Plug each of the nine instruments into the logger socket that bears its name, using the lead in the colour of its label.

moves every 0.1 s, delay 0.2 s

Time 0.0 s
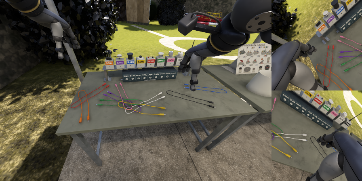C540 R546549325500600500503500600096t515488623i521606624m504606625r487607622l472604602e619527277 L435532350500600500497500400096t515512623i521394624m504394625r487393622l472396602e382529283 E502540

hold
L498505499500495499500
L496512499500488497500
L495518498500484496500
L495519498500483496500
L494518498501483497500
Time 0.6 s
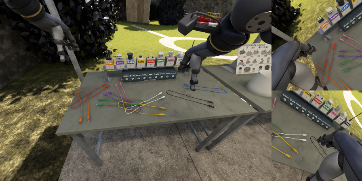C540 R546549325500600500503500600096t515488623i521606624m504606625r487607622l472604602e619527277 L434536349503600500508500400096t515512623i521394624m504394625r487393622l472396602e381530282 E502540

L495518499501483497500
L495519498501482496500
L495519498501482496500
L495518498502483497500
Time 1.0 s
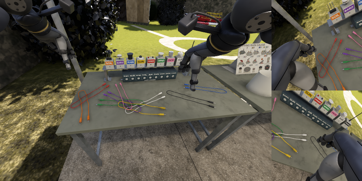C540 R546549325500600500503500600096t515488623i521606624m504606625r487607622l472604602e619527277 L432543349507600502530500405096t515512623i521394624m504394625r487393622l472396602e379533281 E502540

L495518498502483497500
L495518499502483497500e498502498
L495519499502483497500
L496514498502487498500
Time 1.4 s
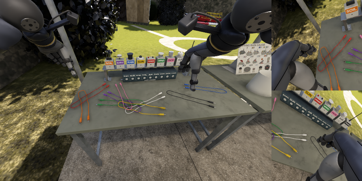C540 R546549325500600500503500600096t515488623i521606624m504606625r487607622l472604602e619527277 L430552348512599508556500417096t515512623i521394624m504394625r487393622l472396602e378536280 E502540

hold
hold
hold
hold
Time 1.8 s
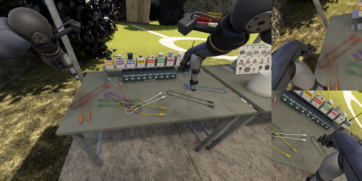C540 R546549325500600500503500600096t515488623i521606624m504606625r487607622l472604602e619527277 L428557348513598512568500427096t515512623i521394624m504394625r487393622l472396602e377537280 E502540

hold
R500498500 L500498500
R500492500e500492500 L500492500e501492501
R500485499e500484500 L500485500e500484500
R500478499e500479500 L500479500e500478500
R500474499e499477500 L500474499e501477501
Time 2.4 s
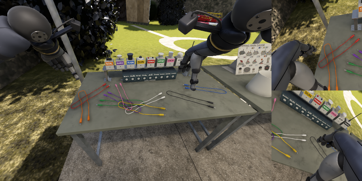C540 R546549325500600500503500600096t515488623i521606624m504606625r487607622l472604602e619528277 L429556348513598512568500427096t515512623i521394624m504394625r487393622l472396602e377538280 E502540

R500474500e499477500 L500474499e501477501
R500476500e499478500 L500476500e501478501
R500480500e500480500 L500480500e500480500
R500480500e500480500 L500480500e500480500
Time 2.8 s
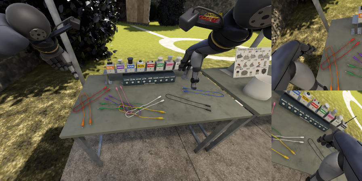C540 R546547325500600500503500600096t515488623i521606624m504606625r487607622l472604602e618526277 L429555348513598512568500427096t515512623i521394624m504394625r487393622l472396602e378536280 E502540

R500481500e500480500 L500481500e500480500
R500480500e500480500 L500480500e500480500
R500481500e500480500 L500481500e500480500
R500480500e500480500 L500480500e500480500
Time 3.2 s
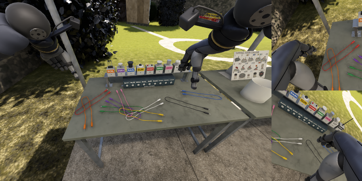C540 R546547325500600500503500600096t515488623i521606624m504606625r487607622l472604602e618527277 L429555348513598512568500427096t515512623i521394624m504394625r487393622l472396602e378537280 E502540

R500483500e501481500 L500483500e500481500
R500489500e502485500 L500488500e499484499
hold
hold
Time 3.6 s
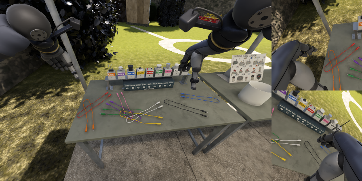C540 R546548325500600500503500600096t515488623i521606624m504606625r487607622l472604602e618527277 L429556348513598512568500427096t515512623i521394624m504394625r487393622l472396602e378538280 E502540

hold
R500498500 L500499500
hold
B501500500
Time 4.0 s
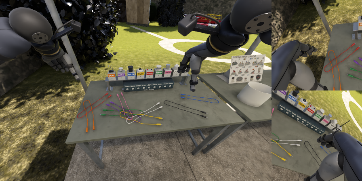C540 R546549325500600500503500600096t515488623i521606624m504606625r487607622l472604602e619527277 L429557348512598512568500427096t515512623i521394624m504394625r487393622l472396602e377537280 E502540

B508500500
B518500500
B530500500
B541500500
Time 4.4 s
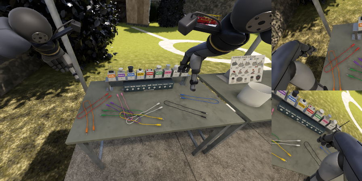C540 R546549325500600500503500600096t515488623i521606624m504606625r487607622l472604602e619527278 L429556348513598512568501427096t515512623i521394624m504394625r487393622l472396602e377537281 E502540

B550500500
B557500499
B563500499
B566500499
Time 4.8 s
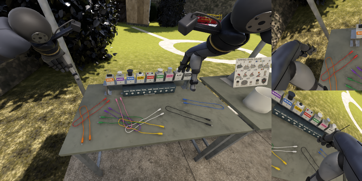C540 R546549325500600500503500600096t515488623i521606624m504606625r487607622l472604602e619527274 L429557348513598512568500427096t515512623i521394624m504394625r487393622l472396602e377537277 E502540

B567500500
B566500500
B563500500
B557500499
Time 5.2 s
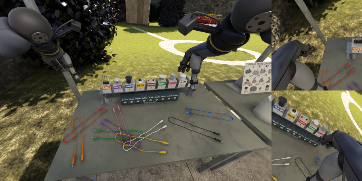C540 R546549325500600500503500600096t515488623i521606624m504606625r487607622l472604602e618527274 L429557348513598512568500427096t515512623i521394624m504394625r487393622l472396602e377537276 E502540

B549500499
B541500500
B531500500
B519500500
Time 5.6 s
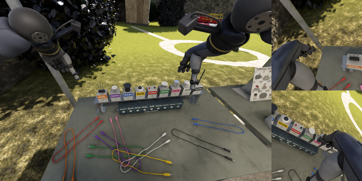C540 R546549325500600499503501600096t515488623i521606624m504606625r487607622l472604602e618527274 L429557348513599512568500427096t515512623i521394624m504394625r487393622l472396602e377537277 E502540

B508500501
B501500509
B499500525
R499499498 L499499497500499500500 B499500543
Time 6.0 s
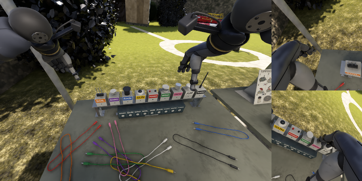C540 R546549325500600499503501600096t515488623i521606624m504606625r487607622l472604602e619527276 L429557348512599512568500427096t515512623i521394624m504394625r487393622l472396602e377537279 E502540

L497501500 B500500557
R496501503 L496502502 B500500564
B501500566
B500500563
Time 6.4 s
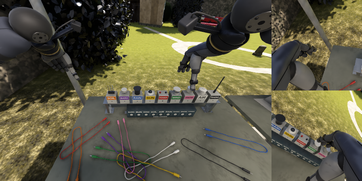C540 R546549325500600500503500600096t515488623i521606624m504606625r487607622l472604602e620527274 L428557348512599512569500427096t515512623i521394624m504394625r487393622l472396602e379537283 E502540

B500500554
B500500540
B500500523
R503501501 L503500502
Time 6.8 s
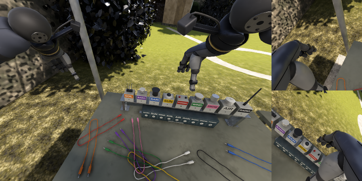C540 R546549325500600500503500600096t515488623i521606624m504606625r487607622l472604602e620527276 L428557348513598512568500427096t515512623i521394624m504394625r487393622l472396602e379537282 E502540

hold
hold
hold
R499499499
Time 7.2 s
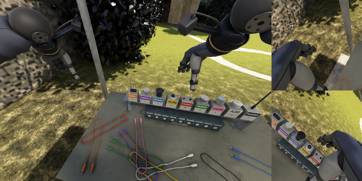C540 R546549325500600500503500600096t515488623i521606624m504606625r487607622l472604602e619527277 L429557348512599512568500427096t515512623i521394624m504394625r487393622l472396602e377537280 E502540

L499500500
hold
hold
R501500500
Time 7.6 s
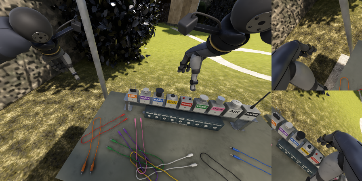C540 R546549325500600500503500600096t515488623i521606624m504606625r487607622l472604602e619527277 L429557348512599512568500427096t515512623i521394624m504394625r487393622l472396602e378537280 E502540

hold
E493504
E471518
E441537
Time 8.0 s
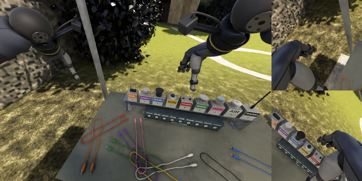C540 R546549325500600500503500600096t515488623i521606624m504606625r487607622l472604602e618527277 L429556348512599512568500427096t515512623i521394624m504394625r487393622l472396602e377537280 E502540

E417552
E411556
E428545
hold
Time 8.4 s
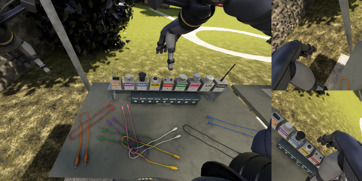C549 R521546335500600500479500598096t515488623i521606624m504606625r487607622l472604602e603524306 L402553329509599514584500446096t515512623i521394624m504394625r487393622l472396602e368534251 E488549

hold
hold
hold
hold
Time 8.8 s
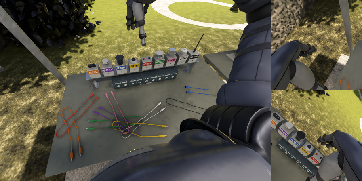C556 R501543339500600500461500592096t515488623i521606624m504606625r487607622l472604602e587522326 L385551310506599516593500463096t515512623i521394624m504394625r487393622l472396602e367531227 E477556

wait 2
Rm500499500
Ri498500500m500488501r500494501l500499500
Ri496500500m500457488r500467498l502482507
Ri495500500m502442464r502439474l505451500
Rm502457455r502445453l507438474
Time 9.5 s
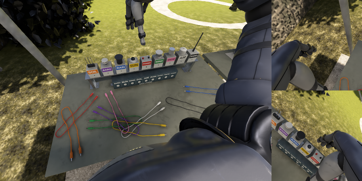C556 R500543339500600500460500592096t515488623i521606624m504603626r487605622l472604602e586521327 L384551309506599516593500464096t515512623i521394624m504394625r487393622l472396602e367531226 E476556

Ri498500500m502481466r504470452l505457454
Rr502495472l503486462
Rm500498493r500500488l501500481
Rm500500495r500500495l501501493
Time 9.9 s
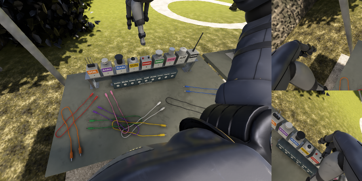C556 R500543339500600500460500592072t515488623i516605624m506544580r490540574l478538571e586521327 L384551309506599516593500464096t515512623i521394624m504394625r487393622l472396602e367531226 E476556

R499507507498501503500t500507501i500493501
R497520521494503509500t500512501i500489501l500500498
R497532533491505513500t500513501i500487501
R498538539491506515500t500511497i500487492
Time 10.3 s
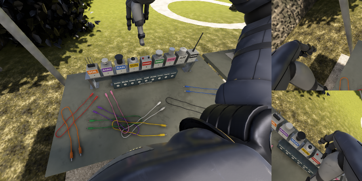C556 R500544340499600499460500592069t515489623i515603624m506544574r490540567l479539560e587522327 L384551309506599516593500464096t515512623i521394624m504394625r487393622l472396602e367531226 E476556

R501540538492507515500t500511491i500486486
R505542534493508514500t500513483i500488484
R511543525494508514500i501490490
R519545511495509513500t501511491i502490496
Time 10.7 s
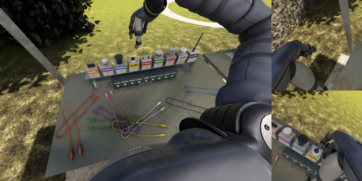C556 R498559354478597487468505594042t515506621i516583618m506544574r490540566l479539560e594536327 L384551309506599516593500464096t515512623i521394624m504394625r487393622l472396602e367531225 E476556

R526545497496509511500t501511497i501491499
R530542486498508509500t501510499
R532540481499508507500t500502499i500498499
R533540483499508506500t501507497i502490495m500500498r500501498l500500498
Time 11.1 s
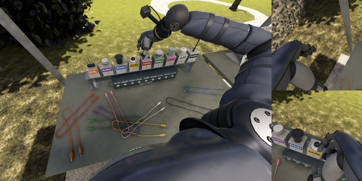C556 R506581359457589484480508598019t517522607i517569608m506544574r490540566l479539560e606547319 L384551309506599516593500464096t515512623i521394624m504394625r487393622l472396602e367531226 E476556

R534540490499507505500t500498500i500498500m500500501r500501500l501500500
R535541499499507505500t501502500m500500501
R535541505500507504500t501506498i501495499m501500500r500500499l501500500
R536540507500507503500t500501501i500502501m500500501r500499500l500500501
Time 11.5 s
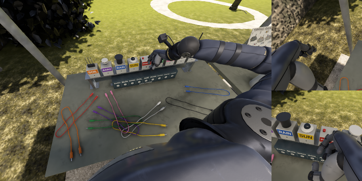C556 R520598354448584488490508599012t517526606i518564606m506544574r490541566l479539559e620552302 L384551309506599516593500464096t515512623i521394624m504394625r487393622l472396602e367531226 E476556

R537539508501506502500t500499501m500500501
R538537508501505501500m500500501r500500501
R539536508501505500500
R540535509502505500500e505500490
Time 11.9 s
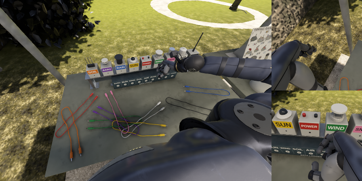C556 R535615357443582494499507600012t518528606i518566608m506544575r490540566l479539560e626551291 L384551309506599516593500464096t515512623i521394624m504394625r487393622l472396602e367531226 E476556

R541533509502504500500e504502492
R542531509502504499500
R543529509502503498500
R545527508502503498500
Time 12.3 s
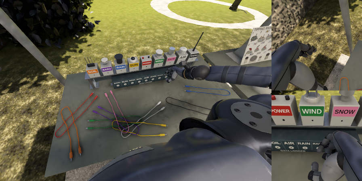C556 R553629361443582499506505600013t518527607i518567608m506544575r490540566l479539560e627550286 L384550309506599516593500464096t515512623i521394624m504394625r487393622l472396602e367531226 E476556

R547522506502502497500
R549518503502501496500
R551515498501500496500
R550512491501499496500
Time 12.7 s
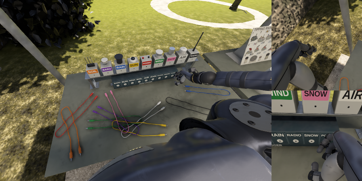C556 R573640364446584503509502600013t518527607i518567608m506544575r490540566l479539560e628549285 L384550309506599516593500464096t515512623i521394624m504394625r487393622l472396602e367531226 E476556

R548510484501498496500
R546509477501498496500
R542509473500498497500
R538509472500498497500
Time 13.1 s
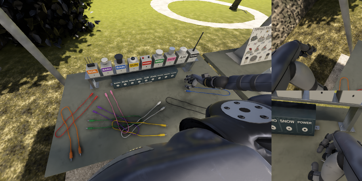C556 R594645359450587504507500600013t518527607i518567608m506544575r490540566l479539560e628545283 L384550309506599516593500464096t515512623i521394624m504394625r487393622l472396602e367531226 E476556

R529507478499498497500
R514503489
hold
hold
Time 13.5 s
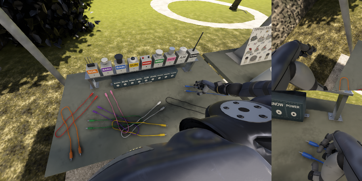C556 R608648349454589502504500600013t518527607i518567608m506544575r490540566l479539560e629543278 L384550309506599516593500464096t515512623i521394624m504394625r487393622l472396602e367531226 E476556

hold
R500500500
R499501501
R492508506500502500500
R485517512500504500500
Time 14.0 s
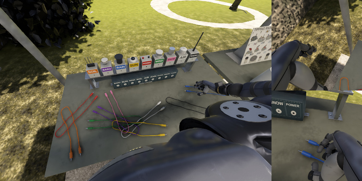C556 R609649348454589502504500600013t518527607i518567608m506544575r490540566l479539560e629542278 L384550309506599516593500464096t515512623i521394624m504394625r487393622l472396602e367531226 E476556

R483522513500504500500
R487524510500504500500
R492521505500504500500
R495515501500503500500e495507514
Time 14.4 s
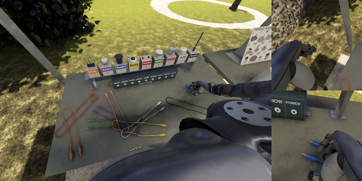C556 R604655352454589504508500600013t518527607i518567608m506544575r490540566l479539560e629548282 L384550309506599516593500464096t515512623i521394624m504394625r487393622l472396602e367531226 E476556

R498508499
hold
Rt499499501
hold
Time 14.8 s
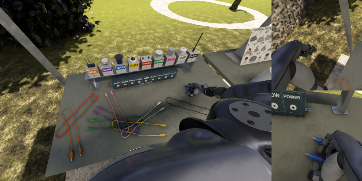C556 R601661354454588506512500599012t518528606i518567607m506544575r490540566l479539560e627552287 L384551309506599516593500464096t515512623i521394624m504394625r487393622l472396602e367531226 E476556

Ri499499501
R500504499m499500499
R500502499t498498502
R500501498
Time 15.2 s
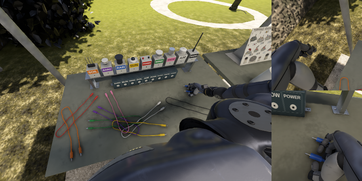C556 R601661354454589506513500599012t518528605i518567607m506544575r490540566l479539560e627552287 L384551309506599516593500464096t515512623i521394624m504394625r487393622l472396602e367531226 E476556

R500501498500500500500
Rm501500501
hold
R501501499
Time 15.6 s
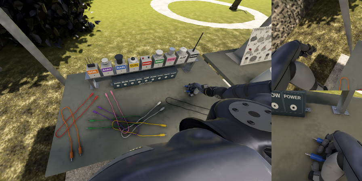C556 R601661354454589506512500599012t517528606i517566608m506544574r490540566l479539560e627552286 L384551309506599516593500464096t515512623i521394624m504394625r487393622l472396602e367531226 E476556

hold
Ri499500500
Rt500503501i500495500
Rt500504500
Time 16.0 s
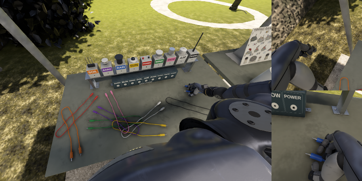C556 R601661354454589506512500599012t517528606i517566608m507543575r490540566l479539560e627552287 L384551309506599516593500464096t515512623i521394624m504394625r487393622l472396602e367531226 E476556

Ri501495500
Rt500503500i501495500
Rt500502500i501495500
Rt500502500i501495500
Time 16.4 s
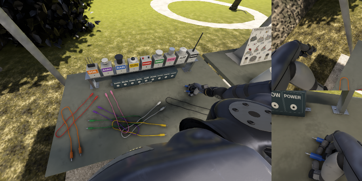C556 R601661354454589506512500599006t518531606i518561608m507543575r490540566l479539560e627552287 L384551309506599516593500464096t515512623i521394624m504394625r487393622l472396602e367531226 E476556

Rt499503500i500495500
Rt500501499i500498499m500500499l500500499
Rt500506497i501494496m500500497r500500497l500500497
Rt501510494i502490493
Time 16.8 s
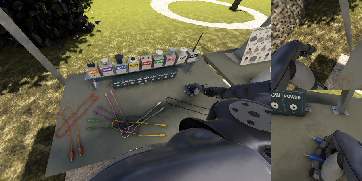C556 R601661354454589506512500599002t518533607i519556608m507543575r490540566l479539560e627552287 L384551309506599516593500464096t515512623i521394624m504394625r487393622l472396602e367531226 E476556

Rt501509496i502492495m500500497r500500497l501500497
Rt500504498i501495498m500500497r500500497l501501497
Rt500503498i501496498m500500497r500500497
Ri500496498m500500497r500500497l500500498
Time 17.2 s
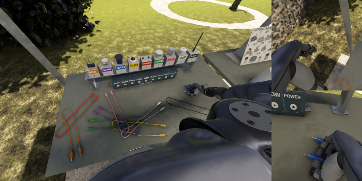C556 R601661353454589506512500599000t518534606i519556607m507544571r490540563l479539557e627552287 L384551309506599516593500464096t515512623i521394624m504394625r487393622l472396602e367531226 E476556

Rm500500497r500500497l500500498
R500499500m500500497l500500498
R500494500499501500500t500502499m500500497r500501497l500501498
R500486500498503500500e503490491 Le500500500
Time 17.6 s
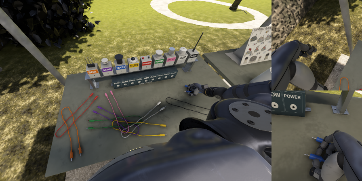C556 R601661353454589506512500599001t518534606i519556608m507544567r490540559l479540554e627552287 L384551309506599516593500464096t515512623i521394624m504394625r487393622l472396602e367531226 E476556

R500478499498505500500m500501498l500501498
R499470499497507500500m500501498r499501499
R497460499495510501500
R494456498493514502500t500503498i501495497r499502499l500501500
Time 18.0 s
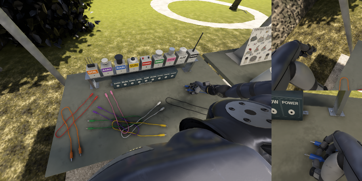C556 R601654353455589506518503598001t518534606i519556608m507544564r490541557l478541551e629548282 L384551309506599516593500464096t515512623i521394624m504394625r487393622l472396602e367531226 E476556

R487463497493515502500t500505497i501494496e506504461
R480474496493515503500t500507496i501492495e505513468
R471486493493516503500t501508496i502491495e503517482
R461494492493517504500t501509495i502490495e501519497
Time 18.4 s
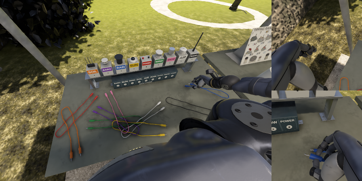C556 R597637353454588507537512592001t518534606i519556607m507545563r490543556l478542551e631544267 L384551309506599516593500464096t515512623i521394624m504394625r487393622l472396602e367531226 E476556

R454501491493517504500e499519509 Le500501500
R451503491493517504500t501512494i502488494e498516521
R450504491493517505500t501510495i502489494e496511532
R451505490493518506500t501509496i502491496e492504544
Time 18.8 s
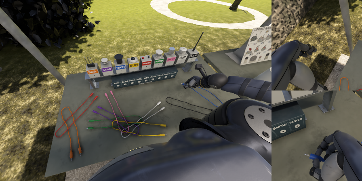C556 R580635349451586510557523579001t518535606i519556607m507545563r490543556l478542551e632552264 L384551309506599516593500464096t515512623i521394624m504394625r487393622l472396602e367532226 E476556

R451505491494518506500t500505498i501494498m500501499e487495557
R452507493495517506500e480495562
R455509499495517507500e475500560
R460512507495517507500i501494496e470504556
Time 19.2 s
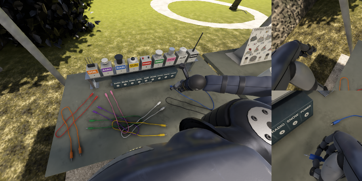C556 R559637345447584516573535559001t518534606i519556608m507545562r490543556l478542551e628554282 L384551309506599516593500464096t515512623i521394624m504394625r487393622l472396602e367531226 E476556

R468517517495517507500e468507550
R474521527496517508500
R480522534497516507500t501506497i501493497
R484522535497514506500t501507496i501492496
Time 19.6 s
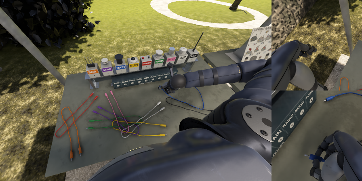C556 R544642349444580523580545540002t517534606i519556608m507546562r490543556l478542551e617555307 L384551309506599516593500464096t515512623i521394624m504394625r487393622l472396602e367531226 E476556

R488518530498510505500t501508496i502491495
R491513522499506503500t501510495i502490494
R496507512500503501500t501511494i502489493
Rt501510495i502490494
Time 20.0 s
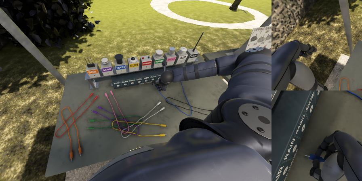C556 R536652364442576531582554520001t518534606i519556608m507546562r490543556l478542551e605559319 L384551309506599516593500464096t515512623i521394624m504394625r487393622l472396602e367531226 E476556

Rt501506497i500493496
Rt502505497i498495497
hold
hold
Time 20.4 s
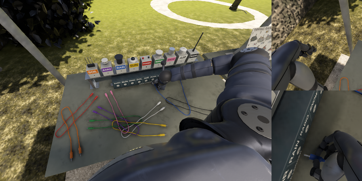C556 R536653366443575532582554519001t517534606i519555608m507546562r490543556l478542551e603560321 L384551309506599516593500464096t515512623i521394624m504394625r487393622l472396602e367531226 E476556

R499500501500504500500
R499500502499509500500
R499501504498512500500
R499501505498513499500
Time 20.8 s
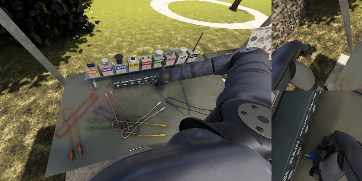C556 R535653367444575534583554515002t518534606i519556608m507546562r490543556l478542551e602560321 L384551309506599516593500464096t515512623i521394624m504394625r487393622l472396602e367531226 E476556

R498500505498510499500
R498500505
R498500505
R499500505
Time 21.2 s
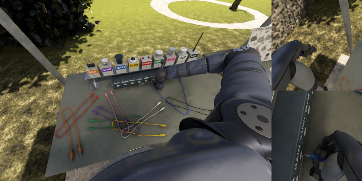C556 R535653369451577540584554501002t518534606i519556608m507546562r490543556l478542551e599561324 L384551309506599516593500464096t515512623i521394624m504394625r487393622l472396602e367531226 E476556

R500499504
hold
Rt501507497i500493497
R500500501t501505497i500494497
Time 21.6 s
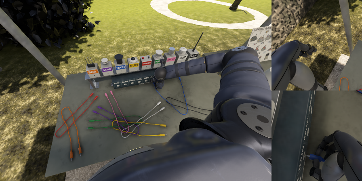C556 R535653371451577540584554501002t518534606i519556608m507546562r490543556l478542551e598561325 L384551309506599516593500464096t515512623i521394624m504394625r487393622l472396602e367531226 E476556

hold
hold
R501500501t502507496i501493496m500499501
R502499502t503512494i503488493m500499502r500500501l501499501
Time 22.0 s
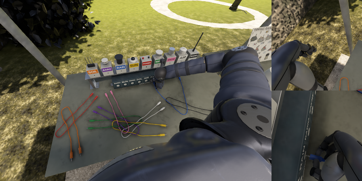C556 R535653371451577540584554501002t517534606i519556608m507546562r490543556l478542551e598561325 L384551309506599516593500464096t515512623i521394624m504394625r487393622l472396602e367531226 E476556

R502499503t503519489i504483488
R501500504t503523485i505478484
R500500506t504526482i506476481m500500499r500500499l500500499
R500500508t505528479i507474478
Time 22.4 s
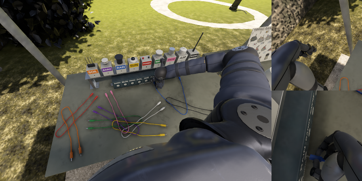C556 R535653372450577540584554501001t517534606i519555608m507545564r490543557l478541552e598561325 L384551309506599516593500464096t515512623i521394624m504394625r487393622l472396602e367531226 E476556

R499500509t506530478i507473477
R499500510i507473476
R499500510t506529478
R498500510
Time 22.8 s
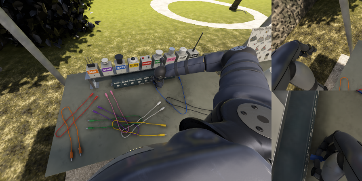C556 R535653374451577540584554501000t516535606i518556609m507545563r490542556l478541551e597561326 L384551309506598516593500464096t515512623i521394624m504394625r487393622l472396602e367531226 E476556

R498500510
R498500509
R498500510
R498500511
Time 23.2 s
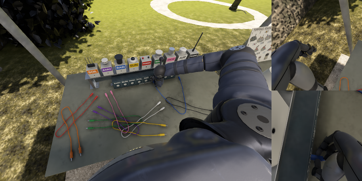C556 R534653375451577540584554501000t514536606i518556609m507545563r490542556l478541551e596561327 L384551309506599516593500464096t515512623i521394624m504394625r487393622l472396602e367531226 E476556

R497500512
R497500513
R497500514e493497505
R497500514
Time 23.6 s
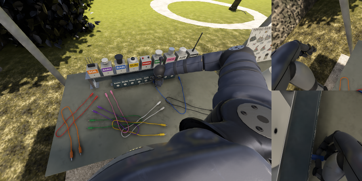C556 R534653376451577540584554501000t513537605i518557609m507545563r490542556l478541551e595562328 L384551309506598516593500464096t515512623i521394624m504394625r487393622l472396602e367531227 E476556

R497500514
hold
hold
R499500505
R501500498
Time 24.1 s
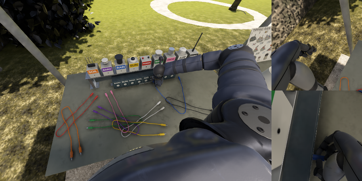C556 R534653377451577540584554500000t511537604i518557609m507545563r490542556l478541551e595561329 L384551309506598516593500464096t515512623i521394624m504394625r487393622l472396602e367531227 E476556

R501500497
R500499498500500500500
hold
hold
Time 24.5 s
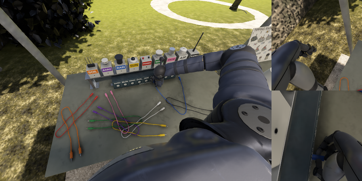C556 R534653374450577541584554501000t512537605i519557609m507545563r490542556l478541551e596561326 L384551309506599516593500464096t515512623i521394624m504394625r487393622l472396602e367531225 E476556

R501500499t509527480i507471476r500501500 L500500500
Rt508520487i505478484m500500502r500500502l500499501
R500500499t505505497i501495494m500499507r500499504l501498505 L500500499
Rt504493501i499508499m499500508r500499506l501497506
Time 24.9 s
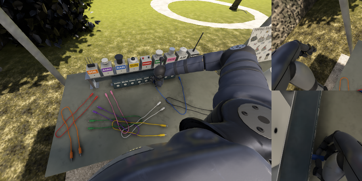C556 R534653375450577541584554501000t513537605i519557609m507545563r490543556l478541551e596561326 L384551309506599516593500464096t515512623i521394624m504394625r487393622l472396602e367531226 E476556

Rt504490502i499511499r500499504l501499506
Rt504489502i499511500m500500502l500500504
Rt501495500i499505500m500500502r500500502l500501503
Rt500499499i499500500m500499503r500500502
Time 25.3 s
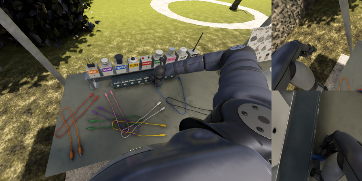C556 R534653375450577541584554501004t516534606i518560607m506544570r490542561l479539556e596561326 L384551309506599516593500464096t515512623i521394624m504394625r487393622l472396602e367531226 E476556

Rt499501499i500498500r500500502
Rm500500502r500500502
Rt500501500r500499502
Rr500499502
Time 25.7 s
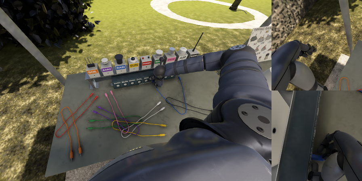C556 R534653375451577541584554501014t518526606i517567607m506543573r490541564l478539560e596561326 L384551309506599516593500464096t515512623i521394624m504394625r487393622l472396602e367531226 E476556

Rr500499502
R502498499r500499502
R508491496500500499500
R517484492500500496500
R528479491501501493500r500501499
R539479494501501490500
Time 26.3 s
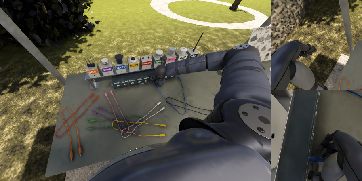C556 R536651374451577541585553501013t517528606i517567607m506544574r490539567l478539560e598560325 L384551309506599516593500464096t515512623i521394624m504394625r487393622l472396602e367531226 E476556

R546484500501501488500
R549491505501502486500
R550495509501502485500
R550498511502502485500e509497491
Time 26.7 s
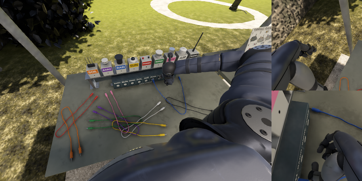C556 R551643372463583542591541500013t517528606i517567607m506544574r490540566l479539560e607556318 L384551309506599516593500464096t515512623i521394624m504394625r487393622l472396602e367531226 E476556

R550500510502502485500e506496494
R549504510501502484500
R541513509501502484500
R531520506501501485500
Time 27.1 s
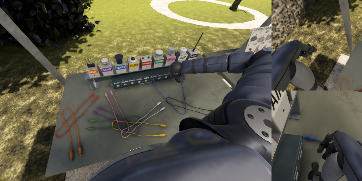C556 R577642376485588545598517498013t517528606i517567607m506544574r490540566l479539560e611555314 L384551309506599516593500464096t515512623i521394624m504394625r487393622l472396602e367531226 E476556

R517515503501501490500
R505506501
hold
hold
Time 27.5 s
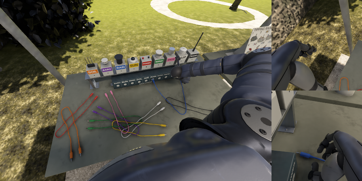C556 R589648378502589546600500497013t517528606i517567607m506544574r490540566l479539560e608557316 L384551309506599516593500464096t515512623i521394624m504394625r487393622l472396602e367531225 E476556

hold
R500500500
R504505506500499500500
R510512515500497500500
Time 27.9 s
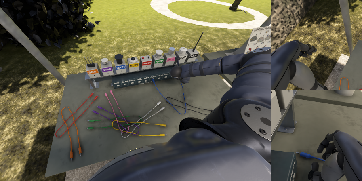C556 R588648379502589546600500496013t517528606i517567607m506544574r490540566l479539560e608557317 L384551309506599516593500464096t515512623i521394624m504394625r487393622l472396602e367531226 E476556

R512519518500496500500
R509522516500496500500
R505521511500497500500
R502517506500497500500
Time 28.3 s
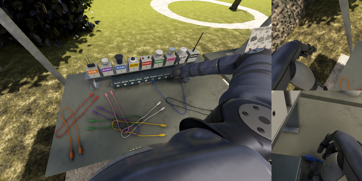C556 R592655384500589546600500501013t517528606i517567607m506544574r490540566l479539560e606559318 L384551309506599516593500464096t515512623i521394624m504394625r487393622l472396602e367531226 E476556

R500511502
hold
hold
hold
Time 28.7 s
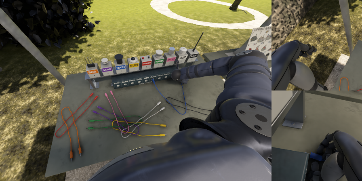C556 R593661387498589546600500504012t518528606i517567607m506544574r490540566l479539560e603562321 L384551309506599516593500464096t515512623i521394624m504394625r487393622l472396602e367531226 E476556

hold
Rt500505500i501496500
hold
Ri501496500
Ri500496500
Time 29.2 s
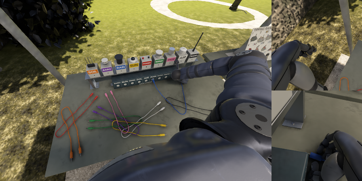C556 R593661387498589546600500504011t518528606i518566607m506544574r490540566l479539560e603562321 L384551309506599516593500464096t515512623i521394624m504394625r487393622l472396602e367531226 E476556

Ri500496500
Rt500501500i500496500
Rt499502500i500495500
Rt499503500
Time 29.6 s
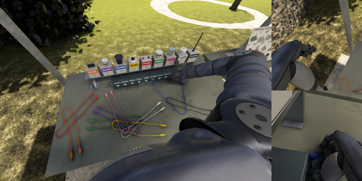C556 R593661387498589546600500504004t518533606i518560608m506544574r490540566l479539560e603562321 L384551309506599516593500464096t515512623i521394624m504394625r487393622l472396602e367531226 E476556

Rt500501499i500499499
Rt500505497i501495497m500500498r500500498l500500498
Rt501509495i502491494m500500497r500500497
Rt501505497i501495497m500500497r500500497l501500497
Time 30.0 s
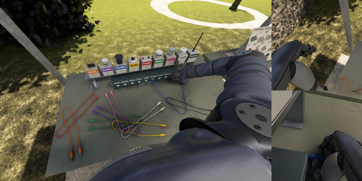C556 R593661387498589546600500504002t518534606i518558608m506544574r490540566l479539560e603562321 L384551309506599516593500464096t515512623i521394624m504394625r487393622l472396602e367531226 E476556

Rt501504499i501496499m500500497r500500497
Rm500500497r500500497l501501498
Rm500500497r500500497l501500498
Rt500506498i500495498m500500497r500500497l500500498
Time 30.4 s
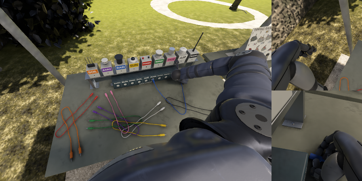C556 R593661387498589546600500504001t518535605i519557607m506544571r490540563l479540557e603562321 L384551309506599516593500464096t515512623i521394624m504394625r487393622l472396602e367531226 E476556

hold
R500497500m500500497r500501497l500500498
R500492499
R500484498i501494497m500500497r500501498l500501498
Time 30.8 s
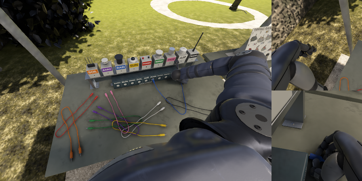C556 R593661387498589546600500504000t518535606i518557608m506544567r490540560l479540554e603562321 L384551309506599516593500464096t515512623i521394624m504394625r487393622l472396602e367531226 E476556

R500475497
R499466492501500501500m500501498r499501499
R498458486501499502500
R498454479501499503500r500501499l500501499
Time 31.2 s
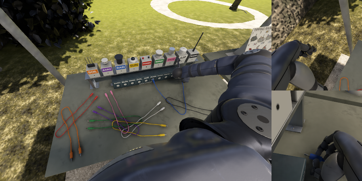C556 R593654386498589546600500504000t517535606i518557608m506544564r490541557l478541552e606559318 L384551309506599516593500464096t515512623i521394624m504394625r487393622l472396602e367531226 E476556

R497454473502499503500t501507497i501493496r500501499
R496456469502498503500t502509496i502491495
R495458467502498504500t501510495i502490495
R493459466502499505500t501511494i502489494r500501500
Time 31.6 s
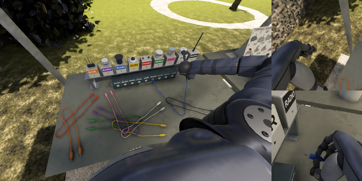C556 R592638379495588547600503505001t517535606i518557608m506545563r490542556l478541551e618554305 L384551309506599516593500464096t515512623i521394624m504394625r487393622l472396602e367531226 E476556

R490460467502499505500t501512493i502488493
R482462470501498504500
R472466474501498504500
R462471479501498505500
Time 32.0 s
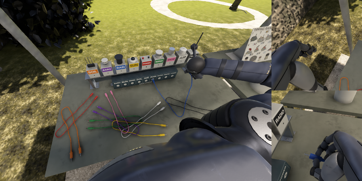C556 R589619365489586550599509507000t518535606i518556608m506545563r490543556l478542551e627553288 L384551309506599516593500464096t515512623i521394624m504394625r487393622l472396602e367531226 E476556

R455477484501498505500
R451481487501499504500
R450482488500499504500
R450483489500498504500t503512493e474487545 Le500500500
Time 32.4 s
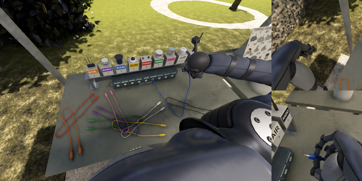C556 R573604354481584551598516511000t517535606i522556608m506545563r490543556l478542551e626552289 L384551309506599516593500464096t515512623i521394624m504394625r487393622l472396602e367531226 E476556

R449484489500498505500
R449486489500499504500
R449492488499498504500
R448497488499498505500e453484541
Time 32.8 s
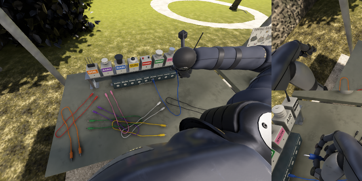C556 R554598349476582552597521513000t517535606i522556608m506545563r490543556l478542551e615547308 L384551309506599516593500464096t515512623i521394624m504394625r487393622l472396602e367531226 E476556

R447501488499498505500e448480538
R448506488499498504500t504511494i499490494e443473533
R449510488498498504500t504510495i499491495e442472526
R450512488498498504500t503512494i498490494e444482521
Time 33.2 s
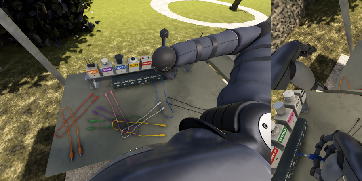C556 R532595344469581551595527514000t517535606i522556608m506545563r490543556l478542551e595540327 L384551309506599516593500464096t515512623i521394624m504394625r487393622l472396602e367531226 E476556

R451516488497497504500t503513493i498488493e446497517
R453522489496496504500i500489493
R457528491495496504500
R460532495495496504500
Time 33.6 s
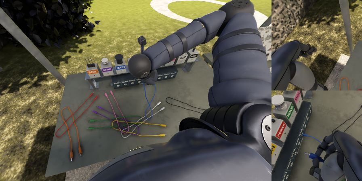C556 R507600339463580547593533516000t519535606i519556608m506545563r490543556l478542551e570533337 L384551309506599516593500464096t515512623i521394624m504394625r487393622l472396602e367531226 E476556

R461535501495496504500
R465532513495497503500
R472525529497497503500i499488492
R479518541498498502500
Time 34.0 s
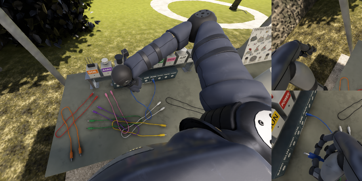C556 R489614336456581539590539519000t520535606i523556608m506545563r490543556l478542551e553541341 L384551309506599516593500464096t515512623i521394624m504394625r487393622l472396602e367531226 E476556

R486512546499498502500
R491506542i502489494
R494503532
R496502520500500501500
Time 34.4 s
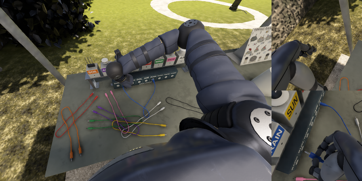C556 R478623351453581535588543520000t520536606i518556608m506545563r490543556l478542551e550547341 L384551309506599516593500464096t515512623i521394624m504394625r487393622l472396602e367531226 E476556

Rt501510495i502491494
R501499502t500506497i501494496r500500499
Rt500505498i501495497
hold
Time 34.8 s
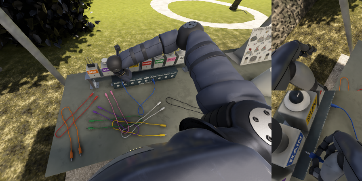C556 R476624361452581535588544520000t520536606i518556608m506545563r490543556l478542551e550548341 L384551309506599516593500464096t515512623i521394624m504394625r487393622l472396602e367531226 E476556

hold
R500499503498498500500
R499499506495496499500
R499499507496496499500
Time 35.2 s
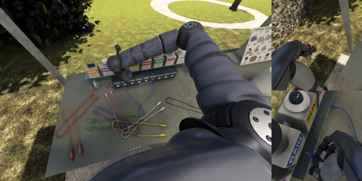C556 R476624361452580535588544520000t520535606i518557608m506545563r490543555l478542551e550548341 L384551309506599516593500464096t515512623i521394624m504394625r487393622l472396602e367531226 E476556

R500500506
R500500505500500500500
R499500503
R499499502
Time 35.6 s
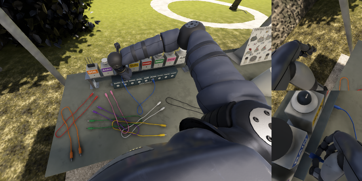C556 R476623363451582529587544522000t520535606i518557608m506545563r490543555l478542551e551548341 L384551309506599516593500464096t515512623i521394624m504394625r487393622l472396602e367531226 E476556

R499498502
R500498502
hold
hold
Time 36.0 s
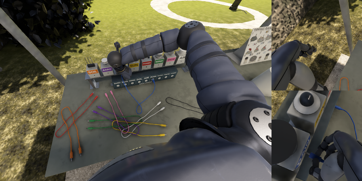C556 R476623364451582529587544522000t520535606i518557608m506545563r490543555l478542551e551548341 L384551309506599516593500464096t515512623i521394624m504394625r487393622l472396602e367531226 E476556

hold
R501500501t500508496i502491495m500500501r500500501
R502501501t500513493i503487491
R501501502i503486491
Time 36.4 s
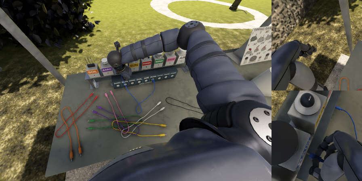C556 R476623365451582529587544522001t520535606i518557608m506545563r490543555l478542551e551548341 L384551309506599516593500464096t515512623i521394624m504394625r487393622l472396602e367531226 E476556

R500501503t501514493
R499500505m500500499
R498499507t502517491i504483489r499500499
R498499508t503520488i505481486
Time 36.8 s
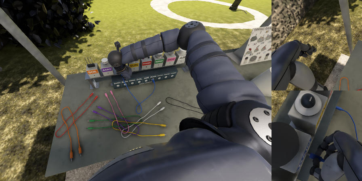C556 R476624365451582529587544522000t518536606i518557608m506545563r490543556l478542551e551548341 L384551309506599516593500464096t515512623i521394624m504394625r487393622l472396602e367531226 E476556

R498499508t503522485i505478483
R498499508t504524483i506476481
R498499509t505526481i507474478
R498499509t505527479i507473476
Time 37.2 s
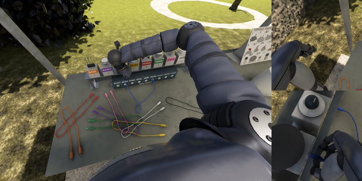C556 R475623368451582529587544522000t518536606i518557608m506545563r489543556l478542551e550548342 L384551309506599516593500464096t515512623i521394624m504394625r487393622l472396602e367531226 E476556

R498499508
R498499510t505527480
R497499511
R497499513t505527479i507473477
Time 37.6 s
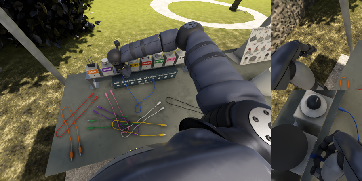C556 R475624369451583529587544522000t517537606i518558608m506545563r489543556l478542551e550548342 L384551309506598516593500464096t515512623i521394624m504394625r487393622l472396602e367532227 E476556

R497499514
R497499515
R497499515
R497499515
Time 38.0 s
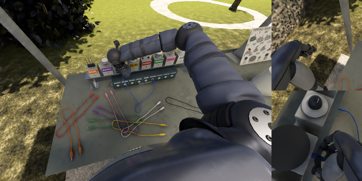C556 R475623370451583528587544521000t515538605i518558609m506545563r489543556l478542551e549549343 L384550309506598516593500464096t515512623i521394624m504394625r487393622l472396602e367532227 E476556

hold
hold
R500499505
R501499498
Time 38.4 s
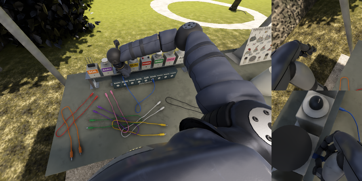C556 R474623370451583528587544521000t514539605i518559609m506545563r489543556l478542551e548549343 L384550309506598516593500464096t515512623i521394624m504394625r487393622l472396602e367532227 E476556

R501500497
hold
hold
Rt505521486i505477484
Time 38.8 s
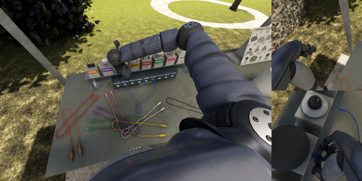C556 R475623368451582529587544521000t515538605i518558609m506545563r489543556l478542551e550548341 L384551309506599516593500464096t515512623i521394624m504394625r487393622l472396602e367531225 E476556

R500499499t502508496i502491496
Rt500499500i500501500
Rt499498500i499502500
Rt500497499i499503499
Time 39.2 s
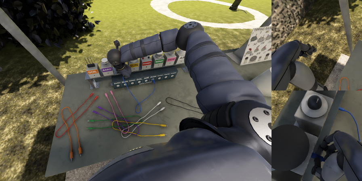C556 R475623368451582529587544522000t516538606i519558609m506545563r489543556l478542551e550548341 L384551309506599516593500464096t515512623i521394624m504394625r487393622l472396602e367531226 E476556

Rt500496500i500504499
Rt501491501i499508499m500499505r500498504l501498504
Rt501493502i499506499m500499506r500499504l500499503
Rt501495501i499503500m500500506r500498507l501498506
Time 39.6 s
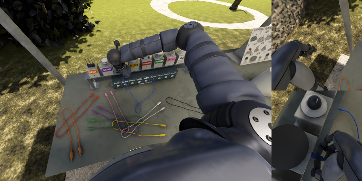C556 R475623368451582529587544522005t515534605i518563608m506545563r489543556l478542551e550548341 L384551309506599516593500464096t515512623i521394624m504394625r487393622l472396602e367531226 E476556

Rt501499500m500500506l500500503
Ri500499500m500500505r500500503l500500503
Rm500500504r500500502l500500502
Rm500500502r500500502
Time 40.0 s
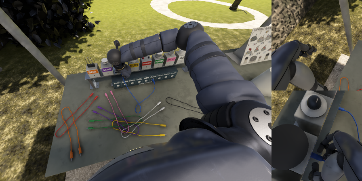C556 R475623368451582529587544522013t517528607i517568608m506544571r490540563l478540557e550548341 L384551309506599516593500464096t515512623i521394624m504394625r487393622l472396602e367531226 E476556

hold
Rr500500502l501500501
R502498499
R508490495500502500500
R516482490500505499500
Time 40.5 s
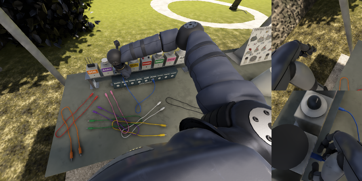C556 R475623368451582529587544522013t517528606i517567608m506544574r490540565l478539559e550548341 L384551309506599516593500464096t515512623i521394624m504394625r487393622l472396602e367531226 E476556

R528480485501510498500
R537484482501515497500
R542495482501518496500
R543504483500519496500
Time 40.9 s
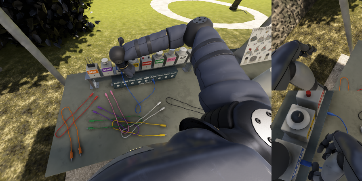C556 R484616363456583535590542513013t517528606i517567608m506544574r490540566l479540559e555545341 L384551309506599516593500464096t515512623i521394624m504394625r487393622l472396602e367531226 E476556

R543510483500520496500
R543512483500520495500
R543512483500519495500
R543511483499519496500e522505495
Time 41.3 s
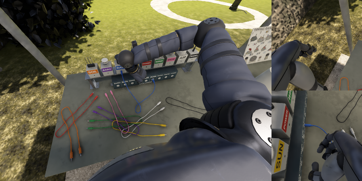C556 R503618356472585546592537487013t517528606i517567608m506544574r490540566l479540559e564545340 L384551309506599516593500464096t515512623i521394624m504394625r487393622l472396602e367531226 E476556

R544511483499519496500e523504494
R544511483499520496500
R543512483498520496500
R543512484498519496500
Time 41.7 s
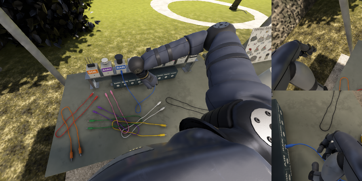C556 R520622350489586550588532464013t517528606i517567608m506544574r490540566l479540559e574547338 L384551309506599516593500464096t515512623i521394624m504394625r487393622l472396602e367531226 E476556

R543511484498519496500
R544511483498519496500
R544511483497519496500
R544511484497519497500
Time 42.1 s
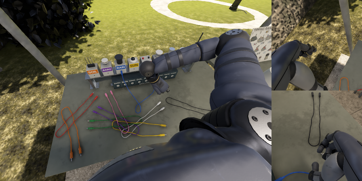C556 R540627343508587548575526440013t517528606i517567608m506544574r490540566l479540559e586551333 L384551309506599516593500464096t515512623i521394624m504394625r487393622l472396602e367531226 E476556

R544511484497519497500
R544512483497519497500
R543511484497519497500
R543511484496519498500
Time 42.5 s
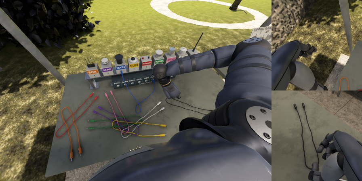C556 R562633334527588538554519418013t517528606i517567608m506544574r490540566l479540559e599553325 L384551309506599516593500464096t515512623i521394624m504394625r487393622l472396602e367531226 E476556

R544511484496520498500
R545511484496519498500
R544511483496519498500
R544511484496519498500
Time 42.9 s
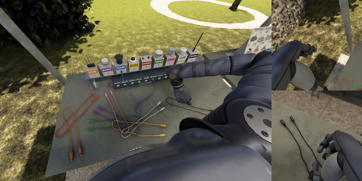C556 R581638326539589524528513405013t517528606i517567608m506544574r490540566l479540559e612555313 L384551309506599516593500464096t515512623i521394624m504394625r487393622l472396602e367531226 E476556

R544511484496519499500
R544511484496519499500
R545511484496519499500
R545511484496519500500
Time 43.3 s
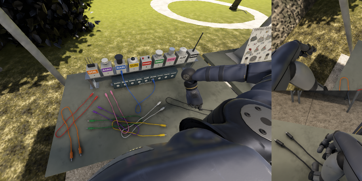C556 R600643319545589506500507400013t517528606i517567608m506544574r490540566l479540559e621554300 L384551309506599516593500464096t515512623i521394624m504394625r487393622l472396602e367531226 E476556

R543511484497518500500
R538510486497516500500
R523506491498510500500
R508501498
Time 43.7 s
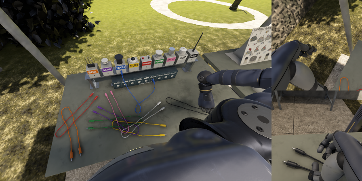C556 R619648311545589489473501404013t517528606i517567608m506544574r490540566l479540559e625553292 L384551309506599516593500464096t515512623i521394624m504394625r487393622l472396602e367531226 E476556

hold
hold
R499500500
hold
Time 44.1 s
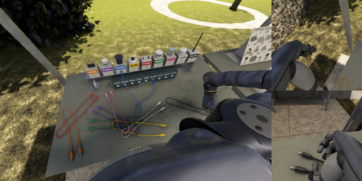C556 R623648310544589485467500406013t517528606i517567608m506544574r490540566l479540559e626553290 L384551309506599516593500464096t515512623i521394624m504394625r487393622l472396602e367531226 E476556

R503505495t500501499i500498499
R508514486t501506498i501494498m500500498r500500498l500500499
R511520482500501500500t500502499i500498499m500500501r500500499l500499500
R510523485t501507498i501494498m500500498r500500498l500500498
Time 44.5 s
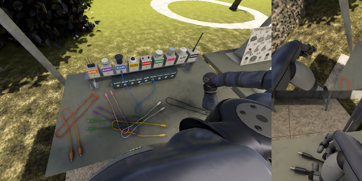C556 R624650308544589485467500406012t517528606i517566607m506544574r490540566l479540559e626553290 L384551309506599516593500464096t515512623i521394624m504394625r487393622l472396602e367531226 E476556

R508522492t500498501i500501501m500500501r500500501l501500501
R505517496m500500501
R502511499
hold
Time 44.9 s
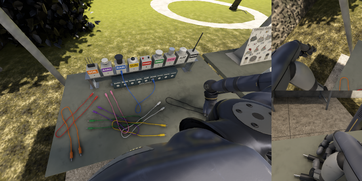C556 R628659303544589485466500406006t518532605i518562607m506544573r490540565l479539559e625554293 L384551309506599516593500464096t515512623i521394624m504394625r487393622l472396602e367531226 E476556

hold
Ri499501501
Rt499499501
hold
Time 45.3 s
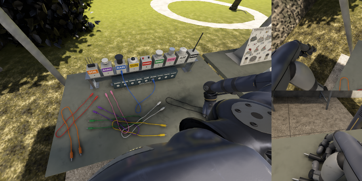C556 R628661303544589485466500406009t518530605i518564607m506544574r490540566l479539560e624555295 L384551309506599516593500464096t515512623i521394624m504394625r487393622l472396602e367531226 E476556

Rt500504501i500496501
hold
hold
Rt500503500i501495500
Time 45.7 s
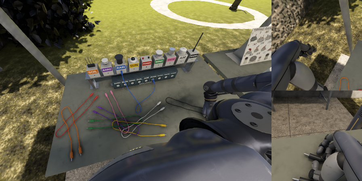C556 R628661303544589485466500406007t518531606i518562608m506544574r490540566l479539560e624555294 L384551309506599516593500464096t515512623i521394624m504394625r487393622l472396602e367532226 E476556

hold
Rt499501500i500498500
Rt499502498i500497498m500500499r500500499l500500499
Rt500507496i501493496m500500497r500500497l500500497
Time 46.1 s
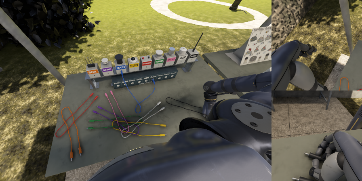C556 R628661303544589485466500406002t518534606i519558608m506544574r490540566l479539560e624555294 L384551309506599516593500464096t515512623i521394624m504394625r487393622l472396602e367531226 E476556

Rt501510494i502490494
Rt501511495i502489495m500500497r500500497l501500497
Rm500500497r500500497l501501498
Rm500500497l501501498
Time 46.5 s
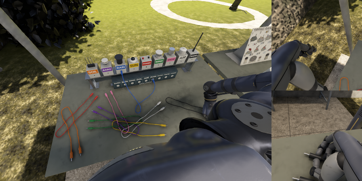C556 R628661303544589485466500406000t518535605i519557606m507544571r490540563l479539557e624555294 L384551309506599516593500464096t515512623i521394624m504394625r487393622l472396602e367531226 E476556

Rm500500497r500500497l500500498
Rm500500497l500500498
Rm500500497r500501497l500500498
R500498501
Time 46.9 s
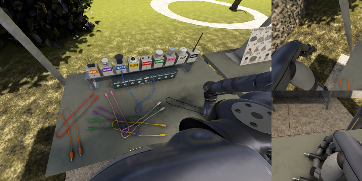C556 R628661303544589485466500406000t518535605i519557607m507544568r490540561l479540555e624555294 L384551309506599516593500464096t515512623i521394624m504394625r487393622l472396602e367531226 E476556

R499492502500498500500m500500497r500501498l500501498
R497483502501496500500t501509495i502491495m500501498r500501498
R495475503501494500500t500505497i501495497m500501498
R494466503501490499500t500504498i501496498r500501499l500501499
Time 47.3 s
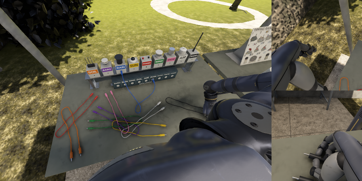C556 R628659303544589486468500405000t518535606i519557607m507544564r490541558l478541552e624554293 L384551309506599516593500464096t515512623i521394624m504394625r487393622l472396602e367531226 E476556

R493458504502485499500t500505498i500495498r500501499
R493455505503482499500t501506497i501494497
R493456505503482500500t501508496i501493496
R492458506503481500500t501509496i502491495
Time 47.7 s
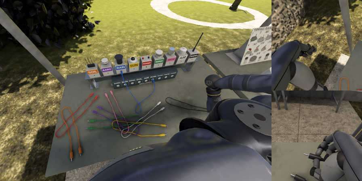C556 R625643305546589496485503401001t518535606i519557608m507545563r490542556l478542551e629550283 L384551309506599516593500464096t515512623i521394624m504394625r487393622l472396602e367531226 E476556

R491460506503481500500t501510495
R487467508503481500500t501511494i502490494
R482477511502481500500
R475488515502481500500t501512494i502488494
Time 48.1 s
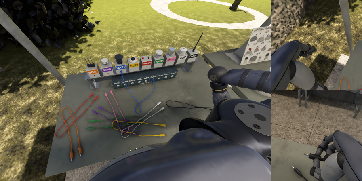C556 R622628308544589511510508401001t518535606i519557607m507545563r490543556l478542551e631546271 L384551309506599516593500464096t515512623i521394624m504394625r487393622l472396602e367531226 E476556

R469498519503481501500
R466505521503482501500t502510495i502490495
R465508522502482501500t501507497i500493496
R464509521502481502500t501506498i500495497
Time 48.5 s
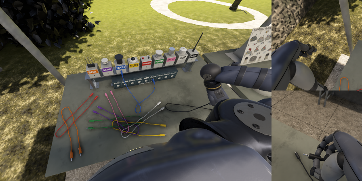C556 R610622316537588529540513409001t518535606i520556608m507545563r490543556l478542551e631546274 L384551309506599516593500464096t515512623i521394624m504394625r487393622l472396602e367531226 E476556

R463510521503481502500
R463510521503481502500
R464509522502481503500t501506497
R464509522502482503500
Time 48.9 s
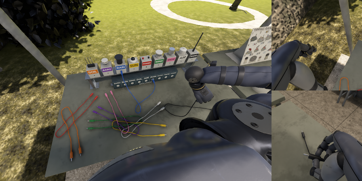C556 R594626326526588541563517424001t518535606i519556608m507545563r490543556l478542551e627550289 L384551309506599516593500464096t515512623i521394624m504394625r487393622l472396602e367531226 E476556

R464510522502482503500
R464509522502481503500
R464509522501481502500
R465509522501481503500
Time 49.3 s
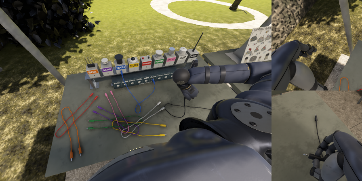C556 R578630336510587548580521445001t518535606i519556608m507545563r490543556l478542551e620555301 L384551309506599516593500464096t515512623i521394624m504394625r487393622l472396602e367531226 E476556

R467509524501481503500e483506520
R470509527501482503500t501507497i501494497e485502518
R473509531501482503500t501506497
R478508534501481503500t501507497
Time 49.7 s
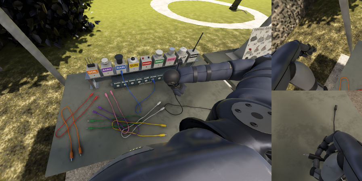C556 R562634346493587549592525469001t518535606i519556608m507545563r490543556l478542551e613559311 L384551309506599516593500464096t515512623i521394624m504394625r487393622l472396602e367531226 E476556

R482508536501481504500t501509496i501492496
R486508537500481504500t502510495i502491495
R489509537500481503500t502511494i502490494
R493517530500483503500t502512494i502489494
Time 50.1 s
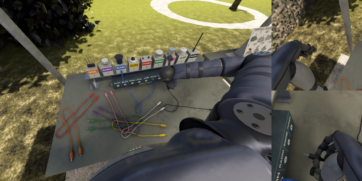C556 R553637359477586547595529492001t518535606i519556608m507545563r490543556l478542551e608560316 L384551309506599516593500464096t515512623i521394624m504394625r487393622l472396602e367531226 E476556

R496529519500486503500i502488493
R499533509500490502500
R501530501500494501500
R502519497
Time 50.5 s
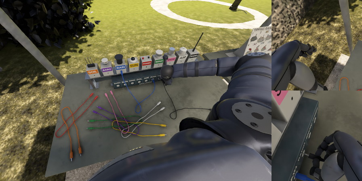C556 R549647372462584538592534518000t518535606i519556608m507545563r490543556l478542551e607562317 L384551309506599516593500464096t515512623i521394624m504394625r487393622l472396602e367531226 E476556

R501508498t501511494i502490494
R500501499t501507497i501494497
Rt501505497i501495497
hold
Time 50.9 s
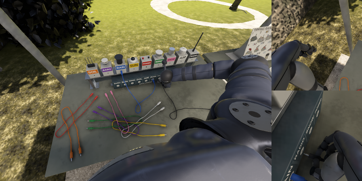C556 R549654371460584537592534521000t518535606i519556608m507545563r490543556l478542551e605565318 L384551309506599516593500464096t515512623i521394624m504394625r487393622l472396602e367531226 E476556

hold
R501500500499505500500
R501500500498509499500
R499500502498507499500
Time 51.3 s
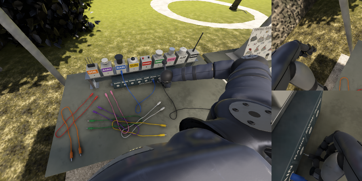C556 R549654371461584537592534520001t518535606i519556608m507545563r490543556l478542551e605565318 L384551309506599516593500464096t515512623i521394624m504394625r487393622l472396602e367531226 E476556

R499500504
R499500504
R500499503
R500499503
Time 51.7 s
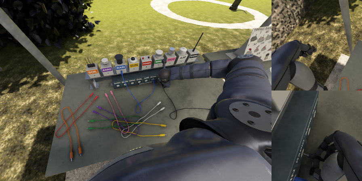C556 R549654372464585538593534512001t518535606i519556608m507545563r490543556l478542551e603566319 L384551309506599516593500464096t515512623i521394624m504394625r487393622l472396602e367531226 E476556

R500499503
R499499503t501507498i501494497
Rt501508497i501493496
Rt502509496i502492495
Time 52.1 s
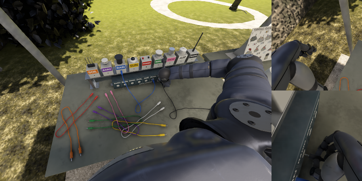C556 R549654373464585538593534512001t518535606i519556607m507545563r490543556l478542551e603566320 L384551309506599516593500464096t515512623i521394624m504394625r487393622l472396602e367531226 E476556

Rt502510495i502490495
Rt502512494i502489493
R500500499i502488493
R501500496
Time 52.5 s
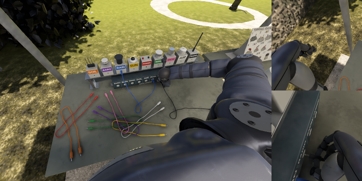C556 R549654373464585538593534512001t517535606i519557608m507545563r490543556l478542551e603566320 L384551309506599516593500464096t515512623i521394624m504394625r487393622l472396602e367531226 E476556

R502501496t502511495i502490494
R502502497t501507497i500493496
Rt501505498i500495497
hold
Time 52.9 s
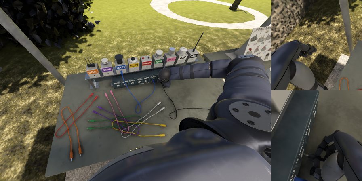C556 R549654372464585538593534512000t518535606i519556608m507545563r490543556l478542551e604566319 L384551309506599516593500464096t515512623i521394624m504394625r487393622l472396602e367531226 E476556

hold
R499500500
hold
R499500501
R499500503
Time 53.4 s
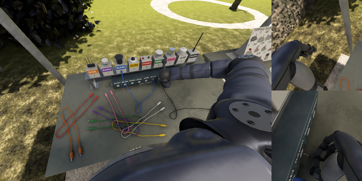C556 R549654372464585538593534512001t518535606i519557608m507545563r490543556l478542551e604566319 L384551309506599516593500464096t515512623i521394624m504394625r487393622l472396602e367531226 E476556

R499500503
R500499503
R500498503
R499498503
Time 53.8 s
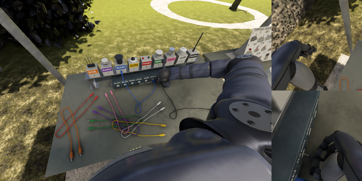C556 R549654373464585538593534512001t518535606i519557608m507545563r490543556l478542551e603566320 L384551309506599516593500464096t515512623i521394624m504394625r487393622l472396602e367531226 E476556

Rt501507497i501493497
Rt502508496i502492496
Rt502509495i502491495
Rt502511495i502490494
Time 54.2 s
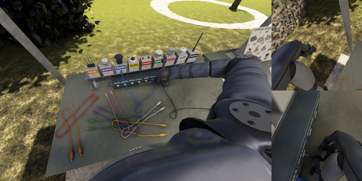C556 R549654373464585538593534512001t517535606i518557608m507545563r490543556l478542551e603566320 L384551309506599516593500464096t515512623i521394624m504394625r487393622l472396602e367531226 E476556

Rt502512494i502488493
R500499502
R501499499
R501499497e502497499
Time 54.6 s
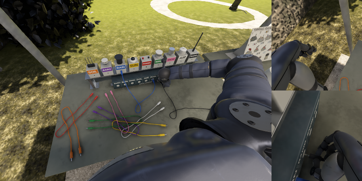C556 R549654373464585538593534512000t517535606i518557608m507545563r490543556l478542551e603566320 L384551309506599516593500464096t515512623i521394624m504394625r487393622l472396602e367531226 E476556

R501499496t502510495i502490494e501496500
Rt501506497i501493496
R500499498t501505498i501494497
hold
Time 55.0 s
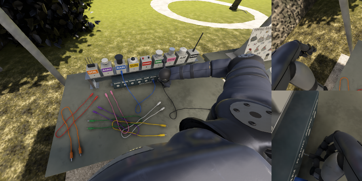C556 R549653372464585538593534512000t518535606i519556608m507545563r490543556l478542551e603565320 L384551309506599516593500464096t515512623i521394624m504394625r487393622l472396602e367532226 E476556

hold
hold
R500499500
R499498500
R499498501
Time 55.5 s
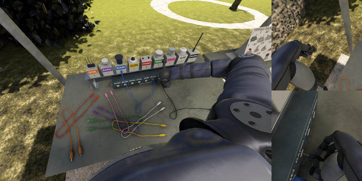C556 R549653372464585538593534512001t518535606i519556608m507545563r490543556l478542551e603565320 L384551309506599516593500464096t515512623i521394624m504394625r487393622l472396602e367532226 E476556

R499499503
hold
R499500503
R499501503
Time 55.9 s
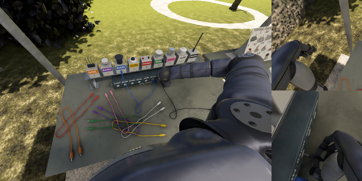C556 R549653373464585538593534512001t518535606i519556608m507545563r490543556l478542551e603565320 L384551309506599516593500464096t515512623i521394624m504394625r487393622l472396602e367532226 E476556

R499502503
hold
hold
Rt501507497i501493496
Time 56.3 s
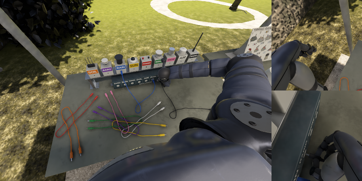C556 R549653374464585538593534512001t518535606i519557608m507545563r490543556l478542551e602565320 L384551309506599516593500464096t515512623i521394624m504394625r487393622l472396602e367532226 E476556

Rt501506498i501494497
Rt501509496i502492495
R501501501t502515492i503486491m500500501r500500501l501499501
R502501502t503522486i505480485
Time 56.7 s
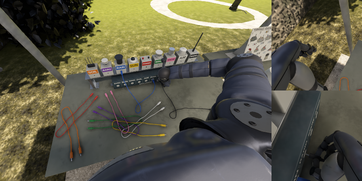C556 R549653374464585538593534512001t518535606i519557608m507545563r490543556l478542551e602565320 L384551309506599516593500464096t515512623i521394624m504394625r487393622l472396602e367532226 E476556

R501501503t504526482i506476481l500500501
R500501504t505528479i507474478r499501499
R499500506m500500499l500501499
R499500508
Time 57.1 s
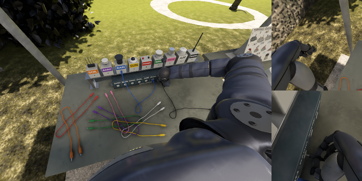C556 R549653374464585538593534512000t517536606i519556608m507545564r490542557l478541552e603565321 L384551309506599516593500464096t515512623i521394624m504394625r487393622l472396602e367532226 E476556

R499500509
R498500510
R498500510
R498500511
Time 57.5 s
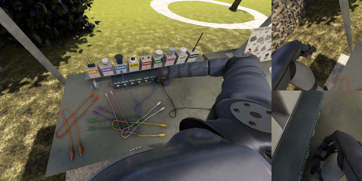C556 R549654376464585538593534512000t517536606i518557608m507545563r490543556l478542551e602566322 L384551309506598516593500464096t515512623i521394624m504394625r487393622l472396602e367532226 E476556

R498500511
R498500510
R498500511
R497500512
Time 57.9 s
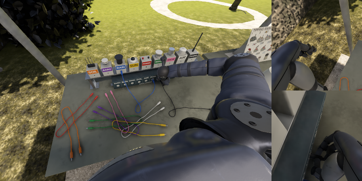C556 R548654377464586538593534512000t516537606i518557608m507545563r490543556l478542551e601566322 L384551309506598516593500464096t515512623i521394624m504394625r487393622l472396602e367532226 E476556

R497500514
R497500515
R497500516
R496500517
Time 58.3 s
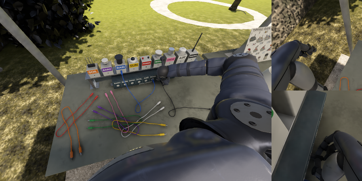C556 R548654378465586538593533512000t515537605i518557608m507545563r490543556l478542551e600566323 L384551309506598516593500464096t515512623i521394624m504394625r487393622l472396602e367532227 E476556

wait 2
Rt509525481
hold
R497500513
R499500506
R500500499
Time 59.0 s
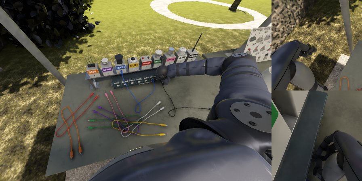C556 R548654379465586538594533511000t513538604i518558608m507545563r490543556l478542551e599566324 L384551309506598516593500464096t515512623i521394624m504394625r487393622l472396602e367532227 E476556

R500500498
hold
hold
R500500499t506520486i505479485 L500500500
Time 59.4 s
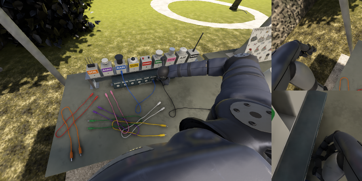C556 R548654377464585538593534512000t514538605i518557608m507545563r490543556l478542551e601566321 L384551309506599516593500464096t515512623i521394624m504394625r487393622l472396602e367531225 E476556

Rt502508496i502492496
Rt500499500i500501500
Rt500498500i500502500
R499501500t500497500i499503500 L500500499
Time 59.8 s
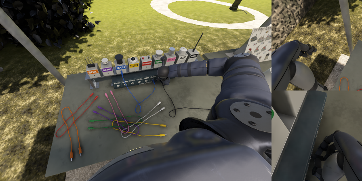C556 R548653377464585538593534512000t514537605i519557608m507545563r490543556l478542551e601566321 L384551309506599516593500464096t515512623i521394624m504394625r487393622l472396602e367531226 E476556

Rt500496501i499503500
Rt501491501i498508499m500499505r500498503l500498503
Rt502493501i499507499m500498507r500499503l500499503
Rt502496500i499504499m500499509r500498506l501498506
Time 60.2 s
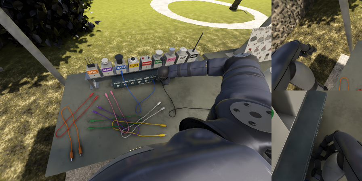C556 R548654377464585538593534512004t514534605i518561608m507545563r490543556l478542551e601566322 L384551309506599516593500464096t515512623i521394624m504394625r487393622l472396602e367532226 E476556

Rt502500500l501499503
Ri500499500m500501504r500500502
Rr500500502l500500502
hold
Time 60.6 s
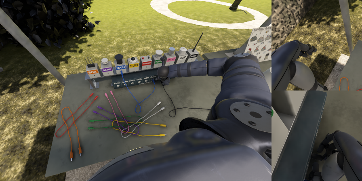C556 R548654377464585538593534512013t516527606i517567607m507543572r490541562l478540556e601566322 L384551309506599516593500464096t515512623i521394624m504394625r487393622l472396602e367532226 E476556

Rm499500501r500500502
Rm499500501r500500502l501500502
R500498499m499500502
R505490495500502500500
R511481489500505499500m500500501r500499501
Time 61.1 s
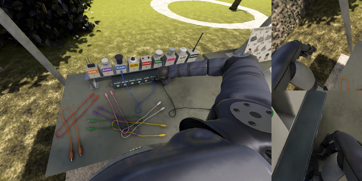C556 R548653377464585538593534512012t517528606i517567607m506543574r490541565l478540559e601566322 L384551309506599516593500464096t515512623i521394624m504394625r487393622l472396602e367532226 E476556

R517477483500510498500
R522478480501515497500m500500499 L500499499
R525485479501518497500
R526493480500519496500
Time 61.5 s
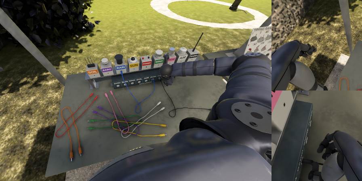C556 R554646372470586542595532502012t517528606i517567607m506543575r490540566l479540559e605563318 L384551309506599516593500464096t515512623i521394624m504394625r487393622l472396602e367532226 E476556

R527498480499518496500
R527499480499518496500
R528499480499519497500
R528499480499519497500
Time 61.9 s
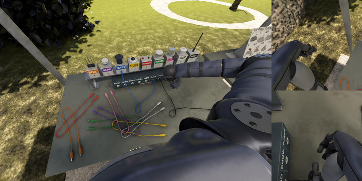C556 R566643363487587548593527476012t517528606i517567607m506543574r490540566l479540559e610562314 L384551309506599516593500464096t515512623i521394624m504394625r487393622l472396602e367531226 E476556

R528500480499518496500
R527500481499518496500
R527499481498519497500
R527499481498519497500
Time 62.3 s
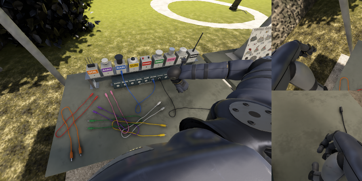C556 R578642355505588548584522451012t517528606i517567607m506543574r490540566l479540559e613561311 L384551309506599516593500464096t515512623i521394624m504394625r487393622l472396602e367531226 E476556

R528500480498518497500
R528500480498518497500
R528499481497519497500
R528499481497519498500
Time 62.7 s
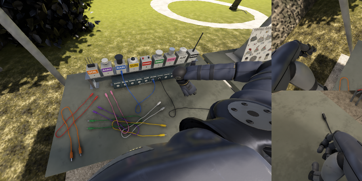C556 R591642346521588542569517429012t517528606i517567607m506543574r490540566l479540559e617559306 L384551309506599516593500464096t515512623i521394624m504394625r487393622l472396602e367531226 E476556

R528499481497518498500
R528499480497518498500
R528499480497518498500
R528500481497518498500
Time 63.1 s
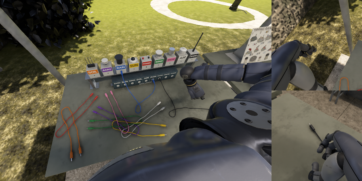C556 R603642337534589530547511412012t517528606i517567607m506543574r490540566l479540559e620556301 L384551309506599516593500464096t515512623i521394624m504394625r487393622l472396602e367532226 E476556

R528500481497519498500
R527501482497519499500
R525504483496518499500
R522508485496518499500
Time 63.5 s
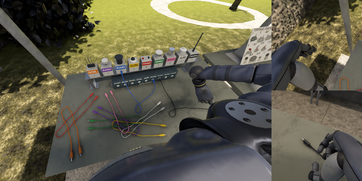C556 R616642328543589515521507402012t517528606i517567607m506543574r490540566l479540559e623554296 L384551309506599516593500464096t515512623i521394624m504394625r487393622l472396602e367532226 E476556

R516515490497518500500
R510519494497517500500
R505514498498511500500
R501505500
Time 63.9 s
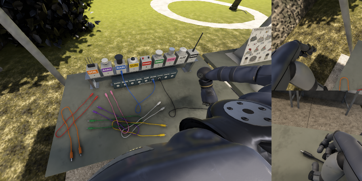C556 R624647322546589499494501400012t517528606i517567607m506543574r490540566l479540559e624553295 L384551309506599516593500464096t515512623i521394624m504394625r487393622l472396602e367532226 E476556

hold
hold
hold
hold
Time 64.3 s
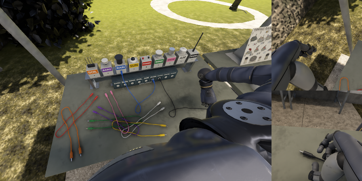C556 R625649321546589494488500401012t517528606i517567607m506543574r490540566l479540559e623555297 L384551309506599516593500464096t515512623i521394624m504394625r487393622l472396602e367531226 E476556

R506509492500501500500
R512518484
R512523484500501500500
R509523490500502500500
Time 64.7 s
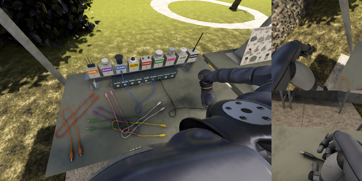C556 R627652319546589494487500401012t517528606i517567607m506543574r490540566l479540559e623555296 L384551309506599516593500464096t515512623i521394624m504394625r487393622l472396602e367531226 E476556

R506519496
R504514499
R501507500
R500502499
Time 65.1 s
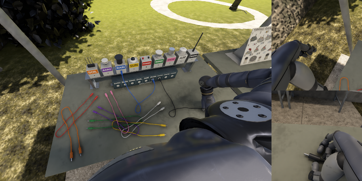C556 R630660316546589493485500401012t517528606i517567607m506543574r490540566l479540559e622558298 L384551309506599516593500464096t515512623i521394624m504394625r487393622l472396602e367531226 E476556

Ri500500501
R500502500
Rt499499501
Rt499504501i500496501
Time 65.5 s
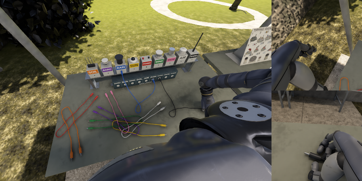C556 R631661316546589493485500401012t518528606i518566607m506543574r490540566l479540559e622559299 L384551309506599516593500464096t515512623i521394624m504394625r487393622l472396602e367532226 E476556

hold
Ri500496501
Rt499503500i500495500
hold
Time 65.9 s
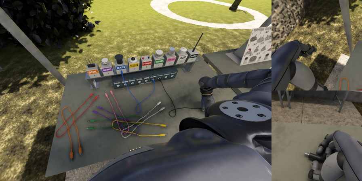C556 R631661316546589493485500401008t518530606i518563608m506543574r490540566l479540559e622559299 L384551309506599516593500464096t515512623i521394624m504394625r487393622l472396602e367532226 E476556

Rt499502500i500495500
Rt500502500i501496500
Rt500503501i501496501
Rt500499500i500499500
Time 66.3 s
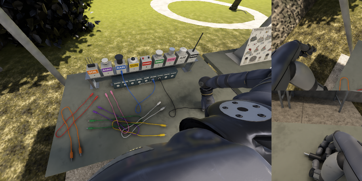C556 R631661315546589493485500401003t518533606i518559607m506543574r490540566l479540559e622559299 L384551309506599516593500464096t515512623i521394624m504394625r487393622l472396602e367532226 E476556

Rt499504498i500496498m500500499r500500498l500500499
Rt500509495i501492495m501500497r500500497l500500497
Rt501511494i502490494
Rt501510495i502491495m500500497r500500497l501501497
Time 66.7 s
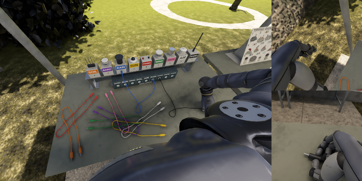C556 R631661315546589493485500401001t518534605i519557607m506543573r490540565l479540559e622559299 L384551309506599516593500464096t515512623i521394624m504394625r487393622l472396602e367532226 E476556

Rt501511495i502489495m500500497r500500497
Rm500500497l501501498
Rm500500497r500500497l500500498
hold
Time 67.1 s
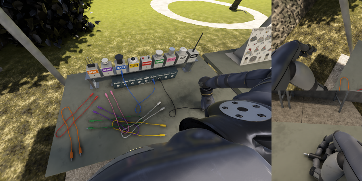C556 R630661315546589493485500401000t518535605i519557607m506543569r490540561l479540555e622559299 L384551309506599516593500464096t515512623i521394624m504394625r487393622l472396602e367531226 E476556

R500500501m500500497r500501497l500500498
R500495502500498500500
R500487504501496500500m500500497r500501498l500501498
R499478505502493500500t501509496i502492495m500501498r500501499
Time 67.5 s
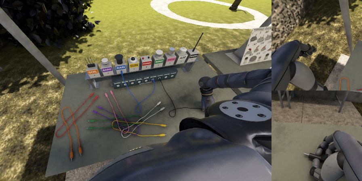C556 R630661315545589493485500401000t518535605i519556607m506543566r490540559l478541553e622559299 L384551309506599516593500464096t515512623i521394624m504394625r487393622l472396602e367531226 E476556

R498472505503490500500t500505498i501495497r500501499
R497468505503486500500t500504499i500496498m500501499r500501499l500501499
R498467506504483500500t500504498m500501499r500501499
R498468506504481500500r499502499
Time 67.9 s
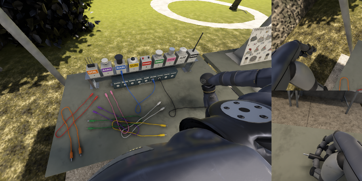C556 R630651318545589502498503400001t518535606i519556607m506544563r490542557l478542551e624554294 L384551309506599516593500464096t515512623i521394624m504394625r487393622l472396602e367531226 E476556

R498470507504482500500
R498473508504482501500
R497477511504482501500
R495481516504482501500
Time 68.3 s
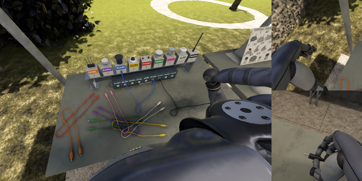C556 R629638322542589519525509404001t518534606i519557608m506545562r490543556l478542551e628546285 L384551309506599516593500464096t515512623i521394624m504394625r487393622l472396602e367531226 E476556

R494486521504481502500
R493490525504481502500
R492493527504482502500e501502498
R492494528503482503500e501503498
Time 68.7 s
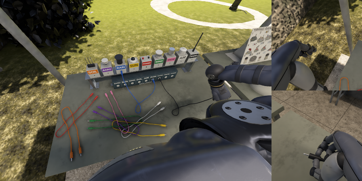C556 R626630330532588535550516415001t518535606i519557608m506545562r489543556l478542551e629542279 L384551309506599516593500464096t515512623i521394624m504394625r487393622l472396602e367531226 E476556

R492494529503482503500
R492494528503482503500
R492493528503481503500
R492493528503481503500
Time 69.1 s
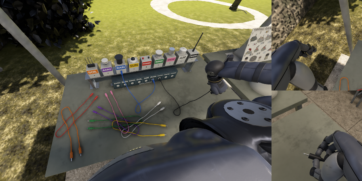C556 R622627342518587546570522432001t518535606i519557608m506545562r489543556l478542551e629543279 L384551309506599516593500464096t515512623i521394624m504394625r487393622l472396602e367532226 E476556

R492494528502482504500
R492494528502482504500
R493494529502482504500i501495497
R492493529502481504500
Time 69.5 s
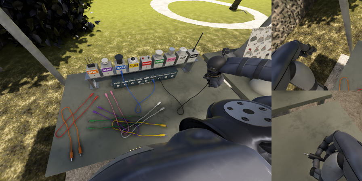C556 R619625353502586551583527451001t518535606i519557608m506545562r489543556l478542551e629543279 L384551309506599516593500464096t515512623i521394624m504394625r487393622l472396602e367531226 E476556

R492494529502481504500t501504498
R493495529501482504500
R493496529501482504500
R493499529501482505500
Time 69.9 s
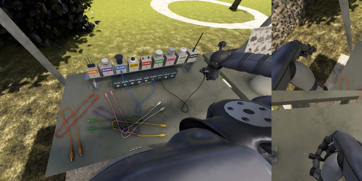C556 R614622367480584550592534480001t518534606i519556607m506545562r489543556l478542551e629543280 L384551309506599516593500464096t515512623i521394624m504394625r487393622l472396602e367531226 E476556

R493502530500482505500
R494504532500482504500t500505497
R494506532500483503500t500504498
R494506529500487503500t500505498
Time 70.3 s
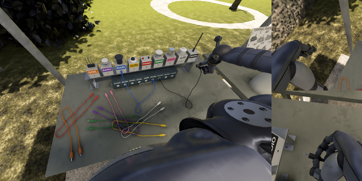C556 R610622380462582543591541505001t518534606i519556607m506545562r489543556l478542551e628546285 L384551309506599516593500464096t515512623i521394624m504394625r487393622l472396602e367531226 E476556

R495504522500491502500t501506498i501494497
R497501511t501504498i501495497
R499500502500499500500i501495498
hold
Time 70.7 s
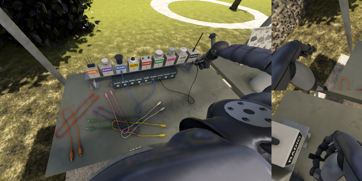C556 R608624391452580535587544520001t518534606i519556607m506545562r489543556l478542551e625550293 L384551309506599516593500464096t515512623i521394624m504394625r487393622l472396602e367531226 E476556

hold
hold
R499500503497506499500
R499499505495510499500
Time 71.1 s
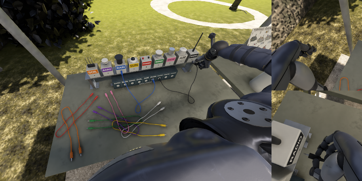C556 R608624391452580535588544520001t518534606i519556608m506545562r489543556l478542551e624551294 L384551309506599516593500464096t515512623i521394624m504394625r487393622l472396602e367532226 E476556

R497499506496507499500t500505498i501495497
R498500505t500504498
R499501504
R500500503
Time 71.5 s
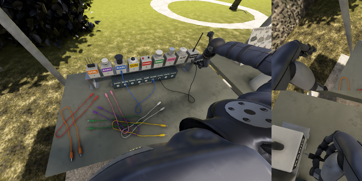C556 R607624393456583535590544510001t518534606i519556608m506545562r489543556l478542551e623553297 L384551309506599516593500464096t515512623i521394624m504394625r487393622l472396602e367531226 E476556

R499499503
R499498503
Rt501506498i501494497
Rt501507497i501493496
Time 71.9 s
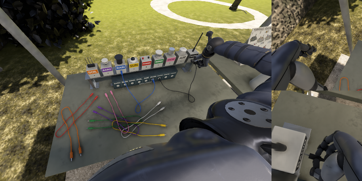C556 R607624394456583535590543510001t518535606i519556607m506545562r489543556l478542551e622553299 L384551309506599516593500464096t515512623i521394624m504394625r487393622l472396602e367532226 E476556

Rt502508496i502492495
Rt502509496i502491495
Rt502511495i502489494
R500500498t501507497i501492496
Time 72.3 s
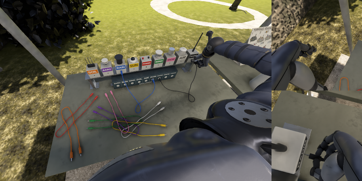C556 R607624394456583535590543510001t518535606i519556607m506545562r489543556l478542551e622553299 L384551309506599516593500464096t515512623i521394624m504394625r487393622l472396602e367532226 E476556

R502500496t501508496i501491495
R502501496t501507497i501492496
R502501497t500504498i500495497
R501500498
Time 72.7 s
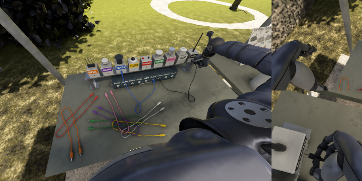C556 R608624394456583535590543510001t518535606i519556607m506545562r489543556l478542551e622553298 L384551309506599516593500464096t515512623i521394624m504394625r487393622l472396602e367531226 E476556

hold
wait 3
R500499500
R500498500
R500498501
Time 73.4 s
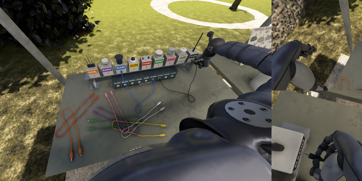C556 R608624393456583535590543510001t518535606i519556607m506545562r489543556l478542551e623553297 L384551309506599516593500464096t515512623i521394624m504394625r487393622l472396602e367531226 E476556

R500499502
R499500503
R499500503
R499500503
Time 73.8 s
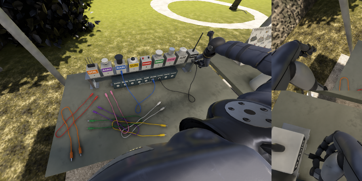C556 R608624393456583535590543510001t518535606i519556607m506545562r489543556l478542551e622553297 L384551309506599516593500464096t515512623i521394624m504394625r487393622l472396602e367531226 E476556

R499500503
hold
hold
hold
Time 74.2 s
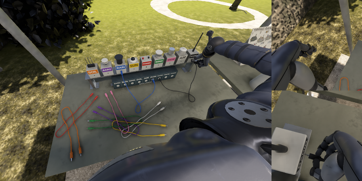C556 R607624395456583535590543510001t518535606i519556607m506545562r489543556l478542551e622553299 L384551309506599516593500464096t515512623i521394624m504394625r487393622l472396602e367531226 E476556

R500501501t501506498i501494497m500500501r500500501
R501502501t502510495i502490494r500499501l501499501
R500502502t503516491i504485490
R499501503t503520488i504482487
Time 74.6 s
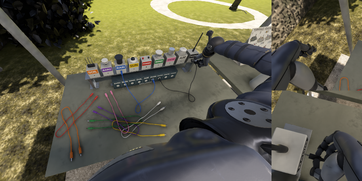C556 R607624395456583535590543510001t517535606i519556607m506545563r489543556l478542551e622553299 L384551309506599516593500464096t515512623i521394624m504394625r487393622l472396602e367531226 E476556

R499500506t504523486i505480485r500501499
R499500508t505525483i506478482l500500499
R498500510t505527481i506476479
R498500509m500500499
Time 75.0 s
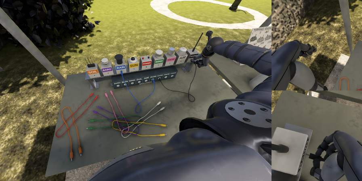C556 R607624396456583535590543510000t517535606i519556607m506545563r490543557l478541552e621554300 L384551309506599516593500464096t515512623i521394624m504394625r487393622l472396602e367532226 E476556

R498499510
R498499510
R497500511
R496500512
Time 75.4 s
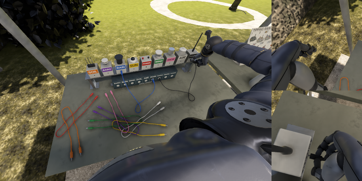C556 R607624398456583535590543510000t516536605i519557607m506545563r490543556l478541551e620555302 L384551309506598516593500464096t515512623i521394624m504394625r487393622l472396602e367532227 E476556

R496500512
R495499513 L499502503
R496499512 L499501503
R496499513
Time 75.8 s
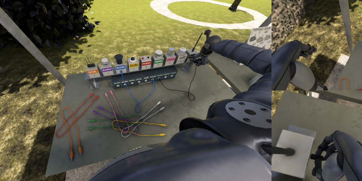C556 R607624399456583535590543509000t514537605i519556607m506545562r490543556l478541551e619556303 L384551309506598516593500464096t515512623i521394624m504394625r487393622l472396602e367532227 E476556

R496499514
R495499515
hold
hold
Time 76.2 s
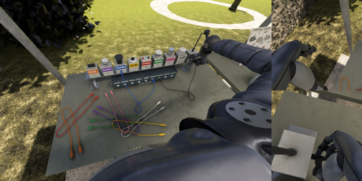C556 R606624401457583535590543509000t513537605i519557607m506545562r490543556l478541551e619556305 L384551309506598516593500464096t515512623i521394624m504394625r487393622l472396602e367532227 E476556

hold
R498500505
R500500499
R500500498
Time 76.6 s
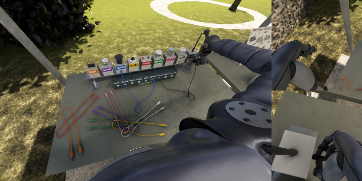C556 R606624401457583535590543509000t512537604i519557607m506545562r490543556l478541551e618557305 L384551309506598516593500464096t515512623i521394624m504394625r487393622l472396602e367532227 E476556

R499500499
R499500499 L500500500
R500500500
R500500500500500500500t505520487i504480486 L500501501
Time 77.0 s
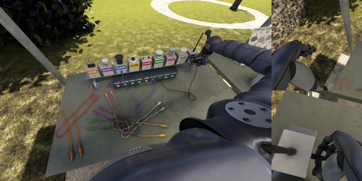C556 R607624398456583535590543509000t514537605i519557607m506545562r490543556l478541551e620555301 L384551309506599516593500464096t515512623i521394624m504394625r487393622l472396602e367532226 E476556

Rt501507496i501492496
Rt500499500i500501500 L500500500
Rt500498500i500502500
Rt500497501i500503500
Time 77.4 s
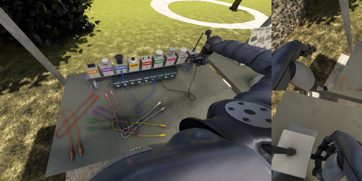C556 R607624398456583535590543510000t513536605i519557607m506545562r490543556l478541551e620555301 L384551309506599516593500464096t515512623i521394624m504394625r487393622l472396602e367532226 E476556

R500501500t500496501i500503499
R499500501t502492501i499508500m500499505r500498504l500499504 L500500499
Rt503492500i499506500m500498507r500499503l500499503
Rt503496500m500499509r500498507l501498505
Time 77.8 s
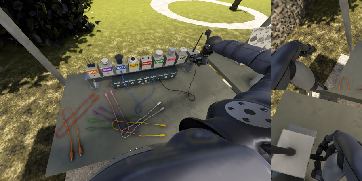C556 R607624398456583535590543510006t513532606i519561607m506545562r490543556l478541551e620555301 L384551309506599516593500464096t515512623i521394624m504394625r487393622l472396602e367532226 E476556

Rm500500506r500499504l501500503
Rm500500504r500500504l500500503
Rm500500502r500500502l500500503
Rm500500502r500500502l500500502
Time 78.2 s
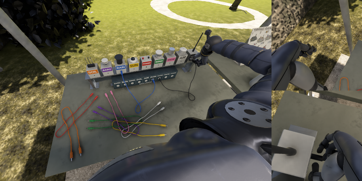C556 R607624399456583535590543510013t517527606i518566607m506543572r490541563l478540556e620555302 L384551309506599516593500464096t515512623i521394624m504394625r487393622l472396602e367532226 E476556

R500500499r500500502
Rr500500502l501500501
R501499499r500499501
R505491493500502500500
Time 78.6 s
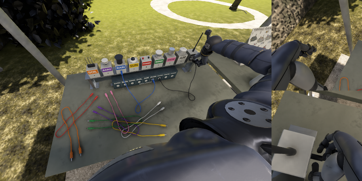C556 R607624398456583535590543510013t517527606i518566607m506543574r490541565l478540558e620555302 L384551309506599516593500464096t515512623i521394624m504394625r487393622l472396602e367532226 E476556

R511481485500505499500l500499501
R516476472499509498500
R518477459498514497500
R516485450498517497500e516484465
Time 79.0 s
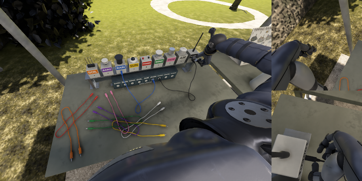C556 R609620395458583537590543506013t517527606i518566607m506543574r490540566l479539559e622553298 L384551309506599516593500464096t515512623i521394624m504394625r487393622l472396602e367532225 E476556

R512494447498518497500e513487464
R504500448497519497500
R496503450496520497500
R482505456496520497500
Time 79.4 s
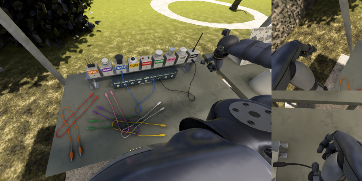C556 R616614373473586544590538481013t517527606i518566607m506543574r490540566l478539560e628546284 L384551309506599516593500464096t515512623i521394624m504394625r487393622l472396602e367532226 E476556

R468507462496519498500
R457509468496519498500
R452510470496519498500
R450510472496519499500
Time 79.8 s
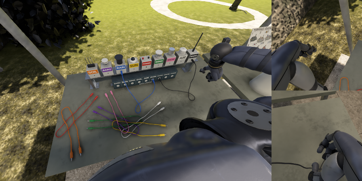C556 R608616355490589545582533454013t517527606i518566607m506543574r490540566l478539560e629544279 L384551309506599516593500464096t515512623i521394624m504394625r487393622l472396602e367532226 E476556

R450509472496519499500
R449510472495519500500
R449510472495519500500
R449510472495519500500
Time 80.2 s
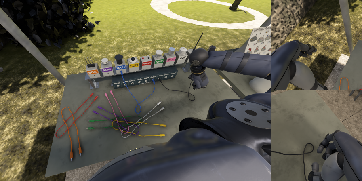C556 R590619344502591542569529434013t517527606i518566607m506543574r490540566l478539560e626549290 L384551309506599516593500464096t515512623i521394624m504394625r487393622l472396602e367532226 E476556

R449510472495519500500
R450509472495519501500e473519534
R450509472496520501500
R450509472496520501500
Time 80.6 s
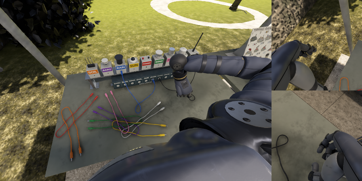C556 R567624330515593532545523413013t517527606i518566607m506543574r490540566l478539560e617558306 L384551309506599516593500464096t515512623i521394624m504394625r487393622l472396602e367532226 E476556

R451510472495519502500
R451510472496519502500
R451509472496519503500
R451509472496519503500e472518516
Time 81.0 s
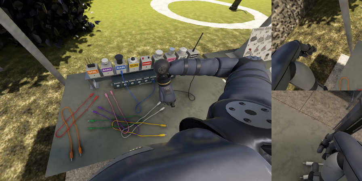C556 R546628318522595522518518403013t517527606i518566607m506543574r490540566l478539560e605566318 L384551309506599516593500464096t515512623i521394624m504394625r487393622l472396602e367532226 E476556

R451509472496520503500e471517514
R451509472497520503500
R452509472497519504500
R452509472497519504500
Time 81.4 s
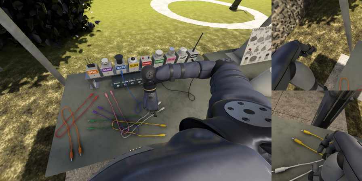C556 R525632305524597510489513401013t517527606i518566607m506543574r490540566l478539560e592575325 L384551309506599516593500464096t515512623i521394624m504394625r487393622l472396602e367532226 E476556

R451509473497520504500
R451510473497520504500
R452510473498520505500
R455512474499520505500
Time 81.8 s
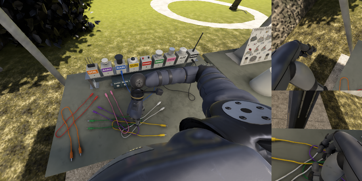C556 R507635294522598501465509407013t517527606i518566607m506543574r490540566l478539560e580584328 L384551309506599516593500464096t515512623i521394624m504394625r487393622l472396602e367532226 E476556

R458515476499519505500
R466522480499519505500
R475527485499518505500
R487519492499511504500
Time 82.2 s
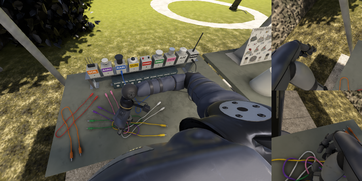C556 R486641282514599492437503422013t517527606i518566607m506543574r490540566l478539560e569593327 L384551309506599516593500464096t515512623i521394624m504394625r487393622l472396602e367532226 E476556

R495507498500504502500
R499501501
hold
hold
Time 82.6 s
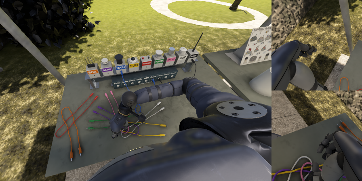C556 R481647279510599489427500432013t517527606i518566607m506543574r490540566l478539560e568600323 L384551309506599516593500464096t515512623i521394624m504394625r487393622l472396602e367532226 E476556

hold
R499512494500498500500t500505501i500496501
R497524488500497500500e492510495
R497529487500496500500t501504500i501496500e492511494
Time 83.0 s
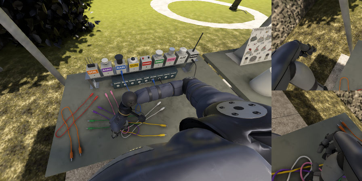C556 R481647279510599490427500432013t517527606i518566607m506543574r490540566l478539560e568600323 L384551309506599516593500464096t515512623i521394624m504394625r487393622l472396602e367532226 E476556

R498526492500496500500t500502500i500498500
R500521496t501502498i501495498m500500499r500500499l501500499
R501515498500498501500t500500499i500499500m499500500r500500501l501500500
R501508499t501503498i501495498m500500499r500500499l500500499
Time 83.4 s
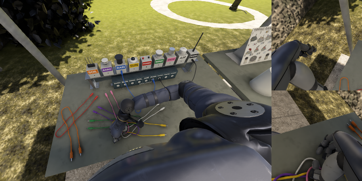C556 R480658274511599490431500428006t517532607i518562608m506543574r490540566l478539560e565604320 L384551309506599516593500464096t515512623i521394624m504394625r487393622l472396602e367532226 E476556

Rt500500502i499502501m500500501r500500501l500501500
hold
Rt500499503
Ri499503501
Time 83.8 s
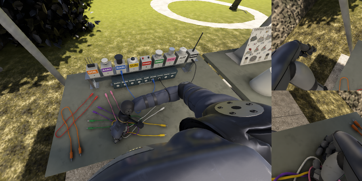C556 R480661274510599490432500427003t518533604i519558607m506543574r490540566l479539559e565605319 L384551309506599516593500464096t515512623i521394624m504394625r487393622l472396602e367532226 E476556

R501504500t500499501i500496501l500499500
hold
hold
Ri501495500
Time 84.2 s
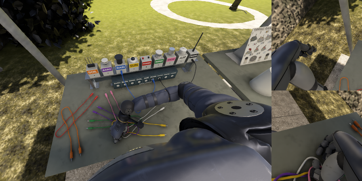C556 R480661274510599490432500427003t518533606i518559608m506543575r490540566l479539560e565605319 L384551309506599516593500464096t515512623i521394624m504394625r487393622l472396602e367532226 E476556

Ri501495500
hold
Ri500496500
Ri500496500
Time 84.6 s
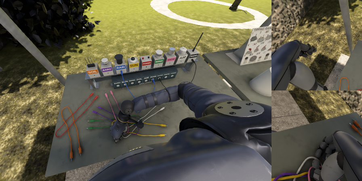C556 R480661274510599490432500427001t518533605i519554608m506543575r490540567l478539560e565605319 L384551309506599516593500464096t515512623i521394624m504394625r487393622l472396602e367532226 E476556

hold
Rt500503500i500498499m500500499r500500499
Rt500508497i501494496m500500497r500500497l501501498
Rt501513495i502490493
Rt501512495i502489493m500500497r500500497l501501497
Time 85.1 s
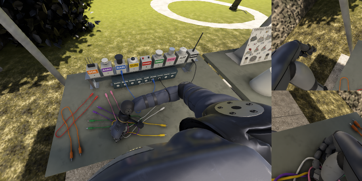C556 R480661274510599491432500427000t518533606i519550607m506543574r490540566l478539560e565605319 L384551309506599516593500464096t515512623i521394624m504394625r487393622l472396602e367532226 E476556

Rt501512495m500500497r500500497
Rt501513494m500500497r500500497l500500498
R500502499500500500500i502489492m500500497r500500497l500500498
R497497498500499501500m500500497r500500497l500500498
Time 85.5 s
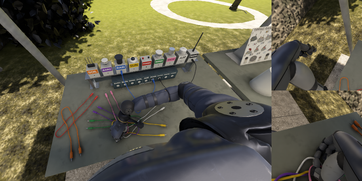C556 R480661274510599490432500427000t518536605i520549607m506543571r490540563l479540556e565605319 L384551309506599516593500464096t515512623i521394624m504394625r487393622l472396602e367532226 E476556

R492491497500498504500m500500497l500501498
R487482496500498506500m500500497r500501497l500501498
R483474494501497508500t501509496i502492494m500500497l500501498
R479464493501496510500t500506498i501494496l500501498
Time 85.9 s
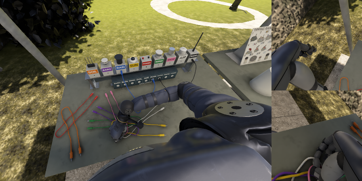C556 R478660274507599491433498426000t518536606i520549607m507543567r490540559l479540554e564605319 L384551309506599516593500464096t515512623i521394624m504394625r487393622l472396602e367532226 E476556

R479463493501495510500m500501498r500501499
R487478496500497507500
R496493499m500501499r500501499
Rr499501499
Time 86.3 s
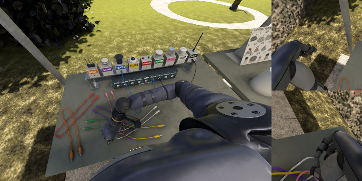C556 R470646271495600492438491422000t518536606i520549608m507544564r490541557l478541551e559604321 L384551309506599516593500464096t515512623i521394624m504394625r487393622l472396602e367531226 E476556

hold
Rr499502499
R500500500
R499485502501499502500r500501500e498491507
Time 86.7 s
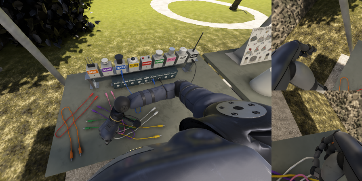C556 R468644271492599492439489422000t518536606i520549608m507545563r490542556l478542551e559604322 L384551309506599516593500464096t515512623i521394624m504394625r487393622l472396602e367531226 E476556

R500463505503497505500
R501450507504496506500
R501448506503495506500
R502448507503496505500t500508496i501492494
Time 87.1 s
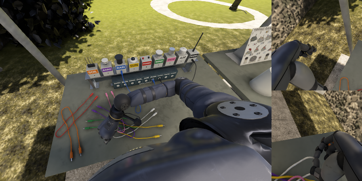C556 R468637272489599494441488420000t518536606i520549608m507545563r490543556l478542551e559600324 L384551309506599516593500464096t515512623i521394624m504394625r487393622l472396602e367532226 E476556

R504449508503497504500t500509495i501491493
R507449510502498502500t501511495i502490493
R510450512503498501500t501512494i502489492e501468516
R513451513503499500500t501513493i503488491
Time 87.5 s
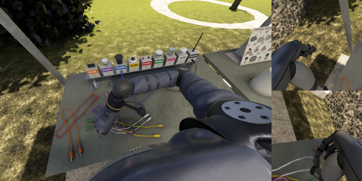C556 R469615275481598498447488416000t518536606i520549608m507545563r490543556l478542551e557591331 L384551309506599516593500464096t515512623i521394624m504394625r487393622l472396602e367532226 E476556

R515452514503500500500i503487490
R517453515504501500500
R519454516504502499500
R522456516503502498500
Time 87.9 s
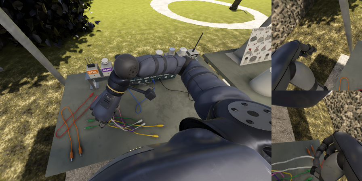C556 R473596280480598501448491415000t518537606i519549608m507545563r490543556l478542551e558577336 L384551309506599516593500464096t515512623i521394624m504394625r487393622l472396602e367532226 E476556

R525459517503503497500
R529462518504504496500
R532465519505505495500
R534467520505506495500
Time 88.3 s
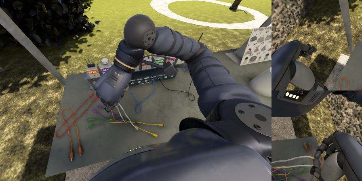C556 R484574288482598508445497417000t518537606i519549608m507545563r490543556l478542551e565564339 L384551309506599516593500464096t515512623i521394624m504394625r487393622l472396602e367532226 E476556

R535469520505507496500
R526478514503505497500
hold
R501499501500501499500
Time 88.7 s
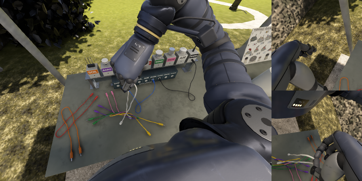C556 R498560297489598516438506422000t518537606i519549608m507545563r490543556l478542551e577553337 L384551309506599516593500464096t515512623i521394624m504394625r487393622l472396602e367532226 E476556

hold
L499500500
hold
hold
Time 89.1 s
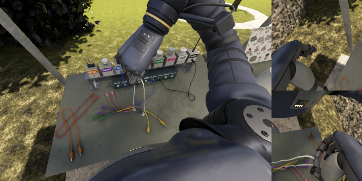C556 R501558298491598517436508423000t518537606i519549608m507545563r490543556l478542551e579551336 L384551309506599516593500464096t515512623i521394624m504394625r487393622l472396602e367532226 E476556

hold
hold
hold
hold
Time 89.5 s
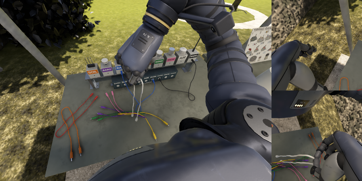C556 R501558298491598517436508423000t518537606i519549608m507545563r490543556l478542551e579551336 L384551309506599516593500464096t515512623i521394624m504394625r487393622l472396602e367532226 E476556

hold
hold
hold
hold
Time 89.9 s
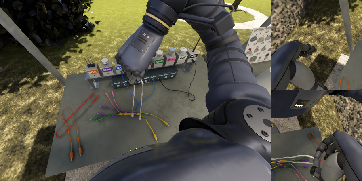C556 R501558298491598517436508423000t518537606i519549608m507545563r490543556l478542551e579551336 L384551309506599516593500464096t515512623i521394624m504394625r487393622l472396602e367532226 E476556

hold
hold
hold
hold
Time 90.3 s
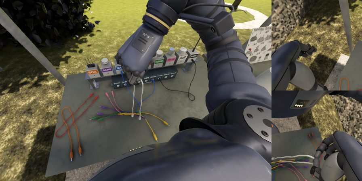C556 R501558298491598517436508423000t518537606i519549608m507545563r490543556l478542551e579551336 L384551309506599516593500464096t515512623i521394624m504394625r487393622l472396602e367532226 E476556

hold
R500499500
hold
hold
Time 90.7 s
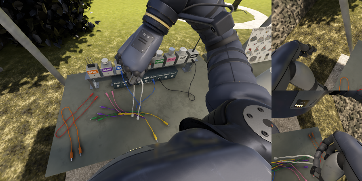C556 R501558298491598517436508423000t518537606i519549608m507545563r490543556l478542551e579551336 L384551309506599516593500464096t515512623i521394624m504394625r487393622l472396602e367532226 E476556

hold
hold
hold
hold
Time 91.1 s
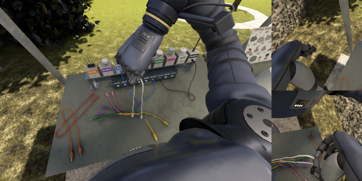C556 R501558298491598517436508423000t518537606i519549608m507545563r490543556l478542551e579551336 L384551309506599516593500464096t515512623i521394624m504394625r487393622l472396602e367532226 E476556

hold
hold
hold
hold
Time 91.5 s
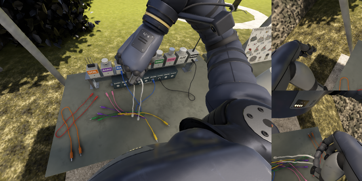C556 R501558298491598517436508423000t518537606i519549608m507545563r490543556l478542551e579551336 L384551309506599516593500464096t515512623i521394624m504394625r487393622l472396602e367532226 E476556

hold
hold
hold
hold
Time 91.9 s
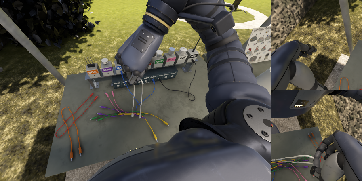C556 R501558298491598517436508423000t518537606i519549608m507545563r490543556l478542551e579551336 L384551309506599516593500464096t515512623i521394624m504394625r487393622l472396602e367532226 E476556

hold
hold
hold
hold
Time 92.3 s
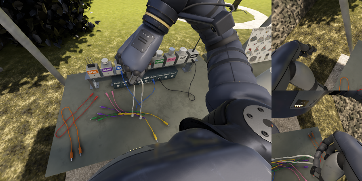C556 R501558298491598517436508423000t518537606i519549608m507545563r490543556l478542551e579551336 L384551309506599516593500464096t515512623i521394624m504394625r487393622l472396602e367532226 E476556

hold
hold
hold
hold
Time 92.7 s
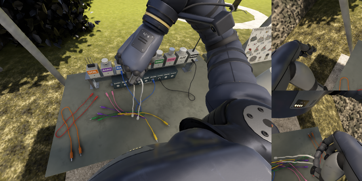C556 R501558298491598517436508423000t518537606i519549608m507545563r490543556l478542551e579551336 L384551309506599516593500464096t515512623i521394624m504394625r487393622l472396602e367532226 E476556

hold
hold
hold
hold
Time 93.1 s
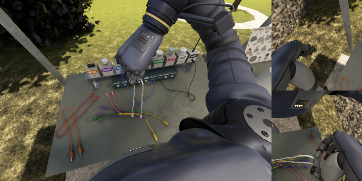C556 R501558298491598517436508423000t518537606i519549608m507545563r490543556l478542551e579551336 L384551309506599516593500464096t515512623i521394624m504394625r487393622l472396602e367532226 E476556

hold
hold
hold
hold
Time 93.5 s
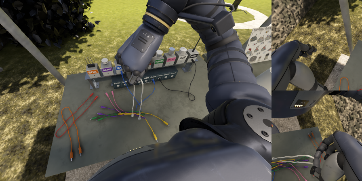C556 R501558298491598517436508423000t518537606i519549608m507545563r490543556l478542551e579551336 L384551309506599516593500464096t515512623i521394624m504394625r487393622l472396602e367532226 E476556

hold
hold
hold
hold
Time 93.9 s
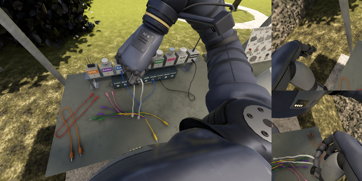C556 R501558298491598517436508423000t518537606i519549608m507545563r490543556l478542551e579551336 L384551309506599516593500464096t515512623i521394624m504394625r487393622l472396602e367532226 E476556

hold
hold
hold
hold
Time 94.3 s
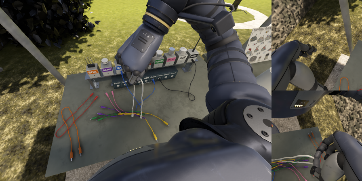C556 R501558298491598517436508423000t518537606i519549608m507545563r490543556l478542551e579551336 L384551309506599516593500464096t515512623i521394624m504394625r487393622l472396602e367532226 E476556

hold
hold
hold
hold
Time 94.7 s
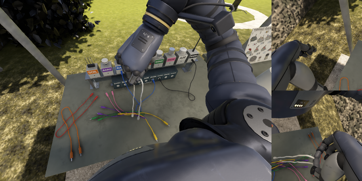C556 R501558298491598517436508423000t518537606i519549608m507545563r490543556l478542551e579551336 L384551309506599516593500464096t515512623i521394624m504394625r487393622l472396602e367532226 E476556

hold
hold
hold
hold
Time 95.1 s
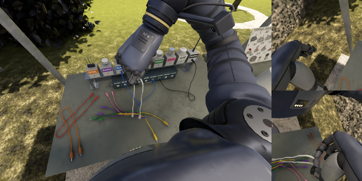C556 R501558298491598517436508423000t518537606i519549608m507545563r490543556l478542551e579551336 L384551309506599516593500464096t515512623i521394624m504394625r487393622l472396602e367532226 E476556

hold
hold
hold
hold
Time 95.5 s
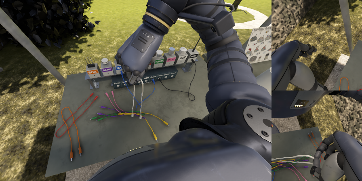C556 R501558298491598517436508423000t518537606i519549608m507545563r490543556l478542551e579551336 L384551309506599516593500464096t515512623i521394624m504394625r487393622l472396602e367532226 E476556

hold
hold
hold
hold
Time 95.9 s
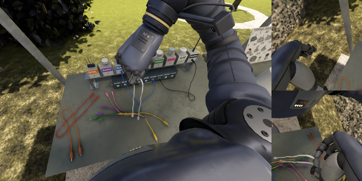C556 R501558298491598517436508423000t518537606i519549608m507545563r490543556l478542551e579551336 L384551309506599516593500464096t515512623i521394624m504394625r487393622l472396602e367532226 E476556

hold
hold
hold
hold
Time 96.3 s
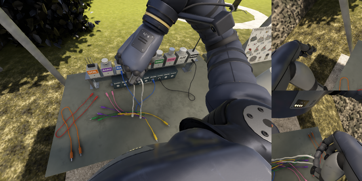C556 R501558298491598517436508423000t518537606i519549608m507545563r490543556l478542551e579551336 L384551309506599516593500464096t515512623i521394624m504394625r487393622l472396602e367532226 E476556

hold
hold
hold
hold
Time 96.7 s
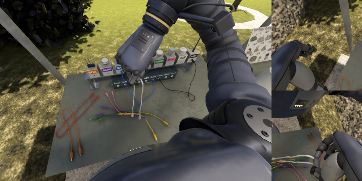C556 R501558298491598517436508423000t518537606i519549608m507545563r490543556l478542551e579551336 L384551309506599516593500464096t515512623i521394624m504394625r487393622l472396602e367532226 E476556

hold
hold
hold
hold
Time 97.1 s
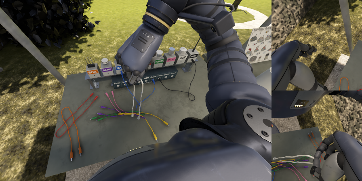C556 R501558298491598517436508423000t518537606i519549608m507545563r490543556l478542551e579551336 L384551309506599516593500464096t515512623i521394624m504394625r487393622l472396602e367532226 E476556

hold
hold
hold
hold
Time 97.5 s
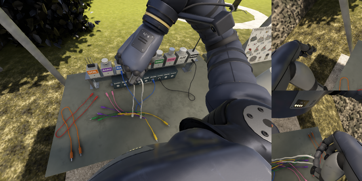C556 R501558298491598517436508423000t518537606i519549608m507545563r490543556l478542551e579551336 L384551309506599516593500464096t515512623i521394624m504394625r487393622l472396602e367532226 E476556

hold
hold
R487495512
R476490523
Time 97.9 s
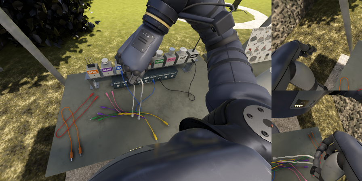C556 R501558298491598517436508423000t518537606i519549608m507545563r490543556l478542551e579551336 L384551309506599516593500464096t515512623i521394624m504394625r487393622l472396602e367532226 E476556

R474486525
R483484519
R508485499
R533487478
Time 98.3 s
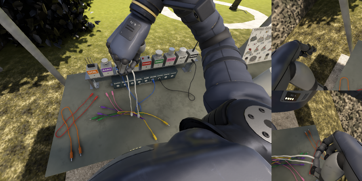C556 R495555304491598517436508423000t518537606i519549608m507545563r490543556l478542551e571549338 L384551309506599516593500464096t515512623i521394624m504394625r487393622l472396602e367532226 E476556

R545487470501500501500
R543488476
R531489501
R518490523
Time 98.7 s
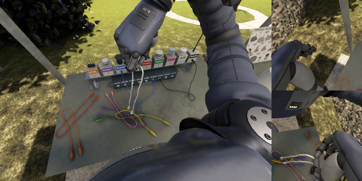C556 R503548300491598518436508423000t518537606i519549608m507545563r490543556l478542551e578546336 L384551309506599516593500464096t515512623i521394624m504394625r487393622l472396602e367532226 E476556

R508494522
R503498510t501511494i502489492
Rt501510495i502490493
R500499498t500506497i501493495r500500499
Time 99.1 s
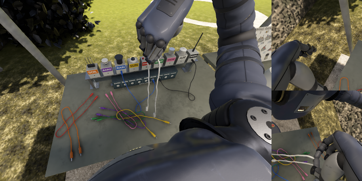C556 R513544304490598518436507423000t518537606i519549608m507545563r490543556l478542551e586546332 L384551309506599516593500464096t515512623i521394624m504394625r487393622l472396602e367532226 E476556

hold
hold
hold
hold
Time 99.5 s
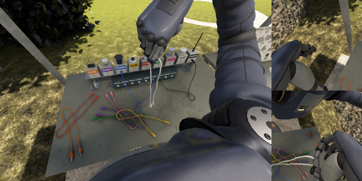C556 R513544305491598518436508423000t518536607i521549608m507545563r490543556l478542551e586546333 L384551309506599516593500464096t515512623i521394624m504394625r487393622l472396602e367532226 E476556

hold
hold
hold
hold
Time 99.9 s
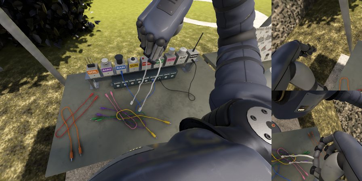C556 R513544305491598518436508423000t518536607i521549608m507545563r490543555l478542551e586546332 L384551309506599516593500464096t515512623i521394624m504394625r487393622l472396602e367532226 E476556

hold
hold
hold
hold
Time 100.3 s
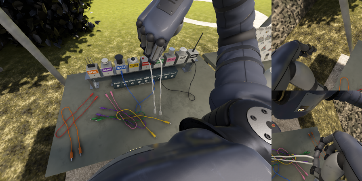C556 R513544305491598518436508423000t518536607i521549608m507545563r490543555l478542551e586546333 L384551309506599516593500464096t515512623i521394624m504394625r487393622l472396602e367532226 E476556

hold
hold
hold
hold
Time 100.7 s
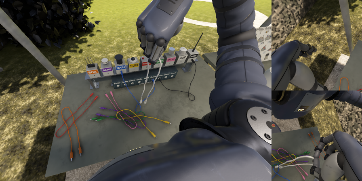C556 R513544305491598518436508423000t518536607i521549608m507545563r490543555l478542551e586546333 L384551309506599516593500464096t515512623i521394624m504394625r487393622l472396602e367532226 E476556

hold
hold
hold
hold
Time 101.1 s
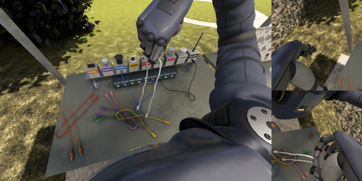C556 R513544305491598518436508423000t518536607i521549608m507545563r490543555l478542551e586546333 L384551309506599516593500464096t515512623i521394624m504394625r487393622l472396602e367532226 E476556

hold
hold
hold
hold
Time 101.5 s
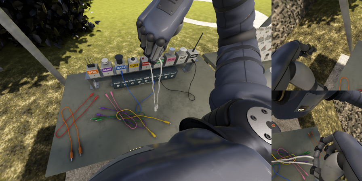C556 R513544305491598518436508423000t518536607i521549608m507545563r490543555l478542551e586546333 L384551309506599516593500464096t515512623i521394624m504394625r487393622l472396602e367532226 E476556

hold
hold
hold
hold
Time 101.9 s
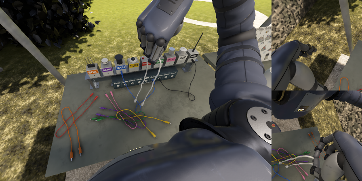C556 R513544305491598518436508423000t518536607i521549608m507545563r490543555l478542551e586546333 L384551309506599516593500464096t515512623i521394624m504394625r487393622l472396602e367532226 E476556

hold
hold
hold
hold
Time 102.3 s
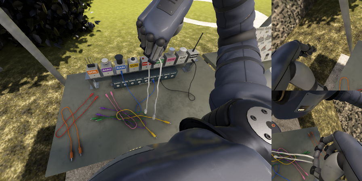C556 R513544305491598518436508423000t518536607i521549608m507545563r490543555l478542551e586546333 L384551309506599516593500464096t515512623i521394624m504394625r487393622l472396602e367532226 E476556

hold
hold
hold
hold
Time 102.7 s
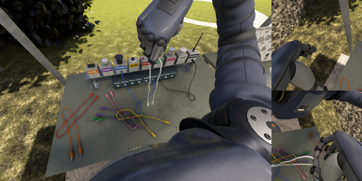C556 R513544305491598518436508423000t518536607i521549608m507545563r490543555l478542551e586546333 L384551309506599516593500464096t515512623i521394624m504394625r487393622l472396602e367532226 E476556

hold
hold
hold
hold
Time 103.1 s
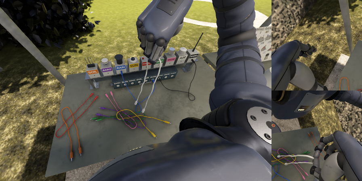C556 R513544305491598518436508423000t518536607i521549608m507545563r490543555l478542551e586546333 L384551309506599516593500464096t515512623i521394624m504394625r487393622l472396602e367532226 E476556

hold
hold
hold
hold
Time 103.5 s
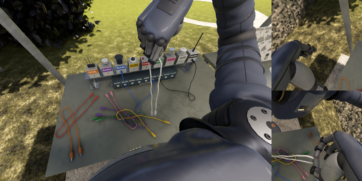C556 R513544305491598518436508423000t518536607i521549608m507545563r490543555l478542551e586546333 L384551309506599516593500464096t515512623i521394624m504394625r487393622l472396602e367532226 E476556

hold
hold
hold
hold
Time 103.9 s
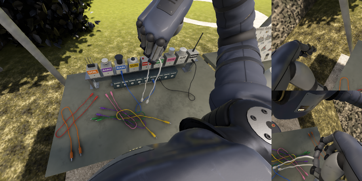C556 R513544305491598518436508423000t518536607i521549608m507545563r490543555l478542551e586546333 L384551309506599516593500464096t515512623i521394624m504394625r487393622l472396602e367532226 E476556

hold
R516510504495505496500
R532520508491511491500
R540525510489513490500
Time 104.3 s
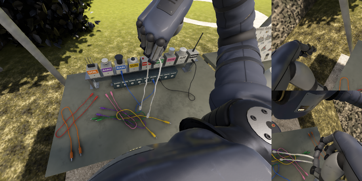C556 R513544305491598518436508423000t518536607i521549608m507545563r490543555l478542551e586546333 L384551309506599516593500464096t515512623i521394624m504394625r487393622l472396602e367532226 E476556

R541525510489513490500t500508496i500492494
R539525509488513491500t500509495i500491493
R537524509488513491500t501510494i501490492
R537525509487512491500t501512494i502489492
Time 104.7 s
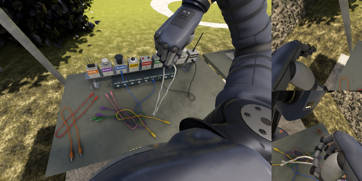C556 R526552307504600505426506433000t518536607i521549608m507545563r490543555l478542551e603552321 L384551309506599516593500464096t515512623i521394624m504394625r487393622l472396602e367532226 E476556

R539526509487512492500t501513493i502488491
R541530508488513494500i503487490
R542533507489514495500
R540538503490513496500
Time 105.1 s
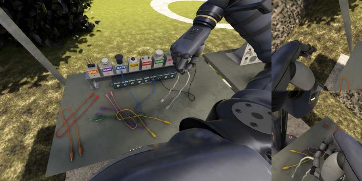C556 R545565311516597481414505449000t518537607i519549608m507545563r490543555l478542551e619551303 L384551309506599516593500464096t515512623i521394624m504394625r487393622l472396602e367532226 E476556

R537541501493512497500
R535543499495512498500
R535544498496512499500
R535545497496511500500e503488478
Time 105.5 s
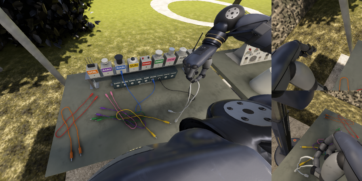C556 R562581312516592464406503466000t518537606i519549608m507545563r490543555l478542551e628541283 L384551309506599516593500464096t515512623i521394624m504394625r487393622l472396602e367532226 E476556

R535545498496511500500
R535545498496511500500
R535545497496512500500
R534545497496512500500
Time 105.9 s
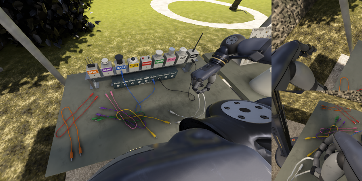C556 R577600311509589455401501483000t518537607i519549608m507545563r490543555l478542551e629535273 L384551309506599516593500464096t515512623i521394624m504394625r487393622l472396602e367532226 E476556

R535544497497511500500
R536543496498510500500
R538542496499509500500
R541539495503507500500
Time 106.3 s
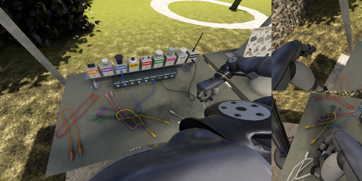C556 R590617309501586449400501498000t518537607i519549608m507545563r490543555l478542551e629535274 L384551309506599516593500464096t515512623i521394624m504394625r487393622l472396602e367532226 E476556

R543535494506504500500e500510505
R546531493509502499500e501511503
R547528493511501498500
R549525492512500498500
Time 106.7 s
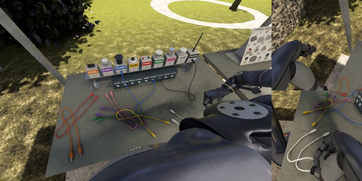C556 R609636307494587451401500511000t518537607i519549608m507545563r490543555l478542551e629539278 L384551309506599516593500464096t515512623i521394624m504394625r487393622l472396602e367532226 E476556

R550524492512500498500
R550523492513500498500
R549522492512500499500i503488491
R545521492510499499500t501511494i502489492
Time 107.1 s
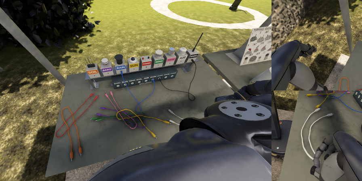C556 R630648304495594466401500513000t518537607i519549608m507545563r490543555l478542551e629544281 L384551309506599516593500464096t515512623i521394624m504394625r487393622l472396602e367532226 E476556

R540520494507499498500t501512493i503488491
R530517497505499498500t501513492i503487490e488542520
R520513499e492538506
R513508496t501511494i502489492e495526500
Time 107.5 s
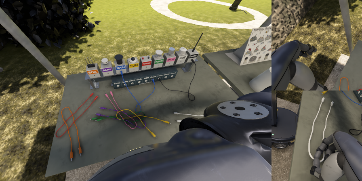C556 R650657301497598480401499513000t518537607i520549608m507545563r490543555l478542551e624557293 L384551309506599516593500464096t515512623i521394624m504394625r487393622l472396602e367532226 E476556

Rt501510495i502490493
R501500500501500499500t501509495i502491493
Rt500506497i501493495
hold
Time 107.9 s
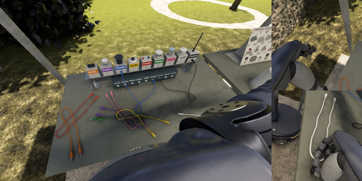C556 R655661301497598482401500512000t518537607i520549608m507545563r490543555l478542551e622568294 L384551309506599516593500464096t515512623i521394624m504394625r487393622l472396602e367532226 E476556

hold
Ri501494495r500500501
Rt499500499i499502498m500500503r500499502l500499501
Rt499490500i498516500m500498507r500499503l501498505
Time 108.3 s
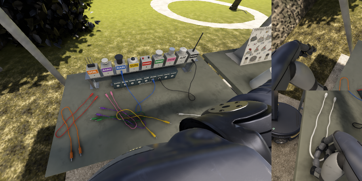C556 R656661301498599483401500512000t518537607i520549608m507545563r490543555l478542551e622567294 L384551309506599516593500464096t515512623i521394624m504394625r487393622l472396602e367532226 E476556

Rt499485501i497523500m500499507r500498505l500499505
Rt499485501i497521501r500499505l501499504
Rt500491500m500500506l500500502
Rt500496499r500500502l500500502
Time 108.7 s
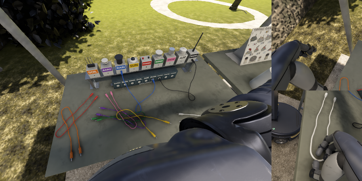C556 R655661301498599483401500512010t517528607i518563608m507543569r490542559l478540555e622567294 L384551309506599516593500464096t515512623i521394624m504394625r487393622l472396602e367532226 E476556

Rr500500502l500500502
Rr500500502
Rr500500502l501500501
Rr500500502l501500501
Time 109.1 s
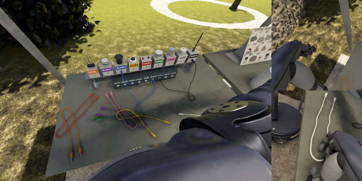C556 R655661301498599483401500512024t517520606i516575608m507543574r490541563l478540558e622567294 L384551309506599516593500464096t515512623i521394624m504394625r487393622l472396602e367532226 E476556

hold
Rr500499501l500499501
R499499500
R495498500500501500500
R490495501
R486490502
R484486502
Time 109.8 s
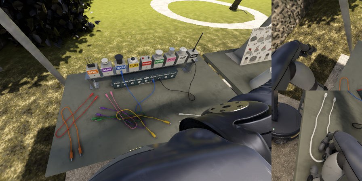C556 R654661301498598483401500512024t517520606i516575608m507543575r490540566l478539560e623565294 L384551309506599516593500464096t515512623i521394624m504394625r487393622l472396602e367532226 E476556

R485482502
R488481502e506473487 Le500500500
R494488501
R498496500
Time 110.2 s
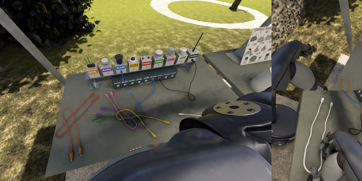C556 R648655302498599483401501513024t517520606i516575608m507543575r490540566l478539560e627551289 L384551309506599516593500464096t515512623i521394624m504394625r487393622l472396602e367532226 E476556

R500500501500500501500
R500500500
R500500499
R498499500500498500500
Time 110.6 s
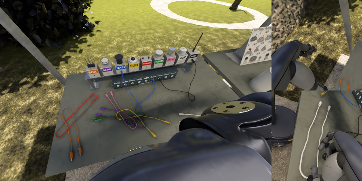C556 R647652302498599483401500512024t517520606i516575608m507543575r490540566l478539560e627548287 L384551309506599516593500464096t515512623i521394624m504394625r487393622l472396602e367532226 E476556

R489494505500491500500
R480490511500484499500
R477488513500481499500
R477487513500480499500
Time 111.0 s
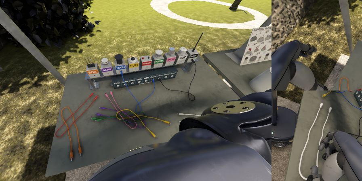C556 R645651303499598483400500507024t517520606i516575608m507543575r490540566l478539560e627546287 L384551309506599516593500464096t515512623i521394624m504394625r487393622l472396602e367532226 E476556

R478486513500480499500
R478487512500480499500
R478488512500480500500
R478487512500480500500
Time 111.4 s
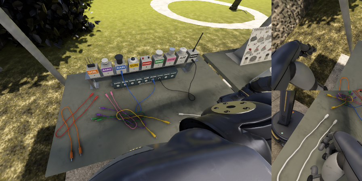C556 R636646308505598483402501481024t517520606i516575608m507543575r490540566l478539560e627540284 L384551309506599516593500464096t515512623i521394624m504394625r487393622l472396602e367532226 E476556

R478487511500481499500
R478487511500481499500
R478487512500480500500
R478487512501480500500
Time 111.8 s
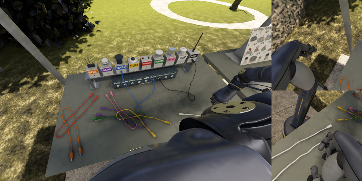C556 R626640314511598486413503450024t517520606i516575608m507543575r490540566l478539560e627537284 L384551309506599516593500464096t515512623i521394624m504394625r487393622l472396602e367532226 E476556

R478488512501481499500
R478488511500481499500
R477487511500480500500
R478487512501480500500
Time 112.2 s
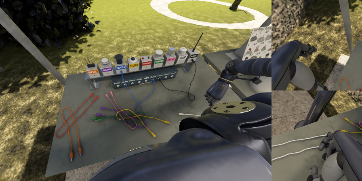C556 R617635319516598491432504427024t517520606i516575608m507543575r490540566l478539560e627537285 L384551309506599516593500464096t515512623i521394624m504394625r487393622l472396602e367532226 E476556

R478487512501481500500
R478487511501481500500
R478487511501480499500
R478488512500480499500
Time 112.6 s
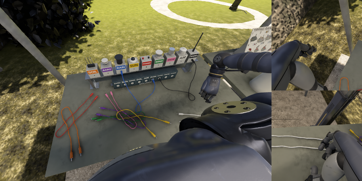C556 R607629324518598497456506410024t517520606i516575608m507543575r490540566l478539560e626540287 L384551309506599516593500464096t515512623i521394624m504394625r487393622l472396602e367532226 E476556

R478488512500481500500
R478487512501481500500
R479487511501480500500
R479487511501480500500
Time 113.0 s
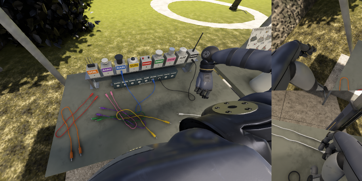C556 R599624329518598503481506402024t517520606i516575608m507543575r490540566l478539560e625546292 L384551309506599516593500464096t515512623i521394624m504394625r487393622l472396602e367532226 E476556

R479487511501481500500
R479488511501482500500
R483491509501485500500
R488494506500488500500e494506511
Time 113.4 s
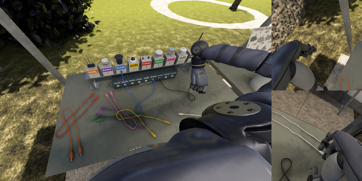C556 R590619334516598510510508401024t517520606i516575608m507543575r490540566l478539560e623553297 L384551309506599516593500464096t515512623i521394624m504394625r487393622l472396602e367532226 E476556

R490494505500490500500e495498510
R490494505501491500500e495495510
R488494506500490500500e494492511 Le501500500
R487492507500488500500e494490513
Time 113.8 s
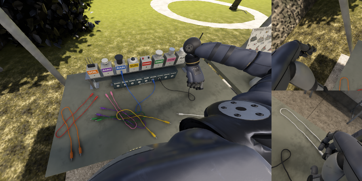C556 R583615338514598513531509405024t517520606i516575608m507543575r490540566l478539560e620556302 L384551309506599516593500464096t515512623i521394624m504394625r487393622l472396602e367532226 E476556

R486489509501486500500e492489513
R484488510501485500500e490488514 Le500499500
R481489510500483501500e488488515 Le500501499
R479487511501480501500e487487515
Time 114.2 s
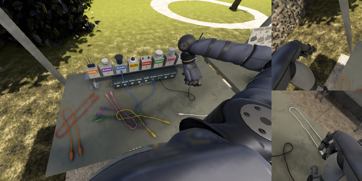C556 R577612341511598517548510413024t517520606i516575608m507543575r490540566l478539560e617553306 L384551309506599516593500464096t515512623i521394624m504394625r487393622l472396602e367531225 E476556

R479487512501480500500e487488515
R479487512501480500500e487488514
R479487511500480501500e487490513
R479487512500480501500e487489512
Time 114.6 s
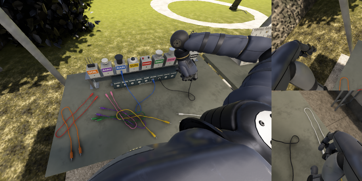C556 R569606346505598520570511430024t517520606i516575608m507543575r490540566l478539560e612547313 L384551309506599516593500464096t515512623i521394624m504394625r487393622l472396602e367531226 E476556

R479487512501481501500e488484510
R479487512501481501500e488484509
R479487512500480501500e489487508
R480487512500480501500e489488507
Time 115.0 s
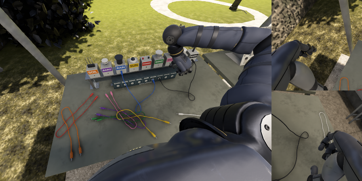C556 R559601352498598521587512453024t517520606i516575608m507543575r490540566l478539560e606542318 L384551309506599516593500464096t515512623i521394624m504394625r487393622l472396602e367531225 E476556

R480487512501481501500e488484506
R479487512501481501500e489484505
R479487512500480501500e490489505
R480487512500480501500e492492504
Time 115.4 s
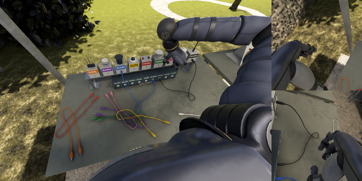C556 R551596356491598520596513477024t517520606i516575608m507543575r490540566l478539560e601535322 L384551309506599516593500464096t515512623i521394624m504394625r487393622l472396602e367531225 E476556

R480487513500480501500e493491503
R479487513500480501500
R479487512500481501500
R479487512500481501500
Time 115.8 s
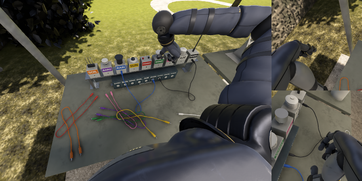C556 R541589362484597516598515510024t517520606i516575608m507543575r490540566l478539560e597531324 L384551309506599516593500464096t515512623i521394624m504394625r487393622l472396602e367531226 E476556

R480487512500480501500
R480487513500480501500
R480487513500481502500
R486491508500487501500
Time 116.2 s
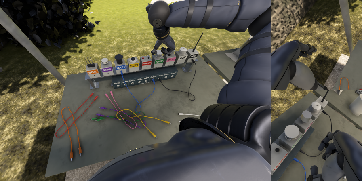C556 R532584367479597509591516538024t517520606i516575608m507543575r490540566l478539560e593528325 L384551309506599516593500464096t515512623i521394624m504394625r487393622l472396602e367531225 E476556

hold
hold
hold
hold
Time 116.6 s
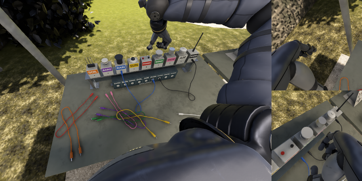C556 R526580371477597505582517555024t517520606i516575608m507543575r490540566l478539560e591527326 L384551309506599516593500464096t515512623i521394624m504394625r487393622l472396602e367531225 E476556

hold
B500500494
B500500482
B500500467
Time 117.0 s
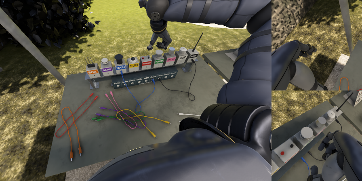C556 R526580371476597505582517554024t517520606i516575608m507543575r490540566l478539560e591527326 L384551309506599516593500464096t515512623i521394624m504394625r487393622l472396602e367531226 E476556

R503500501 B500500454
L503499502 B500500443
L503499502 B500500434
R501500499 B500500428
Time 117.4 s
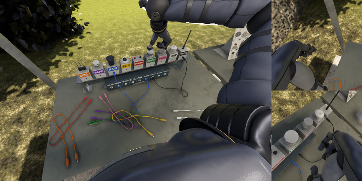C556 R526580371477597505582517554024t517520606i516575608m507543575r490540566l478539560e590527328 L384551309506599516593500464096t515512623i521394624m504394625r487393622l472396602e367531223 E476556

R501500499 B500500426
B500500427
B500500431
B500500437
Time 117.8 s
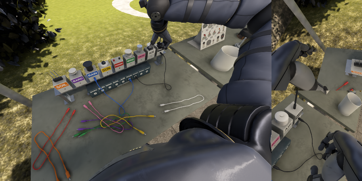C556 R527580371476597505582517554024t517520606i516575608m507543575r490540566l478539560e589527328 L384551309506599516593500464096t515512623i521394624m504394625r487393622l472396602e367531222 E476556

B500500447
B500500459
R498499499 B500500473
L498500498 B500500488
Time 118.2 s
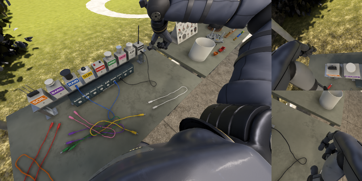C556 R526580371476597505582517554024t517520606i516575608m507543575r490540566l478539560e592527325 L384551309506599516593500464096t515512623i521394624m504394625r487393622l472396602e367531226 E476556

R497500500
L498501498
hold
L500500500
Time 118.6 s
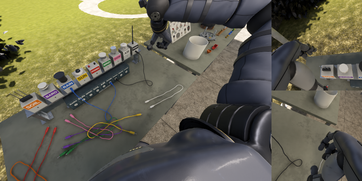C556 R526580371476597505582517554024t517520606i516575608m507543575r490540566l478539560e592527326 L384551309506599516593500464096t515512623i521394624m504394625r487393622l472396602e367531226 E476556

hold
hold
hold
R499499499
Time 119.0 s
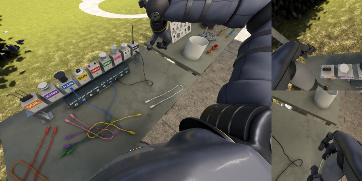C556 R526580371476597505582517554024t517520606i516575608m507543575r490540566l478539560e591527326 L384551309506599516593500464096t515512623i521394624m504394625r487393622l472396602e367531225 E476556

hold
R500500500 E501500
E515501
E542503
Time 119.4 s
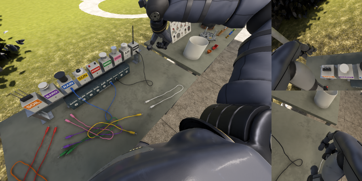C556 R526580371477597505582517554024t517520606i516575608m507543575r490540566l478539560e591527326 L384551309506599516593500464096t515512623i521394624m504394625r487393622l472396602e367531226 E476556

E574506
E594508
E595508
E572506
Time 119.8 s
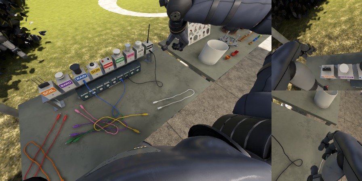C557 R552580363478597510591517538024t517520606i516575608m507543575r490540566l478539560e608527307 L401551330509599515585500447096t515512623i521394624m504394625r487393622l472396602e368531251 E487557

hold
hold
hold
hold
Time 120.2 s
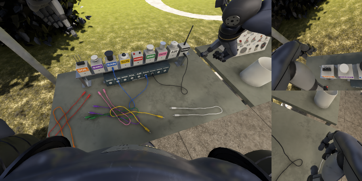C558 R588580343482597516598517510024t517520606i516575608m507543575r490540566l478539560e625526273 L434550355513599511565500424096t515512623i521394624m504394625r487393622l472396602e380530289 E504558

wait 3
R500498500t500504500i501494499
R500497500
hold
Ri500496500
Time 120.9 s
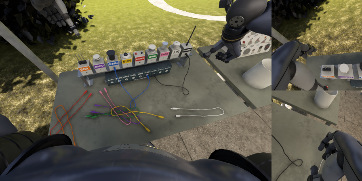C558 R589579342482597516598517508023t517520606i516574608m507543575r490540566l478539560e625526271 L435550356513599511564500424096t515512623i521394624m504394625r487393622l472396602e380530290 E505558

hold
Rt500502500
Rt501503500
Ri500497499m500500499l501500499
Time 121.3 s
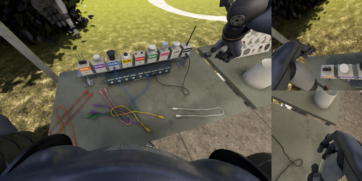C558 R589579342482597516598517508016t517524606i517567607m507543575r490540566l478539560e625526271 L435550356513599511564500424096t515512623i521394624m504394625r487393622l472396602e380530290 E505558

R500501500i500500501m500501500l501500500
R498503500500499501500t500503499i501496499m500500499r500500499l500501499
R497505501500498501500t500501500i500501500m499500500r500501500l500501500
R495508502499496502500
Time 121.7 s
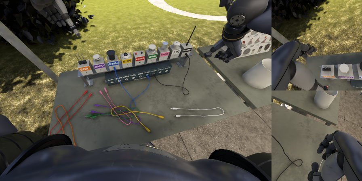C558 R589579342482597516598517508013t517526606i518565607m507543574r490540566l479539560e625526271 L435550356513599511564500424096t515512623i521394624m504394625r487393622l472396602e380530290 E505558

R493511502499495502500r500500501l500500501e502511503
R492513502500495503500e502513503
R491516503500494504500e502514503
R489517503499493505500e502517504
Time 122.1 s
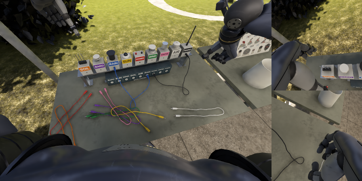C558 R587582343479597514597520513012t517528606i518566607m506543574r490541566l479540560e626529272 L435550356513599511564500424096t515512623i521394624m504394625r487393622l472396602e380530290 E505558

R488519502499492505500e503517502
R487521502500491505500e503518501
R486523502500491506500e503521501
R486524501500491506500e503524501
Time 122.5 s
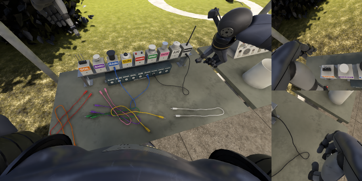C558 R583589344472595511594525521012t517528606i518566607m506543574r490540566l478539560e626535274 L435550356513599511564500424096t515512623i521394624m504394625r487393622l472396602e380530290 E505558

R485525500501490507500e503524499
R485526499501490507500e504525497
R485526498501490507500e504526495 Le500499499
R486526497502490507500e504527492
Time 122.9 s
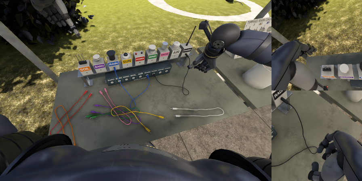C558 R575600344462592506587534536012t517528606i518566607m506543574r490540566l478539560e628545274 L435551356513599511564500424096t515512623i521394624m504394625r487393622l472396602e380530290 E505558

R486526496503490508500e504527490 Le501502501
R487525495503490508500e504524489
R489525493503490507500e504525487
R491523493504491506500e503526485
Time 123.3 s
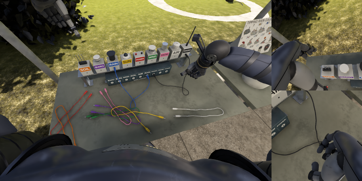C558 R569612343451587501576542549012t517528606i518566607m506543574r490540566l478539560e629557271 L435551356513599511564500424096t515512623i521394624m504394625r487393622l472396602e380530290 E505558

R492524491505491506500e502527483
R493523490505491506500e503523481
R495521489505492505500e503521479
R498520489506492504500e503518478
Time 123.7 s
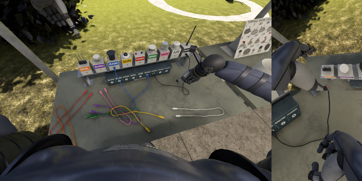C558 R564621340443582498564545562012t517528606i518566607m506543574r490540566l478539560e630567265 L435550356513599511564500424096t515512623i521394624m504394625r487393622l472396602e380530290 E505558

R500520489507492503500e503517476
R501519488507493503500e502517475
R502517486506493502500e502513475
R504516485506493501500e502510475
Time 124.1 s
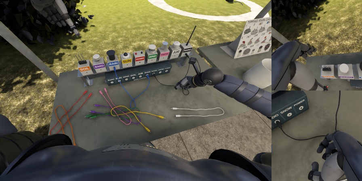C558 R563630335439579498553543573012t517528606i518566607m506543574r490540566l478539560e631575256 L435550356513599511564500424096t515512623i521394624m504394625r487393622l472396602e380530290 E505558

R505515485507493500500e502508475
R506514485507493499500e502506475
R506513485507494498500e502504476
R507512484507494498500e502501477
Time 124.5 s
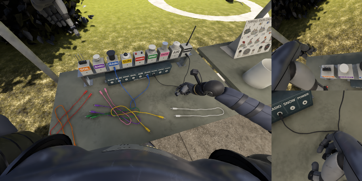C558 R564637329437578499544536582012t517528606i518566607m506543574r490540566l478539560e632580245 L435550356513599511564500424096t515512623i521394624m504394625r487393622l472396602e380530290 E505558

R507510484507493497500e502499478
R507509484507493497500e502497479
R507508485506493496500e501497482
R506507485506493496500e501497482
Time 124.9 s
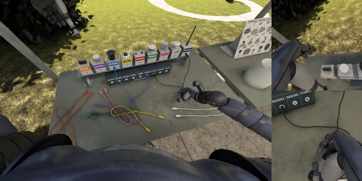C558 R567642323440580501536526589012t517528606i518566607m506543574r490540566l478539560e633581235 L435550356513599511564500424096t515512623i521394624m504394625r487393622l472396602e380530290 E505558

R506506486506493496500e501496483
R505505486505493496500e501495485
R504504486505494496500e501493487
R504504487505494496500e501493489
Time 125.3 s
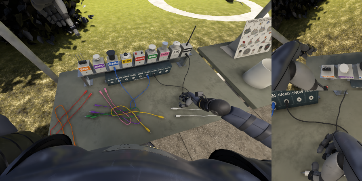C558 R570645316445583503528515595012t517528606i518566607m506543574r490540566l478539560e634579227 L435550356513599511564500424096t515512623i521394624m504394625r487393622l472396602e380530290 E505558

R503503489504494497500e501494490
R503502490503494497500e501495492
R502502491503495497500e501495493
R502502491503495497500e501494494
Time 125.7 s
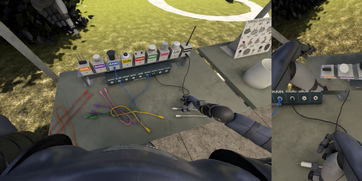C558 R572647311449586504519507598012t517528606i518566607m506543574r490540566l478539560e634577222 L435550356513599511564500424096t515512623i521394624m504394625r487393622l472396602e380530290 E505558

R501501493503496498500e501495495
R501501494502496498500e501496496
R500500495502497499500
R500500496501498499500
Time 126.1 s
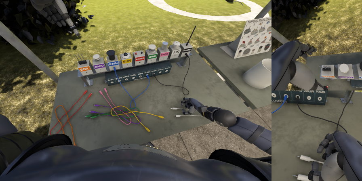C558 R573648307453588504513503599012t517528606i518566607m506543574r490540566l478539560e634574220 L435550356513599511564500424096t515512623i521394624m504394625r487393622l472396602e380530290 E505558

hold
R500500499
hold
hold
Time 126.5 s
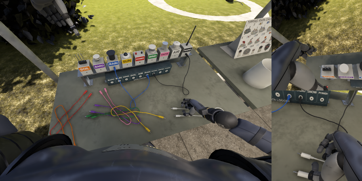C558 R573648306454589504509500600012t517528606i518566607m506543574r490540566l478539560e635573219 L435550356513599511564500424096t515512623i521394624m504394625r487393622l472396602e380530290 E505558

R492509507500499500500
R484518513501498500500
R483522513501498500500
R487523508
R492520504500499500500
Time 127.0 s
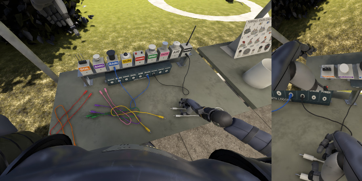C558 R571651307454589504508500600012t517528606i518566607m506543574r490540566l478539560e632581220 L435550356513599511564500424096t515512623i521394624m504394625r487393622l472396602e380530291 E505558

R495514501500499500500
R498507500
hold
hold
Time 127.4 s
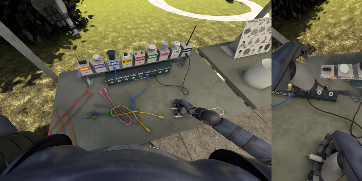C558 R566659310454589503506500600012t517528606i518566607m506543574r490540566l478539560e628590221 L435550356513599511564500424096t515512623i521394624m504394625r487393622l472396602e380530290 E505558

Rt499499501
Ri499501501
Rt500504501i500496501
hold
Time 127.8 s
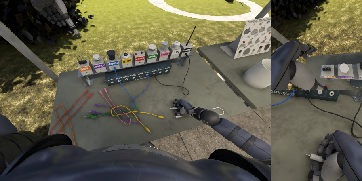C558 R566660311454589503506500600012t518528606i518566607m506543574r490540566l478539560e628590222 L435550356513599511564500424096t515512623i521394624m504394625r487393622l472396602e380530291 E505558

Ri501495500
Rt500503500i501495500
Rt499502500i500495500
Rt499502500i500495500
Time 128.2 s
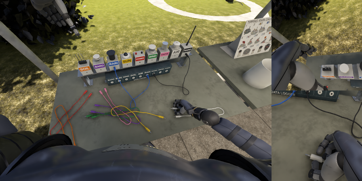C558 R566660311454589503506500600007t518531606i518563608m506543574r490540566l478539560e628590222 L435550356513599511564500424096t515512623i521394624m504394625r487393622l472396602e380530291 E505558

Rt499502500i500495500
Rt499503500i500495500
Rt500501499i501498499r500500499l501500499
Rt500506497i501494496m501500498r500500497l501500497
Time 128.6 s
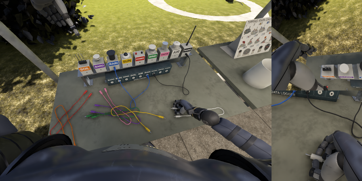C558 R566660311454589503506500600002t518533606i518558608m506543574r490540566l478539560e628590222 L435550356513599511564500424096t515512623i521394624m504394625r487393622l472396602e380530291 E505558

Rt501510494i502490493m501500497
Rt501510495m500500497r500500497l501500497
Rt501511495i502489495m500500497r500500497l501500497
Rm500500497r500500497
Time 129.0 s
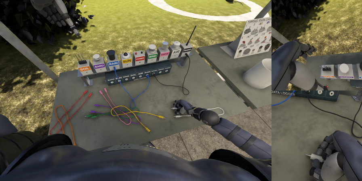C558 R565660311454589503506500600000t518535605i519556607m507543572r490540564l479539558e628591221 L435550356513599511564500424096t515512623i521394624m504394625r487393622l472396602e380530290 E505558

Rm500500497r500500497l500500498
Ri502489494m500500497r500500497l500500498
hold
R500500499m500500497r500501498l500501498
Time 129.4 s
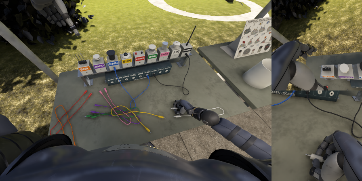C558 R565660311454589503506500600000t518535606i519556607m507543568r490540560l479539555e628591221 L435550356513599511564500424096t515512623i521394624m504394625r487393622l472396602e380530291 E505558

R501495500499501500500
R501487502499503500500i502490494m500501498r499501498
R501478505498505500500t500507497i501493497m500501498r499501498l500501499
R501471507497508500500t500504498i501496498
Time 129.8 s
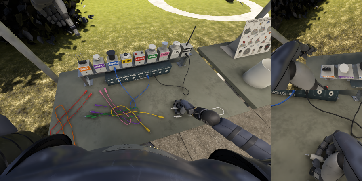C558 R566659311454589503507501600000t518535606i519556607m506543565r490541558l479540552e628590221 L435550356513599511564500424096t515512623i521394624m504394625r487393622l472396602e380530290 E505558

R501462509496512501500m500501499r500502499l500501499
R501457511495515501500
R502457514494516501500t501506498i501494497
R504463519494517502500t501507497i501493496
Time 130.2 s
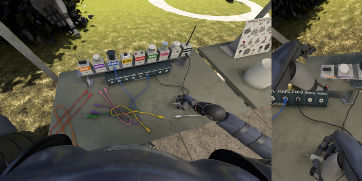C558 R566645314454588505521506598001t518535606i519557608m506545563r490542556l478542551e629589222 L435550356513599511564500424096t515512623i521394624m504394625r487393622l472396602e380530290 E505558

R506472526494517502500t501508496i501492495
R507479533494517502500i502491495e485526533
R509485538494517503500t500505498i501495498e481526539
R510488542494517503500e480521542
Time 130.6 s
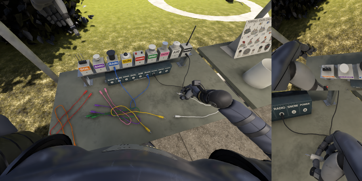C558 R568631324453588509545515588001t518535606i519556607m506545563r490543556l478542551e627593229 L435550356513599511564500424096t515512623i521394624m504394625r487393622l472396602e380530291 E505558

R510490543495517503500e480516544
R510491544495518504500i501495497e480511544
R511492544495518504500t501505498e479507543
R511491544496517504500e478503543
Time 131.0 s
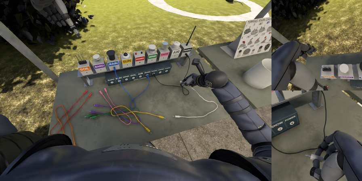C558 R572625342452586514564524573001t517535606i519556608m506545563r490543556l478542551e619602247 L435550356513599511564500424096t515512623i521394624m504394625r487393622l472396602e380530290 E505558

R509492543496517504500e478500541
R507493544497518504500t501506497i501494497e477497541
R504495545497518505500t501508496i501492496e482489540
R500499544497517505500t501509495i501491495e485483538
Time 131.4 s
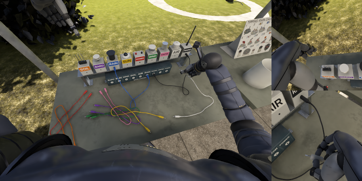C558 R577622361450584521579534552001t518534606i519556608m506545563r490543556l478542551e610604265 L435550356513599511564500424096t515512623i521394624m504394625r487393622l472396602e380530290 E505558

R496503543498515504500t502510494i502490494e485480536
R492505540499513504500t502512494i502489494e484480532
R492505531499510503500e486483525
R495504521500507502500i501489493
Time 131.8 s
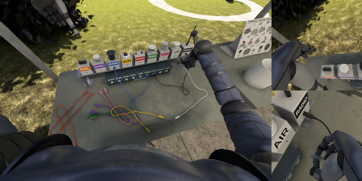C558 R576622378450582528585541533001t518535606i519556608m506545563r490543556l478542551e602597282 L435550356513599511564500424096t515512623i521394624m504394625r487393622l472396602e380530290 E505558

R498502510
Rt501509495i502492495
Rt501505497i501495497
Rt501504498i501496498
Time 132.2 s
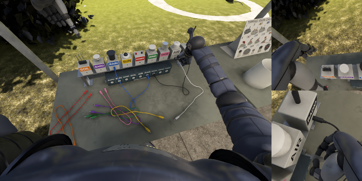C558 R574623388451580533587544523001t518535606i519556608m506545563r490543556l478542551e597592290 L435550355513599511564500424096t515512623i521394624m504394625r487393622l472396602e380530290 E505558

hold
hold
R498500504498504499500e497492508
R498499508496508499500e494486514
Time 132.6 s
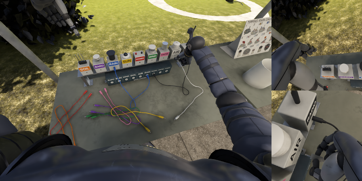C558 R574623388451580533587544523001t519534606i519556608m506545563r490543556l478542551e597593290 L435550356513599511564500424096t515512623i521394624m504394625r487393622l472396602e380530290 E505558

R498499509497507499500e493488513
R498500507
R499500505
R500499503
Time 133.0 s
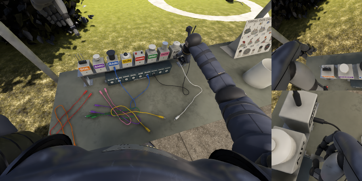C558 R574623391454582534589544515001t519534606i519556608m506545563r490543556l478542551e595588294 L435550356513599511564500424096t515512623i521394624m504394625r487393622l472396602e380530290 E505558

R499499502
R499499502
hold
hold
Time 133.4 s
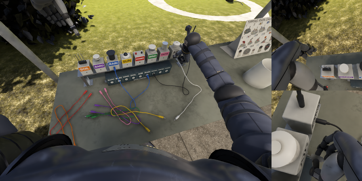C558 R573623393454582534589543514001t519535606i519556608m506545563r490543556l478542551e594587296 L435550356513599511564500424096t515512623i521394624m504394625r487393622l472396602e380530290 E505558

hold
hold
R501500501t501508496i501492495m500500501r500500501l500500501
R501500502t501513493i502487492
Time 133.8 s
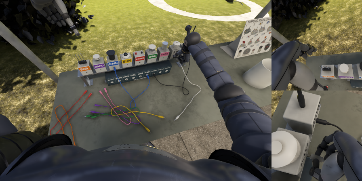C558 R573623393454582534589543514001t519535606i519556608m506545563r490543556l478542551e594587296 L435550356513599511564500424096t515512623i521394624m504394625r487393622l472396602e380530290 E505558

R500500503
R500501504t502516491i503485490r500500499l500500499
R499500506t503519489i504483488m500500499
R498500507t504522487i504480486r500501499
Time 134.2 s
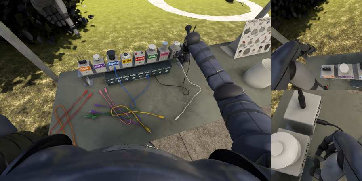C558 R573623394454582534589543514001t518535606i519556607m506545564r490543557l478542552e593587297 L435550356513599511564500424096t515512623i521394624m504394625r487393622l472396602e380530291 E505558

R497500509t505524484i505478483e498490506
R497500510t505526481i506476481
R498499509t506527480i506475479
R497499509
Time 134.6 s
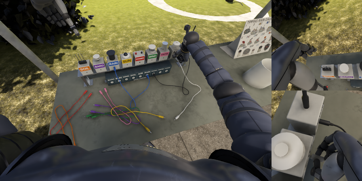C558 R573623396455583534589543514000t516535606i519556607m506545563r490543556l478542551e592585298 L435550356513599511564500424096t515512623i521394624m504394625r487393622l472396602e380530291 E505558

R497499510
R496499511
R496499512 L499502504
R496500513 L499502504
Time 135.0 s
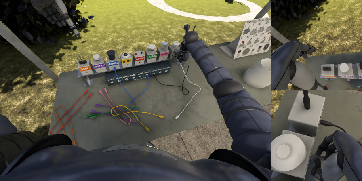C558 R573623397455583534589543514000t515536605i519557608m506545563r490543556l478542551e592584300 L435550356513598512564500424096t515512623i521394624m504394625r487393622l472396602e380530292 E505558

R496499511
R497499511
R497499513
R496499514
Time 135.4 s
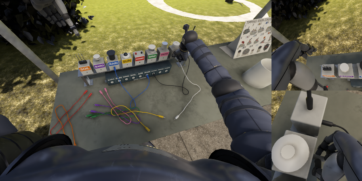C558 R572623398455583534589543513000t514537605i519557607m506545563r490543556l478542551e590583302 L435550356513598512564501424096t515512623i521394624m504394625r487393622l472396602e380530292 E505558

hold
hold
hold
R499499505
R501500498
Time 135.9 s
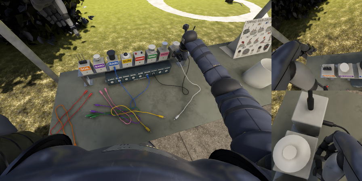C558 R572623399455583534589543513000t513537605i519557608m506545563r490543556l478542551e589583302 L435550356513598512564501424096t515512623i521394624m504394625r487393622l472396602e380530292 E505558

R501500498
L500500501
hold
R500499500 L501500500
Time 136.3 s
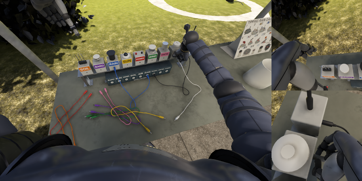C558 R573623396455582534589543514000t514537605i519556608m506545563r490543556l478542551e592584298 L435550355513599511564500424096t515512623i521394624m504394625r487393622l472396602e380530290 E505558

hold
Rt505519487i504481486
Rt501507496i501492496
R500499500t500499500i500501500
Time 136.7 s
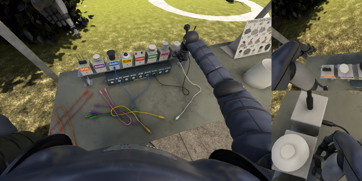C558 R573623397454582534589543514000t515537605i519556608m506545563r490543556l478542551e592584299 L435550356513599511564500424096t515512623i521394624m504394625r487393622l472396602e380530291 E505558

Rt500498500i500502500 L500499499
Rt501497500i500503500
Rt501496500i500503499
R500501499t502491501i499509499m500499505r500498504l501498504
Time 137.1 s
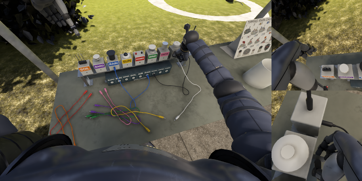C558 R573623397454582534589543514002t514535606i518558608m506545563r490543556l478542551e592584299 L435550356513599511564500424096t515512623i521394624m504394625r487393622l472396602e380530291 E505558

Rt502494501i499507500m500499506r500499503l500499503
Rm500500507r500498507l501498506
Rt501500500m500500506r500499504l500500503
Rm500500505r500500504l500500503
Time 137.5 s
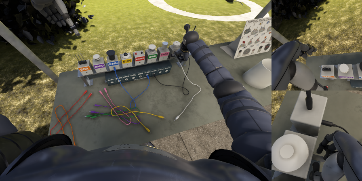C558 R573623397454582534589543514013t516527606i518566607m506544567r490542559l478540553e592584299 L435550356513599511564500424096t515512623i521394624m504394625r487393622l472396602e380530290 E505558

Rr500500502l500500502
Rm500500502r500500502
hold
Rm500500502r500500502l501500501
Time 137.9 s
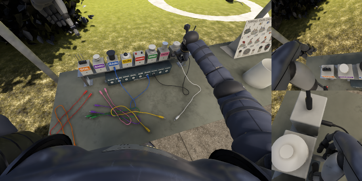C558 R573623397454582534589543514013t517527606i517567608m507544573r490541564l478540558e592584299 L435550356513599511564500424096t515512623i521394624m504394625r487393622l472396602e380530291 E505558

R501499499r500499501
R505490494m499500502r500499501
R509481486501500501500
R512474473503501501500m500500499l500499501 L500500499
R512473460505503501500
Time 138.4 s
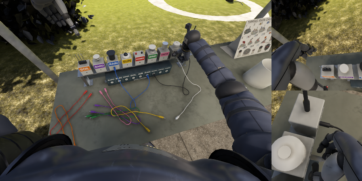C558 R574620395454582534589543514013t517527606i517567608m506544575r490540566l479540559e594584298 L435550356513599511564500424096t515512623i521394624m504394625r487393622l472396602e381530290 E505558

R508477451507504501500
R502483446508504501500e534513458
R499488444509504501500e530513456
R498489444509504501500
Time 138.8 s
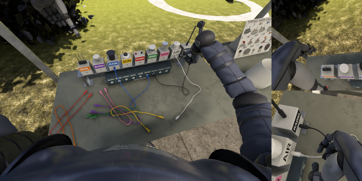C558 R578611381455579542589543514013t517527606i517567608m506544574r490540566l479539560e608586286 L435550355513599511564500424096t515512623i521394624m504394625r487393622l472396602e380530290 E505558

R497489443509504501500
R498489443509504502500
R498490443509504502500
R498490448509504501500
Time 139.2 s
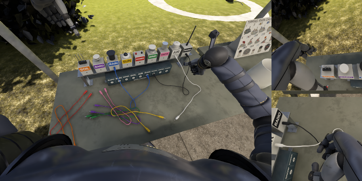C558 R577606357457572555590542514013t517527606i517567608m506544574r490540566l479539560e620589267 L435550355513599511564500424096t515512623i521394624m504394625r487393622l472396602e380530290 E505558

R498494467505502501500
hold
hold
R500500502500500500500
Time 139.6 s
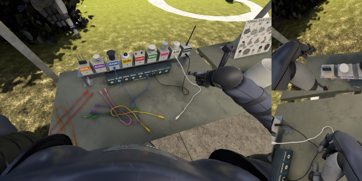C558 R576601337459564565590542515013t517527606i517567608m506544574r490540566l479539560e629585252 L435550356513599511564500424096t515512623i521394624m504394625r487393622l472396602e380530291 E505558

hold
hold
R499501499500500501500
R497503500499501503500
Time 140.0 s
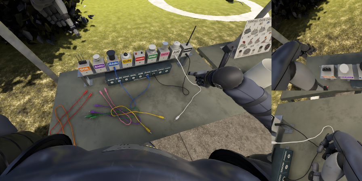C558 R576601337459564565589542515013t517527606i517567608m506544574r490540566l479539560e629585251 L435550355513599511564500424096t515512623i521394624m504394625r487393622l472396602e380530290 E505558

R494507500498502506500e500500501
R492510499497503509500e502495501
R490513497495505512500e503493502
R488516495494507514500e503492503
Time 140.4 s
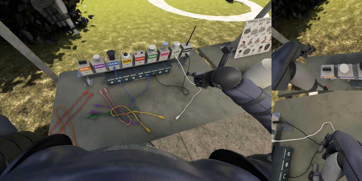C558 R575603337457563565588546513013t517527606i517567608m506544574r490540566l479539560e629585251 L435550355513599511564500424096t515512623i521394624m504394625r487393622l472396602e380530290 E505558

R486519494492509517500e503491503
R486522491490512519500e504489502
R487525489487515521500e505487501
R489526486485519522500e505487501
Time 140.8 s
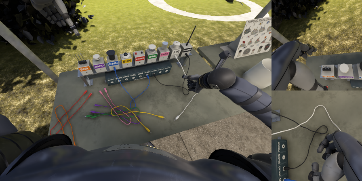C558 R569611335450559564574567496013t517527606i517567608m506544574r490540566l479539560e630582252 L435550355513599511564500424096t515512623i521394624m504394625r487393622l472396602e380530290 E505558

R491527482482524523500e505487500
R493528479480528523500e506485499
R496527477478532523500e506482498
R498526475475536522500e506484497
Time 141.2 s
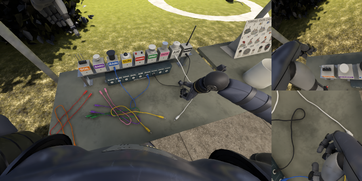C558 R564621329451557566547581465013t517527606i517567608m506544574r490540566l479539560e632577253 L435550355513599511564500424096t515512623i521394624m504394625r487393622l472396602e380530290 E505558

R500525473473540521500e505485496
R502523473471543519500e505485495
R504520473470546517500e505485494
R505518473469548515500e505485493
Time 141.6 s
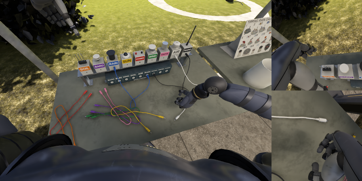C558 R564632318467567566492568427013t517527606i517567608m506544574r490540566l479539560e634570252 L435550355513599511564500424096t515512623i521394624m504394625r487393622l472396602e380530290 E505558

R506515475468549514500e504487492
R506512478468550513500e504487491
R506510481469550511500e503490491
R507508485470548510500e503490491
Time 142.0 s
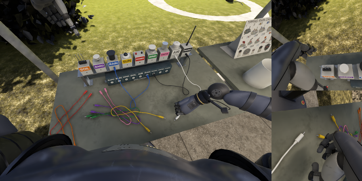C558 R567642305492591541421519441013t517527606i517567608m506544574r490540566l479539560e636564249 L435550355513599511564500424096t515512623i521394624m504394625r487393622l472396602e380530290 E505558

R507506488471546510500e503491490
R508505492473544509500e503492489
R508505494475541508500e502493491
R508504497477538508500e502493492
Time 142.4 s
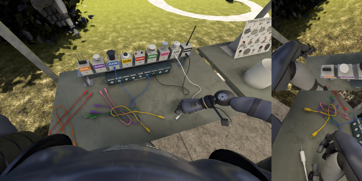C558 R570645298494600506400494498013t517527606i517567608m506544574r490540566l479539560e638559245 L435550355513599511564500424096t515512623i521394624m504394625r487393622l472396602e380530290 E505558

R509504499480534507500e501496492
R509504500483529506500e501498493
R508503500486524505500e501497494
R507502501489519504500
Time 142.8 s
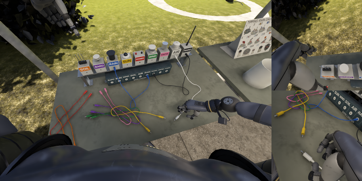C558 R573647296475594478420493560013t517527606i517567608m506544574r490540566l479539560e638557241 L435550355513599511564500424096t515512623i521394624m504394625r487393622l472396602e380530290 E505558

R505502501493513503500
R503502500496508501500
R501500500498503500500
hold
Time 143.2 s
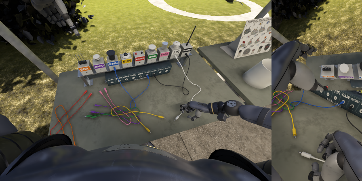C558 R575648296464589472438499578013t517527606i517567608m506544574r490540566l479539560e639556239 L435550355513599511564500424096t515512623i521394624m504394625r487393622l472396602e380530290 E505558

R500500500500500500500
R500500500
R499500500
R490507500
R480515500500499500500
R478521499
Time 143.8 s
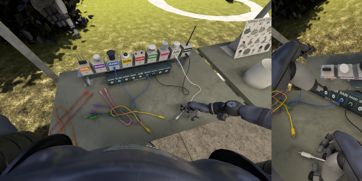C558 R575648296463589472439500580013t517527606i517567608m506544574r490540566l479539560e639556238 L435550355513599511564500424096t515512623i521394624m504394625r487393622l472396602e380530290 E505558

R483523499500499500500
R490521498
R495516498
R498509498
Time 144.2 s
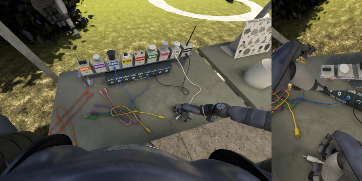C558 R568655295464589471438500579013t517527606i517567608m506544574r490540566l479539560e637560247 L435550355513599511564500424096t515512623i521394624m504394625r487393622l472396602e380530290 E505558

hold
hold
Rt500500501
Rt500502501i500498500
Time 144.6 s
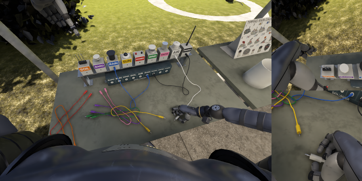C558 R566660295464589471438500579013t517527606i518567607m506544574r490540566l479539560e636563249 L435550356513599511564500424096t515512623i521394624m504394625r487393622l472396602e380530291 E505558

Rt500504501i500495501
Ri500495500
Rt500504500i501495500
Ri501495500
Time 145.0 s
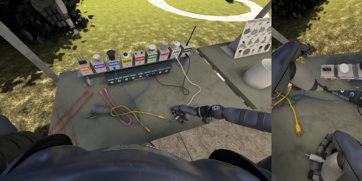C558 R566660295464589471438500579009t518530606i518564608m506544574r490540566l479539560e636563249 L435550356513599511564500424096t515512623i521394624m504394625r487393622l472396602e380530291 E505558

hold
Rt499502501i500496501
Rt499503501i500496501
Rt499500500i500496500
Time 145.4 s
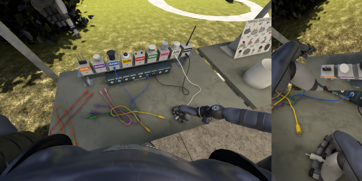C558 R566660295464589471438500579004t518532606i519559607m506543574r490540566l479539560e636563249 L435550356513599511564500424096t515512623i521394624m504394625r487393622l472396602e380530290 E505558

Rt499502498i500497498l500501499
Rt500507496i501494495m500500497r500500497l501500498
Rt501511494i502490493l501500497
Rt501512495i502489495m500500497r500500497l501500497
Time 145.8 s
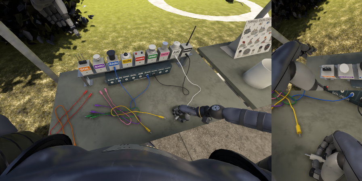C558 R566660295464589471438500579002t518533606i519557607m506543574r490540566l479539559e637563249 L435550355513599511564500424096t515512623i521394624m504394625r487393622l472396602e380530290 E505558

Ri502489495m500500497r500500497
Rm500500497r500500497l501500497
Rm500500497r500500497
hold
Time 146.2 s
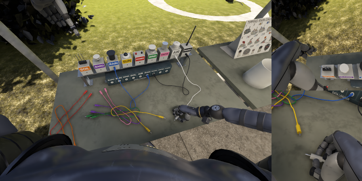C558 R566660295464589471438500579000t518535606i519556607m506544570r490540562l479539556e636563249 L435550356513599511564500424096t515512623i521394624m504394625r487393622l472396602e380530291 E505558

Rm500500497r500501497l500500498
R500497500500498500500
R499490502500496500500
R497482504500492500500t501508496i502492495m500501497r499501498l500501499
R497476504500487500500t500504498i501495498
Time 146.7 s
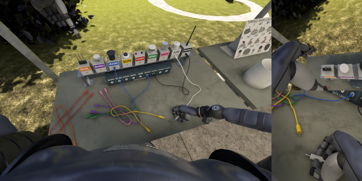C558 R566660295464589471438500578000t518535606i519556607m507544566r491540559l479539553e636563249 L435550356513599511564500424096t515512623i521394624m504394625r487393622l472396602e380530291 E505558

R497476504500483500500r499501499e498489513
R497479504499481499500r500502499l500501499e497491516
R496481504499481499500
R497482504500481500500
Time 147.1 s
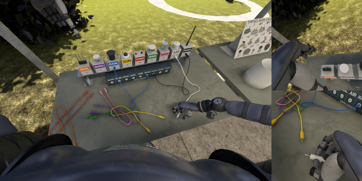C558 R565651296470589466425500566001t518534606i519556608m507545563r490541557l479540552e636559252 L435550356513599511564500424096t515512623i521394624m504394625r487393622l472396602e380530291 E505558

R497482504500480500500
R497482503500480500500
R496482503500481499500
R496482503499481499500
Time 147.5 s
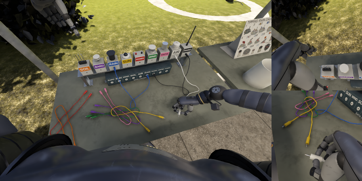C558 R564643298482589458409501542001t518534606i519556608m507545563r490543556l478541551e635557258 L435551355513599511564500424096t515512623i521394624m504394625r487393622l472396602e380530290 E505558

R496482503499480500500
R497482503500480500500
R497482504500481499500
R496483503500481499500
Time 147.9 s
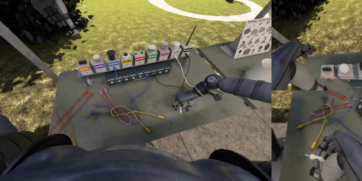C558 R563636299495589454401501513001t518534606i519556608m507545563r490543556l478541551e632555266 L435551355513599511564500424096t515512623i521394624m504394625r487393622l472396602e380530290 E505558

R495484503500481500500e488491522
R495485504500481500500
R493489506500481499500
R491494508500480499500
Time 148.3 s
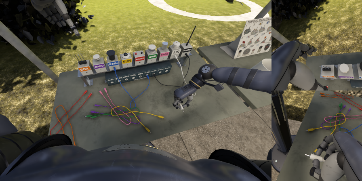C558 R562628300509589455401502485001t518534606i519556608m507545563r490543556l478541551e627552275 L435550355513599511564500424096t515512623i521394624m504394625r487393622l472396602e380530290 E505558

R489498509500480500500
R487501511500481500500
R486503512500481499500
R487504511500481499500
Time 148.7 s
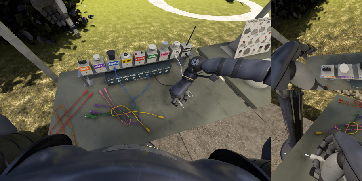C558 R560625303520589459408503460001t518534606i519556608m507545563r490543556l478541551e619550286 L435550355513599511564500424096t515512623i521394624m504394625r487393622l472396602e380530290 E505558

R487503511500481500500
R486503512501481500500
R486504512501480500500
R487504511500480500500
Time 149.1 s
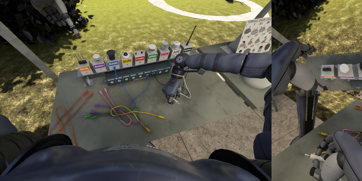C558 R554626309533589468426503433001t518534606i519556608m507545563r490543556l478541551e608551297 L435550355513599511564500424096t515512623i521394624m504394625r487393622l472396602e380530290 E505558

R487504511500481500500
R486503511501481500500
R487503512501481500500
R487503511501481499500
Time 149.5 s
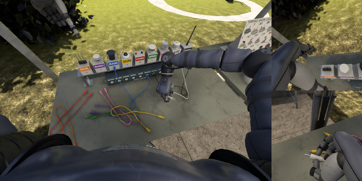C558 R549628314540589479448503415001t518534606i519556608m507545563r490543556l478541551e595553305 L435550355513599511564500424096t515512623i521394624m504394625r487393622l472396602e380530290 E505558

R491502507501487499500
hold
hold
R501500500500500501500
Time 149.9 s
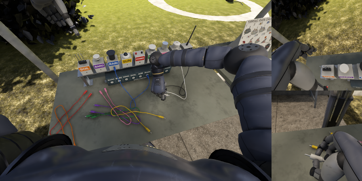C558 R544629319545589491471505404001t518534606i519556608m507545563r490543556l478541551e584554310 L435550355513599511564500424096t515512623i521394624m504394625r487393622l472396602e381530290 E505558

R501500500
hold
R499500500
R495501504500493500500
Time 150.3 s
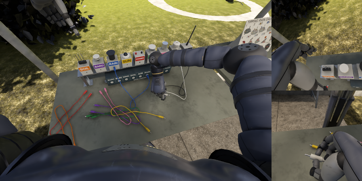C558 R543629320544589491472504404001t518534606i519556608m507545563r490543556l478541551e584554310 L435550355513599511564500424096t515512623i521394624m504394625r487393622l472396602e380530290 E505558

R491503508500485500500
R488504511501482499500
R486504511501481499500
R486503511500480500500t501504498i501494496l500501500
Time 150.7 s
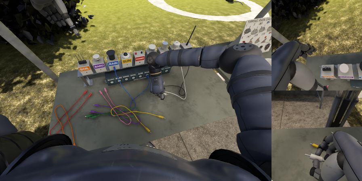C558 R542630322545589496482504402001t518534606i519556608m507545563r490543556l478541551e580554311 L435550355513599511564500424096t515512623i521394624m504394625r487393622l472396602e380530290 E505558

R488503511500480500500
R488504511501481500500
R488504511501481500500
R488503512500480500500
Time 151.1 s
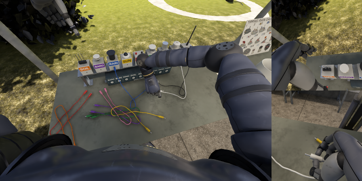C558 R536631327545589509511505401001t518534606i519556608m507545563r490543556l478542551e569555314 L435550355513599511564500424096t515512623i521394624m504394625r487393622l472396602e381530290 E505558

R488503512500480500500e481496501
R487503511501481501500e482496501
R487503511501481501500e487501500
R488504511500481500500e491509499
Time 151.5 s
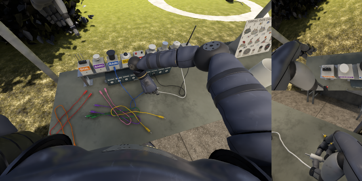C558 R531633333540589522539505408001t518534606i519556607m507545563r490543556l478542551e560554315 L435550355513599511564500424096t515512623i521394624m504394625r487393622l472396602e380530290 E505558

R489505511500480500500e494516499
R489504512501480500500e498517498
R490505512501481501500e500518498
R492507512501481501500e501518498
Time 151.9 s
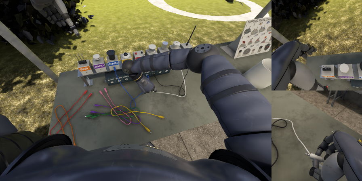C558 R526635337533589531560506420001t518534606i519556607m507545563r490543556l478542551e556558315 L435550355513599511564500424096t515512623i521394624m504394625r487393622l472396602e380530290 E505558

R494508513500481500500e503517497
R494509513500480500500e502511498
R494510513501480501500
R495510513501481501500i501495497
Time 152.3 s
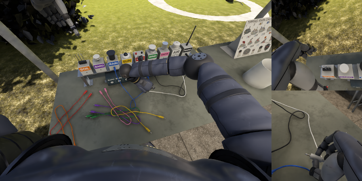C558 R521638344520589540583507444001t518534606i519556607m507545563r490543556l478542551e556565313 L435550355513599511564500424096t515512623i521394624m504394625r487393622l472396602e380530290 E505558

R495510513500481500500
R495510513500481500500
R495510513500481501500
R495510513500481501500
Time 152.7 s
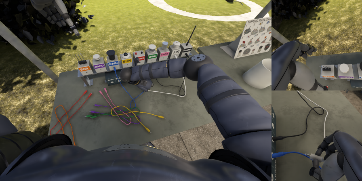C558 R518642350507589545595507470001t518534606i519556607m507545563r490543556l478542551e556566313 L435550355513599511564500424096t515512623i521394624m504394625r487393622l472396602e380530290 E505558

R495510513500480500500
R495510515500480500500
R495512516500481501500e507504499
R494513517500484501500e508513497
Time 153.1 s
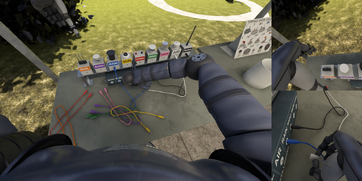C558 R515647356494589545600508499001t518534606i519556607m507545563r490543556l478542551e558565314 L435550355513599511564500424096t515512623i521394624m504394625r487393622l472396602e380530290 E505558

R493513517500487501500t500506498i501494497
R495508512501492500500t501507497i502493496
R498503504t501506498i501494497
R500500500500499500500t501504498i501495497
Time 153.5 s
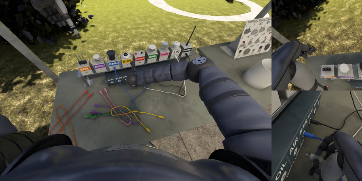C558 R512652363482589541597509523001t518534606i519556607m507545563r490543556l478542551e560568313 L435550355513599511564500424096t515512623i521394624m504394625r487393622l472396602e380530290 E505558

hold
R500499500
Rt501505498
R499499504500506500500
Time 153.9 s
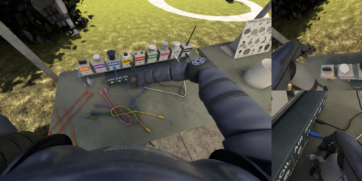C558 R512653364481589541596508526001t518534606i519556607m507545563r490543556l478542551e560569313 L435550356513599511564500424096t515512623i521394624m504394625r487393622l472396602e380530290 E505558

R499498508500511500500e489510498
R498499508500509500500e492512497
R499500506500504500500e497510497
R499500505e498507498
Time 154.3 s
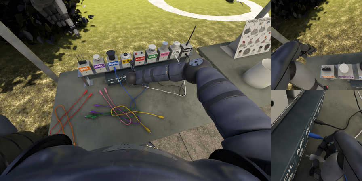C558 R511653365483589542597508521001t518534606i519556607m507545563r490543556l478542551e557570312 L435550355513599511564500424096t515512623i521394624m504394625r487393622l472396602e380530290 E505558

R499500505e499506498
Re499505499
hold
hold
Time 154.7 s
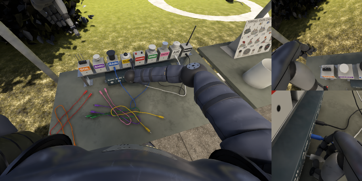C558 R511653368486589543598508515001t518534606i519556607m507545563r490543556l478542551e556574311 L435550355513599511564500424096t515512623i521394624m504394625r487393622l472396602e380530290 E505558

R500500501
Rt502506497
Rt502510495i501491495m500500501r500500501l500500501
R500500501t502514493i502488493e502504498
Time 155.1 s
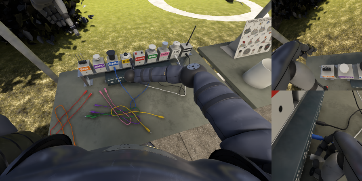C558 R511652368486589543598508515001t518534606i519556607m507545563r490543556l478542551e556574311 L435550355513599511564500424096t515512623i521394624m504394625r487393622l472396602e380530290 E505558

R500500502e501506498
R500500503i503487492r499500499l501500500e500507498
R500500505t503517490i504484490m500500499e499507498
R499500507t503520488i504481488e499507497
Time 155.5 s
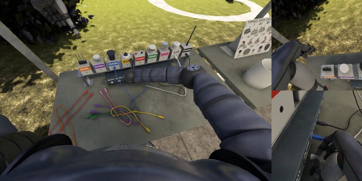C558 R511653369486589543598509515001t518535606i519556607m507545563r490543557l478542552e556576311 L435550356513599511564500424096t515512623i521394624m504394625r487393622l472396602e380530290 E505558

R498500508t504523485i505479485l500500499e496506498
R498500509t505525483i506477482e495505498
R498500509t506527480i507475479e495505498
R498500508t506528479i507474478e496505498
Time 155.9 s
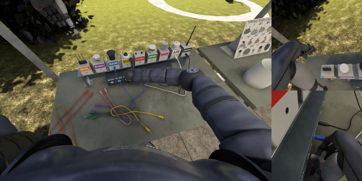C558 R511653371486589543598508515000t517535606i519556608m507545563r489543556l478542551e556579310 L435550356513599511564500424096t515512623i521394624m504394625r487393622l472396602e380530291 E505558

R498499507e496505498
R498499509e496505498
R498500510e495505498
R497500511e494505498
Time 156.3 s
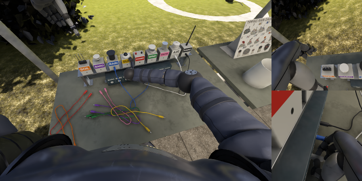C558 R510653372486589543598508515000t516536606i518557608m507545563r489543556l478542551e555581310 L435550356513599511564500424096t515512623i521394624m504394625r487393622l472396602e380530291 E505558

R497499512e494504498
R497500513e494504498
R497500513
R497499514t508526481
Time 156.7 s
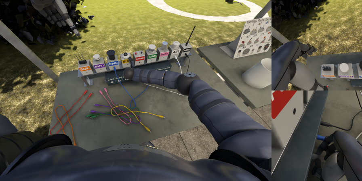C558 R509653373486589543599508515000t514537605i518557608m507545563r489543556l478542551e554584309 L435550356513598512564501424096t515512623i521394624m504394625r487393622l472396602e380530292 E505558

hold
hold
hold
R499500505
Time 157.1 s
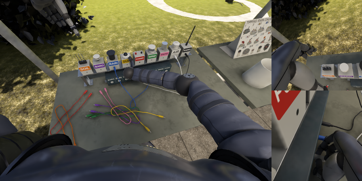C558 R509653374486589543599508515000t512538604i518558608m507545563r489543556l478542551e553584309 L435550356513598512564501424096t515512623i521394624m504394625r487393622l472396602e380530292 E505558

R500500499
R500500498
hold
hold
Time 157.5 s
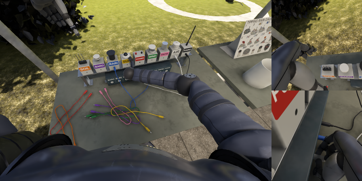C558 R510653373486589543598509515000t513538605i518557608m507545563r489543556l478542551e555584308 L435550356513599511564500424096t515512623i521394624m504394625r487393622l472396602e380530291 E505558

Rt506520487i505478485
Rt502507496i502491496
Rt500499500i500501500
Rt500498500i499502500
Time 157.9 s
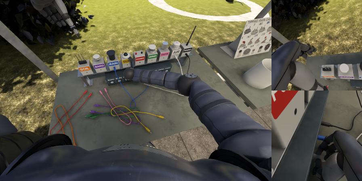C558 R510653372486589543598508515000t514537605i518557608m507545563r489543556l478542551e555584308 L435550356513599511564500424096t515512623i521394624m504394625r487393622l472396602e380530291 E505558

Rt500497500i499503500
Rt500496500i499503500
R500501499t502491502i499508499m500499505r500498504l501498504
Rt503494501i499508499m500498507r500499504l500499503
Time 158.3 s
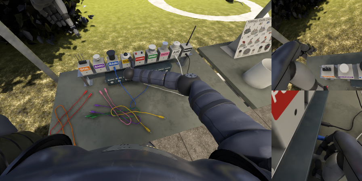C558 R510653372486589543598508515002t513535605i518560608m507545563r489543556l478542551e555584308 L435550355513599511564500424096t515512623i521394624m504394625r487393622l472396602e380530290 E505558

Ri500504499m500498507r500498507l501498506
Rt502499500m500500506l501499503
Ri500499500m500501505r500500504l500500503
Rm500500502r500500502l500500502
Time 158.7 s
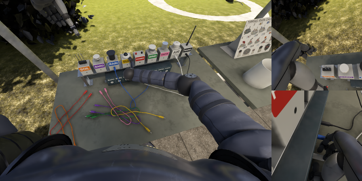C558 R509653372486589543598509515013t515528606i517568608m507543568r490541559l478540554e555584307 L435550355513599511564500424096t515512623i521394624m504394625r487393622l472396602e380530290 E505558

Rm499501503r500500502
hold
Rm500501503r500500502l501500501
Rm500501503l501500501
R501499500
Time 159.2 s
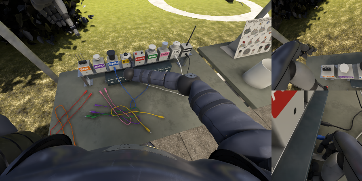C558 R510653372486589543598508515013t517527606i517567608m506543573r490540565l478539558e555584308 L435550356513599511564500424096t515512623i521394624m504394625r487393622l472396602e380530291 E505558

R502490494499502500500m500501503
R503479486499505500500e509488505
R506471475497510499500m500500499e510481507
R509471467495515499500e508476509
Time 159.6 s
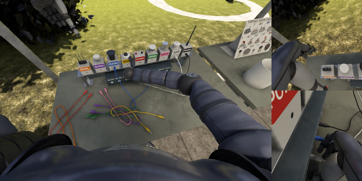C558 R510650370487590542599509513014t517527606i517567608m506544576r490540566l479539559e556583308 L435550355513599511564500424096t515512623i521394624m504394625r487393622l472396602e380530290 E505558

R509477463495518499500e504477508
R510484462494519499500e503480506
R508488462493519499500e500482505
R506491461493519500500e500486504
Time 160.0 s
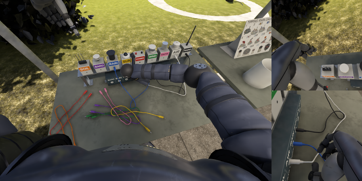C558 R514639356496592539599508491014t517527606i517567608m506544575r490540566l479539559e560575311 L435550356513599511564500424096t515512623i521394624m504394625r487393622l472396602e380530291 E505558

R499493461494519501500e496488503
R493496462494520501500e489489503
R486499463494520501500e486496501
R481501464494520501500e484505499
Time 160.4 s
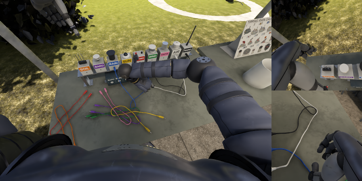C558 R515635340505595531593507463014t517527606i517567608m506544575r490540566l479539559e560568313 L435550355513599511564500424096t515512623i521394624m504394625r487393622l472396602e380530290 E505558

R479503464493519502500e486513497
R478503465494519503500e490518495
R478503465495519503500e490517495
R478503465495519503500e492518494
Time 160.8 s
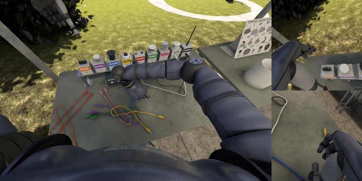C558 R508636324511597520578504438014t517527606i517567608m506544575r490540566l479539559e554569313 L435550355513599511564500424096t515512623i521394624m504394625r487393622l472396602e381530290 E505558

R478503465495519504500e495517494
R478503465496519504500e497517494
R478503466496519505500
R479504466496519505500
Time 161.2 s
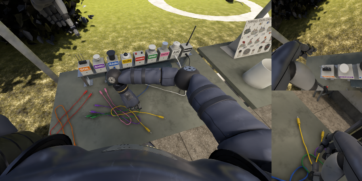C558 R499637310511599511560503420014t517527606i517567608m506544575r490540566l479539559e551577310 L435550355513599511564500424096t515512623i521394624m504394625r487393622l472396602e380530290 E505558

R481506469497519505500
R483510472497519505500
R487517479497519505500
R491522486498517505500
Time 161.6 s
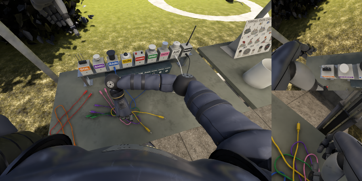C558 R490639296506600504535502406014t517527606i517567608m506544575r490540566l479539559e551584307 L435550355513599511564500424096t515512623i521394624m504394625r487393622l472396602e380530290 E505558

R496515493499511504500
R499505498
R500500500
hold
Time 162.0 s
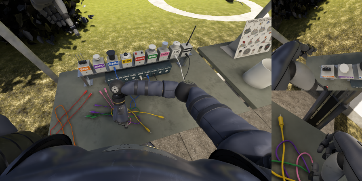C558 R485646289500600500512500401014t517527606i517567608m506544575r490540566l479539559e555591304 L435550355513599511564500424096t515512623i521394624m504394625r487393622l472396602e380530290 E505558

R500502498t501504500i501496500
R501512492t501505500i501495500
R502523486500501500500
R502528486500502500500i500497500
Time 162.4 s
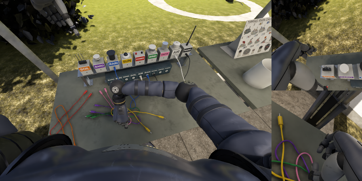C558 R485647288500600500512500401011t517529606i518565608m506544575r490540566l479539559e555592304 L435550355513599511564500424096t515512623i521394624m504394625r487393622l472396602e380530290 E505558

R502527491500502500500t500499500i499500500
R501521496500502500500t500502498i500495498m500500498r500500499l500500499
R500515499t500501500i500499500m500500499r501500500l500500501
R500508500t500504498i501495498r500500499l500500499
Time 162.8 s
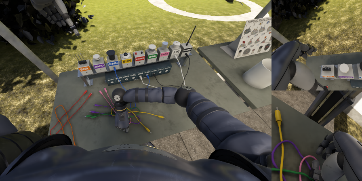C558 R486658283500600500510500400007t518531606i518562608m506544574r490540566l479539559e556597300 L435550356513599511564500424096t515512623i521394624m504394625r487393622l472396602e380530290 E505558

Rt500500501i500502501m500500501r500500501l500500501
Rr499500500
Rt500499502i499503503r500500501
Rt500498502i499504503
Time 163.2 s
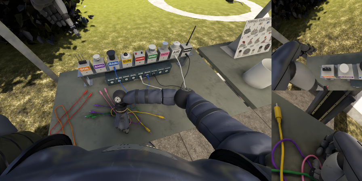C558 R486661283500600500509500400003t518534605i519559606m506544574r490540566l478539559e555598299 L435550356513599511564500424096t515512623i521394624m504394625r487393622l472396602e380530291 E505558

Rt500503501i500498502
Rt500504501i500497502
Rr500500499
Rt500503500i500496501
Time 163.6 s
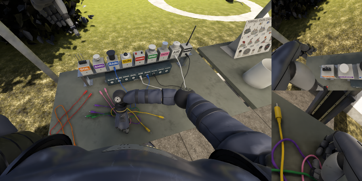C558 R486660283500600500509500400001t518535606i519559607m506544574r490540567l478539560e555598299 L435550356513599511564500424096t515512623i521394624m504394625r487393622l472396602e380530290 E505558

Ri500496501
Rt500502500i500496501
Rt500502500i501496501
Rt500504500
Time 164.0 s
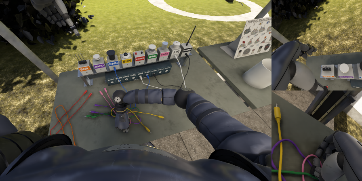C558 R486660283500600500509500400000t518538606i519555607m506544574r490540566l478539560e555598300 L435550356513599511564500424096t515512623i521394624m504394625r487393622l472396602e380530291 E505558

Ri501496500
Rt500500499i499500500
Rt500505496i500495497m500500499r500500499l501500498
Rt501510494i501491495m500500497r500500497
Rt502513493i503488494l501500497
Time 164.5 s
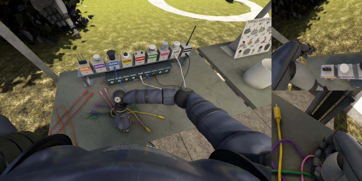C558 R486660283500600500509500400000t518538606i519553607m506544574r490540566l478539560e555598300 L435550356513599511564500424096t515512623i521394624m504394625r487393622l472396602e380530291 E505558

Ri502489494m500500497r500500497
Rm500500497r500500497l501500497
Rm500500497r500500497
Rm500500497r500500497l500500498
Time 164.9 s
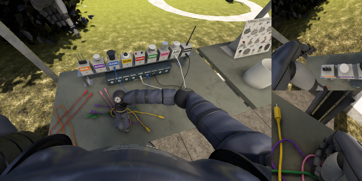C558 R486660283500600500509500400000t518539606i519552606m506544570r490540562l479539557e555598300 L435550356513599511564500424096t515512623i521394624m504394625r487393622l472396602e380530291 E505558

Rm500500497r500501497l500500498
R501501501m500500497l500501498
R502496501500499500500m500500497r500501498l500501498
R503488500499499500500m500500497r500501498l500501498
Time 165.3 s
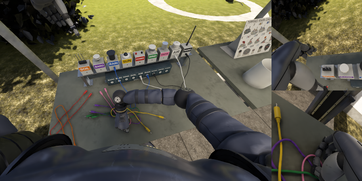C558 R486660283500600500509500400000t518539606i520552606m506544567r490541559l479539554e555598300 L435550356513599511564500424096t515512623i521394624m504394625r487393622l472396602e380530291 E505558

R503476498498499501500m500501498
R503467497r499501499l500501499
R503457497499501500500m500501499r499501499
R502448498499504499500
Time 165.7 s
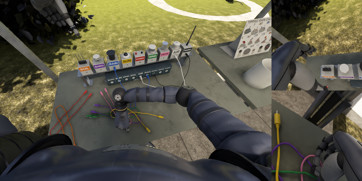C558 R487653283499600499510499401000t518539606i520552607m506544563r490542557l478541552e557597300 L435550355513599511564500424096t515512623i521394624m504394625r487393622l472396602e380530290 E505558

R500444500499507499500r500501499
R498444502499509499500e504482509
R497444504500511499500
R498444505500512499500
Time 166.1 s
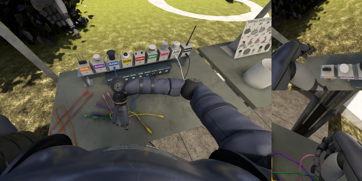C558 R487634282500600498505498400000t518539606i520552607m506545563r490542556l478541551e560589305 L435550355513599511564500424096t515512623i521394624m504394625r487393622l472396602e380530290 E505558

R499445508500512498500
R499445510499511498500e504461514
R499445512499511499500e505457513
R499445513500512499500e504463509
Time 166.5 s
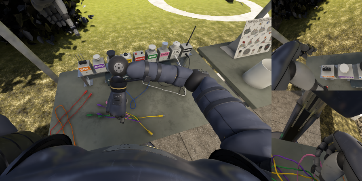C558 R486607285502600498485498401000t518539606i520552607m506545562r490543556l478541551e561579309 L435550355513599511564500424096t515512623i521394624m504394625r487393622l472396602e380530290 E505558

R501446514500512499500
R504446515500512499500e507459505
R508447516500512498500e513454503
R513448516499512498500
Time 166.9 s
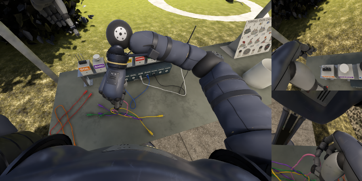C558 R486584291502600497468498405000t518539606i520552607m506545562r490543556l478541551e563563314 L435550355513599511564500424096t515512623i521394624m504394625r487393622l472396602e380530290 E505558

R520451516499512499500e522463496
R527455517500512499500e530462492
R534462518500513499500e536471489
R536471517499513499500
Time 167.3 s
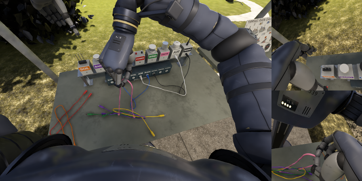C558 R493562298504600496452498412000t518539606i520552607m506545562r490543556l478541551e570545313 L435550355513599511564500424096t515512623i521394624m504394625r487393622l472396602e381530290 E505558

R523484511499508499500
R508495504
hold
hold
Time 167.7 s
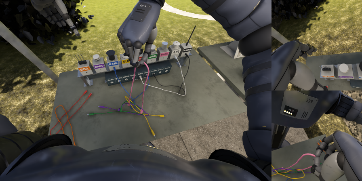C558 R504552303504600494440498420000t518539606i520552607m506545562r490543556l478541551e582537310 L435550355513599511564500424096t515512623i521394624m504394625r487393622l472396602e380530290 E505558

hold
hold
R502501500
hold
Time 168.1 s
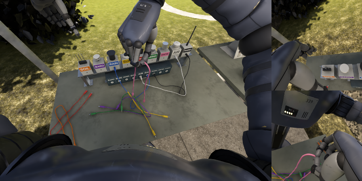C558 R505552303505600494440498420000t518539606i520552607m506545562r490543556l478541551e583536309 L435551355513599511564500424096t515512623i521394624m504394625r487393622l472396602e381530290 E505558

hold
hold
hold
hold
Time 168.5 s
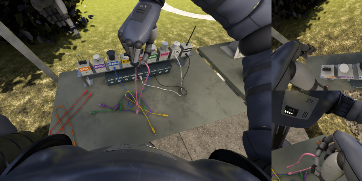C558 R505552303505600494440498420000t518539606i520552607m506545562r490543556l478541551e583536309 L435550355513599511564500424096t515512623i521394624m504394625r487393622l472396602e380530290 E505558

hold
hold
hold
hold
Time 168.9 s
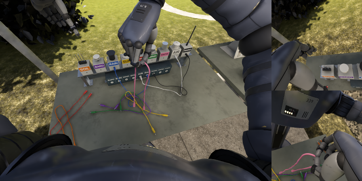C558 R505552303505600494440498420000t518539606i520552607m506545562r490543556l478541551e583537309 L435550355513599511564500424096t515512623i521394624m504394625r487393622l472396602e380530290 E505558

hold
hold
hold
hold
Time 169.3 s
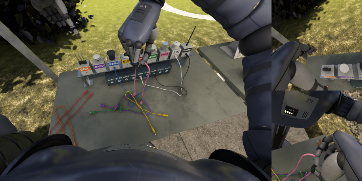C558 R505552303505600494440498420000t518539606i520552607m506545562r490543556l478541551e583536309 L435550355513599511564500424096t515512623i521394624m504394625r487393622l472396602e380530290 E505558

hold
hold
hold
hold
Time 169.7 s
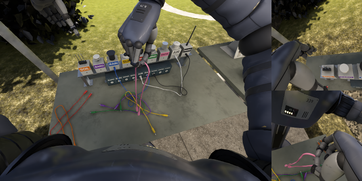C558 R505552303505600494440498420000t518539606i520552607m506545562r490543556l478541551e583536309 L435550355513599511564500424096t515512623i521394624m504394625r487393622l472396602e380530290 E505558

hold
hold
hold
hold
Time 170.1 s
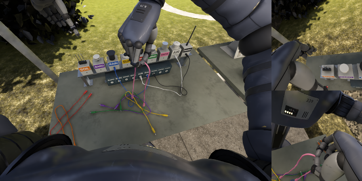C558 R505552303505600494440498420000t518539606i520552607m506545562r490543556l478541551e583536309 L435550355513599511564500424096t515512623i521394624m504394625r487393622l472396602e380530290 E505558

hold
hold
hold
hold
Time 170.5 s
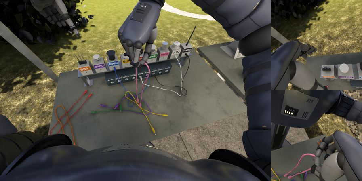C558 R505552303505600494440498420000t518539606i520552607m506545562r490543556l478541551e583536309 L435550355513599511564500424096t515512623i521394624m504394625r487393622l472396602e380530290 E505558

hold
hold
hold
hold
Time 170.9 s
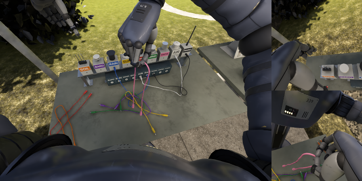C558 R505552303505600494440498420000t518539606i520552607m506545562r490543556l478541551e583536309 L435550355513599511564500424096t515512623i521394624m504394625r487393622l472396602e380530290 E505558

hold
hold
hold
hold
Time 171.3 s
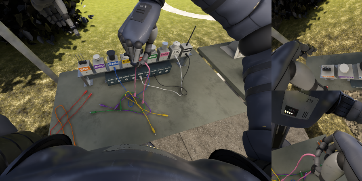C558 R505552303505600494440498420000t518539606i520552607m506545562r490543556l478541551e583536309 L435550355513599511564500424096t515512623i521394624m504394625r487393622l472396602e380530290 E505558

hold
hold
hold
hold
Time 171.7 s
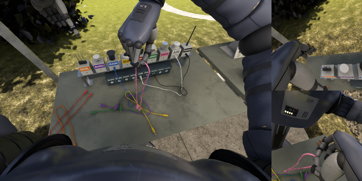C558 R505552303505600494440498420000t518539606i520552607m506545562r490543556l478541551e583536309 L435550355513599511564500424096t515512623i521394624m504394625r487393622l472396602e380530290 E505558

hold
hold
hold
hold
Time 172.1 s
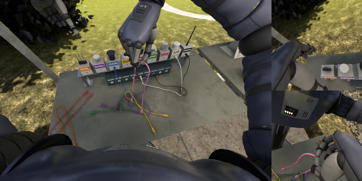C558 R505552303505600494440498420000t518539606i520552607m506545562r490543556l478541551e583536309 L435550355513599511564500424096t515512623i521394624m504394625r487393622l472396602e380530290 E505558

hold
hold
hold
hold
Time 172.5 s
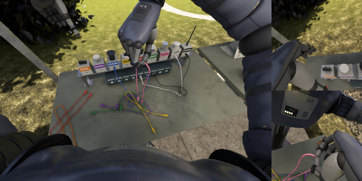C558 R505552303505600494440498420000t518539606i520552607m506545562r490543556l478541551e583536309 L435550355513599511564500424096t515512623i521394624m504394625r487393622l472396602e380530290 E505558

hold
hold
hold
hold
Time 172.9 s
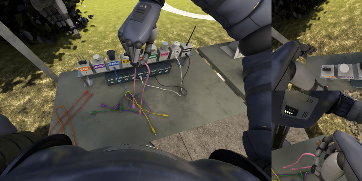C558 R505552303505600494440498420000t518539606i520552607m506545562r490543556l478541551e583536309 L435550355513599511564500424096t515512623i521394624m504394625r487393622l472396602e380530290 E505558

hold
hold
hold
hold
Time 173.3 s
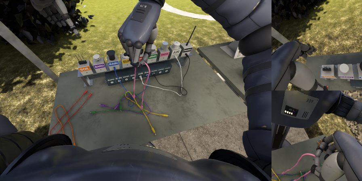C558 R505552303505600494440498420000t518539606i520552607m506545562r490543556l478541551e583536309 L435550355513599511564500424096t515512623i521394624m504394625r487393622l472396602e380530290 E505558

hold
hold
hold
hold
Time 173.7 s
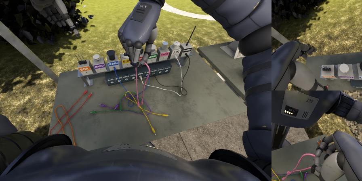C558 R505552303505600494440498420000t518539606i520552607m506545562r490543556l478541551e583536309 L435550355513599511564500424096t515512623i521394624m504394625r487393622l472396602e380530290 E505558

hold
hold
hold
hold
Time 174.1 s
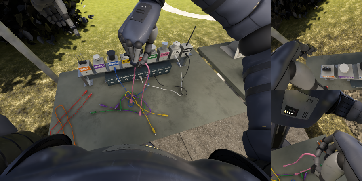C558 R505552303505600494440498420000t518539606i520552607m506545562r490543556l478541551e583536309 L435550355513599511564500424096t515512623i521394624m504394625r487393622l472396602e380530290 E505558

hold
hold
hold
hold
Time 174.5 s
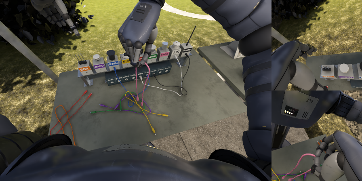C558 R505552303505600494440498420000t518539606i520552607m506545562r490543556l478541551e583536309 L435550355513599511564500424096t515512623i521394624m504394625r487393622l472396602e380530290 E505558

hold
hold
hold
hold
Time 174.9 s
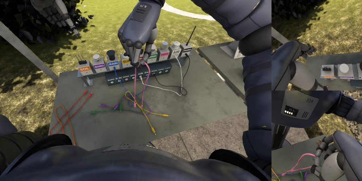C558 R505552303505600494440498420000t518539606i520552607m506545562r490543556l478541551e583536309 L435550355513599511564500424096t515512623i521394624m504394625r487393622l472396602e380530290 E505558

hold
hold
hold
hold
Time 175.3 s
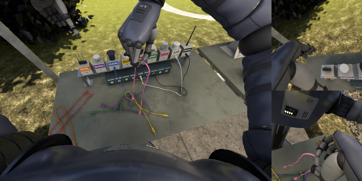C558 R505552303505600494440498420000t518539606i520552607m506545562r490543556l478541551e583536309 L435550355513599511564500424096t515512623i521394624m504394625r487393622l472396602e380530290 E505558

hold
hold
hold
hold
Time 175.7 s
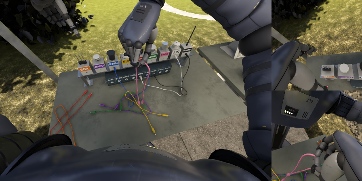C558 R505552303505600494440498420000t518539606i520552607m506545562r490543556l478541551e583536309 L435550355513599511564500424096t515512623i521394624m504394625r487393622l472396602e380530290 E505558

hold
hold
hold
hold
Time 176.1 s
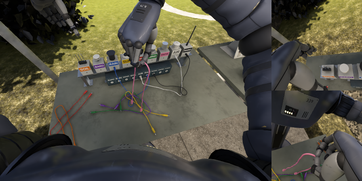C558 R505552303505600494440498420000t518539606i520552607m506545562r490543556l478541551e583536309 L435550355513599511564500424096t515512623i521394624m504394625r487393622l472396602e380530290 E505558

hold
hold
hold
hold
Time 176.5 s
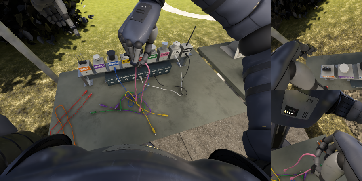C558 R505552303505600494440498420000t518539606i520552607m506545562r490543556l478541551e583536309 L435550355513599511564500424096t515512623i521394624m504394625r487393622l472396602e380530290 E505558

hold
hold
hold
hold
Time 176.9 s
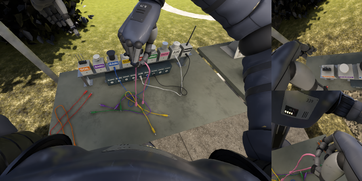C558 R505552303505600494440498420000t518539606i520552607m506545562r490543556l478541551e583536309 L435550355513599511564500424096t515512623i521394624m504394625r487393622l472396602e380530290 E505558

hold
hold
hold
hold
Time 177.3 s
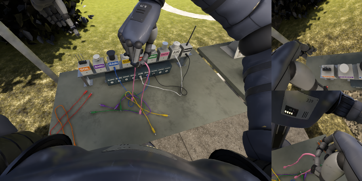C558 R505552303505600494440498420000t518539606i520552607m506545562r490543556l478541551e583536309 L435550355513599511564500424096t515512623i521394624m504394625r487393622l472396602e380530290 E505558

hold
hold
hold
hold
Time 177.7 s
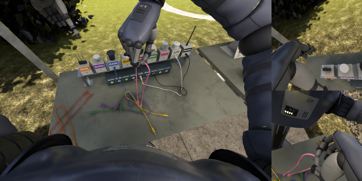C558 R505552303505600494440498420000t518539606i520552607m506545562r490543556l478541551e583536309 L435550355513599511564500424096t515512623i521394624m504394625r487393622l472396602e380530290 E505558

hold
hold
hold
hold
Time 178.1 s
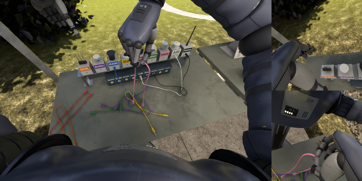C558 R505552303505600494440498420000t518539606i520552607m506545562r490543556l478541551e583536309 L435550355513599511564500424096t515512623i521394624m504394625r487393622l472396602e380530290 E505558

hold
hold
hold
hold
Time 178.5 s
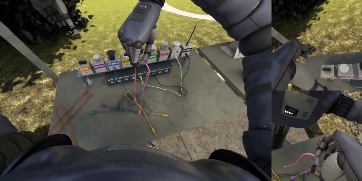C558 R505552303505600494440498420000t518539606i520552607m506545562r490543556l478541551e583536309 L435550355513599511564500424096t515512623i521394624m504394625r487393622l472396602e380530290 E505558

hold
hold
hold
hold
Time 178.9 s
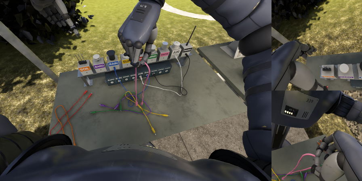C558 R505552303505600494440498420000t518539606i520552607m506545562r490543556l478541551e583536309 L435550355513599511564500424096t515512623i521394624m504394625r487393622l472396602e380530290 E505558

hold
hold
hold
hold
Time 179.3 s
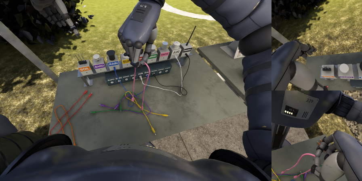C558 R505552303505600494440498420000t518539606i520552607m506545562r490543556l478541551e583536309 L435550355513599511564500424096t515512623i521394624m504394625r487393622l472396602e380530290 E505558

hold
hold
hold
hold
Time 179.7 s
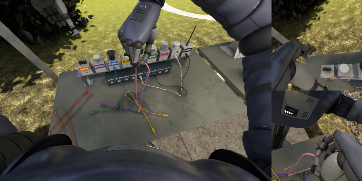C558 R505552303505600494440498420000t518539606i520552607m506545562r490543556l478541551e583536309 L435550355513599511564500424096t515512623i521394624m504394625r487393622l472396602e380530290 E505558

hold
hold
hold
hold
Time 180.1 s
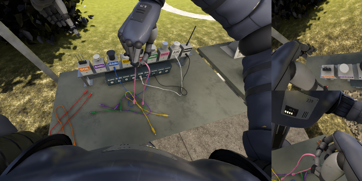C558 R505552303505600494440498420000t518539606i520552607m506545562r490543556l478541551e583536309 L435550355513599511564500424096t515512623i521394624m504394625r487393622l472396602e380530290 E505558

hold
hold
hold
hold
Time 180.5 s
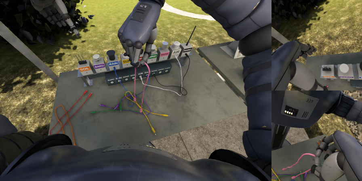C558 R505552303505600494440498420000t518539606i520552607m506545562r490543556l478541551e583536309 L435550355513599511564500424096t515512623i521394624m504394625r487393622l472396602e380530290 E505558

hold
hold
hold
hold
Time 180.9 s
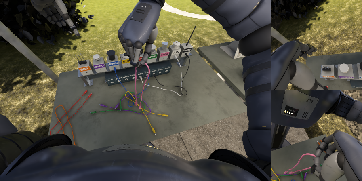C558 R505552303505600494440498420000t518539606i520552607m506545562r490543556l478541551e583536309 L435550355513599511564500424096t515512623i521394624m504394625r487393622l472396602e380530290 E505558

R516500503500508499500
R532500507499516498500
R540500508498520498500
R540500508498519498500
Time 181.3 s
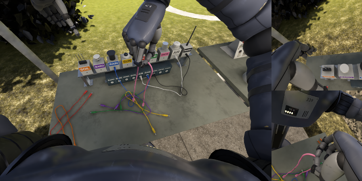C558 R509552304505600494434499425000t518539606i520552607m506545562r490543556l478541551e586537308 L435551355513599511564500424096t515512623i521394624m504394625r487393622l472396602e381530290 E505558

R538500508498519498500
R536500508498519498500
R536501508498519498500
R537501509498519498500
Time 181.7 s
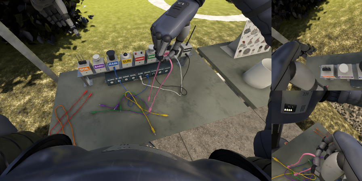C558 R523552308505599490417499444000t518539606i520552607m506545562r490543556l478541551e603538299 L435550355513599511564500424096t515512623i521394624m504394625r487393622l472396602e380530290 E505558

R538500509498519498500
R538500509498519499500
R537500510498519499500
R535501511497519499500
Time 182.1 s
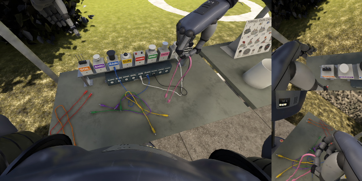C558 R539552311504599485405500470000t518539606i520552607m506545562r490543556l478541551e617539288 L435550355513599511564500424096t515512623i521394624m504394625r487393622l472396602e380530290 E505558

R534501511497519499500
R535501512498519500500
R536500512498519500500
R535501512498519500500
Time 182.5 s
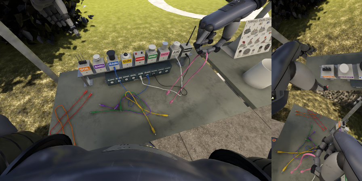C558 R555553315500598480400500499000t518540606i520552607m506545562r490543556l478541551e626541276 L435550355513599511564500424096t515512623i521394624m504394625r487393622l472396602e380530290 E505558

R535501512498520500500
R534501513498519500500
R534502513499519500500
R534504514499519500500
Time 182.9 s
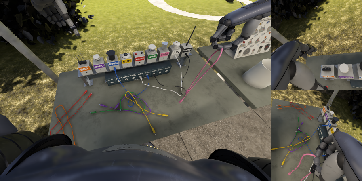C558 R570553321493597478404500528000t518540606i520552607m506545562r490543556l478541551e631543267 L435550355513599511564500424096t515512623i521394624m504394625r487393622l472396602e380530290 E505558

R535507516499519500500
R535511519499519501500
R534516522499519501500
R534520524500520500500
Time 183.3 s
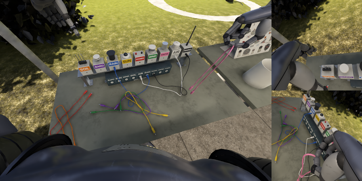C558 R586555328486597479418500557000t518540606i520552607m506545562r490543556l478541551e634544260 L435550356513599511564500424096t515512623i521394624m504394625r487393622l472396602e380530290 E505558

R533525526500519499500
R533530525500518499500
R529539518501516499500
R524546510502512499500
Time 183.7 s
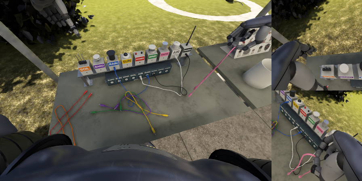C558 R601565339480596483437500578000t518540606i520552607m506545562r490543556l478541551e635546257 L435550355513599511564500424096t515512623i521394624m504394625r487393622l472396602e380530290 E505558

R516551501501507499500
R511553494501503498500
R508554490501501498500
R506554489
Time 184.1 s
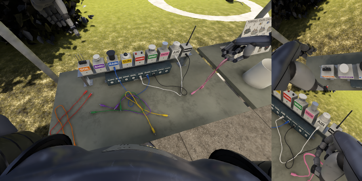C558 R610585342478597487450500586000t518540606i520552607m506545562r490543556l478541551e637551252 L435550355513599511564500424096t515512623i521394624m504394625r487393622l472396602e380530290 E505558

R506553488501500499500
R506554486502500498500
R505552484502499498500
R503551480
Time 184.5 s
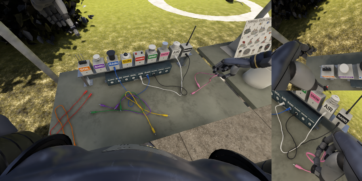C558 R613609337481597488450500587000t518540606i520552607m506545562r490543556l478541551e638555245 L435550355513599511564500424096t515512623i521394624m504394625r487393622l472396602e380530290 E505558

R500549475501499499500
R499548471501498498500
R498544468501497498500
R496542465501497499500
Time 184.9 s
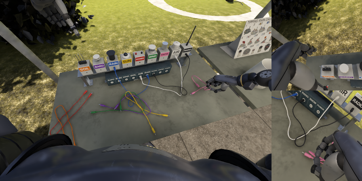C558 R614631328483598490448500586000t518540606i520552607m506545562r490543556l478541551e638557240 L435550355513599511564500424096t515512623i521394624m504394625r487393622l472396602e380530290 E505558

R494540462501497499500
R492537460500497499500
R492532462
R493527467500499500500
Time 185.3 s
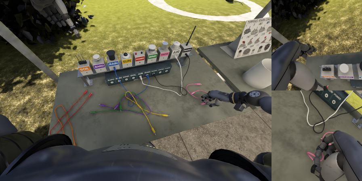C558 R613647315485598491445500584000t518540606i520552607m506545562r490543556l478541551e639557235 L435550355513599511564500424096t515512623i521394624m504394625r487393622l472396602e380530290 E505558

R494520475500499500500
R496514482500499500500
R498507491
R499502497
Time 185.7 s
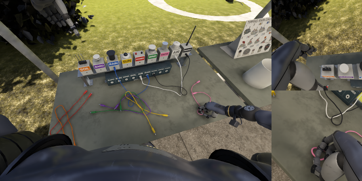C558 R609659300486598490443500582000t518540606i520552607m506545562r490543556l478541551e639556231 L435550356513599511564500424096t515512623i521394624m504394625r487393622l472396602e380530290 E505558

hold
hold
hold
hold
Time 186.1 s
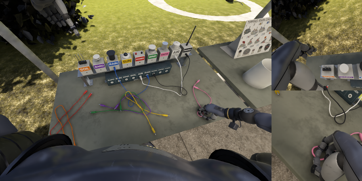C558 R609660298486598490443500582000t518540606i520552607m506545562r490543556l478541551e639556231 L435550355513599511564500424096t515512623i521394624m504394625r487393622l472396602e380530290 E505558

hold
R499499501
hold
hold
hold
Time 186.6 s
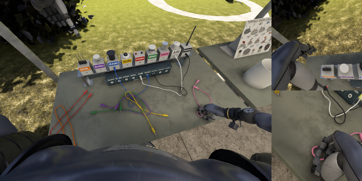C558 R609660298486598490443500582000t518540606i520552607m506545562r490543556l478541551e639556231 L435550355513599511564500424096t515512623i521394624m504394625r487393622l472396602e380530290 E505558

Rt501509494i501492495m500500501r500500501
Rt500499499i499503499m500499505r500499504l500499501
Rt499487501i497516501m500498510r500498508l501498506
Rt499484500i497520501m500500508r500499506l500498505
Rt499484501i498516501m500500506l500499503
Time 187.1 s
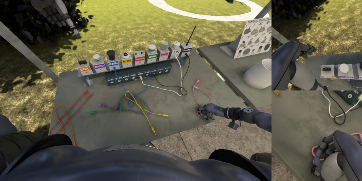C558 R609660298486598490443500582000t518539606i520552607m506545563r490543556l478541551e639556231 L435550355513599511564500424096t515512623i521394624m504394625r487393622l472396602e380530290 E505558

Ri499507500m500500503r500500502l500500502
Rt500497500r500500502
Rl501500502
Rr500500501l501500502
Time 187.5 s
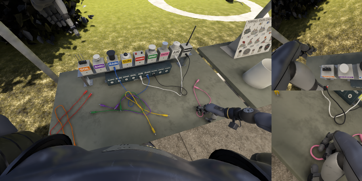C558 R609660298486598490443500582021t517522607i517572608m506544573r490541563l478539557e639556231 L435550355513599511564500424096t515512623i521394624m504394625r487393622l472396602e380530290 E505558

Rr500499501
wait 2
R502487501500499500500t500505500i500495500
R502474503500497499500
R501470505501491497500i500495500
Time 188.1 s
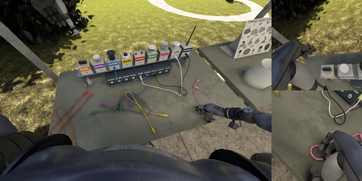C558 R609660298486598490443500582021t517522606i517573608m506543574r490540566l479539559e639556231 L435550355513599511564500424096t515512623i521394624m504394625r487393622l472396602e380530290 E505558

R498475505502486496500i500497500
R496485504503483496500t500501500
R496494504503481495500t500500499i501497499
R495499504503481495500t500501500i500500499
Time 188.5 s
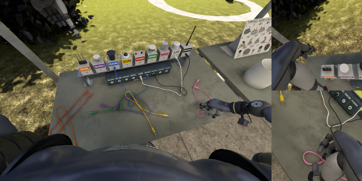C558 R609648300492599490431501572013t517527606i517567608m506543574r490540566l479539559e639552228 L435550356513599511564500424096t515512623i521394624m504394625r487393622l472396602e380530291 E505558

R495500504503481496500i500501500
R495500503502481496500t500500501
R496499504503481495500
R496500505503481495500
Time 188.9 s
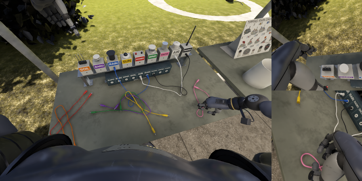C558 R607648302500600493415503553012t517528606i518566607m506543574r490540566l479539559e639554231 L435550355513599511564500424096t515512623i521394624m504394625r487393622l472396602e380530290 E505558

R496500505503481496500
R496500505502481496500e500503513
R497500505502481496500e499503513
R498499507503481496500
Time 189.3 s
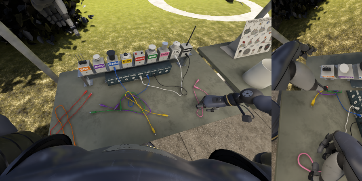C558 R606648304509600500403508524013t517527607i517567608m506543574r490540566l479539559e639557235 L435550355513599511564500424096t515512623i521394624m504394625r487393622l472396602e380530290 E505558

R499501506502481495500
R499500508502482495500
R499500508502482496500
R499499508502481496500
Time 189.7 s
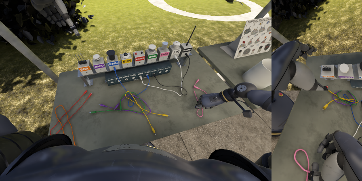C558 R605648307515599506401515496013t517527607i517567608m506543574r490540566l479539559e638559241 L435550355513599511564500424096t515512623i521394624m504394625r487393622l472396602e380530290 E505558

R500500508502481496500
R500500509502481496500
R501500510501481496500
R501500511501481495500
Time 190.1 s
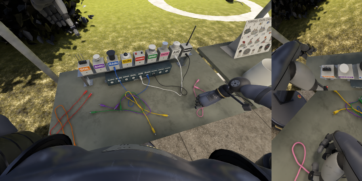C558 R605648311517597514407521470013t517527607i517567608m506543574r490540566l479539559e637562246 L435550355513599511564500424096t515512623i521394624m504394625r487393622l472396602e380530290 E505558

R502500511501481495500
R502500511501481495500
R502500512501481495500
R502499513500481495500
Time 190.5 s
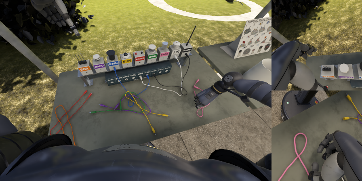C558 R606648315519596520419527448013t517527607i517567608m506543574r490540566l479539559e635564253 L435550355513599511564500424096t515512623i521394624m504394625r487393622l472396602e380530290 E505558

R503500514500481495500
R503500514500481495500
R504500515499481495500e492501519
R504500515499481494500e492498519
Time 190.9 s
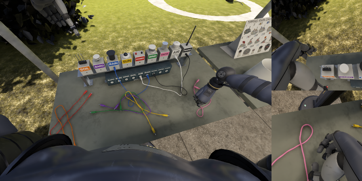C558 R607647322519594527442533425013t517527607i517567608m506543574r490540566l479539559e633566260 L435550355513599511564500424096t515512623i521394624m504394625r487393622l472396602e380530290 E505558

R504500516499482494500
R504500517499482494500
R504500518498482494500
R504500519498482494500
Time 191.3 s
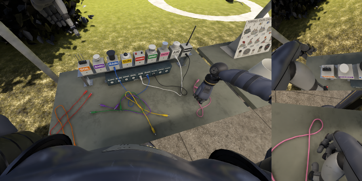C558 R609647328518593530464535413013t517527607i517567608m506543574r490540566l479539559e629566268 L435550355513599511564500424096t515512623i521394624m504394625r487393622l472396602e380530290 E505558

R504500519498482493500
R504500519497482492500
R504500520497482492500
R504500521497482492500
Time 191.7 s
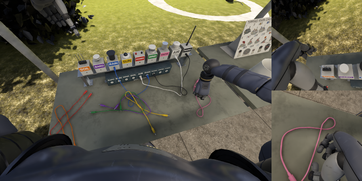C558 R611648337518593533496534406013t517527607i517567608m506543574r490540566l479539559e624567276 L435550355513599511564500424096t515512623i521394624m504394625r487393622l472396602e380530290 E505558

R504500522497482492500
R504500522496483492500
R504500522496483491500
R503500523496483490500
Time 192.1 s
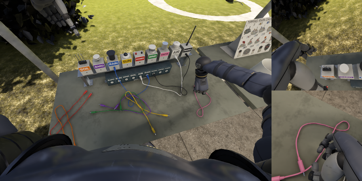C558 R613648345520592533522529407013t517527607i517567608m506543574r490540566l479539559e618568285 L435550355513599511564500424096t515512623i521394624m504394625r487393622l472396602e380530290 E505558

R502500524495484490500
R502501524495485489500
R502501524495485489500
R501501524495485488500
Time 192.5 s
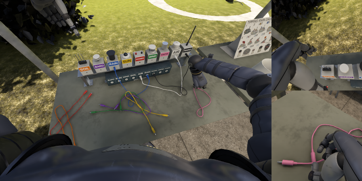C558 R614648356525592532550516415013t517527607i517567608m506543574r490540566l479539559e609568293 L435550355513599511564500424096t515512623i521394624m504394625r487393622l472396602e380530290 E505558

R501500523496486489500
R500500514498491493500
hold
hold
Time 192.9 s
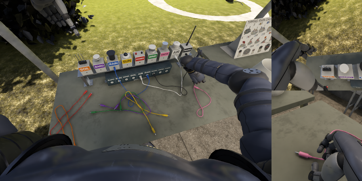C558 R615648365532589531567502426013t517527607i517567608m506543574r490540566l479539559e598570301 L435550355513599511564500424096t515512623i521394624m504394625r487393622l472396602e380530290 E505558

R501500499
R502502500
R509507502500499500500
R517512503
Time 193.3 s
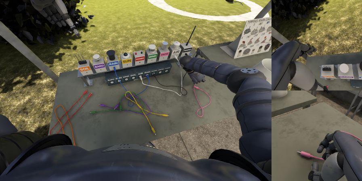C558 R615648367533589532569500428013t517527607i517567608m506543574r490540566l479539559e597571301 L435550356513599511564500424096t515512623i521394624m504394625r487393622l472396602e380530291 E505558

R521516503500499500500
R519518503500498500500
R512517503
R506516502500499500500
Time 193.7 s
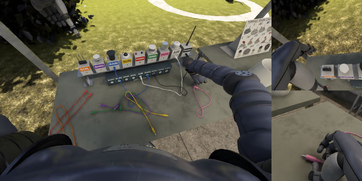C558 R622653368533589532570500428013t517527607i517567608m506543574r490540566l479539559e596574301 L435550355513599511564500424096t515512623i521394624m504394625r487393622l472396602e380530290 E505558

R502513502
R501510501500499500500
R501505501
hold
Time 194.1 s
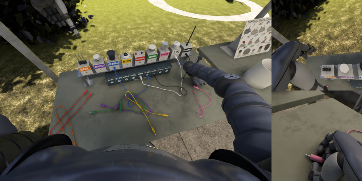C558 R625660369532589533571500430013t517527607i517567608m506543574r490540566l479539559e591579302 L435550355513599511564500424096t515512623i521394624m504394625r487393622l472396602e380530290 E505558

hold
hold
hold
Rt500505500i500495500
hold
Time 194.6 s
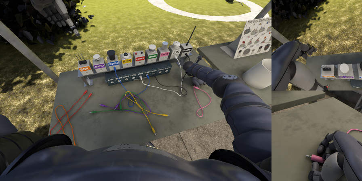C558 R625660369532589533572500430013t517528606i517567608m506543574r490540566l479539559e590580302 L435550356513599511564500424096t515512623i521394624m504394625r487393622l472396602e380530291 E505558

Ri500495500
Ri501495500
Rt500499500i501495500
Rt500496500i501495500
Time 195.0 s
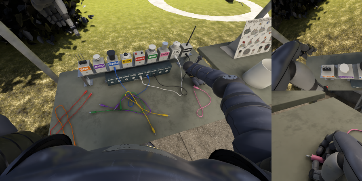C558 R625660369532589533572500430007t518531606i518562608m506543574r490540566l479539559e590580302 L435550356513599511564500424096t515512623i521394624m504394625r487393622l472396602e380530291 E505558

Ri500495500
Ri500496501
Ri500496501
Ri501496500
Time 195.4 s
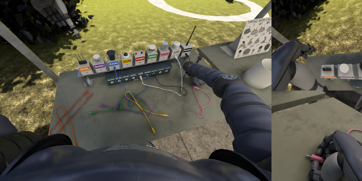C558 R625660369532589533572500430005t518530606i519557608m506543574r490540566l479539559e590580302 L435550356513599511564500424096t515512623i521394624m504394625r487393622l472396602e380530291 E505558

Ri501495499
Rt500503499i501497498
Rt500508498i501494496m500500497r500500497l500500498
Rt501512496i502491493
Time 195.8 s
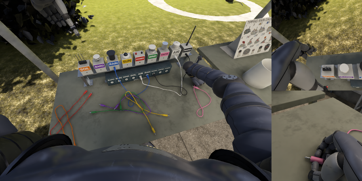C558 R626660369532589533572500430005t518528606i519552608m506543574r490540566l479539559e590580302 L435550356513599511564500424096t515512623i521394624m504394625r487393622l472396602e380530291 E505558

Rt501512495i502489493m500500497r500500497l501500497
Rt500512494i502487492m500500497r500500497
Ri503487492m500500497l501501498
Rm500500497r500500497l500500498
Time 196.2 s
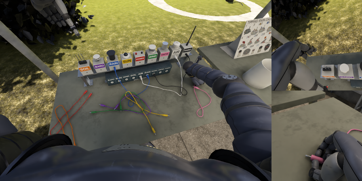C558 R625660369532589533572500430001t519533606i519553608m506544571r490540563l479539557e590580302 L435550356513599511564500424096t515512623i521394624m504394625r487393622l472396602e381530290 E505558

hold
Rm500500497r500501497l500500498
Rt500508496i502489493r500500498
Rt500503498i501495498m500500499r499500500l501500500
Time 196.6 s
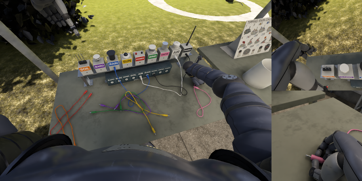C558 R625660369532589533572500430001t519533607i519554608m507544568r490540560l479539554e590580302 L435550356513599511564500424096t515512623i521394624m504394625r487393622l472396602e380530291 E505558

Rt500499500i499500500m500500502r500500502l500500501
Rt500498500i499502500
Rt500496501i499503500r500500501
Rt500495501i500504500
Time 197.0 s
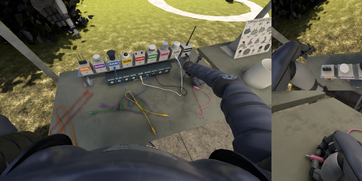C558 R625660369532589533572500430001t519533607i519555609m507544566r490540559l479540554e590580302 L435550356513599511564500424096t515512623i521394624m504394625r487393622l472396602e381530291 E505558

Rt498491500i498513500m500500502r500500502l500500502
Rt498491499i498514499m500499503r500501503l501499503
Rt497492499i498513499m500500505r500500504
Rm500500504r500500502l501499502
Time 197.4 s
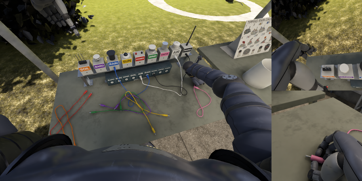C558 R625660369532589533572500430009t519528607i518560608m507544568r490540561l478540555e590580302 L435550356513599511564500424096t515512623i521394624m504394625r487393622l472396602e380530291 E505558

Rt499502501i500500501m500501504r500500503l500500503
Rt499502501i500497501
Rt500504501
R500502500500500500500t500504500i500497500
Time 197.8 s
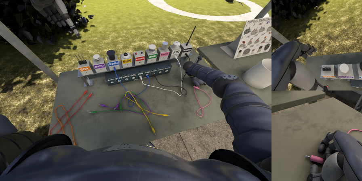C558 R626660369532589533572500430021t517521605i517572607m507543573r490540564l479538558e590580302 L435550356513599511564500424096t515512623i521394624m504394625r487393622l472396602e380530291 E505558

Rt500504499i501496499m500500499r500500499l500500499
Rt500508498i501492497m500500497r500500497l501500497
Rt500512496i502489495
Ri501491496m500500497r500500497l501501497
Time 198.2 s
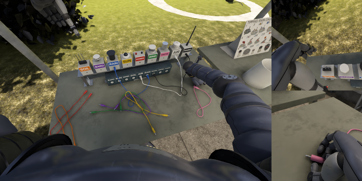C558 R625660369532589533572500430016t518525606i517568607m507544575r490541566l479539560e590580302 L435550356513599511564500424096t515512623i521394624m504394625r487393622l472396602e380530290 E505558

R500501499t499495501i499506503m500500502r500500502l500500502
Rt499491503i498509504r500500502
Rt499490504i498510504
Rm499500502r500500502l500500502
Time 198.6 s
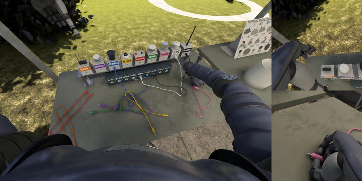C558 R625661369532589533572500430003t518534603i519559604m507544571r490541563l479539557e589580302 L435550355513599511564500424096t515512623i521394624m504394625r487393622l472396602e380530290 E505558

Ri499503502r500500501l500500501
R500500500
R500495500
R498488500
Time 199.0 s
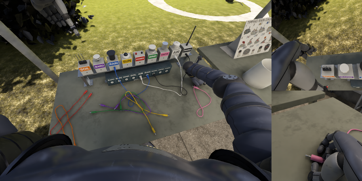C558 R625660369532589533572500430014t517526606i517568608m506544574r490540566l479539560e590580302 L435550356513599511564500424096t515512623i521394624m504394625r487393622l472396602e381530291 E505558

R494482499t500502500i500499500
R486478496i500498499
R478476493t501503499
R480480494i500498499
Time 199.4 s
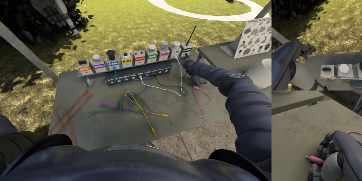C558 R624656369532589533572500430017t517524607i517569609m506544575r490540566l479539560e594576301 L435550355513599511564500424096t515512623i521394624m504394625r487393622l472396602e380530290 E505558

R490491498
R497498500
hold
hold
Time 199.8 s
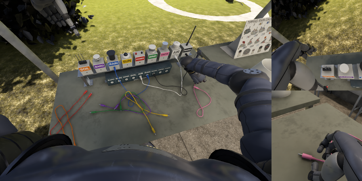C558 R617648367532589533572500430013t518527606i517567608m506544575r490540566l479539560e599570301 L435550356513599511564500424096t515512623i521394624m504394625r487393622l472396602e380530291 E505558

R510509501499499499500
R519519503499497498500
R518524504499496498500
R512523504499497499500
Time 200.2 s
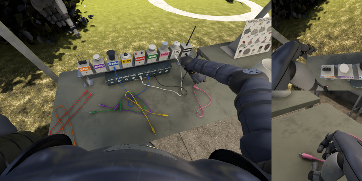C558 R618650367532589533572499431013t518528606i517567608m506544575r490540566l479539560e598571301 L435550356513599511564500424096t515512623i521394624m504394625r487393622l472396602e380530290 E505558

R506518503499498499500
R503512501499498499500
R500507500
R500503500
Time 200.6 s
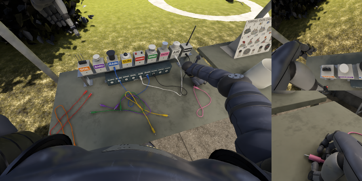C558 R624659368533589532575497434013t518528606i517567608m506544575r490540566l479539560e592578301 L435550355513599511564500424096t515512623i521394624m504394625r487393622l472396602e380530290 E505558

Rl500501499
Rt498499501
hold
Rt499503501i501495500
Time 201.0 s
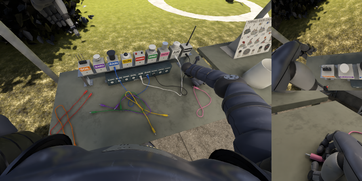C558 R624660369533589533576496435012t518528606i517567608m506544575r490540566l479539560e591580302 L435550356513599511564500424096t515512623i521394624m504394625r487393622l472396602e381530291 E505558

hold
Rt500504501i501495500
Ri500495500
Ri500495500
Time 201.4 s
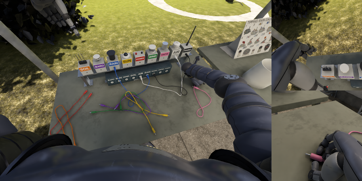C558 R624660369533589533576496435009t518530606i518564608m506544575r490541566l479540559e591579302 L435550356513599511564500424096t515512623i521394624m504394625r487393622l472396602e381530291 E505558

Rt499502501i500495500
Rt499502500i501494499
Rt499503500i501494499
Rt499501499i501497498m500500499
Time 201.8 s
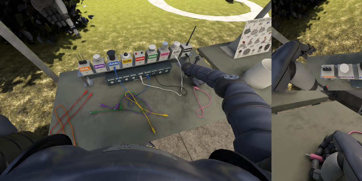C558 R624660369533589533576496435004t519532606i518559608m506544575r490541566l479540559e591579302 L435550356513599511564500424096t515512623i521394624m504394625r487393622l472396602e380530291 E505558

Rt500506497i501494496m500500497r500500498l500500498
Rt500511495i502490493r500500497
Rt500513494i502488493m500500497l501500497
Rm500500497r500500497
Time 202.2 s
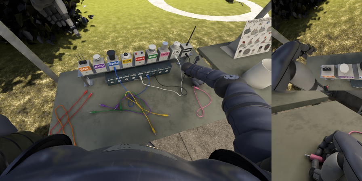C558 R624660369533589533576496435001t519533606i519556608m506544573r490541565l479540559e591580302 L435550356513599511564500424096t515512623i521394624m504394625r487393622l472396602e380530290 E505558

Rm501500497r500500497l501501498
Rm501500497l500500498
Rm500500497r500500497l500500498
hold
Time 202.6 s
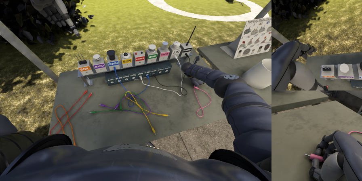C558 R624660369533589533576496435000t519534606i520556608m506544569r490540562l479540556e591580302 L435550356513599511564500424096t515512623i521394624m504394625r487393622l472396602e380530291 E505558

Rm500500497r499501497l500501498
R501501499
R501496499m500500497l500501498
R501490499500499500500m500501498r500501498
R501481499501497501500t501509496i500491495
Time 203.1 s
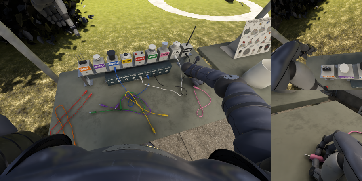C558 R624660369533589533576496435000t519534606i520556608m506544565r490541558l479541553e591579302 L435550356513599511564500424096t515512623i521394624m504394625r487393622l472396602e380530290 E505558

R501473498501495501500t501505497i500494497m500501499r500501499l500501499
R500462498502493502500i500494497r500502499
R497454497502490504500
R489454494503487505500t501506497
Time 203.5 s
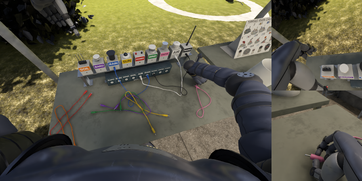C558 R624653368531589535579497438001t518534606i519556608m506545563r490542556l478541551e599573299 L435550355513599511564500424096t515512623i521394624m504394625r487393622l472396602e380530290 E505558

R478462491503485506500t500508496i501492496
R465477489502484506500t501509495i502491495
R455492488502485505500t501510495i502490494
R451502487502486505500t501511494i502489493
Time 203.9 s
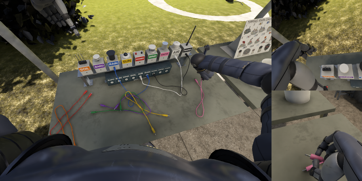C558 R619635367518589543588505453001t518534606i519556608m506545563r490543556l478542551e614559291 L435550356513599511564500424096t515512623i521394624m504394625r487393622l472396602e380530290 E505558

R450505487501487506500i501489494
R451506486500487506500t501509495i502491495e498500502
R451506486501487505500t500505497i501494497e495501505
R451506486501487505500e494502506
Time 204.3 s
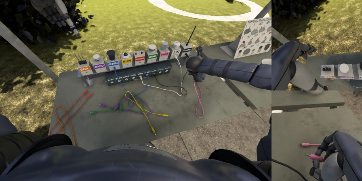C558 R599633361501588547595513473001t518534606i519556608m506545563r490543556l478542551e618557287 L435550355513599511564500424096t515512623i521394624m504394625r487393622l472396602e380530290 E505558

R450507488500487506500
R451510494500486506500i501494497
R453514501500485506500
R461519515499485506500
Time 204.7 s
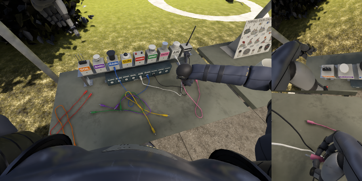C558 R577636356485587547597521492001t518534606i519556608m506545563r490543556l478542551e615558290 L435551356513599511564500424096t515512623i521394624m504394625r487393622l472396602e380530290 E505558

R469523528499486506500
R477525535499487505500t501507496i502492496
R483524536499489504500t501508496i502491495
R488519530499493503500t501510495i502490494
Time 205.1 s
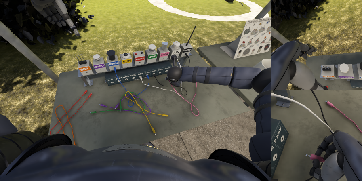C558 R559644361468586541595529513001t518534606i519556608m506545563r490543556l478542551e608563296 L435551356513599511564500424096t515512623i521394624m504394625r487393622l472396602e380530291 E505558

R492514521500495502500t501511494i501489493
R497507511t501512493i500488493
R500502504t501511494i498490494
Rt501507496i498493496
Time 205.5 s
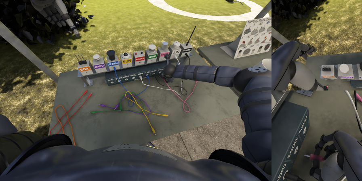C558 R552652372460585535591534523001t518534606i522556608m506545563r490543556l478542551e600568300 L435551355513599511564500424096t515512623i521394624m504394625r487393622l472396602e380530290 E505558

Rt502505497i500495497
hold
R500500501500501500500t501505497
R498499505498507500500
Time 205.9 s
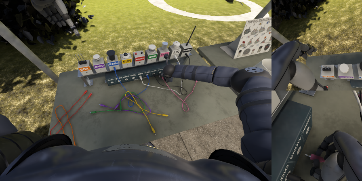C558 R552653374459584535591534525001t518534606i519556608m506545563r490543556l478542551e599569301 L435551355513599511564500424096t515512623i521394624m504394625r487393622l472396602e380530290 E505558

R497498508496513500500
R496498509497510499500
R497500507499504499500
R499500505
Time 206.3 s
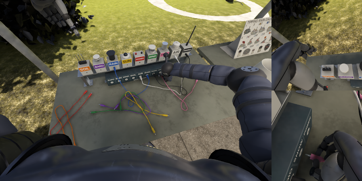C558 R551653376463585537593534515001t518534606i519556608m506545563r490543556l478542551e595569303 L435551356513599511564500424096t515512623i521394624m504394625r487393622l472396602e380530290 E505558

R500499505
hold
hold
hold
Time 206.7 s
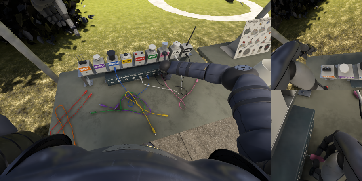C558 R551653379465586537593534511001t518534606i519556608m506545563r490543556l478542551e592570304 L435551355513599511564500424096t515512623i521394624m504394625r487393622l472396602e380530290 E505558

R500500501t501507497i501493497m500500501r500500501
R502500502t501511494i502489494r500499501l501499501
R501500503t502517490i503483490
R500500504t503521487i504479486
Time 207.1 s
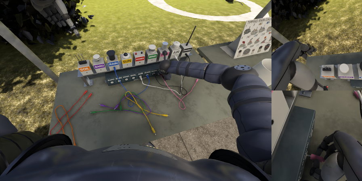C558 R551653379465586537593534511001t518534606i519556608m506545563r490543556l478542551e592570304 L435551356513599511564500424096t515512623i521394624m504394625r487393622l472396602e380530290 E505558

R498500505t504524484i503477482
R498500507t505527481i506475479m500500499r499501499l500501499
R498501508t506529479i507474477
R498500509
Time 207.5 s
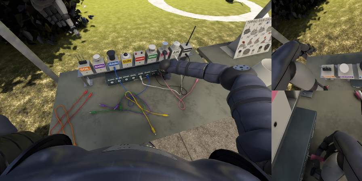C558 R551653381465586537593534511001t517535606i519555608m506545563r490542557l479541552e591570305 L435550356513599511564500424096t515512623i521394624m504394625r487393622l472396602e380530291 E505558

R498500509t506528479
R498499510
R497499510
R498500508t506529478i507472476
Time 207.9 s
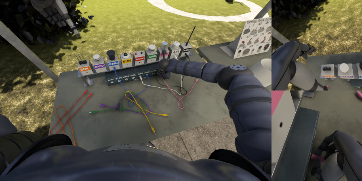C558 R550653383465586537593534511000t516536606i519556608m506545563r489543556l478542551e589571306 L435550356513599511564500424096t515512623i521394624m504394625r487393622l472396602e380530291 E505558

R497499509
R497500510
R497500511
R497500512
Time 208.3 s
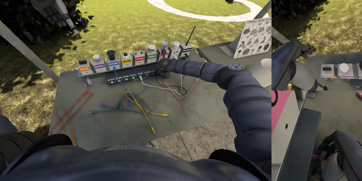C558 R550653384465586537593534511000t514537606i518557608m506545563r489543556l478542551e588571307 L435550356513599511564500424096t515512623i521394624m504394625r487393622l472396602e380530291 E505558

R497500513
R497500513
hold
hold
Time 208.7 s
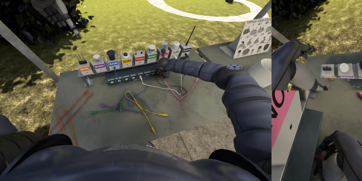C558 R549653385465586537594534511000t511538605i518557608m506545563r489543556l478542551e587571307 L435550356513598512564501424096t515512623i521394624m504394625r487393622l472396602e380530292 E505558

R499500505
R501500499
R501500498
hold
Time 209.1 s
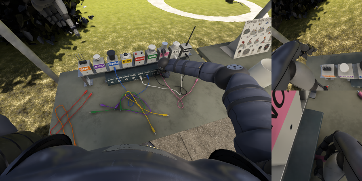C558 R549653385465586538594534510000t511538605i518557608m506545563r489543556l478542551e587571307 L435550356513598511564500424096t515512623i521394624m504394625r487393622l472396602e380530291 E505558

hold
hold
R500499500500500500500t510526480i507471476
Rt508520487i505478484m500499503r500499502l500499501 L501500501
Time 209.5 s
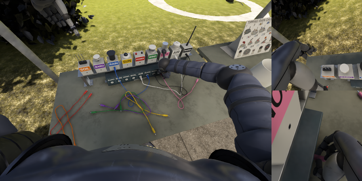C558 R550653383465586537593534511000t512538605i519557608m506545563r489543556l478542551e589571306 L435551356513599511564500424096t515512623i521394624m504394625r487393622l472396602e380530291 E505558

R500499500t506505498i501495495m500499506r500499504l501498505 L500500500
Rt505492501i499508499m500499510r501497507l501497506
Rt505489502i499511499m500500509r500498507l501498506
Rt504488503i499511500r500499505l500499504
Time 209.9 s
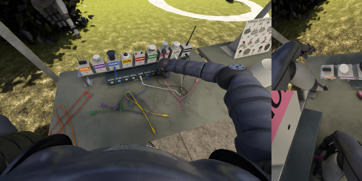C558 R550653383465586537593534511000t513536605i518557608m506544567r490542559l478540554e588570306 L435551356513599511564500424096t515512623i521394624m504394625r487393622l472396602e380530290 E505558

Rt501495500i499505500r500500502
Ri499500500r500500502l500500502
Rt500500499i500498500
R501497499
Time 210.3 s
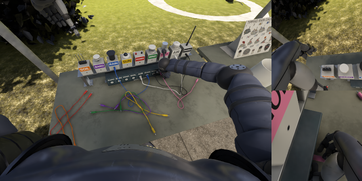C558 R550652383465586537594534511015t517526607i517568607m506544574r490540565l478539559e589570306 L435551356513599511564500424096t515512623i521394624m504394625r487393622l472396602e380530290 E505558

R502494497t500501500
R502495497
hold
hold
hold
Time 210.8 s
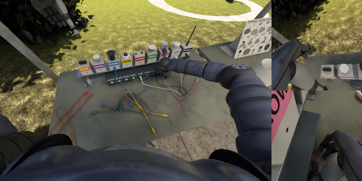C558 R550651382465586537594534511014t518527606i517567607m506544574r490540566l478539560e590569305 L435551356513599511564500424096t515512623i521394624m504394625r487393622l472396602e380530290 E505558

R504491494500501500500
R508481487500503499500e516483496
R513474477501506497500e522479493
R515473468501508496500
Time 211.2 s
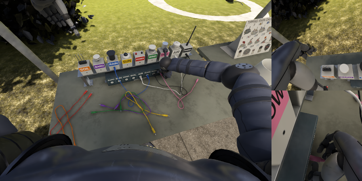C558 R551650381465586537594534510013t518527606i517567607m506544574r490540566l478539560e592568305 L435551356513599511564500424096t515512623i521394624m504394625r487393622l472396602e380530290 E505558

R516477460501511496500
R518483457500513495500
R525490461500515494500
R532494471500516493500
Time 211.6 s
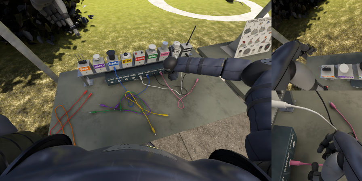C558 R558637366476587543596528497013t518527606i517567607m506544574r490540566l478539560e601560301 L435550356513599511564500424096t515512623i521394624m504394625r487393622l472396602e380530291 E505558

R540499487499515493500
R546503501499514494500
R549506509499514494500
R548506512499513494500
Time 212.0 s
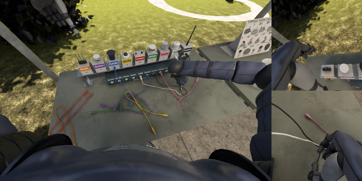C558 R574635357494588547595519476013t518527606i517567607m506544574r490540566l478539560e608558296 L435550356513599511564500424096t515512623i521394624m504394625r487393622l472396602e380530291 E505558

R548506513498512494500
R548506513498512495500
R547508513498513495500
R544512512498514494500
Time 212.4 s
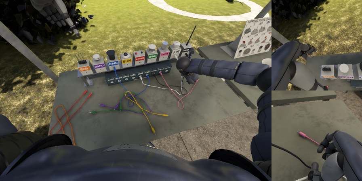C558 R595638362510589544590510458013t518527606i517567607m506544574r490540566l478539560e610560294 L435550356513599511564500424096t515512623i521394624m504394625r487393622l472396602e380530290 E505558

R537520511498514494500
R527525509498512495500
R514517505499507497500
R504506501500503498500
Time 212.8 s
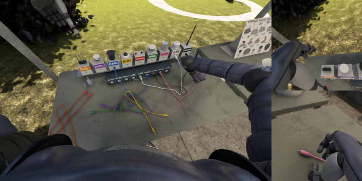C558 R614645367525589537580502441013t518527606i517567607m506544574r490540566l478539560e605565297 L435550356513599511564500424096t515512623i521394624m504394625r487393622l472396602e380530290 E505558

hold
hold
hold
hold
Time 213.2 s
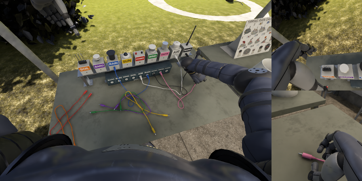C558 R616648367529589536578500437013t518527606i517567607m506544574r490540566l478539560e601569299 L435550356513599511564500424096t515512623i521394624m504394625r487393622l472396602e380530291 E505558

R510509503499498499500
R519518504499497499500
R517523504499497498500
R511522504499497498500
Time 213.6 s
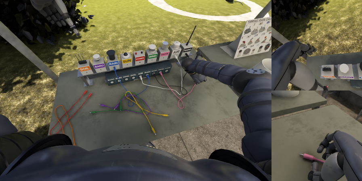C558 R619650368530589535579499438013t518527606i517567607m506544574r490540566l478539560e601569299 L435550356513599511564500424096t515512623i521394624m504394625r487393622l472396602e381530290 E505558

R506519504
R503513503499499499500
R500507501
hold
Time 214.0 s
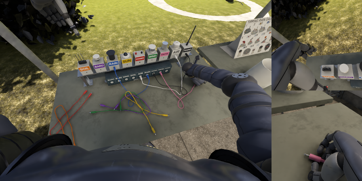C558 R624659370530589535581496441013t518527606i517567607m506544574r490540566l478539560e595576300 L435550356513599511564500424096t515512623i521394624m504394625r487393622l472396602e380530290 E505558

hold
hold
Rt499500501
Rt499504501i501495501
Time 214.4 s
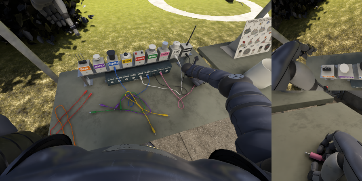C558 R624660370530589535581496441013t518527606i517567607m506544574r490540566l478539560e594578301 L435550356513599511564500424096t515512623i521394624m504394625r487393622l472396602e381530291 E505558

hold
Rt499504500i500495500
Rt499503500i500494500
Ri500494500
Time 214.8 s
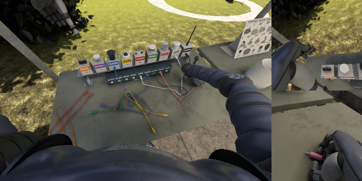C558 R624660370530589535581496441008t518530607i518562608m506544574r490540566l478539560e594578301 L435550356513599511564500424096t515512623i521394624m504394625r487393622l472396602e381530291 E505558

Rt500502500i501495500
Rt499503500
Rt500501499i501497498l501500499
Rt500505497i501493495m500500497r500500497l501501498
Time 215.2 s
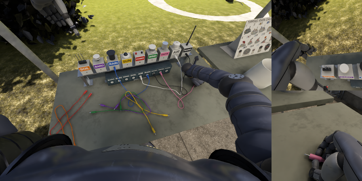C558 R624660370530589535581496441003t518533606i519557609m506544574r490540566l478539560e594578301 L435550356513599511564500424096t515512623i521394624m504394625r487393622l472396602e381530291 E505558

Rt500510495i502489493l501500497
Rt500509496i502491495m500500497r500500497l501500497
Rt500507497i501492496m500500497r500500497l501500497
Rt500508496i501491495m500500497r500500497
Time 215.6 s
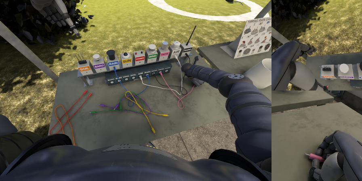C558 R624660370530589535581496441001t519534605i519556607m507544572r490540564l479539557e594578301 L435550356513599511564500424096t515512623i521394624m504394625r487393622l472396602e380530290 E505558

Rt500509495i501490494m500500497r500500497l500500498
Ri502489494m500500497r500500497l500500498
R500499500m500500497l500500498
R500494500501499500500m500500497r500501497l500501498
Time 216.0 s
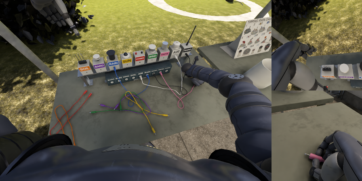C558 R624660370530589535581496441000t518535606i519556607m507544568r490540560l479539555e594578301 L435550356513599511564500424096t515512623i521394624m504394625r487393622l472396602e380530291 E505558

R501486500501498501500t500507496i501491495m500500497l500501498
R501475500501496502500t500504498i500494497m500500497
R500466500502494503500t500502498i500496497m500501498r500501499l500501499
R500456500502492504500
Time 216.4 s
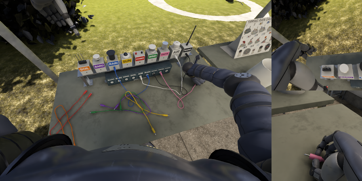C558 R624656370529589536582497443001t518534606i519556608m507544564r490541557l479540552e597575300 L435550356513599511564500424096t515512623i521394624m504394625r487393622l472396602e380530290 E505558

R499448499503489505500t500503497i501495497r499501499l500501499
R492446499503487507500t500503498r499502499e534461476
R483451498503485508500t500504497i501493497e527465478
R467465497503485508500t500505497i501492496e518477483
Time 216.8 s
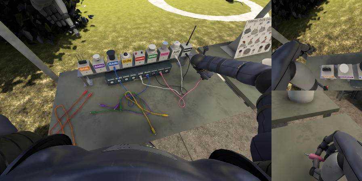C558 R623637370518589543589504455001t518535606i519556607m507545563r490542556l478541551e610562294 L435550356513599511564500424096t515512623i521394624m504394625r487393622l472396602e380530290 E505558

R454479496502485508500t500504498i501493497
R447490496501486508500t500506497i501493496
R446494496501487508500t500504497i501494497
R446496496501487507500t500502498i501496498
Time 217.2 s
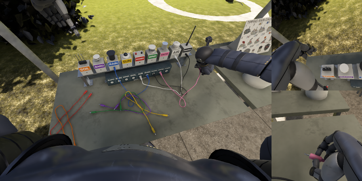C558 R606623369497588548596517476001t518534606i519556608m507545563r490543556l478542551e619551287 L435551356513599511564500424096t515512623i521394624m504394625r487393622l472396602e380530291 E505558

R446496495501487507500
R445496495500487508500
R445497497499487508500
R446498504499486508500e486498515
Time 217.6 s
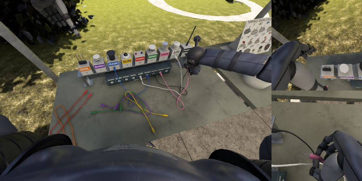C558 R585622367481586547596526492001t518534606i519556608m507545563r490543556l478542551e618551288 L435551356513599511564500424096t515512623i521394624m504394625r487393622l472396602e380530290 E505558

R450500512499485508500
R461503526499486508500t500503498i500495497
R473506536499488507500
R484507534499492505500
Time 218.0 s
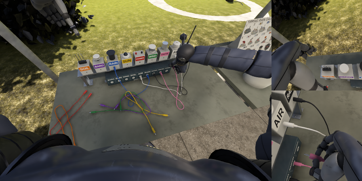C558 R559620370460583539591538514001t518534606i519556608m507545563r490543556l478542551e612550293 L435550356513599511564500424096t515512623i521394624m504394625r487393622l472396602e381530290 E505558

R492505526500495503500t500504497i501494497
R497502513t500506496i501492496
Rt500504497i501494497
R501499500500500500500t500502498i501496498
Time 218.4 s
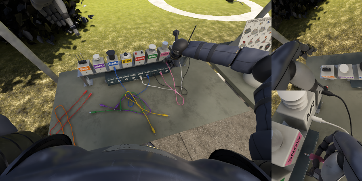C558 R552623382451580533587544523001t518535606i519556608m507545563r490543556l478542551e604554300 L435550356513599511564500424096t515512623i521394624m504394625r487393622l472396602e380530290 E505558

hold
hold
Ri501495498
R500500501
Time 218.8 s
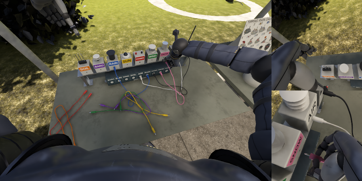C558 R552623383450580533587544523001t519535605i519557608m507545563r490543556l478542551e603554300 L435550356513599511564500424096t515512623i521394624m504394625r487393622l472396602e380530291 E505558

R500500503499503499500
R500500506498505499500
R498500507
R498501506499501500500
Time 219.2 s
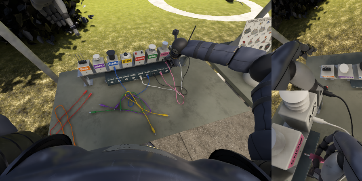C558 R552623384452581533588544520001t519535605i519557608m507545563r490543556l478542551e602554301 L435550356513599511564500424096t515512623i521394624m504394625r487393622l472396602e380530291 E505558

R499501504
R500499503
R500498502
R499498502
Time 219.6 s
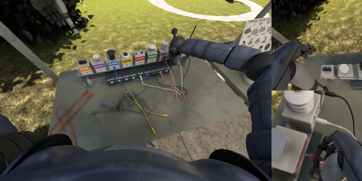C558 R552623386452582533588544518001t519535605i519557608m507545563r490543556l478542551e599554303 L435550356513599511564500424096t515512623i521394624m504394625r487393622l472396602e380530290 E505558

hold
R500499501
hold
Rt500503498i501493496
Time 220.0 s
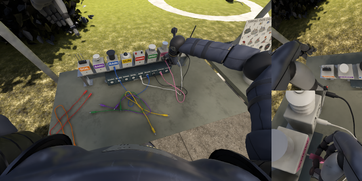C558 R552623387453581533588544518001t519535605i519557608m507545563r490543556l478542551e599554303 L435550356513599511564500424096t515512623i521394624m504394625r487393622l472396602e380530291 E505558

Rt500505497i501492495
Rt501509495i502489493m500500501r500500501l500500501
R500500501t502511494i503487492
Rt501511494
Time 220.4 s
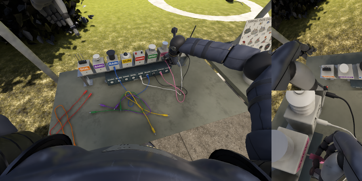C558 R552623387452581533588544518001t518535605i519556608m507545563r490543556l478542551e599554303 L435550356513599511564500424096t515512623i521394624m504394625r487393622l472396602e380530291 E505558

R500500502t502514492i503485490r500500499
R500500504t502517490i504482488m500500499
R499500506t503519488i505480486
R497500508t503522485i505478483l501500499
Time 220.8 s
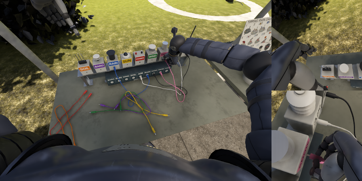C558 R552623387453581533588544518001t518535605i519556608m507545563r490543557l478542551e599554303 L435550356513599511564500424096t515512623i521394624m504394625r487393622l472396602e380530291 E505558

R497500508t504525482i506476480
R498499509t504526481i506475479
R498499510
R497499510
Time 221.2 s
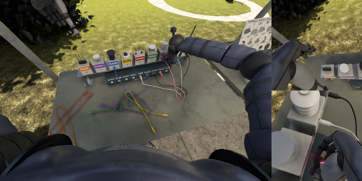C558 R551623389453582533588544518000t517535605i519556608m507545563r490543556l478542551e597555305 L435550356513599511564500424096t515512623i521394624m504394625r487393622l472396602e380530291 E505558

R496500510
R497499508
R497499510
R497499511
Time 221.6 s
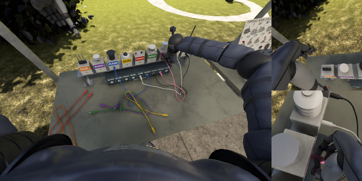C558 R551623391453582533588544518000t516536605i518557608m507545563r490543556l478542551e595555306 L435550356513599511564500424096t515512623i521394624m504394625r487393622l472396602e380530291 E505558

R496499513 L498502504
R495499514
R495499514
R496499514t507523483i507474478 L500502505
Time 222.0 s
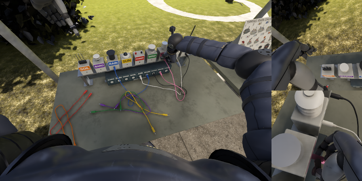C558 R550623392453582533588544518000t515537605i518557608m507545563r490543556l478542551e594555307 L435550356513598512564501424096t515512623i521394624m504394625r487393622l472396602e380530292 E505558

R496499514
hold
L499503506
hold
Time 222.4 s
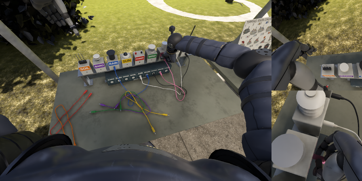C558 R550623393453582533588544518000t513537604i518558608m507545563r490543556l478542551e593555308 L435549356513598512564501424096t515512623i521394624m504394625r487393622l472396602e380530292 E505558

R497499511
R499499504
R501499498
R500499498
hold
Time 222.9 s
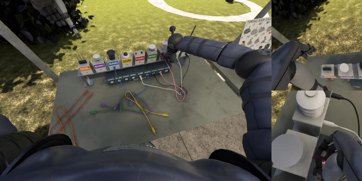C558 R550623391453581534588544518000t513537604i518557608m507545563r490543556l478542551e594555306 L435550356513599511564500424096t515512623i521394624m504394625r487393622l472396602e380530291 E505558

hold
R500499499500500500500t505518489i505480486 L500500500
Rt501506497i501493497
Rt500499500i500501500 L500500500
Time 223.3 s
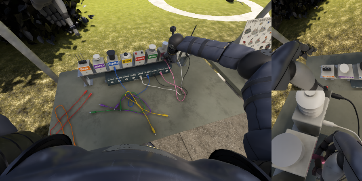C558 R551623391453581533588544518000t514537605i518557608m507545563r490543556l478542551e595555305 L435550355513599511564500424096t515512623i521394624m504394625r487393622l472396602e380530290 E505558

R500499499t500498500i500502500
R499500500t500496500i500503499
Rt500495500i499504499m500500501 L499500499
Rt502492502i499508499m500499505r500499502l500499501
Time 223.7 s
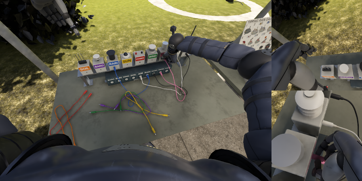C558 R551622390453581533588544518002t514535605i518560609m507545563r490543556l478542551e596555305 L435550356513599511564500424096t515512623i521394624m504394625r487393622l472396602e381530291 E505558

Rt502495501m500498507r500498506l500498505
Rt503497501i500503500m500498508r500499505l500499504
Rm500500506r500497505l501499506
Rm500501504r500498504
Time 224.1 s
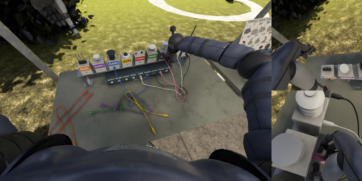C558 R551622391453581533588544518012t515528606i517567608m507544567r490542558l478540552e595555305 L435550356513599511564500424096t515512623i521394624m504394625r487393622l472396602e380530290 E505558

Rl501499504
Rl500500502
Rm500500501r500501501
Rr500501501
R501498498r500501501
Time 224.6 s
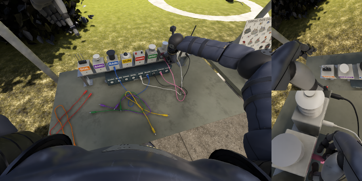C558 R551622391453582533588544518013t517527607i518567608m507544574r490539565l478539559e595555305 L435550356513599511564500424096t515512623i521394624m504394625r487393622l472396602e380530290 E505558

R506491492
R512483483r500500501
R518478471 L501499499
R521479460
R519485453
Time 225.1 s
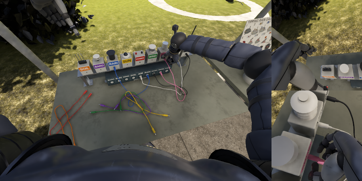C558 R552620388453582533588544518013t517527607i518567608m507544574r490540566l478539559e600552302 L435550355513599511564500424096t515512623i521394624m504394625r487393622l472396602e380530290 E505558

R515494449499501502500e534493469
R509502448498505504500e528495471
R503507453497509506500e521501477
R494510470496513508500
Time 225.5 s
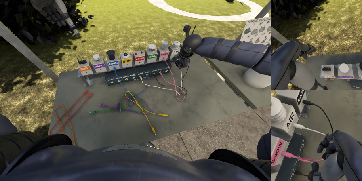C558 R561613368452581534588544517013t517527607i518567608m507544574r490540566l478539559e615548290 L435550356513599511564500424096t515512623i521394624m504394625r487393622l472396602e380530291 E505558

R487511487496515509500
R483514496496516509500
R482513500496516510500
R482511500496516509500
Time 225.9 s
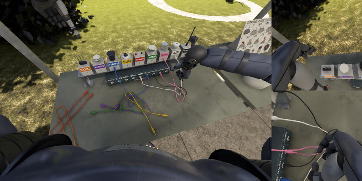C558 R560616355450578539585553503013t517527607i518567608m507544574r490540566l478539559e620551285 L435551356513599511564500424096t515512623i521394624m504394625r487393622l472396602e380531291 E505558

R483509497496517508500
R484506495496517508500
R484504493495517508500
R485503493495517508500
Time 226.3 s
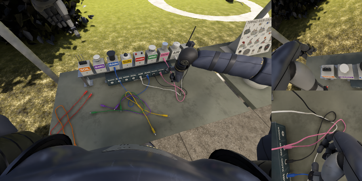C558 R553621355451574546575563480013t517527607i518567608m507544574r490540566l478539559e616555289 L435551355513599511564500424096t515512623i521394624m504394625r487393622l472396602e380531290 E505558

R484504493495517508500
R485505492495517507500e494503506
R485505492495517507500
R485505492495516507500
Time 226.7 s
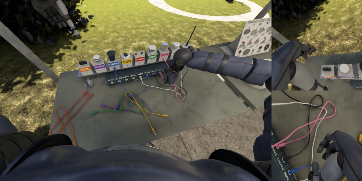C558 R545623352456571554557569455013t517527607i518567608m507544574r490540566l478539559e613558292 L435551355513599511564500424096t515512623i521394624m504394625r487393622l472396602e380531290 E505558

R485505493495516507500
R484506492494517506500
R485506492494518505500
R485506492494518504500
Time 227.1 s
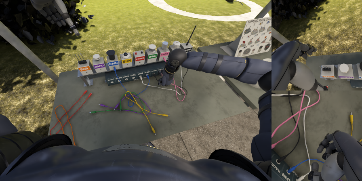C558 R539625349463571559536570438013t517527607i518567608m507544574r490540566l478539559e610559295 L435550355513599511564500424096t515512623i521394624m504394625r487393622l472396602e380530290 E505558

R485506492494518503500
R485506492494518502500
R485505492494517501500
R485505492493517501500
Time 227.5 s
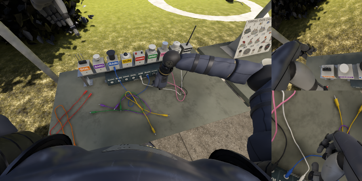C558 R533627345475575561513565425013t517527607i518567608m507544574r490540566l478539559e605562298 L435550355513599511564500424096t515512623i521394624m504394625r487393622l472396602e380530290 E505558

R485505492492517501500
R485505492492517502500
R484504491492517502500
R484503491491517503500
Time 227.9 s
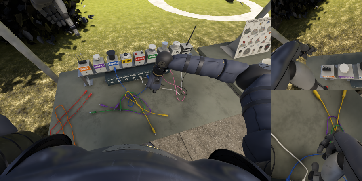C558 R527630342488580558494558419013t517527607i518567608m507544574r490540566l478539559e599565301 L435550355513599511564500424096t515512623i521394624m504394625r487393622l472396602e380530290 E505558

R483502491490517503500
R483502491491516504500
R482502491491516504500
R482503490490516504500
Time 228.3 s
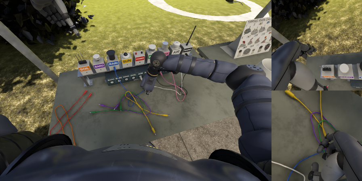C558 R521632338499587549471547416013t517527607i518567608m507544574r490540566l478539559e594568303 L435550355513599511564500424096t515512623i521394624m504394625r487393622l472396602e380530290 E505558

R482502491490516504500
R481502491491516503500
R480502491491516503500e491505502
R480503490490516503500
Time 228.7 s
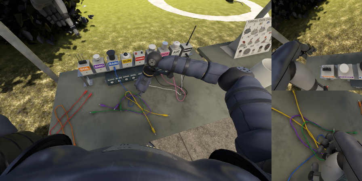C558 R513633334504593536449533420013t517527607i518567608m507544574r490540566l478539559e590572304 L435550355513599511564500424096t515512623i521394624m504394625r487393622l472396602e380530290 E505558

R481503490489516503500
R481504491489515501500
R481504493489515500500
R480505493489515500500
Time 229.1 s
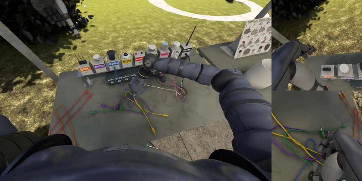C558 R505634329507598520430519431013t517527607i518567608m507544574r490540566l478539559e586576305 L435550355513599511564500424096t515512623i521394624m504394625r487393622l472396602e380530290 E505558

R480505493488514499500
R481507493487514498500
R481508493487514498500
R481510494487514498500
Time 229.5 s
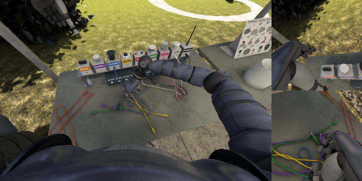C558 R497636325509600501416509447013t517527607i518567608m507544574r490540566l478539559e580579306 L435550355513599511564500424096t515512623i521394624m504394625r487393622l472396602e380530290 E505558

R480512495487513498500
R480514495487513498500
R480515496487513497500
R480517496486513498500
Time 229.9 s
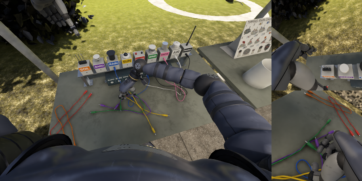C558 R488640322511597479407503464013t517527607i518567608m507544574r490540566l478539559e572584306 L435550355513599511564500424096t515512623i521394624m504394625r487393622l472396602e380530290 E505558

R482516497488512499500
R490510499493507499500
R497503500
hold
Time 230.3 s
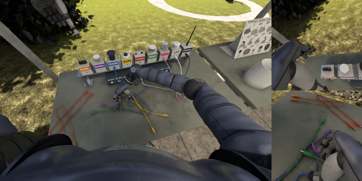C558 R479647319507590456401500484013t517527607i518567608m507544574r490540566l478539559e563589305 L435550355513599511564500424096t515512623i521394624m504394625r487393622l472396602e380530290 E505558

hold
R495507491500500501500t500501500i500499500
R490515483500501502500t500504498i500496498m500500499r500500499
R491521483500501503500t500502500i500498500m499500500r500501500
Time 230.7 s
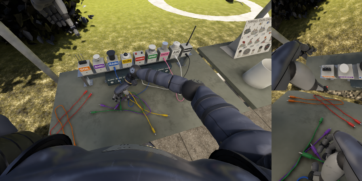C558 R478648319507589454401500486013t517527607i518567608m507544574r490540566l478539559e562590304 L435550355513599511564500424096t515512623i521394624m504394625r487393622l472396602e380530290 E505558

R496521488500500503500t501505498i501496498m500500499r500500499l501500499
R499518493t500500501i500500501m500500501r500500501l501500500
R500513497500500501500t500502499i500497499m500500499r500500499
R501507499t500498501i499501501m500500501r500500501
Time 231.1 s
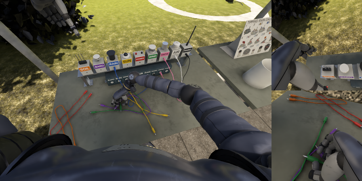C558 R474656313503589454401497487009t517530606i518564607m506544574r490540566l478539559e561595301 L435550356513599511564500424096t515512623i521394624m504394625r487393622l472396602e380530290 E505558

Ri499502501
R502504499
Ri499502502
R501504499501500499500
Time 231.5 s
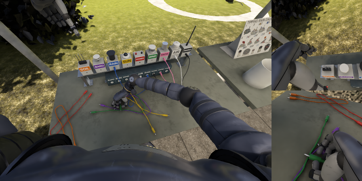C558 R474659312502589454401495487008t518530606i518563607m506544574r490540566l479539559e561597300 L435550356513599511564500424096t515512623i521394624m504394625r487393622l472396602e380530291 E505558

R501504499507500500500i499502502
R501504499512501500500
R501503499509500500500
R501504499503500499500i499502502
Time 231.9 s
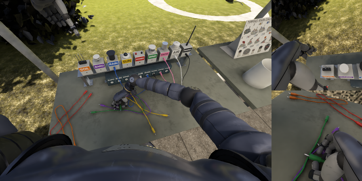C558 R474659312501589455401494487009t518530606i518563607m506544574r490540566l479539559e562597300 L435550355513599511564500424096t515512623i521394624m504394625r487393622l472396602e380530290 E505558

hold
hold
R501504500
Rt500505500i500496501
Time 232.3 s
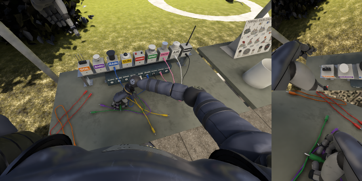C558 R474659312499594465401494487009t518530606i518564608m506544574r490540566l479539559e565596300 L435550356513599511564500424096t515512623i521394624m504394625r487393622l472396602e380530291 E505558

Ri501495500
Ri501495500
Rt500502500i501494500
Rt500496500i500495500
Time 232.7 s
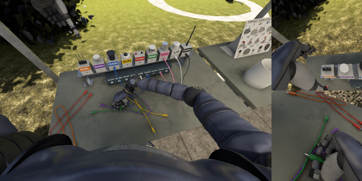C558 R474658312499594465401494487006t518532606i518563608m506544574r490540566l479539559e565596300 L435550356513599511564500424096t515512623i521394624m504394625r487393622l472396602e380530291 E505558

Rt500496500i500495500
Rt500502498i500498498m500500499r500500499
Ri500499498m500500498r500500498l500500498
Rt500507498i500498498m500500497r500500497
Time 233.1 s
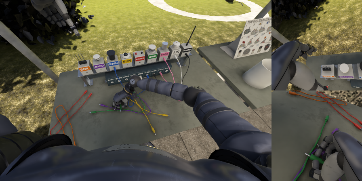C558 R474659312500594465401495487003t518531606i519555608m506544574r490540566l479539559e565596300 L435550356513599511564500424096t515512623i521394624m504394625r487393622l472396602e380530291 E505558

Ri501495498m500500497r500500497l500500497
Rm500500497r500500497
Rm500500497r500500497l501501498
Rm500500497r500500497l501501498
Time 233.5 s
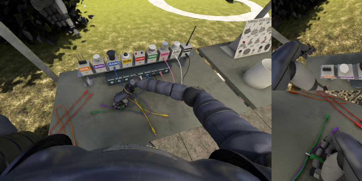C558 R474659312501594465401496487001t518534606i519556607m507544571r490540564l479539557e565596300 L435550355513599511564500424096t515512623i521394624m504394625r487393622l472396602e380530290 E505558

Rm500500497r500500497l500501498
hold
R501495500500499500500i501494497m500500497r500501497l500500498
R501488500500498499500
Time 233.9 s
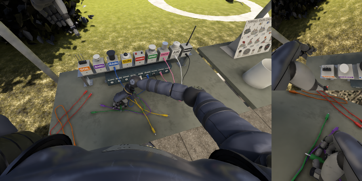C558 R474660312501594465401496487001t518534606i519556608m507544568r490540561l479540555e565596300 L435550355513599511564500424096t515512623i521394624m504394625r487393622l472396602e380530290 E505558

R503480501500497498500m500500497l500501498
R505473502500495498500
R511464505499495498500m500501498r499501499l500501499
R517457507498495497500
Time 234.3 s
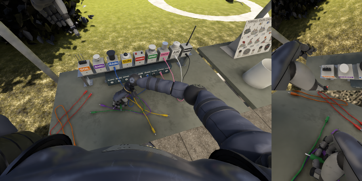C558 R475655312503594465401497484001t518534606i519556608m507544565r490541557l479541552e566594302 L435550355513599511564500424096t515512623i521394624m504394625r487393622l472396602e380530290 E505558

R525460510501494497500i501494496r500501499
R529469512504492499500t501506497i501493496r500502499
R526484512508489500500t501508496i501492495
R519497510511487501500t501509495i502490494
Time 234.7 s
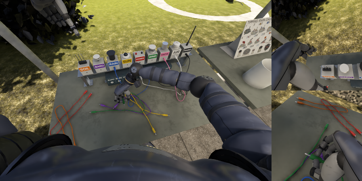C558 R482639315509593465403501476001t518534606i519556608m507545563r490542556l478542551e571584306 L435550355513599511564500424096t515512623i521394624m504394625r487393622l472396602e380530290 E505558

R513504507512486502500i502491494
R511506507513486502500t500505498i500494497l500500499
R511506507513486502500t500504498
R511505508513486502500
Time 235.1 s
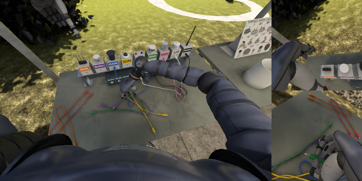C558 R491635320512598482409504460001t518534606i521556608m507545563r490543556l478542551e576580307 L435550355513599511564500424096t515512623i521394624m504394625r487393622l472396602e380530290 E505558

R511504508512486501500
R511503508512486501500
R511503508512485501500
R511503508511484500500
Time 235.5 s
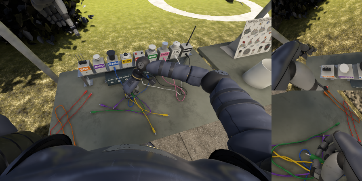C558 R496638324511599503419511443001t517534606i519556608m507545563r490543556l478542550e579578307 L435550355513599511564500424096t515512623i521394624m504394625r487393622l472396602e380530290 E505558

R512502509511484499500
R512501509510485499500
R511500509510484498500
R511500509510484497500
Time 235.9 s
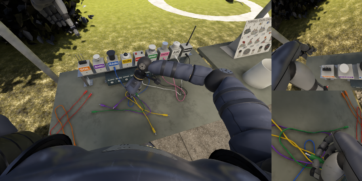C558 R501639329508597522434522428001t517534607i518556608m507545563r490543556l478542550e581576307 L435550355513599511564500424096t515512623i521394624m504394625r487393622l472396602e380530290 E505558

R511499509510484497500
R511499509510484497500
R511498509509484497500
R511497508509484497500
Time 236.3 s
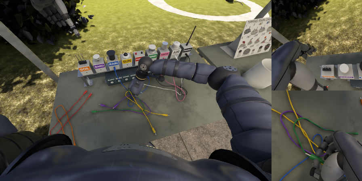C558 R505639333504592538453535419001t517534607i518556608m507545563r490543556l478542550e583573307 L435550355513599511564500424096t515512623i521394624m504394625r487393622l472396602e380530290 E505558

R510497508509484497500
R510497508509483497500
R510497507509483498500
R510496507508483498500
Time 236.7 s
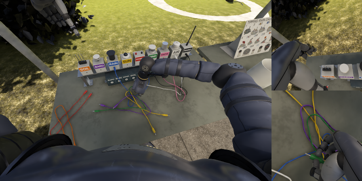C558 R510637338497586551475548416001t517534607i518556608m507545563r490543556l478542550e585570307 L435550355513599511564500424096t515512623i521394624m504394625r487393622l472396602e380530290 E505558

R510496506508483498500
R510496506508483498500
R509495506507483498500
R510495506506483498500
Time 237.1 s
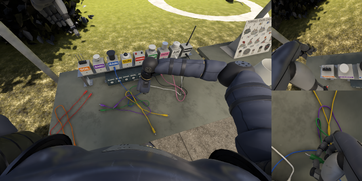C558 R513636341486579559498559420001t517534607i518556608m507545563r490543556l478542550e589567306 L435550355513599511564500424096t515512623i521394624m504394625r487393622l472396602e380530290 E505558

R510495506506482498500
R510495506506482497500
R510494505506482496500
R510493505506483495500
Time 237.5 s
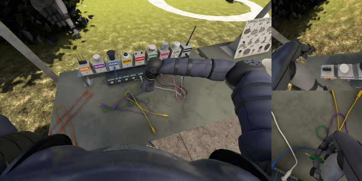C558 R517634343474575561517566427001t517534607i518556608m507545563r490543556l478542550e593564305 L435550355513599511564500424096t515512623i521394624m504394625r487393622l472396602e380530290 E505558

R510493505505483494500
R510493505505483493500
R510493504506483493500
R510494503506483493500
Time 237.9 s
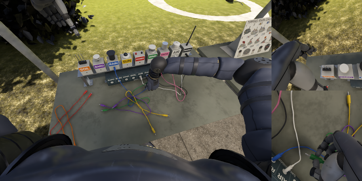C558 R521631346461571558542570443001t517534607i518556608m507545563r490543556l478542550e597561304 L435550355513599511564500424096t515512623i521394624m504394625r487393622l472396602e380530290 E505558

R511493504505483493500
R511492504505484493500
R511492503505484493500e506488497
R511492502505483493500e507488496
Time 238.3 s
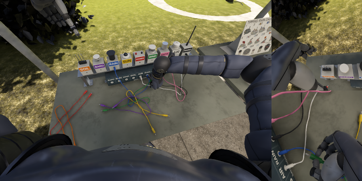C558 R525628348454571553562569462001t517534607i518556608m507545563r490543556l478542550e599557303 L435550355513599511564500424096t515512623i521394624m504394625r487393622l472396602e380530290 E505558

R511493502504483492500e507488496
R511493502504484492500
R511492502504484492500
R512492502504483491500
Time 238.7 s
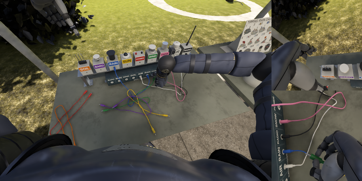C558 R530625348449573546576563484001t517534607i518556608m507545563r490543556l478542550e603552301 L435550355513599511564500424096t515512623i521394624m504394625r487393622l472396602e380530290 E505558

R511492505504484490500
R509494508503484491500
R504497523503487492500t500504498i501494495
R497501540503490494500
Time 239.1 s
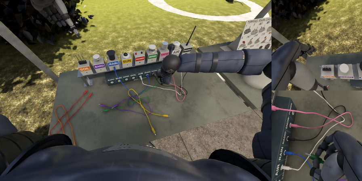C558 R534622349449577539584554505001t517534607i518556608m507545563r490543556l478542550e605548299 L435550355513599511564500424096t515512623i521394624m504394625r487393622l472396602e380530290 E505558

R491503548502494497500
R488505547t500506497i502492495e472505517
R489505539t500508496i502491495e475505514
R492503528t500509495i502490494e479504511
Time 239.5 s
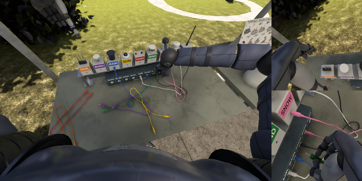C558 R534621364450580533587544523002t518534607i519556607m507545563r490543556l478542550e600547303 L435550355513599511564500424096t515512623i521394624m504394625r487393622l472396602e380530291 E505558

R496501515501500500500t501510495i502489493
R499501505
Rt500506497i501493496
Rt499504498i501495497
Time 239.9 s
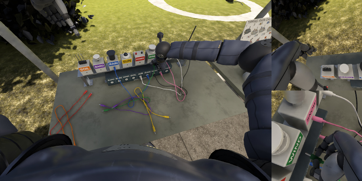C558 R531623376450580533587544523001t518534607i519556607m507545563r490543556l478542550e592549307 L435550355513599511564500424096t515512623i521394624m504394625r487393622l472396602e380530290 E505558

hold
hold
Rt500504498
hold
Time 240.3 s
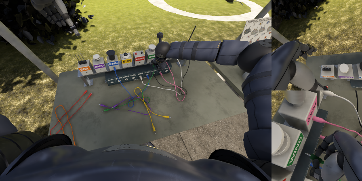C558 R531623377450580533587544524002t517534607i519556608m507545563r490543556l478542550e591549307 L435550355513599511564500424096t515512623i521394624m504394625r487393622l472396602e380530290 E505558

hold
hold
hold
R500500505494498498500
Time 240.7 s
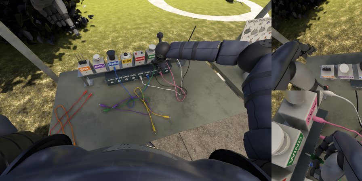C558 R531623377450580533587544523002t517534607i519556608m507545563r490543556l478542550e591549307 L435550355513599511564500424096t515512623i521394624m504394625r487393622l472396602e380530290 E505558

R499500509489497497500
R498500509491497498500
R498501506
R499500504
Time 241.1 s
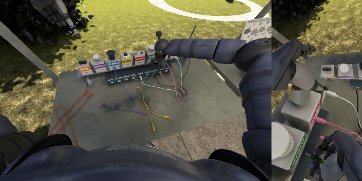C558 R530623379452584526587544522002t517534607i519556608m507545563r490543556l478542550e588549309 L435550356513599511564500424096t515512623i521394624m504394625r487393622l472396602e380530291 E505558

R500499503
R500498502
R499498502
hold
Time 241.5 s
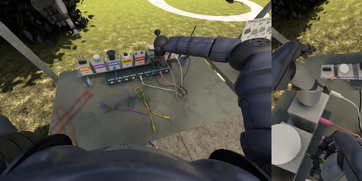C558 R530624380452585522587544522002t517534607i519556608m507545563r490543556l478542550e586549310 L435550355513599511564500424096t515512623i521394624m504394625r487393622l472396602e380530290 E505558

R500499501
hold
hold
hold
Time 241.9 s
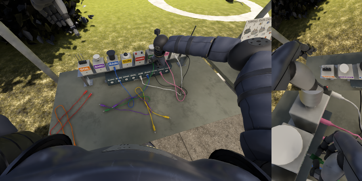C558 R530623381452585522587544522002t517534607i519556608m507545563r490543556l478542550e585549310 L435550355513599511564500424096t515512623i521394624m504394625r487393622l472396602e380530290 E505558

R502501501
R503501502t500508496i502491495m500500501r500500501l501500501
R502501503t501513493i503487492
R501500503i503487491
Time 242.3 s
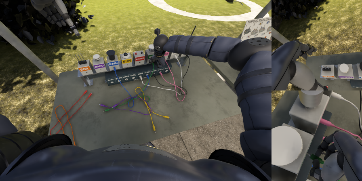C558 R530623381452585522587544522002t517534607i519556608m507545563r490543556l478542550e585549310 L435550355513599511564500424096t515512623i521394624m504394625r487393622l472396602e380530290 E505558

R499500505t502516491i503484489
R498500508t503519489i504481487m500500499r500500499
R497500509t504522487i505479485
R497500509t505524484i505477482
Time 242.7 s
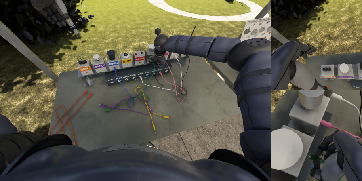C558 R531623382452585522587544522002t516534607i519556608m507545563r490543557l478542551e585550310 L435550356513599511564500424096t515512623i521394624m504394625r487393622l472396602e380530291 E505558

R498500509t507526482i506475478
R498499509t508528480i507474475
R498499510
R498500510t508527481
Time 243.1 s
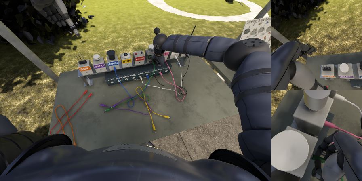C558 R530623384452585522587544522000t514535605i519556608m507545563r490543556l478542551e582550312 L435550356513599511564500424096t515512623i521394624m504394625r487393622l472396602e380530291 E505558

R499500509
R499500510t508527480i507474477
R498500511
R498500512
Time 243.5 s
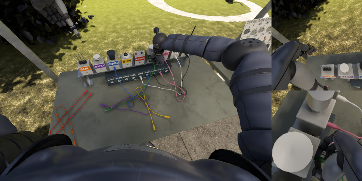C558 R529623386452585522587544522000t514536605i518556608m507545563r490543556l478542551e581551312 L435550356513598511564500424096t515512623i521394624m504394625r487393622l472396602e380530291 E505558

R497500513
R497500514
hold
R498500514
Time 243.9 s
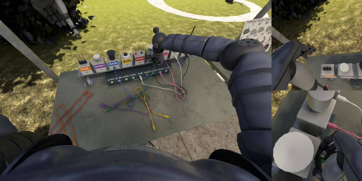C558 R529623387452585522587544521000t513536605i518556609m507545563r490543556l478542551e580551313 L435550356513598512564501424096t515512623i521394624m504394625r487393622l472396602e380530292 E505558

hold
hold
R500500505
R501499499
R501500498
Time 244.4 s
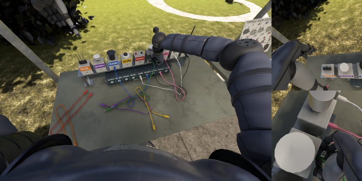C558 R529623387452585522587544521000t512537605i518557609m507545563r490543556l478542551e580551313 L435550356513598512564501424096t515512623i521394624m504394625r487393622l472396602e380530292 E505558

hold
hold
hold
R501499500 L501500501
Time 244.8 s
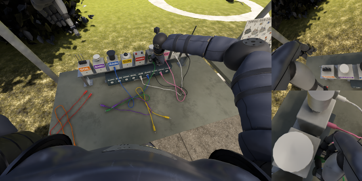C558 R529623384452585522587544522000t514537605i518556609m507545563r490543556l478542551e582550311 L435550355513599511564500424096t515512623i521394624m504394625r487393622l472396602e380530290 E505558

Rt505518489i504481487
R500499500t501505498i501495498 L500500500
Rt500499500i500501500
Rt500498500i499502500
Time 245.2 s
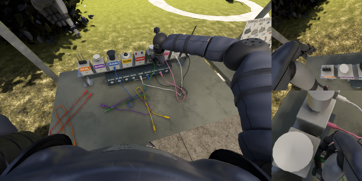C558 R529623385452585522587544522000t514537605i518556609m507545563r490543556l478542551e583550311 L435550356513599511564500424096t515512623i521394624m504394625r487393622l472396602e381530290 E505558

Rt500497499i499503499
Rt500495500i499506499m500500501r500499501l500500501
Rt502490501i499510499m500499505r500498503l500499501
Rt503494501i499507499m500499506r500497504l501498505
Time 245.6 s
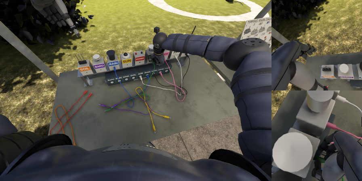C558 R529623385452585522587544522003t514534606i518559609m507545563r490543556l478542551e582550311 L435550356513599511564500424096t515512623i521394624m504394625r487393622l472396602e380530291 E505558

Rt503498500m500500506r500499506l500499503
Rt502501500i500499500m500500506r500499504l500499502
R501498499i500499500m500500505l500500502
R505492498m500500504r500500502
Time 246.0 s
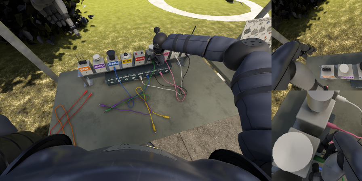C558 R529623385452585522587544522014t516526606i517567608m507544568r490540561l479540555e582550311 L435550356513599511564500424096t515512623i521394624m504394625r487393622l472396602e380530291 E505558

R507488497r500500502
R505492498r500500502l500500502
Rr500500502
R500500500
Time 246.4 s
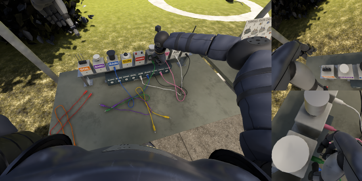C558 R531620384452585522587544522013t517527606i517567608m507544574r490540564l478540557e585548310 L435550356513599511564500424096t515512623i521394624m504394625r487393622l472396602e380530290 E505558

Rl500500501
R501497498
R506490493
R511483486501501501500l501499501
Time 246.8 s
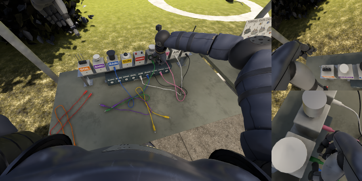C558 R531619384452585522587544522013t517527606i517567608m507544574r490540566l478540559e585548310 L435550356513599511564500424096t515512623i521394624m504394625r487393622l472396602e380530290 E505558

R512481475502501501500
R511484463503501500500
R508491455503501500500
R504497452503501500500
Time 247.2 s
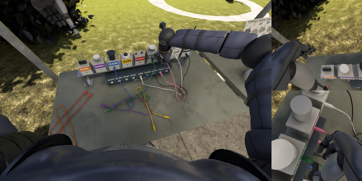C558 R534615380451584524587544521013t517527606i517567608m507544574r490540566l479539560e592544306 L435550356513599511564500424096t515512623i521394624m504394625r487393622l472396602e380530290 E505558

R502501451503500500500e521492485
R502501450503500500500e520494485
R502501450503501500500e518497486
R501501456502501500500
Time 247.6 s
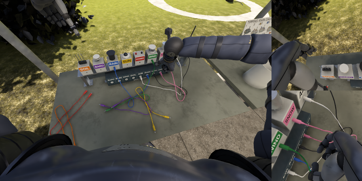C558 R537611358452583529587543523013t517527606i517567608m507544574r490540566l479539560e604540299 L435550356513599511564500424096t515512623i521394624m504394625r487393622l472396602e380530291 E505558

R500501475501500500500
R500501493
hold
hold
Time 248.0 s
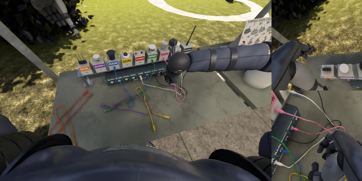C558 R538611341452581533588542524013t517527606i517567608m507544574r490540566l479539560e609539295 L435550356513599511564500424096t515512623i521394624m504394625r487393622l472396602e380530291 E505558

hold
hold
R500500499
R500500499
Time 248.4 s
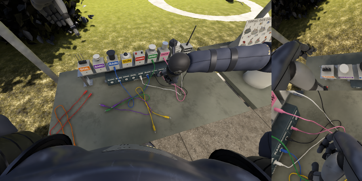C558 R538611341452582532588542524013t517527606i517567608m507544574r490540566l479539560e610539294 L435550356513599511564500424096t515512623i521394624m504394625r487393622l472396602e380530290 E505558

L500500500
hold
hold
B500500503
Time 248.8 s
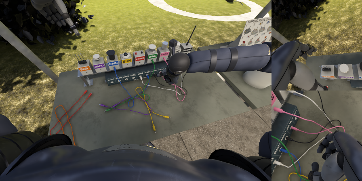C558 R538611341452582532588542524013t517527606i517567608m507544574r490540566l479539560e610539295 L435550356513599511564500424096t515512623i521394624m504394625r487393622l472396602e380530290 E505558

B500500514
B500500532
R498500500 L497500499 B500500549
R496499500 B500500557
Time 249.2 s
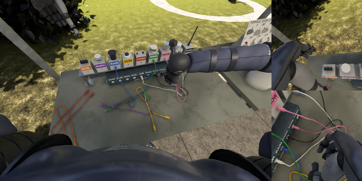C558 R537611341452581532587542524013t517527606i517567608m507544574r490540566l479539560e610539293 L435550356513599511564500424096t515512623i521394624m504394625r487393622l472396602e381530292 E505558

B500500554
B500500542
B500500524
R504501500 L505499500
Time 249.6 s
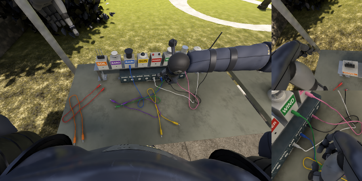C558 R538611341452582532588542524013t517527606i517567608m507544574r490540566l479539560e611539293 L435550355513598511564500424096t515512623i521394624m504394625r487393622l472396602e382530292 E505558

R504501500
L502500501
hold
hold
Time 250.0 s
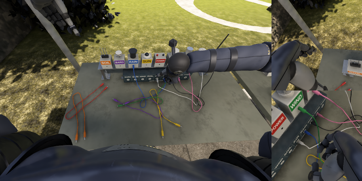C558 R537612341452581532587542524013t517527606i517567608m507544574r490540566l479539560e609539295 L435550355513599511564500423096t515512623i521394624m504394625r487393622l472396602e380530290 E505558

hold
hold
hold
R500500499
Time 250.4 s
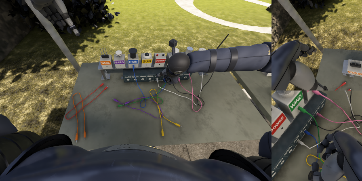C558 R538611341452582532588542524013t517527606i517567608m507544574r490540566l479539560e610539295 L435550356513599511564500424096t515512623i521394624m504394625r487393622l472396602e381530291 E505558

R496502497499501502500
R489506493496501506500
R482510489493502511500e498506502
R475513484490504515500e498508503
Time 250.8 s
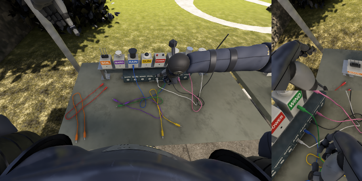C558 R537612340451581532587543523013t517527606i517567608m507544574r490540566l479539560e609540295 L435550356513599511564500424096t515512623i521394624m504394625r487393622l472396602e380530290 E505558

R468515478487507518500e496511505
R461514473484509522500e495516505
R455512468480511525500e497520504
R451508465476514528500e496521504
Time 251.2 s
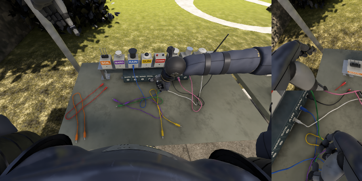C558 R524618332434572524575566507013t517527606i517567608m507544574r490540566l479539560e608543296 L435550356513599511564500424096t515512623i521394624m504394625r487393622l472396602e380530290 E505558

R447502464472518530500e495523504
R445494465469521532500e494525503
R445487468465525532500e493528502
R446480474460528532500e492531501
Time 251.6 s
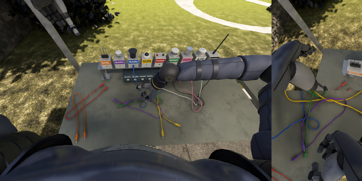C558 R504619319416551520545585471013t517527606i517567608m507544574r490540566l479539560e606552299 L435550356513599511564500424096t515512623i521394624m504394625r487393622l472396602e380530290 E505558

R450475482456530531500e493534499
R456472492453532530500e493535497
R463473502450533528500e492537495
R471478512447534526500e492539492
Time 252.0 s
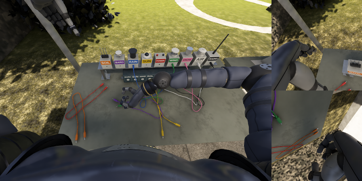C558 R481611309410525535486559421013t517527606i517567608m507544574r490540566l479539560e602564300 L435550356513599511564500424096t515512623i521394624m504394625r487393622l472396602e380530290 E505558

R479485520445535524500
R487495525444535522500
R495507528444534519500
R501518527445534517500
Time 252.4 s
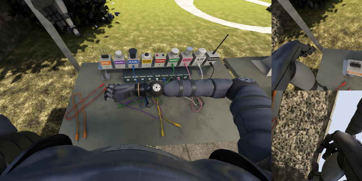C558 R468602315427534559432469434013t517527606i517567608m507544574r490540566l479539560e598578298 L435550356513599511564500424096t515512623i521394624m504394625r487393622l472396602e380530290 E505558

R506529523447533514500
R510537516449531512500
R512542508451530509500e491529483
R513545500455528506500e491524485
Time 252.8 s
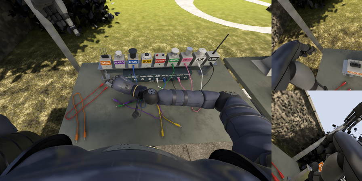C558 R469612325444566550431429514013t517527606i517567608m507544574r490540566l479539560e594593292 L435550356513599511564500424096t515512623i521394624m504394625r487393622l472396602e380530290 E505558

R513545493459526504500e491522485
R513542488463523502500e492520485
R512538484467520501500e493516487
R510532482472517500500
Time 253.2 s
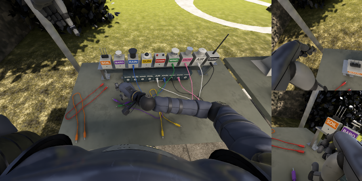C558 R474629324451584525452450573013t517527606i517567608m507544574r490540566l479539560e590604285 L435550356513599511564500424096t515512623i521394624m504394625r487393622l472396602e380530290 E505558

R508526482478513499500
R507520484483510498500
R505514489487507498500
R503508493492504499500
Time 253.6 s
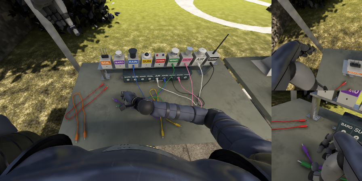C558 R479644316453588500475487596013t517527606i517567608m507544574r490540566l479539560e588610279 L435550356513599511564500424096t515512623i521394624m504394625r487393622l472396602e380530290 E505558

R501503497497502499500
hold
hold
hold
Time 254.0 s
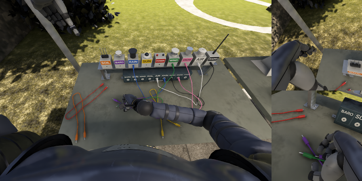C558 R480648312455589491482500598013t517527606i517567608m507544574r490540566l479539560e587612278 L435550356513599511564500424096t515512623i521394624m504394625r487393622l472396602e380530290 E505558

R490509505501500499500t500501500i500499500
R482518509502500498500t501505498i501495498m500500499r500500499l500500499
R482522508503500497500t500502499i500497499m499500500r499500500e479506503
R487522505503500497500t501507498i501494498m500500498r500500498l500501498e484505501
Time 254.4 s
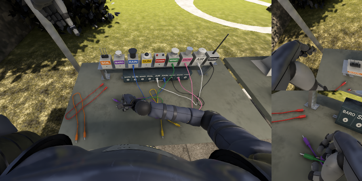C558 R477650314456589492482500598012t517528606i517566608m507544574r490540566l479539560e584613278 L435550356513599511564500424096t515512623i521394624m504394625r487393622l472396602e380530291 E505558

R492519502502500498500t500499501i500501501m500500501r500500501l500500501
R496514499501500499500r500500501l500500501
R500508499501500499500
hold
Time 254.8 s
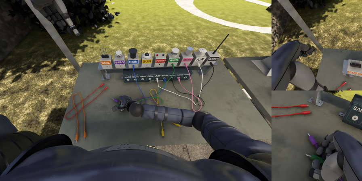C558 R473658316459591495482497598005t518533605i518562606m506544573r490540565l479539558e578615278 L435550356513599511564500424096t515512623i521394624m504394625r487393622l472396602e381530290 E505558

hold
hold
hold
R501503499500501497500
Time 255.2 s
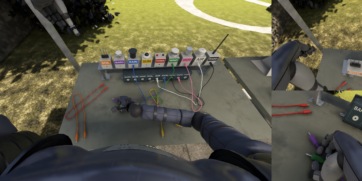C558 R473660316460592496481496598009t518530606i518564608m506544574r490540565l478539560e577616278 L435550356513599511564500424096t515512623i521394624m504394625r487393622l472396602e380530291 E505558

R501503499500501495500
R500503500500500496500r500500502
hold
hold
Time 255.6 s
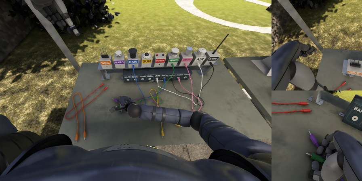C558 R473660316464593497482496598009t518530606i518564608m506544574r490540566l478539560e575616279 L435550356513599511564500424096t515512623i521394624m504394625r487393622l472396602e380530291 E505558

Rr500501501
Rt500505500i500496500r500501500
hold
Ri500495500
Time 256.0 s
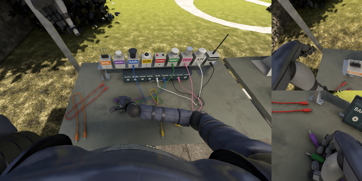C558 R473660316465594497481496598009t518530606i518564608m506544574r490540566l478539560e574616279 L435550356513599511564500424096t515512623i521394624m504394625r487393622l472396602e380530291 E505558

Ri501495500
Rt500501500i501495500r500499500
Rt500498500i500499500
Rt500504498i500495497m500500498r500500499l500500499
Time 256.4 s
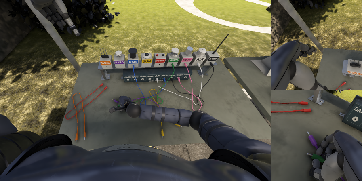C558 R473660316465594497481496598002t518534606i518559608m506544574r490541566l478539560e574616279 L435550356513599511564500424096t515512623i521394624m504394625r487393622l472396602e380530291 E505558

Rt501509496i502490495m500500497r500500497l501500497
Rt501512494i502488493m500500497
Rt501512494i502489494m500500497r500500497l501501497
Rm500500497r500500497
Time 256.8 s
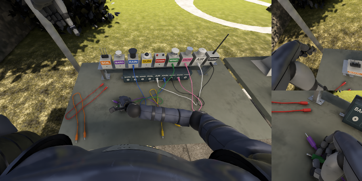C558 R473660316465594497481496598000t518535606i519556607m506544572r490540564l479539558e574616279 L435550356513599511564500424096t515512623i521394624m504394625r487393622l472396602e380530290 E505558

Rm500500497l501500498
Rm500500497r500500497l500500498
R501500499499501500500i502488494m500500497l500500498
R501494499499502500500
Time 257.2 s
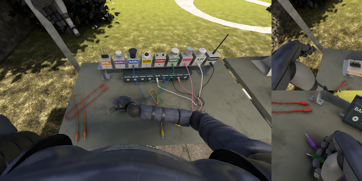C558 R473660316465594497481496598000t518535606i519556607m507544569r490540561l479540555e574616279 L435550356513599511564500424096t515512623i521394624m504394625r487393622l472396602e380530291 E505558

R500487500499504500500t501512494m500500497r500501498l500501498
R500478500499506500500t502510495i497491495m500500497r500501498e495498505
R500470500498509501500t502506497i495495497r500501498l500501498e492498506
R501465500497514501500t502505497i496496497m500501498r500501498e487500504
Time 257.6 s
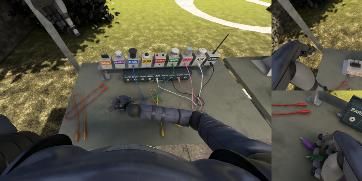C558 R473658315465594497485497599000t516535606i525555607m507544566r490540559l479540553e574616279 L435550356513599511564500424096t515512623i521394624m504394625r487393622l472396602e380530290 E505558

R503465500496517501500i499494497l500501499e482501502
R506469501496518501500t501507497i501493496r499502499e483502501
R512477504496519501500t501508496i502492495e488503500
R519486507496519502500t501509496i502491495e496503497
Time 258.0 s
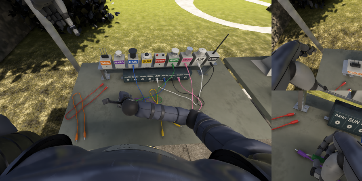C558 R474642316463593501507502600001t517535606i519556608m507545563r490542556l478542551e569616281 L435550356513599511564500424096t515512623i521394624m504394625r487393622l472396602e380530290 E505558

R525493510496518502500t501510495i502489494
R530499512496518502500t500508496i501491495
R533502512496518502500t500505498i501494497
R533503513497519502500
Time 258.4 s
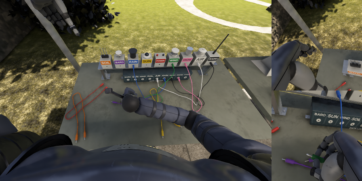C558 R482636319461592506534509594001t517535606i519556608m507545562r490543556l478542551e567617279 L435550356513599511564500424096t515512623i521394624m504394625r487393622l472396602e380530290 E505558

R533503513497519503500t500505498e513502492
R533503513498518503500i501494496
R532503514498518503500
R530502515498518503500
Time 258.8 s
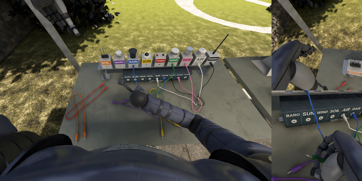C558 R495637324460591511555514582001t517534606i519556608m507545562r490543556l478542551e572619275 L435550356513599511564500424096t515512623i521394624m504394625r487393622l472396602e380530290 E505558

R528501517498519503500
R524500521498519504500
R520500526498518504500e496498505
R516499529499518504500e492496510
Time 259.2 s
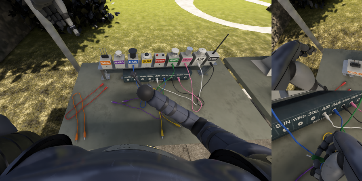C558 R508638331460589519574520564001t516534606i519556608m507545562r490543556l478542551e576620272 L435550356513599511564500424096t515512623i521394624m504394625r487393622l472396602e380530290 E505558

R512498532499519504500e486496512
R508498533499519504500e481496514
R504499532500518504500e479495514
R501504529500518504500t499506497e478495512
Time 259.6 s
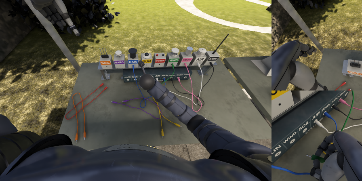C558 R516638346461587529589527538001t516534606i519556608m507545562r490543556l478542551e572619275 L435550356513599511564500424096t515512623i521394624m504394625r487393622l472396602e380530290 E505558

R497511525501518503500
R493524515501515503500
R491532506501512503500t501507497i502492495
R492530499501507502500t501508496i502490494
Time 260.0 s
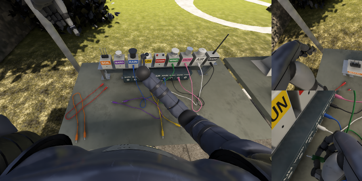C558 R516640357464585538593532516001t515535606i519556608m507545562r490543556l478542551e563617280 L435550356513599511564500424096t515512623i521394624m504394625r487393622l472396602e380530290 E505558

R494522497500503501500t501509495i502489493
R498511498500501500500t501510495
Rt500506498i501493496
R500500499i501494496
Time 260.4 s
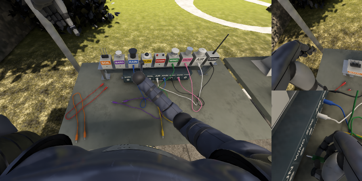C558 R513652358467584543594534505001t515535606i519556608m507545562r490543556l478542551e557619278 L435550356513599511564500424096t515512623i521394624m504394625r487393622l472396602e380530290 E505558

Rt501505498
hold
hold
hold
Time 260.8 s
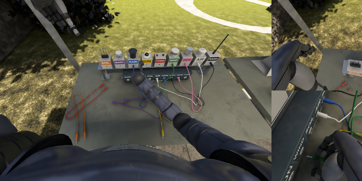C558 R513653358467584543594534505001t515534606i519556608m507545562r490543556l478542551e556619277 L435550356513599511564500424096t515512623i521394624m504394625r487393622l472396602e380530290 E505558

R500501502498505500500e496496507
R500501504496510500500e492491513
R499501505494512500500e491488517
R500501505495511500500e493487517
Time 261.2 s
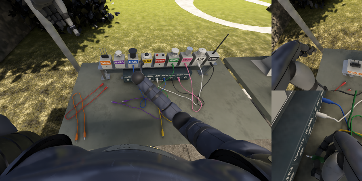C558 R513653359469585543594534500001t515534606i519556608m507545562r490543556l478542551e556619278 L435550356513599511564500424096t515512623i521394624m504394625r487393622l472396602e380530291 E505558

R500500505497507500500e497489513
R501500505e501492509
R501500504e503494507
R501500503e503495506
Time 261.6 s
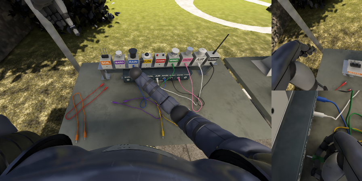C558 R513653360475587542593534486001t515534606i519556608m507545562r490543556l478542551e553614285 L435550356513599511564500424096t515512623i521394624m504394625r487393622l472396602e381530290 E505558

R500499503e503495506
R500498503e503495506
Rt501507497i502492496e502497504
Rt501508497i502491495
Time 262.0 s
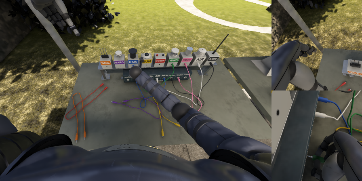C558 R513653362475588541593534485001t515535606i519556608m507545562r490543556l478542551e554612287 L435550356513599511564500424096t515512623i521394624m504394625r487393622l472396602e380530291 E505558

Rt502509496i502490494
Rt502510495i501489493
Rt503511494i502488492
Rt501507497i501492495
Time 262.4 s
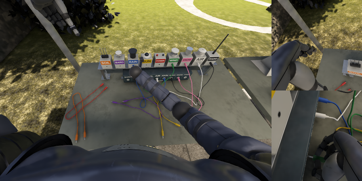C558 R513653362475587541593534485001t514535606i519556608m507545562r490543556l478542551e555611288 L435550356513599511564500424096t515512623i521394624m504394625r487393622l472396602e380530291 E505558

R500500498t502505498i501494496
R501500496
R501501495
R501502497
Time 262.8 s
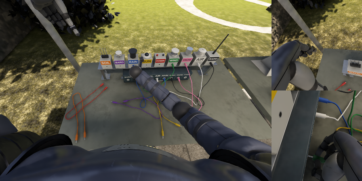C558 R513653362475587541593534486001t515535606i519556608m507545562r490543556l478542551e555611288 L435550356513599511564500424096t515512623i521394624m504394625r487393622l472396602e380530290 E505558

hold
hold
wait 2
R499499499
R499498499
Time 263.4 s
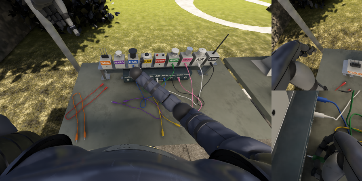C558 R513654361475587541593534486001t515535606i519556608m507545562r490543556l478542551e556612287 L435550356513599511564500424096t515512623i521394624m504394625r487393622l472396602e380530290 E505558

R499498500
R499499502
R499499504
R500499505e501494507
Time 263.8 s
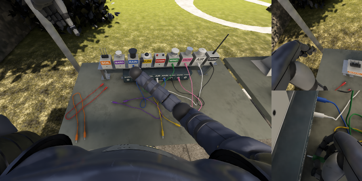C558 R513653361475587541593534486001t515535606i519556608m507545562r490543556l478542551e555612287 L435550356513599511564500424096t515512623i521394624m504394625r487393622l472396602e380530290 E505558

hold
hold
R500500501i501493496
hold
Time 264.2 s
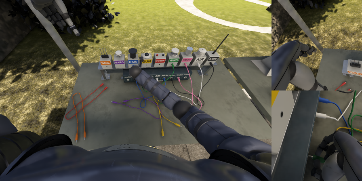C558 R513653362475588541593534486001t515535606i519556608m507545562r490543556l478542551e556610289 L435550356513599511564500424096t515512623i521394624m504394625r487393622l472396602e380530290 E505558

hold
Rt501506497
Rt501508497i501491495
Rt501509496i501490494
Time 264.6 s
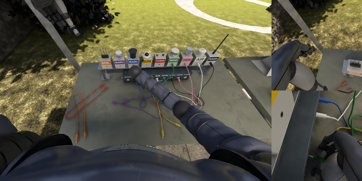C558 R513653363475587541593534486001t515535606i519556608m507545562r490543556l478542551e556610289 L435550356513599511564500424096t515512623i521394624m504394625r487393622l472396602e380530291 E505558

Rt502513493i502486490m500500501
R502499501t503515492i504484489
R503498501t502513493i503485490
R502498502t503515492i503484489
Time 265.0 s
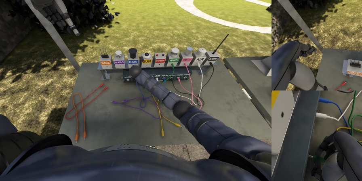C558 R513653363475587541593534486000t515535606i519556608m507545563r490543556l478542551e556610289 L435550356513599511564500424096t515512623i521394624m504394625r487393622l472396602e380530291 E505558

R501499504t504518490i504481486m500500499
R501499506t505521487i505479483
R500499508t505524485i505477481
R500499510t507526482i506475477e498493507
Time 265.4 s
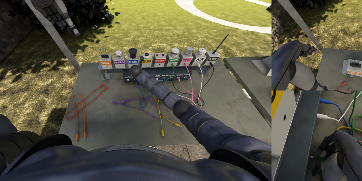C558 R513653363475588541593534486000t513535606i519556608m507545563r490543556l478542551e556610290 L435550356513599511564500424096t515512623i521394624m504394625r487393622l472396602e380530291 E505558

R500499510t507527481i506474476e500492509
R500499510e501492509
R499499509e500492507
R499499510t509525483e498493506
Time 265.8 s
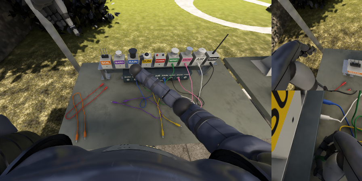C558 R513653365475588541593534485000t511537605i519556608m507545562r490543556l478542551e555608292 L435550356513599511564500424096t515512623i521394624m504394625r487393622l472396602e380530291 E505558

R499498511e498494505
R499498511t512525481i506474478e498494506
R499498512e499492507
R499498513e499491508
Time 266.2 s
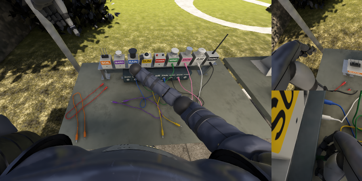C558 R513653367475588541593534485000t509539604i519557608m507545562r490543556l478542551e556606294 L435550356513599511564500424096t515512623i521394624m504394625r487393622l472396602e380530291 E505558

R499498514e499491509
R499498515t513526482i507472478
hold
hold
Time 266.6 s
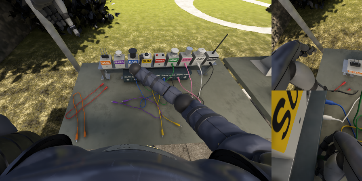C558 R513653368475588541593534485000t509539604i519557608m507545562r490543556l478542551e556604296 L435550356513598512564500424096t515512623i521394624m504394625r487393622l472396602e380530292 E505558

R500499514
hold
hold
R500499506
R500500499
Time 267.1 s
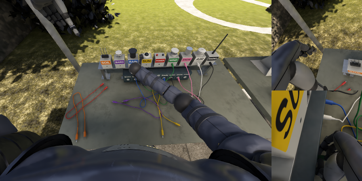C558 R513652368475588541593534485000t509540604i518558608m507545562r490543556l478542551e556604297 L435549356513598512564501424096t515512623i521394624m504394625r487393622l472396602e380530292 E505558

R500500498
hold
hold
hold
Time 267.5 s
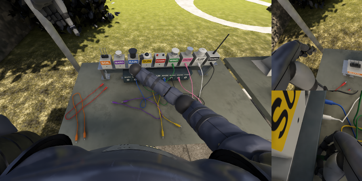C558 R513652366475587541593534485000t510539605i518558608m507545562r490543556l478542551e557605294 L435550355513599511564500424096t515512623i521394624m504394625r487393622l472396602e380530290 E505558

Rt510518488i505479485m500499503r500499502l500499501
Rt508503498i501495495m500498507r500499504l501499503
Rt506491502i499508499m500500508r501497507l501497506
Rt506488503i499510500m500501507r500498508l501498507
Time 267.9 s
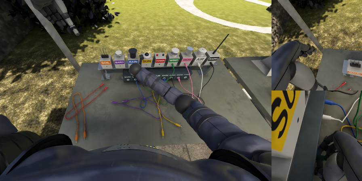C558 R513652366475588541593534485000t510539605i519557608m507544564r490542557l478541551e557605294 L435550356513599511564500424096t515512623i521394624m504394625r487393622l472396602e380530290 E505558

Rt505488503i499510501m500500505r500499505
Rt504491502i499504501m500499504r500500502l500500502
Rt505494500m499500502r500500501l500500501
R499499501i500499500m499500502
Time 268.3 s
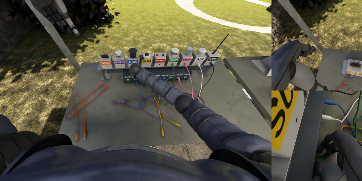C558 R513652366475587541593534486011t515529607i518566608m507544572r490540565l479539558e558605294 L435550356513599511564500424096t515512623i521394624m504394625r487393622l472396602e380530291 E505558

R501494498
R503488496
R503490497t503499500
hold
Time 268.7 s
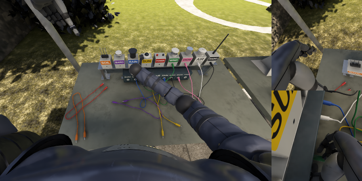C558 R513651365474587541593534486016t518524607i517567608m506543575r490540566l478539559e558605294 L435550356513599511564500424096t515512623i521394624m504394625r487393622l472396602e380530290 E505558

Rt501501500m501500500
Rt500502500
Rt498504500i500498500
R501497500t497503499i500497499m500500499
R500495499t498508497i501491496m500500497r500501498l501500498
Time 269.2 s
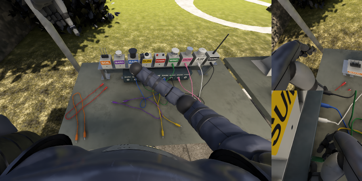C558 R514649364475587541593534486016t520525607i517567608m507543575r490540566l478539559e559605294 L435550356513599511564500424096t515512623i521394624m504394625r487393622l472396602e380530290 E505558

R498501495t500514495i502487494r500500497
R496510492t500501501i500502501m500500501r500500501l500500501
R496513493
R498509497t500493503r500500502
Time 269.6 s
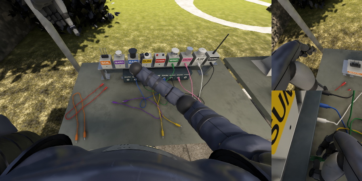C558 R513649363475587541593534485000t518535603i519556604m507543572r490540564l479539558e559605294 L435550356513599511564500424096t515512623i521394624m504394625r487393622l472396602e380530290 E505558

R499506499i499504502
hold
hold
hold
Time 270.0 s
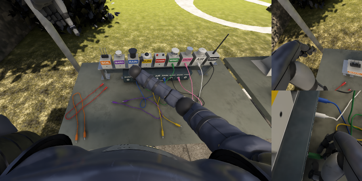C558 R512652362475587541593534486010t518529606i518565608m507543574r490540566l478539560e559607292 L435550356513599511564500424096t515512623i521394624m504394625r487393622l472396602e380530290 E505558

Rt500505500i501495500
hold
Ri501495500
Ri500499500
hold
Rt500501500i500501500
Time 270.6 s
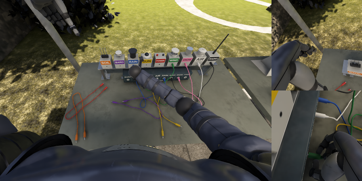C558 R512652362475587541593534486004t518533606i518562608m507543574r490540566l478539560e559607292 L435550356513599511564500424096t515512623i521394624m504394625r487393622l472396602e380530290 E505558

Rt500502500
Rt500503500
hold
Rt500502500
Rt500497499i500499499
Rt501508494i502488494m500500498r500500498l501500498
Rt503519486i504479486m500500497r500500497l501500497
Rt504523484i505477484m500500497r500500497
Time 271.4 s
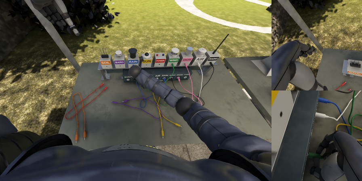C558 R512652362475587541593534486001t518536607i518562608m507543574r490540566l478539560e559607292 L435550356513599511564500424096t515512623i521394624m504394625r487393622l472396602e380530290 E505558

Rt504524483i505478484m500500497r500500497l501500497
R501500500t504526481i505475482m500500497r500500497
Rt504526480i506475481m500500497r500500497l501500498
Rt504527479m500500497r500500497l500500498
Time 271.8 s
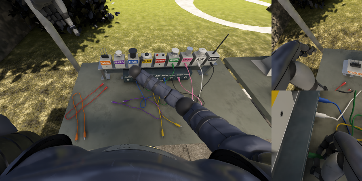C558 R512652362474587541593534486000t518537605i518559607m507543571r490540563l479539557e559607292 L435550356513599511564500424096t515512623i521394624m504394625r487393622l472396602e380530290 E505558

Ri506474480m500500497l500500498
Rt505527478m500500497r500501497l500501498
hold
R501500501t506527478i507473479m500501497l500501499
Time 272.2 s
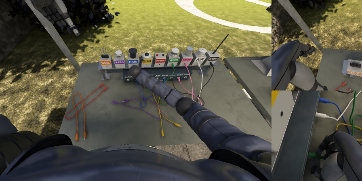C558 R512652362474587541593534486000t517538606i518559607m507543567r490540560l479539554e559607292 L435550356513599511564500424096t515512623i521394624m504394625r487393622l472396602e381530291 E505558

R501500502
R501500503r499501499l500501499
R501500504
R501500505
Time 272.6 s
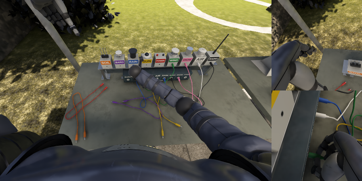C558 R512652362475587541593534486000t517538606i518559607m507544564r490541557l479540552e559607292 L435550356513599511564500424096t515512623i521394624m504394625r487393622l472396602e381530291 E505558

R500500507m500501499r500502499l500501499
R500500508
R500500509
R500499509e498494505
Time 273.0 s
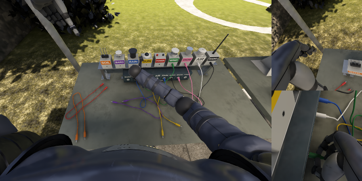C558 R512652363475588541593533486000t516539605i518559607m507545563r490542556l478541551e558607293 L435550356513599511564500424096t515512623i521394624m504394625r487393622l472396602e381530291 E505558

R500499509e498493506
R500499511
R499499512
R499499514
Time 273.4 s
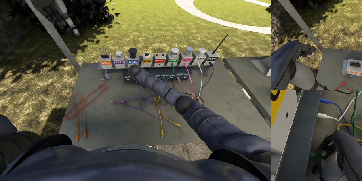C558 R512652364475588541593533485000t515539605i518560607m507545562r490543556l478542551e558606294 L435550356513598511564500424096t515512623i521394624m504394625r487393622l472396602e380530291 E505558

R499499515
R499499514
R498499515t510525481
R498499515
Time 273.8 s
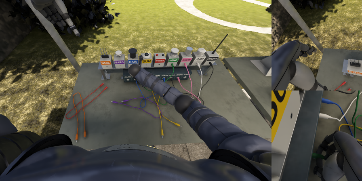C558 R512653365475588541593533485000t512540604i518560607m507545562r490543556l478542551e557605295 L435550356513598512564500424096t515512623i521394624m504394625r487393622l472396602e380530292 E505558

hold
hold
hold
R499499505
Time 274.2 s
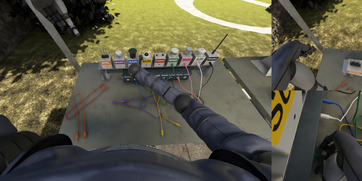C558 R512653366475588541593533485000t510541603i518560607m507545562r490543556l478542551e556605296 L435550356513598512564501424096t515512623i521394624m504394625r487393622l472396602e380530292 E505558

R500500499
R500500498
hold
hold
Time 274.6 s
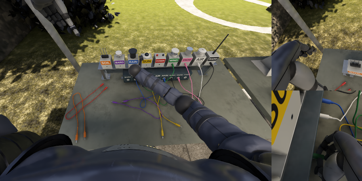C558 R512652365475587542593534485000t511540604i518560607m507545562r490543556l478542551e557605294 L435550356513599511564500424096t515512623i521394624m504394625r487393622l472396602e380530291 E505558

hold
Rt509518488i505479487m500499503r500499502l500499501
Rt506502498i501494496m500499506r500499504l501499503
Rt505489502i499506500m500499509r500498507l501498507
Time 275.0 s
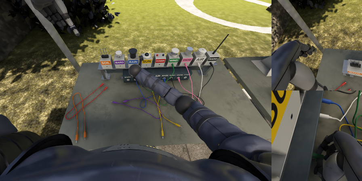C558 R512652364475587541593534486000t512540604i518559607m507545562r490543556l478542551e558606294 L435550356513599511564500424096t515512623i521394624m504394625r487393622l472396602e380530291 E505558

Rt505487503i499508500m499501507l500499504
Rt504487503i499509501m500500503
Rt501495501i499504501m500500502r500500502l500500502
Rt500500499r500500502
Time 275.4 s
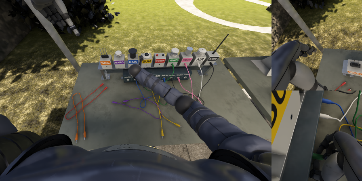C558 R512652364475587541593534486011t517529607i518565607m506545571r490541563l478540556e558606293 L435550356513599511564500424096t515512623i521394624m504394625r487393622l472396602e380530290 E505558

R501498499i500499500m500499503r500500502
R502493496r500500502l500500501
R504488494
R503491496
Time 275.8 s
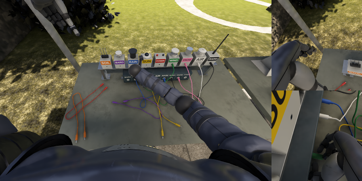C558 R512652364475587541593534486013t517527606i517567608m506543574r490541565l478540558e558606293 L435550356513599511564500424096t515512623i521394624m504394625r487393622l472396602e380530290 E505558

Rl501499501
hold
R500500500
R500498499
R504489494500497499500
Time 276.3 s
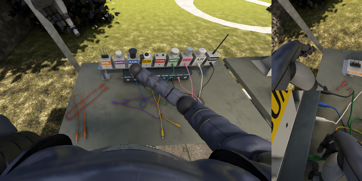C558 R513649363475587541593534486013t517527606i517567608m506543575r490541566l479539559e559606293 L435550356513599511564500424096t515512623i521394624m504394625r487393622l472396602e380530290 E505558

R507479488500494499500
R508475483500489498500e525498499
R508478480501484497500
R506484479501481496500
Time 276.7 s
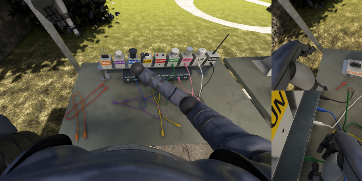C558 R515643359473588540594533492013t517527606i517567608m506543575r490541566l479539560e563606293 L435550356513599511564500424096t515512623i521394624m504394625r487393622l472396602e380530290 E505558

R504491478501481497500
R502495477501481497500
R502496477502481497500
R502497477502481497500e525497493
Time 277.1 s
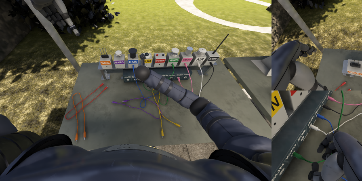C558 R517637351468588534595529515013t517527606i517567608m506543575r490541566l479539560e574605291 L435550356513599511564500424096t515512623i521394624m504394625r487393622l472396602e380530290 E505558

R502497477502481497500e524495494
R501497478502481497500e522495493
R499497479502481498500e520496493
R495499481502481498500e516496495
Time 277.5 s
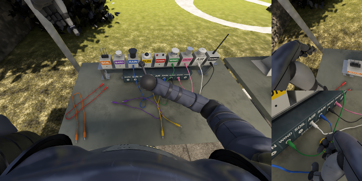C558 R517635341464589527588523542013t517527606i517567608m506543575r490541566l479539560e585604288 L435550356513599511564500424096t515512623i521394624m504394625r487393622l472396602e380530290 E505558

R490501484503481498500e512496497
R485502488503481498500
R482503491503481498500
R480504492503481499500
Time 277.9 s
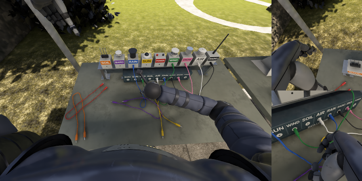C558 R515635332460590520573518566013t517527606i517567608m506543575r490541566l479539560e592603285 L435550356513599511564500424096t515512623i521394624m504394625r487393622l472396602e380530291 E505558

R479504492503481499500
R479504492504481500500e500496503
R478505492504481500500e500495504
R479505492503481500500
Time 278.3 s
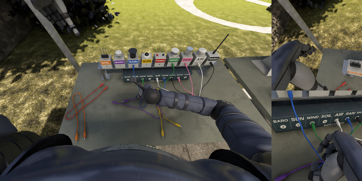C558 R505637328458590511549513586013t517527606i517567608m506543575r490541566l479539560e592602286 L435550356513599511564500424096t515512623i521394624m504394625r487393622l472396602e380530290 E505558

R479504493503481500500
R480505493504481501500
R481507493504481501500
R484509494504481501500e503495503
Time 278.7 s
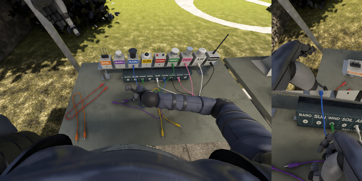C558 R496639324456590503523508597013t517527606i517567608m506543575r490541566l479539560e592600287 L435550356513599511564500424096t515512623i521394624m504394625r487393622l472396602e380530290 E505558

R488512496503481501500e505493503
R493516498503481501500e508493500
R497519499503483502500e509494498
R500513500502489501500e506497499
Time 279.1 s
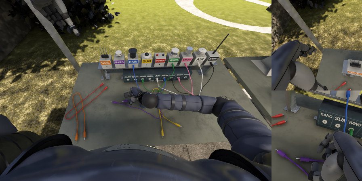C558 R490642322455589496498503600013t517527606i517567608m506543575r490541566l479539560e593598288 L435550356513599511564500424096t515512623i521394624m504394625r487393622l472396602e380530291 E505558

Re502499500
hold
hold
R491509505501499501500
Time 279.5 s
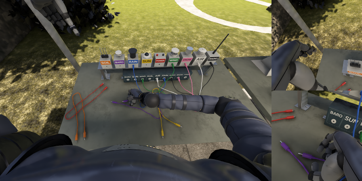C558 R489648321455589491481500598013t517527606i517567608m506543575r490541566l479539560e595597288 L435550356513599511564500424096t515512623i521394624m504394625r487393622l472396602e380530290 E505558

R482518510502497501500t500503499i500497499m500500499r500500499l500500499
R482523509502496500500t501500500i500499500r500499500l500501500
R488523505501496500500t500503499i500497499r500500499l500500499
R493519501501497500500t500500501i500500501m500500501r500500501l500500501
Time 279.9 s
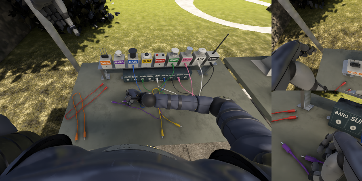C558 R484653324454589491478498597011t517528606i517566608m506543574r490541566l479539559e592599289 L435550356513599511564500424096t515512623i521394624m504394625r487393622l472396602e380530291 E505558

R497514499501498500500i500501500e495504499
R499508499501499500500i500501500e498501500
Rt500499500
hold
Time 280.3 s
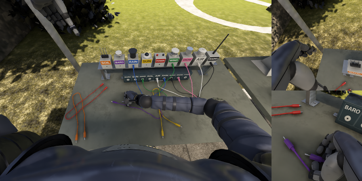C558 R482660325455589491474497596010t518529606i517566608m507543575r490540567l479539560e588602289 L435550356513599511564500424096t515512623i521394624m504394625r487393622l472396602e380530291 E505558

Rr500500499
R500502499t499504500i500496500
Ri500495500
hold
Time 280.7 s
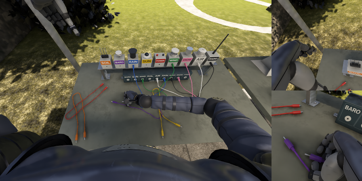C558 R482660325455589490473497596011t518529606i518566608m507543575r490540567l479539560e588601289 L435550356513599511564500424096t515512623i521394624m504394625r487393622l472396602e380530291 E505558

Rt500503500i501495500
Rt500503500i501495500
Rt500503500i501495500
Rt499503500i500495500
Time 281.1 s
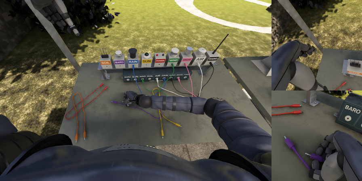C558 R482660325455589490473497596005t518532606i518560608m507543575r490540566l479539560e587602289 L435550356513599511564500424096t515512623i521394624m504394625r487393622l472396602e380530291 E505558

Rt499500500i500499500
Rt500505498i501495497m500500498r500500499l500500498
Rt500510495i502490494m500500497r500500497l501500497
Rt501513494i503488493m500500497
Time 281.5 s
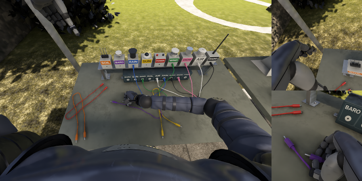C558 R482660325455589491473497596002t518533606i519557608m507543575r490540566l478539560e588602289 L435550356513599511564500424096t515512623i521394624m504394625r487393622l472396602e380530291 E505558

Rm500500497r500500497l501501497
Rm500500497r500500497
Rt501512494m500500497l500500498
Ri503488493m500500497r500500497l500500498
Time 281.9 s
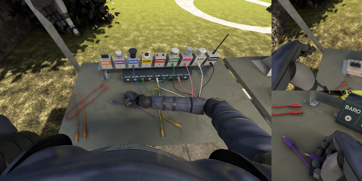C558 R482660325455589491474497596000t518534606i519556607m507543571r490540562l479540556e587602289 L435550356513599511564500424096t515512623i521394624m504394625r487393622l472396602e380530291 E505558

R500500500
R500495500499502500500m500500497r500501497l500501498
R500488500498505500500
R500481500497510500500t500509496i502491495m500500497r500501498l500501498
R500477499496514499500t500505498i501494497r500501498l500501498
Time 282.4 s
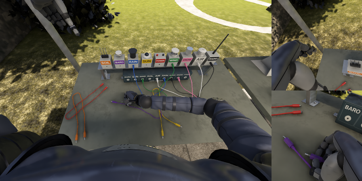C558 R482659325455589491475497597000t518535606i519556608m507543567r490540559l479540553e588602289 L435550356513599511564500424096t515512623i521394624m504394625r487393622l472396602e380530290 E505558

R500478499495517499500m500501498e491502502
R500482499494518499500t500506497i501493496r499501499e488503503
R501485501493518500500i501494497m500501499r499502499e487505502
R501486502493518501500i501493496m500501499e486506501
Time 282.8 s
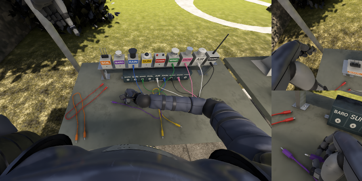C558 R482651325454589494493503600000t518534606i519556608m507544564r490542556l478541551e585603289 L435550356513599511564500424096t515512623i521394624m504394625r487393622l472396602e380530291 E505558

R502489504494519501500i501493497e485506501
R502491506494519501500
R504493510494519501500
R505494512494518502500
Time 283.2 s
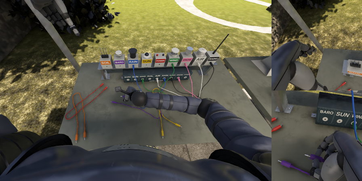C558 R482645326452588499521513597001t518534606i519556608m507545563r490543556l478542551e580605289 L435550356513599511564500424096t515512623i521394624m504394625r487393622l472396602e380530290 E505558

R505496512494518502500
R505496513494519502500
R504497513495519503500e487502501
R504498513495518504500e488501501
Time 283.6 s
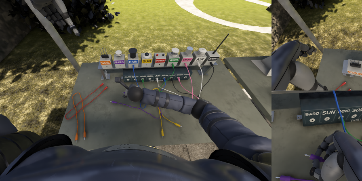C558 R484642331450587504546522586001t518534606i518556609m507545562r490543556l478542551e574607289 L435550356513599511564500424096t515512623i521394624m504394625r487393622l472396602e380530290 E505558

R503501513495518504500e487503499
R501504512495519504500e485505498
R499506512496519504500
R499507512497519505500
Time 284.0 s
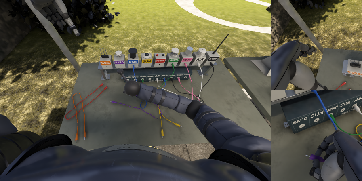C558 R486641337448585511566532568001t518534606i518556609m507545562r490543556l478542551e569609289 L435550356513599511564500424096t515512623i521394624m504394625r487393622l472396602e380530290 E505558

R499508512497518505500
R499509512497518505500
R499509512497519506500
R499508512498519506500
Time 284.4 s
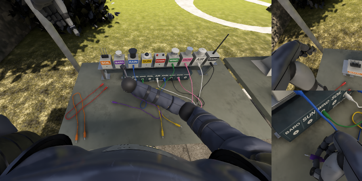C558 R485644342446582521579540545001t518534606i518556609m507545562r490543556l478542551e562611287 L435550356513599511564500424096t515512623i521394624m504394625r487393622l472396602e380530290 E505558

R499509513498518506500e488499501
R499510515499518506500e492492508
R499511517499516505500e494489512
R499511517499512504500e494490511
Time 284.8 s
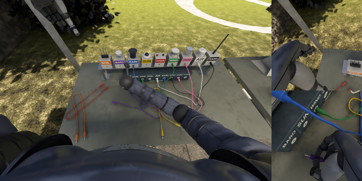C558 R485648348447578533585549521001t518534606i518556609m507545562r490543556l478542551e555613286 L435550356513599511564500424096t515512623i521394624m504394625r487393622l472396602e380530291 E505558

R499507512500507503500t501507497e496494506
R500502504t500506497
hold
hold
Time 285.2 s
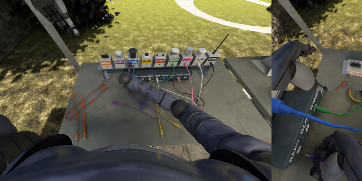C558 R484652355449575542584554504001t518534606i518556609m507545562r490543556l478542551e553609290 L435550356513599511564500424096t515512623i521394624m504394625r487393622l472396602e380530290 E505558

hold
hold
hold
R500500501
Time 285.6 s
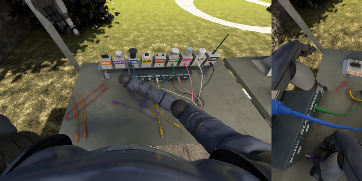C558 R484652355449575542584555504001t517534606i518556609m507545562r490543556l478542551e553609290 L435550356513599511564500424096t515512623i521394624m504394625r487393622l472396602e380530291 E505558

hold
hold
hold
R501500504498506500500e495494506
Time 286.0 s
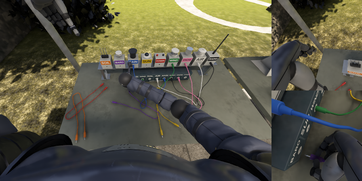C558 R484652355449575542584554504001t517534606i518556609m507545562r490543556l478542551e553609290 L435550356513599511564500424096t515512623i521394624m504394625r487393622l472396602e380530290 E505558

R502499508496511500500e490488512
R501499508497509500500e492487512
R499499506e497490509
R500500506e499492507
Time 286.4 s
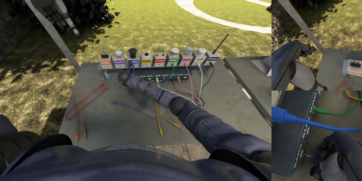C558 R485652358453576545584554494001t517534606i518556609m507545562r490543556l478542551e551606293 L435550356513599511564500424096t515512623i521394624m504394625r487393622l472396602e380530290 E505558

R500500505e499494506
R500500503
hold
R500500501
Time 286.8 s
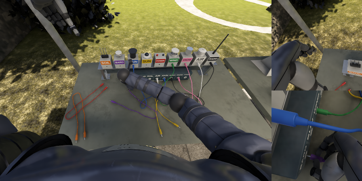C558 R485652360454577545584554493001t517534606i518556609m507545562r490543556l478542551e550602296 L435550356513599511564500424096t515512623i521394624m504394625r487393622l472396602e380530291 E505558

Rt502507497i502492496
Rt502509496i502490495
Rt502512494i503487492m500500501r500500501
R501500501t503520488i504480486r500499501l500500501
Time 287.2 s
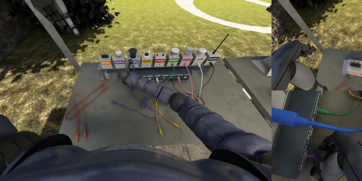C558 R485652360454577545584554493001t517534606i519556609m507545562r490543556l478542551e550602296 L435550356513599511564500424096t515512623i521394624m504394625r487393622l472396602e380530291 E505558

R502500502t504525484i506477482e503495504
R502500503t504527481i506475479e503492507
R501500504t505530478i507473476r500501499l501500500e501492507
R501500506e499492506
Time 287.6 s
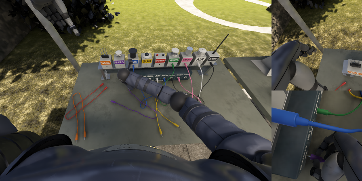C558 R485652360454576545584554493001t517535606i519555609m507545563r490543557l478542552e551602297 L435550356513599511564500424096t515512623i521394624m504394625r487393622l472396602e381530291 E505558

R501500509i507472475m500500499e498491506
R501500511l500500499e497491506
R501500511e498492506
R501500511e497491507
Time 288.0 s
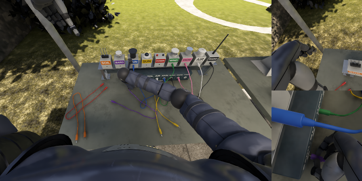C558 R484652362454577545584554493000t516536606i518557609m507545563r490543556l478542551e551599299 L435550356513599511564500424096t515512623i521394624m504394625r487393622l472396602e380530291 E505558

R501500512e497492506
R501501512e497491506
R500501512e497491506
R500501511
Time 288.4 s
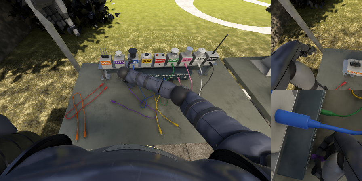C558 R484652364454577545584554493000t515537606i518557609m507545562r490543556l478542551e551596302 L435550356513598511564500424096t515512623i521394624m504394625r487393622l472396602e380530291 E505558

R501501512
R500501513
R500501514
R500501515
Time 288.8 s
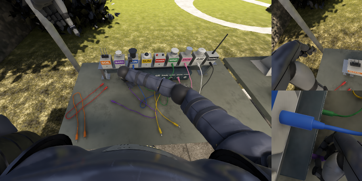C558 R484652365454577545584554493000t514538605i518558609m507545562r490543556l478542551e550594303 L435550356513598512564501424096t515512623i521394624m504394625r487393622l472396602e380530292 E505558

R501501516
hold
hold
R500501506
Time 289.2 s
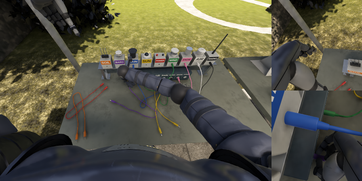C558 R484652366454577544584554493000t512539604i518559609m507545562r490543556l478542551e550594304 L435549356513598512564501424096t515512623i521394624m504394625r487393622l472396602e380530292 E505558

R500500499
R500500498
Re499503498
hold
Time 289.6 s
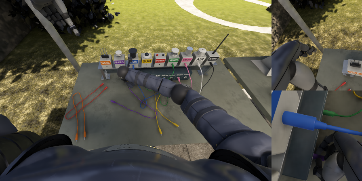C558 R484651364454576545584554493000t513539605i518559609m507545562r490543556l478542551e551594302 L435550356513599511564500424096t515512623i521394624m504394625r487393622l472396602e380530290 E505558

hold
Rt508524482i507471477
Rt506518490i505477484m500499503r500499502l500499501
Rt504502497i501494494m500498507r500499504l501499503
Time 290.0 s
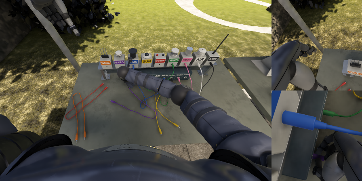C558 R484652364454577545584554493000t514539605i518559609m507545562r490543556l478542551e551595302 L435550356513599511564500424096t515512623i521394624m504394625r487393622l472396602e380530291 E505558

Rt503491502i499507498m499500508r500496507l501498507
Rt504489501i499509499m499501507r500498508l501499505
Rt503488502i499510500l500499503
Rt501495500i500504500m500500502l500500503
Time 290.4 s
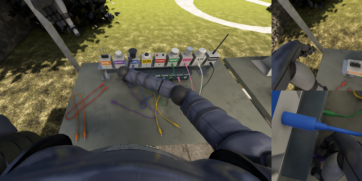C558 R484652364454577545584554493000t516536605i518559607m507543569r490541560l478540554e550595301 L435550356513599511564500424096t515512623i521394624m504394625r487393622l472396602e380530290 E505558

Rm500500501l500500503
Rt499502500i500499500m500499501r500500501l501500504
Rm500499502l501500503
hold
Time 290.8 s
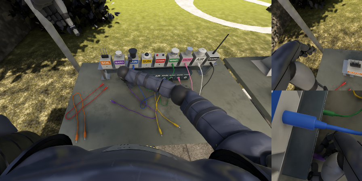C558 R484652364454577545584554493015t518526606i518568607m506544573r490540566l478539559e550595301 L435550356513599511564500424096t515512623i521394624m504394625r487393622l472396602e380530290 E505558

hold
R504491493500498499500
R507482485500496498500
R507478477500491495500l500500499
R504478471501487493500l500500498
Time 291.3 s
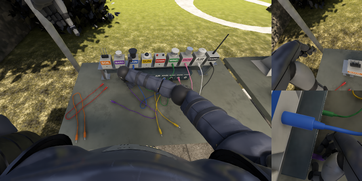C558 R484651363454577545584554493013t517527607i517567607m506543574r490540566l479539561e552595302 L435550356513599511564500424096t515512623i521394624m504394625r487393622l472396602e380530290 E505558

R499481471501484492500
R495485473502483492500
R492489475502483492500
R491492476503483492500
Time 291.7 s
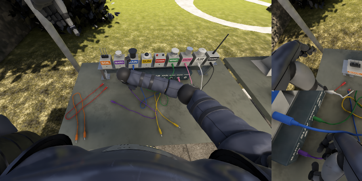C558 R486642353454580538588547507013t517528606i517567607m506543574r490540566l479539560e559594302 L435550356513599511564500424096t515512623i521394624m504394625r487393622l472396602e380530290 E505558

R488495477503483492500e496493505
R485498477503483492500e492493505
R483502478504483493500e489495503
R482504479505483493500e488503498
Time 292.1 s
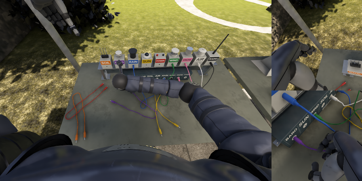C558 R483638342455584530588536531013t517528606i517567607m506543574r490540566l479539560e559592304 L435550356513599511564500424096t515512623i521394624m504394625r487393622l472396602e380530290 E505558

R481504480505483494500e488513492
R481505479505483494500e488519488
R482505479506484494500e489520486
R482506479507484495500e491519485
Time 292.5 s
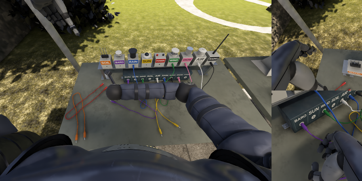C558 R476639332458587524580524555013t517528606i517567607m506543574r490540566l479539560e554593303 L435550356513599511564500424096t515512623i521394624m504394625r487393622l472396602e381530290 E505558

R483508480507483496500e494519484
R486511482507483496500e498520484
R490516483507483496500e503521482
R493517485507484497500e506520482
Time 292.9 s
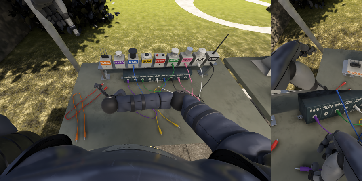C558 R467642322459589522563511577013t517528606i517567607m506543574r490540566l479539560e550601297 L435550356513599511564500424096t515512623i521394624m504394625r487393622l472396602e380530290 E505558

R497512490505490498500e505513489
R499504496e502505496
hold
hold
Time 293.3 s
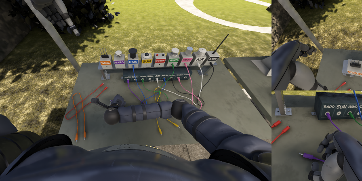C558 R464648316459589521546500589013t517528606i517567607m506543574r490540566l479539560e552609290 L435550356513599511564500424096t515512623i521394624m504394625r487393622l472396602e380530291 E505558

R497509511500499500500e500507493
R495518519501498500500e498513485
R495523517502498499500e497514483
R495523510502498499500e496510488
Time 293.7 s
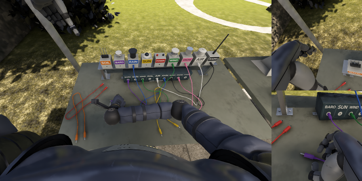C558 R463648316459589521545500589013t517528606i517567607m506543574r490540566l479539560e552610289 L435550356513599511564500424096t515512623i521394624m504394625r487393622l472396602e381530290 E505558

R495519505502498500500e497507491
R497514502e498506492
R499507500e499504495
Re500502498
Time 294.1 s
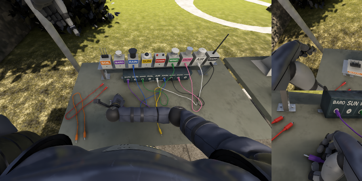C558 R461658323460589522542497591013t517528606i517567607m506543574r490540566l479539560e550615283 L435550356513599511564500424096t515512623i521394624m504394625r487393622l472396602e380530290 E505558

Rt500498501
R500502500500500499500
hold
Rt499502501i500496500
Rt499503501
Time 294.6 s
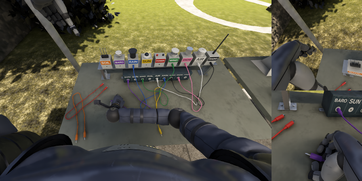C558 R460660323459588522542497591012t518528605i517567607m506543574r490540566l479539560e550616282 L435550356513599511564500424096t515512623i521394624m504394625r487393622l472396602e380530291 E505558

Rt500503501i501495500
R501502501i501495500
Rt500502500
Rt499502500i500495500
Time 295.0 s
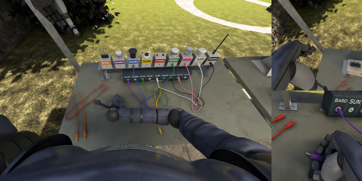C558 R460660323459589522542496591008t518531606i518564608m506543574r490540566l479539560e550616282 L435550356513599511564500424096t515512623i521394624m504394625r487393622l472396602e380530291 E505558

Rt499502500i500495500
Rt499503501i500495500
Rt499499501i500499500
Rt500504498i501495497m500500499r500500499l500500499
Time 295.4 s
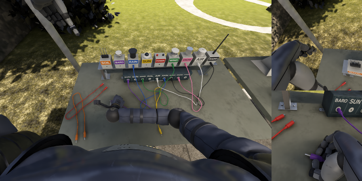C558 R460660323459589522542496591003t518533606i518558608m506543574r490540566l479539560e550616282 L435550356513599511564500424096t515512623i521394624m504394625r487393622l472396602e380530291 E505558

Rt500509496i502491495m500500497r500500497l500500497
Rt501512494i503488493
Rm500500497r500500497l501500497
Rt500512495m500500497r500500497l501501498
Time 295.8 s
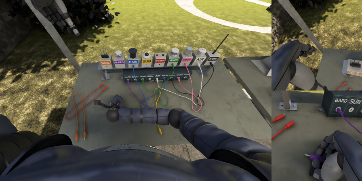C558 R460660323459589522542496591001t518534605i519556607m506543573r490540565l479539558e550616282 L435550356513599511564500424096t515512623i521394624m504394625r487393622l472396602e380530291 E505558

Rm500500497r500500497l501501498
Rm500500497r500500497l500500498
Rm500500497r500500497l500500498
R501501501
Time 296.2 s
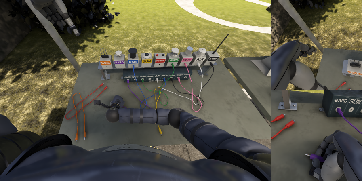C558 R460660323459589522542496591000t518535606i519556607m506543569r490540561l479540555e550616282 L435550356513599511564500424096t515512623i521394624m504394625r487393622l472396602e380530291 E505558

R501495501500500501500t501512494m500500497r500501498l500501498
R502488501500501502500
R502480500499501502500t501510495i502490495m500501497r500501498l500501498
R502474499499501502500t500506497i501493497
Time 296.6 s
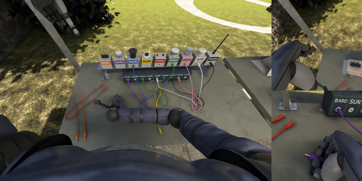C558 R460659323459588522542497591000t518535606i519556607m506543566r490540558l479540553e550616282 L435550356513599511564500424096t515512623i521394624m504394625r487393622l472396602e380530291 E505558

R505464498500500502500t501505498i501495498r499501499l500501499e507493509
R509457496501498502500m500501499e511491512
R514454494502498505500t500506497i501494497r500502499e517493509
R517455491503499508500t500507496i501493496e521496505
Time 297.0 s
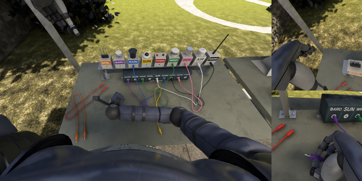C558 R462648323456587522543499590001t518535606i519556608m506544563r490541557l478541551e552614284 L435550356513599511564500424096t515512623i521394624m504394625r487393622l472396602e380530291 E505558

R520455490504500510500t501509495i502492495e524497502
R520455490505500512500t501510495i502490495e525498500
R520456490506500513500t501511494i501489494e525498500
R519459491506500512500t501512493i501488493e522498500
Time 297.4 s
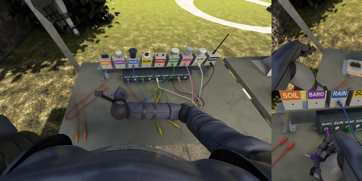C558 R468628319447581525541499591001t518535606i519556608m506545562r490543556l478542551e561612287 L435550356513599511564500424096t515512623i521394624m504394625r487393622l472396602e380530290 E505558

R512474495
R504491498501500502500
Rt501510494i500490494r499500500
Rt501507496i498494496
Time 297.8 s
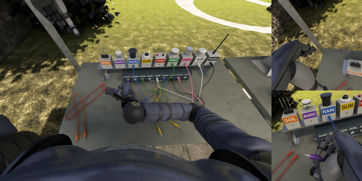C558 R475612316435570530541499591001t518535606i519556608m506545562r490543556l478542551e569611287 L435550356513599511564500424096t515512623i521394624m504394625r487393622l472396602e380530290 E505558

Rt501505497i499495497
hold
hold
B500500506
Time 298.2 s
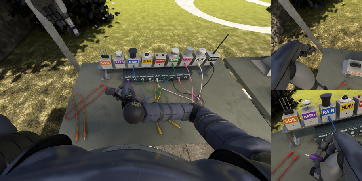C558 R475611316435570530541499591001t518535606i519556608m506545562r490543556l478542551e569611287 L435550356513599511564500424096t515512623i521394624m504394625r487393622l472396602e381530290 E505558

B500500521
R499500500 B500500538
L497500499 B500500546
B500500541
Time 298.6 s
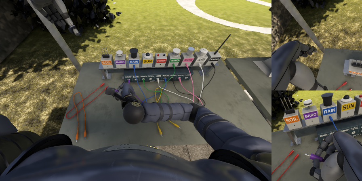C558 R475611316435570530541499591001t518535606i519556608m506545562r490543556l478542551e568611288 L435550356513599511564500424096t515512623i521394624m504394625r487393622l472396602e379530289 E505558

B500500526
hold
L505500501
hold
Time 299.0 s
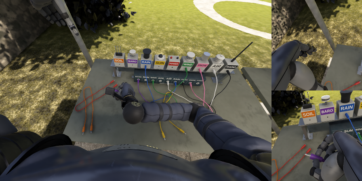C558 R475611316435570530541499591001t518535606i519556608m506545562r490543556l478542551e570611287 L435550356513598511564500424096t515512623i521394624m504394625r487393622l472396602e381530291 E505558

R501500500
hold
hold
hold
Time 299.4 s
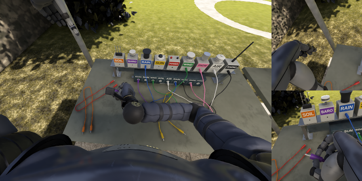C558 R475611316435570530541499591001t518535606i519556608m506545562r490543556l478542551e569611287 L435550356513599511564500424096t515512623i521394624m504394625r487393622l472396602e380530290 E505558

hold
hold
E498500
E482499
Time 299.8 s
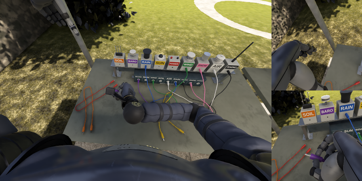C558 R475611316435570530541499591001t518535606i519556608m506545562r490543556l478542551e569611287 L435550356513599511564500424096t515512623i521394624m504394625r487393622l472396602e380530290 E505558

E457497
E434495
E429495
E446496
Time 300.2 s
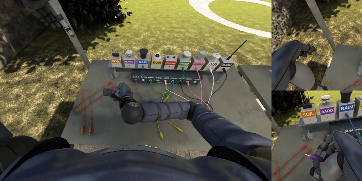C558 R470611314433570526535499594001t518535606i519556608m506545562r490543556l478542551e566611291 L427550351512599512569500428096t515512623i521394624m504394625r487393622l472396602e377530283 E501558

hold
hold
hold
hold
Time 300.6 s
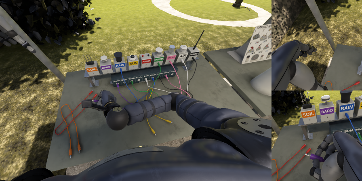C557 R450612304429570509511499599001t518535606i519556608m506545562r490543556l478542551e549611305 L400550329509599515585500447096t515512623i521394624m504394625r487393622l472396602e368531250 E487557

hold
hold
R501499506497505499500
R502498512493510499500
R502498514492512499500
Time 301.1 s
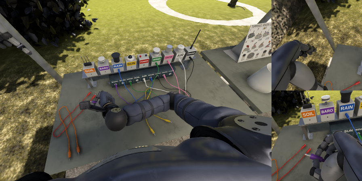C557 R450612304429570508510499599001t518535606i519556608m506545562r490543556l478542551e548611306 L399550328509599515586500448096t515512623i521394624m504394625r487393622l472396602e368531249 E486557

R502499515492513498500
R502498517491514498500
R502498520489514499500e485499498
R502498521488515500500e486498498
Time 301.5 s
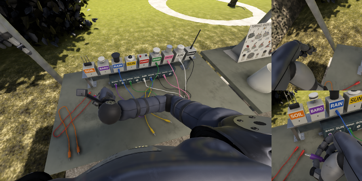C557 R451611310432573512528511595001t518535606i519556608m506545562r490543556l478542551e543612304 L399550328509599515586500448096t515512623i521394624m504394625r487393622l472396602e368531248 E486557

R502497520489515501500
R502497520489515501500
R501498520489515502500e494481520
R501498520489515503500e502467535
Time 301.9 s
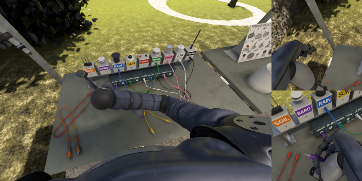C557 R451610319435574514548526584001t518535606i519556608m506545562r490543556l478542551e537612302 L399551328509599515586500448096t515512623i521394624m504394625r487393622l472396602e368531248 E486557

R504497522489515503500t501506497e503471529
R504498521489515504500t501507497i501493497e500484514
R502498520490515505500t501506497i501494497e498492506
R501498519490514506500t501505498i501495498e497498501
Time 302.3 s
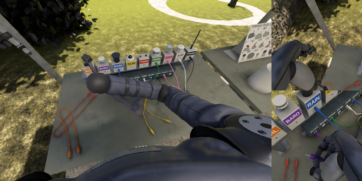C557 R452609328435574516563541565001t518535606i519556608m506545562r490543556l478542551e536603311 L399551328509599515586500448096t515512623i521394624m504394625r487393622l472396602e368531248 E486557

R501500518490514506500i501495497
R502504517491514507500
R502507516492515508500
R501512514492515509500
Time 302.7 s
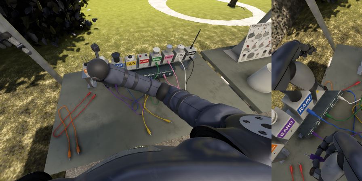C557 R453609336432571520571556543001t518534606i519556608m506545562r490543556l478542551e535601313 L399550328509599515586500448096t515512623i521394624m504394625r487393622l472396602e368531249 E486557

R499517514493514509500
R496522522495510507500
R493524530497507504500e501500499
R493520529498504502500t501506497i501494497
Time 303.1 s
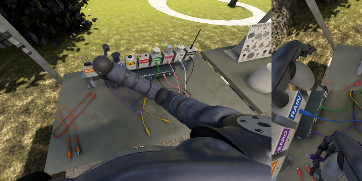C557 R452615343429565527570568522001t518534606i519556608m506545562r490543556l478542551e534606308 L399550328509599515586500448096t515512623i521394624m504394625r487393622l472396602e368531249 E486557

R495514522t501507496i501493496
R498507512t501509496i501492496
Rt501507497i501493497
Rt501505498i501495498
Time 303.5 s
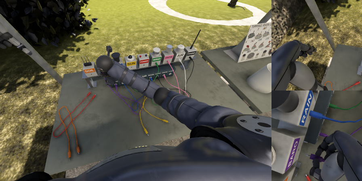C557 R450623354428564528569571516001t518535606i519556608m506545562r490543556l478542551e534605308 L399551328509599515586500448096t515512623i521394624m504394625r487393622l472396602e368531248 E486557

hold
hold
R499501504498504500500
R499501507497507499500e495492506
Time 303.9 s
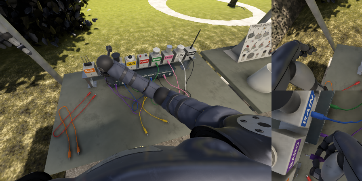C557 R450623355428563528569571517001t518534606i519556608m506545562r490543556l478542551e534605309 L399551328509599515586500448096t515512623i521394624m504394625r487393622l472396602e368531249 E486557

R499500508497505499500e498489509
R499500507e501491508
R499500505
R500500503
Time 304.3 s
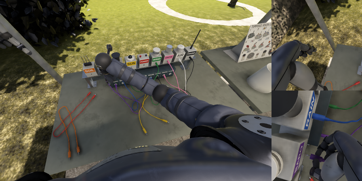C557 R450623358431565531570571509001t518534606i519556608m506545562r490543556l478542551e532603311 L399551328509599515586500448096t515512623i521394624m504394625r487393622l472396602e368531249 E486557

R500499502
R499499503
hold
hold
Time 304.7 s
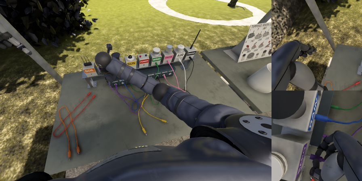C557 R449623359431565531570570509001t518534606i519556608m506545562r490543556l478542551e532601312 L399550328509599515586500448096t515512623i521394624m504394625r487393622l472396602e368531249 E486557

Rt501506497i501494497
Rt501507496i501493496
Rt502511494i502490494m500500501
R501500501t502513493i502488493
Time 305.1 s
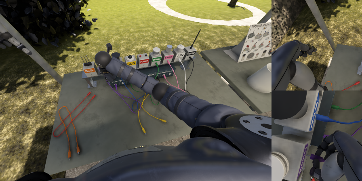C557 R449623359431565531570570509001t518534606i519556608m506545562r490543556l478542551e532601312 L399550328509599515586500448096t515512623i521394624m504394625r487393622l472396602e368531249 E486557

Rt503514492i503487492
R501499502t502515492i501485491
R500499503t503518489i500482487
R499500505t502516491i503484490m500500499
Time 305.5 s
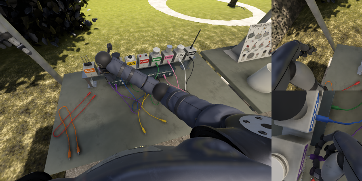C557 R449623359431565531570571509001t518535606i521556608m506545563r490543556l478542551e532601312 L399550328509599515586500448096t515512623i521394624m504394625r487393622l472396602e368531249 E486557

R498500507t503519489i504482488
R498500508t504522486i505480485e500494505
R498500509t504524484i505477482e501492506
R499500509t505526482i506475480e500493505
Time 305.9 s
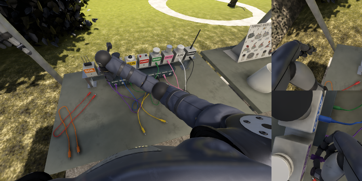C557 R449623361431565530570571509000t516535606i519556608m506545562r490543556l478542551e531600313 L399550328509599515586500448096t515512623i521394624m504394625r487393622l472396602e368531249 E486557

R498500508t506528479i507473477
R498500508
R498500509t506528479
R498501510
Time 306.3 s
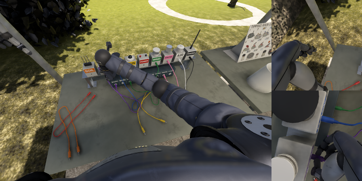C557 R448623363431565530570570509000t516536605i518557608m506545562r490543556l478542551e531598315 L399550328509599515586500448096t515512623i521394624m504394625r487393622l472396602e368531249 E486557

R498501511e501493505
R498501512
R497501514
R497501514
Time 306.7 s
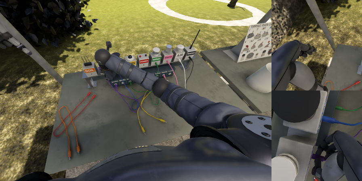C557 R448623364430565530570571509000t515537605i518558608m506545562r490543556l478542551e531597316 L399550328509598515586500448096t515512623i521394624m504394625r487393622l472396602e368531250 E486557

R497502514
R498502514
hold
hold
R500501506
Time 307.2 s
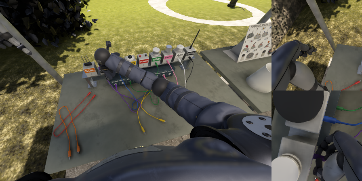C557 R447622365431565530570570509000t513538604i518559608m506545562r490543556l478542551e531596317 L399550328509598515586501448096t515512623i521394624m504394625r487393622l472396602e368531250 E486557

R501500499
R501500498
hold
hold
hold
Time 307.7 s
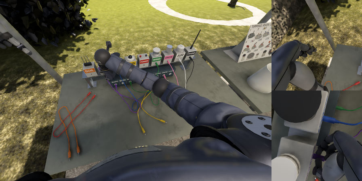C557 R448622362431565531570571509000t514538604i518558608m506545562r490543556l478542551e532597314 L399551328509599515586500448096t515512623i521394624m504394625r487393622l472396602e368531248 E486557

Rt507524482i507472478
Rt506518490i505479485m500499503r500499502l500499501
Rt504502498i501495495m500498507r500499504l501499503
Rt503491503i499507499m500500508r501497507l501498507
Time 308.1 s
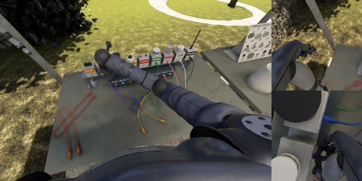C557 R448622363431565531570570509000t514538605i518558609m506545562r490543556l478542551e532597315 L399551328509599515586500448096t515512623i521394624m504394625r487393622l472396602e368531249 E486557

Rt503489501i499509499m500500509r500498508l501499504
Rt502489502i499510500r500499505
Rt501495500i500504500r500500502l500500502
Rt500499500r500500501
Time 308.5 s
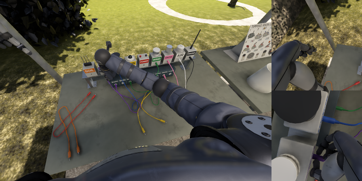C557 R448622363431565531570571509008t517531607i518563607m506544571r490540563l479540556e532597315 L399551328509599515586500448096t515512623i521394624m504394625r487393622l472396602e368531248 E486557

Rt500501500m500500501
Rl500500501
hold
Rm500500501
Rl500499501
R501499499
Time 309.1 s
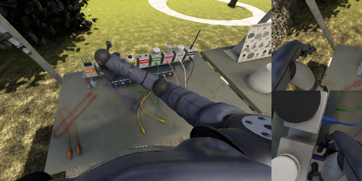C557 R448622363431565531570570509014t518527607i518567607m506544574r490540566l478540559e532597315 L399551328509599515586500448096t515512623i521394624m504394625r487393622l472396602e368531249 E486557

R508492495501499499500
R515485489502497497500l501500500
R518481482504492494500
R516482477506488491500e514495507
R509487477507487490500e509493507
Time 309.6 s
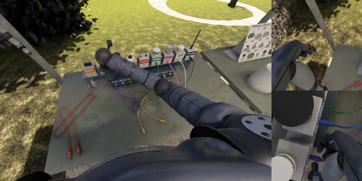C557 R451620361431566530571570511014t518527607i518567607m506544575r490540566l478539559e535597315 L399551328509599515586500448096t515512623i521394624m504394625r487393622l472396602e368531248 E486557

R503493479508486490500
R498497480509486490500
R497497482510486491500
R498497482511485492500
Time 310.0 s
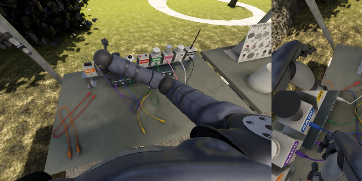C557 R456614352435572525576559529014t518527607i518567607m506544575r490540566l479539559e538595318 L399550328509599515586500448096t515512623i521394624m504394625r487393622l472396602e368531249 E486557

R499498482511485492500
R498498482511485493500
R497498482511485495500e505493505
R497498482512485496500
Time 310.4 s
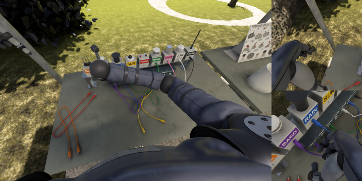C557 R455613344440576523573542554014t518527607i518567607m506544575r490540566l479539559e540594319 L399551328509599515586500448096t515512623i521394624m504394625r487393622l472396602e368531248 E486557

R498498483512485496500
R499498483512485497500
R498499483512485498500
R498499483512485499500
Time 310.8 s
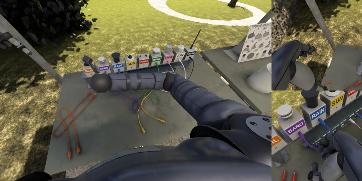C557 R454612335440577523560523577014t518527607i518567607m506544575r490540566l479539559e542591321 L399551328509599515586500448096t515512623i521394624m504394625r487393622l472396602e368531248 E486557

R498498484512485500500e510493505
R499498484512485500500e511492506
R499499484512484500500e511493505
R499500483512484501500e512495504
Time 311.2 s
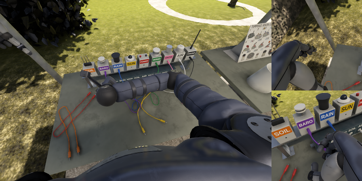C557 R453611329437574523544508590014t518527607i518567607m506544575r490540566l479539559e546589323 L399551328509599515586500448096t515512623i521394624m504394625r487393622l472396602e368531248 E486557

R499501483511484502500e514495503
R500504482510483501500e516496502
R502507482509483500500e517496502
R503510481509483500500e517496502
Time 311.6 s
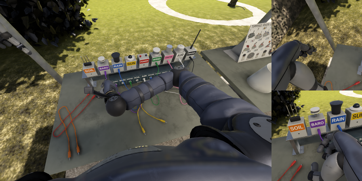C557 R452611321431569520519490598014t518527607i518567607m506544575r490540566l479539559e551587324 L399550328509599515586500448096t515512623i521394624m504394625r487393622l472396602e368531248 E486557

R503511480508482500500e517496502
R503512480508482500500e517496501
R504512480508482500500e517497500
R504513480508482501500e516497500
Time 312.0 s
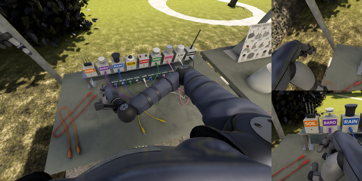C557 R453615312427567511493476597014t518527607i518567607m506544575r490540566l479539559e557585325 L399551328509599515586500448096t515512623i521394624m504394625r487393622l472396602e368531248 E486557

R504514480508482502500e515497500
R505513480508482502500
R506513481507482501500
R509513483505481501500
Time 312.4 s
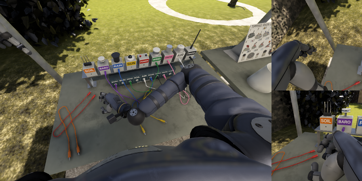C557 R454619304425566501471466590014t518527607i518567607m506544575r490540566l479539559e564584325 L399550328509599515586500448096t515512623i521394624m504394625r487393622l472396602e368531249 E486557

R513513486503480500500
R520513490501481497500e530488497
R524512493499481495500e532485496
R526511496499481494500
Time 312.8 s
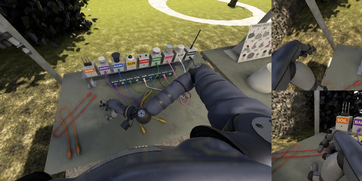C557 R458626295426565484446457573014t518527607i518567607m506544575r490540566l479539559e573582324 L399550328509599515586500448096t515512623i521394624m504394625r487393622l472396602e368531249 E486557

R527511498499482492500
R527511498499482492500
R526510498499481492500
R527510498500481492500
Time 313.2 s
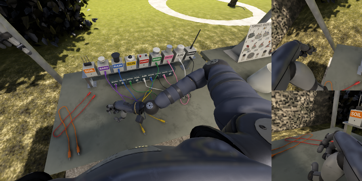C557 R469631292439571465425464555014t518527607i518567607m506544575r490540566l479539559e585574323 L399550328509599515586500448096t515512623i521394624m504394625r487393622l472396602e368531249 E486557

R527510498501482492500
R527511498501482491500
R526510497502482491500
R525510497503482492500e504494499
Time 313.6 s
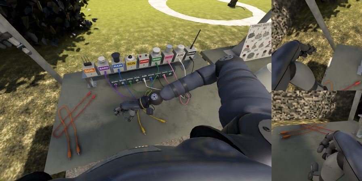C557 R482636290460577451409473533014t518527607i518567607m506544575r490540566l479539559e592569321 L399550328509599515586500448096t515512623i521394624m504394625r487393622l472396602e368531248 E486557

R525510498503481493500
R526511498503481493500
R527510498504482493500
R526510497505482493500
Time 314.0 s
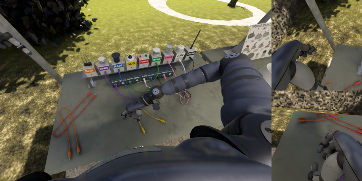C557 R494641289483583446401484506014t518527607i518567607m506544575r490540566l479539559e594567320 L399551328509599515586500448096t515512623i521394624m504394625r487393622l472396602e368531248 E486557

R525510497505482494500
R525510497506482494500
R523509497505483495500
R514506498503489497500
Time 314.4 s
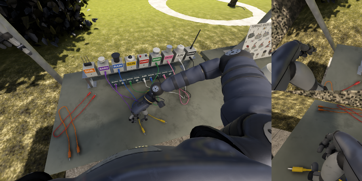C557 R506646288505587451402494479014t518527607i518567607m506544575r490540566l479539559e593564322 L399551328509599515586500448096t515512623i521394624m504394625r487393622l472396602e368531248 E486557

R505502500
hold
hold
hold
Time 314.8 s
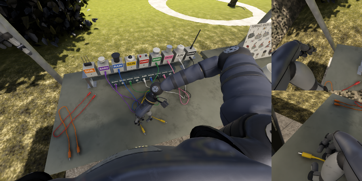C557 R513648288517589457407500463014t518527607i518567607m506544575r490540566l479539559e591562323 L399551328509599515586500448096t515512623i521394624m504394625r487393622l472396602e368531248 E486557

hold
R496509490500498501500
R493518481500497501500
R494523481499496501500
R496523487499497502500
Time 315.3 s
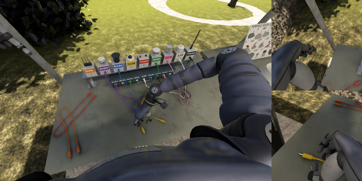C557 R512651285517589457408499461014t518527607i518567607m506544575r490540566l479539559e590563323 L399551328509599515586500448096t515512623i521394624m504394625r487393622l472396602e368531248 E486557

R499519492500498502500
R501514496500498501500
R502507498
Rt499500500
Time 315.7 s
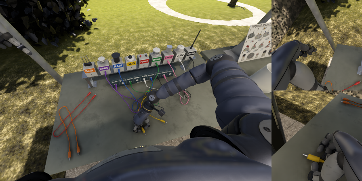C557 R511659280517589457409497458014t518527607i518567607m506544575r490540566l479539559e585571324 L399551328509599515586500448096t515512623i521394624m504394625r487393622l472396602e368531248 E486557

R501502499
hold
hold
Rt499504501i500496501
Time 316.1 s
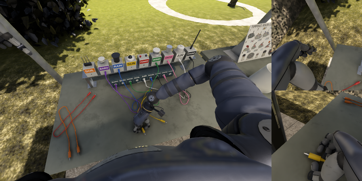C557 R511660280518589457410497457013t518527606i518567607m506544575r490540566l479539559e585572324 L399551328509599515586500448096t515512623i521394624m504394625r487393622l472396602e368531248 E486557

hold
Rt499504501i500495500
Ri500495500
Ri501495500
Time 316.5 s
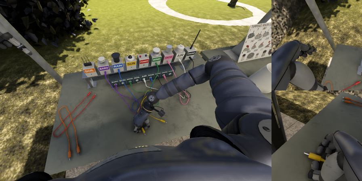C557 R511660280518589457410497457009t518530606i518564608m506544575r490540566l479539559e585572324 L399551328509599515586500448096t515512623i521394624m504394625r487393622l472396602e368531248 E486557

Rt499502501i501495500
Rt499503501i501495500
Ri500495500
Rt499499500i500499499
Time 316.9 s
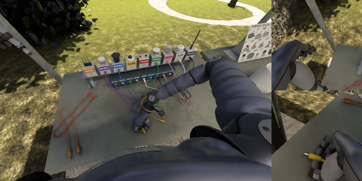C557 R511660280518589457410497457004t519532606i519558608m506544575r490540566l479539559e585572324 L399551328509599515586500448096t515512623i521394624m504394625r487393622l472396602e368531249 E486557

Rt500504498i501495497m500500498r500501499l500500499
Rt500509495i502491494m500500497r500500497l500500497
Rt500511495i502489494m500500497l501500497
Rm500500497r500500497
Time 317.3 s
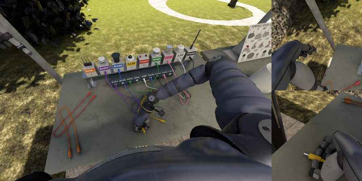C557 R511661280518589457410497457002t519533605i519556607m506544574r490540565l479539559e585572324 L399551328509599515586500448096t515512623i521394624m504394625r487393622l472396602e368531249 E486557

Rt500511495i502488494m500500497r500500497l501501498
Rm500500497l500500498
Rt500511495m500500497r500500497l500500498
Rm500500497l500500498
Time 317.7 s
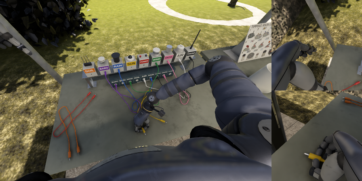C557 R511661280518589457410497457000t519534605i519556607m506544570r490540561l479540555e585572324 L399551328509599515586500448096t515512623i521394624m504394625r487393622l472396602e368531249 E486557

R500500500m500500497r500501497l500501498
R500494500500498500500
R500486500500495500500i502489493m500500497l500501498
R499478500500491500500t500507496i501492495r500501498
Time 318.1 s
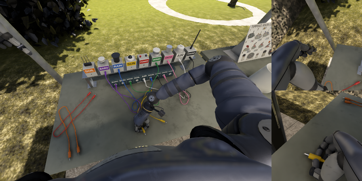C557 R511660280518589457410497457000t519534606i519555608m506544566r490540558l479540553e585572324 L399551328509599515586500448096t515512623i521394624m504394625r487393622l472396602e368531248 E486557

R499475501500486499500t500505498i500495497m500501498l500501499
R498476503501483499500r499501499l500501499
R496479506501481499500m500501499r499502500
R496481508500480499500
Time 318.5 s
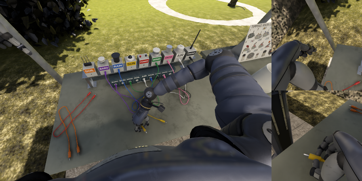C557 R511651280525589461418498443001t518534606i519556608m506544563r490541556l478541551e582567326 L399551328509599515586500448096t515512623i521394624m504394625r487393622l472396602e368531249 E486557

R496482510500480499500t501505497r500502500
R495482511500480500500
R495483511501481499500
R495483511501481499500
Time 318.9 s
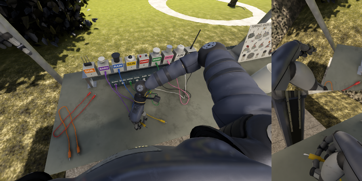C557 R510643285535589471438499421001t518534606i519556608m506545562r490543556l478542551e573562330 L399551328509599515586500448096t515512623i521394624m504394625r487393622l472396602e368531248 E486557

R496483511501480499500
R495484511501480500500
R494486512501480500500
R492489514501480500500
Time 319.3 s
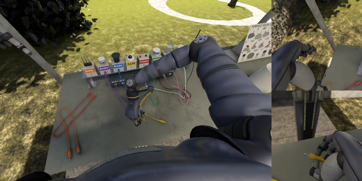C557 R508636290543589484464500407001t518534606i519556608m506545562r490544556l478542551e563557332 L399551328509599515586500448096t515512623i521394624m504394625r487393622l472396602e368531248 E486557

R491492515501481499500
R490495516501481499500
R489496516501480500500
R489496516501480500500
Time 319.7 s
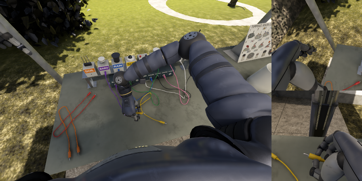C557 R505632296546589496488501401001t518534606i519556608m506545562r490544556l478542551e551554333 L399551328509599515586500448096t515512623i521394624m504394625r487393622l472396602e368531248 E486557

R489496517501480500500
R489496517501480501500
R489496517501481501500
R490496517501481500500
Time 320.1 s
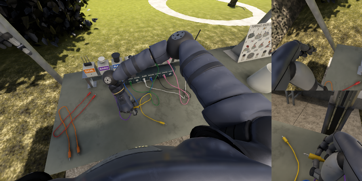C557 R500630303545589510518502402001t518534606i519556608m506545562r490544556l478542551e540553332 L399551328509599515586500448096t515512623i521394624m504394625r487393622l472396602e368531248 E486557

R490496517502480500500
R490496516501480501500
R490496516501480501500
R490497517501480500500e490504497 Le500501500
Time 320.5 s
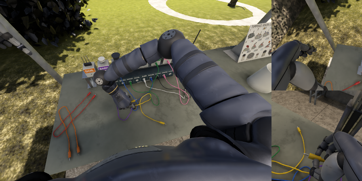C557 R495628312538589525549504413001t518534606i519556608m506545562r490544556l478542551e531551330 L399551328509599515586500448096t515512623i521394624m504394625r487393622l472396602e368531248 E486557

R490497517501480500500e496513498
R490497517501481501500t501506497i501494497e498517499
R490496517501481501500t501507496i501493496e500517499
R490496517501480501500t501505497i501495497r500500499e500516499
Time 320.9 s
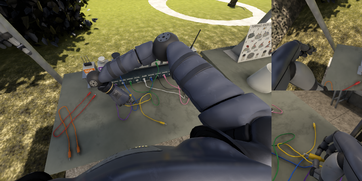C557 R491627319529589535570505428001t518534606i519556608m506545562r490544556l478542551e527553328 L399551328509599515586500448096t515512623i521394624m504394625r487393622l472396602e368531249 E486557

R490496517501480501500e500512499
R490496517501480501500t501506497i501494497e499507499
R490496517501481501500t501505498i501495498e501502500
R490497517500481501500e499498500
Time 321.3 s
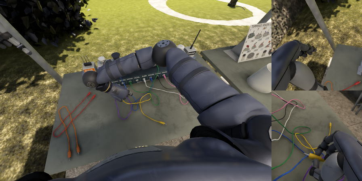C557 R485625328515589543589507455001t518534606i519556608m506545562r490543556l478542550e527559328 L399550328509599515586500448096t515512623i521394624m504394625r487393622l472396602e368531249 E486557

R490498517500480501500
R489500517501480501500
R489502516501480501500
R488503516500480501500
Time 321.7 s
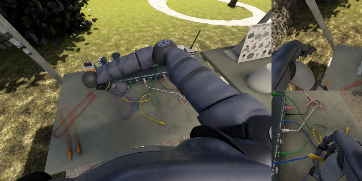C557 R480624336501589545598508482001t519534606i519556608m506545562r490543556l478542550e527558328 L399551328509599515586500448096t515512623i521394624m504394625r487393622l472396602e368531248 E486557

R487505518500481501500
R484509523500482501500
R484516527500484501500t501505497e502510500
R489531527500490501500t501507496i500493496e503529498
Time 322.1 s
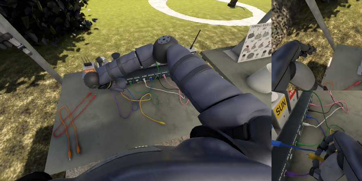C557 R475626342488589544599509508001t519534606i519556608m506545562r490543556l478542550e527555328 L399551328509599515586500448096t515512623i521394624m504394625r487393622l472396602e368531248 E486557

R499543523500496501500t500509496i501490495e505540496
R510547515t500510495i502489494e508536496
R518545507t500511495i502488494
R519534503500500500500t501512494i503488493
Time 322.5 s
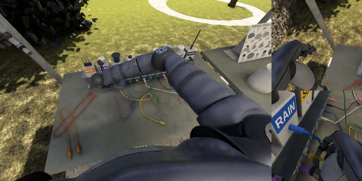C557 R471640354480589541597510524001t518534606i519556608m506545562r490543556l478542550e528565327 L399551328509599515586500448096t515512623i521394624m504394625r487393622l472396602e368531248 E486557

R514522501t500508496i500491495
R507511500t501507497i499493496
hold
hold
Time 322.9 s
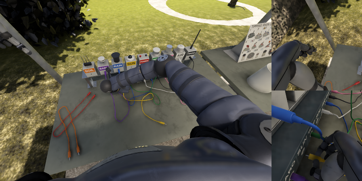C557 R477653355480589541597510524001t517534607i519555608m506545562r490543556l478542550e531573327 L399550328509599515586500448096t515512623i521394624m504394625r487393622l472396602e368531249 E486557

hold
R501498499499507500500
R501497500499512500500
R500498502499509500500
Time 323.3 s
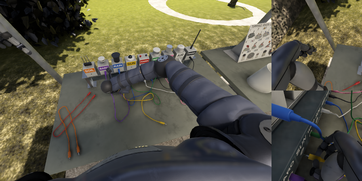C557 R477653355481589541597510523001t518534607i519555608m506545562r490543556l478542550e532573326 L399550328509599515586500448096t515512623i521394624m504394625r487393622l472396602e368531249 E486557

R499499504
R499499504500501500500
R499500504
hold
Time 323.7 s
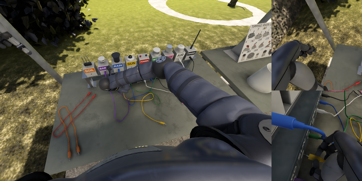C557 R478652356485590542599510512001t518534607i519555608m506545562r490543556l478542550e530574326 L399550328509599515586500448096t515512623i521394624m504394625r487393622l472396602e368531249 E486557

R500501502
hold
hold
R501500502t501509496i502492496m500500501l500500501
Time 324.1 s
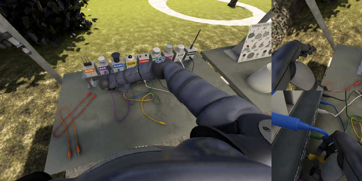C557 R477652357486590542599510511001t517534607i519555608m506545562r490543556l478542550e529574325 L399550328509599515586500448096t515512623i521394624m504394625r487393622l472396602e368531249 E486557

R502500503t502513493i503488493r500499501
R501500503t502517490i503484489
R500500504t503520488i504482487
R499500506t504523486i505479485r500501499
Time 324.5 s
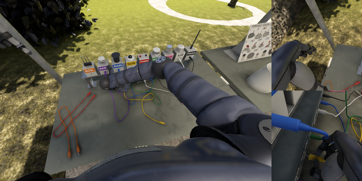C557 R478652358486590542599510512001t517534607i519555608m506545563r490543556l478542551e529574326 L399550328509599515586500448096t515512623i521394624m504394625r487393622l472396602e368531249 E486557

R499500508t504525483i505477482
R499500510t505527481i506475479m500500499
R498500510t506530478i507473476
R498500511t506529478
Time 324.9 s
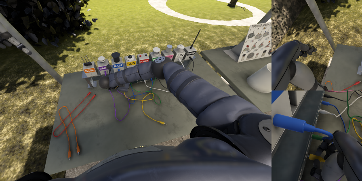C557 R477652359486590542599510512000t516535606i519555609m506545563r490543556l478542551e528574326 L399550328509599515586500448096t515512623i521394624m504394625r487393622l472396602e368531249 E486557

R498500511e500505498
R498500512e501508497
R499500512e501506498
R499500512e501505498
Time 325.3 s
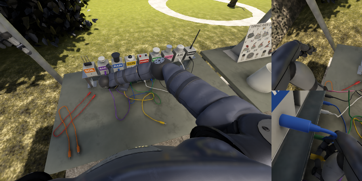C557 R476652361486590542599510512000t515537605i518557609m507545562r490543556l478542551e528575326 L399550328509598515586500448096t515512623i521394624m504394625r487393622l472396602e368531250 E486557

R498499511e500504498
R498499513e498504498
R498500514e498504498
R498500515e498504498
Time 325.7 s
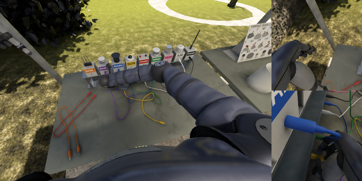C557 R476653362486590542599510512000t514538605i518558609m507545562r490543556l478542551e528578325 L399550328509598515586500448096t515512623i521394624m504394625r487393622l472396602e368531250 E486557

R498500516e498503498
Re498502499
hold
hold
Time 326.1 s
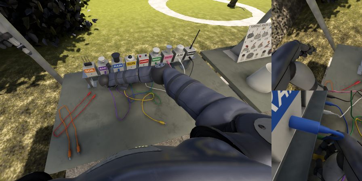C557 R476653363486590542599510512000t512538604i518558609m507545562r490543556l478542551e528581324 L399550328509598515586500448096t515512623i521394624m504394625r487393622l472396602e368531250 E486557

hold
R500500506
R501500499
R501500498
hold
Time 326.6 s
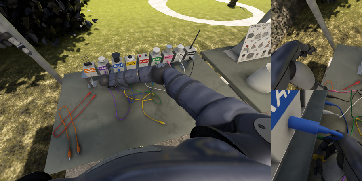C557 R476652363485589542599511512000t512538604i518558609m507545562r490543556l478542551e529581324 L399550328509598515586500448096t515512623i521394624m504394625r487393622l472396602e368531250 E486557

hold
hold
Rt508526480i507471476
Rt507519487i505477483m500499503r500499502l501499501
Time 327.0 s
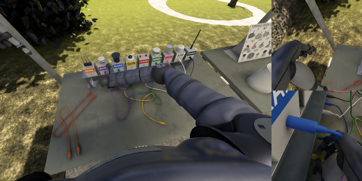C557 R476652361485589542599510512000t513538605i518558609m507545562r490543556l478542551e530581323 L399550328509599515586500448096t515512623i521394624m504394625r487393622l472396602e368531249 E486557

R500500500t505504497i501494494m500498507r500498505l501498505
Rt504492502i499507499m500500508r500496507l500499505
Rt504489503i499510499m500501507r500498507l500499504
Rt503488503i499510500m500500502
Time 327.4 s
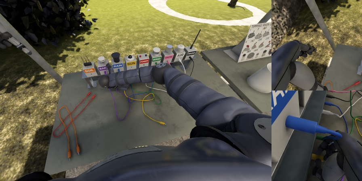C557 R476652361486590542599510512000t514537605i518558608m507543567r490542559l478540554e530581323 L399550328509599515586500448096t515512623i521394624m504394625r487393622l472396602e368531249 E486557

Rt501495500i499507500m500500502r500501503l501500502
Ri499504500m500499503r500500502
Rt499502499l500500502
hold
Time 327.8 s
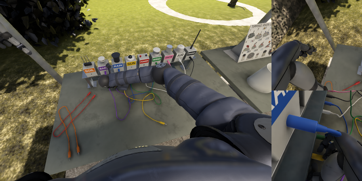C557 R476652361486590542599510512015t518526607i517569607m507544572r490540565l479540558e530581323 L399550328509599515586500448096t515512623i521394624m504394625r487393622l472396602e368531249 E486557

hold
R500489493500501500500i500499500
R500477485500502500500
R499465478500504500500i500498500e502483507
R498459471500507499500i500498500e495471508
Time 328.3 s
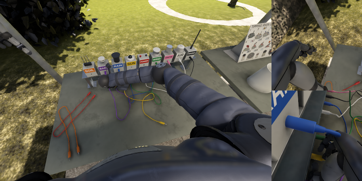C557 R476651360486590542599510511014t517528607i517570607m507543574r490540566l478540559e530580323 L399550328509599515586500448096t515512623i521394624m504394625r487393622l472396602e368531248 E486557

R500459467501512499500e489464507
R503465465500516499500e489470504
R508474468500519499500i500499500e494479502
R513482474500520498500e495486501
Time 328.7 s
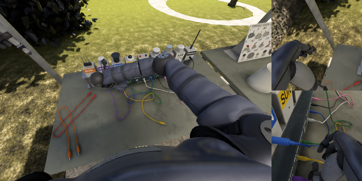C557 R476635349491589544600510501013t517528607i517567607m507543574r490540566l478540559e529569327 L399550328509599515586500448096t515512623i521394624m504394625r487393622l472396602e368531249 E486557

R516487479499520497500e496486501
R516489483499520497500e499483502
R517491486499520496500e501482502
R517492488499520496500e501484502
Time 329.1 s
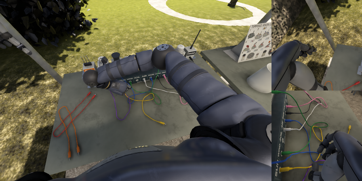C557 R481626337506589545596507473012t517528607i517567607m507543574r490540566l478540559e527562328 L399551328509599515586500448096t515512623i521394624m504394625r487393622l472396602e368531249 E486557

R518492489498520495500e500480501
R518493489498519495500e501480502
R518493490498519496500e505484502 Le500502501
R519494489497520496500e511495504
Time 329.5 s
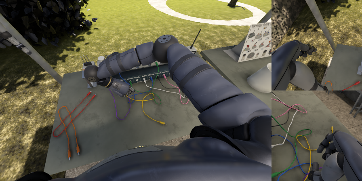C557 R490622331524589539584501446012t517528607i517567607m507543574r490540566l478540559e527554328 L399551328509599515586500448096t515512623i521394624m504394625r487393622l472396602e368531248 E486557

R519495490497520497500
R521502488498519498500
R522507486499519499500
R523511485499520499500
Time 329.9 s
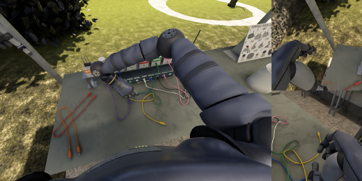C557 R498620326538588527566495425012t517528607i517567607m507543574r490540566l478540559e532551330 L399551328509599515586500448096t515512623i521394624m504394625r487393622l472396602e368531249 E486557

R523515484500520500500
R523518484501520501500
R524519484501520501500
R525520483501520501500
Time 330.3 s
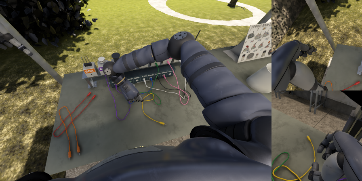C557 R506624320545588516544493411012t517528607i517567607m507543574r490540566l478540559e543554332 L399551328509599515586500448096t515512623i521394624m504394625r487393622l472396602e368531249 E486557

R524520483501519501500
R524519483501519500500
R524519484501520500500
R525520483501520500500
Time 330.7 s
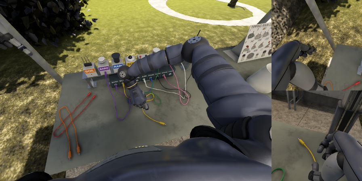C557 R518633312547588503513496401012t517528607i517567607m507543574r490540566l478540559e558559332 L399551328509599515586500448096t515512623i521394624m504394625r487393622l472396602e368531249 E486557

R525520483502519501500
R525519483502519501500
R524519483502520500500
R522518484501518500500
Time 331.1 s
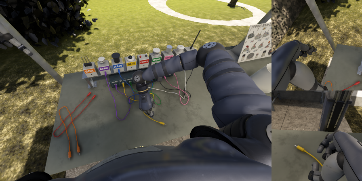C557 R529642304546588491484498401012t517528607i517567607m507543574r490540566l478540559e574562329 L399551328509599515586500448096t515512623i521394624m504394625r487393622l472396602e368531249 E486557

R514511491501511500500
R505504497500504500500
R500500500
hold
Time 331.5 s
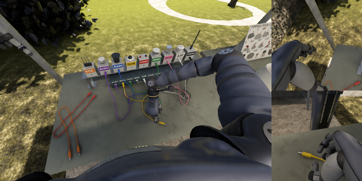C557 R537649298542589482460500408012t517528607i517567607m507543574r490540566l478540559e588565324 L399551328509599515586500448096t515512623i521394624m504394625r487393622l472396602e368531249 E486557

hold
hold
R504509490499498500500e498503501
R507518481499496501500e497508500
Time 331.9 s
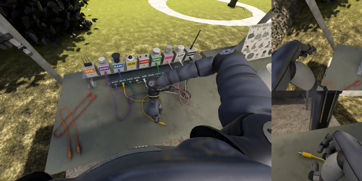C557 R537649298542589481460500408012t517528607i517567607m507543574r490540566l478540559e589565323 L399551328509599515586500448096t515512623i521394624m504394625r487393622l472396602e368531249 E486557

R508523482498495501500
R506523489498495501500
R505520494499496500500
R504514498
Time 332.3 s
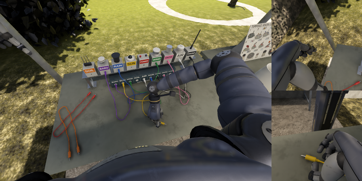C557 R539655292543589482464498407012t517528607i517567607m507543574r490540566l478540559e587568323 L399551328509599515586500448096t515512623i521394624m504394625r487393622l472396602e368531249 E486557

R502507500500499500500
hold
Rt499499501
hold
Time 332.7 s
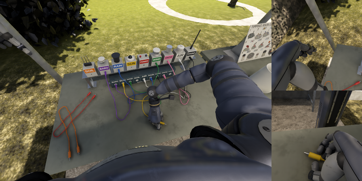C557 R541661291543588483468497405012t518528605i517567607m507543574r490540566l478540559e586571323 L399551328509599515586500448096t515512623i521394624m504394625r487393622l472396602e368531249 E486557

Rt499503501i500496500
Rt500504501
Ri501495500
Ri500495500
Rt499502501i501495500
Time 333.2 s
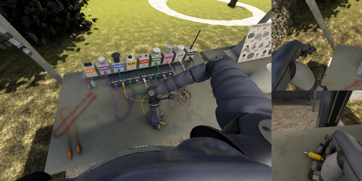C557 R541661291543589483468497405009t518530606i518564608m507543574r490540566l478540559e586571323 L399551328509599515586500448096t515512623i521394624m504394625r487393622l472396602e368531249 E486557

Ri501495501
Rt499503501i501495501
Ri499500500
Rt499502499i500497498m500500499r500500499
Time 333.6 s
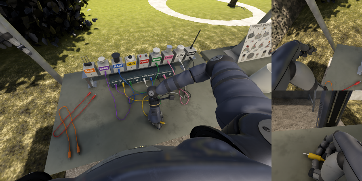C557 R541661291543588483468497405003t519533606i519558608m507543574r490540566l478540559e586571323 L399551328509599515586500448096t515512623i521394624m504394625r487393622l472396602e368531249 E486557

Rt499507497i501492496m500500497r500500497l501500498
Rt500511494i502488493
Rt500512494i502488493m500500497r500500497l501501497
Rm500500497r500500497
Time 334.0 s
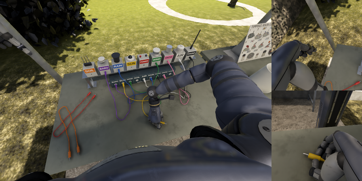C557 R541661291543588483468497405001t519534606i519556607m507543573r490540565l478540559e586571323 L399551328509599515586500448096t515512623i521394624m504394625r487393622l472396602e368531249 E486557

Rm500500497r500500497l500500498
Ri498489494m500500497r500500497l500500498
Rm500500497r500500497l500500498
hold
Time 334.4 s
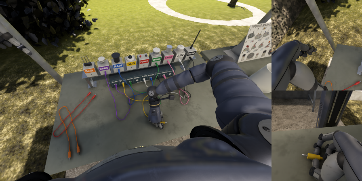C557 R541661291543588483468497405000t518534606i525555607m507543569r490540561l479540556e586571323 L399551328509599515586500448096t515512623i521394624m504394625r487393622l472396602e368531249 E486557

Rm500500497r500501498l500501498
R500500500
R499495501500499500500
R498489502500497500500i502488493m500501498r499501498l500501498
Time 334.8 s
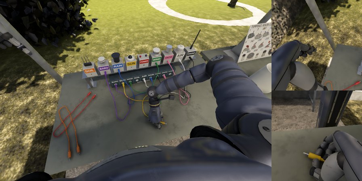C557 R541661291543588483468497405000t518535605i519556607m507543566r490540559l479541553e586571323 L399551328509599515586500448096t515512623i521394624m504394625r487393622l472396602e368531249 E486557

R497479504501493500500t500508496i502491495
R496472505502490500500t499504498i500494497
R496467505503486499500m500501499r500502499
R496466505504483499500t500505498
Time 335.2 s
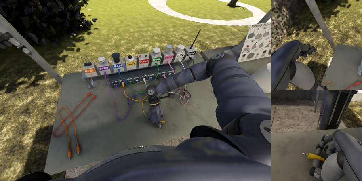C557 R540656292544589486473498404000t518535606i521556608m507544563r490541556l478542551e585569324 L399551328509599515586500448096t515512623i521394624m504394625r487393622l472396602e368531249 E486557

R496466506505481499500t500505497i501493496
R496468506504481500500
R495470506504481500500
R494472507504481500500i501494497
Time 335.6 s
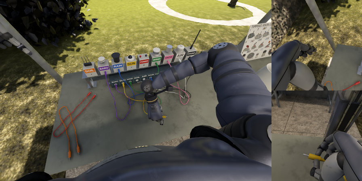C557 R539642295546589502497504400001t517534606i519556608m507545562r490543555l478542551e580560328 L399551328509599515586500448096t515512623i521394624m504394625r487393622l472396602e368531249 E486557

R492476511504481500500e480480507
R489482515504482501500e477481505
R485488519504482501500e478486505
R483492522504481502500
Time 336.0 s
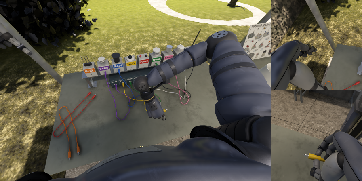C557 R536630299542588520525510404001t517534606i519556608m507545562r490543555l478542551e573551330 L399551328509599515586500448096t515512623i521394624m504394625r487393622l472396602e368531249 E486557

R482495524504481502500
R482497525504481502500
R481496526503481503500
R481496525503481503500
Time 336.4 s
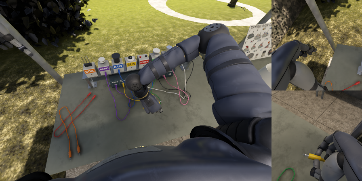C557 R530627307533588534547515413001t517534606i519556608m507545562r490543555l478542551e564547332 L399552328509599515586500448096t515512623i521394624m504394625r487393622l472396602e368532249 E486557

R482496525503481503500
R482496525503481503500
R481496525503481504500
R481496525503481504500
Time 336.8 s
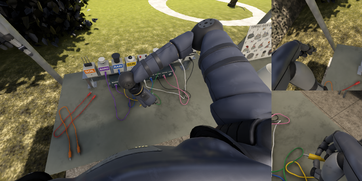C557 R520625320517587546571522433001t517534606i519556608m507545562r490543555l478542551e558544332 L399552328509599515586500448096t515512623i521394624m504394625r487393622l472396602e368532249 E486557

R482496525503482504500
R482496526502482504500
R482496526501481504500
R482496526501481504500
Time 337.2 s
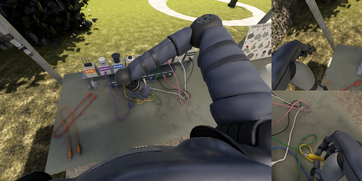C557 R512623330500586552584528453001t517534606i519556608m507545562r490543555l478542551e555541332 L399552328509599515586500448096t515512623i521394624m504394625r487393622l472396602e368532249 E486557

R484497526502481505500
R485498526501481505500
R487500528500481504500t500505497i502493496
R488502530500481504500
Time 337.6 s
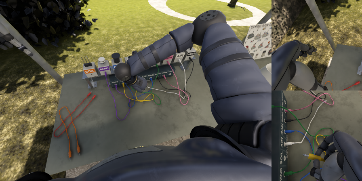C557 R503622343478584550592535482001t517534606i519556608m507545562r490543555l478542551e557539332 L399552328509599515586500448096t515512623i521394624m504394625r487393622l472396602e368532249 E486557

R490504532500481505500i501493496e512499498
R492505533500483505500t500507497i501492496
R493505530500486503500t500508496i501491495
R495504525500490502500t501509495i502490494
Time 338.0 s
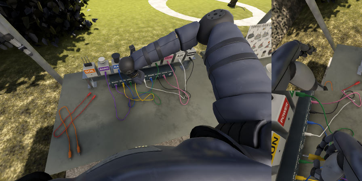C557 R497622355460582541591541508001t516534606i520556608m507545562r490543555l478542551e561538331 L399551328509599515586500448096t515512623i521394624m504394625r487393622l472396602e368531249 E486557

R497503514t501511494i501489494
R499501504t501507496i499493496
Rt502505497i497497498
hold
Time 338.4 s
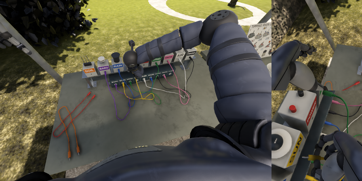C557 R494623365452580534588544521001t515534606i522555607m507545562r490543555l478542551e564539331 L399550328509599515586500448096t515512623i521394624m504394625r487393622l472396602e368531249 E486557

R501500500500499500500i500494497
hold
R500500500500503500500
R499500501499509500500
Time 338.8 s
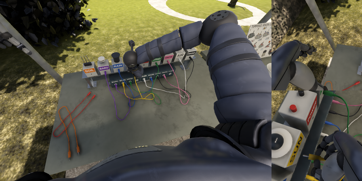C557 R494623366451580534587544521001t515535606i519556608m507545562r490543555l478542551e564539331 L399550328509599515586500448096t515512623i521394624m504394625r487393622l472396602e368531249 E486557

R499500502498513500500
R499501502498514500500
R499501503499511499500
R499500504
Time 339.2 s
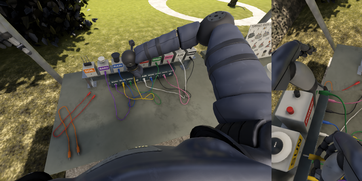C557 R494623366455581538589544511001t516535606i519556608m507545562r490543555l478542551e561540332 L399550328509599515586500448096t515512623i521394624m504394625r487393622l472396602e368531249 E486557

R499500505500502500500
R500500505
R500499504
R499499502
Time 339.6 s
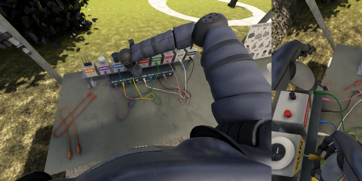C557 R494624368460582542590543502001t516535606i519556608m507545562r490543555l478542551e558541332 L399550328509599515586500448096t515512623i521394624m504394625r487393622l472396602e368531249 E486557

hold
R500500501
hold
R501499501t501508496i502490495m500500501r500500501l500499501
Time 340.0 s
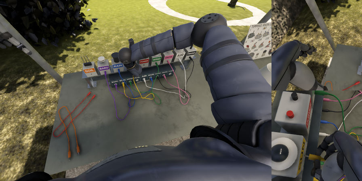C557 R494624369460582542590543502001t515535606i519556608m507545562r490543555l478542551e558541332 L399550328509599515586500448096t515512623i521394624m504394625r487393622l472396602e368531249 E486557

R501499502t502514492i503485491
R501499502t503516491i504484490
R500499503t503516490i503483489
R499499505t504519488i504481487r500500499
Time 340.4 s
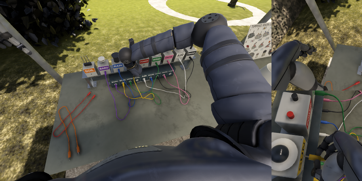C557 R494623369460582542590543502001t515535606i519556608m507545563r490543556l478542551e558541332 L399550328509599515586500448096t515512623i521394624m504394625r487393622l472396602e368531249 E486557

R499499507t505522485i505479484l501501499
R498499509t505524483i505477481m500500499
R497500509t506526481i506475479
R498499510t506527479i506474477
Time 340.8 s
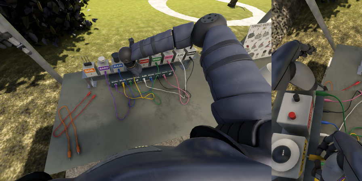C557 R494623371460582542590543502000t514535606i519556608m507545563r490543556l478541551e558541332 L399550328509599515586500448096t515512623i521394624m504394625r487393622l472396602e368531249 E486557

R498499510t507526480
R497499510t509528479i507473477
R496499511
R496499512
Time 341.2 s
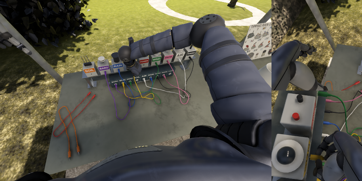C557 R493623373460582541590543501000t512537605i519556608m507545562r490543556l478542551e557542333 L399550328509598515586500448096t515512623i521394624m504394625r487393622l472396602e368531250 E486557

R497499513
R497499511
R497499512
R496499514
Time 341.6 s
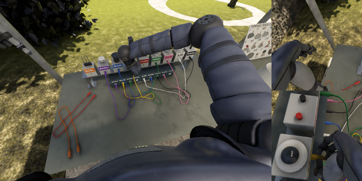C557 R492623374460582541590543501000t511538605i518557608m507545562r490543556l478542551e556542333 L399550328509598515586500448096t515512623i521394624m504394625r487393622l472396602e368531250 E486557

R496499515
hold
R497499514t512525482i507471477
hold
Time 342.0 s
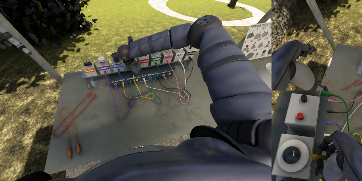C557 R492623375460582541590543501000t509539604i518558608m507545562r490543556l478542551e555542334 L399550328509598515586501448096t515512623i521394624m504394625r487393622l472396602e367531250 E486557

hold
R499500506
R501500499
R501500499
R500500499
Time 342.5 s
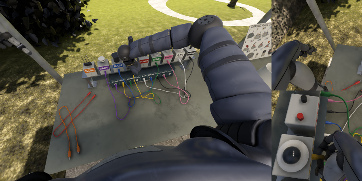C557 R492623374460581542590543501000t510539604i519557608m507545562r490543556l478542551e556542333 L399550328509598515586500448096t515512623i521394624m504394625r487393622l472396602e368531250 E486557

hold
hold
Ri507472478
Rt509518489i504478485m500499503r500499502l500499501
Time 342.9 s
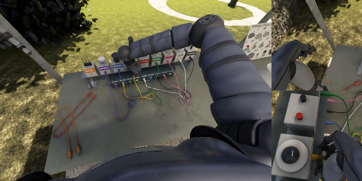C557 R493623373460582542590543501000t511539604i519557608m507545562r490543556l478542551e557542332 L399550328509599515586500448096t515512623i521394624m504394625r487393622l472396602e368531249 E486557

Rt507502498i501495496m500498507r500498507l501498506
Rt506491503i499508500m499500508r500498506l501498505
Rt506489502i498511500m499500509l501498507
Rt504489501i498511500m500500506r500500502l500499504
Rt501495500i499505500m500500502r500500502
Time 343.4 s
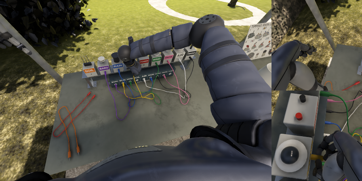C557 R493623373460581542590543502001t514535605i519558607m506544569r490541561l479540555e557542332 L399550328509599515586500448096t515512623i521394624m504394625r487393622l472396602e368531249 E486557

Rt500500499i499500500m500500501r500500502l500500501
Rt499502500i500498500m500500501r500500502l500500501
Rr500500502
Rr500500503
hold
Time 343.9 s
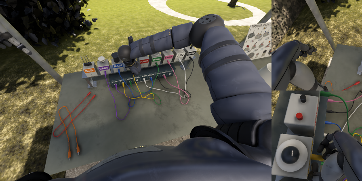C557 R493623373460582542590543502013t517527606i517567608m506543574r490541564l479539559e557542332 L399550328509599515586500448096t515512623i521394624m504394625r487393622l472396602e368531249 E486557

Rr499500502
R501499499
R505491493499499500500m500500501
R511482485499498499500e513483497
R516477472499497498500r500500499
R518478460498497497500
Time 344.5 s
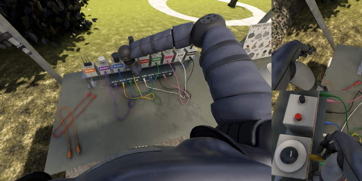C557 R494622372460582541590543502012t517528606i517567608m506543574r490540567l478539560e559541332 L399551328509599515586500448096t515512623i521394624m504394625r487393622l472396602e368531249 E486557

R517485452497496497500
R517492450497495496500
R523493454496494495500
R531489464496494494500e524486491
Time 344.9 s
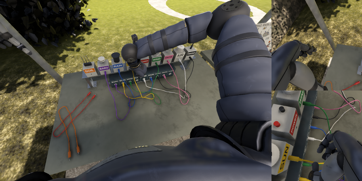C557 R500613356461584537591540505012t517528606i517567608m506543575r490540566l478539560e567533330 L399550328509599515586500448096t515512623i521394624m504394625r487393622l472396602e368531249 E486557

R539483486496494494500e534484486
R544477507496495495500e544486481
R546475519496495495500e546490478
R546475523497495495500e542494477
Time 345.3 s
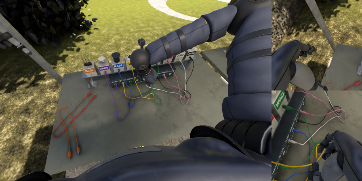C557 R513608342464589530593534512012t517528606i517567608m506543575r490540566l478539560e578527326 L399551328509599515586500448096t515512623i521394624m504394625r487393622l472396602e368531249 E486557

R544475525497496495500e538496477
R543475525497496495500e534497477
R543475525497496495500e531498477
R543475524498496495500e526500479
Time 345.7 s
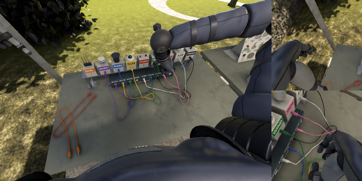C557 R530599349468592523594529516012t517528606i517567608m506543575r490540566l478539560e596524316 L399550328509599515586500448096t515512623i521394624m504394625r487393622l472396602e368531249 E486557

R541477523498496496500e521501482
R536480520498496496500e516500485
R521488512
R507496504
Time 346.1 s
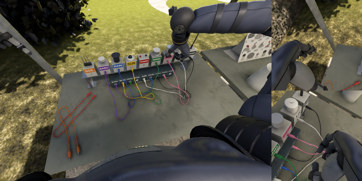C557 R549589359473595517595524521012t517528606i517567608m506543575r490540566l478539560e608524307 L399551328509599515586500448096t515512623i521394624m504394625r487393622l472396602e368531249 E486557

hold
hold
R499500499
hold
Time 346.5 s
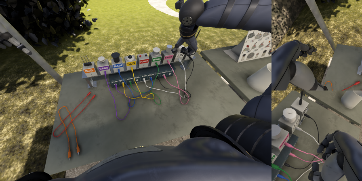C557 R557584364475596515595521523012t517528606i517567608m506543575r490540566l478539560e610524304 L399550328509599515586500448096t515512623i521394624m504394625r487393622l472396602e368531249 E486557

hold
R499500499
hold
hold
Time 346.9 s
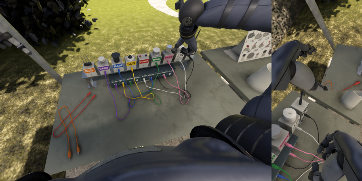C557 R557585363475596515595521523012t517528606i517567608m506543575r490540566l478539560e610524304 L399550328509599515586500448096t515512623i521394624m504394625r487393622l472396602e368531249 E486557

hold
hold
B500500496
B500500483
B500500465
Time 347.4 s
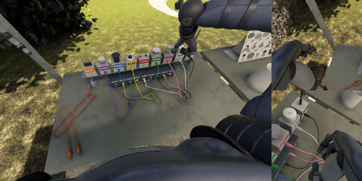C557 R557585363475596515595521523012t517528606i517567608m506543575r490540566l478539560e610524304 L399550328509599515586500448096t515512623i521394624m504394625r487393622l472396602e368531249 E486557

R503500500 L502500501 B500500449
L504499502 B500500439
B500500434
R502500499 B500500437
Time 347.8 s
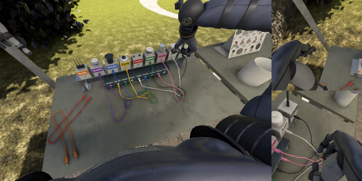C557 R557584363475596515595521523012t517528606i517567608m506543575r490540566l478539560e611524304 L399551328509598515586500448096t515512623i521394624m504394625r487393622l472396602e369531249 E486557

B500500445
R498499499 B500500458
B500500475
L498500499
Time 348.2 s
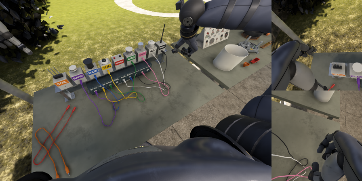C557 R557585363475596515595521523012t517528606i517567608m506543575r490540566l478539560e610524304 L399550328509599515586500448096t515512623i521394624m504394625r487393622l472396602e368531249 E486557

R497500500 L498501498
hold
R499499500 L499500499
hold
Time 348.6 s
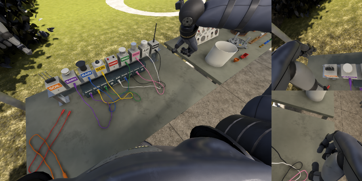C557 R557585363475596515595521523012t517528606i517567608m506543575r490540566l478539560e610524304 L399550328508599515586500448096t515512623i521394624m504394625r487393622l472396602e368531249 E486557

hold
hold
hold
hold
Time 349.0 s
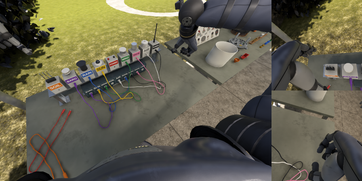C557 R557584363475596515595521523012t517528606i517567608m506543575r490540566l478539560e610524304 L399550328509599515586500448096t515512623i521394624m504394625r487393622l472396602e368531249 E486557

E506500
E526500
E553500
E573500
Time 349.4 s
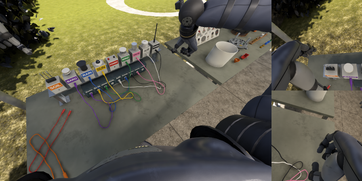C557 R557584363475596515595521523012t517528606i517567608m506543575r490540566l478539560e610524304 L399550328509599515585500448096t515512623i521394624m504394625r487393622l472396602e368531249 E486557

E572500
E551500
hold
hold
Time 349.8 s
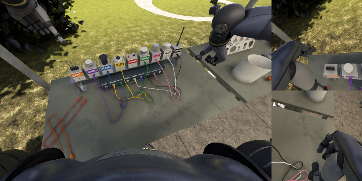C557 R588584345480596521598521498012t517528606i517567608m506543575r490540566l478539560e625524274 L426550350512599512570500428096t515512623i521394624m504394625r487393622l472396602e376531282 E501557

hold
hold
hold
hold
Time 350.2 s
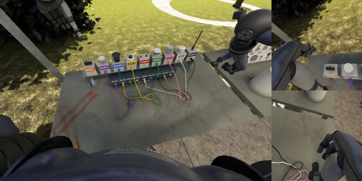C557 R598584336482596523597521489012t517528606i517567608m506543575r490540566l478539560e628524262 L438550357513599511563500422096t515512623i521394624m504394625r487393622l472396602e382531293 E506557

hold
Li499500500m500507500r500502500
Li497500500m500533494r500520501l501508504
Li495500500m501555473r501551487l503537506
Li495500500m502550457r502562457l507561486
Lm502527461r502541448l506553460
Lr502515463l505526456
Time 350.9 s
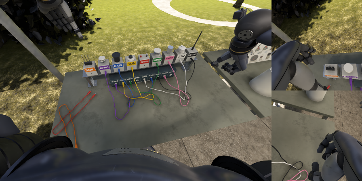C557 R598584336482596523597521489012t517528606i517567608m506543575r490540566l478539560e628524262 L438550357513599511563500422079t515512623i517395624m505441609r488433616l474421609e382531293 E506557

Lm500502492l501503474
Lm500501495r500500498l500500492
Lm500500496r500500498l500500498
L497506501500501499500t500495502i500511502r500499496l500500496
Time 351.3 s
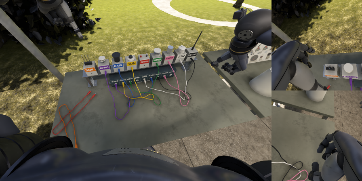C557 R599584336482596523597521489012t517528606i517567608m506543575r490540566l478539560e628524262 L438550357513599511563500422072t515512623i515395624m506456578r490461570l479461564e382531293 E506557

L489525506499503498500t500488501i500517498
L482544508498505497500i500516496
L480552502498506496500t500489499i500512488
L483550490499506496500t500490494i501512485
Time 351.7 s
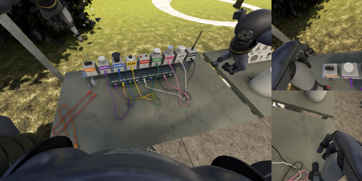C557 R598584336482596523597521489012t517528606i517567608m506543575r490540566l478539560e628524262 L435557358515598509560498420056t515504625i515409624m506456574r490460566l479461560e379534292 E506557

L488544475499505497500t500488487i501511488
L491540463499504498500t500489484i501510494
L492537458500504498500t501489488i501509499
L490538460500505498500t501488494i501505500
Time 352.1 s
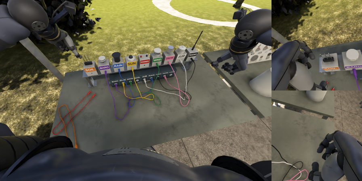C557 R599584336482596523597521489012t517528606i517567608m506543575r490540566l478539560e628524262 L429578352521598506553493416033t516489615i516425608m506456574r490460566l479461560e371544280 E506557

L486542467499505499500t501490498i500504500
L481546475499505499500t500497499i500502500
L477547483499506498500i500502500
L474548487500506498500t501500500
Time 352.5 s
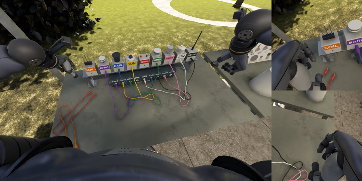C557 R599584336482596523597521489012t517528606i517567608m506543575r490540566l478539560e628524262 L424596336523597504547492412017t517476607i517432608m506456574r490460566l479461560e364550261 E506557

Re500500500 L471547490500506499500t501497500e498502469
L469546492500507500500t500498500
L467545493501507500500t500496499i501505498m500500499r500500499l500500499
L466545491501507500500t500499500i500501500m500501500r500500501l500500499
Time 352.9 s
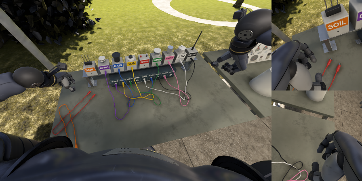C557 R598584336482596523597521489012t517528606i517567608m506543575r490540566l478539560e628524262 L412616331525597501539491408015t517475606i517433608m506456574r490460566l479461560e362551245 E506557

L465541487501507499500i500499500m500500501r500500501l501500500
L464536480502508500500t500500501m500500501l500500501
L466528469502508500500e502492475
L470520460502508500500t500499500
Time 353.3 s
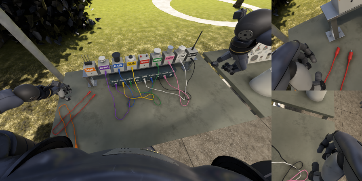C557 R599584336482596523597521489012t517528606i517567608m506543575r490540566l478539560e628524262 L399633327526597499530491405013t517473606i518435607m506457574r490460566l479461559e362549238 E506557

L475513453502507500500
L480508448502507500500
L484504447502506501500
L487503446502506501500
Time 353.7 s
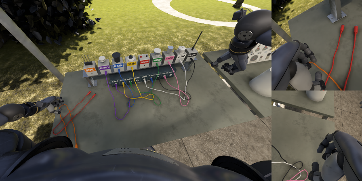C557 R599585336482596523597521489012t517528606i517567608m506543575r490540566l478539560e628524262 L385643308526597499517494402013t517473607i517433607m506457575r490460566l478461560e364544228 E506557

L490504446502506500500
L492506446502506500500
L493508449502505500500
L495507457502504500500
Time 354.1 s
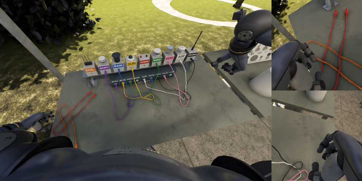C557 R598585336482596523597521489012t517528606i517567608m506543575r490540566l478539560e628524262 L380645287524597500509497400013t517473607i517433607m506457575r490460566l478461560e367529226 E506557

L498504477
L500501494
hold
hold
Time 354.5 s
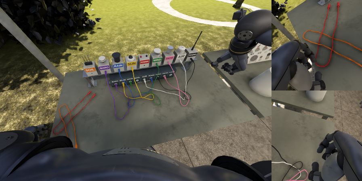C557 R599585336482596523597521489012t517528606i517567608m506543575r490540566l478539560e628524263 L378647270524597502504501400013t517473607i517433607m506457575r490460566l478461560e368526224 E506557

L500500500
Lt500499500i500501500
L503506504500499500500t500495500i500505500
L508514510500498500500
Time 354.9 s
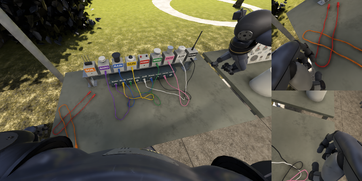C557 R599585336482596523597521489012t517528606i517567608m506543575r490540566l478539560e628524262 L378647270524597501504500400013t517473607i517433607m506457575r490460566l478461560e368526224 E506557

L510519513500497500500t500498500i500501500
L509521512500496500500t501493497i501507497m500500498r500500498l500500498
L507520508500496500500t500499500i500502500m500500499r500500499l501500500
L504517504500497500500t500496498i501507498m500500499r500500499l501500499e497519501
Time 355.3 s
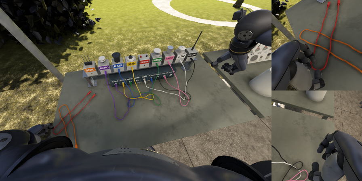C557 R598585336482596523597521489012t517528606i517567608m506543575r490540566l478539560e628524262 L380652274524597502507500400007t517468607i518437608m506457575r490460566l478461560e367532223 E506557

L502514501500498500500t500504501i500498501e496511509
L502511500t500502501m500500501r500500501l500500501e496506512
L501507500500499501500l500500501e498505506
hold
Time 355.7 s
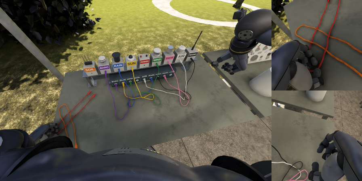C557 R599584336482596523597521489012t517528606i517567608m506543575r490540566l478539560e628524262 L382660276524597503511500401003t518466605i519441607m506457573r490460565l479461559e365540224 E506557

Li499499501
hold
Lt500500502i499500501
Lt500496501i500504501
hold
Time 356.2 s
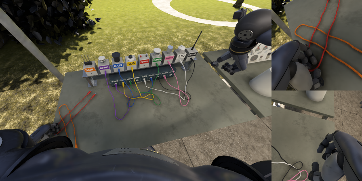C557 R598584336482596523597521489012t517528606i517567608m506543575r490540566l478539560e628524262 L382661276524597503512500401003t518466605i518439607m506457574r490460566l479461560e364541225 E506557

hold
Li501504501
hold
Lt499504501i500504501
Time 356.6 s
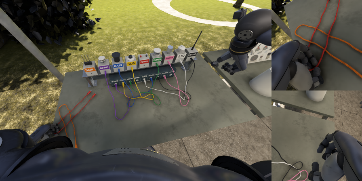C557 R598584336482596523597521489012t517528606i517567608m506543575r490540566l478539560e628524262 L382661276523597503512501401000t518463605i518443607m506457574r490460566l479461560e364541225 E506557

Li500504501
Li500504500
Lt500502501i500504500
Li501504500
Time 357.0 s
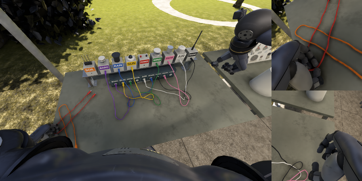C557 R598584336482596523597521489012t517528606i517567608m506543575r490540566l478539560e628524262 L382660277523597504512501401000t518465605i519447607m506457574r490460566l479461560e364541224 E506557

hold
Li501504499
Lt500497499r500500499l500500499
Lt501492497i501507496m500500497r500500497l500500497
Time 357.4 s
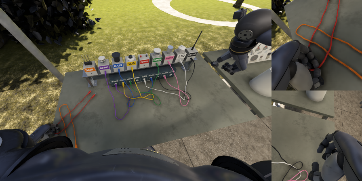C557 R598584336482596523597521489012t517528606i517567608m506543575r490540566l478539560e628524262 L382661277523597504512501401000t518465605i520450607m506457574r490460566l479461560e364541225 E506557

Lt501487495i502511493
Lt501487495m500500497r500500497l501500497
Lm500500497r500500497l501499497
Lm500500497
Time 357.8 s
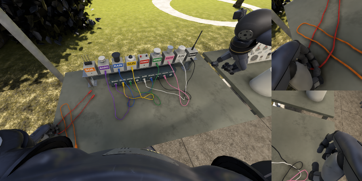C557 R598584336482596523597521489012t517528606i517567608m506543575r490540566l478539560e628524262 L382661276524597504512501401000t518463605i520451607m506457571r490460563l479461557e364541225 E506557

Lm500500497r500500497l500500498
Lm500500497r500500497l500500498
Lm500500497l500500498
Lm500500497r499499498l500499498
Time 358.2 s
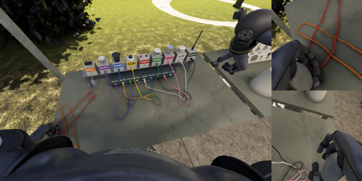C557 R598584336482596523597521489012t517528606i517567608m506543575r490540566l478539560e628524262 L382661276523597504512501401000t518463605i519450607m506457568r491460560l479460554e364541225 E506557

L500498499500500499500m500500497r499499498e500497503
L501492501502500499500m500499498l500499499e500493505
L503483504505501498500m500499498r500499499l500499499e501486503
L504475505508502498500t501492496i502509494e504485494
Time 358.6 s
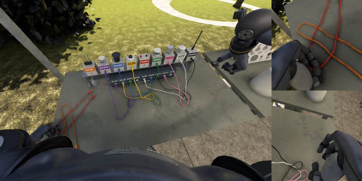C557 R598584336482596523597521489012t517528606i517567608m506543575r490540566l478539560e628524262 L382660276524597504512501401000t518463605i519450608m507456565r490459558l479459552e364540225 E506557

L506467507512503497500t500495498i501506496m500499499r500499499l500499499
L508460511515504495500r500499499
L509459513517505494500t500494497i501507495r500498499
L510460514518506494500t501492496i502508494
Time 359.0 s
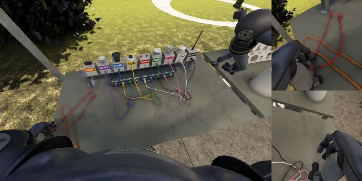C557 R598584336482596523597521489012t517528606i517567608m506543575r490540566l478539560e628524262 L385648279528595517509515401000t518463606i519450608m507455563r490458556l478458551e366534223 E506557

L511459516518507495500t500491495i501509493
L512457519517508496500t500490495i500510493
L513456520517509497500t501489494i502511492
L513455521517510497500t501488494i502512492
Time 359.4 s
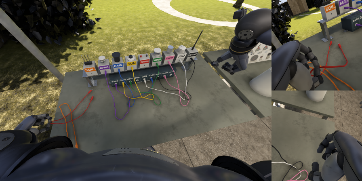C557 R599584336482596523597521489012t517528606i517567608m506543575r490540566l478539560e628524262 L390630287537585537502539408000t518463606i520450608m507455562r490457556l478458551e369527220 E506557

L513455523517510497500
L513455523517510496500e503497493
L513455523516510496500i503512491
L513454522516510496500
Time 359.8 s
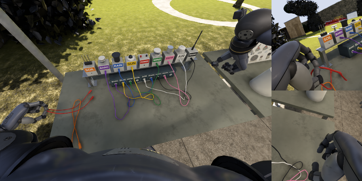C557 R598584336482596523597521489012t517528606i517567608m506543575r490540566l478539560e628524262 L395612295545575549492558419000t518462606i520450608m507455562r490457556l478458551e371522218 E506557

L515454521516510496500t501489494i503511492
L517453519515510495500t500490495i502510493
L519453515514510495500t501489494i503511492
L521453511513510495500t501488493i503512491
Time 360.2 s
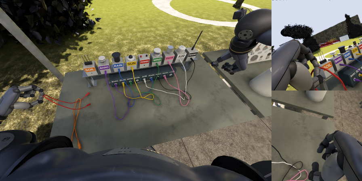C557 R599584336482596523597521489012t517528606i517567608m506543575r490540566l478539560e628524262 L401592305557559557485576436000t518462606i519450608m507455562r490457556l478458551e372522216 E506557

L522453508512510495500
L522453506512510495500
L520458505510509496500e499506497
L518465505508508496500
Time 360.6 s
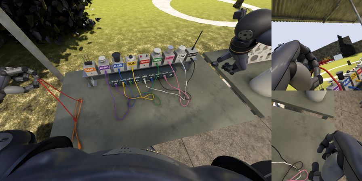C557 R599584336482596523597521489012t517528606i517567608m506543575r490540566l478539560e628524262 L412568311571542556482588457000t518462606i519450608m507455562r490457556l478458551e372522215 E506557

L511478503505505497500
L504491501
L500498500501500499500
hold
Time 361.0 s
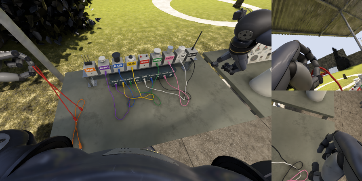C557 R598585336482596523597521489012t517528606i517567608m506543575r490540566l478539560e628524262 L418556312578533553482593467000t518462606i519450608m507455562r490457556l478458551e372524214 E506557

hold
hold
hold
hold
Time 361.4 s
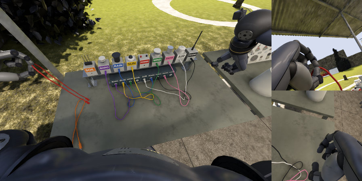C557 R599585336482596523597521489012t517528606i517567608m506543575r490540566l478539560e628524262 L418555312578533553483593468000t518462606i519450608m507455562r490457556l478458551e372524214 E506557

hold
hold
hold
hold
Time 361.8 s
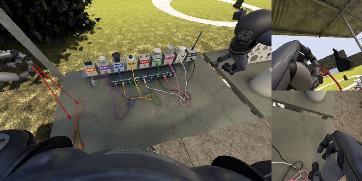C557 R599585336482596523597521489012t517528606i517567608m506543575r490540566l478539560e628524262 L418555312578533553483593468000t518462606i519450608m507455562r490457556l478458551e372524214 E506557

hold
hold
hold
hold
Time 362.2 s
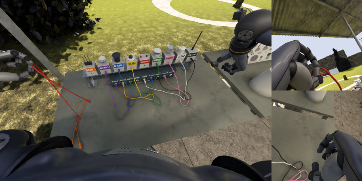C557 R599585336482596523597521489012t517528606i517567608m506543575r490540566l478539560e628524262 L418555312578533553483593468000t518462606i519450608m507455562r490457556l478458551e372524214 E506557

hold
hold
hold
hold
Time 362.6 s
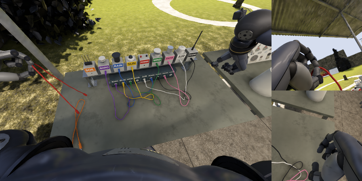C557 R599585336482596523597521489012t517528606i517567608m506543575r490540566l478539560e628524262 L418555312578533553483593468000t518462606i519450608m507455562r490457556l478458551e372524214 E506557

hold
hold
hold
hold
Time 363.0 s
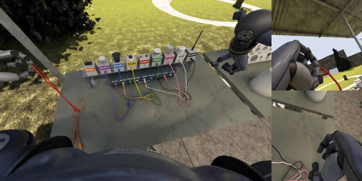C557 R599585336482596523597521489012t517528606i517567608m506543575r490540566l478539560e628524262 L418555312578533553483593468000t518462606i519450608m507455562r490457556l478458551e372524214 E506557

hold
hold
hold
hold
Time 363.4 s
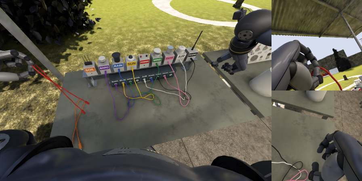C557 R599585336482596523597521489012t517528606i517567608m506543575r490540566l478539560e628524262 L418555312578533553483593468000t518462606i519450608m507455562r490457556l478458551e372524214 E506557

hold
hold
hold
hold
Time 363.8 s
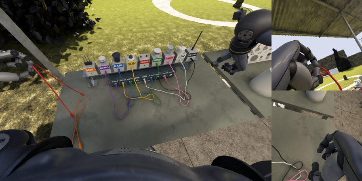C557 R599585336482596523597521489012t517528606i517567608m506543575r490540566l478539560e628524262 L418555312578533553483593468000t518462606i519450608m507455562r490457556l478458551e372524214 E506557

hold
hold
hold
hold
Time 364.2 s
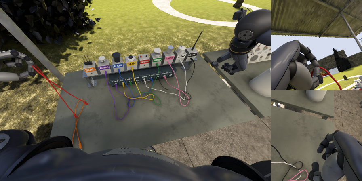C557 R599585336482596523597521489012t517528606i517567608m506543575r490540566l478539560e628524262 L418555312578533553483593468000t518462606i519450608m507455562r490457556l478458551e372524214 E506557

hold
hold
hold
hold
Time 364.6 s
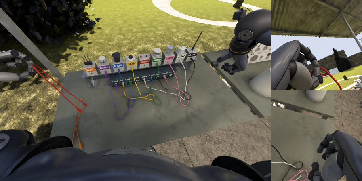C557 R599585336482596523597521489012t517528606i517567608m506543575r490540566l478539560e628524262 L418555312578533553483593468000t518462606i519450608m507455562r490457556l478458551e372524214 E506557

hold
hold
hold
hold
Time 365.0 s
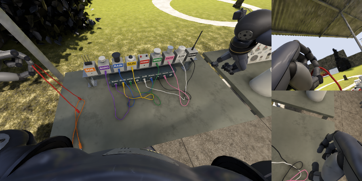C557 R599585336482596523597521489012t517528606i517567608m506543575r490540566l478539560e628524262 L418555312578533553483593468000t518462606i519450608m507455562r490457556l478458551e372524214 E506557

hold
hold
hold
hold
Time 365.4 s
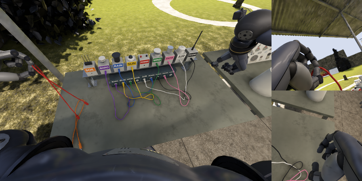C557 R599585336482596523597521489012t517528606i517567608m506543575r490540566l478539560e628524262 L418555312578533553483593468000t518462606i519450608m507455562r490457556l478458551e372524214 E506557

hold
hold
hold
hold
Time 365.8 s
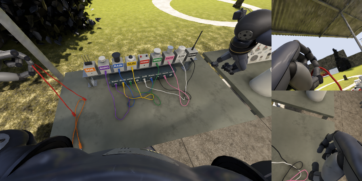C557 R599585336482596523597521489012t517528606i517567608m506543575r490540566l478539560e628524262 L418555312578533553483593468000t518462606i519450608m507455562r490457556l478458551e372524214 E506557

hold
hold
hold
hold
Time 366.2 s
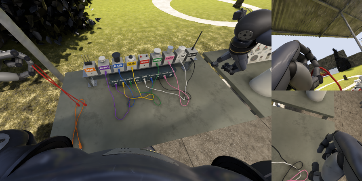C557 R599585336482596523597521489012t517528606i517567608m506543575r490540566l478539560e628524262 L418555312578533553483593468000t518462606i519450608m507455562r490457556l478458551e372524214 E506557

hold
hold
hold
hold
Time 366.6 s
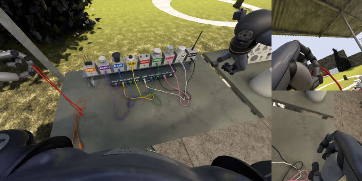C557 R599585336482596523597521489012t517528606i517567608m506543575r490540566l478539560e628524262 L418555312578533553483593468000t518462606i519450608m507455562r490457556l478458551e372524214 E506557

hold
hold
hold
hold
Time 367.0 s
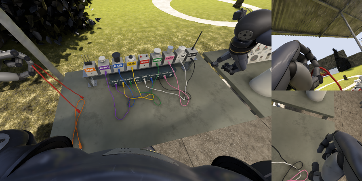C557 R599585336482596523597521489012t517528606i517567608m506543575r490540566l478539560e628524262 L418555312578533553483593468000t518462606i519450608m507455562r490457556l478458551e372524214 E506557

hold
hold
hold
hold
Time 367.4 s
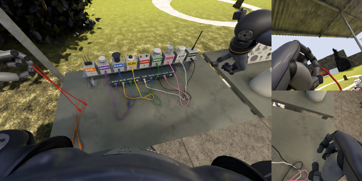C557 R599585336482596523597521489012t517528606i517567608m506543575r490540566l478539560e628524262 L418555312578533553483593468000t518462606i519450608m507455562r490457556l478458551e372524214 E506557

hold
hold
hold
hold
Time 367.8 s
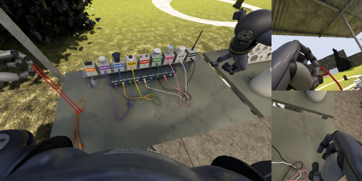C557 R599585336482596523597521489012t517528606i517567608m506543575r490540566l478539560e628524262 L418555312578533553483593468000t518462606i519450608m507455562r490457556l478458551e372524214 E506557

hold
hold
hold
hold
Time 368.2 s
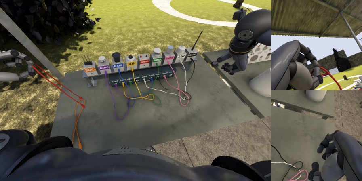C557 R599585336482596523597521489012t517528606i517567608m506543575r490540566l478539560e628524262 L418555312578533553483593468000t518462606i519450608m507455562r490457556l478458551e372524214 E506557

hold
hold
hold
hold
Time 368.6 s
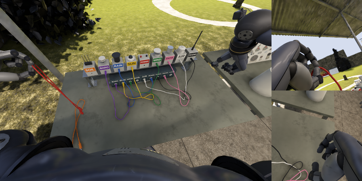C557 R599585336482596523597521489012t517528606i517567608m506543575r490540566l478539560e628524262 L418555312578533553483593468000t518462606i519450608m507455562r490457556l478458551e372524214 E506557

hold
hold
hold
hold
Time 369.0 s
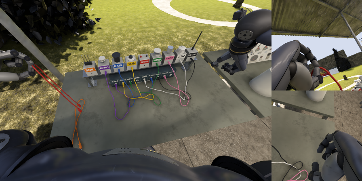C557 R599585336482596523597521489012t517528606i517567608m506543575r490540566l478539560e628524262 L418555312578533553483593468000t518462606i519450608m507455562r490457556l478458551e372524214 E506557

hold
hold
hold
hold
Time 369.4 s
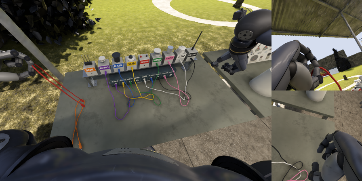C557 R599585336482596523597521489012t517528606i517567608m506543575r490540566l478539560e628524262 L418555312578533553483593468000t518462606i519450608m507455562r490457556l478458551e372524214 E506557

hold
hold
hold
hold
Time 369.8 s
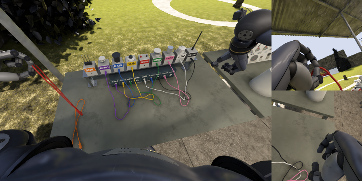C557 R599585336482596523597521489012t517528606i517567608m506543575r490540566l478539560e628524262 L418555312578533553483593468000t518462606i519450608m507455562r490457556l478458551e372524214 E506557

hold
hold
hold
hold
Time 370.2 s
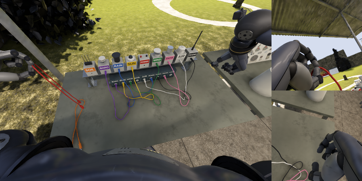C557 R599585336482596523597521489012t517528606i517567608m506543575r490540566l478539560e628524262 L418555312578533553483593468000t518462606i519450608m507455562r490457556l478458551e372524214 E506557

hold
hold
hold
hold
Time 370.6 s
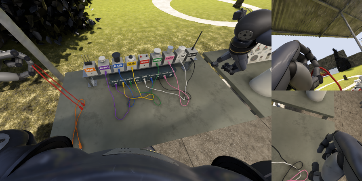C557 R599585336482596523597521489012t517528606i517567608m506543575r490540566l478539560e628524262 L418555312578533553483593468000t518462606i519450608m507455562r490457556l478458551e372524214 E506557

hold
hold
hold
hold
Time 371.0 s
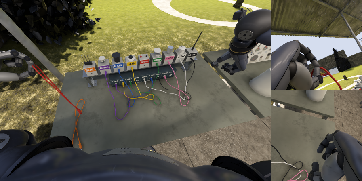C557 R599585336482596523597521489012t517528606i517567608m506543575r490540566l478539560e628524262 L418555312578533553483593468000t518462606i519450608m507455562r490457556l478458551e372524214 E506557

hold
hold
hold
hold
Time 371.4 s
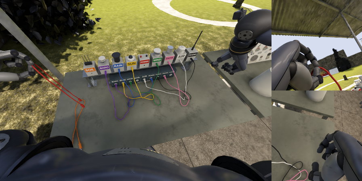C557 R599585336482596523597521489012t517528606i517567608m506543575r490540566l478539560e628524262 L418555312578533553483593468000t518462606i519450608m507455562r490457556l478458551e372524214 E506557

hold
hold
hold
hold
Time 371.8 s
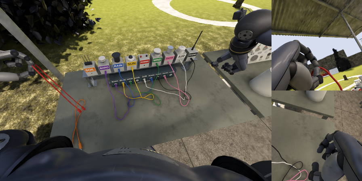C557 R599585336482596523597521489012t517528606i517567608m506543575r490540566l478539560e628524262 L418555312578533553483593468000t518462606i519450608m507455562r490457556l478458551e372524214 E506557

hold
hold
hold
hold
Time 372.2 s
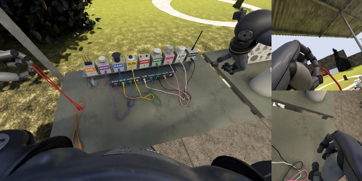C557 R599585336482596523597521489012t517528606i517567608m506543575r490540566l478539560e628524262 L418555312578533553483593468000t518462606i519450608m507455562r490457556l478458551e372524214 E506557

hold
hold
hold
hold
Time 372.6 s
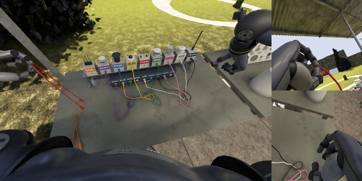C557 R599585336482596523597521489012t517528606i517567608m506543575r490540566l478539560e628524262 L418555312578533553483593468000t518462606i519450608m507455562r490457556l478458551e372524214 E506557

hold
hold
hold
L503500499500501500500
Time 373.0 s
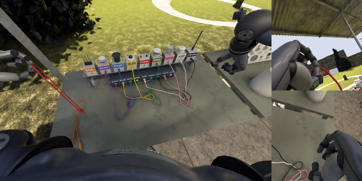C557 R599585336482596523597521489012t517528606i517567608m506543575r490540566l478539560e628524262 L418555312578533553483593468000t518462606i519450608m507455562r490457556l478458551e372524214 E506557

L515501498501505500500
L530501498502510499500
L542502497503515498500
L550503496503518497500t501489495i503511493
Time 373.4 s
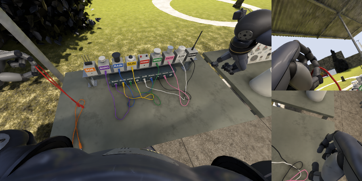C557 R599584336482596523597521489012t517528606i517567608m506543575r490540566l478539560e628524262 L423556312581532550482594470000t518462606i519450608m507455562r490457556l478458551e371525216 E506557

L553503496503519497500t500493497i501507495
L554503496503519497500t501492496i502509494
L554503495503519496500t501490495i502510493
L555503494503518496500t500489494i501511492
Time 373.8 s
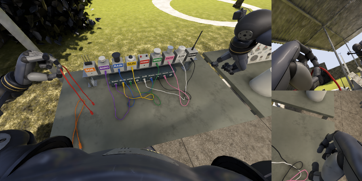C557 R599585336482596523597521489012t517528606i517567608m506543575r490540566l478539560e628524262 L445557309592526528479596479000t518463606i521450608m507455562r490457556l478458551e365532228 E506557

L555502495502516498500t501488493i502512491
L555502495501514499500
L555502495499512500500
L555502495499509502500
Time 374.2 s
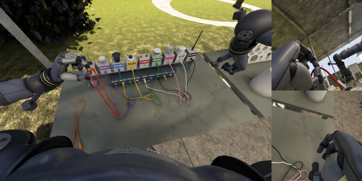C557 R599585336482596523597521489012t517528606i517567608m506543575r490540566l478539560e628524262 L469558306598522504479597488000t518462606i520450608m507455562r490457556l478458551e362547250 E506557

L556502495499507503500e519532551
L556502495498505503500e526529552
L556502495498505504500
L556502496498505504500
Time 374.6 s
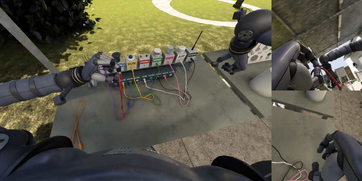C557 R599584336482596523597521489012t517528606i517567608m506543575r490540566l478539560e628524262 L490558303597523491476597490000t518462606i520450608m507455562r490457556l478458551e369563272 E506557

L556502496498505504500
L556502496498505504500
L556505496498504505500
L555508496498503506500
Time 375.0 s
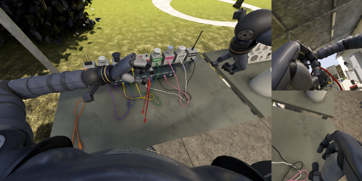C557 R599584336482596523597521489012t517528606i517567608m506543575r490540566l478539560e628524262 L514559300594527482470595490000t518462606i520450608m507455562r490457556l478458551e385575294 E506557

L552516495498502507500
L546526495498501510500
L532539495497499513500
L517548495497498515500
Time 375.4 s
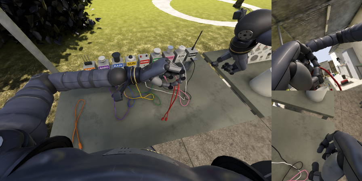C557 R598584336482596523597521489012t517528606i517567608m506543575r490540566l478539560e628524262 L537563298591534475462592489000t518462606i520450608m507455562r490457556l478458551e407582309 E506557

L500552495498498516500
L487551495499498516500
L478549495499498516500
L473547494499498515500
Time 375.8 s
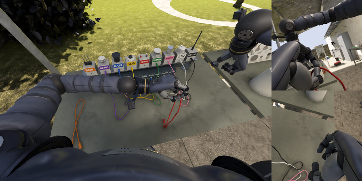C557 R598584336482596523597521489012t517528606i517567608m506543575r490540566l478539560e628524262 L545585295581553475442580485000t518462606i520450608m507455562r490457556l478458551e414585312 E506557

L469544493500498515500
L467542493500498515500
L465540493500498515500
L464540493499498515500
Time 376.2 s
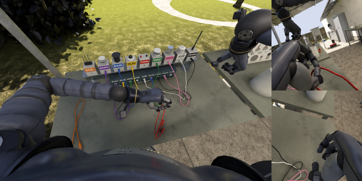C557 R598584336482596523597521489012t517528606i517567608m506543575r490540566l478539560e628524262 L532606292568570477427566482000t518462606i520450608m507455562r490457556l478458551e405582308 E506557

L464539492499498515500
L464539492500498516500
L463538491501498516500
L462537491501498517500
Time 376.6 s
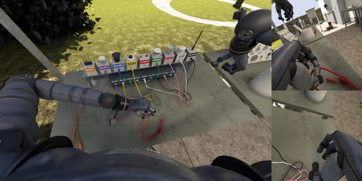C557 R599584336482596523597521489012t517528606i517567608m506543575r490540566l478539560e628524262 L516624289552583479415548479000t518462606i520450608m507455562r490457556l478458551e395577303 E506557

L462536491500499517500t501489494i502511492
L461535491500499517500t501488494i502512492
L461535492500499517500t501489494i502511492
L461535491501500516500t501488494
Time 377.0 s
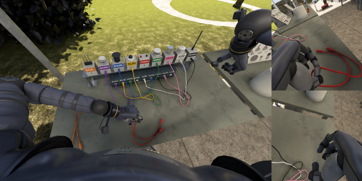C557 R599584336482596523597521489012t517528606i517567608m506543575r490540566l478539560e628524262 L499640286531593480406526477000t518462606i520450608m507455562r490457556l478458551e388574298 E506557

L464532492501500514500t501487493i503512491
L469528493500500511500t501489494i502511492
L477522495499500507500t500491495i502510493
L484515496499501504500t500495498i501506496
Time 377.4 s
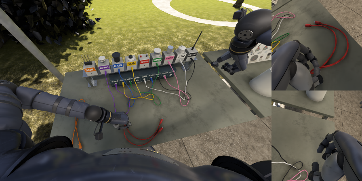C557 R599584336482596523597521489012t517528606i517567608m506543575r490540566l478539560e628524262 L482654282510598482403506476000t518462606i519450608m507455562r490457556l478458551e383573294 E506557

L492508498
L498502500500500501500
L500500500
hold
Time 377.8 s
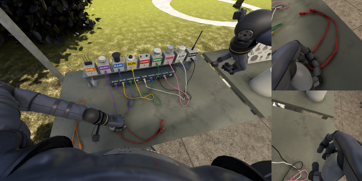C557 R599584336482596523597521489012t517528606i517567608m506543575r490540566l478539560e628524262 L476660281505598481403500477000t518463606i519450608m507455562r490457556l478458551e382572292 E506557

hold
Lt500500499i500499498m500500502r500501502l500501501
Lt499509501i498486500m500501506r500501503l501502505
Lt499515500i497477500m500503508r500502508l501502506
Lt499515501i497479500m500501508r500501505l501502507
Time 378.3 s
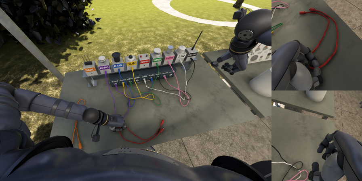C557 R599584336482596523597521489012t517528606i517567608m506543575r490540566l478539560e628524262 L476660281505598481403500477000t518463606i519448608m507455564r490457557l478458551e382572292 E506557

Lt499511501m500500506
Lt500505500r500500502
Ll500500501
Lt500500499r500500502
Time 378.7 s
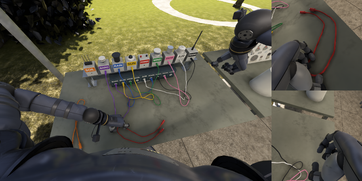C557 R598584336482596523597521489012t517528606i517567608m506543575r490540566l478539560e628524262 L476660281505598481403500477022t516479607i516426608m507457572r490459563l479461558e382572292 E506557

hold
Lr500501501
Lr500501501
hold
L499498500500500499500t500497500i500504500
L497490499501498494500t500496500i500505500
L493482498503496488500i500505500
L486480496503495484500i500505500
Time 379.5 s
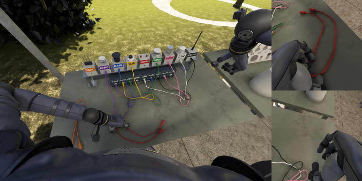C557 R598584336482596523597521489012t517528606i517567608m506543575r490540566l478539560e628524262 L476660281505598481403501477024t517480606i516426608m507456574r490460566l479461559e381572291 E506557

L479482494503494482500i500504500
L472485493503493482500t500498500
L466488492503493483500t501497500i500501500
L458490491502494484500t500499500i500502500
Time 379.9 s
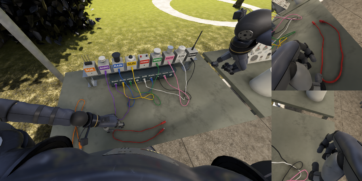C557 R599584336482596523597521489012t517528606i517567608m506543575r490540566l478539560e628524262 L473653280524596485406519471017t516476606i517432608m507456574r490460566l479461559e370567276 E506557

L450492490501496486500t501496499i501506498m500500498r500500498l500500499
L447493491499499492500t500499500i500501500m499500500r500500501l501500500
Re500500500 L447496491496503498500i500498500e496478467
L447498491493506504500m500500502l500500501e499479474
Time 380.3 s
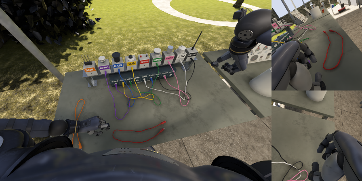C557 R598584336482596523597521489012t517528606i517567608m506543575r490540566l478539560e628524262 L455647276549587493418544464013t517474606i518435607m507456573r490460565l479461559e363556256 E506557

L448500490491508508500e500481481
L452501489489508511500
L456503486489508513500
L460505484489507515500
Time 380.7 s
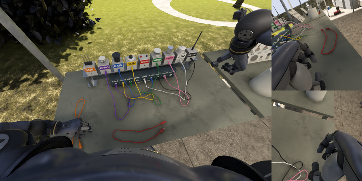C557 R599584336482596523597521489012t517528606i517567608m506543575r490540566l478539560e628524262 L432645272546587482414538466013t517473606i518434607m506456574r490460566l479461560e362547244 E506557

L464505482489507515500
L467505482489506515500
L471505484491505513500
L482503491495503508500
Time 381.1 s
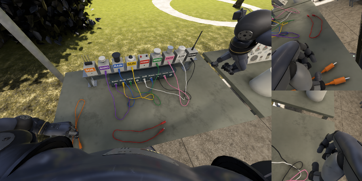C557 R599585336482596523597521489012t517528606i517567608m506543575r490540566l478539560e628524262 L414647264525590464405515472013t517473606i518433607m506456575r490460566l479461560e362542240 E506557

L493501497
L499500499499501501500
hold
L501500500500500500500
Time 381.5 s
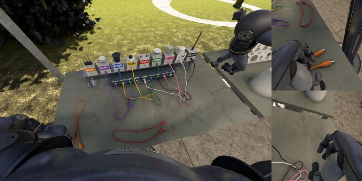C557 R599585336482596523597521489012t517528606i517567608m506543575r490540566l478539560e628524262 L405648260512589456403500475013t517473606i518433607m506456575r490460566l479461560e363540240 E506557

L503501499
L511508495500500499500
L519516490500501498500
L518522490501501498500
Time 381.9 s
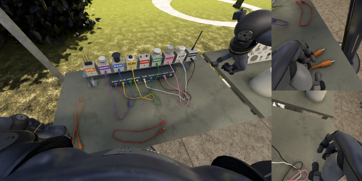C557 R599585336482596523597521489012t517528606i517567608m506543575r490540566l478539560e628524262 L405648259511589455403500476013t517473606i518433607m506456575r490460566l479461560e363540240 E506557

L512523492501501498500
L506520494
L502514496
L500508498
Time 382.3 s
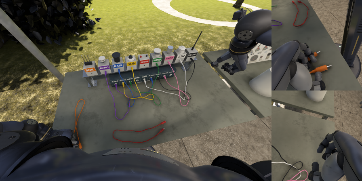C557 R598585336482596523597521489012t517528606i517567608m506543575r490540566l478539560e628524262 L412657255513589455403503477013t517473606i518433607m506456575r490460566l479461560e362546246 E506557

hold
hold
hold
L501501500500501499500t500500502
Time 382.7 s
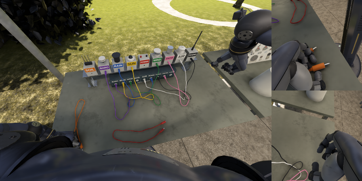C557 R598585336482596523597521489012t517528606i517567608m506543575r490540566l478539560e628524262 L412661255513589455403503477012t518472605i518433607m506456575r490460566l479461560e362549248 E506557

Lt500496501i500505500
hold
L500502499i500505500
Lt499498501i501505500
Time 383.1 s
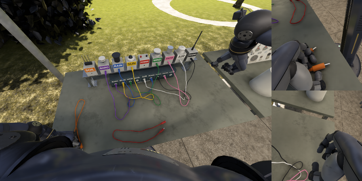C557 R598585336482596523597521489012t517528606i517567608m506543575r490540566l478539560e628524262 L412660255513589455403503478012t518472606i518434607m506456575r490460566l479461560e362549248 E506557

Lt499498501i501505500
L501501500t499498501i501505500
Lt499497501i500505500
Lt499501501i500501500
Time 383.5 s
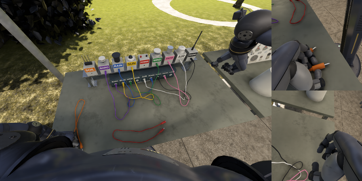C557 R598585336482596523597521489012t517528606i517567608m506543575r490540566l478539560e628524262 L412661254513588455402503478004t519468605i519441608m506456575r490460566l479461560e362549248 E506557

Lt500495498i501505497m500500498r500500498l500500498
Lt500490495i502510494m500500497r500500497l501500497
Lt500487494i502512493m500500497
Lt500488495m500500497r500500497l501499497
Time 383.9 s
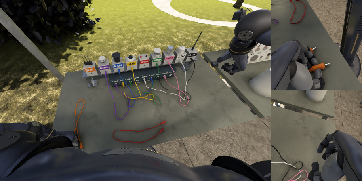C557 R598585336482596523597521489012t517528606i517567608m506543575r490540566l478539560e628524262 L412660254513588455403503478002t519467606i519443608m506456574r490460566l479461560e362549248 E506557

Lm500500497r500500497
Lm500500497l500500498
Lm500500497r500500497l500500498
hold
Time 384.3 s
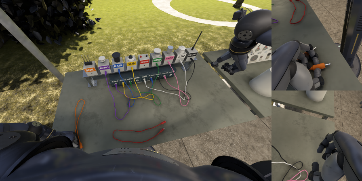C557 R598585336482596523597521489012t517528606i517567608m506543575r490540566l478539560e628524262 L412661254513588455403503478001t519466606i522444608m506456570r491460562l479460556e362549248 E506557

Lm500500497r500500497l500499498
L501496503
L502490506501501500500m500500497r499499498l500499498
L503481508502503499500t501490494i498510494
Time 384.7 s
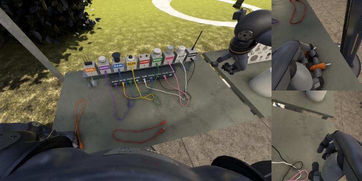C557 R598585336482596523597521489012t517528606i517567608m506543575r490540566l478539560e628524262 L412660254513588455403503478000t518466606i522444608m506456567r491460559l479460553e362549248 E506557

L503475511504505499500t502493496i498506497m500499498r500499499
L505474511506509498500t502495497i499505498r500499499l500499499e501490487
L507477510508514497500m500499499e501494489
L508482508509516496500r500499499
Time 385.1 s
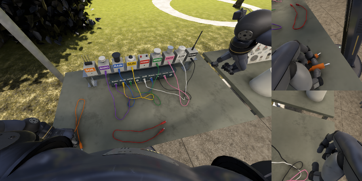C557 R599585336482596523597521489012t517528606i517567608m506543575r490540566l478539560e628524262 L414653258512590458402505482000t517466606i519444608m507456564r490459557l478459552e362544245 E506557

L507487506509516496500r500498499
L507490507510516496500
L507493507510516496500
L506495507509516496500
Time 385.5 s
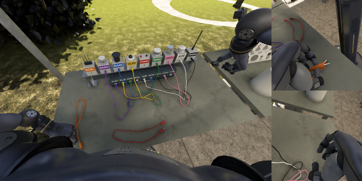C557 R598584336482596523597521489012t517528606i517567608m506543575r490540566l478539560e628524262 L416645262508594467401510505001t518466606i519444608m506455563r490458556l478458551e362542241 E506557

L506497508509517497500
L505499509509517497500t499495497i501506496
L505500509509516497500
L505500509510516497500
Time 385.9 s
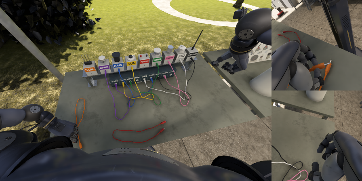C557 R598584336482596523597521489012t517528606i517567608m506543575r490540566l478539560e628524262 L419643265507598479406513531001t518466606i519444608m506455563r490457556l478458551e362543243 E506557

L504500509510517497500
L504500510509517498500
L504499511509516498500
L504499512509516498500
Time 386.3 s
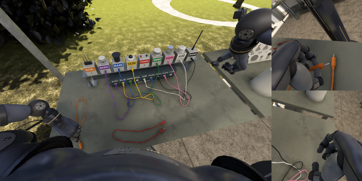C557 R599584336482596523597521489012t517528606i517567608m506543575r490540566l478539560e628524262 L421643270508599492417511555001t517466606i519444608m506455563r490457556l478458551e362545246 E506557

L504500512509517499500
L504500513509517500500
L503500513509517500500
L503500514509517501500
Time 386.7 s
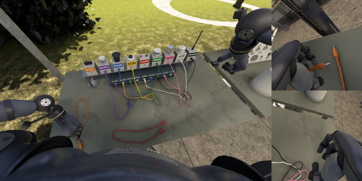C557 R599584336482596523597521489012t517528606i517567608m506543575r490540566l478539560e628524262 L423643275510599503434504575001t517466606i519444608m506455563r490457556l478458551e362548249 E506557

L503500515508517502500
L503500516508517502500
L503500516508517502500
L503500516509517502500t499496498
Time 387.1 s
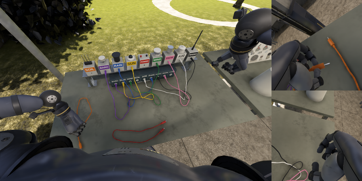C557 R599584336482596523597521489012t517528606i517567608m506543575r490540566l478539560e628524262 L424643282511599513455493589001t517466606i519444608m506455563r490457556l478458551e363552254 E506557

L503500516509517502500
L503500516509517502500
L502499517509517502500
L503500517509517501500
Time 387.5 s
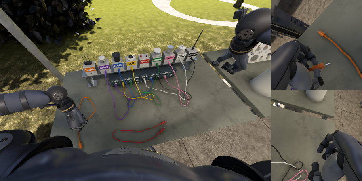C557 R599584336482596523597521489012t517528606i517567608m506543575r490540566l478539560e628524262 L426643289513596523479480596001t517466606i519444608m506455563r490457556l478458551e364556259 E506557

L503500517509517501500e503503511
L503500518508517502500
L502500519508517502500
L503500519508517502500
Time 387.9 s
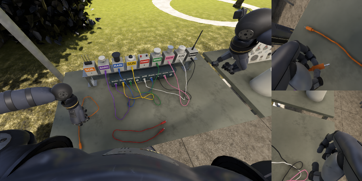C557 R599584336482596523597521489012t517528606i517567608m506543575r490540566l478539560e628524262 L427643297518593532504467594001t517466606i519444608m506455563r490457556l478458551e365558264 E506557

L503499519508517503500
L503498519508517504500
L503496519509517504500
L504492520509517505500
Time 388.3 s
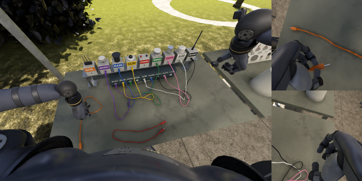C557 R598584336482596523597521489012t517528606i517567608m506543575r490540566l478539560e628524262 L428642304523590537526458587001t516466606i519444608m506455563r490457556l478458551e367561268 E506557

L504489520508517506500
L504487520508516506500
L504485520509515507500
L505482521509515507500
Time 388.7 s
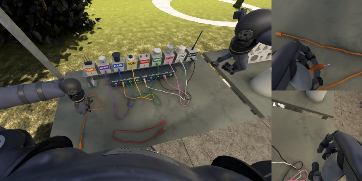C557 R599584336482596523597521489012t517528606i517567608m506543575r490540566l478539560e628524262 L430639314528587541552450569001t516466606i519444608m506455563r490457556l478458551e369562273 E506557

L505480520508516508500
L505478520508515509500
L505478521509514509500
L504478526509514508500
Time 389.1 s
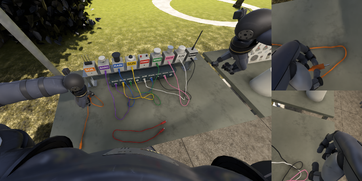C557 R599584336482596523597521489012t517528606i517567608m506543575r490540566l478539560e628524262 L432632323529584545571449548001t516466606i519444608m506455563r490457556l478458551e371563277 E506557

L501480532509514508500e506494512
L497489539507510506500
L494499544504505503500
L493504538502502501500t500495497
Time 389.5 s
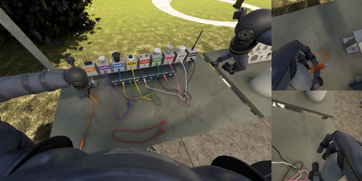C557 R598584336482596523597521489012t517528606i517567608m506543575r490540566l478539560e628524262 L434622334529582550585455525001t516466606i519444608m506455563r490457556l478458551e373562283 E506557

L494504528t500493496i502508496
L497502515t500492496i502509495
Lt500495497i501506497
hold
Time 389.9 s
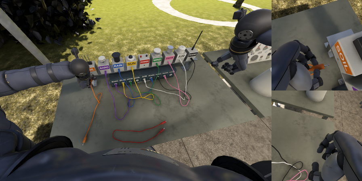C557 R598584336482596523597521489012t517528606i517567608m506543575r490540566l478539560e628524262 L431623350529581552588456519001t516466606i519444608m506455563r490457556l478458551e376562287 E506557

hold
hold
L499501501500495500500
L498501503499490500500
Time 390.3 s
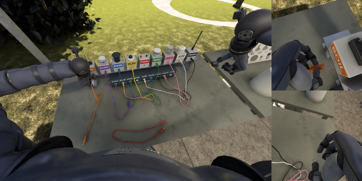C557 R598584336482596523597521489012t517528606i517567608m506543575r490540566l478539560e628524262 L431623352529580552588456519001t516466606i519444608m506455563r490457556l478458551e376563288 E506557

L499500504499488500500
L499500504499489500500
L499500505499493500500
L499500505500497500500
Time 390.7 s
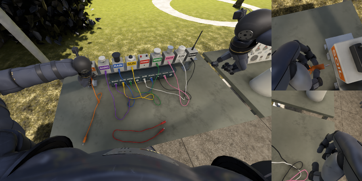C557 R599584336482596523597521489012t517528606i517567608m506543575r490540566l478539560e628524262 L430623353523581554585456529001t516466606i519444608m506455563r490457556l478458551e378563290 E506557

L498500505
L499500505
hold
hold
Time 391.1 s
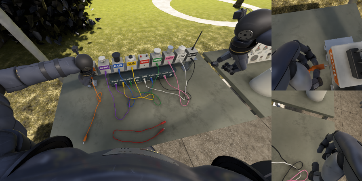C557 R598584336482596523597521489012t517528606i517567608m506543575r490540566l478539560e628524262 L429623355519581555583456535001t516466606i519444608m506455563r490457556l478458551e379564292 E506557

L499500501
hold
Lt501494496i501507496
L499499501t502489493i502512493m500500501r499501501l500501501
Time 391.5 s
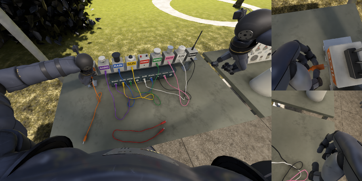C557 R598584336482596523597521489012t517528606i517567608m506543575r490540566l478539560e628524262 L429623356519581555583456535001t515466606i519444608m506455563r490457556l478458551e380564292 E506557

Lt503487492i503514492r499500501l500500501
L498499502t503485491i503515490
L498499503t504482489i504517488r500499500l501500500
L498499505t504479487i504520486m500500499r500500499
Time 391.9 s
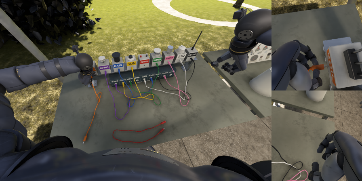C557 R598584336482596523597521489012t517528606i517567608m506543575r490540566l478539560e628524262 L429623356519581555583456535001t515465606i519444608m506455563r490457556l478459551e379564292 E506557

L498500508t505477484i505522483
L498500510t507473481i506525480l500500499
L498499510t508471478i507527477
L498498509
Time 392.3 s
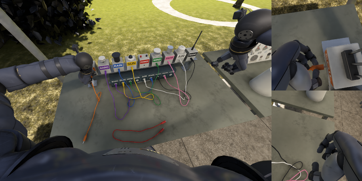C557 R598584336482596523597521489012t517528606i517567608m506543575r490540566l478539560e628524263 L429623358519581555583456535000t514465606i519444608m507455563r490457556l478458551e380564293 E506557

L498499510
L497499511
L497499510
L497499510
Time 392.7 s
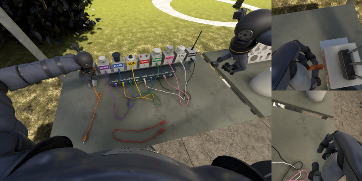C557 R598584336482595523597521489012t517528606i517567608m506543575r490540566l478539560e628524263 L429623359519581555583457535000t513464606i519444608m507455563r490457556l478458551e380564294 E506557

L497499511
L496499512
L496499513
L496499514
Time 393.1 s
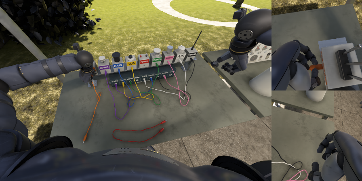C557 R598584336482595523597521489012t517528606i517567608m506543575r490540566l478539560e628524263 L428623361519581555583457535000t512463605i518444608m507455563r490457556l478458551e381564295 E506557

L496499514
L496499514
hold
hold
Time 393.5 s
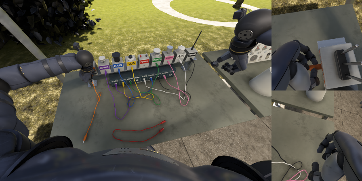C557 R598584336482595523597521489012t517528606i517567608m506543575r490540566l478539560e628524264 L428623361519582555583457535000t510462604i518443608m507455563r490457556l478458551e381564296 E506557

L498500505
L499500498
L500500497
L500500498
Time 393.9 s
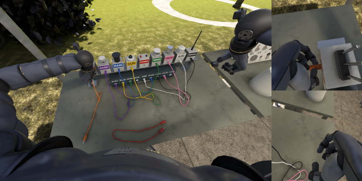C557 R598584336482596523597521489012t517528606i517567608m506543575r490540566l478539560e628524263 L428623361519581555583456535000t511462605i518443608m507455563r490457556l478458551e381564295 E506557

hold
Lt509476483i506526480r500499499
Lt509478485i506525482m500499499l500499499
Lt508484492i504517488m500500502r500500501l500500501
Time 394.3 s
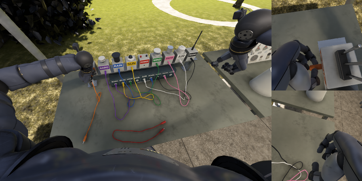C557 R598584336482596523597521489012t517528606i517567608m506543575r490540566l478539560e628524262 L429623359519581555583456535000t512462605i519443608m507455563r490457556l478458551e381564293 E506557

Lt506497498i500502496m500501506r500501504l501501503
Lt505508501i499491499m500503509r500502507l501502505
Lt505510501i499489499m500501505l501502508
Lt504510502i499489501m500500502
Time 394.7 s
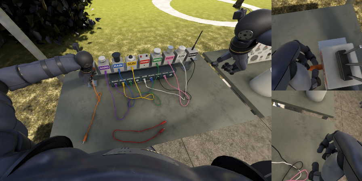C557 R599584336482596523597521489012t517528606i517567608m506543575r490540566l478539560e628524262 L429623359519581555583456535000t513464606i519443607m507456566r490458558l478459552e381564293 E506557

Lt501504501i499495501m500499504r500500502
Lt500500499i500500501r500500502
Lt499499499r500500502
L500500500i500501500r500500502
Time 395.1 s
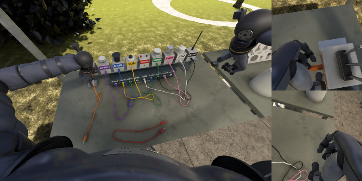C557 R599584336482596523597521489012t517528606i517567608m506543575r490540566l478539560e628524262 L429623359519581555583456535015t518474607i517432608m507457571r490459563l478461559e381564293 E506557

hold
Lr500501502
hold
L499499498499499500500r500501502
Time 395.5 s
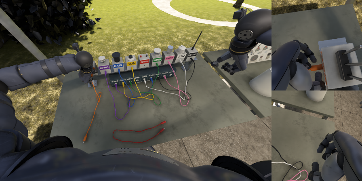C557 R598584336482596523597521489012t517528606i517567608m506543575r490540566l478539560e628524262 L429623359519581555583456535014t517473606i517433608m507456574r490459565l479461560e380564293 E506557

L496492491497496499500
L493483482495492497500
L487480470494487496500r500500499
L482482461493484496500
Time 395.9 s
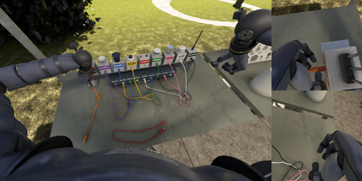C557 R598584336482596523597521489012t517528606i517567608m506543575r490540566l478539560e628524262 L427621357518582554581457540013t517473606i517433608m507456574r490460567l479460560e380564293 E506557

L477488455494482496500
L475494452495481496500
L477499453496481497500
L480500457496481498500
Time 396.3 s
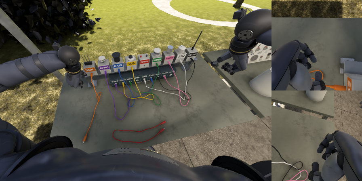C557 R598584336482596523597521489012t517528606i517567608m506543575r490540566l478539560e628524262 L420615342512586550568456559013t517473606i517433608m507456574r490460566l479460560e373560284 E506557

L486500465496481499500
L491500472496480500500
L495501478496480501500
L498501480496481501500
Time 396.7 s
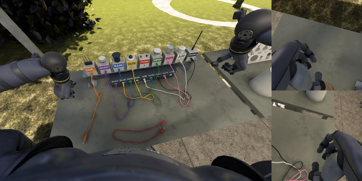C557 R599584336482596523597521489012t517528606i517567608m506543575r490540566l478539560e628524262 L411614323499588547544458579013t517473606i517433608m507456574r490460566l479460560e367556271 E506557

L499500482496481501500
L499500482496481501500
L499500483496481501500
L499500483496481500500
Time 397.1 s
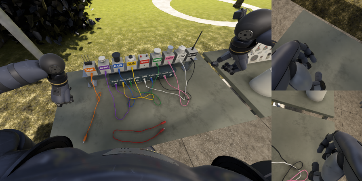C557 R599584336482596523597521489012t517528606i517567608m506543575r490540566l478539560e628524262 L409614314485591540520464591013t517473606i517433608m507456574r490460566l479460560e366556268 E506557

L499500483496480500500
L499501482496480500500
L499501482496481500500
L498500482496481499500
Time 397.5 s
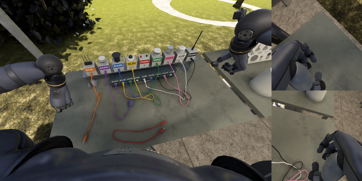C557 R598584336482596523597521489012t517528606i517567608m506543575r490540566l478539560e628524262 L409615306474592528493469595013t517473606i517433608m507456574r490460566l479460560e365555266 E506557

L498500482496481499500
L499500483496481498500
L499500483496481498500
L498500482497481498500
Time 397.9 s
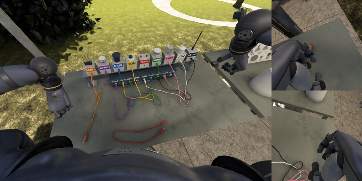C557 R599584336482596523597521489012t517528606i517567608m506543575r490540566l478539560e628524262 L408615297469594515466475591013t517473606i517433608m507456574r490460566l479460560e364553261 E506557

L498501482497481498500
L499502483497481498500
L500504484496481498500e497495482
L502507485496481498500
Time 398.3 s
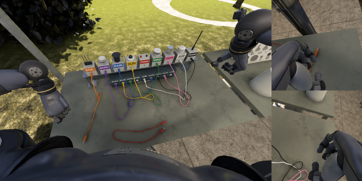C557 R599584336482596523597521489012t517528606i517567608m506543575r490540566l478539560e628524262 L407615289470595501441480578013t517473606i517433608m507456574r490460566l479460560e363549253 E506557

L505513488495481499500
L508520489494481499500
L510525492494481499500
L511528494493482500500
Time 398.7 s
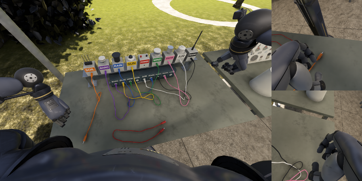C557 R599584336482596523597521489012t517528606i517567608m506543575r490540566l478539560e628524262 L409620283473595486421486559013t517473606i517433608m507456574r490460566l479460560e362547246 E506557

L513530494493482499500
L513530494493482498500
L513530494493482498500
L513531494493482498500
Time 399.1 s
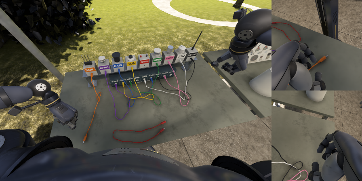C557 R599584336482596523597521489012t517528606i517567608m506543575r490540566l478539560e628524262 L414632279480593470407492536013t517473606i517433608m507456574r490460566l479460560e362549249 E506557

L513531494493482497500
L512529494494484497500
L508518496497490498500
L503506499
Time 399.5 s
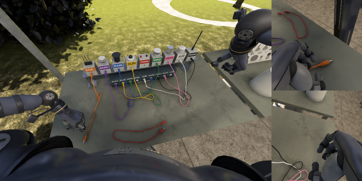C557 R599584336482596523597521489012t517528606i517567608m506543575r490540566l478539560e628524262 L420645276494589456401498511013t517473606i517433608m507456574r490460566l479460560e363553254 E506557

hold
hold
L500499500500500500500
L501501499
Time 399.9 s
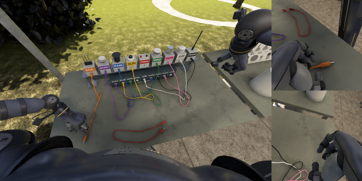C557 R599584336482596523597521489012t517528606i517567608m506543575r490540566l478539560e628524262 L422648275497589454400500505013t517473606i517433608m507456574r490460566l479460560e363555256 E506557

L508509493500502499500
L515517486500504498500
L513522486500505498500
L508522490500505498500
L503519493500504498500
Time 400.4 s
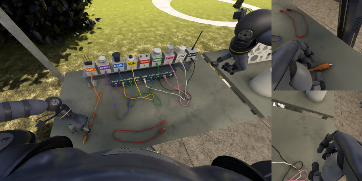C557 R599584336482596523597521489012t517528606i517567608m506543575r490540566l478539560e628524262 L425652273497589454400501508013t517473606i517433608m507456574r490460566l479460560e364557258 E506557

L501514496
L500508498
hold
Lt499500501
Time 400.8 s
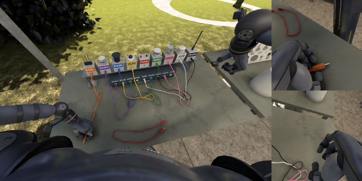C557 R599584336482596523597521489012t517528606i517567608m506543575r490540566l478539560e628524262 L427660269497589454401503513013t517473606i517433608m507456574r490460566l479460560e365562262 E506557

hold
Lt499497501i500504500
Lt499496501i500505500
hold
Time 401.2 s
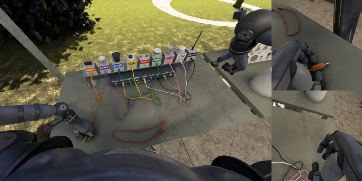C557 R598584336482596523597521489012t517528606i517567608m506543575r490540566l478539560e628524262 L427660269497589454401503513013t518473605i517433608m507456574r490460566l479460560e365562263 E506557

Lt499497501i501505500
Li501505500
Lt499498501i501505500
Lt499497501i500505500
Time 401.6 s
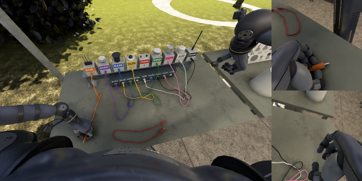C557 R598584336482596523597521489012t517528606i517567608m506543575r490540566l478539560e628524262 L427660269497589454401503513007t519469606i518438608m507456574r490460566l479460560e365562263 E506557

Lt499497501i500505500
Lt499499500i500502499
Lt499495497i501506496m500500498r500499498l500500498
Lt500490494i502510493m500500497r500500497
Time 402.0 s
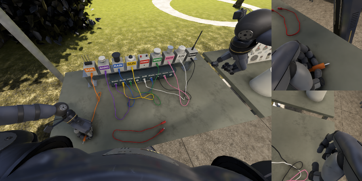C557 R598584336482596523597521489012t517528606i517567608m506543575r490540566l478539560e628524262 L427660269497589454401503513002t519467607i518444609m507456574r490460566l479460560e365562263 E506557

Lt500489494i502511493m500500497r500500497l501500497
Lt500489495i502512494m500500497r500500497
Lm500500497r500500497l501499498
Lm500500497r500500497l500500498
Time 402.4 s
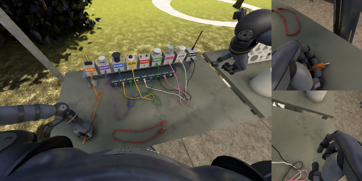C557 R599584336482596523597521489012t517528606i517567608m506543575r490540566l478539560e628524262 L427660269497589454401503513001t519466605i521444608m507456571r490460563l479460557e365562263 E506557

Li498512492m500500497r500500497l500500498
hold
Lt501489494m500500497r500499497l500499498
hold
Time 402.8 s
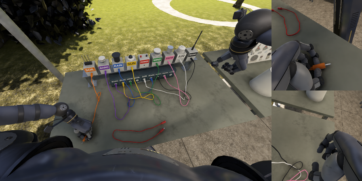C557 R598584336482596523597521489012t517528606i517567608m506543575r490540566l478539560e628524262 L427660269497589454401503513001t519466606i523444608m507456568r490460560l479460555e365562263 E506557

L500496501500502500500m500500497l500499498
L501490502500504500500
L503483505501507500500t501492496i498510494m500499498r500499499l500499498
L505478508501511499500t501495498i498506497
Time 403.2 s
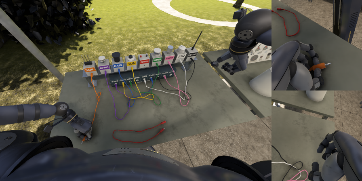C557 R599584336482596523597521489012t517528606i517567608m506543575r490540566l478539560e628524262 L427659269496589454401503515001t519466606i522444608m507456564r490459557l478459552e365562263 E506557

L507479510501515499500t501496498
L507484512502518500500i501505498r499499499e505503517
L507488513503519500500i501505497
L508491513502519499500
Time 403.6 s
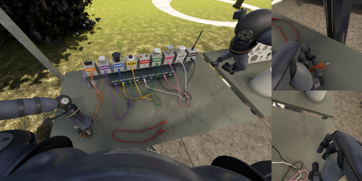C557 R599584336482596523597521489012t517528606i517567608m506543575r490540566l478539560e628524262 L429651273489590457406504533001t519466606i519444608m507455562r490458556l478458551e365561264 E506557

L509492512502519498500
L509491513502519499500
L510492513502519499500
L511493513503519498500
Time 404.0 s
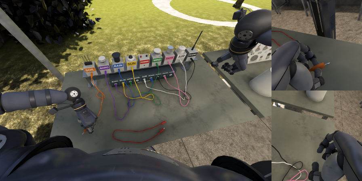C557 R599585336482596523597521489012t517528606i517567608m506543575r490540566l478539560e628524262 L432647279479592466419503558001t519466606i519444608m507455562r490458556l478458551e369564273 E506557

L513494513504519497500
L514495513504519497500
L515496513504518497500
L516497513505518497500
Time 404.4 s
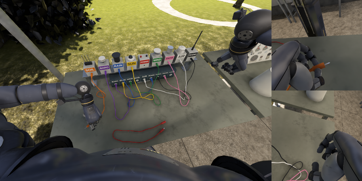C557 R598585336482596523597521489012t517528606i517567608m506543575r490540566l478539560e628524262 L437644285474594477439502579001t519466606i519444608m507455562r490458556l478458551e374568282 E506557

L517497513505518496500e517503523
L517497513504518495500
L516497514503518495500
L516497514503518495500
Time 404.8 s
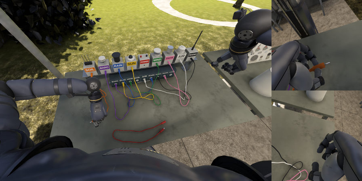C557 R599584336482596523597521489012t517528606i517567608m506543575r490540566l478539560e628524262 L443643290474596489459499591001t519466606i519444608m507455562r490458556l478458551e381570292 E506557

L517497513503518495500
L518497513503519496500
L520497514503519497500
L524496515503519497500
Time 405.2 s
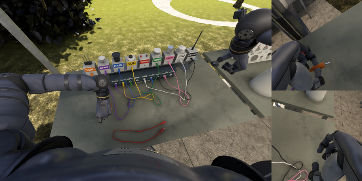C557 R599584336482596523597521489012t517528606i517567608m506543575r490540566l478539560e628524262 L451641297481598501488497599001t519466606i519444608m507455562r490458556l478458551e389572300 E506557

L527496515503519498500
L529496516503519500500
L531497516503519501500
L533497516503519501500
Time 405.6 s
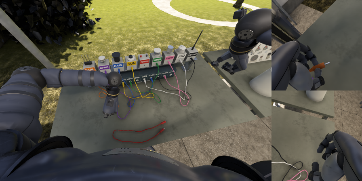C557 R599584336482596523597521489012t517528606i517567608m506543575r490540566l478539560e628524262 L462640304486598510517492598001t519466606i519444608m507455562r490458556l478458551e401573309 E506557

L534496516504519501500e542494519
L533496516504519501500e544484519
L533496517504519500500e544482516
L533496517503519500500e542484512
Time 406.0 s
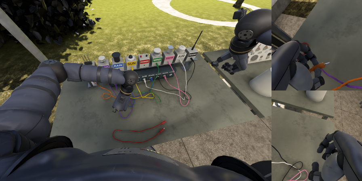C557 R598584336482596523597521489012t517528606i517567608m506543575r490540566l478539560e628524262 L476639312488598519544488589001t519466606i519444608m507455562r490458556l478458551e419573318 E506557

L534496518504518501500e544481510
L535495520504518501500e544482507
L537494522505519501500
L538494524505519502500
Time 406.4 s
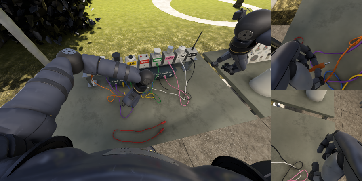C557 R598585336482596523597521489012t517528606i517567608m506543575r490540566l478539560e628524262 L489637319493596525564485575001t519466606i519444608m507455562r490458556l478458551e438565324 E506557

L537495527506518503500t501495497i501506497r500499500
L535497531507518503500e536504494
L528500537507518503500t501493497i501507496e526515493
L518505542507517503500t500492496i501508495e516522493
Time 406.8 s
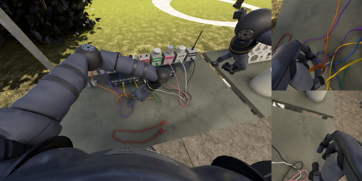C557 R598584336482596523597521489012t517528606i517567608m506543575r490540566l478539560e628524262 L505635329498594533583483554001t519466606i519444608m507455562r490458556l478458551e457560324 E506557

L506512546508515503500t500491496i501510495e505526493
L495519547507512503500t501490495i502510494e498529493
L486528540505508502500t501488494i502511494e492531493
L480534530503505501500i502511493e488530493
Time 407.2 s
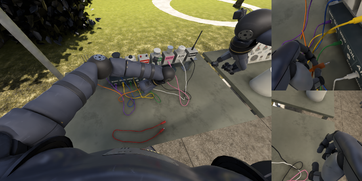C557 R598585336482596523597521489012t517528606i517567608m506543575r490540566l478539560e628524262 L514638350503590543595484527001t519466606i519445608m507455562r490457556l478458551e465569321 E506557

L480532518e487524494
L483525508i498512492
L490515502t500488494i497512493
L495506500t500492496i497509495
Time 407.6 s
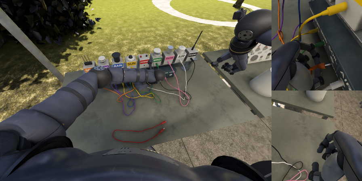C557 R598585336482596523597521489012t517528606i517567608m506543575r490540566l478539560e628524262 L507650361504589546597485521001t519466607i524445608m507455562r490457556l478458551e462580318 E506557

L499501500t500494497i498507497
hold
hold
L501499500500496500500t501493497
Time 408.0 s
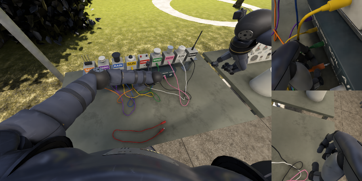C557 R598584336482596523597521489012t517528606i517567608m506543575r490540566l478539560e628524262 L505653361504589546597485521001t517466607i519445609m507455562r490457556l478458551e460582318 E506557

L501498501499492500500
L502498501498490499500
L502499501498490499500
L501499503499494500500
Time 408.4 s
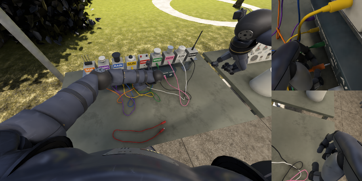C557 R599584336482596523597521489012t517528606i517567608m506543575r490540566l478539560e628524262 L506653362502589546595485526001t517466607i519445609m507455562r490457556l478458551e462582317 E506557

L499500505
L498500505
L498500505
hold
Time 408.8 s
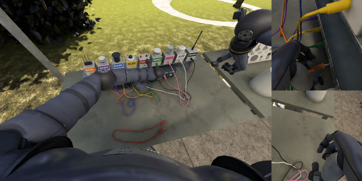C557 R598584336482596523597521489012t517528606i517567608m506543575r490540566l478539560e628524262 L506652363498590544592485535001t517466607i519445609m507455562r490457556l478458551e465582316 E506557

hold
hold
L498499501t501489495i502511494m500500501r500500501l500500501
L497499501t502485491i503515490
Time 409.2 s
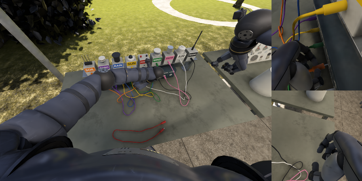C557 R598584336482596523597521489012t517528606i517567608m506543575r490540566l478539560e628524262 L505652364498590544592485535001t517466607i519445609m507455562r490457556l478458551e466582316 E506557

L497500502500499500500t502483490i504516489
L498500503t503480487i504519486r500500499
L498500505t504477485i505521483
L498500508t504475483i506524481
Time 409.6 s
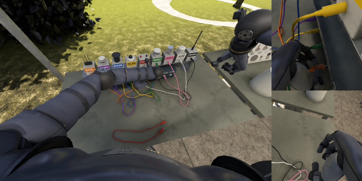C557 R598584336482596523597521489012t517528606i517567608m506543575r490540566l478539560e628524262 L505652364498590544592485536001t517466607i519445609m507455563r490457557l478458551e465582317 E506557

L497499509t505472480i507526478m500500499
L497499510t505471478i507528475
L497500511t506471478l501500499
L497500511
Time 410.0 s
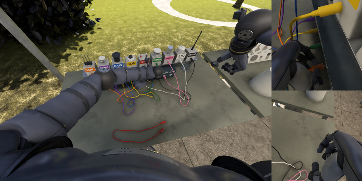C557 R598584336482596523597521489012t517528606i517567608m506543575r490540566l478539560e628524263 L505652366498590544592485536000t516465606i518444609m507455563r490457556l478458551e466582317 E506557

L496500511t507472478i508530474
L496500511
L497500510
L496500511
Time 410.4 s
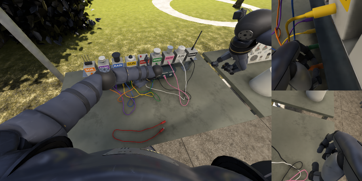C557 R598584336482596523597521489012t517528606i517567608m506543575r490540566l478539560e628524263 L504652368498590544592485536000t515463606i518443609m507455562r490457556l478458551e467581317 E506557

L496500513
L495500514
L495500514
L495500514
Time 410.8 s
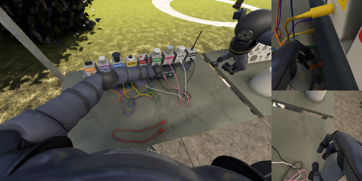C557 R598584336482595523597521489012t517528606i517567608m506543575r490540566l478539560e628524263 L505652369498590544592485536000t514461605i518441610m507455562r490457556l478458551e468581317 E506557

L495500514
hold
hold
L497500505
L500500499
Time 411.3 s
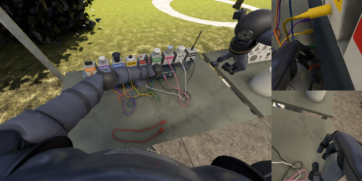C557 R598584336482595523597521489012t517528606i517567608m506543575r490540566l478539560e628524264 L505652370498590544592485536000t512460604i518440610m507455562r490457556l478458551e469581317 E506557

L500500498
hold
hold
Lt509475480i508530475
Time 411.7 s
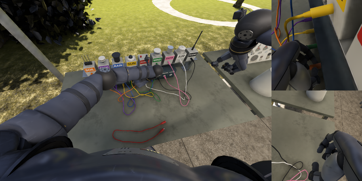C557 R598584336482596523597521489012t517528606i517567608m506543575r490540566l478539560e628524262 L505652368497589545592485536000t513461605i518441610m507455562r490457556l478458551e468581316 E506557

Lt507482487i506525482m500501503r500501502l500501501
Lt505497497i502508493m500502507r500502506l501501503
Lt504510501i500494498m500500508l501502507
Lt504512502i499491498m499499507l500502505
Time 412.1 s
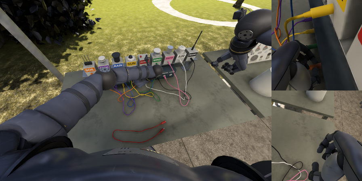C557 R598584336482596523597521489012t517528606i517567608m506543575r490540566l478539560e628524262 L505652368497590544592485536000t513461605i518441610m507455563r490458556l478458551e467581316 E506557

L501499500t502512502i498490499m499500506r500500502
Lt500505501i499496500r500500502l500500502
Lr500500502
Lt500498500r500500502
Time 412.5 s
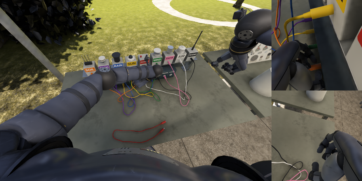C557 R598584336482596523597521489012t517528606i517567608m506543575r490540566l478539560e628524262 L505652368497590544592485536013t518473607i517434607m506456572r490459562l478461557e468581316 E506557

L500496498r500500502l500500502
L500493496r500500502
L500494497
Ll501500500
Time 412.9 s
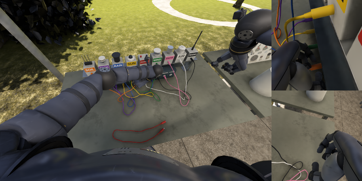C557 R598584336482596523597521489012t517528606i517567608m506543575r490540566l478539560e628524262 L505651368497590544592485536013t517473607i517433607m506457574r490459564l478461559e467581316 E506557

Lr500500501
hold
L500498499500501500500
L504489494498503499500r500501501
L509479488497506499500
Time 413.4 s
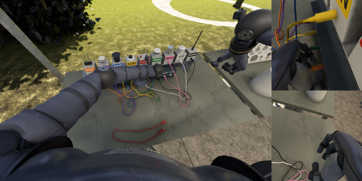C557 R598584336482596523597521489012t517528606i517567608m506543575r490540566l478539560e628524262 L505650367497590544592485536013t518472607i517433607m506457574r490460566l479461560e466580317 E506557

L513467482495509498500r500500499
L515460476493511499500
L515456471491511503500
L513457468490510508500e511466506
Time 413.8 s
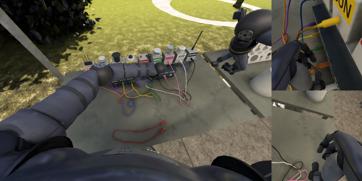C557 R598584336482596523597521489012t517528606i517567608m506543575r490540566l478539560e628524262 L509642362503591540594485529013t517472607i517433607m506457574r490460567l479461559e463576319 E506557

L505459466490507511500e513448506
R498503500500501500500 L493461466490505512500e508440505
R485516500499508499500 L475466471492506505500
R471531501499515498500 L459472477494508497500e456447507
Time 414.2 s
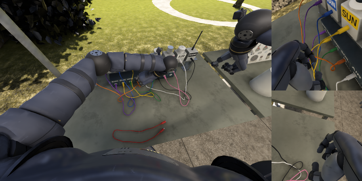C557 R599585336482596523597521489012t517528606i517567608m506543575r490540566l478539560e628524262 L513624348499596528599496516013t518472607i517433607m506457574r490460566l479461559e465562322 E506557

R462538501499519498500 L447478483495510491500e440439502
R461540498499519497500 L443481485495511487500e431441493
R463541493499519497500 L444483485495511486500e423457486
R465542488499518497500 L446482485495511486500e417474479
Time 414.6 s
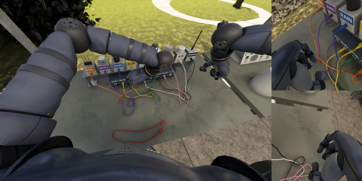C557 R591594336487596525595520475012t517528606i517567608m506543575r490540566l478539560e621524275 L501612338500598521600499506013t517472607i517433607m506457574r490460566l479461559e449538325 E506557

R466541485500517496500 L446482486495511488500e417488472
R465539482500517495500 L445483489496510490500e420496464
R464537479501516494500 L445484491497508492500e426503458
R465536475501515494500 L446483492498507495500e432511454
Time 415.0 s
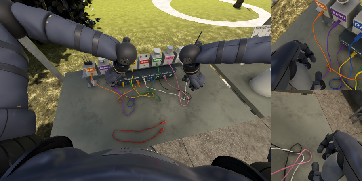C557 R576612333498597525585514450012t517528606i517567608m506543575r490540566l478539560e608530292 L479605332523596512597478490013t517472607i517433607m506457574r490460566l479461559e415525316 E506557

R466534471501515494500 L447482492499506497500
R467532469501514494500 L447482493500506498500
R468530466502513493500 L447482493500506498500
R468528464502513493500 L447483494499505498500
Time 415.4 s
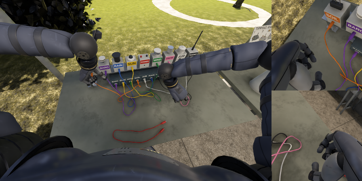C557 R560629321515596524570507429012t517528606i517567608m506543575r490540566l478539560e594541304 L453596327535594505592467478013t518472607i517433607m506457574r490460566l479461559e385529296 E506557

R467525462502512493500e469539509 L446483494499505498500
R468522461502511493500e471541505 L447483494500505498500
R472519461502510493500e469534503 L448483493500505498500
R476516465503509493500 L451484494500505499500
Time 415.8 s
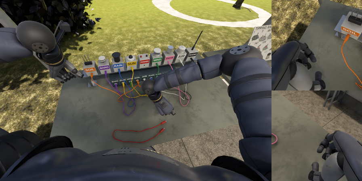C557 R546641306530593523556502417012t517528606i517567608m506543575r490540566l478539560e579555310 L430588325539592501588463471013t518472607i517433607m506457574r490460566l479461559e368540271 E506557

R486510479502506496500 L469490496
R495503493 L489497499500501500500
hold
hold
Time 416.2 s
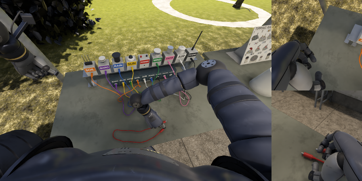C557 R536648292542588522546500411012t517528606i517567608m506543575r490540566l478539560e568567311 L411582322542591499585461465013t518472607i517433607m506457574r490460566l479461559e363551254 E506557

hold
hold
L499500499
hold
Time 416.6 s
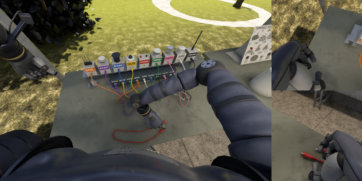C557 R536648292541589521545500411012t517528606i517567608m506543575r490540566l478539560e567567311 L411582322541591499585461465013t518472607i517433607m506457574r490460566l479461559e362551254 E506557

L501499500
hold
hold
R500500500
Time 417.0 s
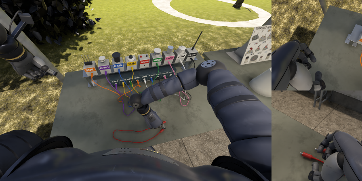C557 R536648292541589521545500411012t517528606i517567608m506543575r490540566l478539560e567567311 L411582322541591499585461465013t518472607i517433607m506457574r490460566l479461559e363551254 E506557

R505505499t500502499i500499499m500500499
R514515497499501499500t501504499i501496499m500500498r500500498l501500498 L500500500
R518521496498501499500t500501500i500499500m500500499r500500499l501500500
R515523498498501499500t500499501i500500501m500500501e513522492
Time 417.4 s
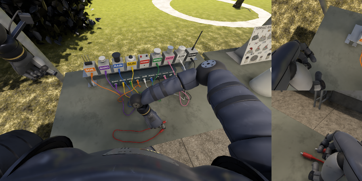C557 R536648292541589521545500411012t517528606i517567608m506543575r490540566l478539560e568567311 L411582322541591499585461465013t518472607i517433607m506457574r490460566l479461559e363551254 E506557

R509521500498501500500r500500501l500500501e511524491
R505517500499501500500
R502510501
hold
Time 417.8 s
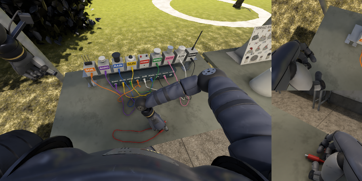C557 R543658291543589518544497410011t517529607i518565608m506543574r490540566l479539559e572575308 L411582322541591499585461465013t518472607i517433607m506457574r490460566l479461559e363551254 E506557

hold
Rm500501500
hold
R501504500500500503500
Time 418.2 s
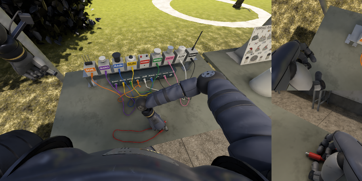C557 R543660291543589516543496410011t517528607i518566608m506543574r490540566l479539560e573577307 L411582322541591499585461465013t518472607i517433607m506457574r490460566l479461559e363551254 E506557

R502503500497501509500
R502503500496501510500
hold
hold
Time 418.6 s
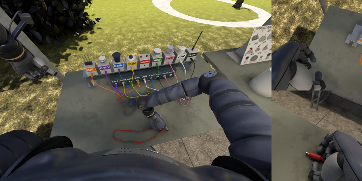C557 R543660291540590515543496410011t517528607i518566608m506543574r490540566l479539560e576576307 L411582322541591499585461465013t518472607i517433607m506457574r490460566l479461559e363551254 E506557

hold
hold
Rt500504500i500496500
Rt500505500i500495500
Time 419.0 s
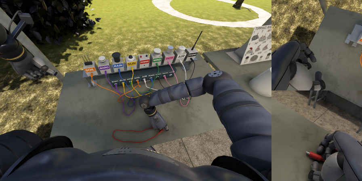C557 R543660291534593512543496410011t517528606i518566608m506544574r490540566l479539560e578576306 L411582322541591499585461465013t518472607i517433607m506457574r490460566l479461559e363551254 E506557

Ri501495500
Ri501495500
R500502500501500501500i501495500
Rt500501500i500495500
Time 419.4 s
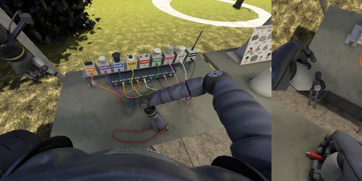C557 R543660291534593512543496410006t518532606i518562608m506544574r490540566l479539560e578576306 L411582322541591499585461465013t518472607i517433607m506457574r490460566l479461559e363551254 E506557

Rt500499500i500499499
Rt500503498i500496497m500500499r500500499l500500499
Rt501508496i502492495m500500497r500500497l501500497
Rt501511494i502489494
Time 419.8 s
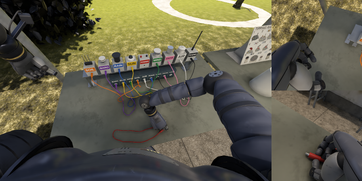C557 R543660291533594512543496410002t518533606i519558608m506544574r490540566l479539560e578576306 L411582322541591499585461465013t518472607i517433607m506457574r490460566l479461559e363551254 E506557

Rm500500497r500500497l501501497
Rt501512495i502489495m500500497r500500497l501501497
Rm500500497
Ri501489494m500500497r500500497l500500498
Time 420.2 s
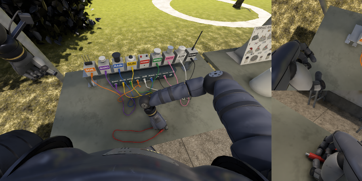C557 R543660291533594512543496410000t518535605i519556607m506544571r490540563l479539557e579576306 L411582322541591499585461465013t518472607i517433607m506457574r490460566l479461559e363551254 E506557

Rt502512494m500500497r500501497l500500498
hold
Ri494491494m500500497r500501497l500501498
R502497500500499500500
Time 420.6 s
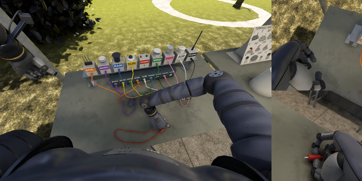C557 R543660291533594512543497410000t516535606i527554607m506544567r490540560l479540554e578576306 L411582322541591499585461465013t518472607i517433607m506457574r490460566l479461559e363551254 E506557

R505491502500498500500t504511494i494490494m500501497r500501498
R509483507501496500500t505509494i494492495l500501499
R512476511502494500500t505505497i494496498r500501499
R520472517504491501500r500501499
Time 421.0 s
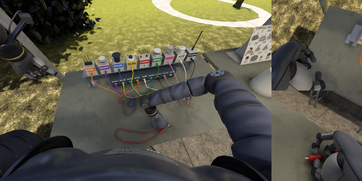C557 R544660291533594513543497410000t516535606i526554607m506544564r490541557l478541552e580574306 L411582322541591499585461465013t518472607i517433607m506457574r490460566l479461559e363551254 E506557

R529470524505488502500i500496498r500502499
R535471530504486501500
R536474533503485501500
R536478536503485500500
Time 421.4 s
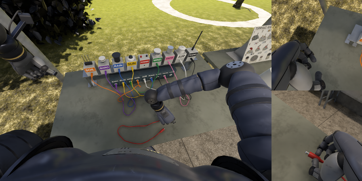C557 R552647299529593522555503417001t520535606i519556608m506545563r490543556l478542551e588563306 L411582322541591499585461465013t518472607i517433607m506457574r490460566l479461559e363551254 E506557

R535480538503484499500
R534481539502483499500t500506497i501494497
R532483538502482500500t500508497i502493496
R526487535503482501500t500509496i502492495
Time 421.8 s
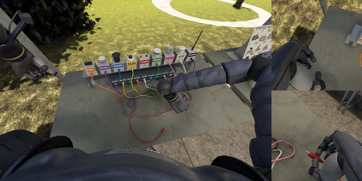C557 R567637315522592531573506431001t520535606i518556608m506545563r490543556l478542551e599550301 L411582322541591499585461465013t518472607i517433607m506457574r490460566l479461559e363551254 E506557

R519490531503481502500t500510495i502490494
R513493527502481503500t500511494i501489493e518497485
R509495524502481504500e520504483
R508496523502481504500e523508480
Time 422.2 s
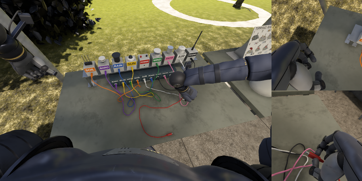C557 R577632329512592538586509450000t520535606i519556608m506545563r490544556l478542551e608542295 L411582322541591499585461465013t518472607i517433607m506457574r490460566l479461559e363551254 E506557

R507497523502481504500
R506499525502481505500
R504501529502481506500i502490494
R500507536502482507500i502489494
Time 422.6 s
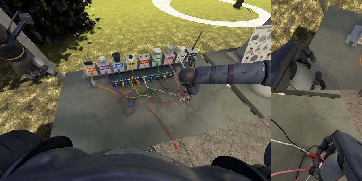C557 R581630341493591542597516480000t519535606i519556608m506545563r490544556l478542551e616544288 L411582322541591499585461465013t518472607i517433607m506457574r490460566l479461559e363551254 E506557

R496513543503483508500
R492520546502486508500i502489493
R489527545502489508500
R486533539501493506500e478521521
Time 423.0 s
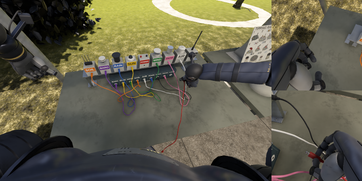C557 R581632356473588540596526507000t519535606i519556608m506545563r490544556l478542551e618546286 L411582322541591499585461465013t518472607i517433607m506457574r490460566l479461559e363551254 E506557

R485537530501496503500t500512494i502487493e473522523
R486534520
R489527511500500501500
R494516505
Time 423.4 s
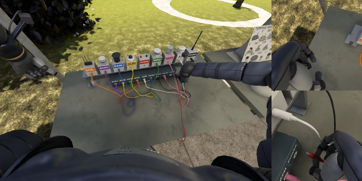C557 R575646373462584537592534519000t519535606i519556608m506545563r490544556l478542551e609555294 L411582322541591499585461465013t518472607i517433607m506457574r490460566l479461559e363551254 E506557

Rt501508496i501491495
Rt500506497i500493496
hold
hold
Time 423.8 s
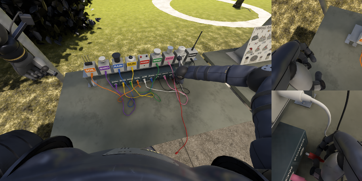C557 R573653376461584537592534519000t518535606i520556609m506545563r490544556l478542551e604560297 L411583322541591499585461465013t518472607i517433607m506457574r490460566l479461559e363551254 E506557

R500500500
hold
hold
R500500501
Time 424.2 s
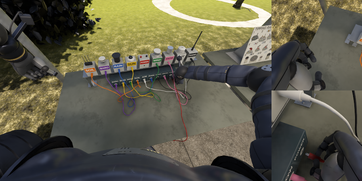C557 R573653376461584537592534519001t518535606i519556608m506545563r490544556l478542551e604560297 L411583322541591499585461465013t518472607i517433607m506457574r490460566l479461559e363551254 E506557

hold
R500500500
hold
hold
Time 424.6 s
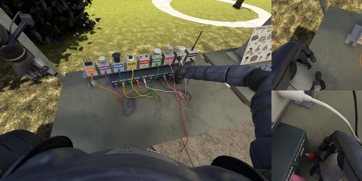C557 R573653376461584537592534519001t517535606i519556608m506545563r490544556l478542551e604560298 L411583322541591499585461465013t518472607i517433607m506457574r490460566l479461559e363551254 E506557

hold
hold
hold
hold
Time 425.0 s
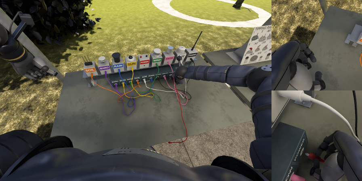C557 R573654376461584537592534519001t517535606i519556608m506545563r490544556l478542551e604560297 L411583322541591499585461465013t518472607i517433607m506457574r490460566l479461559e363551254 E506557

hold
hold
hold
hold
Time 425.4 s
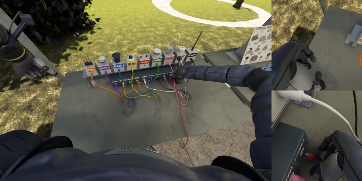C557 R573654376461584537592534519001t517535606i519556608m506545563r490544556l478542551e604560297 L411583322541591499585461465013t518472607i517433607m506457574r490460566l479461559e363551254 E506557

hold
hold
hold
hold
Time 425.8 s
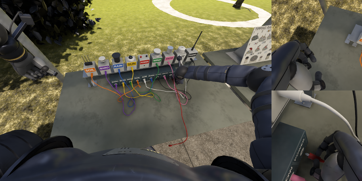C557 R573654376461584537592534519001t517535606i519556608m506545563r490544556l478542551e604560297 L411583322541591499585461465013t518472607i517433607m506457574r490460566l479461559e363551254 E506557

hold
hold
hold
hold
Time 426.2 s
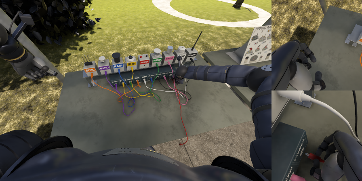C557 R573654376461584537592534519001t517535606i519556608m506545563r490544556l478542551e604560297 L411583322541591499585461465013t518472607i517433607m506457574r490460566l479461559e363551254 E506557

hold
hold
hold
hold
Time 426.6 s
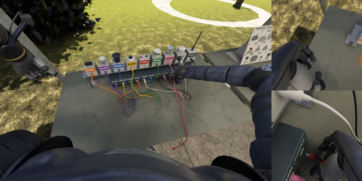C557 R573654376461584537592534519001t517535606i519556608m506545563r490544556l478542551e604560297 L411583322541591499585461465013t518472607i517433607m506457574r490460566l479461559e363551254 E506557

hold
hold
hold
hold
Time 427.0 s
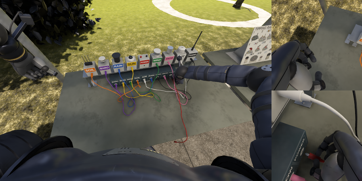C557 R573654376461584537592534519001t517535606i519556608m506545563r490544556l478542551e604560297 L411583322541591499585461465013t518472607i517433607m506457574r490460566l479461559e363551254 E506557

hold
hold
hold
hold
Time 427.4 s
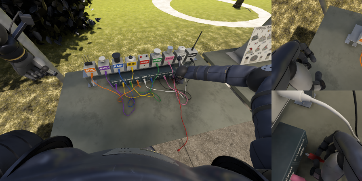C557 R573654376461584537592534519001t517535606i519556608m506545563r490544556l478542551e604560297 L411583322541591499585461465013t518472607i517433607m506457574r490460566l479461559e363551254 E506557

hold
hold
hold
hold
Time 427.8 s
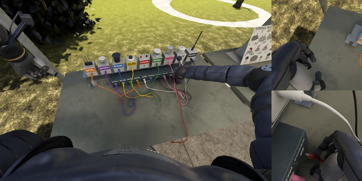C557 R573654376461584537592534519001t517535606i519556608m506545563r490544556l478542551e604560297 L411583322541591499585461465013t518472607i517433607m506457574r490460566l479461559e363551254 E506557

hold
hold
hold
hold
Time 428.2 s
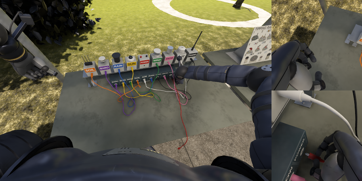C557 R573654376461584537592534519001t517535606i519556608m506545563r490544556l478542551e604560297 L411583322541591499585461465013t518472607i517433607m506457574r490460566l479461559e363551254 E506557

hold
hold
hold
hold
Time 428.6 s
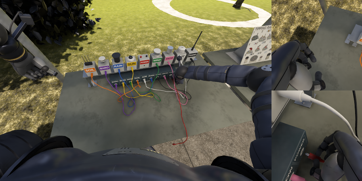C557 R573654376461584537592534519001t517535606i519556608m506545563r490544556l478542551e604560297 L411583322541591499585461465013t518472607i517433607m506457574r490460566l479461559e363551254 E506557

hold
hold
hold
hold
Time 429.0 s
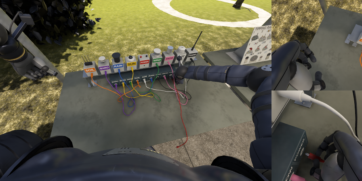C557 R573654376461584537592534519001t517535606i519556608m506545563r490544556l478542551e604560297 L411583322541591499585461465013t518472607i517433607m506457574r490460566l479461559e363551254 E506557

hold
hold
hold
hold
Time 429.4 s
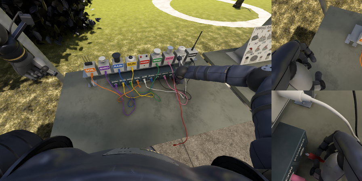C557 R573654376461584537592534519001t517535606i519556608m506545563r490544556l478542551e604560297 L411583322541591499585461465013t518472607i517433607m506457574r490460566l479461559e363551254 E506557

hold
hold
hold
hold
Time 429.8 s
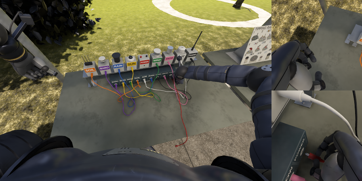C557 R573654376461584537592534519001t517535606i519556608m506545563r490544556l478542551e604560297 L411583322541591499585461465013t518472607i517433607m506457574r490460566l479461559e363551254 E506557

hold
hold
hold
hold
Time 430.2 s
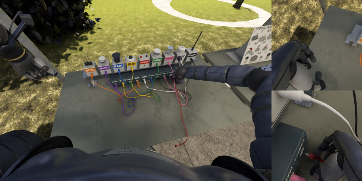C557 R573654376461584537592534519001t517535606i519556608m506545563r490544556l478542551e604560297 L411583322541591499585461465013t518472607i517433607m506457574r490460566l479461559e363551254 E506557

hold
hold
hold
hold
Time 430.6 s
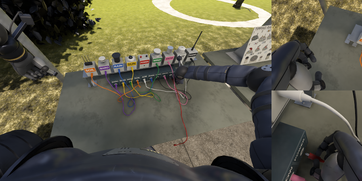C557 R573654376461584537592534519001t517535606i519556608m506545563r490544556l478542551e604560297 L411583322541591499585461465013t518472607i517433607m506457574r490460566l479461559e363551254 E506557

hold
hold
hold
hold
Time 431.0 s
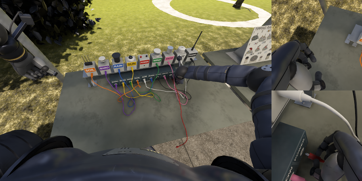C557 R573654376461584537592534519001t517535606i519556608m506545563r490544556l478542551e604560297 L411583322541591499585461465013t518472607i517433607m506457574r490460566l479461559e363551254 E506557

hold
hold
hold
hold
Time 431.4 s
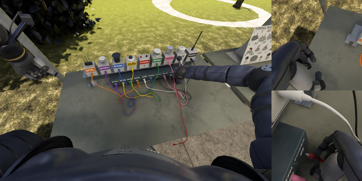C557 R573654376461584537592534519001t517535606i519556608m506545563r490544556l478542551e604560297 L411583322541591499585461465013t518472607i517433607m506457574r490460566l479461559e363551254 E506557

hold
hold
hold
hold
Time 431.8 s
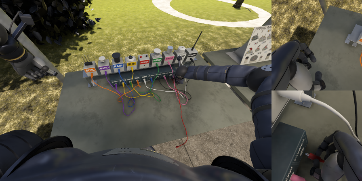C557 R573654376461584537592534519001t517535606i519556608m506545563r490544556l478542551e604560297 L411583322541591499585461465013t518472607i517433607m506457574r490460566l479461559e363551254 E506557

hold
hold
R500501502495504499500
R500502503491508498500
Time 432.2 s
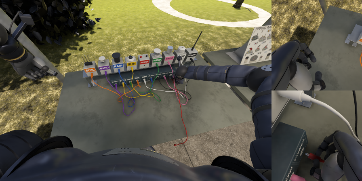C557 R573654376461584537592534519001t517535606i519556608m506545563r490544556l478542551e604560297 L411583322541591499585461465013t518472607i517433607m506457574r490460566l479461559e363551254 E506557

R498502504493506499500t501507497
R498501505
R499500504
R500500503
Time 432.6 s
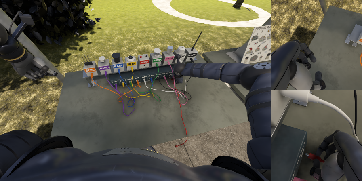C557 R573654377465588533594534510001t517535606i519556608m506545563r490544556l478542551e600561300 L411583322541591499585461465013t518472607i517433607m506457574r490460566l479461559e363551254 E506557

R500499503
R499498504
hold
R499499503t502508497i502492496
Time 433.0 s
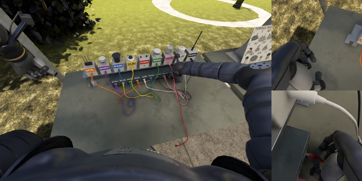C557 R572654378465588532593534509001t517534606i518556608m506545563r490544556l478542551e598561301 L411583322541591499585461465013t518472607i517433607m506457574r490460566l479461559e363551254 E506557

Rt502509496i502491495
Rt502511495i502490494
Rt502512494i502488493
Rt502513493i502487492
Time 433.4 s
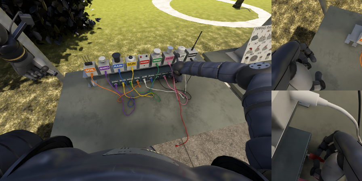C557 R572654379465588532594534509001t517535606i519556609m506545563r490544556l478542551e598561301 L411583322541591499585461465013t518472607i517433607m506457574r490460566l479461559e363551254 E506557

R500499502t504521487i505481486m500500501r499499501
R502498502t505529479i507474477
R502498503t505529478
R502499504i507473476
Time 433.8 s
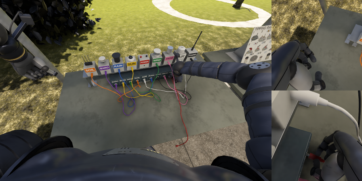C557 R572654379465588532594534509000t517535606i519556608m506545563r490543556l478542551e598561301 L411583322541591499585461465013t518472607i517433607m506457574r490460566l479461559e363551254 E506557

R502499505m500500499r500501499
R501499506
R501499507
R500499509
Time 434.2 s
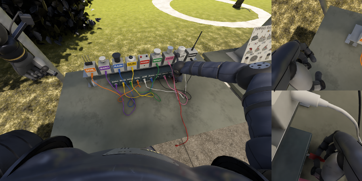C557 R572654379465588532593534510000t516536606i518556609m506545563r489543556l478542551e598561302 L411583322541591499585461465013t518472607i517433607m506457574r490460566l479461559e363551254 E506557

R500499510
R500499510
R499499510
R499499509
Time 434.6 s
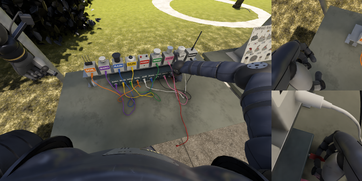C557 R572654381465588532594534510000t515536606i518556609m506545563r490543556l478542551e597562303 L411583322541591499585461465013t518472607i517433607m506457574r490460566l479461559e363551255 E506557

R499499510
R499499512
R498500513
R497500514
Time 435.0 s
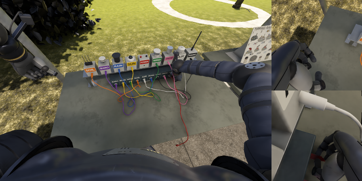C557 R572653382465588532594534509000t514537606i518557609m506545563r490543556l478542551e596562303 L411583322541591499585461465013t518472607i517433607m506457574r490460566l479461559e363551255 E506557

R497500514
R497500515501500500500
R497500515
hold
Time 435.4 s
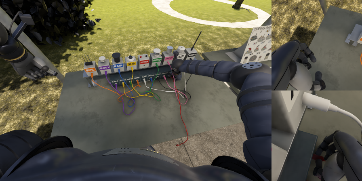C557 R572653384465588532594534509000t512538605i518557609m506545563r490543556l478542551e595563304 L411582322541591499585461465013t518472607i517433607m506457574r490460566l479461559e363551255 E506557

L499502505
hold
hold
R499500506
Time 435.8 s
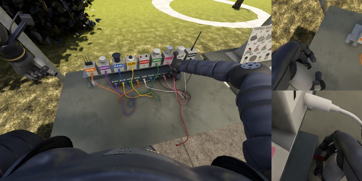C557 R571653384465588532594534508000t511538605i518557609m506545563r490543556l478542551e594563305 L411582322541591499585461465013t518472607i517433607m506457574r490460566l479461559e363551255 E506557

R501500498 L501502506
R501500498
R500500499
hold
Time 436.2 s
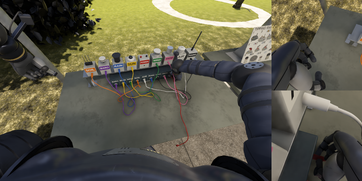C557 R572653382465588533594534509000t512538605i518557609m506545563r490543556l478542551e596562303 L410583322541591499585461465013t518472607i517433607m506457574r490460566l479461559e363551254 E506557

R500500500
R501500500t507520486i505478484
Rt502507496i501491496
Rt500499500i500501500
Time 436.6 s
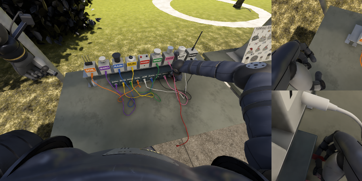C557 R572653382465588533594534509000t513538605i519557609m506545563r490543556l478542551e596562302 L411583322541591499585461465013t518472607i517433607m506457574r490460566l479461559e363551254 E506557

R500500500t500498500i500502500 L500500499
Rt500497500i500504500
Rt500496500i500504500
Rt502490502i499509499m500499505r500498504l500498504
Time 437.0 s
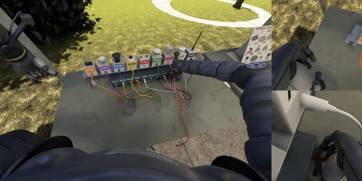C557 R572653382465588533594534509000t512536606i518558609m506545563r490543556l478542551e597562302 L411583322541591499585461465013t518472607i517433607m506457574r490460566l479461559e363551254 E506557

Rt504493501i499507499m500499506r500499503l500499503
Rt504496500i499504499m500500506r500498507l501498506
Rm500500506r500499504l501500503
R500499499t501501500m500500505r500500504l500500503
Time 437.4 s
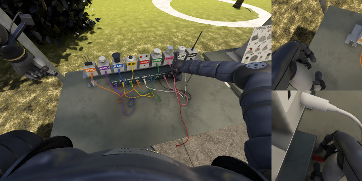C557 R572653382465588533594534509011t513528607i518565609m506544565r490542558l478540553e596562302 L411583322541591499585461465013t518472607i517433607m506457574r490460566l479461559e363551254 E506557

R502493497t501501500m500500504r500500502l500500502
R505488496r500500502
R504490497
Rr500500502l501500501
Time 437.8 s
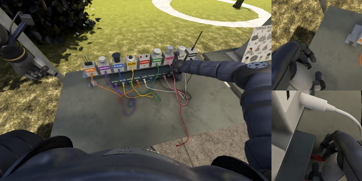C557 R572652381465588533594534509013t517527606i517567608m506544573r490541564l478540558e597561302 L411583322541591499585461465013t518472607i517433607m506457574r490460566l479461559e363551254 E506557

Rr500499501
Rr500499501
R501498499i500499500
R504489492500501499500
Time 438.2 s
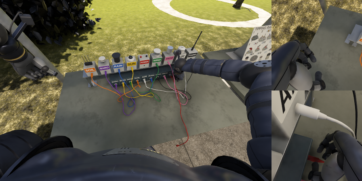C557 R573650380465588533594534509013t517528606i517567608m506544574r490541566l479540559e599559301 L411583322541591499585461465013t518472607i517433607m506457574r490460566l479461559e363551254 E506557

R507479484500503497500
R509469475500506493500
R511465466499509490500
R511468459499511488500e511470491
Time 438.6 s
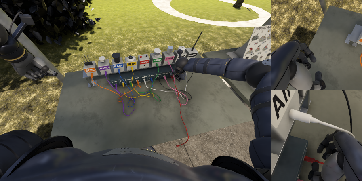C557 R574647378466588533594533508013t517528606i517567608m506544574r490540566l479540559e602556299 L411583322541591499585461465013t518472607i517433607m506457574r490460566l479461559e363551253 E506557

R509474453498512487500e507476493
R506483448497512487500e506487494
R504490446498512488500e509501493
R499499444498510490500e507509495
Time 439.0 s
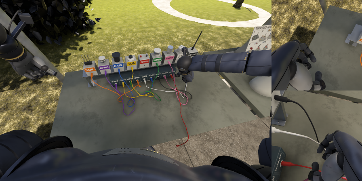C557 R580631360488593536598516493013t517528606i517567608m506544574r490540566l479540559e608543295 L411582322541591499585461465013t518472607i517433607m506457574r490460566l479461559e363551254 E506557

R494506444498507494500e504510497
R490511445497505497500e502508499
R487513446498504499500
R486515446498503499500
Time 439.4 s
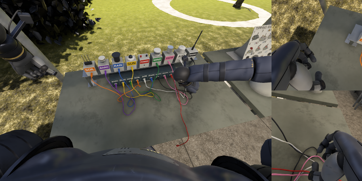C557 R580629340505594535598503480013t517528606i517567608m506544574r490540566l479540559e611545293 L411582322541591499585461465013t518472607i517433607m506457574r490460566l479461559e363551254 E506557

R487516446497503500500
R489516447497503501500e494516504
R492517447497504501500e494514505
R495517447496504501500e496519502
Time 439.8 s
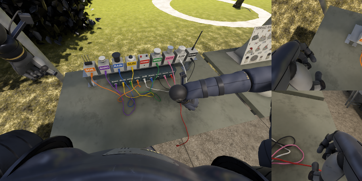C557 R575636314508595531596500474013t517528606i517567608m506544574r490540566l479540559e611551293 L411582322541591499585461465013t518472607i517433607m506457574r490460566l479461559e363551254 E506557

R496517447496505501500
R497517450496505501500
R499515457496504501500
R500509474
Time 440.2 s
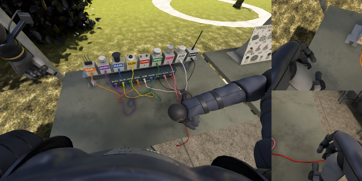C557 R572643291509596527595500468013t517528606i517567608m506544574r490540566l479540559e609559294 L411582322541591499585461465013t518472607i517433607m506457574r490460566l479461559e363551254 E506557

hold
hold
hold
R507512502t500502500i500497499
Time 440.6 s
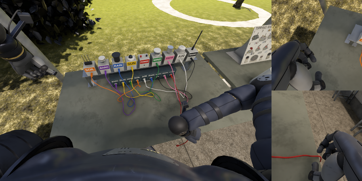C557 R572647279509597523594500465013t517528606i517567608m506544574r490540566l479540559e608566293 L411582322541591499585461465013t518472607i517433607m506457574r490460566l479461559e363551254 E506557

R513523504500499500500t501510496i502490495m500500498r500500498l500500499
R513527504500498500500t500503499i500497499m500500501r500501500l500499500
R509525504500498500500t501510496i502491496m500500499r500500498l500500499
R504520503t500498502i500502502m500500502r500500501l500500501
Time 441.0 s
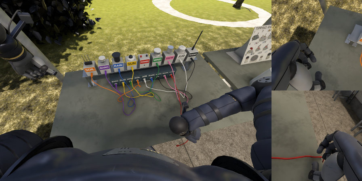C557 R574652280509597523594500465008t517531605i518563607m506544573r490540566l479540559e610568291 L411582322541591499585461465013t518472607i517433607m506457574r490460566l479461559e363551254 E506557

R501514502500499500500t500501500i500496500m500500499r500500499l501500500
R499507500t500495503i499505503m500500501r500500501l501500501
Ri499503502r500500501
Ri499505502
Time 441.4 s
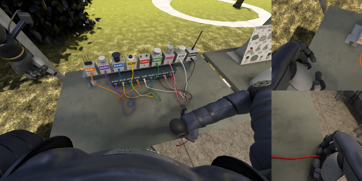C557 R577660281508597523594500467001t518535604i519559606m506544574r490540565l478539559e609571291 L411582322541591499585461465013t518472607i517433607m506457574r490460566l479461559e363551254 E506557

R501502500t499496502i499504502
Rt499496502i499504502
Rt499502502i500497502
hold
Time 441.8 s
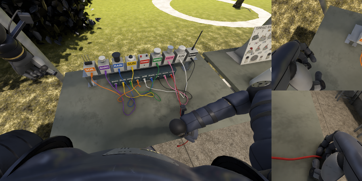C557 R577661281508597523594500467004t518534605i518561607m506544574r490540566l479539559e609571291 L411582322541591499585461465013t518472607i517433607m506457574r490460566l479461559e363551254 E506557

Ri500496501
Rt499503500i500495500
Ri500495500
Ri500495500
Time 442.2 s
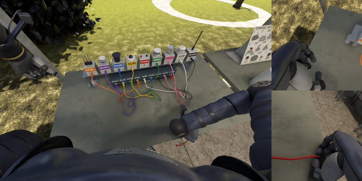C557 R577660281508597523595500467001t518535606i518558608m506544574r490540566l479539559e610571291 L411582322541591499585461465013t518472607i517433607m506457574r490460566l479461559e363551254 E506557

Rt500502501i501496501
Rt500502501i501496500
Rt500502501i501496500
Rt499503501i500496500
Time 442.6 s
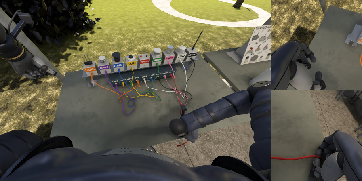C557 R577660281508597523594500467000t518537605i519553607m506543574r490540566l479539559e610571291 L411582322541591499585461465013t518472607i517433607m506457574r490460566l479461559e363551254 E506557

Rt499500500i499499500
R500503501t500505498i501495497m500500498r500500498l500500499
Rt501510495i502490494m500500497r500500497l500500497
Rt501512494i502488493m500500497
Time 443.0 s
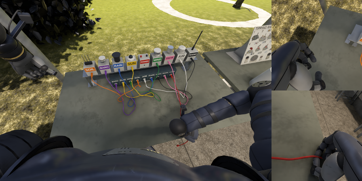C557 R577660281508597523595500467000t518538606i519552608m506544574r490540566l479539559e610571291 L411582322541591499585461465013t518472607i517433607m506457574r490460566l479461559e363551254 E506557

Rm500500497r500500497l501500497
Rm500500497r500500497
Rm500500497l501501498
Ri502490494m500500497r500500497l500500498
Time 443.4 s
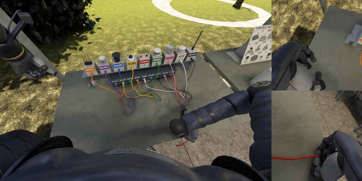C557 R577661281508597523594500467000t518539605i520551607m506544571r490540563l479539557e609571291 L411582322541591499585461465013t518472607i517433607m506457574r490460566l479461559e363551254 E506557

Rm500500497l500500498
Rm500500497r500501497l500500498
Rm500500497l500501498
Rr500501498
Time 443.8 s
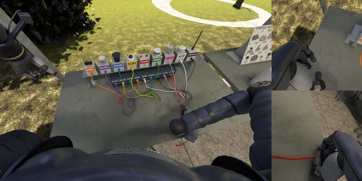C557 R577661281508597523594500467000t518540604i520550606m506544567r490540559l479540554e609571291 L411582322541591499585461465013t518472607i517433607m506457574r490460566l479461559e363551254 E506557

R499496501499500501500m500501498r500501498l500501499
R499489503498500501500l500501499
R500480505498500501500t501508497i502491495r499501499
R499472506497500501500t500505498i501494497r499501499l500501499
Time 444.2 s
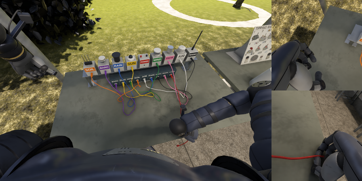C557 R576660281508597522595500467000t518540604i520550607m506544564r490541557l478541552e610571291 L411582322541591499585461465013t518472607i517433607m506457574r490460566l479461559e363551254 E506557

R498462509494500501500t500503499i501495498r500502499e509467500
R497454514493500501500e509461499
R496450518493499502500t501505498i501494496r500501500e507460496
R495450520495498502500t501507497i501493495
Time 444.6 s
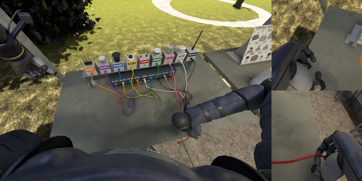C557 R576648284506598517595500467000t518540605i519550607m506545563r490542556l478542551e613561290 L411582322541591499585461465013t518472607i517433607m506457574r490460566l479461559e363551254 E506557

R494451522497497501500t501508496i501492494
R494452524499496500500t501509496i501491494
R492453526502495500500t501511495i501490493
R490455527503494500500t502511494i502489492e492463499
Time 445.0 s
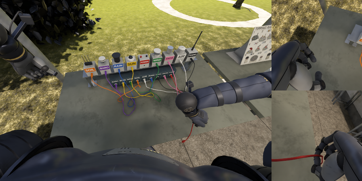C557 R574628292503599510595500470000t517540605i521549607m506545563r490543556l478542550e616546288 L411583322541591499585461465013t518472607i517433607m506457574r490460566l479461559e363551254 E506557

R487457529504492500500e486458501
R483459531504491500500e482458502
R476467533504490500500e476463507
R470476533504488501500t502510495i502490493e472474511 L500500500
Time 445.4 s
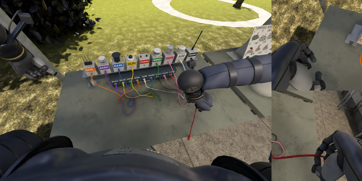C557 R570610302502599513597501477000t517541605i519550607m506545563r490543556l478542550e613529287 L411582322541591499585461465013t518472607i517433607m506457574r490460566l479461559e363551254 E506557

R462493527503489501500t502506497i502493495
R457509519501491501500t502504498i501494497
R457525508t502506498i502493496
R460534499499498500500t502507497i502492495
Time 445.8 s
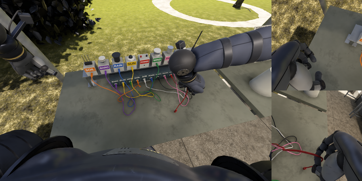C557 R557597317499598519600502495000t517541605i519550607m506545563r490543556l478542550e601518293 L411582322541591499585461465013t518472607i517433607m506457574r490460566l479461559e363551254 E506557

R464539493498499500500t502509496i502491494
R467541491497498500500t502508496i502492494
R470543490498497500500t502507497i502493495e467536519
R472545489498496500500t502505498
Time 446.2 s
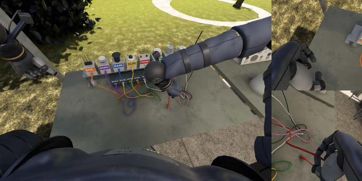C557 R539611318498599517600502500000t517541606i519550608m506545563r490543556l478542550e583527305 L411582322541591499585461465013t518472607i517433607m506457574r490460566l479461559e363551254 E506557

R473546489498495500500t502507497
R474546489499494500500t502508496i502491494
R476546488499495500500t502509495i502490493
R479547488499496500500t502511494i502489492e478547500
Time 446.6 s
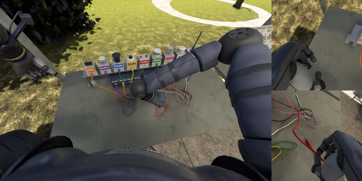C557 R528628314498599513600501504000t517541606i519550608m506545563r490543556l478542550e568543312 L411583322541591499585461465013t518472607i517433607m506457574r490460566l479461559e363551254 E506557

R482544489500497500500t503512493i503488491e488557495
R486539490500499499500e493557491
R491530493e496544490
R494521495e499532491
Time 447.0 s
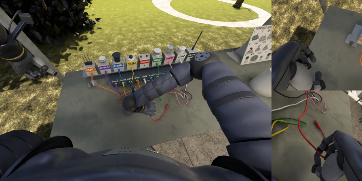C557 R517650308498599511599501511000t517541606i520550608m506545563r490543556l478542550e558563312 L411582322541591499585461465013t518472607i517433607m506457574r490460566l479461559e363551254 E506557

R496511497501500500500e500516495
Re500507498
hold
hold
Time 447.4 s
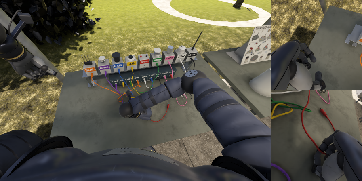C557 R514660306499599512599500511000t516541606i519550608m506545563r490543556l478542550e557577309 L411582322541591499585461465013t518472607i517433607m506457574r490460566l479461559e363551254 E506557

hold
hold
hold
hold
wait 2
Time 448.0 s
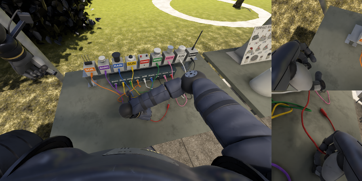C557 R514659306499599512599500511000t516541606i519550608m506545563r490543556l478542550e557578309 L411582322541591499585461465013t518472607i517433607m506457574r490460566l479461559e363551254 E506557

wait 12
Rt503511494i503489492
Rt502503498i501497496m500500502r500499502l500499501
Rt500489502i498515500m500499504r500497506l501498505
Rt499478502i497526500m500499509r500498508l501498508
Rt498478503i497525501m500499506r500499507l501499504
Rt499485501i498516500m500500507l500500502
Rt500494499i499505499r500500502l500500502
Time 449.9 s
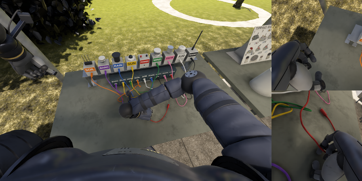C557 R514659306499599512599500511007t516531607i518563608m506544567r490541561l479540555e557578309 L411582322541591499585461465013t518472607i517433607m506457574r490460566l479461559e363551254 E506557

Rt500498499l500500502
Rt501499499
Rl500499501
Rr500499501
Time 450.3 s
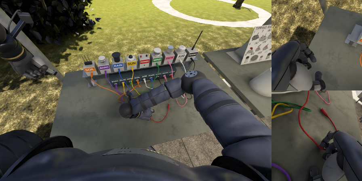C557 R514659306499599512599500511029t515517607i516578607m506544574r490541565l478540559e557578309 L411582322541591499585461465013t518472607i517433607m506457574r490460566l479461559e363551254 E506557

hold
hold
R506497501t500505500i500495501
R512493501501501500500l501500500
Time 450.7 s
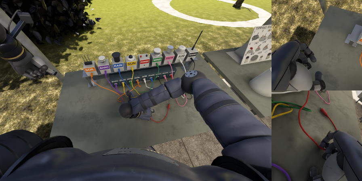C557 R514659306499599512599500511029t516516607i516577607m506544574r490540566l478539560e557578309 L411582322541591499585461465013t518472607i517433607m506457574r490460566l479461559e363551254 E506557

R518488502503503500500
R523484502504504500500t500502499i500497499m500500499r500500499
R530478503506507501500i500499500m499500500
R535474505508510501500i501496498m500500499
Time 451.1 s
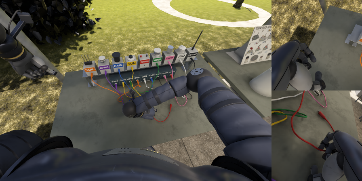C557 R520656307499599515600499508022t516521607i516573608m506544574r490540566l479539560e561575309 L411582322541591499585461465013t518472607i517433607m506457574r490460566l479461559e363551254 E506557

R536478507510512500500t500505499i501492498m500500497r500500497l500500498
R535485508511513499500t500500501i500501500m500500501r500501500l500501500
R533494507511514498500r500500501l500500501e518487498
R530501506511514498500m500500502r500500502e510489499
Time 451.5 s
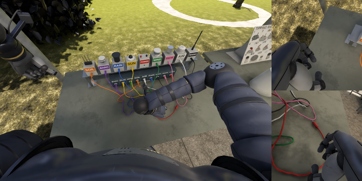C557 R534646310502596527600500494016t516524606i517567606m506544572r490540564l479539558e575568309 L411582322541591499585461465013t518472607i517433607m506457574r490460566l479461559e363551254 E506557

R528506507511513498500t500499500e510498497
R525509506510512497500e511505496
R516507504506508498500
R506503501
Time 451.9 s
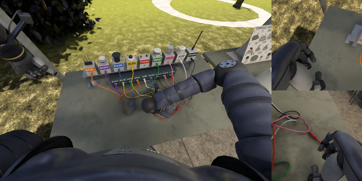C557 R548647313511590541596500474021t516522607i517572607m506544574r490540566l479539560e582565308 L411582322541591499585461465013t518472607i517433607m506457574r490460566l479461559e363551254 E506557

hold
hold
hold
hold
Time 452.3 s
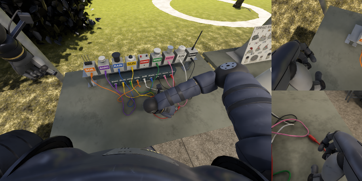C557 R550648314514589544595500469021t516522607i517572607m506544574r490540566l479539560e583566307 L411582322541591499585461465013t518472607i517433607m506457574r490460566l479461559e363551254 E506557

R507500500500506500500t501505500i500495500
R513500500500513499500
R516500500500516499500i501495500
R516500501499515499500
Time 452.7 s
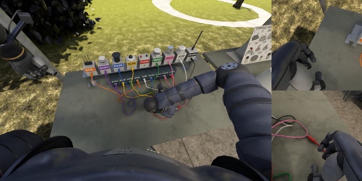C557 R551648314516589543594500466019t516523607i517571607m506544574r490540566l479539560e584566307 L411582322541591499585461465013t518472607i517433607m506457574r490460566l479461559e363551254 E506557

R515500501499515499500t500498500i500499500
R515501501499515499500t500501499i500496499m500500499r500500499l500500499e507496498
R516501500499515499500t500501500i500500501m500501500r500501500e505490500
R516501501500514499500t500503499i500497499m500500499r500500499e506492499
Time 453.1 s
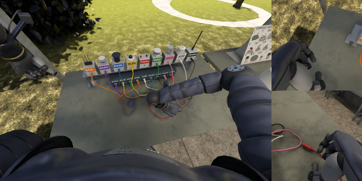C557 R559648314528589537582498443014t517526607i518566607m506543574r490540566l479539560e588567305 L411582322541591499585461465013t518472607i517433607m506457574r490460566l479461559e363551254 E506557

R520508502500509499500t500501500i500501500m500500501r500500501
R524516503i500501500l500500501
R521522503t500499501
R515523503e507514493
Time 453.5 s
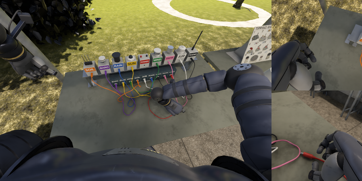C557 R568651314535588531572496430011t517529606i518565607m506543574r490540566l479539559e592565304 L411582322541591499585461465013t518472607i517433607m506457574r490460566l479461559e363551254 E506557

R508519503e503514495
R503513502r500500499
R501507501
hold
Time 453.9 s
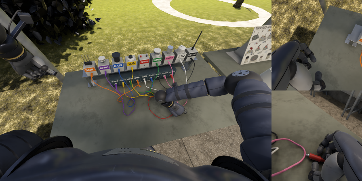C557 R573659316535588531572496431012t517528607i518566608m506544575r490540567l478539560e594570301 L411582322541591499585461465013t518472607i517433607m506457574r490460566l479461559e363551254 E506557

R501502500
hold
Rt499504500i500496500
Ri500495500
hold
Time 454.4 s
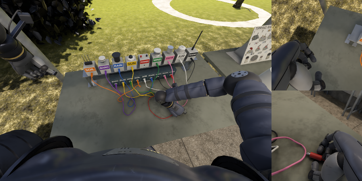C557 R573660316534588531572497431011t518528606i518566608m506544575r490540566l478539560e594571302 L411582322541591499585461465013t518472607i517433607m506457574r490460566l479461559e363551254 E506557

Rt500503501i501495500
Ri501495500
Ri500495500
Rt499502501i500499500
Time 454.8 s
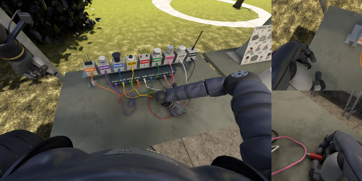C557 R573660316534588531572497431004t518533606i518560608m506543574r490540566l478539560e594571301 L411582322541591499585461465013t518472607i517433607m506457574r490460566l479461559e363551254 E506557

Rt499501499i500497498m500500499l501500499
Rt500506497i502492496m500500497r500500498l501501498
Rt500510495i502488494r500500497l501500497
Rt500512495i502488494m500500497r500500497
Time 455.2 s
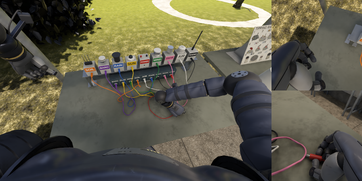C557 R573660316534588531572497431002t518534606i518558608m506543574r490540566l479539560e594571301 L411582322541591499585461465013t518472607i517433607m506457574r490460566l479461559e363551254 E506557

Rm500500497r500500497l500500497
Ri502489494m500500497r500500497
Rt500512494m500500497r500500497l501501498
Rm500500497r500500497l501501498
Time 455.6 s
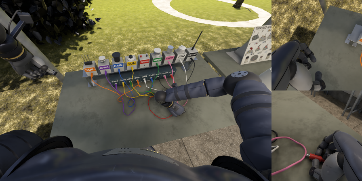C557 R573660316535588531572497431000t519534606i520556608m506544570r490540562l479539556e594571301 L411582322541591499585461465013t518472607i517433607m506457574r490460566l479461559e363551254 E506557

hold
Rm500500497r500501497l500500498
R499497500500499500500
R498491501500498501500t502512493m500501497l500501498
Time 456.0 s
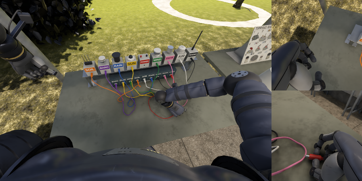C557 R573660316535588531572497431000t518534606i524555608m506544567r491540559l479540554e594571301 L411582322541591499585461465013t518472607i517433607m506457574r490460566l479461559e363551254 E506557

R497482503501497501500t503511494r499501499l500501499
R496474504502496502500t503508496i497493496l500501499
R494464505503492503500t502506497i496495497m500501499r499501499
R492456507503489504500t502506497r500502499l500501499
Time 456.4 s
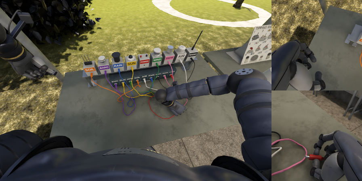C557 R572656316533589533574498433000t517534606i524555608m506544563r490541557l479541552e595568301 L411582322541591499585461465013t518472607i517433607m506457574r490460566l479461559e363551254 E506557

R488455511503486506500
R482458514504485507500t501508496i501494497
R474466519504484507500t501507496
R466476524503484507500t501506497i501495498
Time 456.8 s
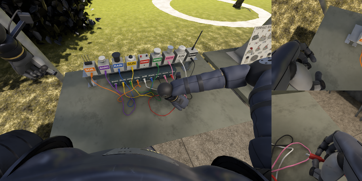C557 R568639320521589541583506445002t519534607i519556608m506545562r490543556l478542551e600556301 L411582322541591499585461465013t518472607i517433607m506457574r490460566l479461559e363551254 E506557

R461484527503484507500
R459487528503485507500
R458489528502485507500
R459490528501485507500e481492509
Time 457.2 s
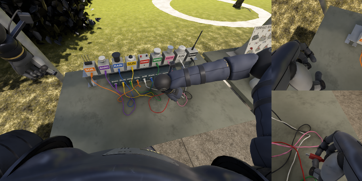C557 R552627331498587549593519469002t519534606i519556608m506545562r490543556l478542551e597548303 L411582322541591499585461465013t518472607i517433607m506457574r490460566l479461559e363551254 E506557

R460490529501484508500t500507496i501493496e483492507
R460490530501484508500t501509495i502492495
R463493534500484508500t501510495i502491495
R467496538500484508500t501511494i502490494
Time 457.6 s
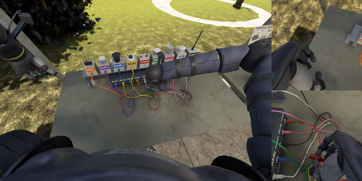C557 R533622344478585547595529491001t519534606i519556608m506545562r490543556l478542551e589545306 L411582322541591499585461465013t518472607i517433607m506457574r490460566l479461559e363550254 E506557

R474501541500486508500t501512493i501489493
R482504542500488507500
R489505536499490505500t501512494i500488493
R494506527499493503500
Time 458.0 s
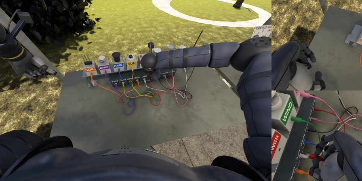C557 R519621360459582540591540511001t519534606i523556608m506545562r490543556l478542551e584546309 L411582322541591499585461465013t518472607i517433607m506457574r490460566l479461559e363551254 E506557

R498504515500497502500
R500501505i501490494
Rt502508496i501494497
Rt501505497i499495497
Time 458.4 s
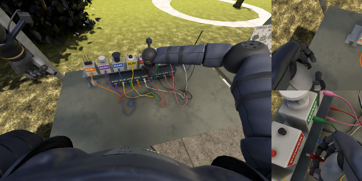C557 R516623370453581535588544519001t519534606i519555608m506545562r490543556l478542551e581549309 L411582322541591499585461465013t518472607i517433607m506457574r490460566l479461559e363551254 E506557

hold
hold
Ri501495498
R500500500500501500500
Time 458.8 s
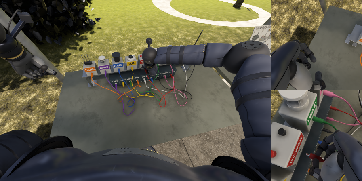C557 R516623370453581536588544519001t519534606i519556608m506545562r490543556l478542551e581549309 L411582322541591499585461465013t518472607i517433607m506457574r490460566l479461559e363551254 E506557

R499498505498505500500
R498496509496508499500
R498496509497506499500
R498498507
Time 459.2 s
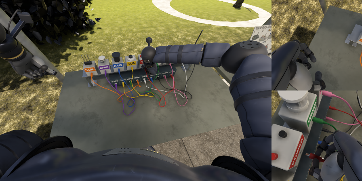C557 R516623371454581536589544515001t519534606i519556608m506545562r490543556l478542551e580549310 L411582322541591499585461465013t518472607i517433607m506457574r490460566l479461559e363551254 E506557

R499499505
R500500503
R500501503
R499502504t501506497i501493496
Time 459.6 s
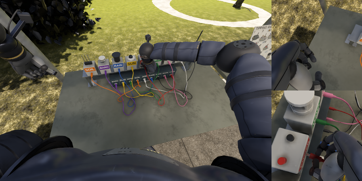C557 R516622374456582536590543509001t519534606i519556608m506545562r490543556l478542551e576549311 L411582322541591499585461465013t518472607i517433607m506457574r490460566l479461559e363551254 E506557

R499502504t501507497i501492495
Rt502509496i502491494
Rt502510495i502490494
Rt503511495i502489494
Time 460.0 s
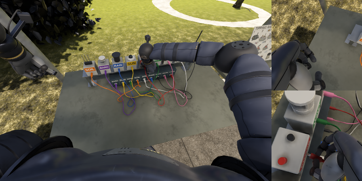C557 R515622375456582536590543509001t518535606i519556608m506545562r490543556l478542551e575550311 L411582322541591499585461465013t518472607i517433607m506457574r490460566l479461559e363551254 E506557

hold
hold
R501499500t503512494
R501499497
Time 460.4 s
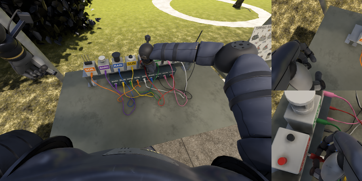C557 R515622375456582536590543510001t518535606i519556607m506545562r490543556l478542551e575550311 L411582322541591499585461465013t518472607i517433607m506457574r490460566l479461559e363551254 E506557

R501500497
Rt501508497i501492496
Rt500504498i500495497
hold
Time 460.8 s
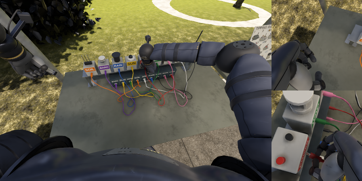C557 R515622374456582536590543510001t520535606i519556608m506545562r490543556l478542551e576550311 L411582322541591499585461465013t518472607i517433607m506457574r490460566l479461559e363551254 E506557

R500500499t500505498
hold
R500500500499499500500
R501500500497494499500
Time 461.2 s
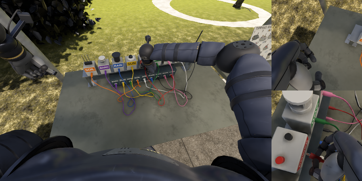C557 R515622373456582536590543510002t519534606i519556608m506545562r490543556l478542551e576550311 L411582322541591499585461465013t518472607i517433607m506457574r490460566l479461559e363551254 E506557

R501501501494490499500
R501501502496492499500
R500501503
R499499504
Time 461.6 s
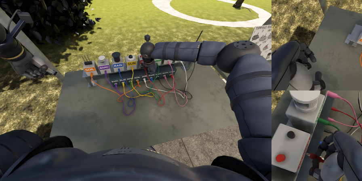C557 R516623374454585527589543515002t519534606i519556608m506545562r490543556l478542551e577550311 L411582322541591499585461465013t518472607i517433607m506457574r490460566l479461559e363551254 E506557

R498499505
R498499504
R499499503t500506497i501493497
Rt501508496i502492496
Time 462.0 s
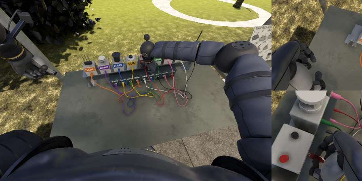C557 R515623375454585527589543517002t519534606i519556608m506545562r490543556l478542551e576550311 L411582322541591499585461465013t518472607i517433607m506457574r490460566l479461559e363551254 E506557

Rt501509495i502491495
Rt502513493i503487492m500500501r500500501l500500501
R500499502t502521487i504480485m500499502l500499501
R500498502t504527481i507475479m500499501
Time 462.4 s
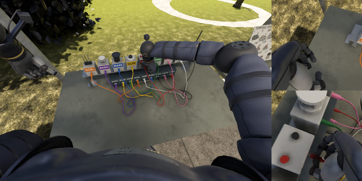C557 R515623375454585527589543516001t519535606i519556608m506545562r490543556l478542551e575550311 L411582322541591499585461465013t518472607i517433607m506457574r490460566l479461559e363551254 E506557

R500498503i507474478
R500498504500500500500t504528480
R500499505t504527480i507473477m500501499r500500499l500501499
R499499506
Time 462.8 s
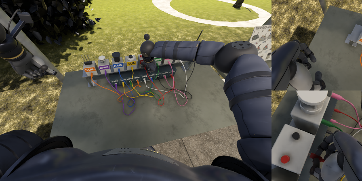C557 R515623376454585526589543517000t518536606i518557608m506544564r490543557l478541552e575550311 L411582322541591499585461465013t518472607i517433607m506457574r490460566l479461559e363551254 E506557

R499498508
R499498510
R498498510
R498498509
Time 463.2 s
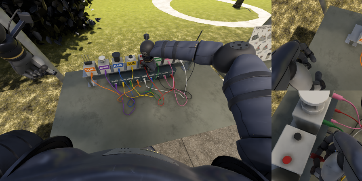C557 R515623377454585526589543516000t517537606i518557608m506545563r490543556l478542551e574550312 L411582322541591499585461465013t518472607i517433607m506457574r490460566l479461559e363551255 E506557

R498498509
R498498510
R497498511
R497498513
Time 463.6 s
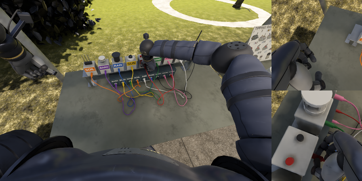C557 R515623378454585526589543516000t516537606i518557608m506545563r490543556l478542551e573551313 L410581322541591499585461465013t518472607i517433607m506457574r490460566l479461559e362551255 E506557

R497498513
R497498514
R497498515
R497498515
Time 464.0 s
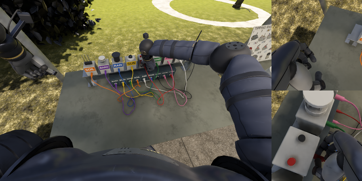C557 R514623379454585526589543516000t514538605i518558608m506545563r490543556l478542551e572551313 L410581322541591499585461465013t518472607i517433607m506457574r490460566l479461559e362551255 E506557

hold
R497499514
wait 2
R498499506
R499500499
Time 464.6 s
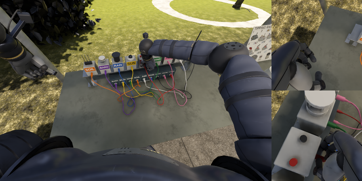C557 R514623380454585526589543516000t513538604i518558608m506545563r490543556l478542551e571552314 L410581322541591499585461465013t518472607i517433607m506457574r490460566l479461559e362551256 E506557

R499500499
R499499500
hold
hold
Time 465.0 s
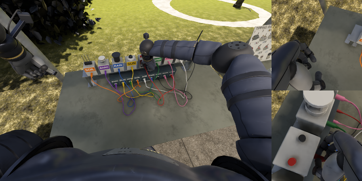C557 R515623378454585527589543516000t514538605i518558608m506545563r490543556l478542551e573551311 L411582322541591499585461465013t518472607i517433607m506457574r490460566l479461559e363551254 E506557

Rt505520486i505477484
Rt502507496i502491496
Rt500499500i500501500
Rt500498500i499502500
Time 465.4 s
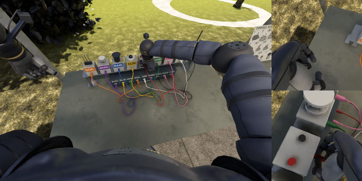C557 R515623378454585526589543516000t514538605i518558608m506545563r490543556l478542551e573551312 L411582322541591499585461465013t518472607i517433607m506457574r490460566l479461559e363551254 E506557

R498500500t500497500i499503499
Rt500496500i499503499
Rt501491502i499507499m500499505r500498504l501498503
Rt502493502i499507499m500498507r500499504l501497505
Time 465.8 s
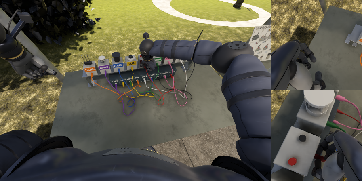C557 R514622378454585527589543517003t514535605i518562608m506545563r490543556l478542551e573551311 L411582322541591499585461465013t518472607i517433607m506457574r490460566l479461559e363551254 E506557

Rt503495501i500504500m500498507r500498507l500499503
Ri500500501m500500506l501499505
R501499500i500499500m500500504r500500504
R504493498i500499500m500500503r500500502l501499504
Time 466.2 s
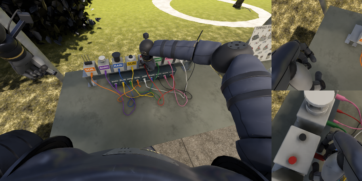C557 R514622378454585527589543517013t516527606i517568608m506543570r490541562l478540555e573551312 L411582322541591499585461465013t518472607i517433607m506457574r490460566l479461559e363551254 E506557

R507488497r500500502
R506490497
hold
R500500500r500500501
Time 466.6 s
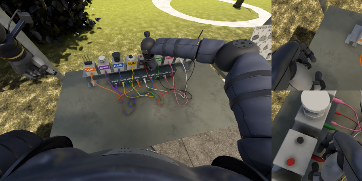C557 R516619377454585527589543517013t517527606i517567608m506543574r490540565l479539559e575549311 L411582322541591499585461465013t518472607i517433607m506457574r490460566l479461559e363551254 E506557

hold
hold
hold
R507491495
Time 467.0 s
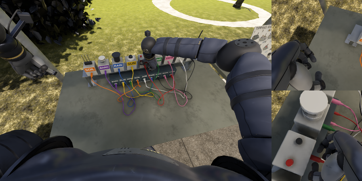C557 R516619377454585527589543517013t517527606i517567608m506543574r490540566l479539559e576548311 L411582322541591499585461465013t518472607i517433607m506457574r490460566l479461559e363551254 E506557

R514481490
R522472484
R527470478500499499500e533475486
R532470473
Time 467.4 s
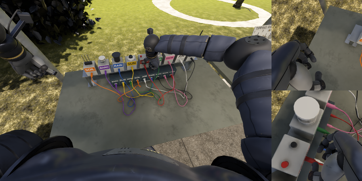C557 R520614374454585527589543517013t517527606i517567608m506543574r490540566l479539559e580546310 L411582322541591499585461465013t518472607i517433607m506457574r490460566l479461559e363551254 E506557

R535473471
R538477472500499499500
R541480474
R544483477499500499500
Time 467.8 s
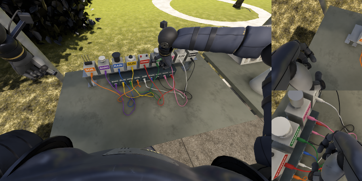C557 R534602363455585527589542518013t517527606i517567608m506543574r490540566l479539559e595537302 L411582322541591499585461465013t518472607i517433607m506457574r490460566l479461559e363551254 E506557

R547485480
R548487483
R549488485
R549489485
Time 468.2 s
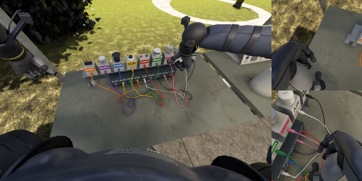C557 R553595353456586527590541518013t517527606i517567608m506543574r490540566l479539559e612533289 L411582322541591499585461465013t518472607i517433607m506457574r490460566l479461559e363551254 E506557

R549489485e527501461
R549489486e524503461
R549489486e521505461
R550489485e519507460
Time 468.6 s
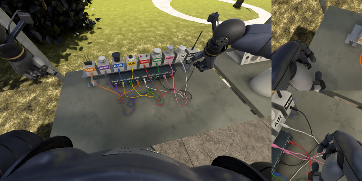C557 R574590347456586526590541518013t517527606i517567608m506543574r490540566l479539559e626534272 L411582322541591499585461465013t518472607i517433607m506457574r490460566l479461559e363551254 E506557

R546489486
R529493491
R510498497
hold
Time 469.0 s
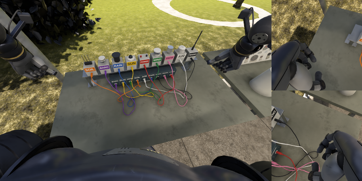C557 R594585341456586526590541518013t517527606i517567608m506543574r490540566l479539559e634537256 L411582322541591499585461465013t518472607i517433607m506457574r490460566l479461559e363551254 E506557

hold
hold
hold
hold
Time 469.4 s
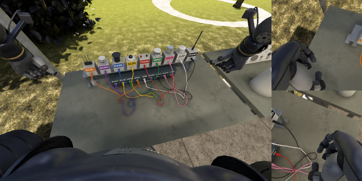C557 R595585340456586526590541518013t517527606i517567608m506543574r490540566l479539559e635538253 L411582322541591499585461465013t518472607i517433607m506457574r490460566l479461559e363551254 E506557

hold
hold
hold
hold
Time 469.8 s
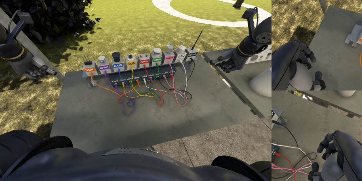C557 R595585340456586526590541518013t517527606i517567608m506543574r490540566l479539559e635538254 L411582322541591499585461465013t518472607i517433607m506457574r490460566l479461559e363551254 E506557

hold
hold
hold
hold
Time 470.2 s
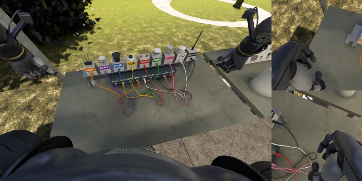C557 R595585340456586526590541518013t517527606i517567608m506543574r490540566l479539559e635538254 L411582322541591499585461465013t518472607i517433607m506457574r490460566l479461559e363551254 E506557

hold
hold
hold
hold
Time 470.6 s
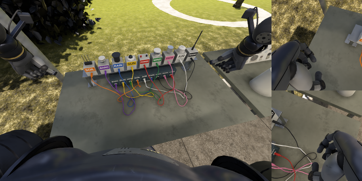C557 R595585340456586526590541518013t517527606i517567608m506543574r490540566l479539559e635538254 L411582322541591499585461465013t518472607i517433607m506457574r490460566l479461559e363551254 E506557

done
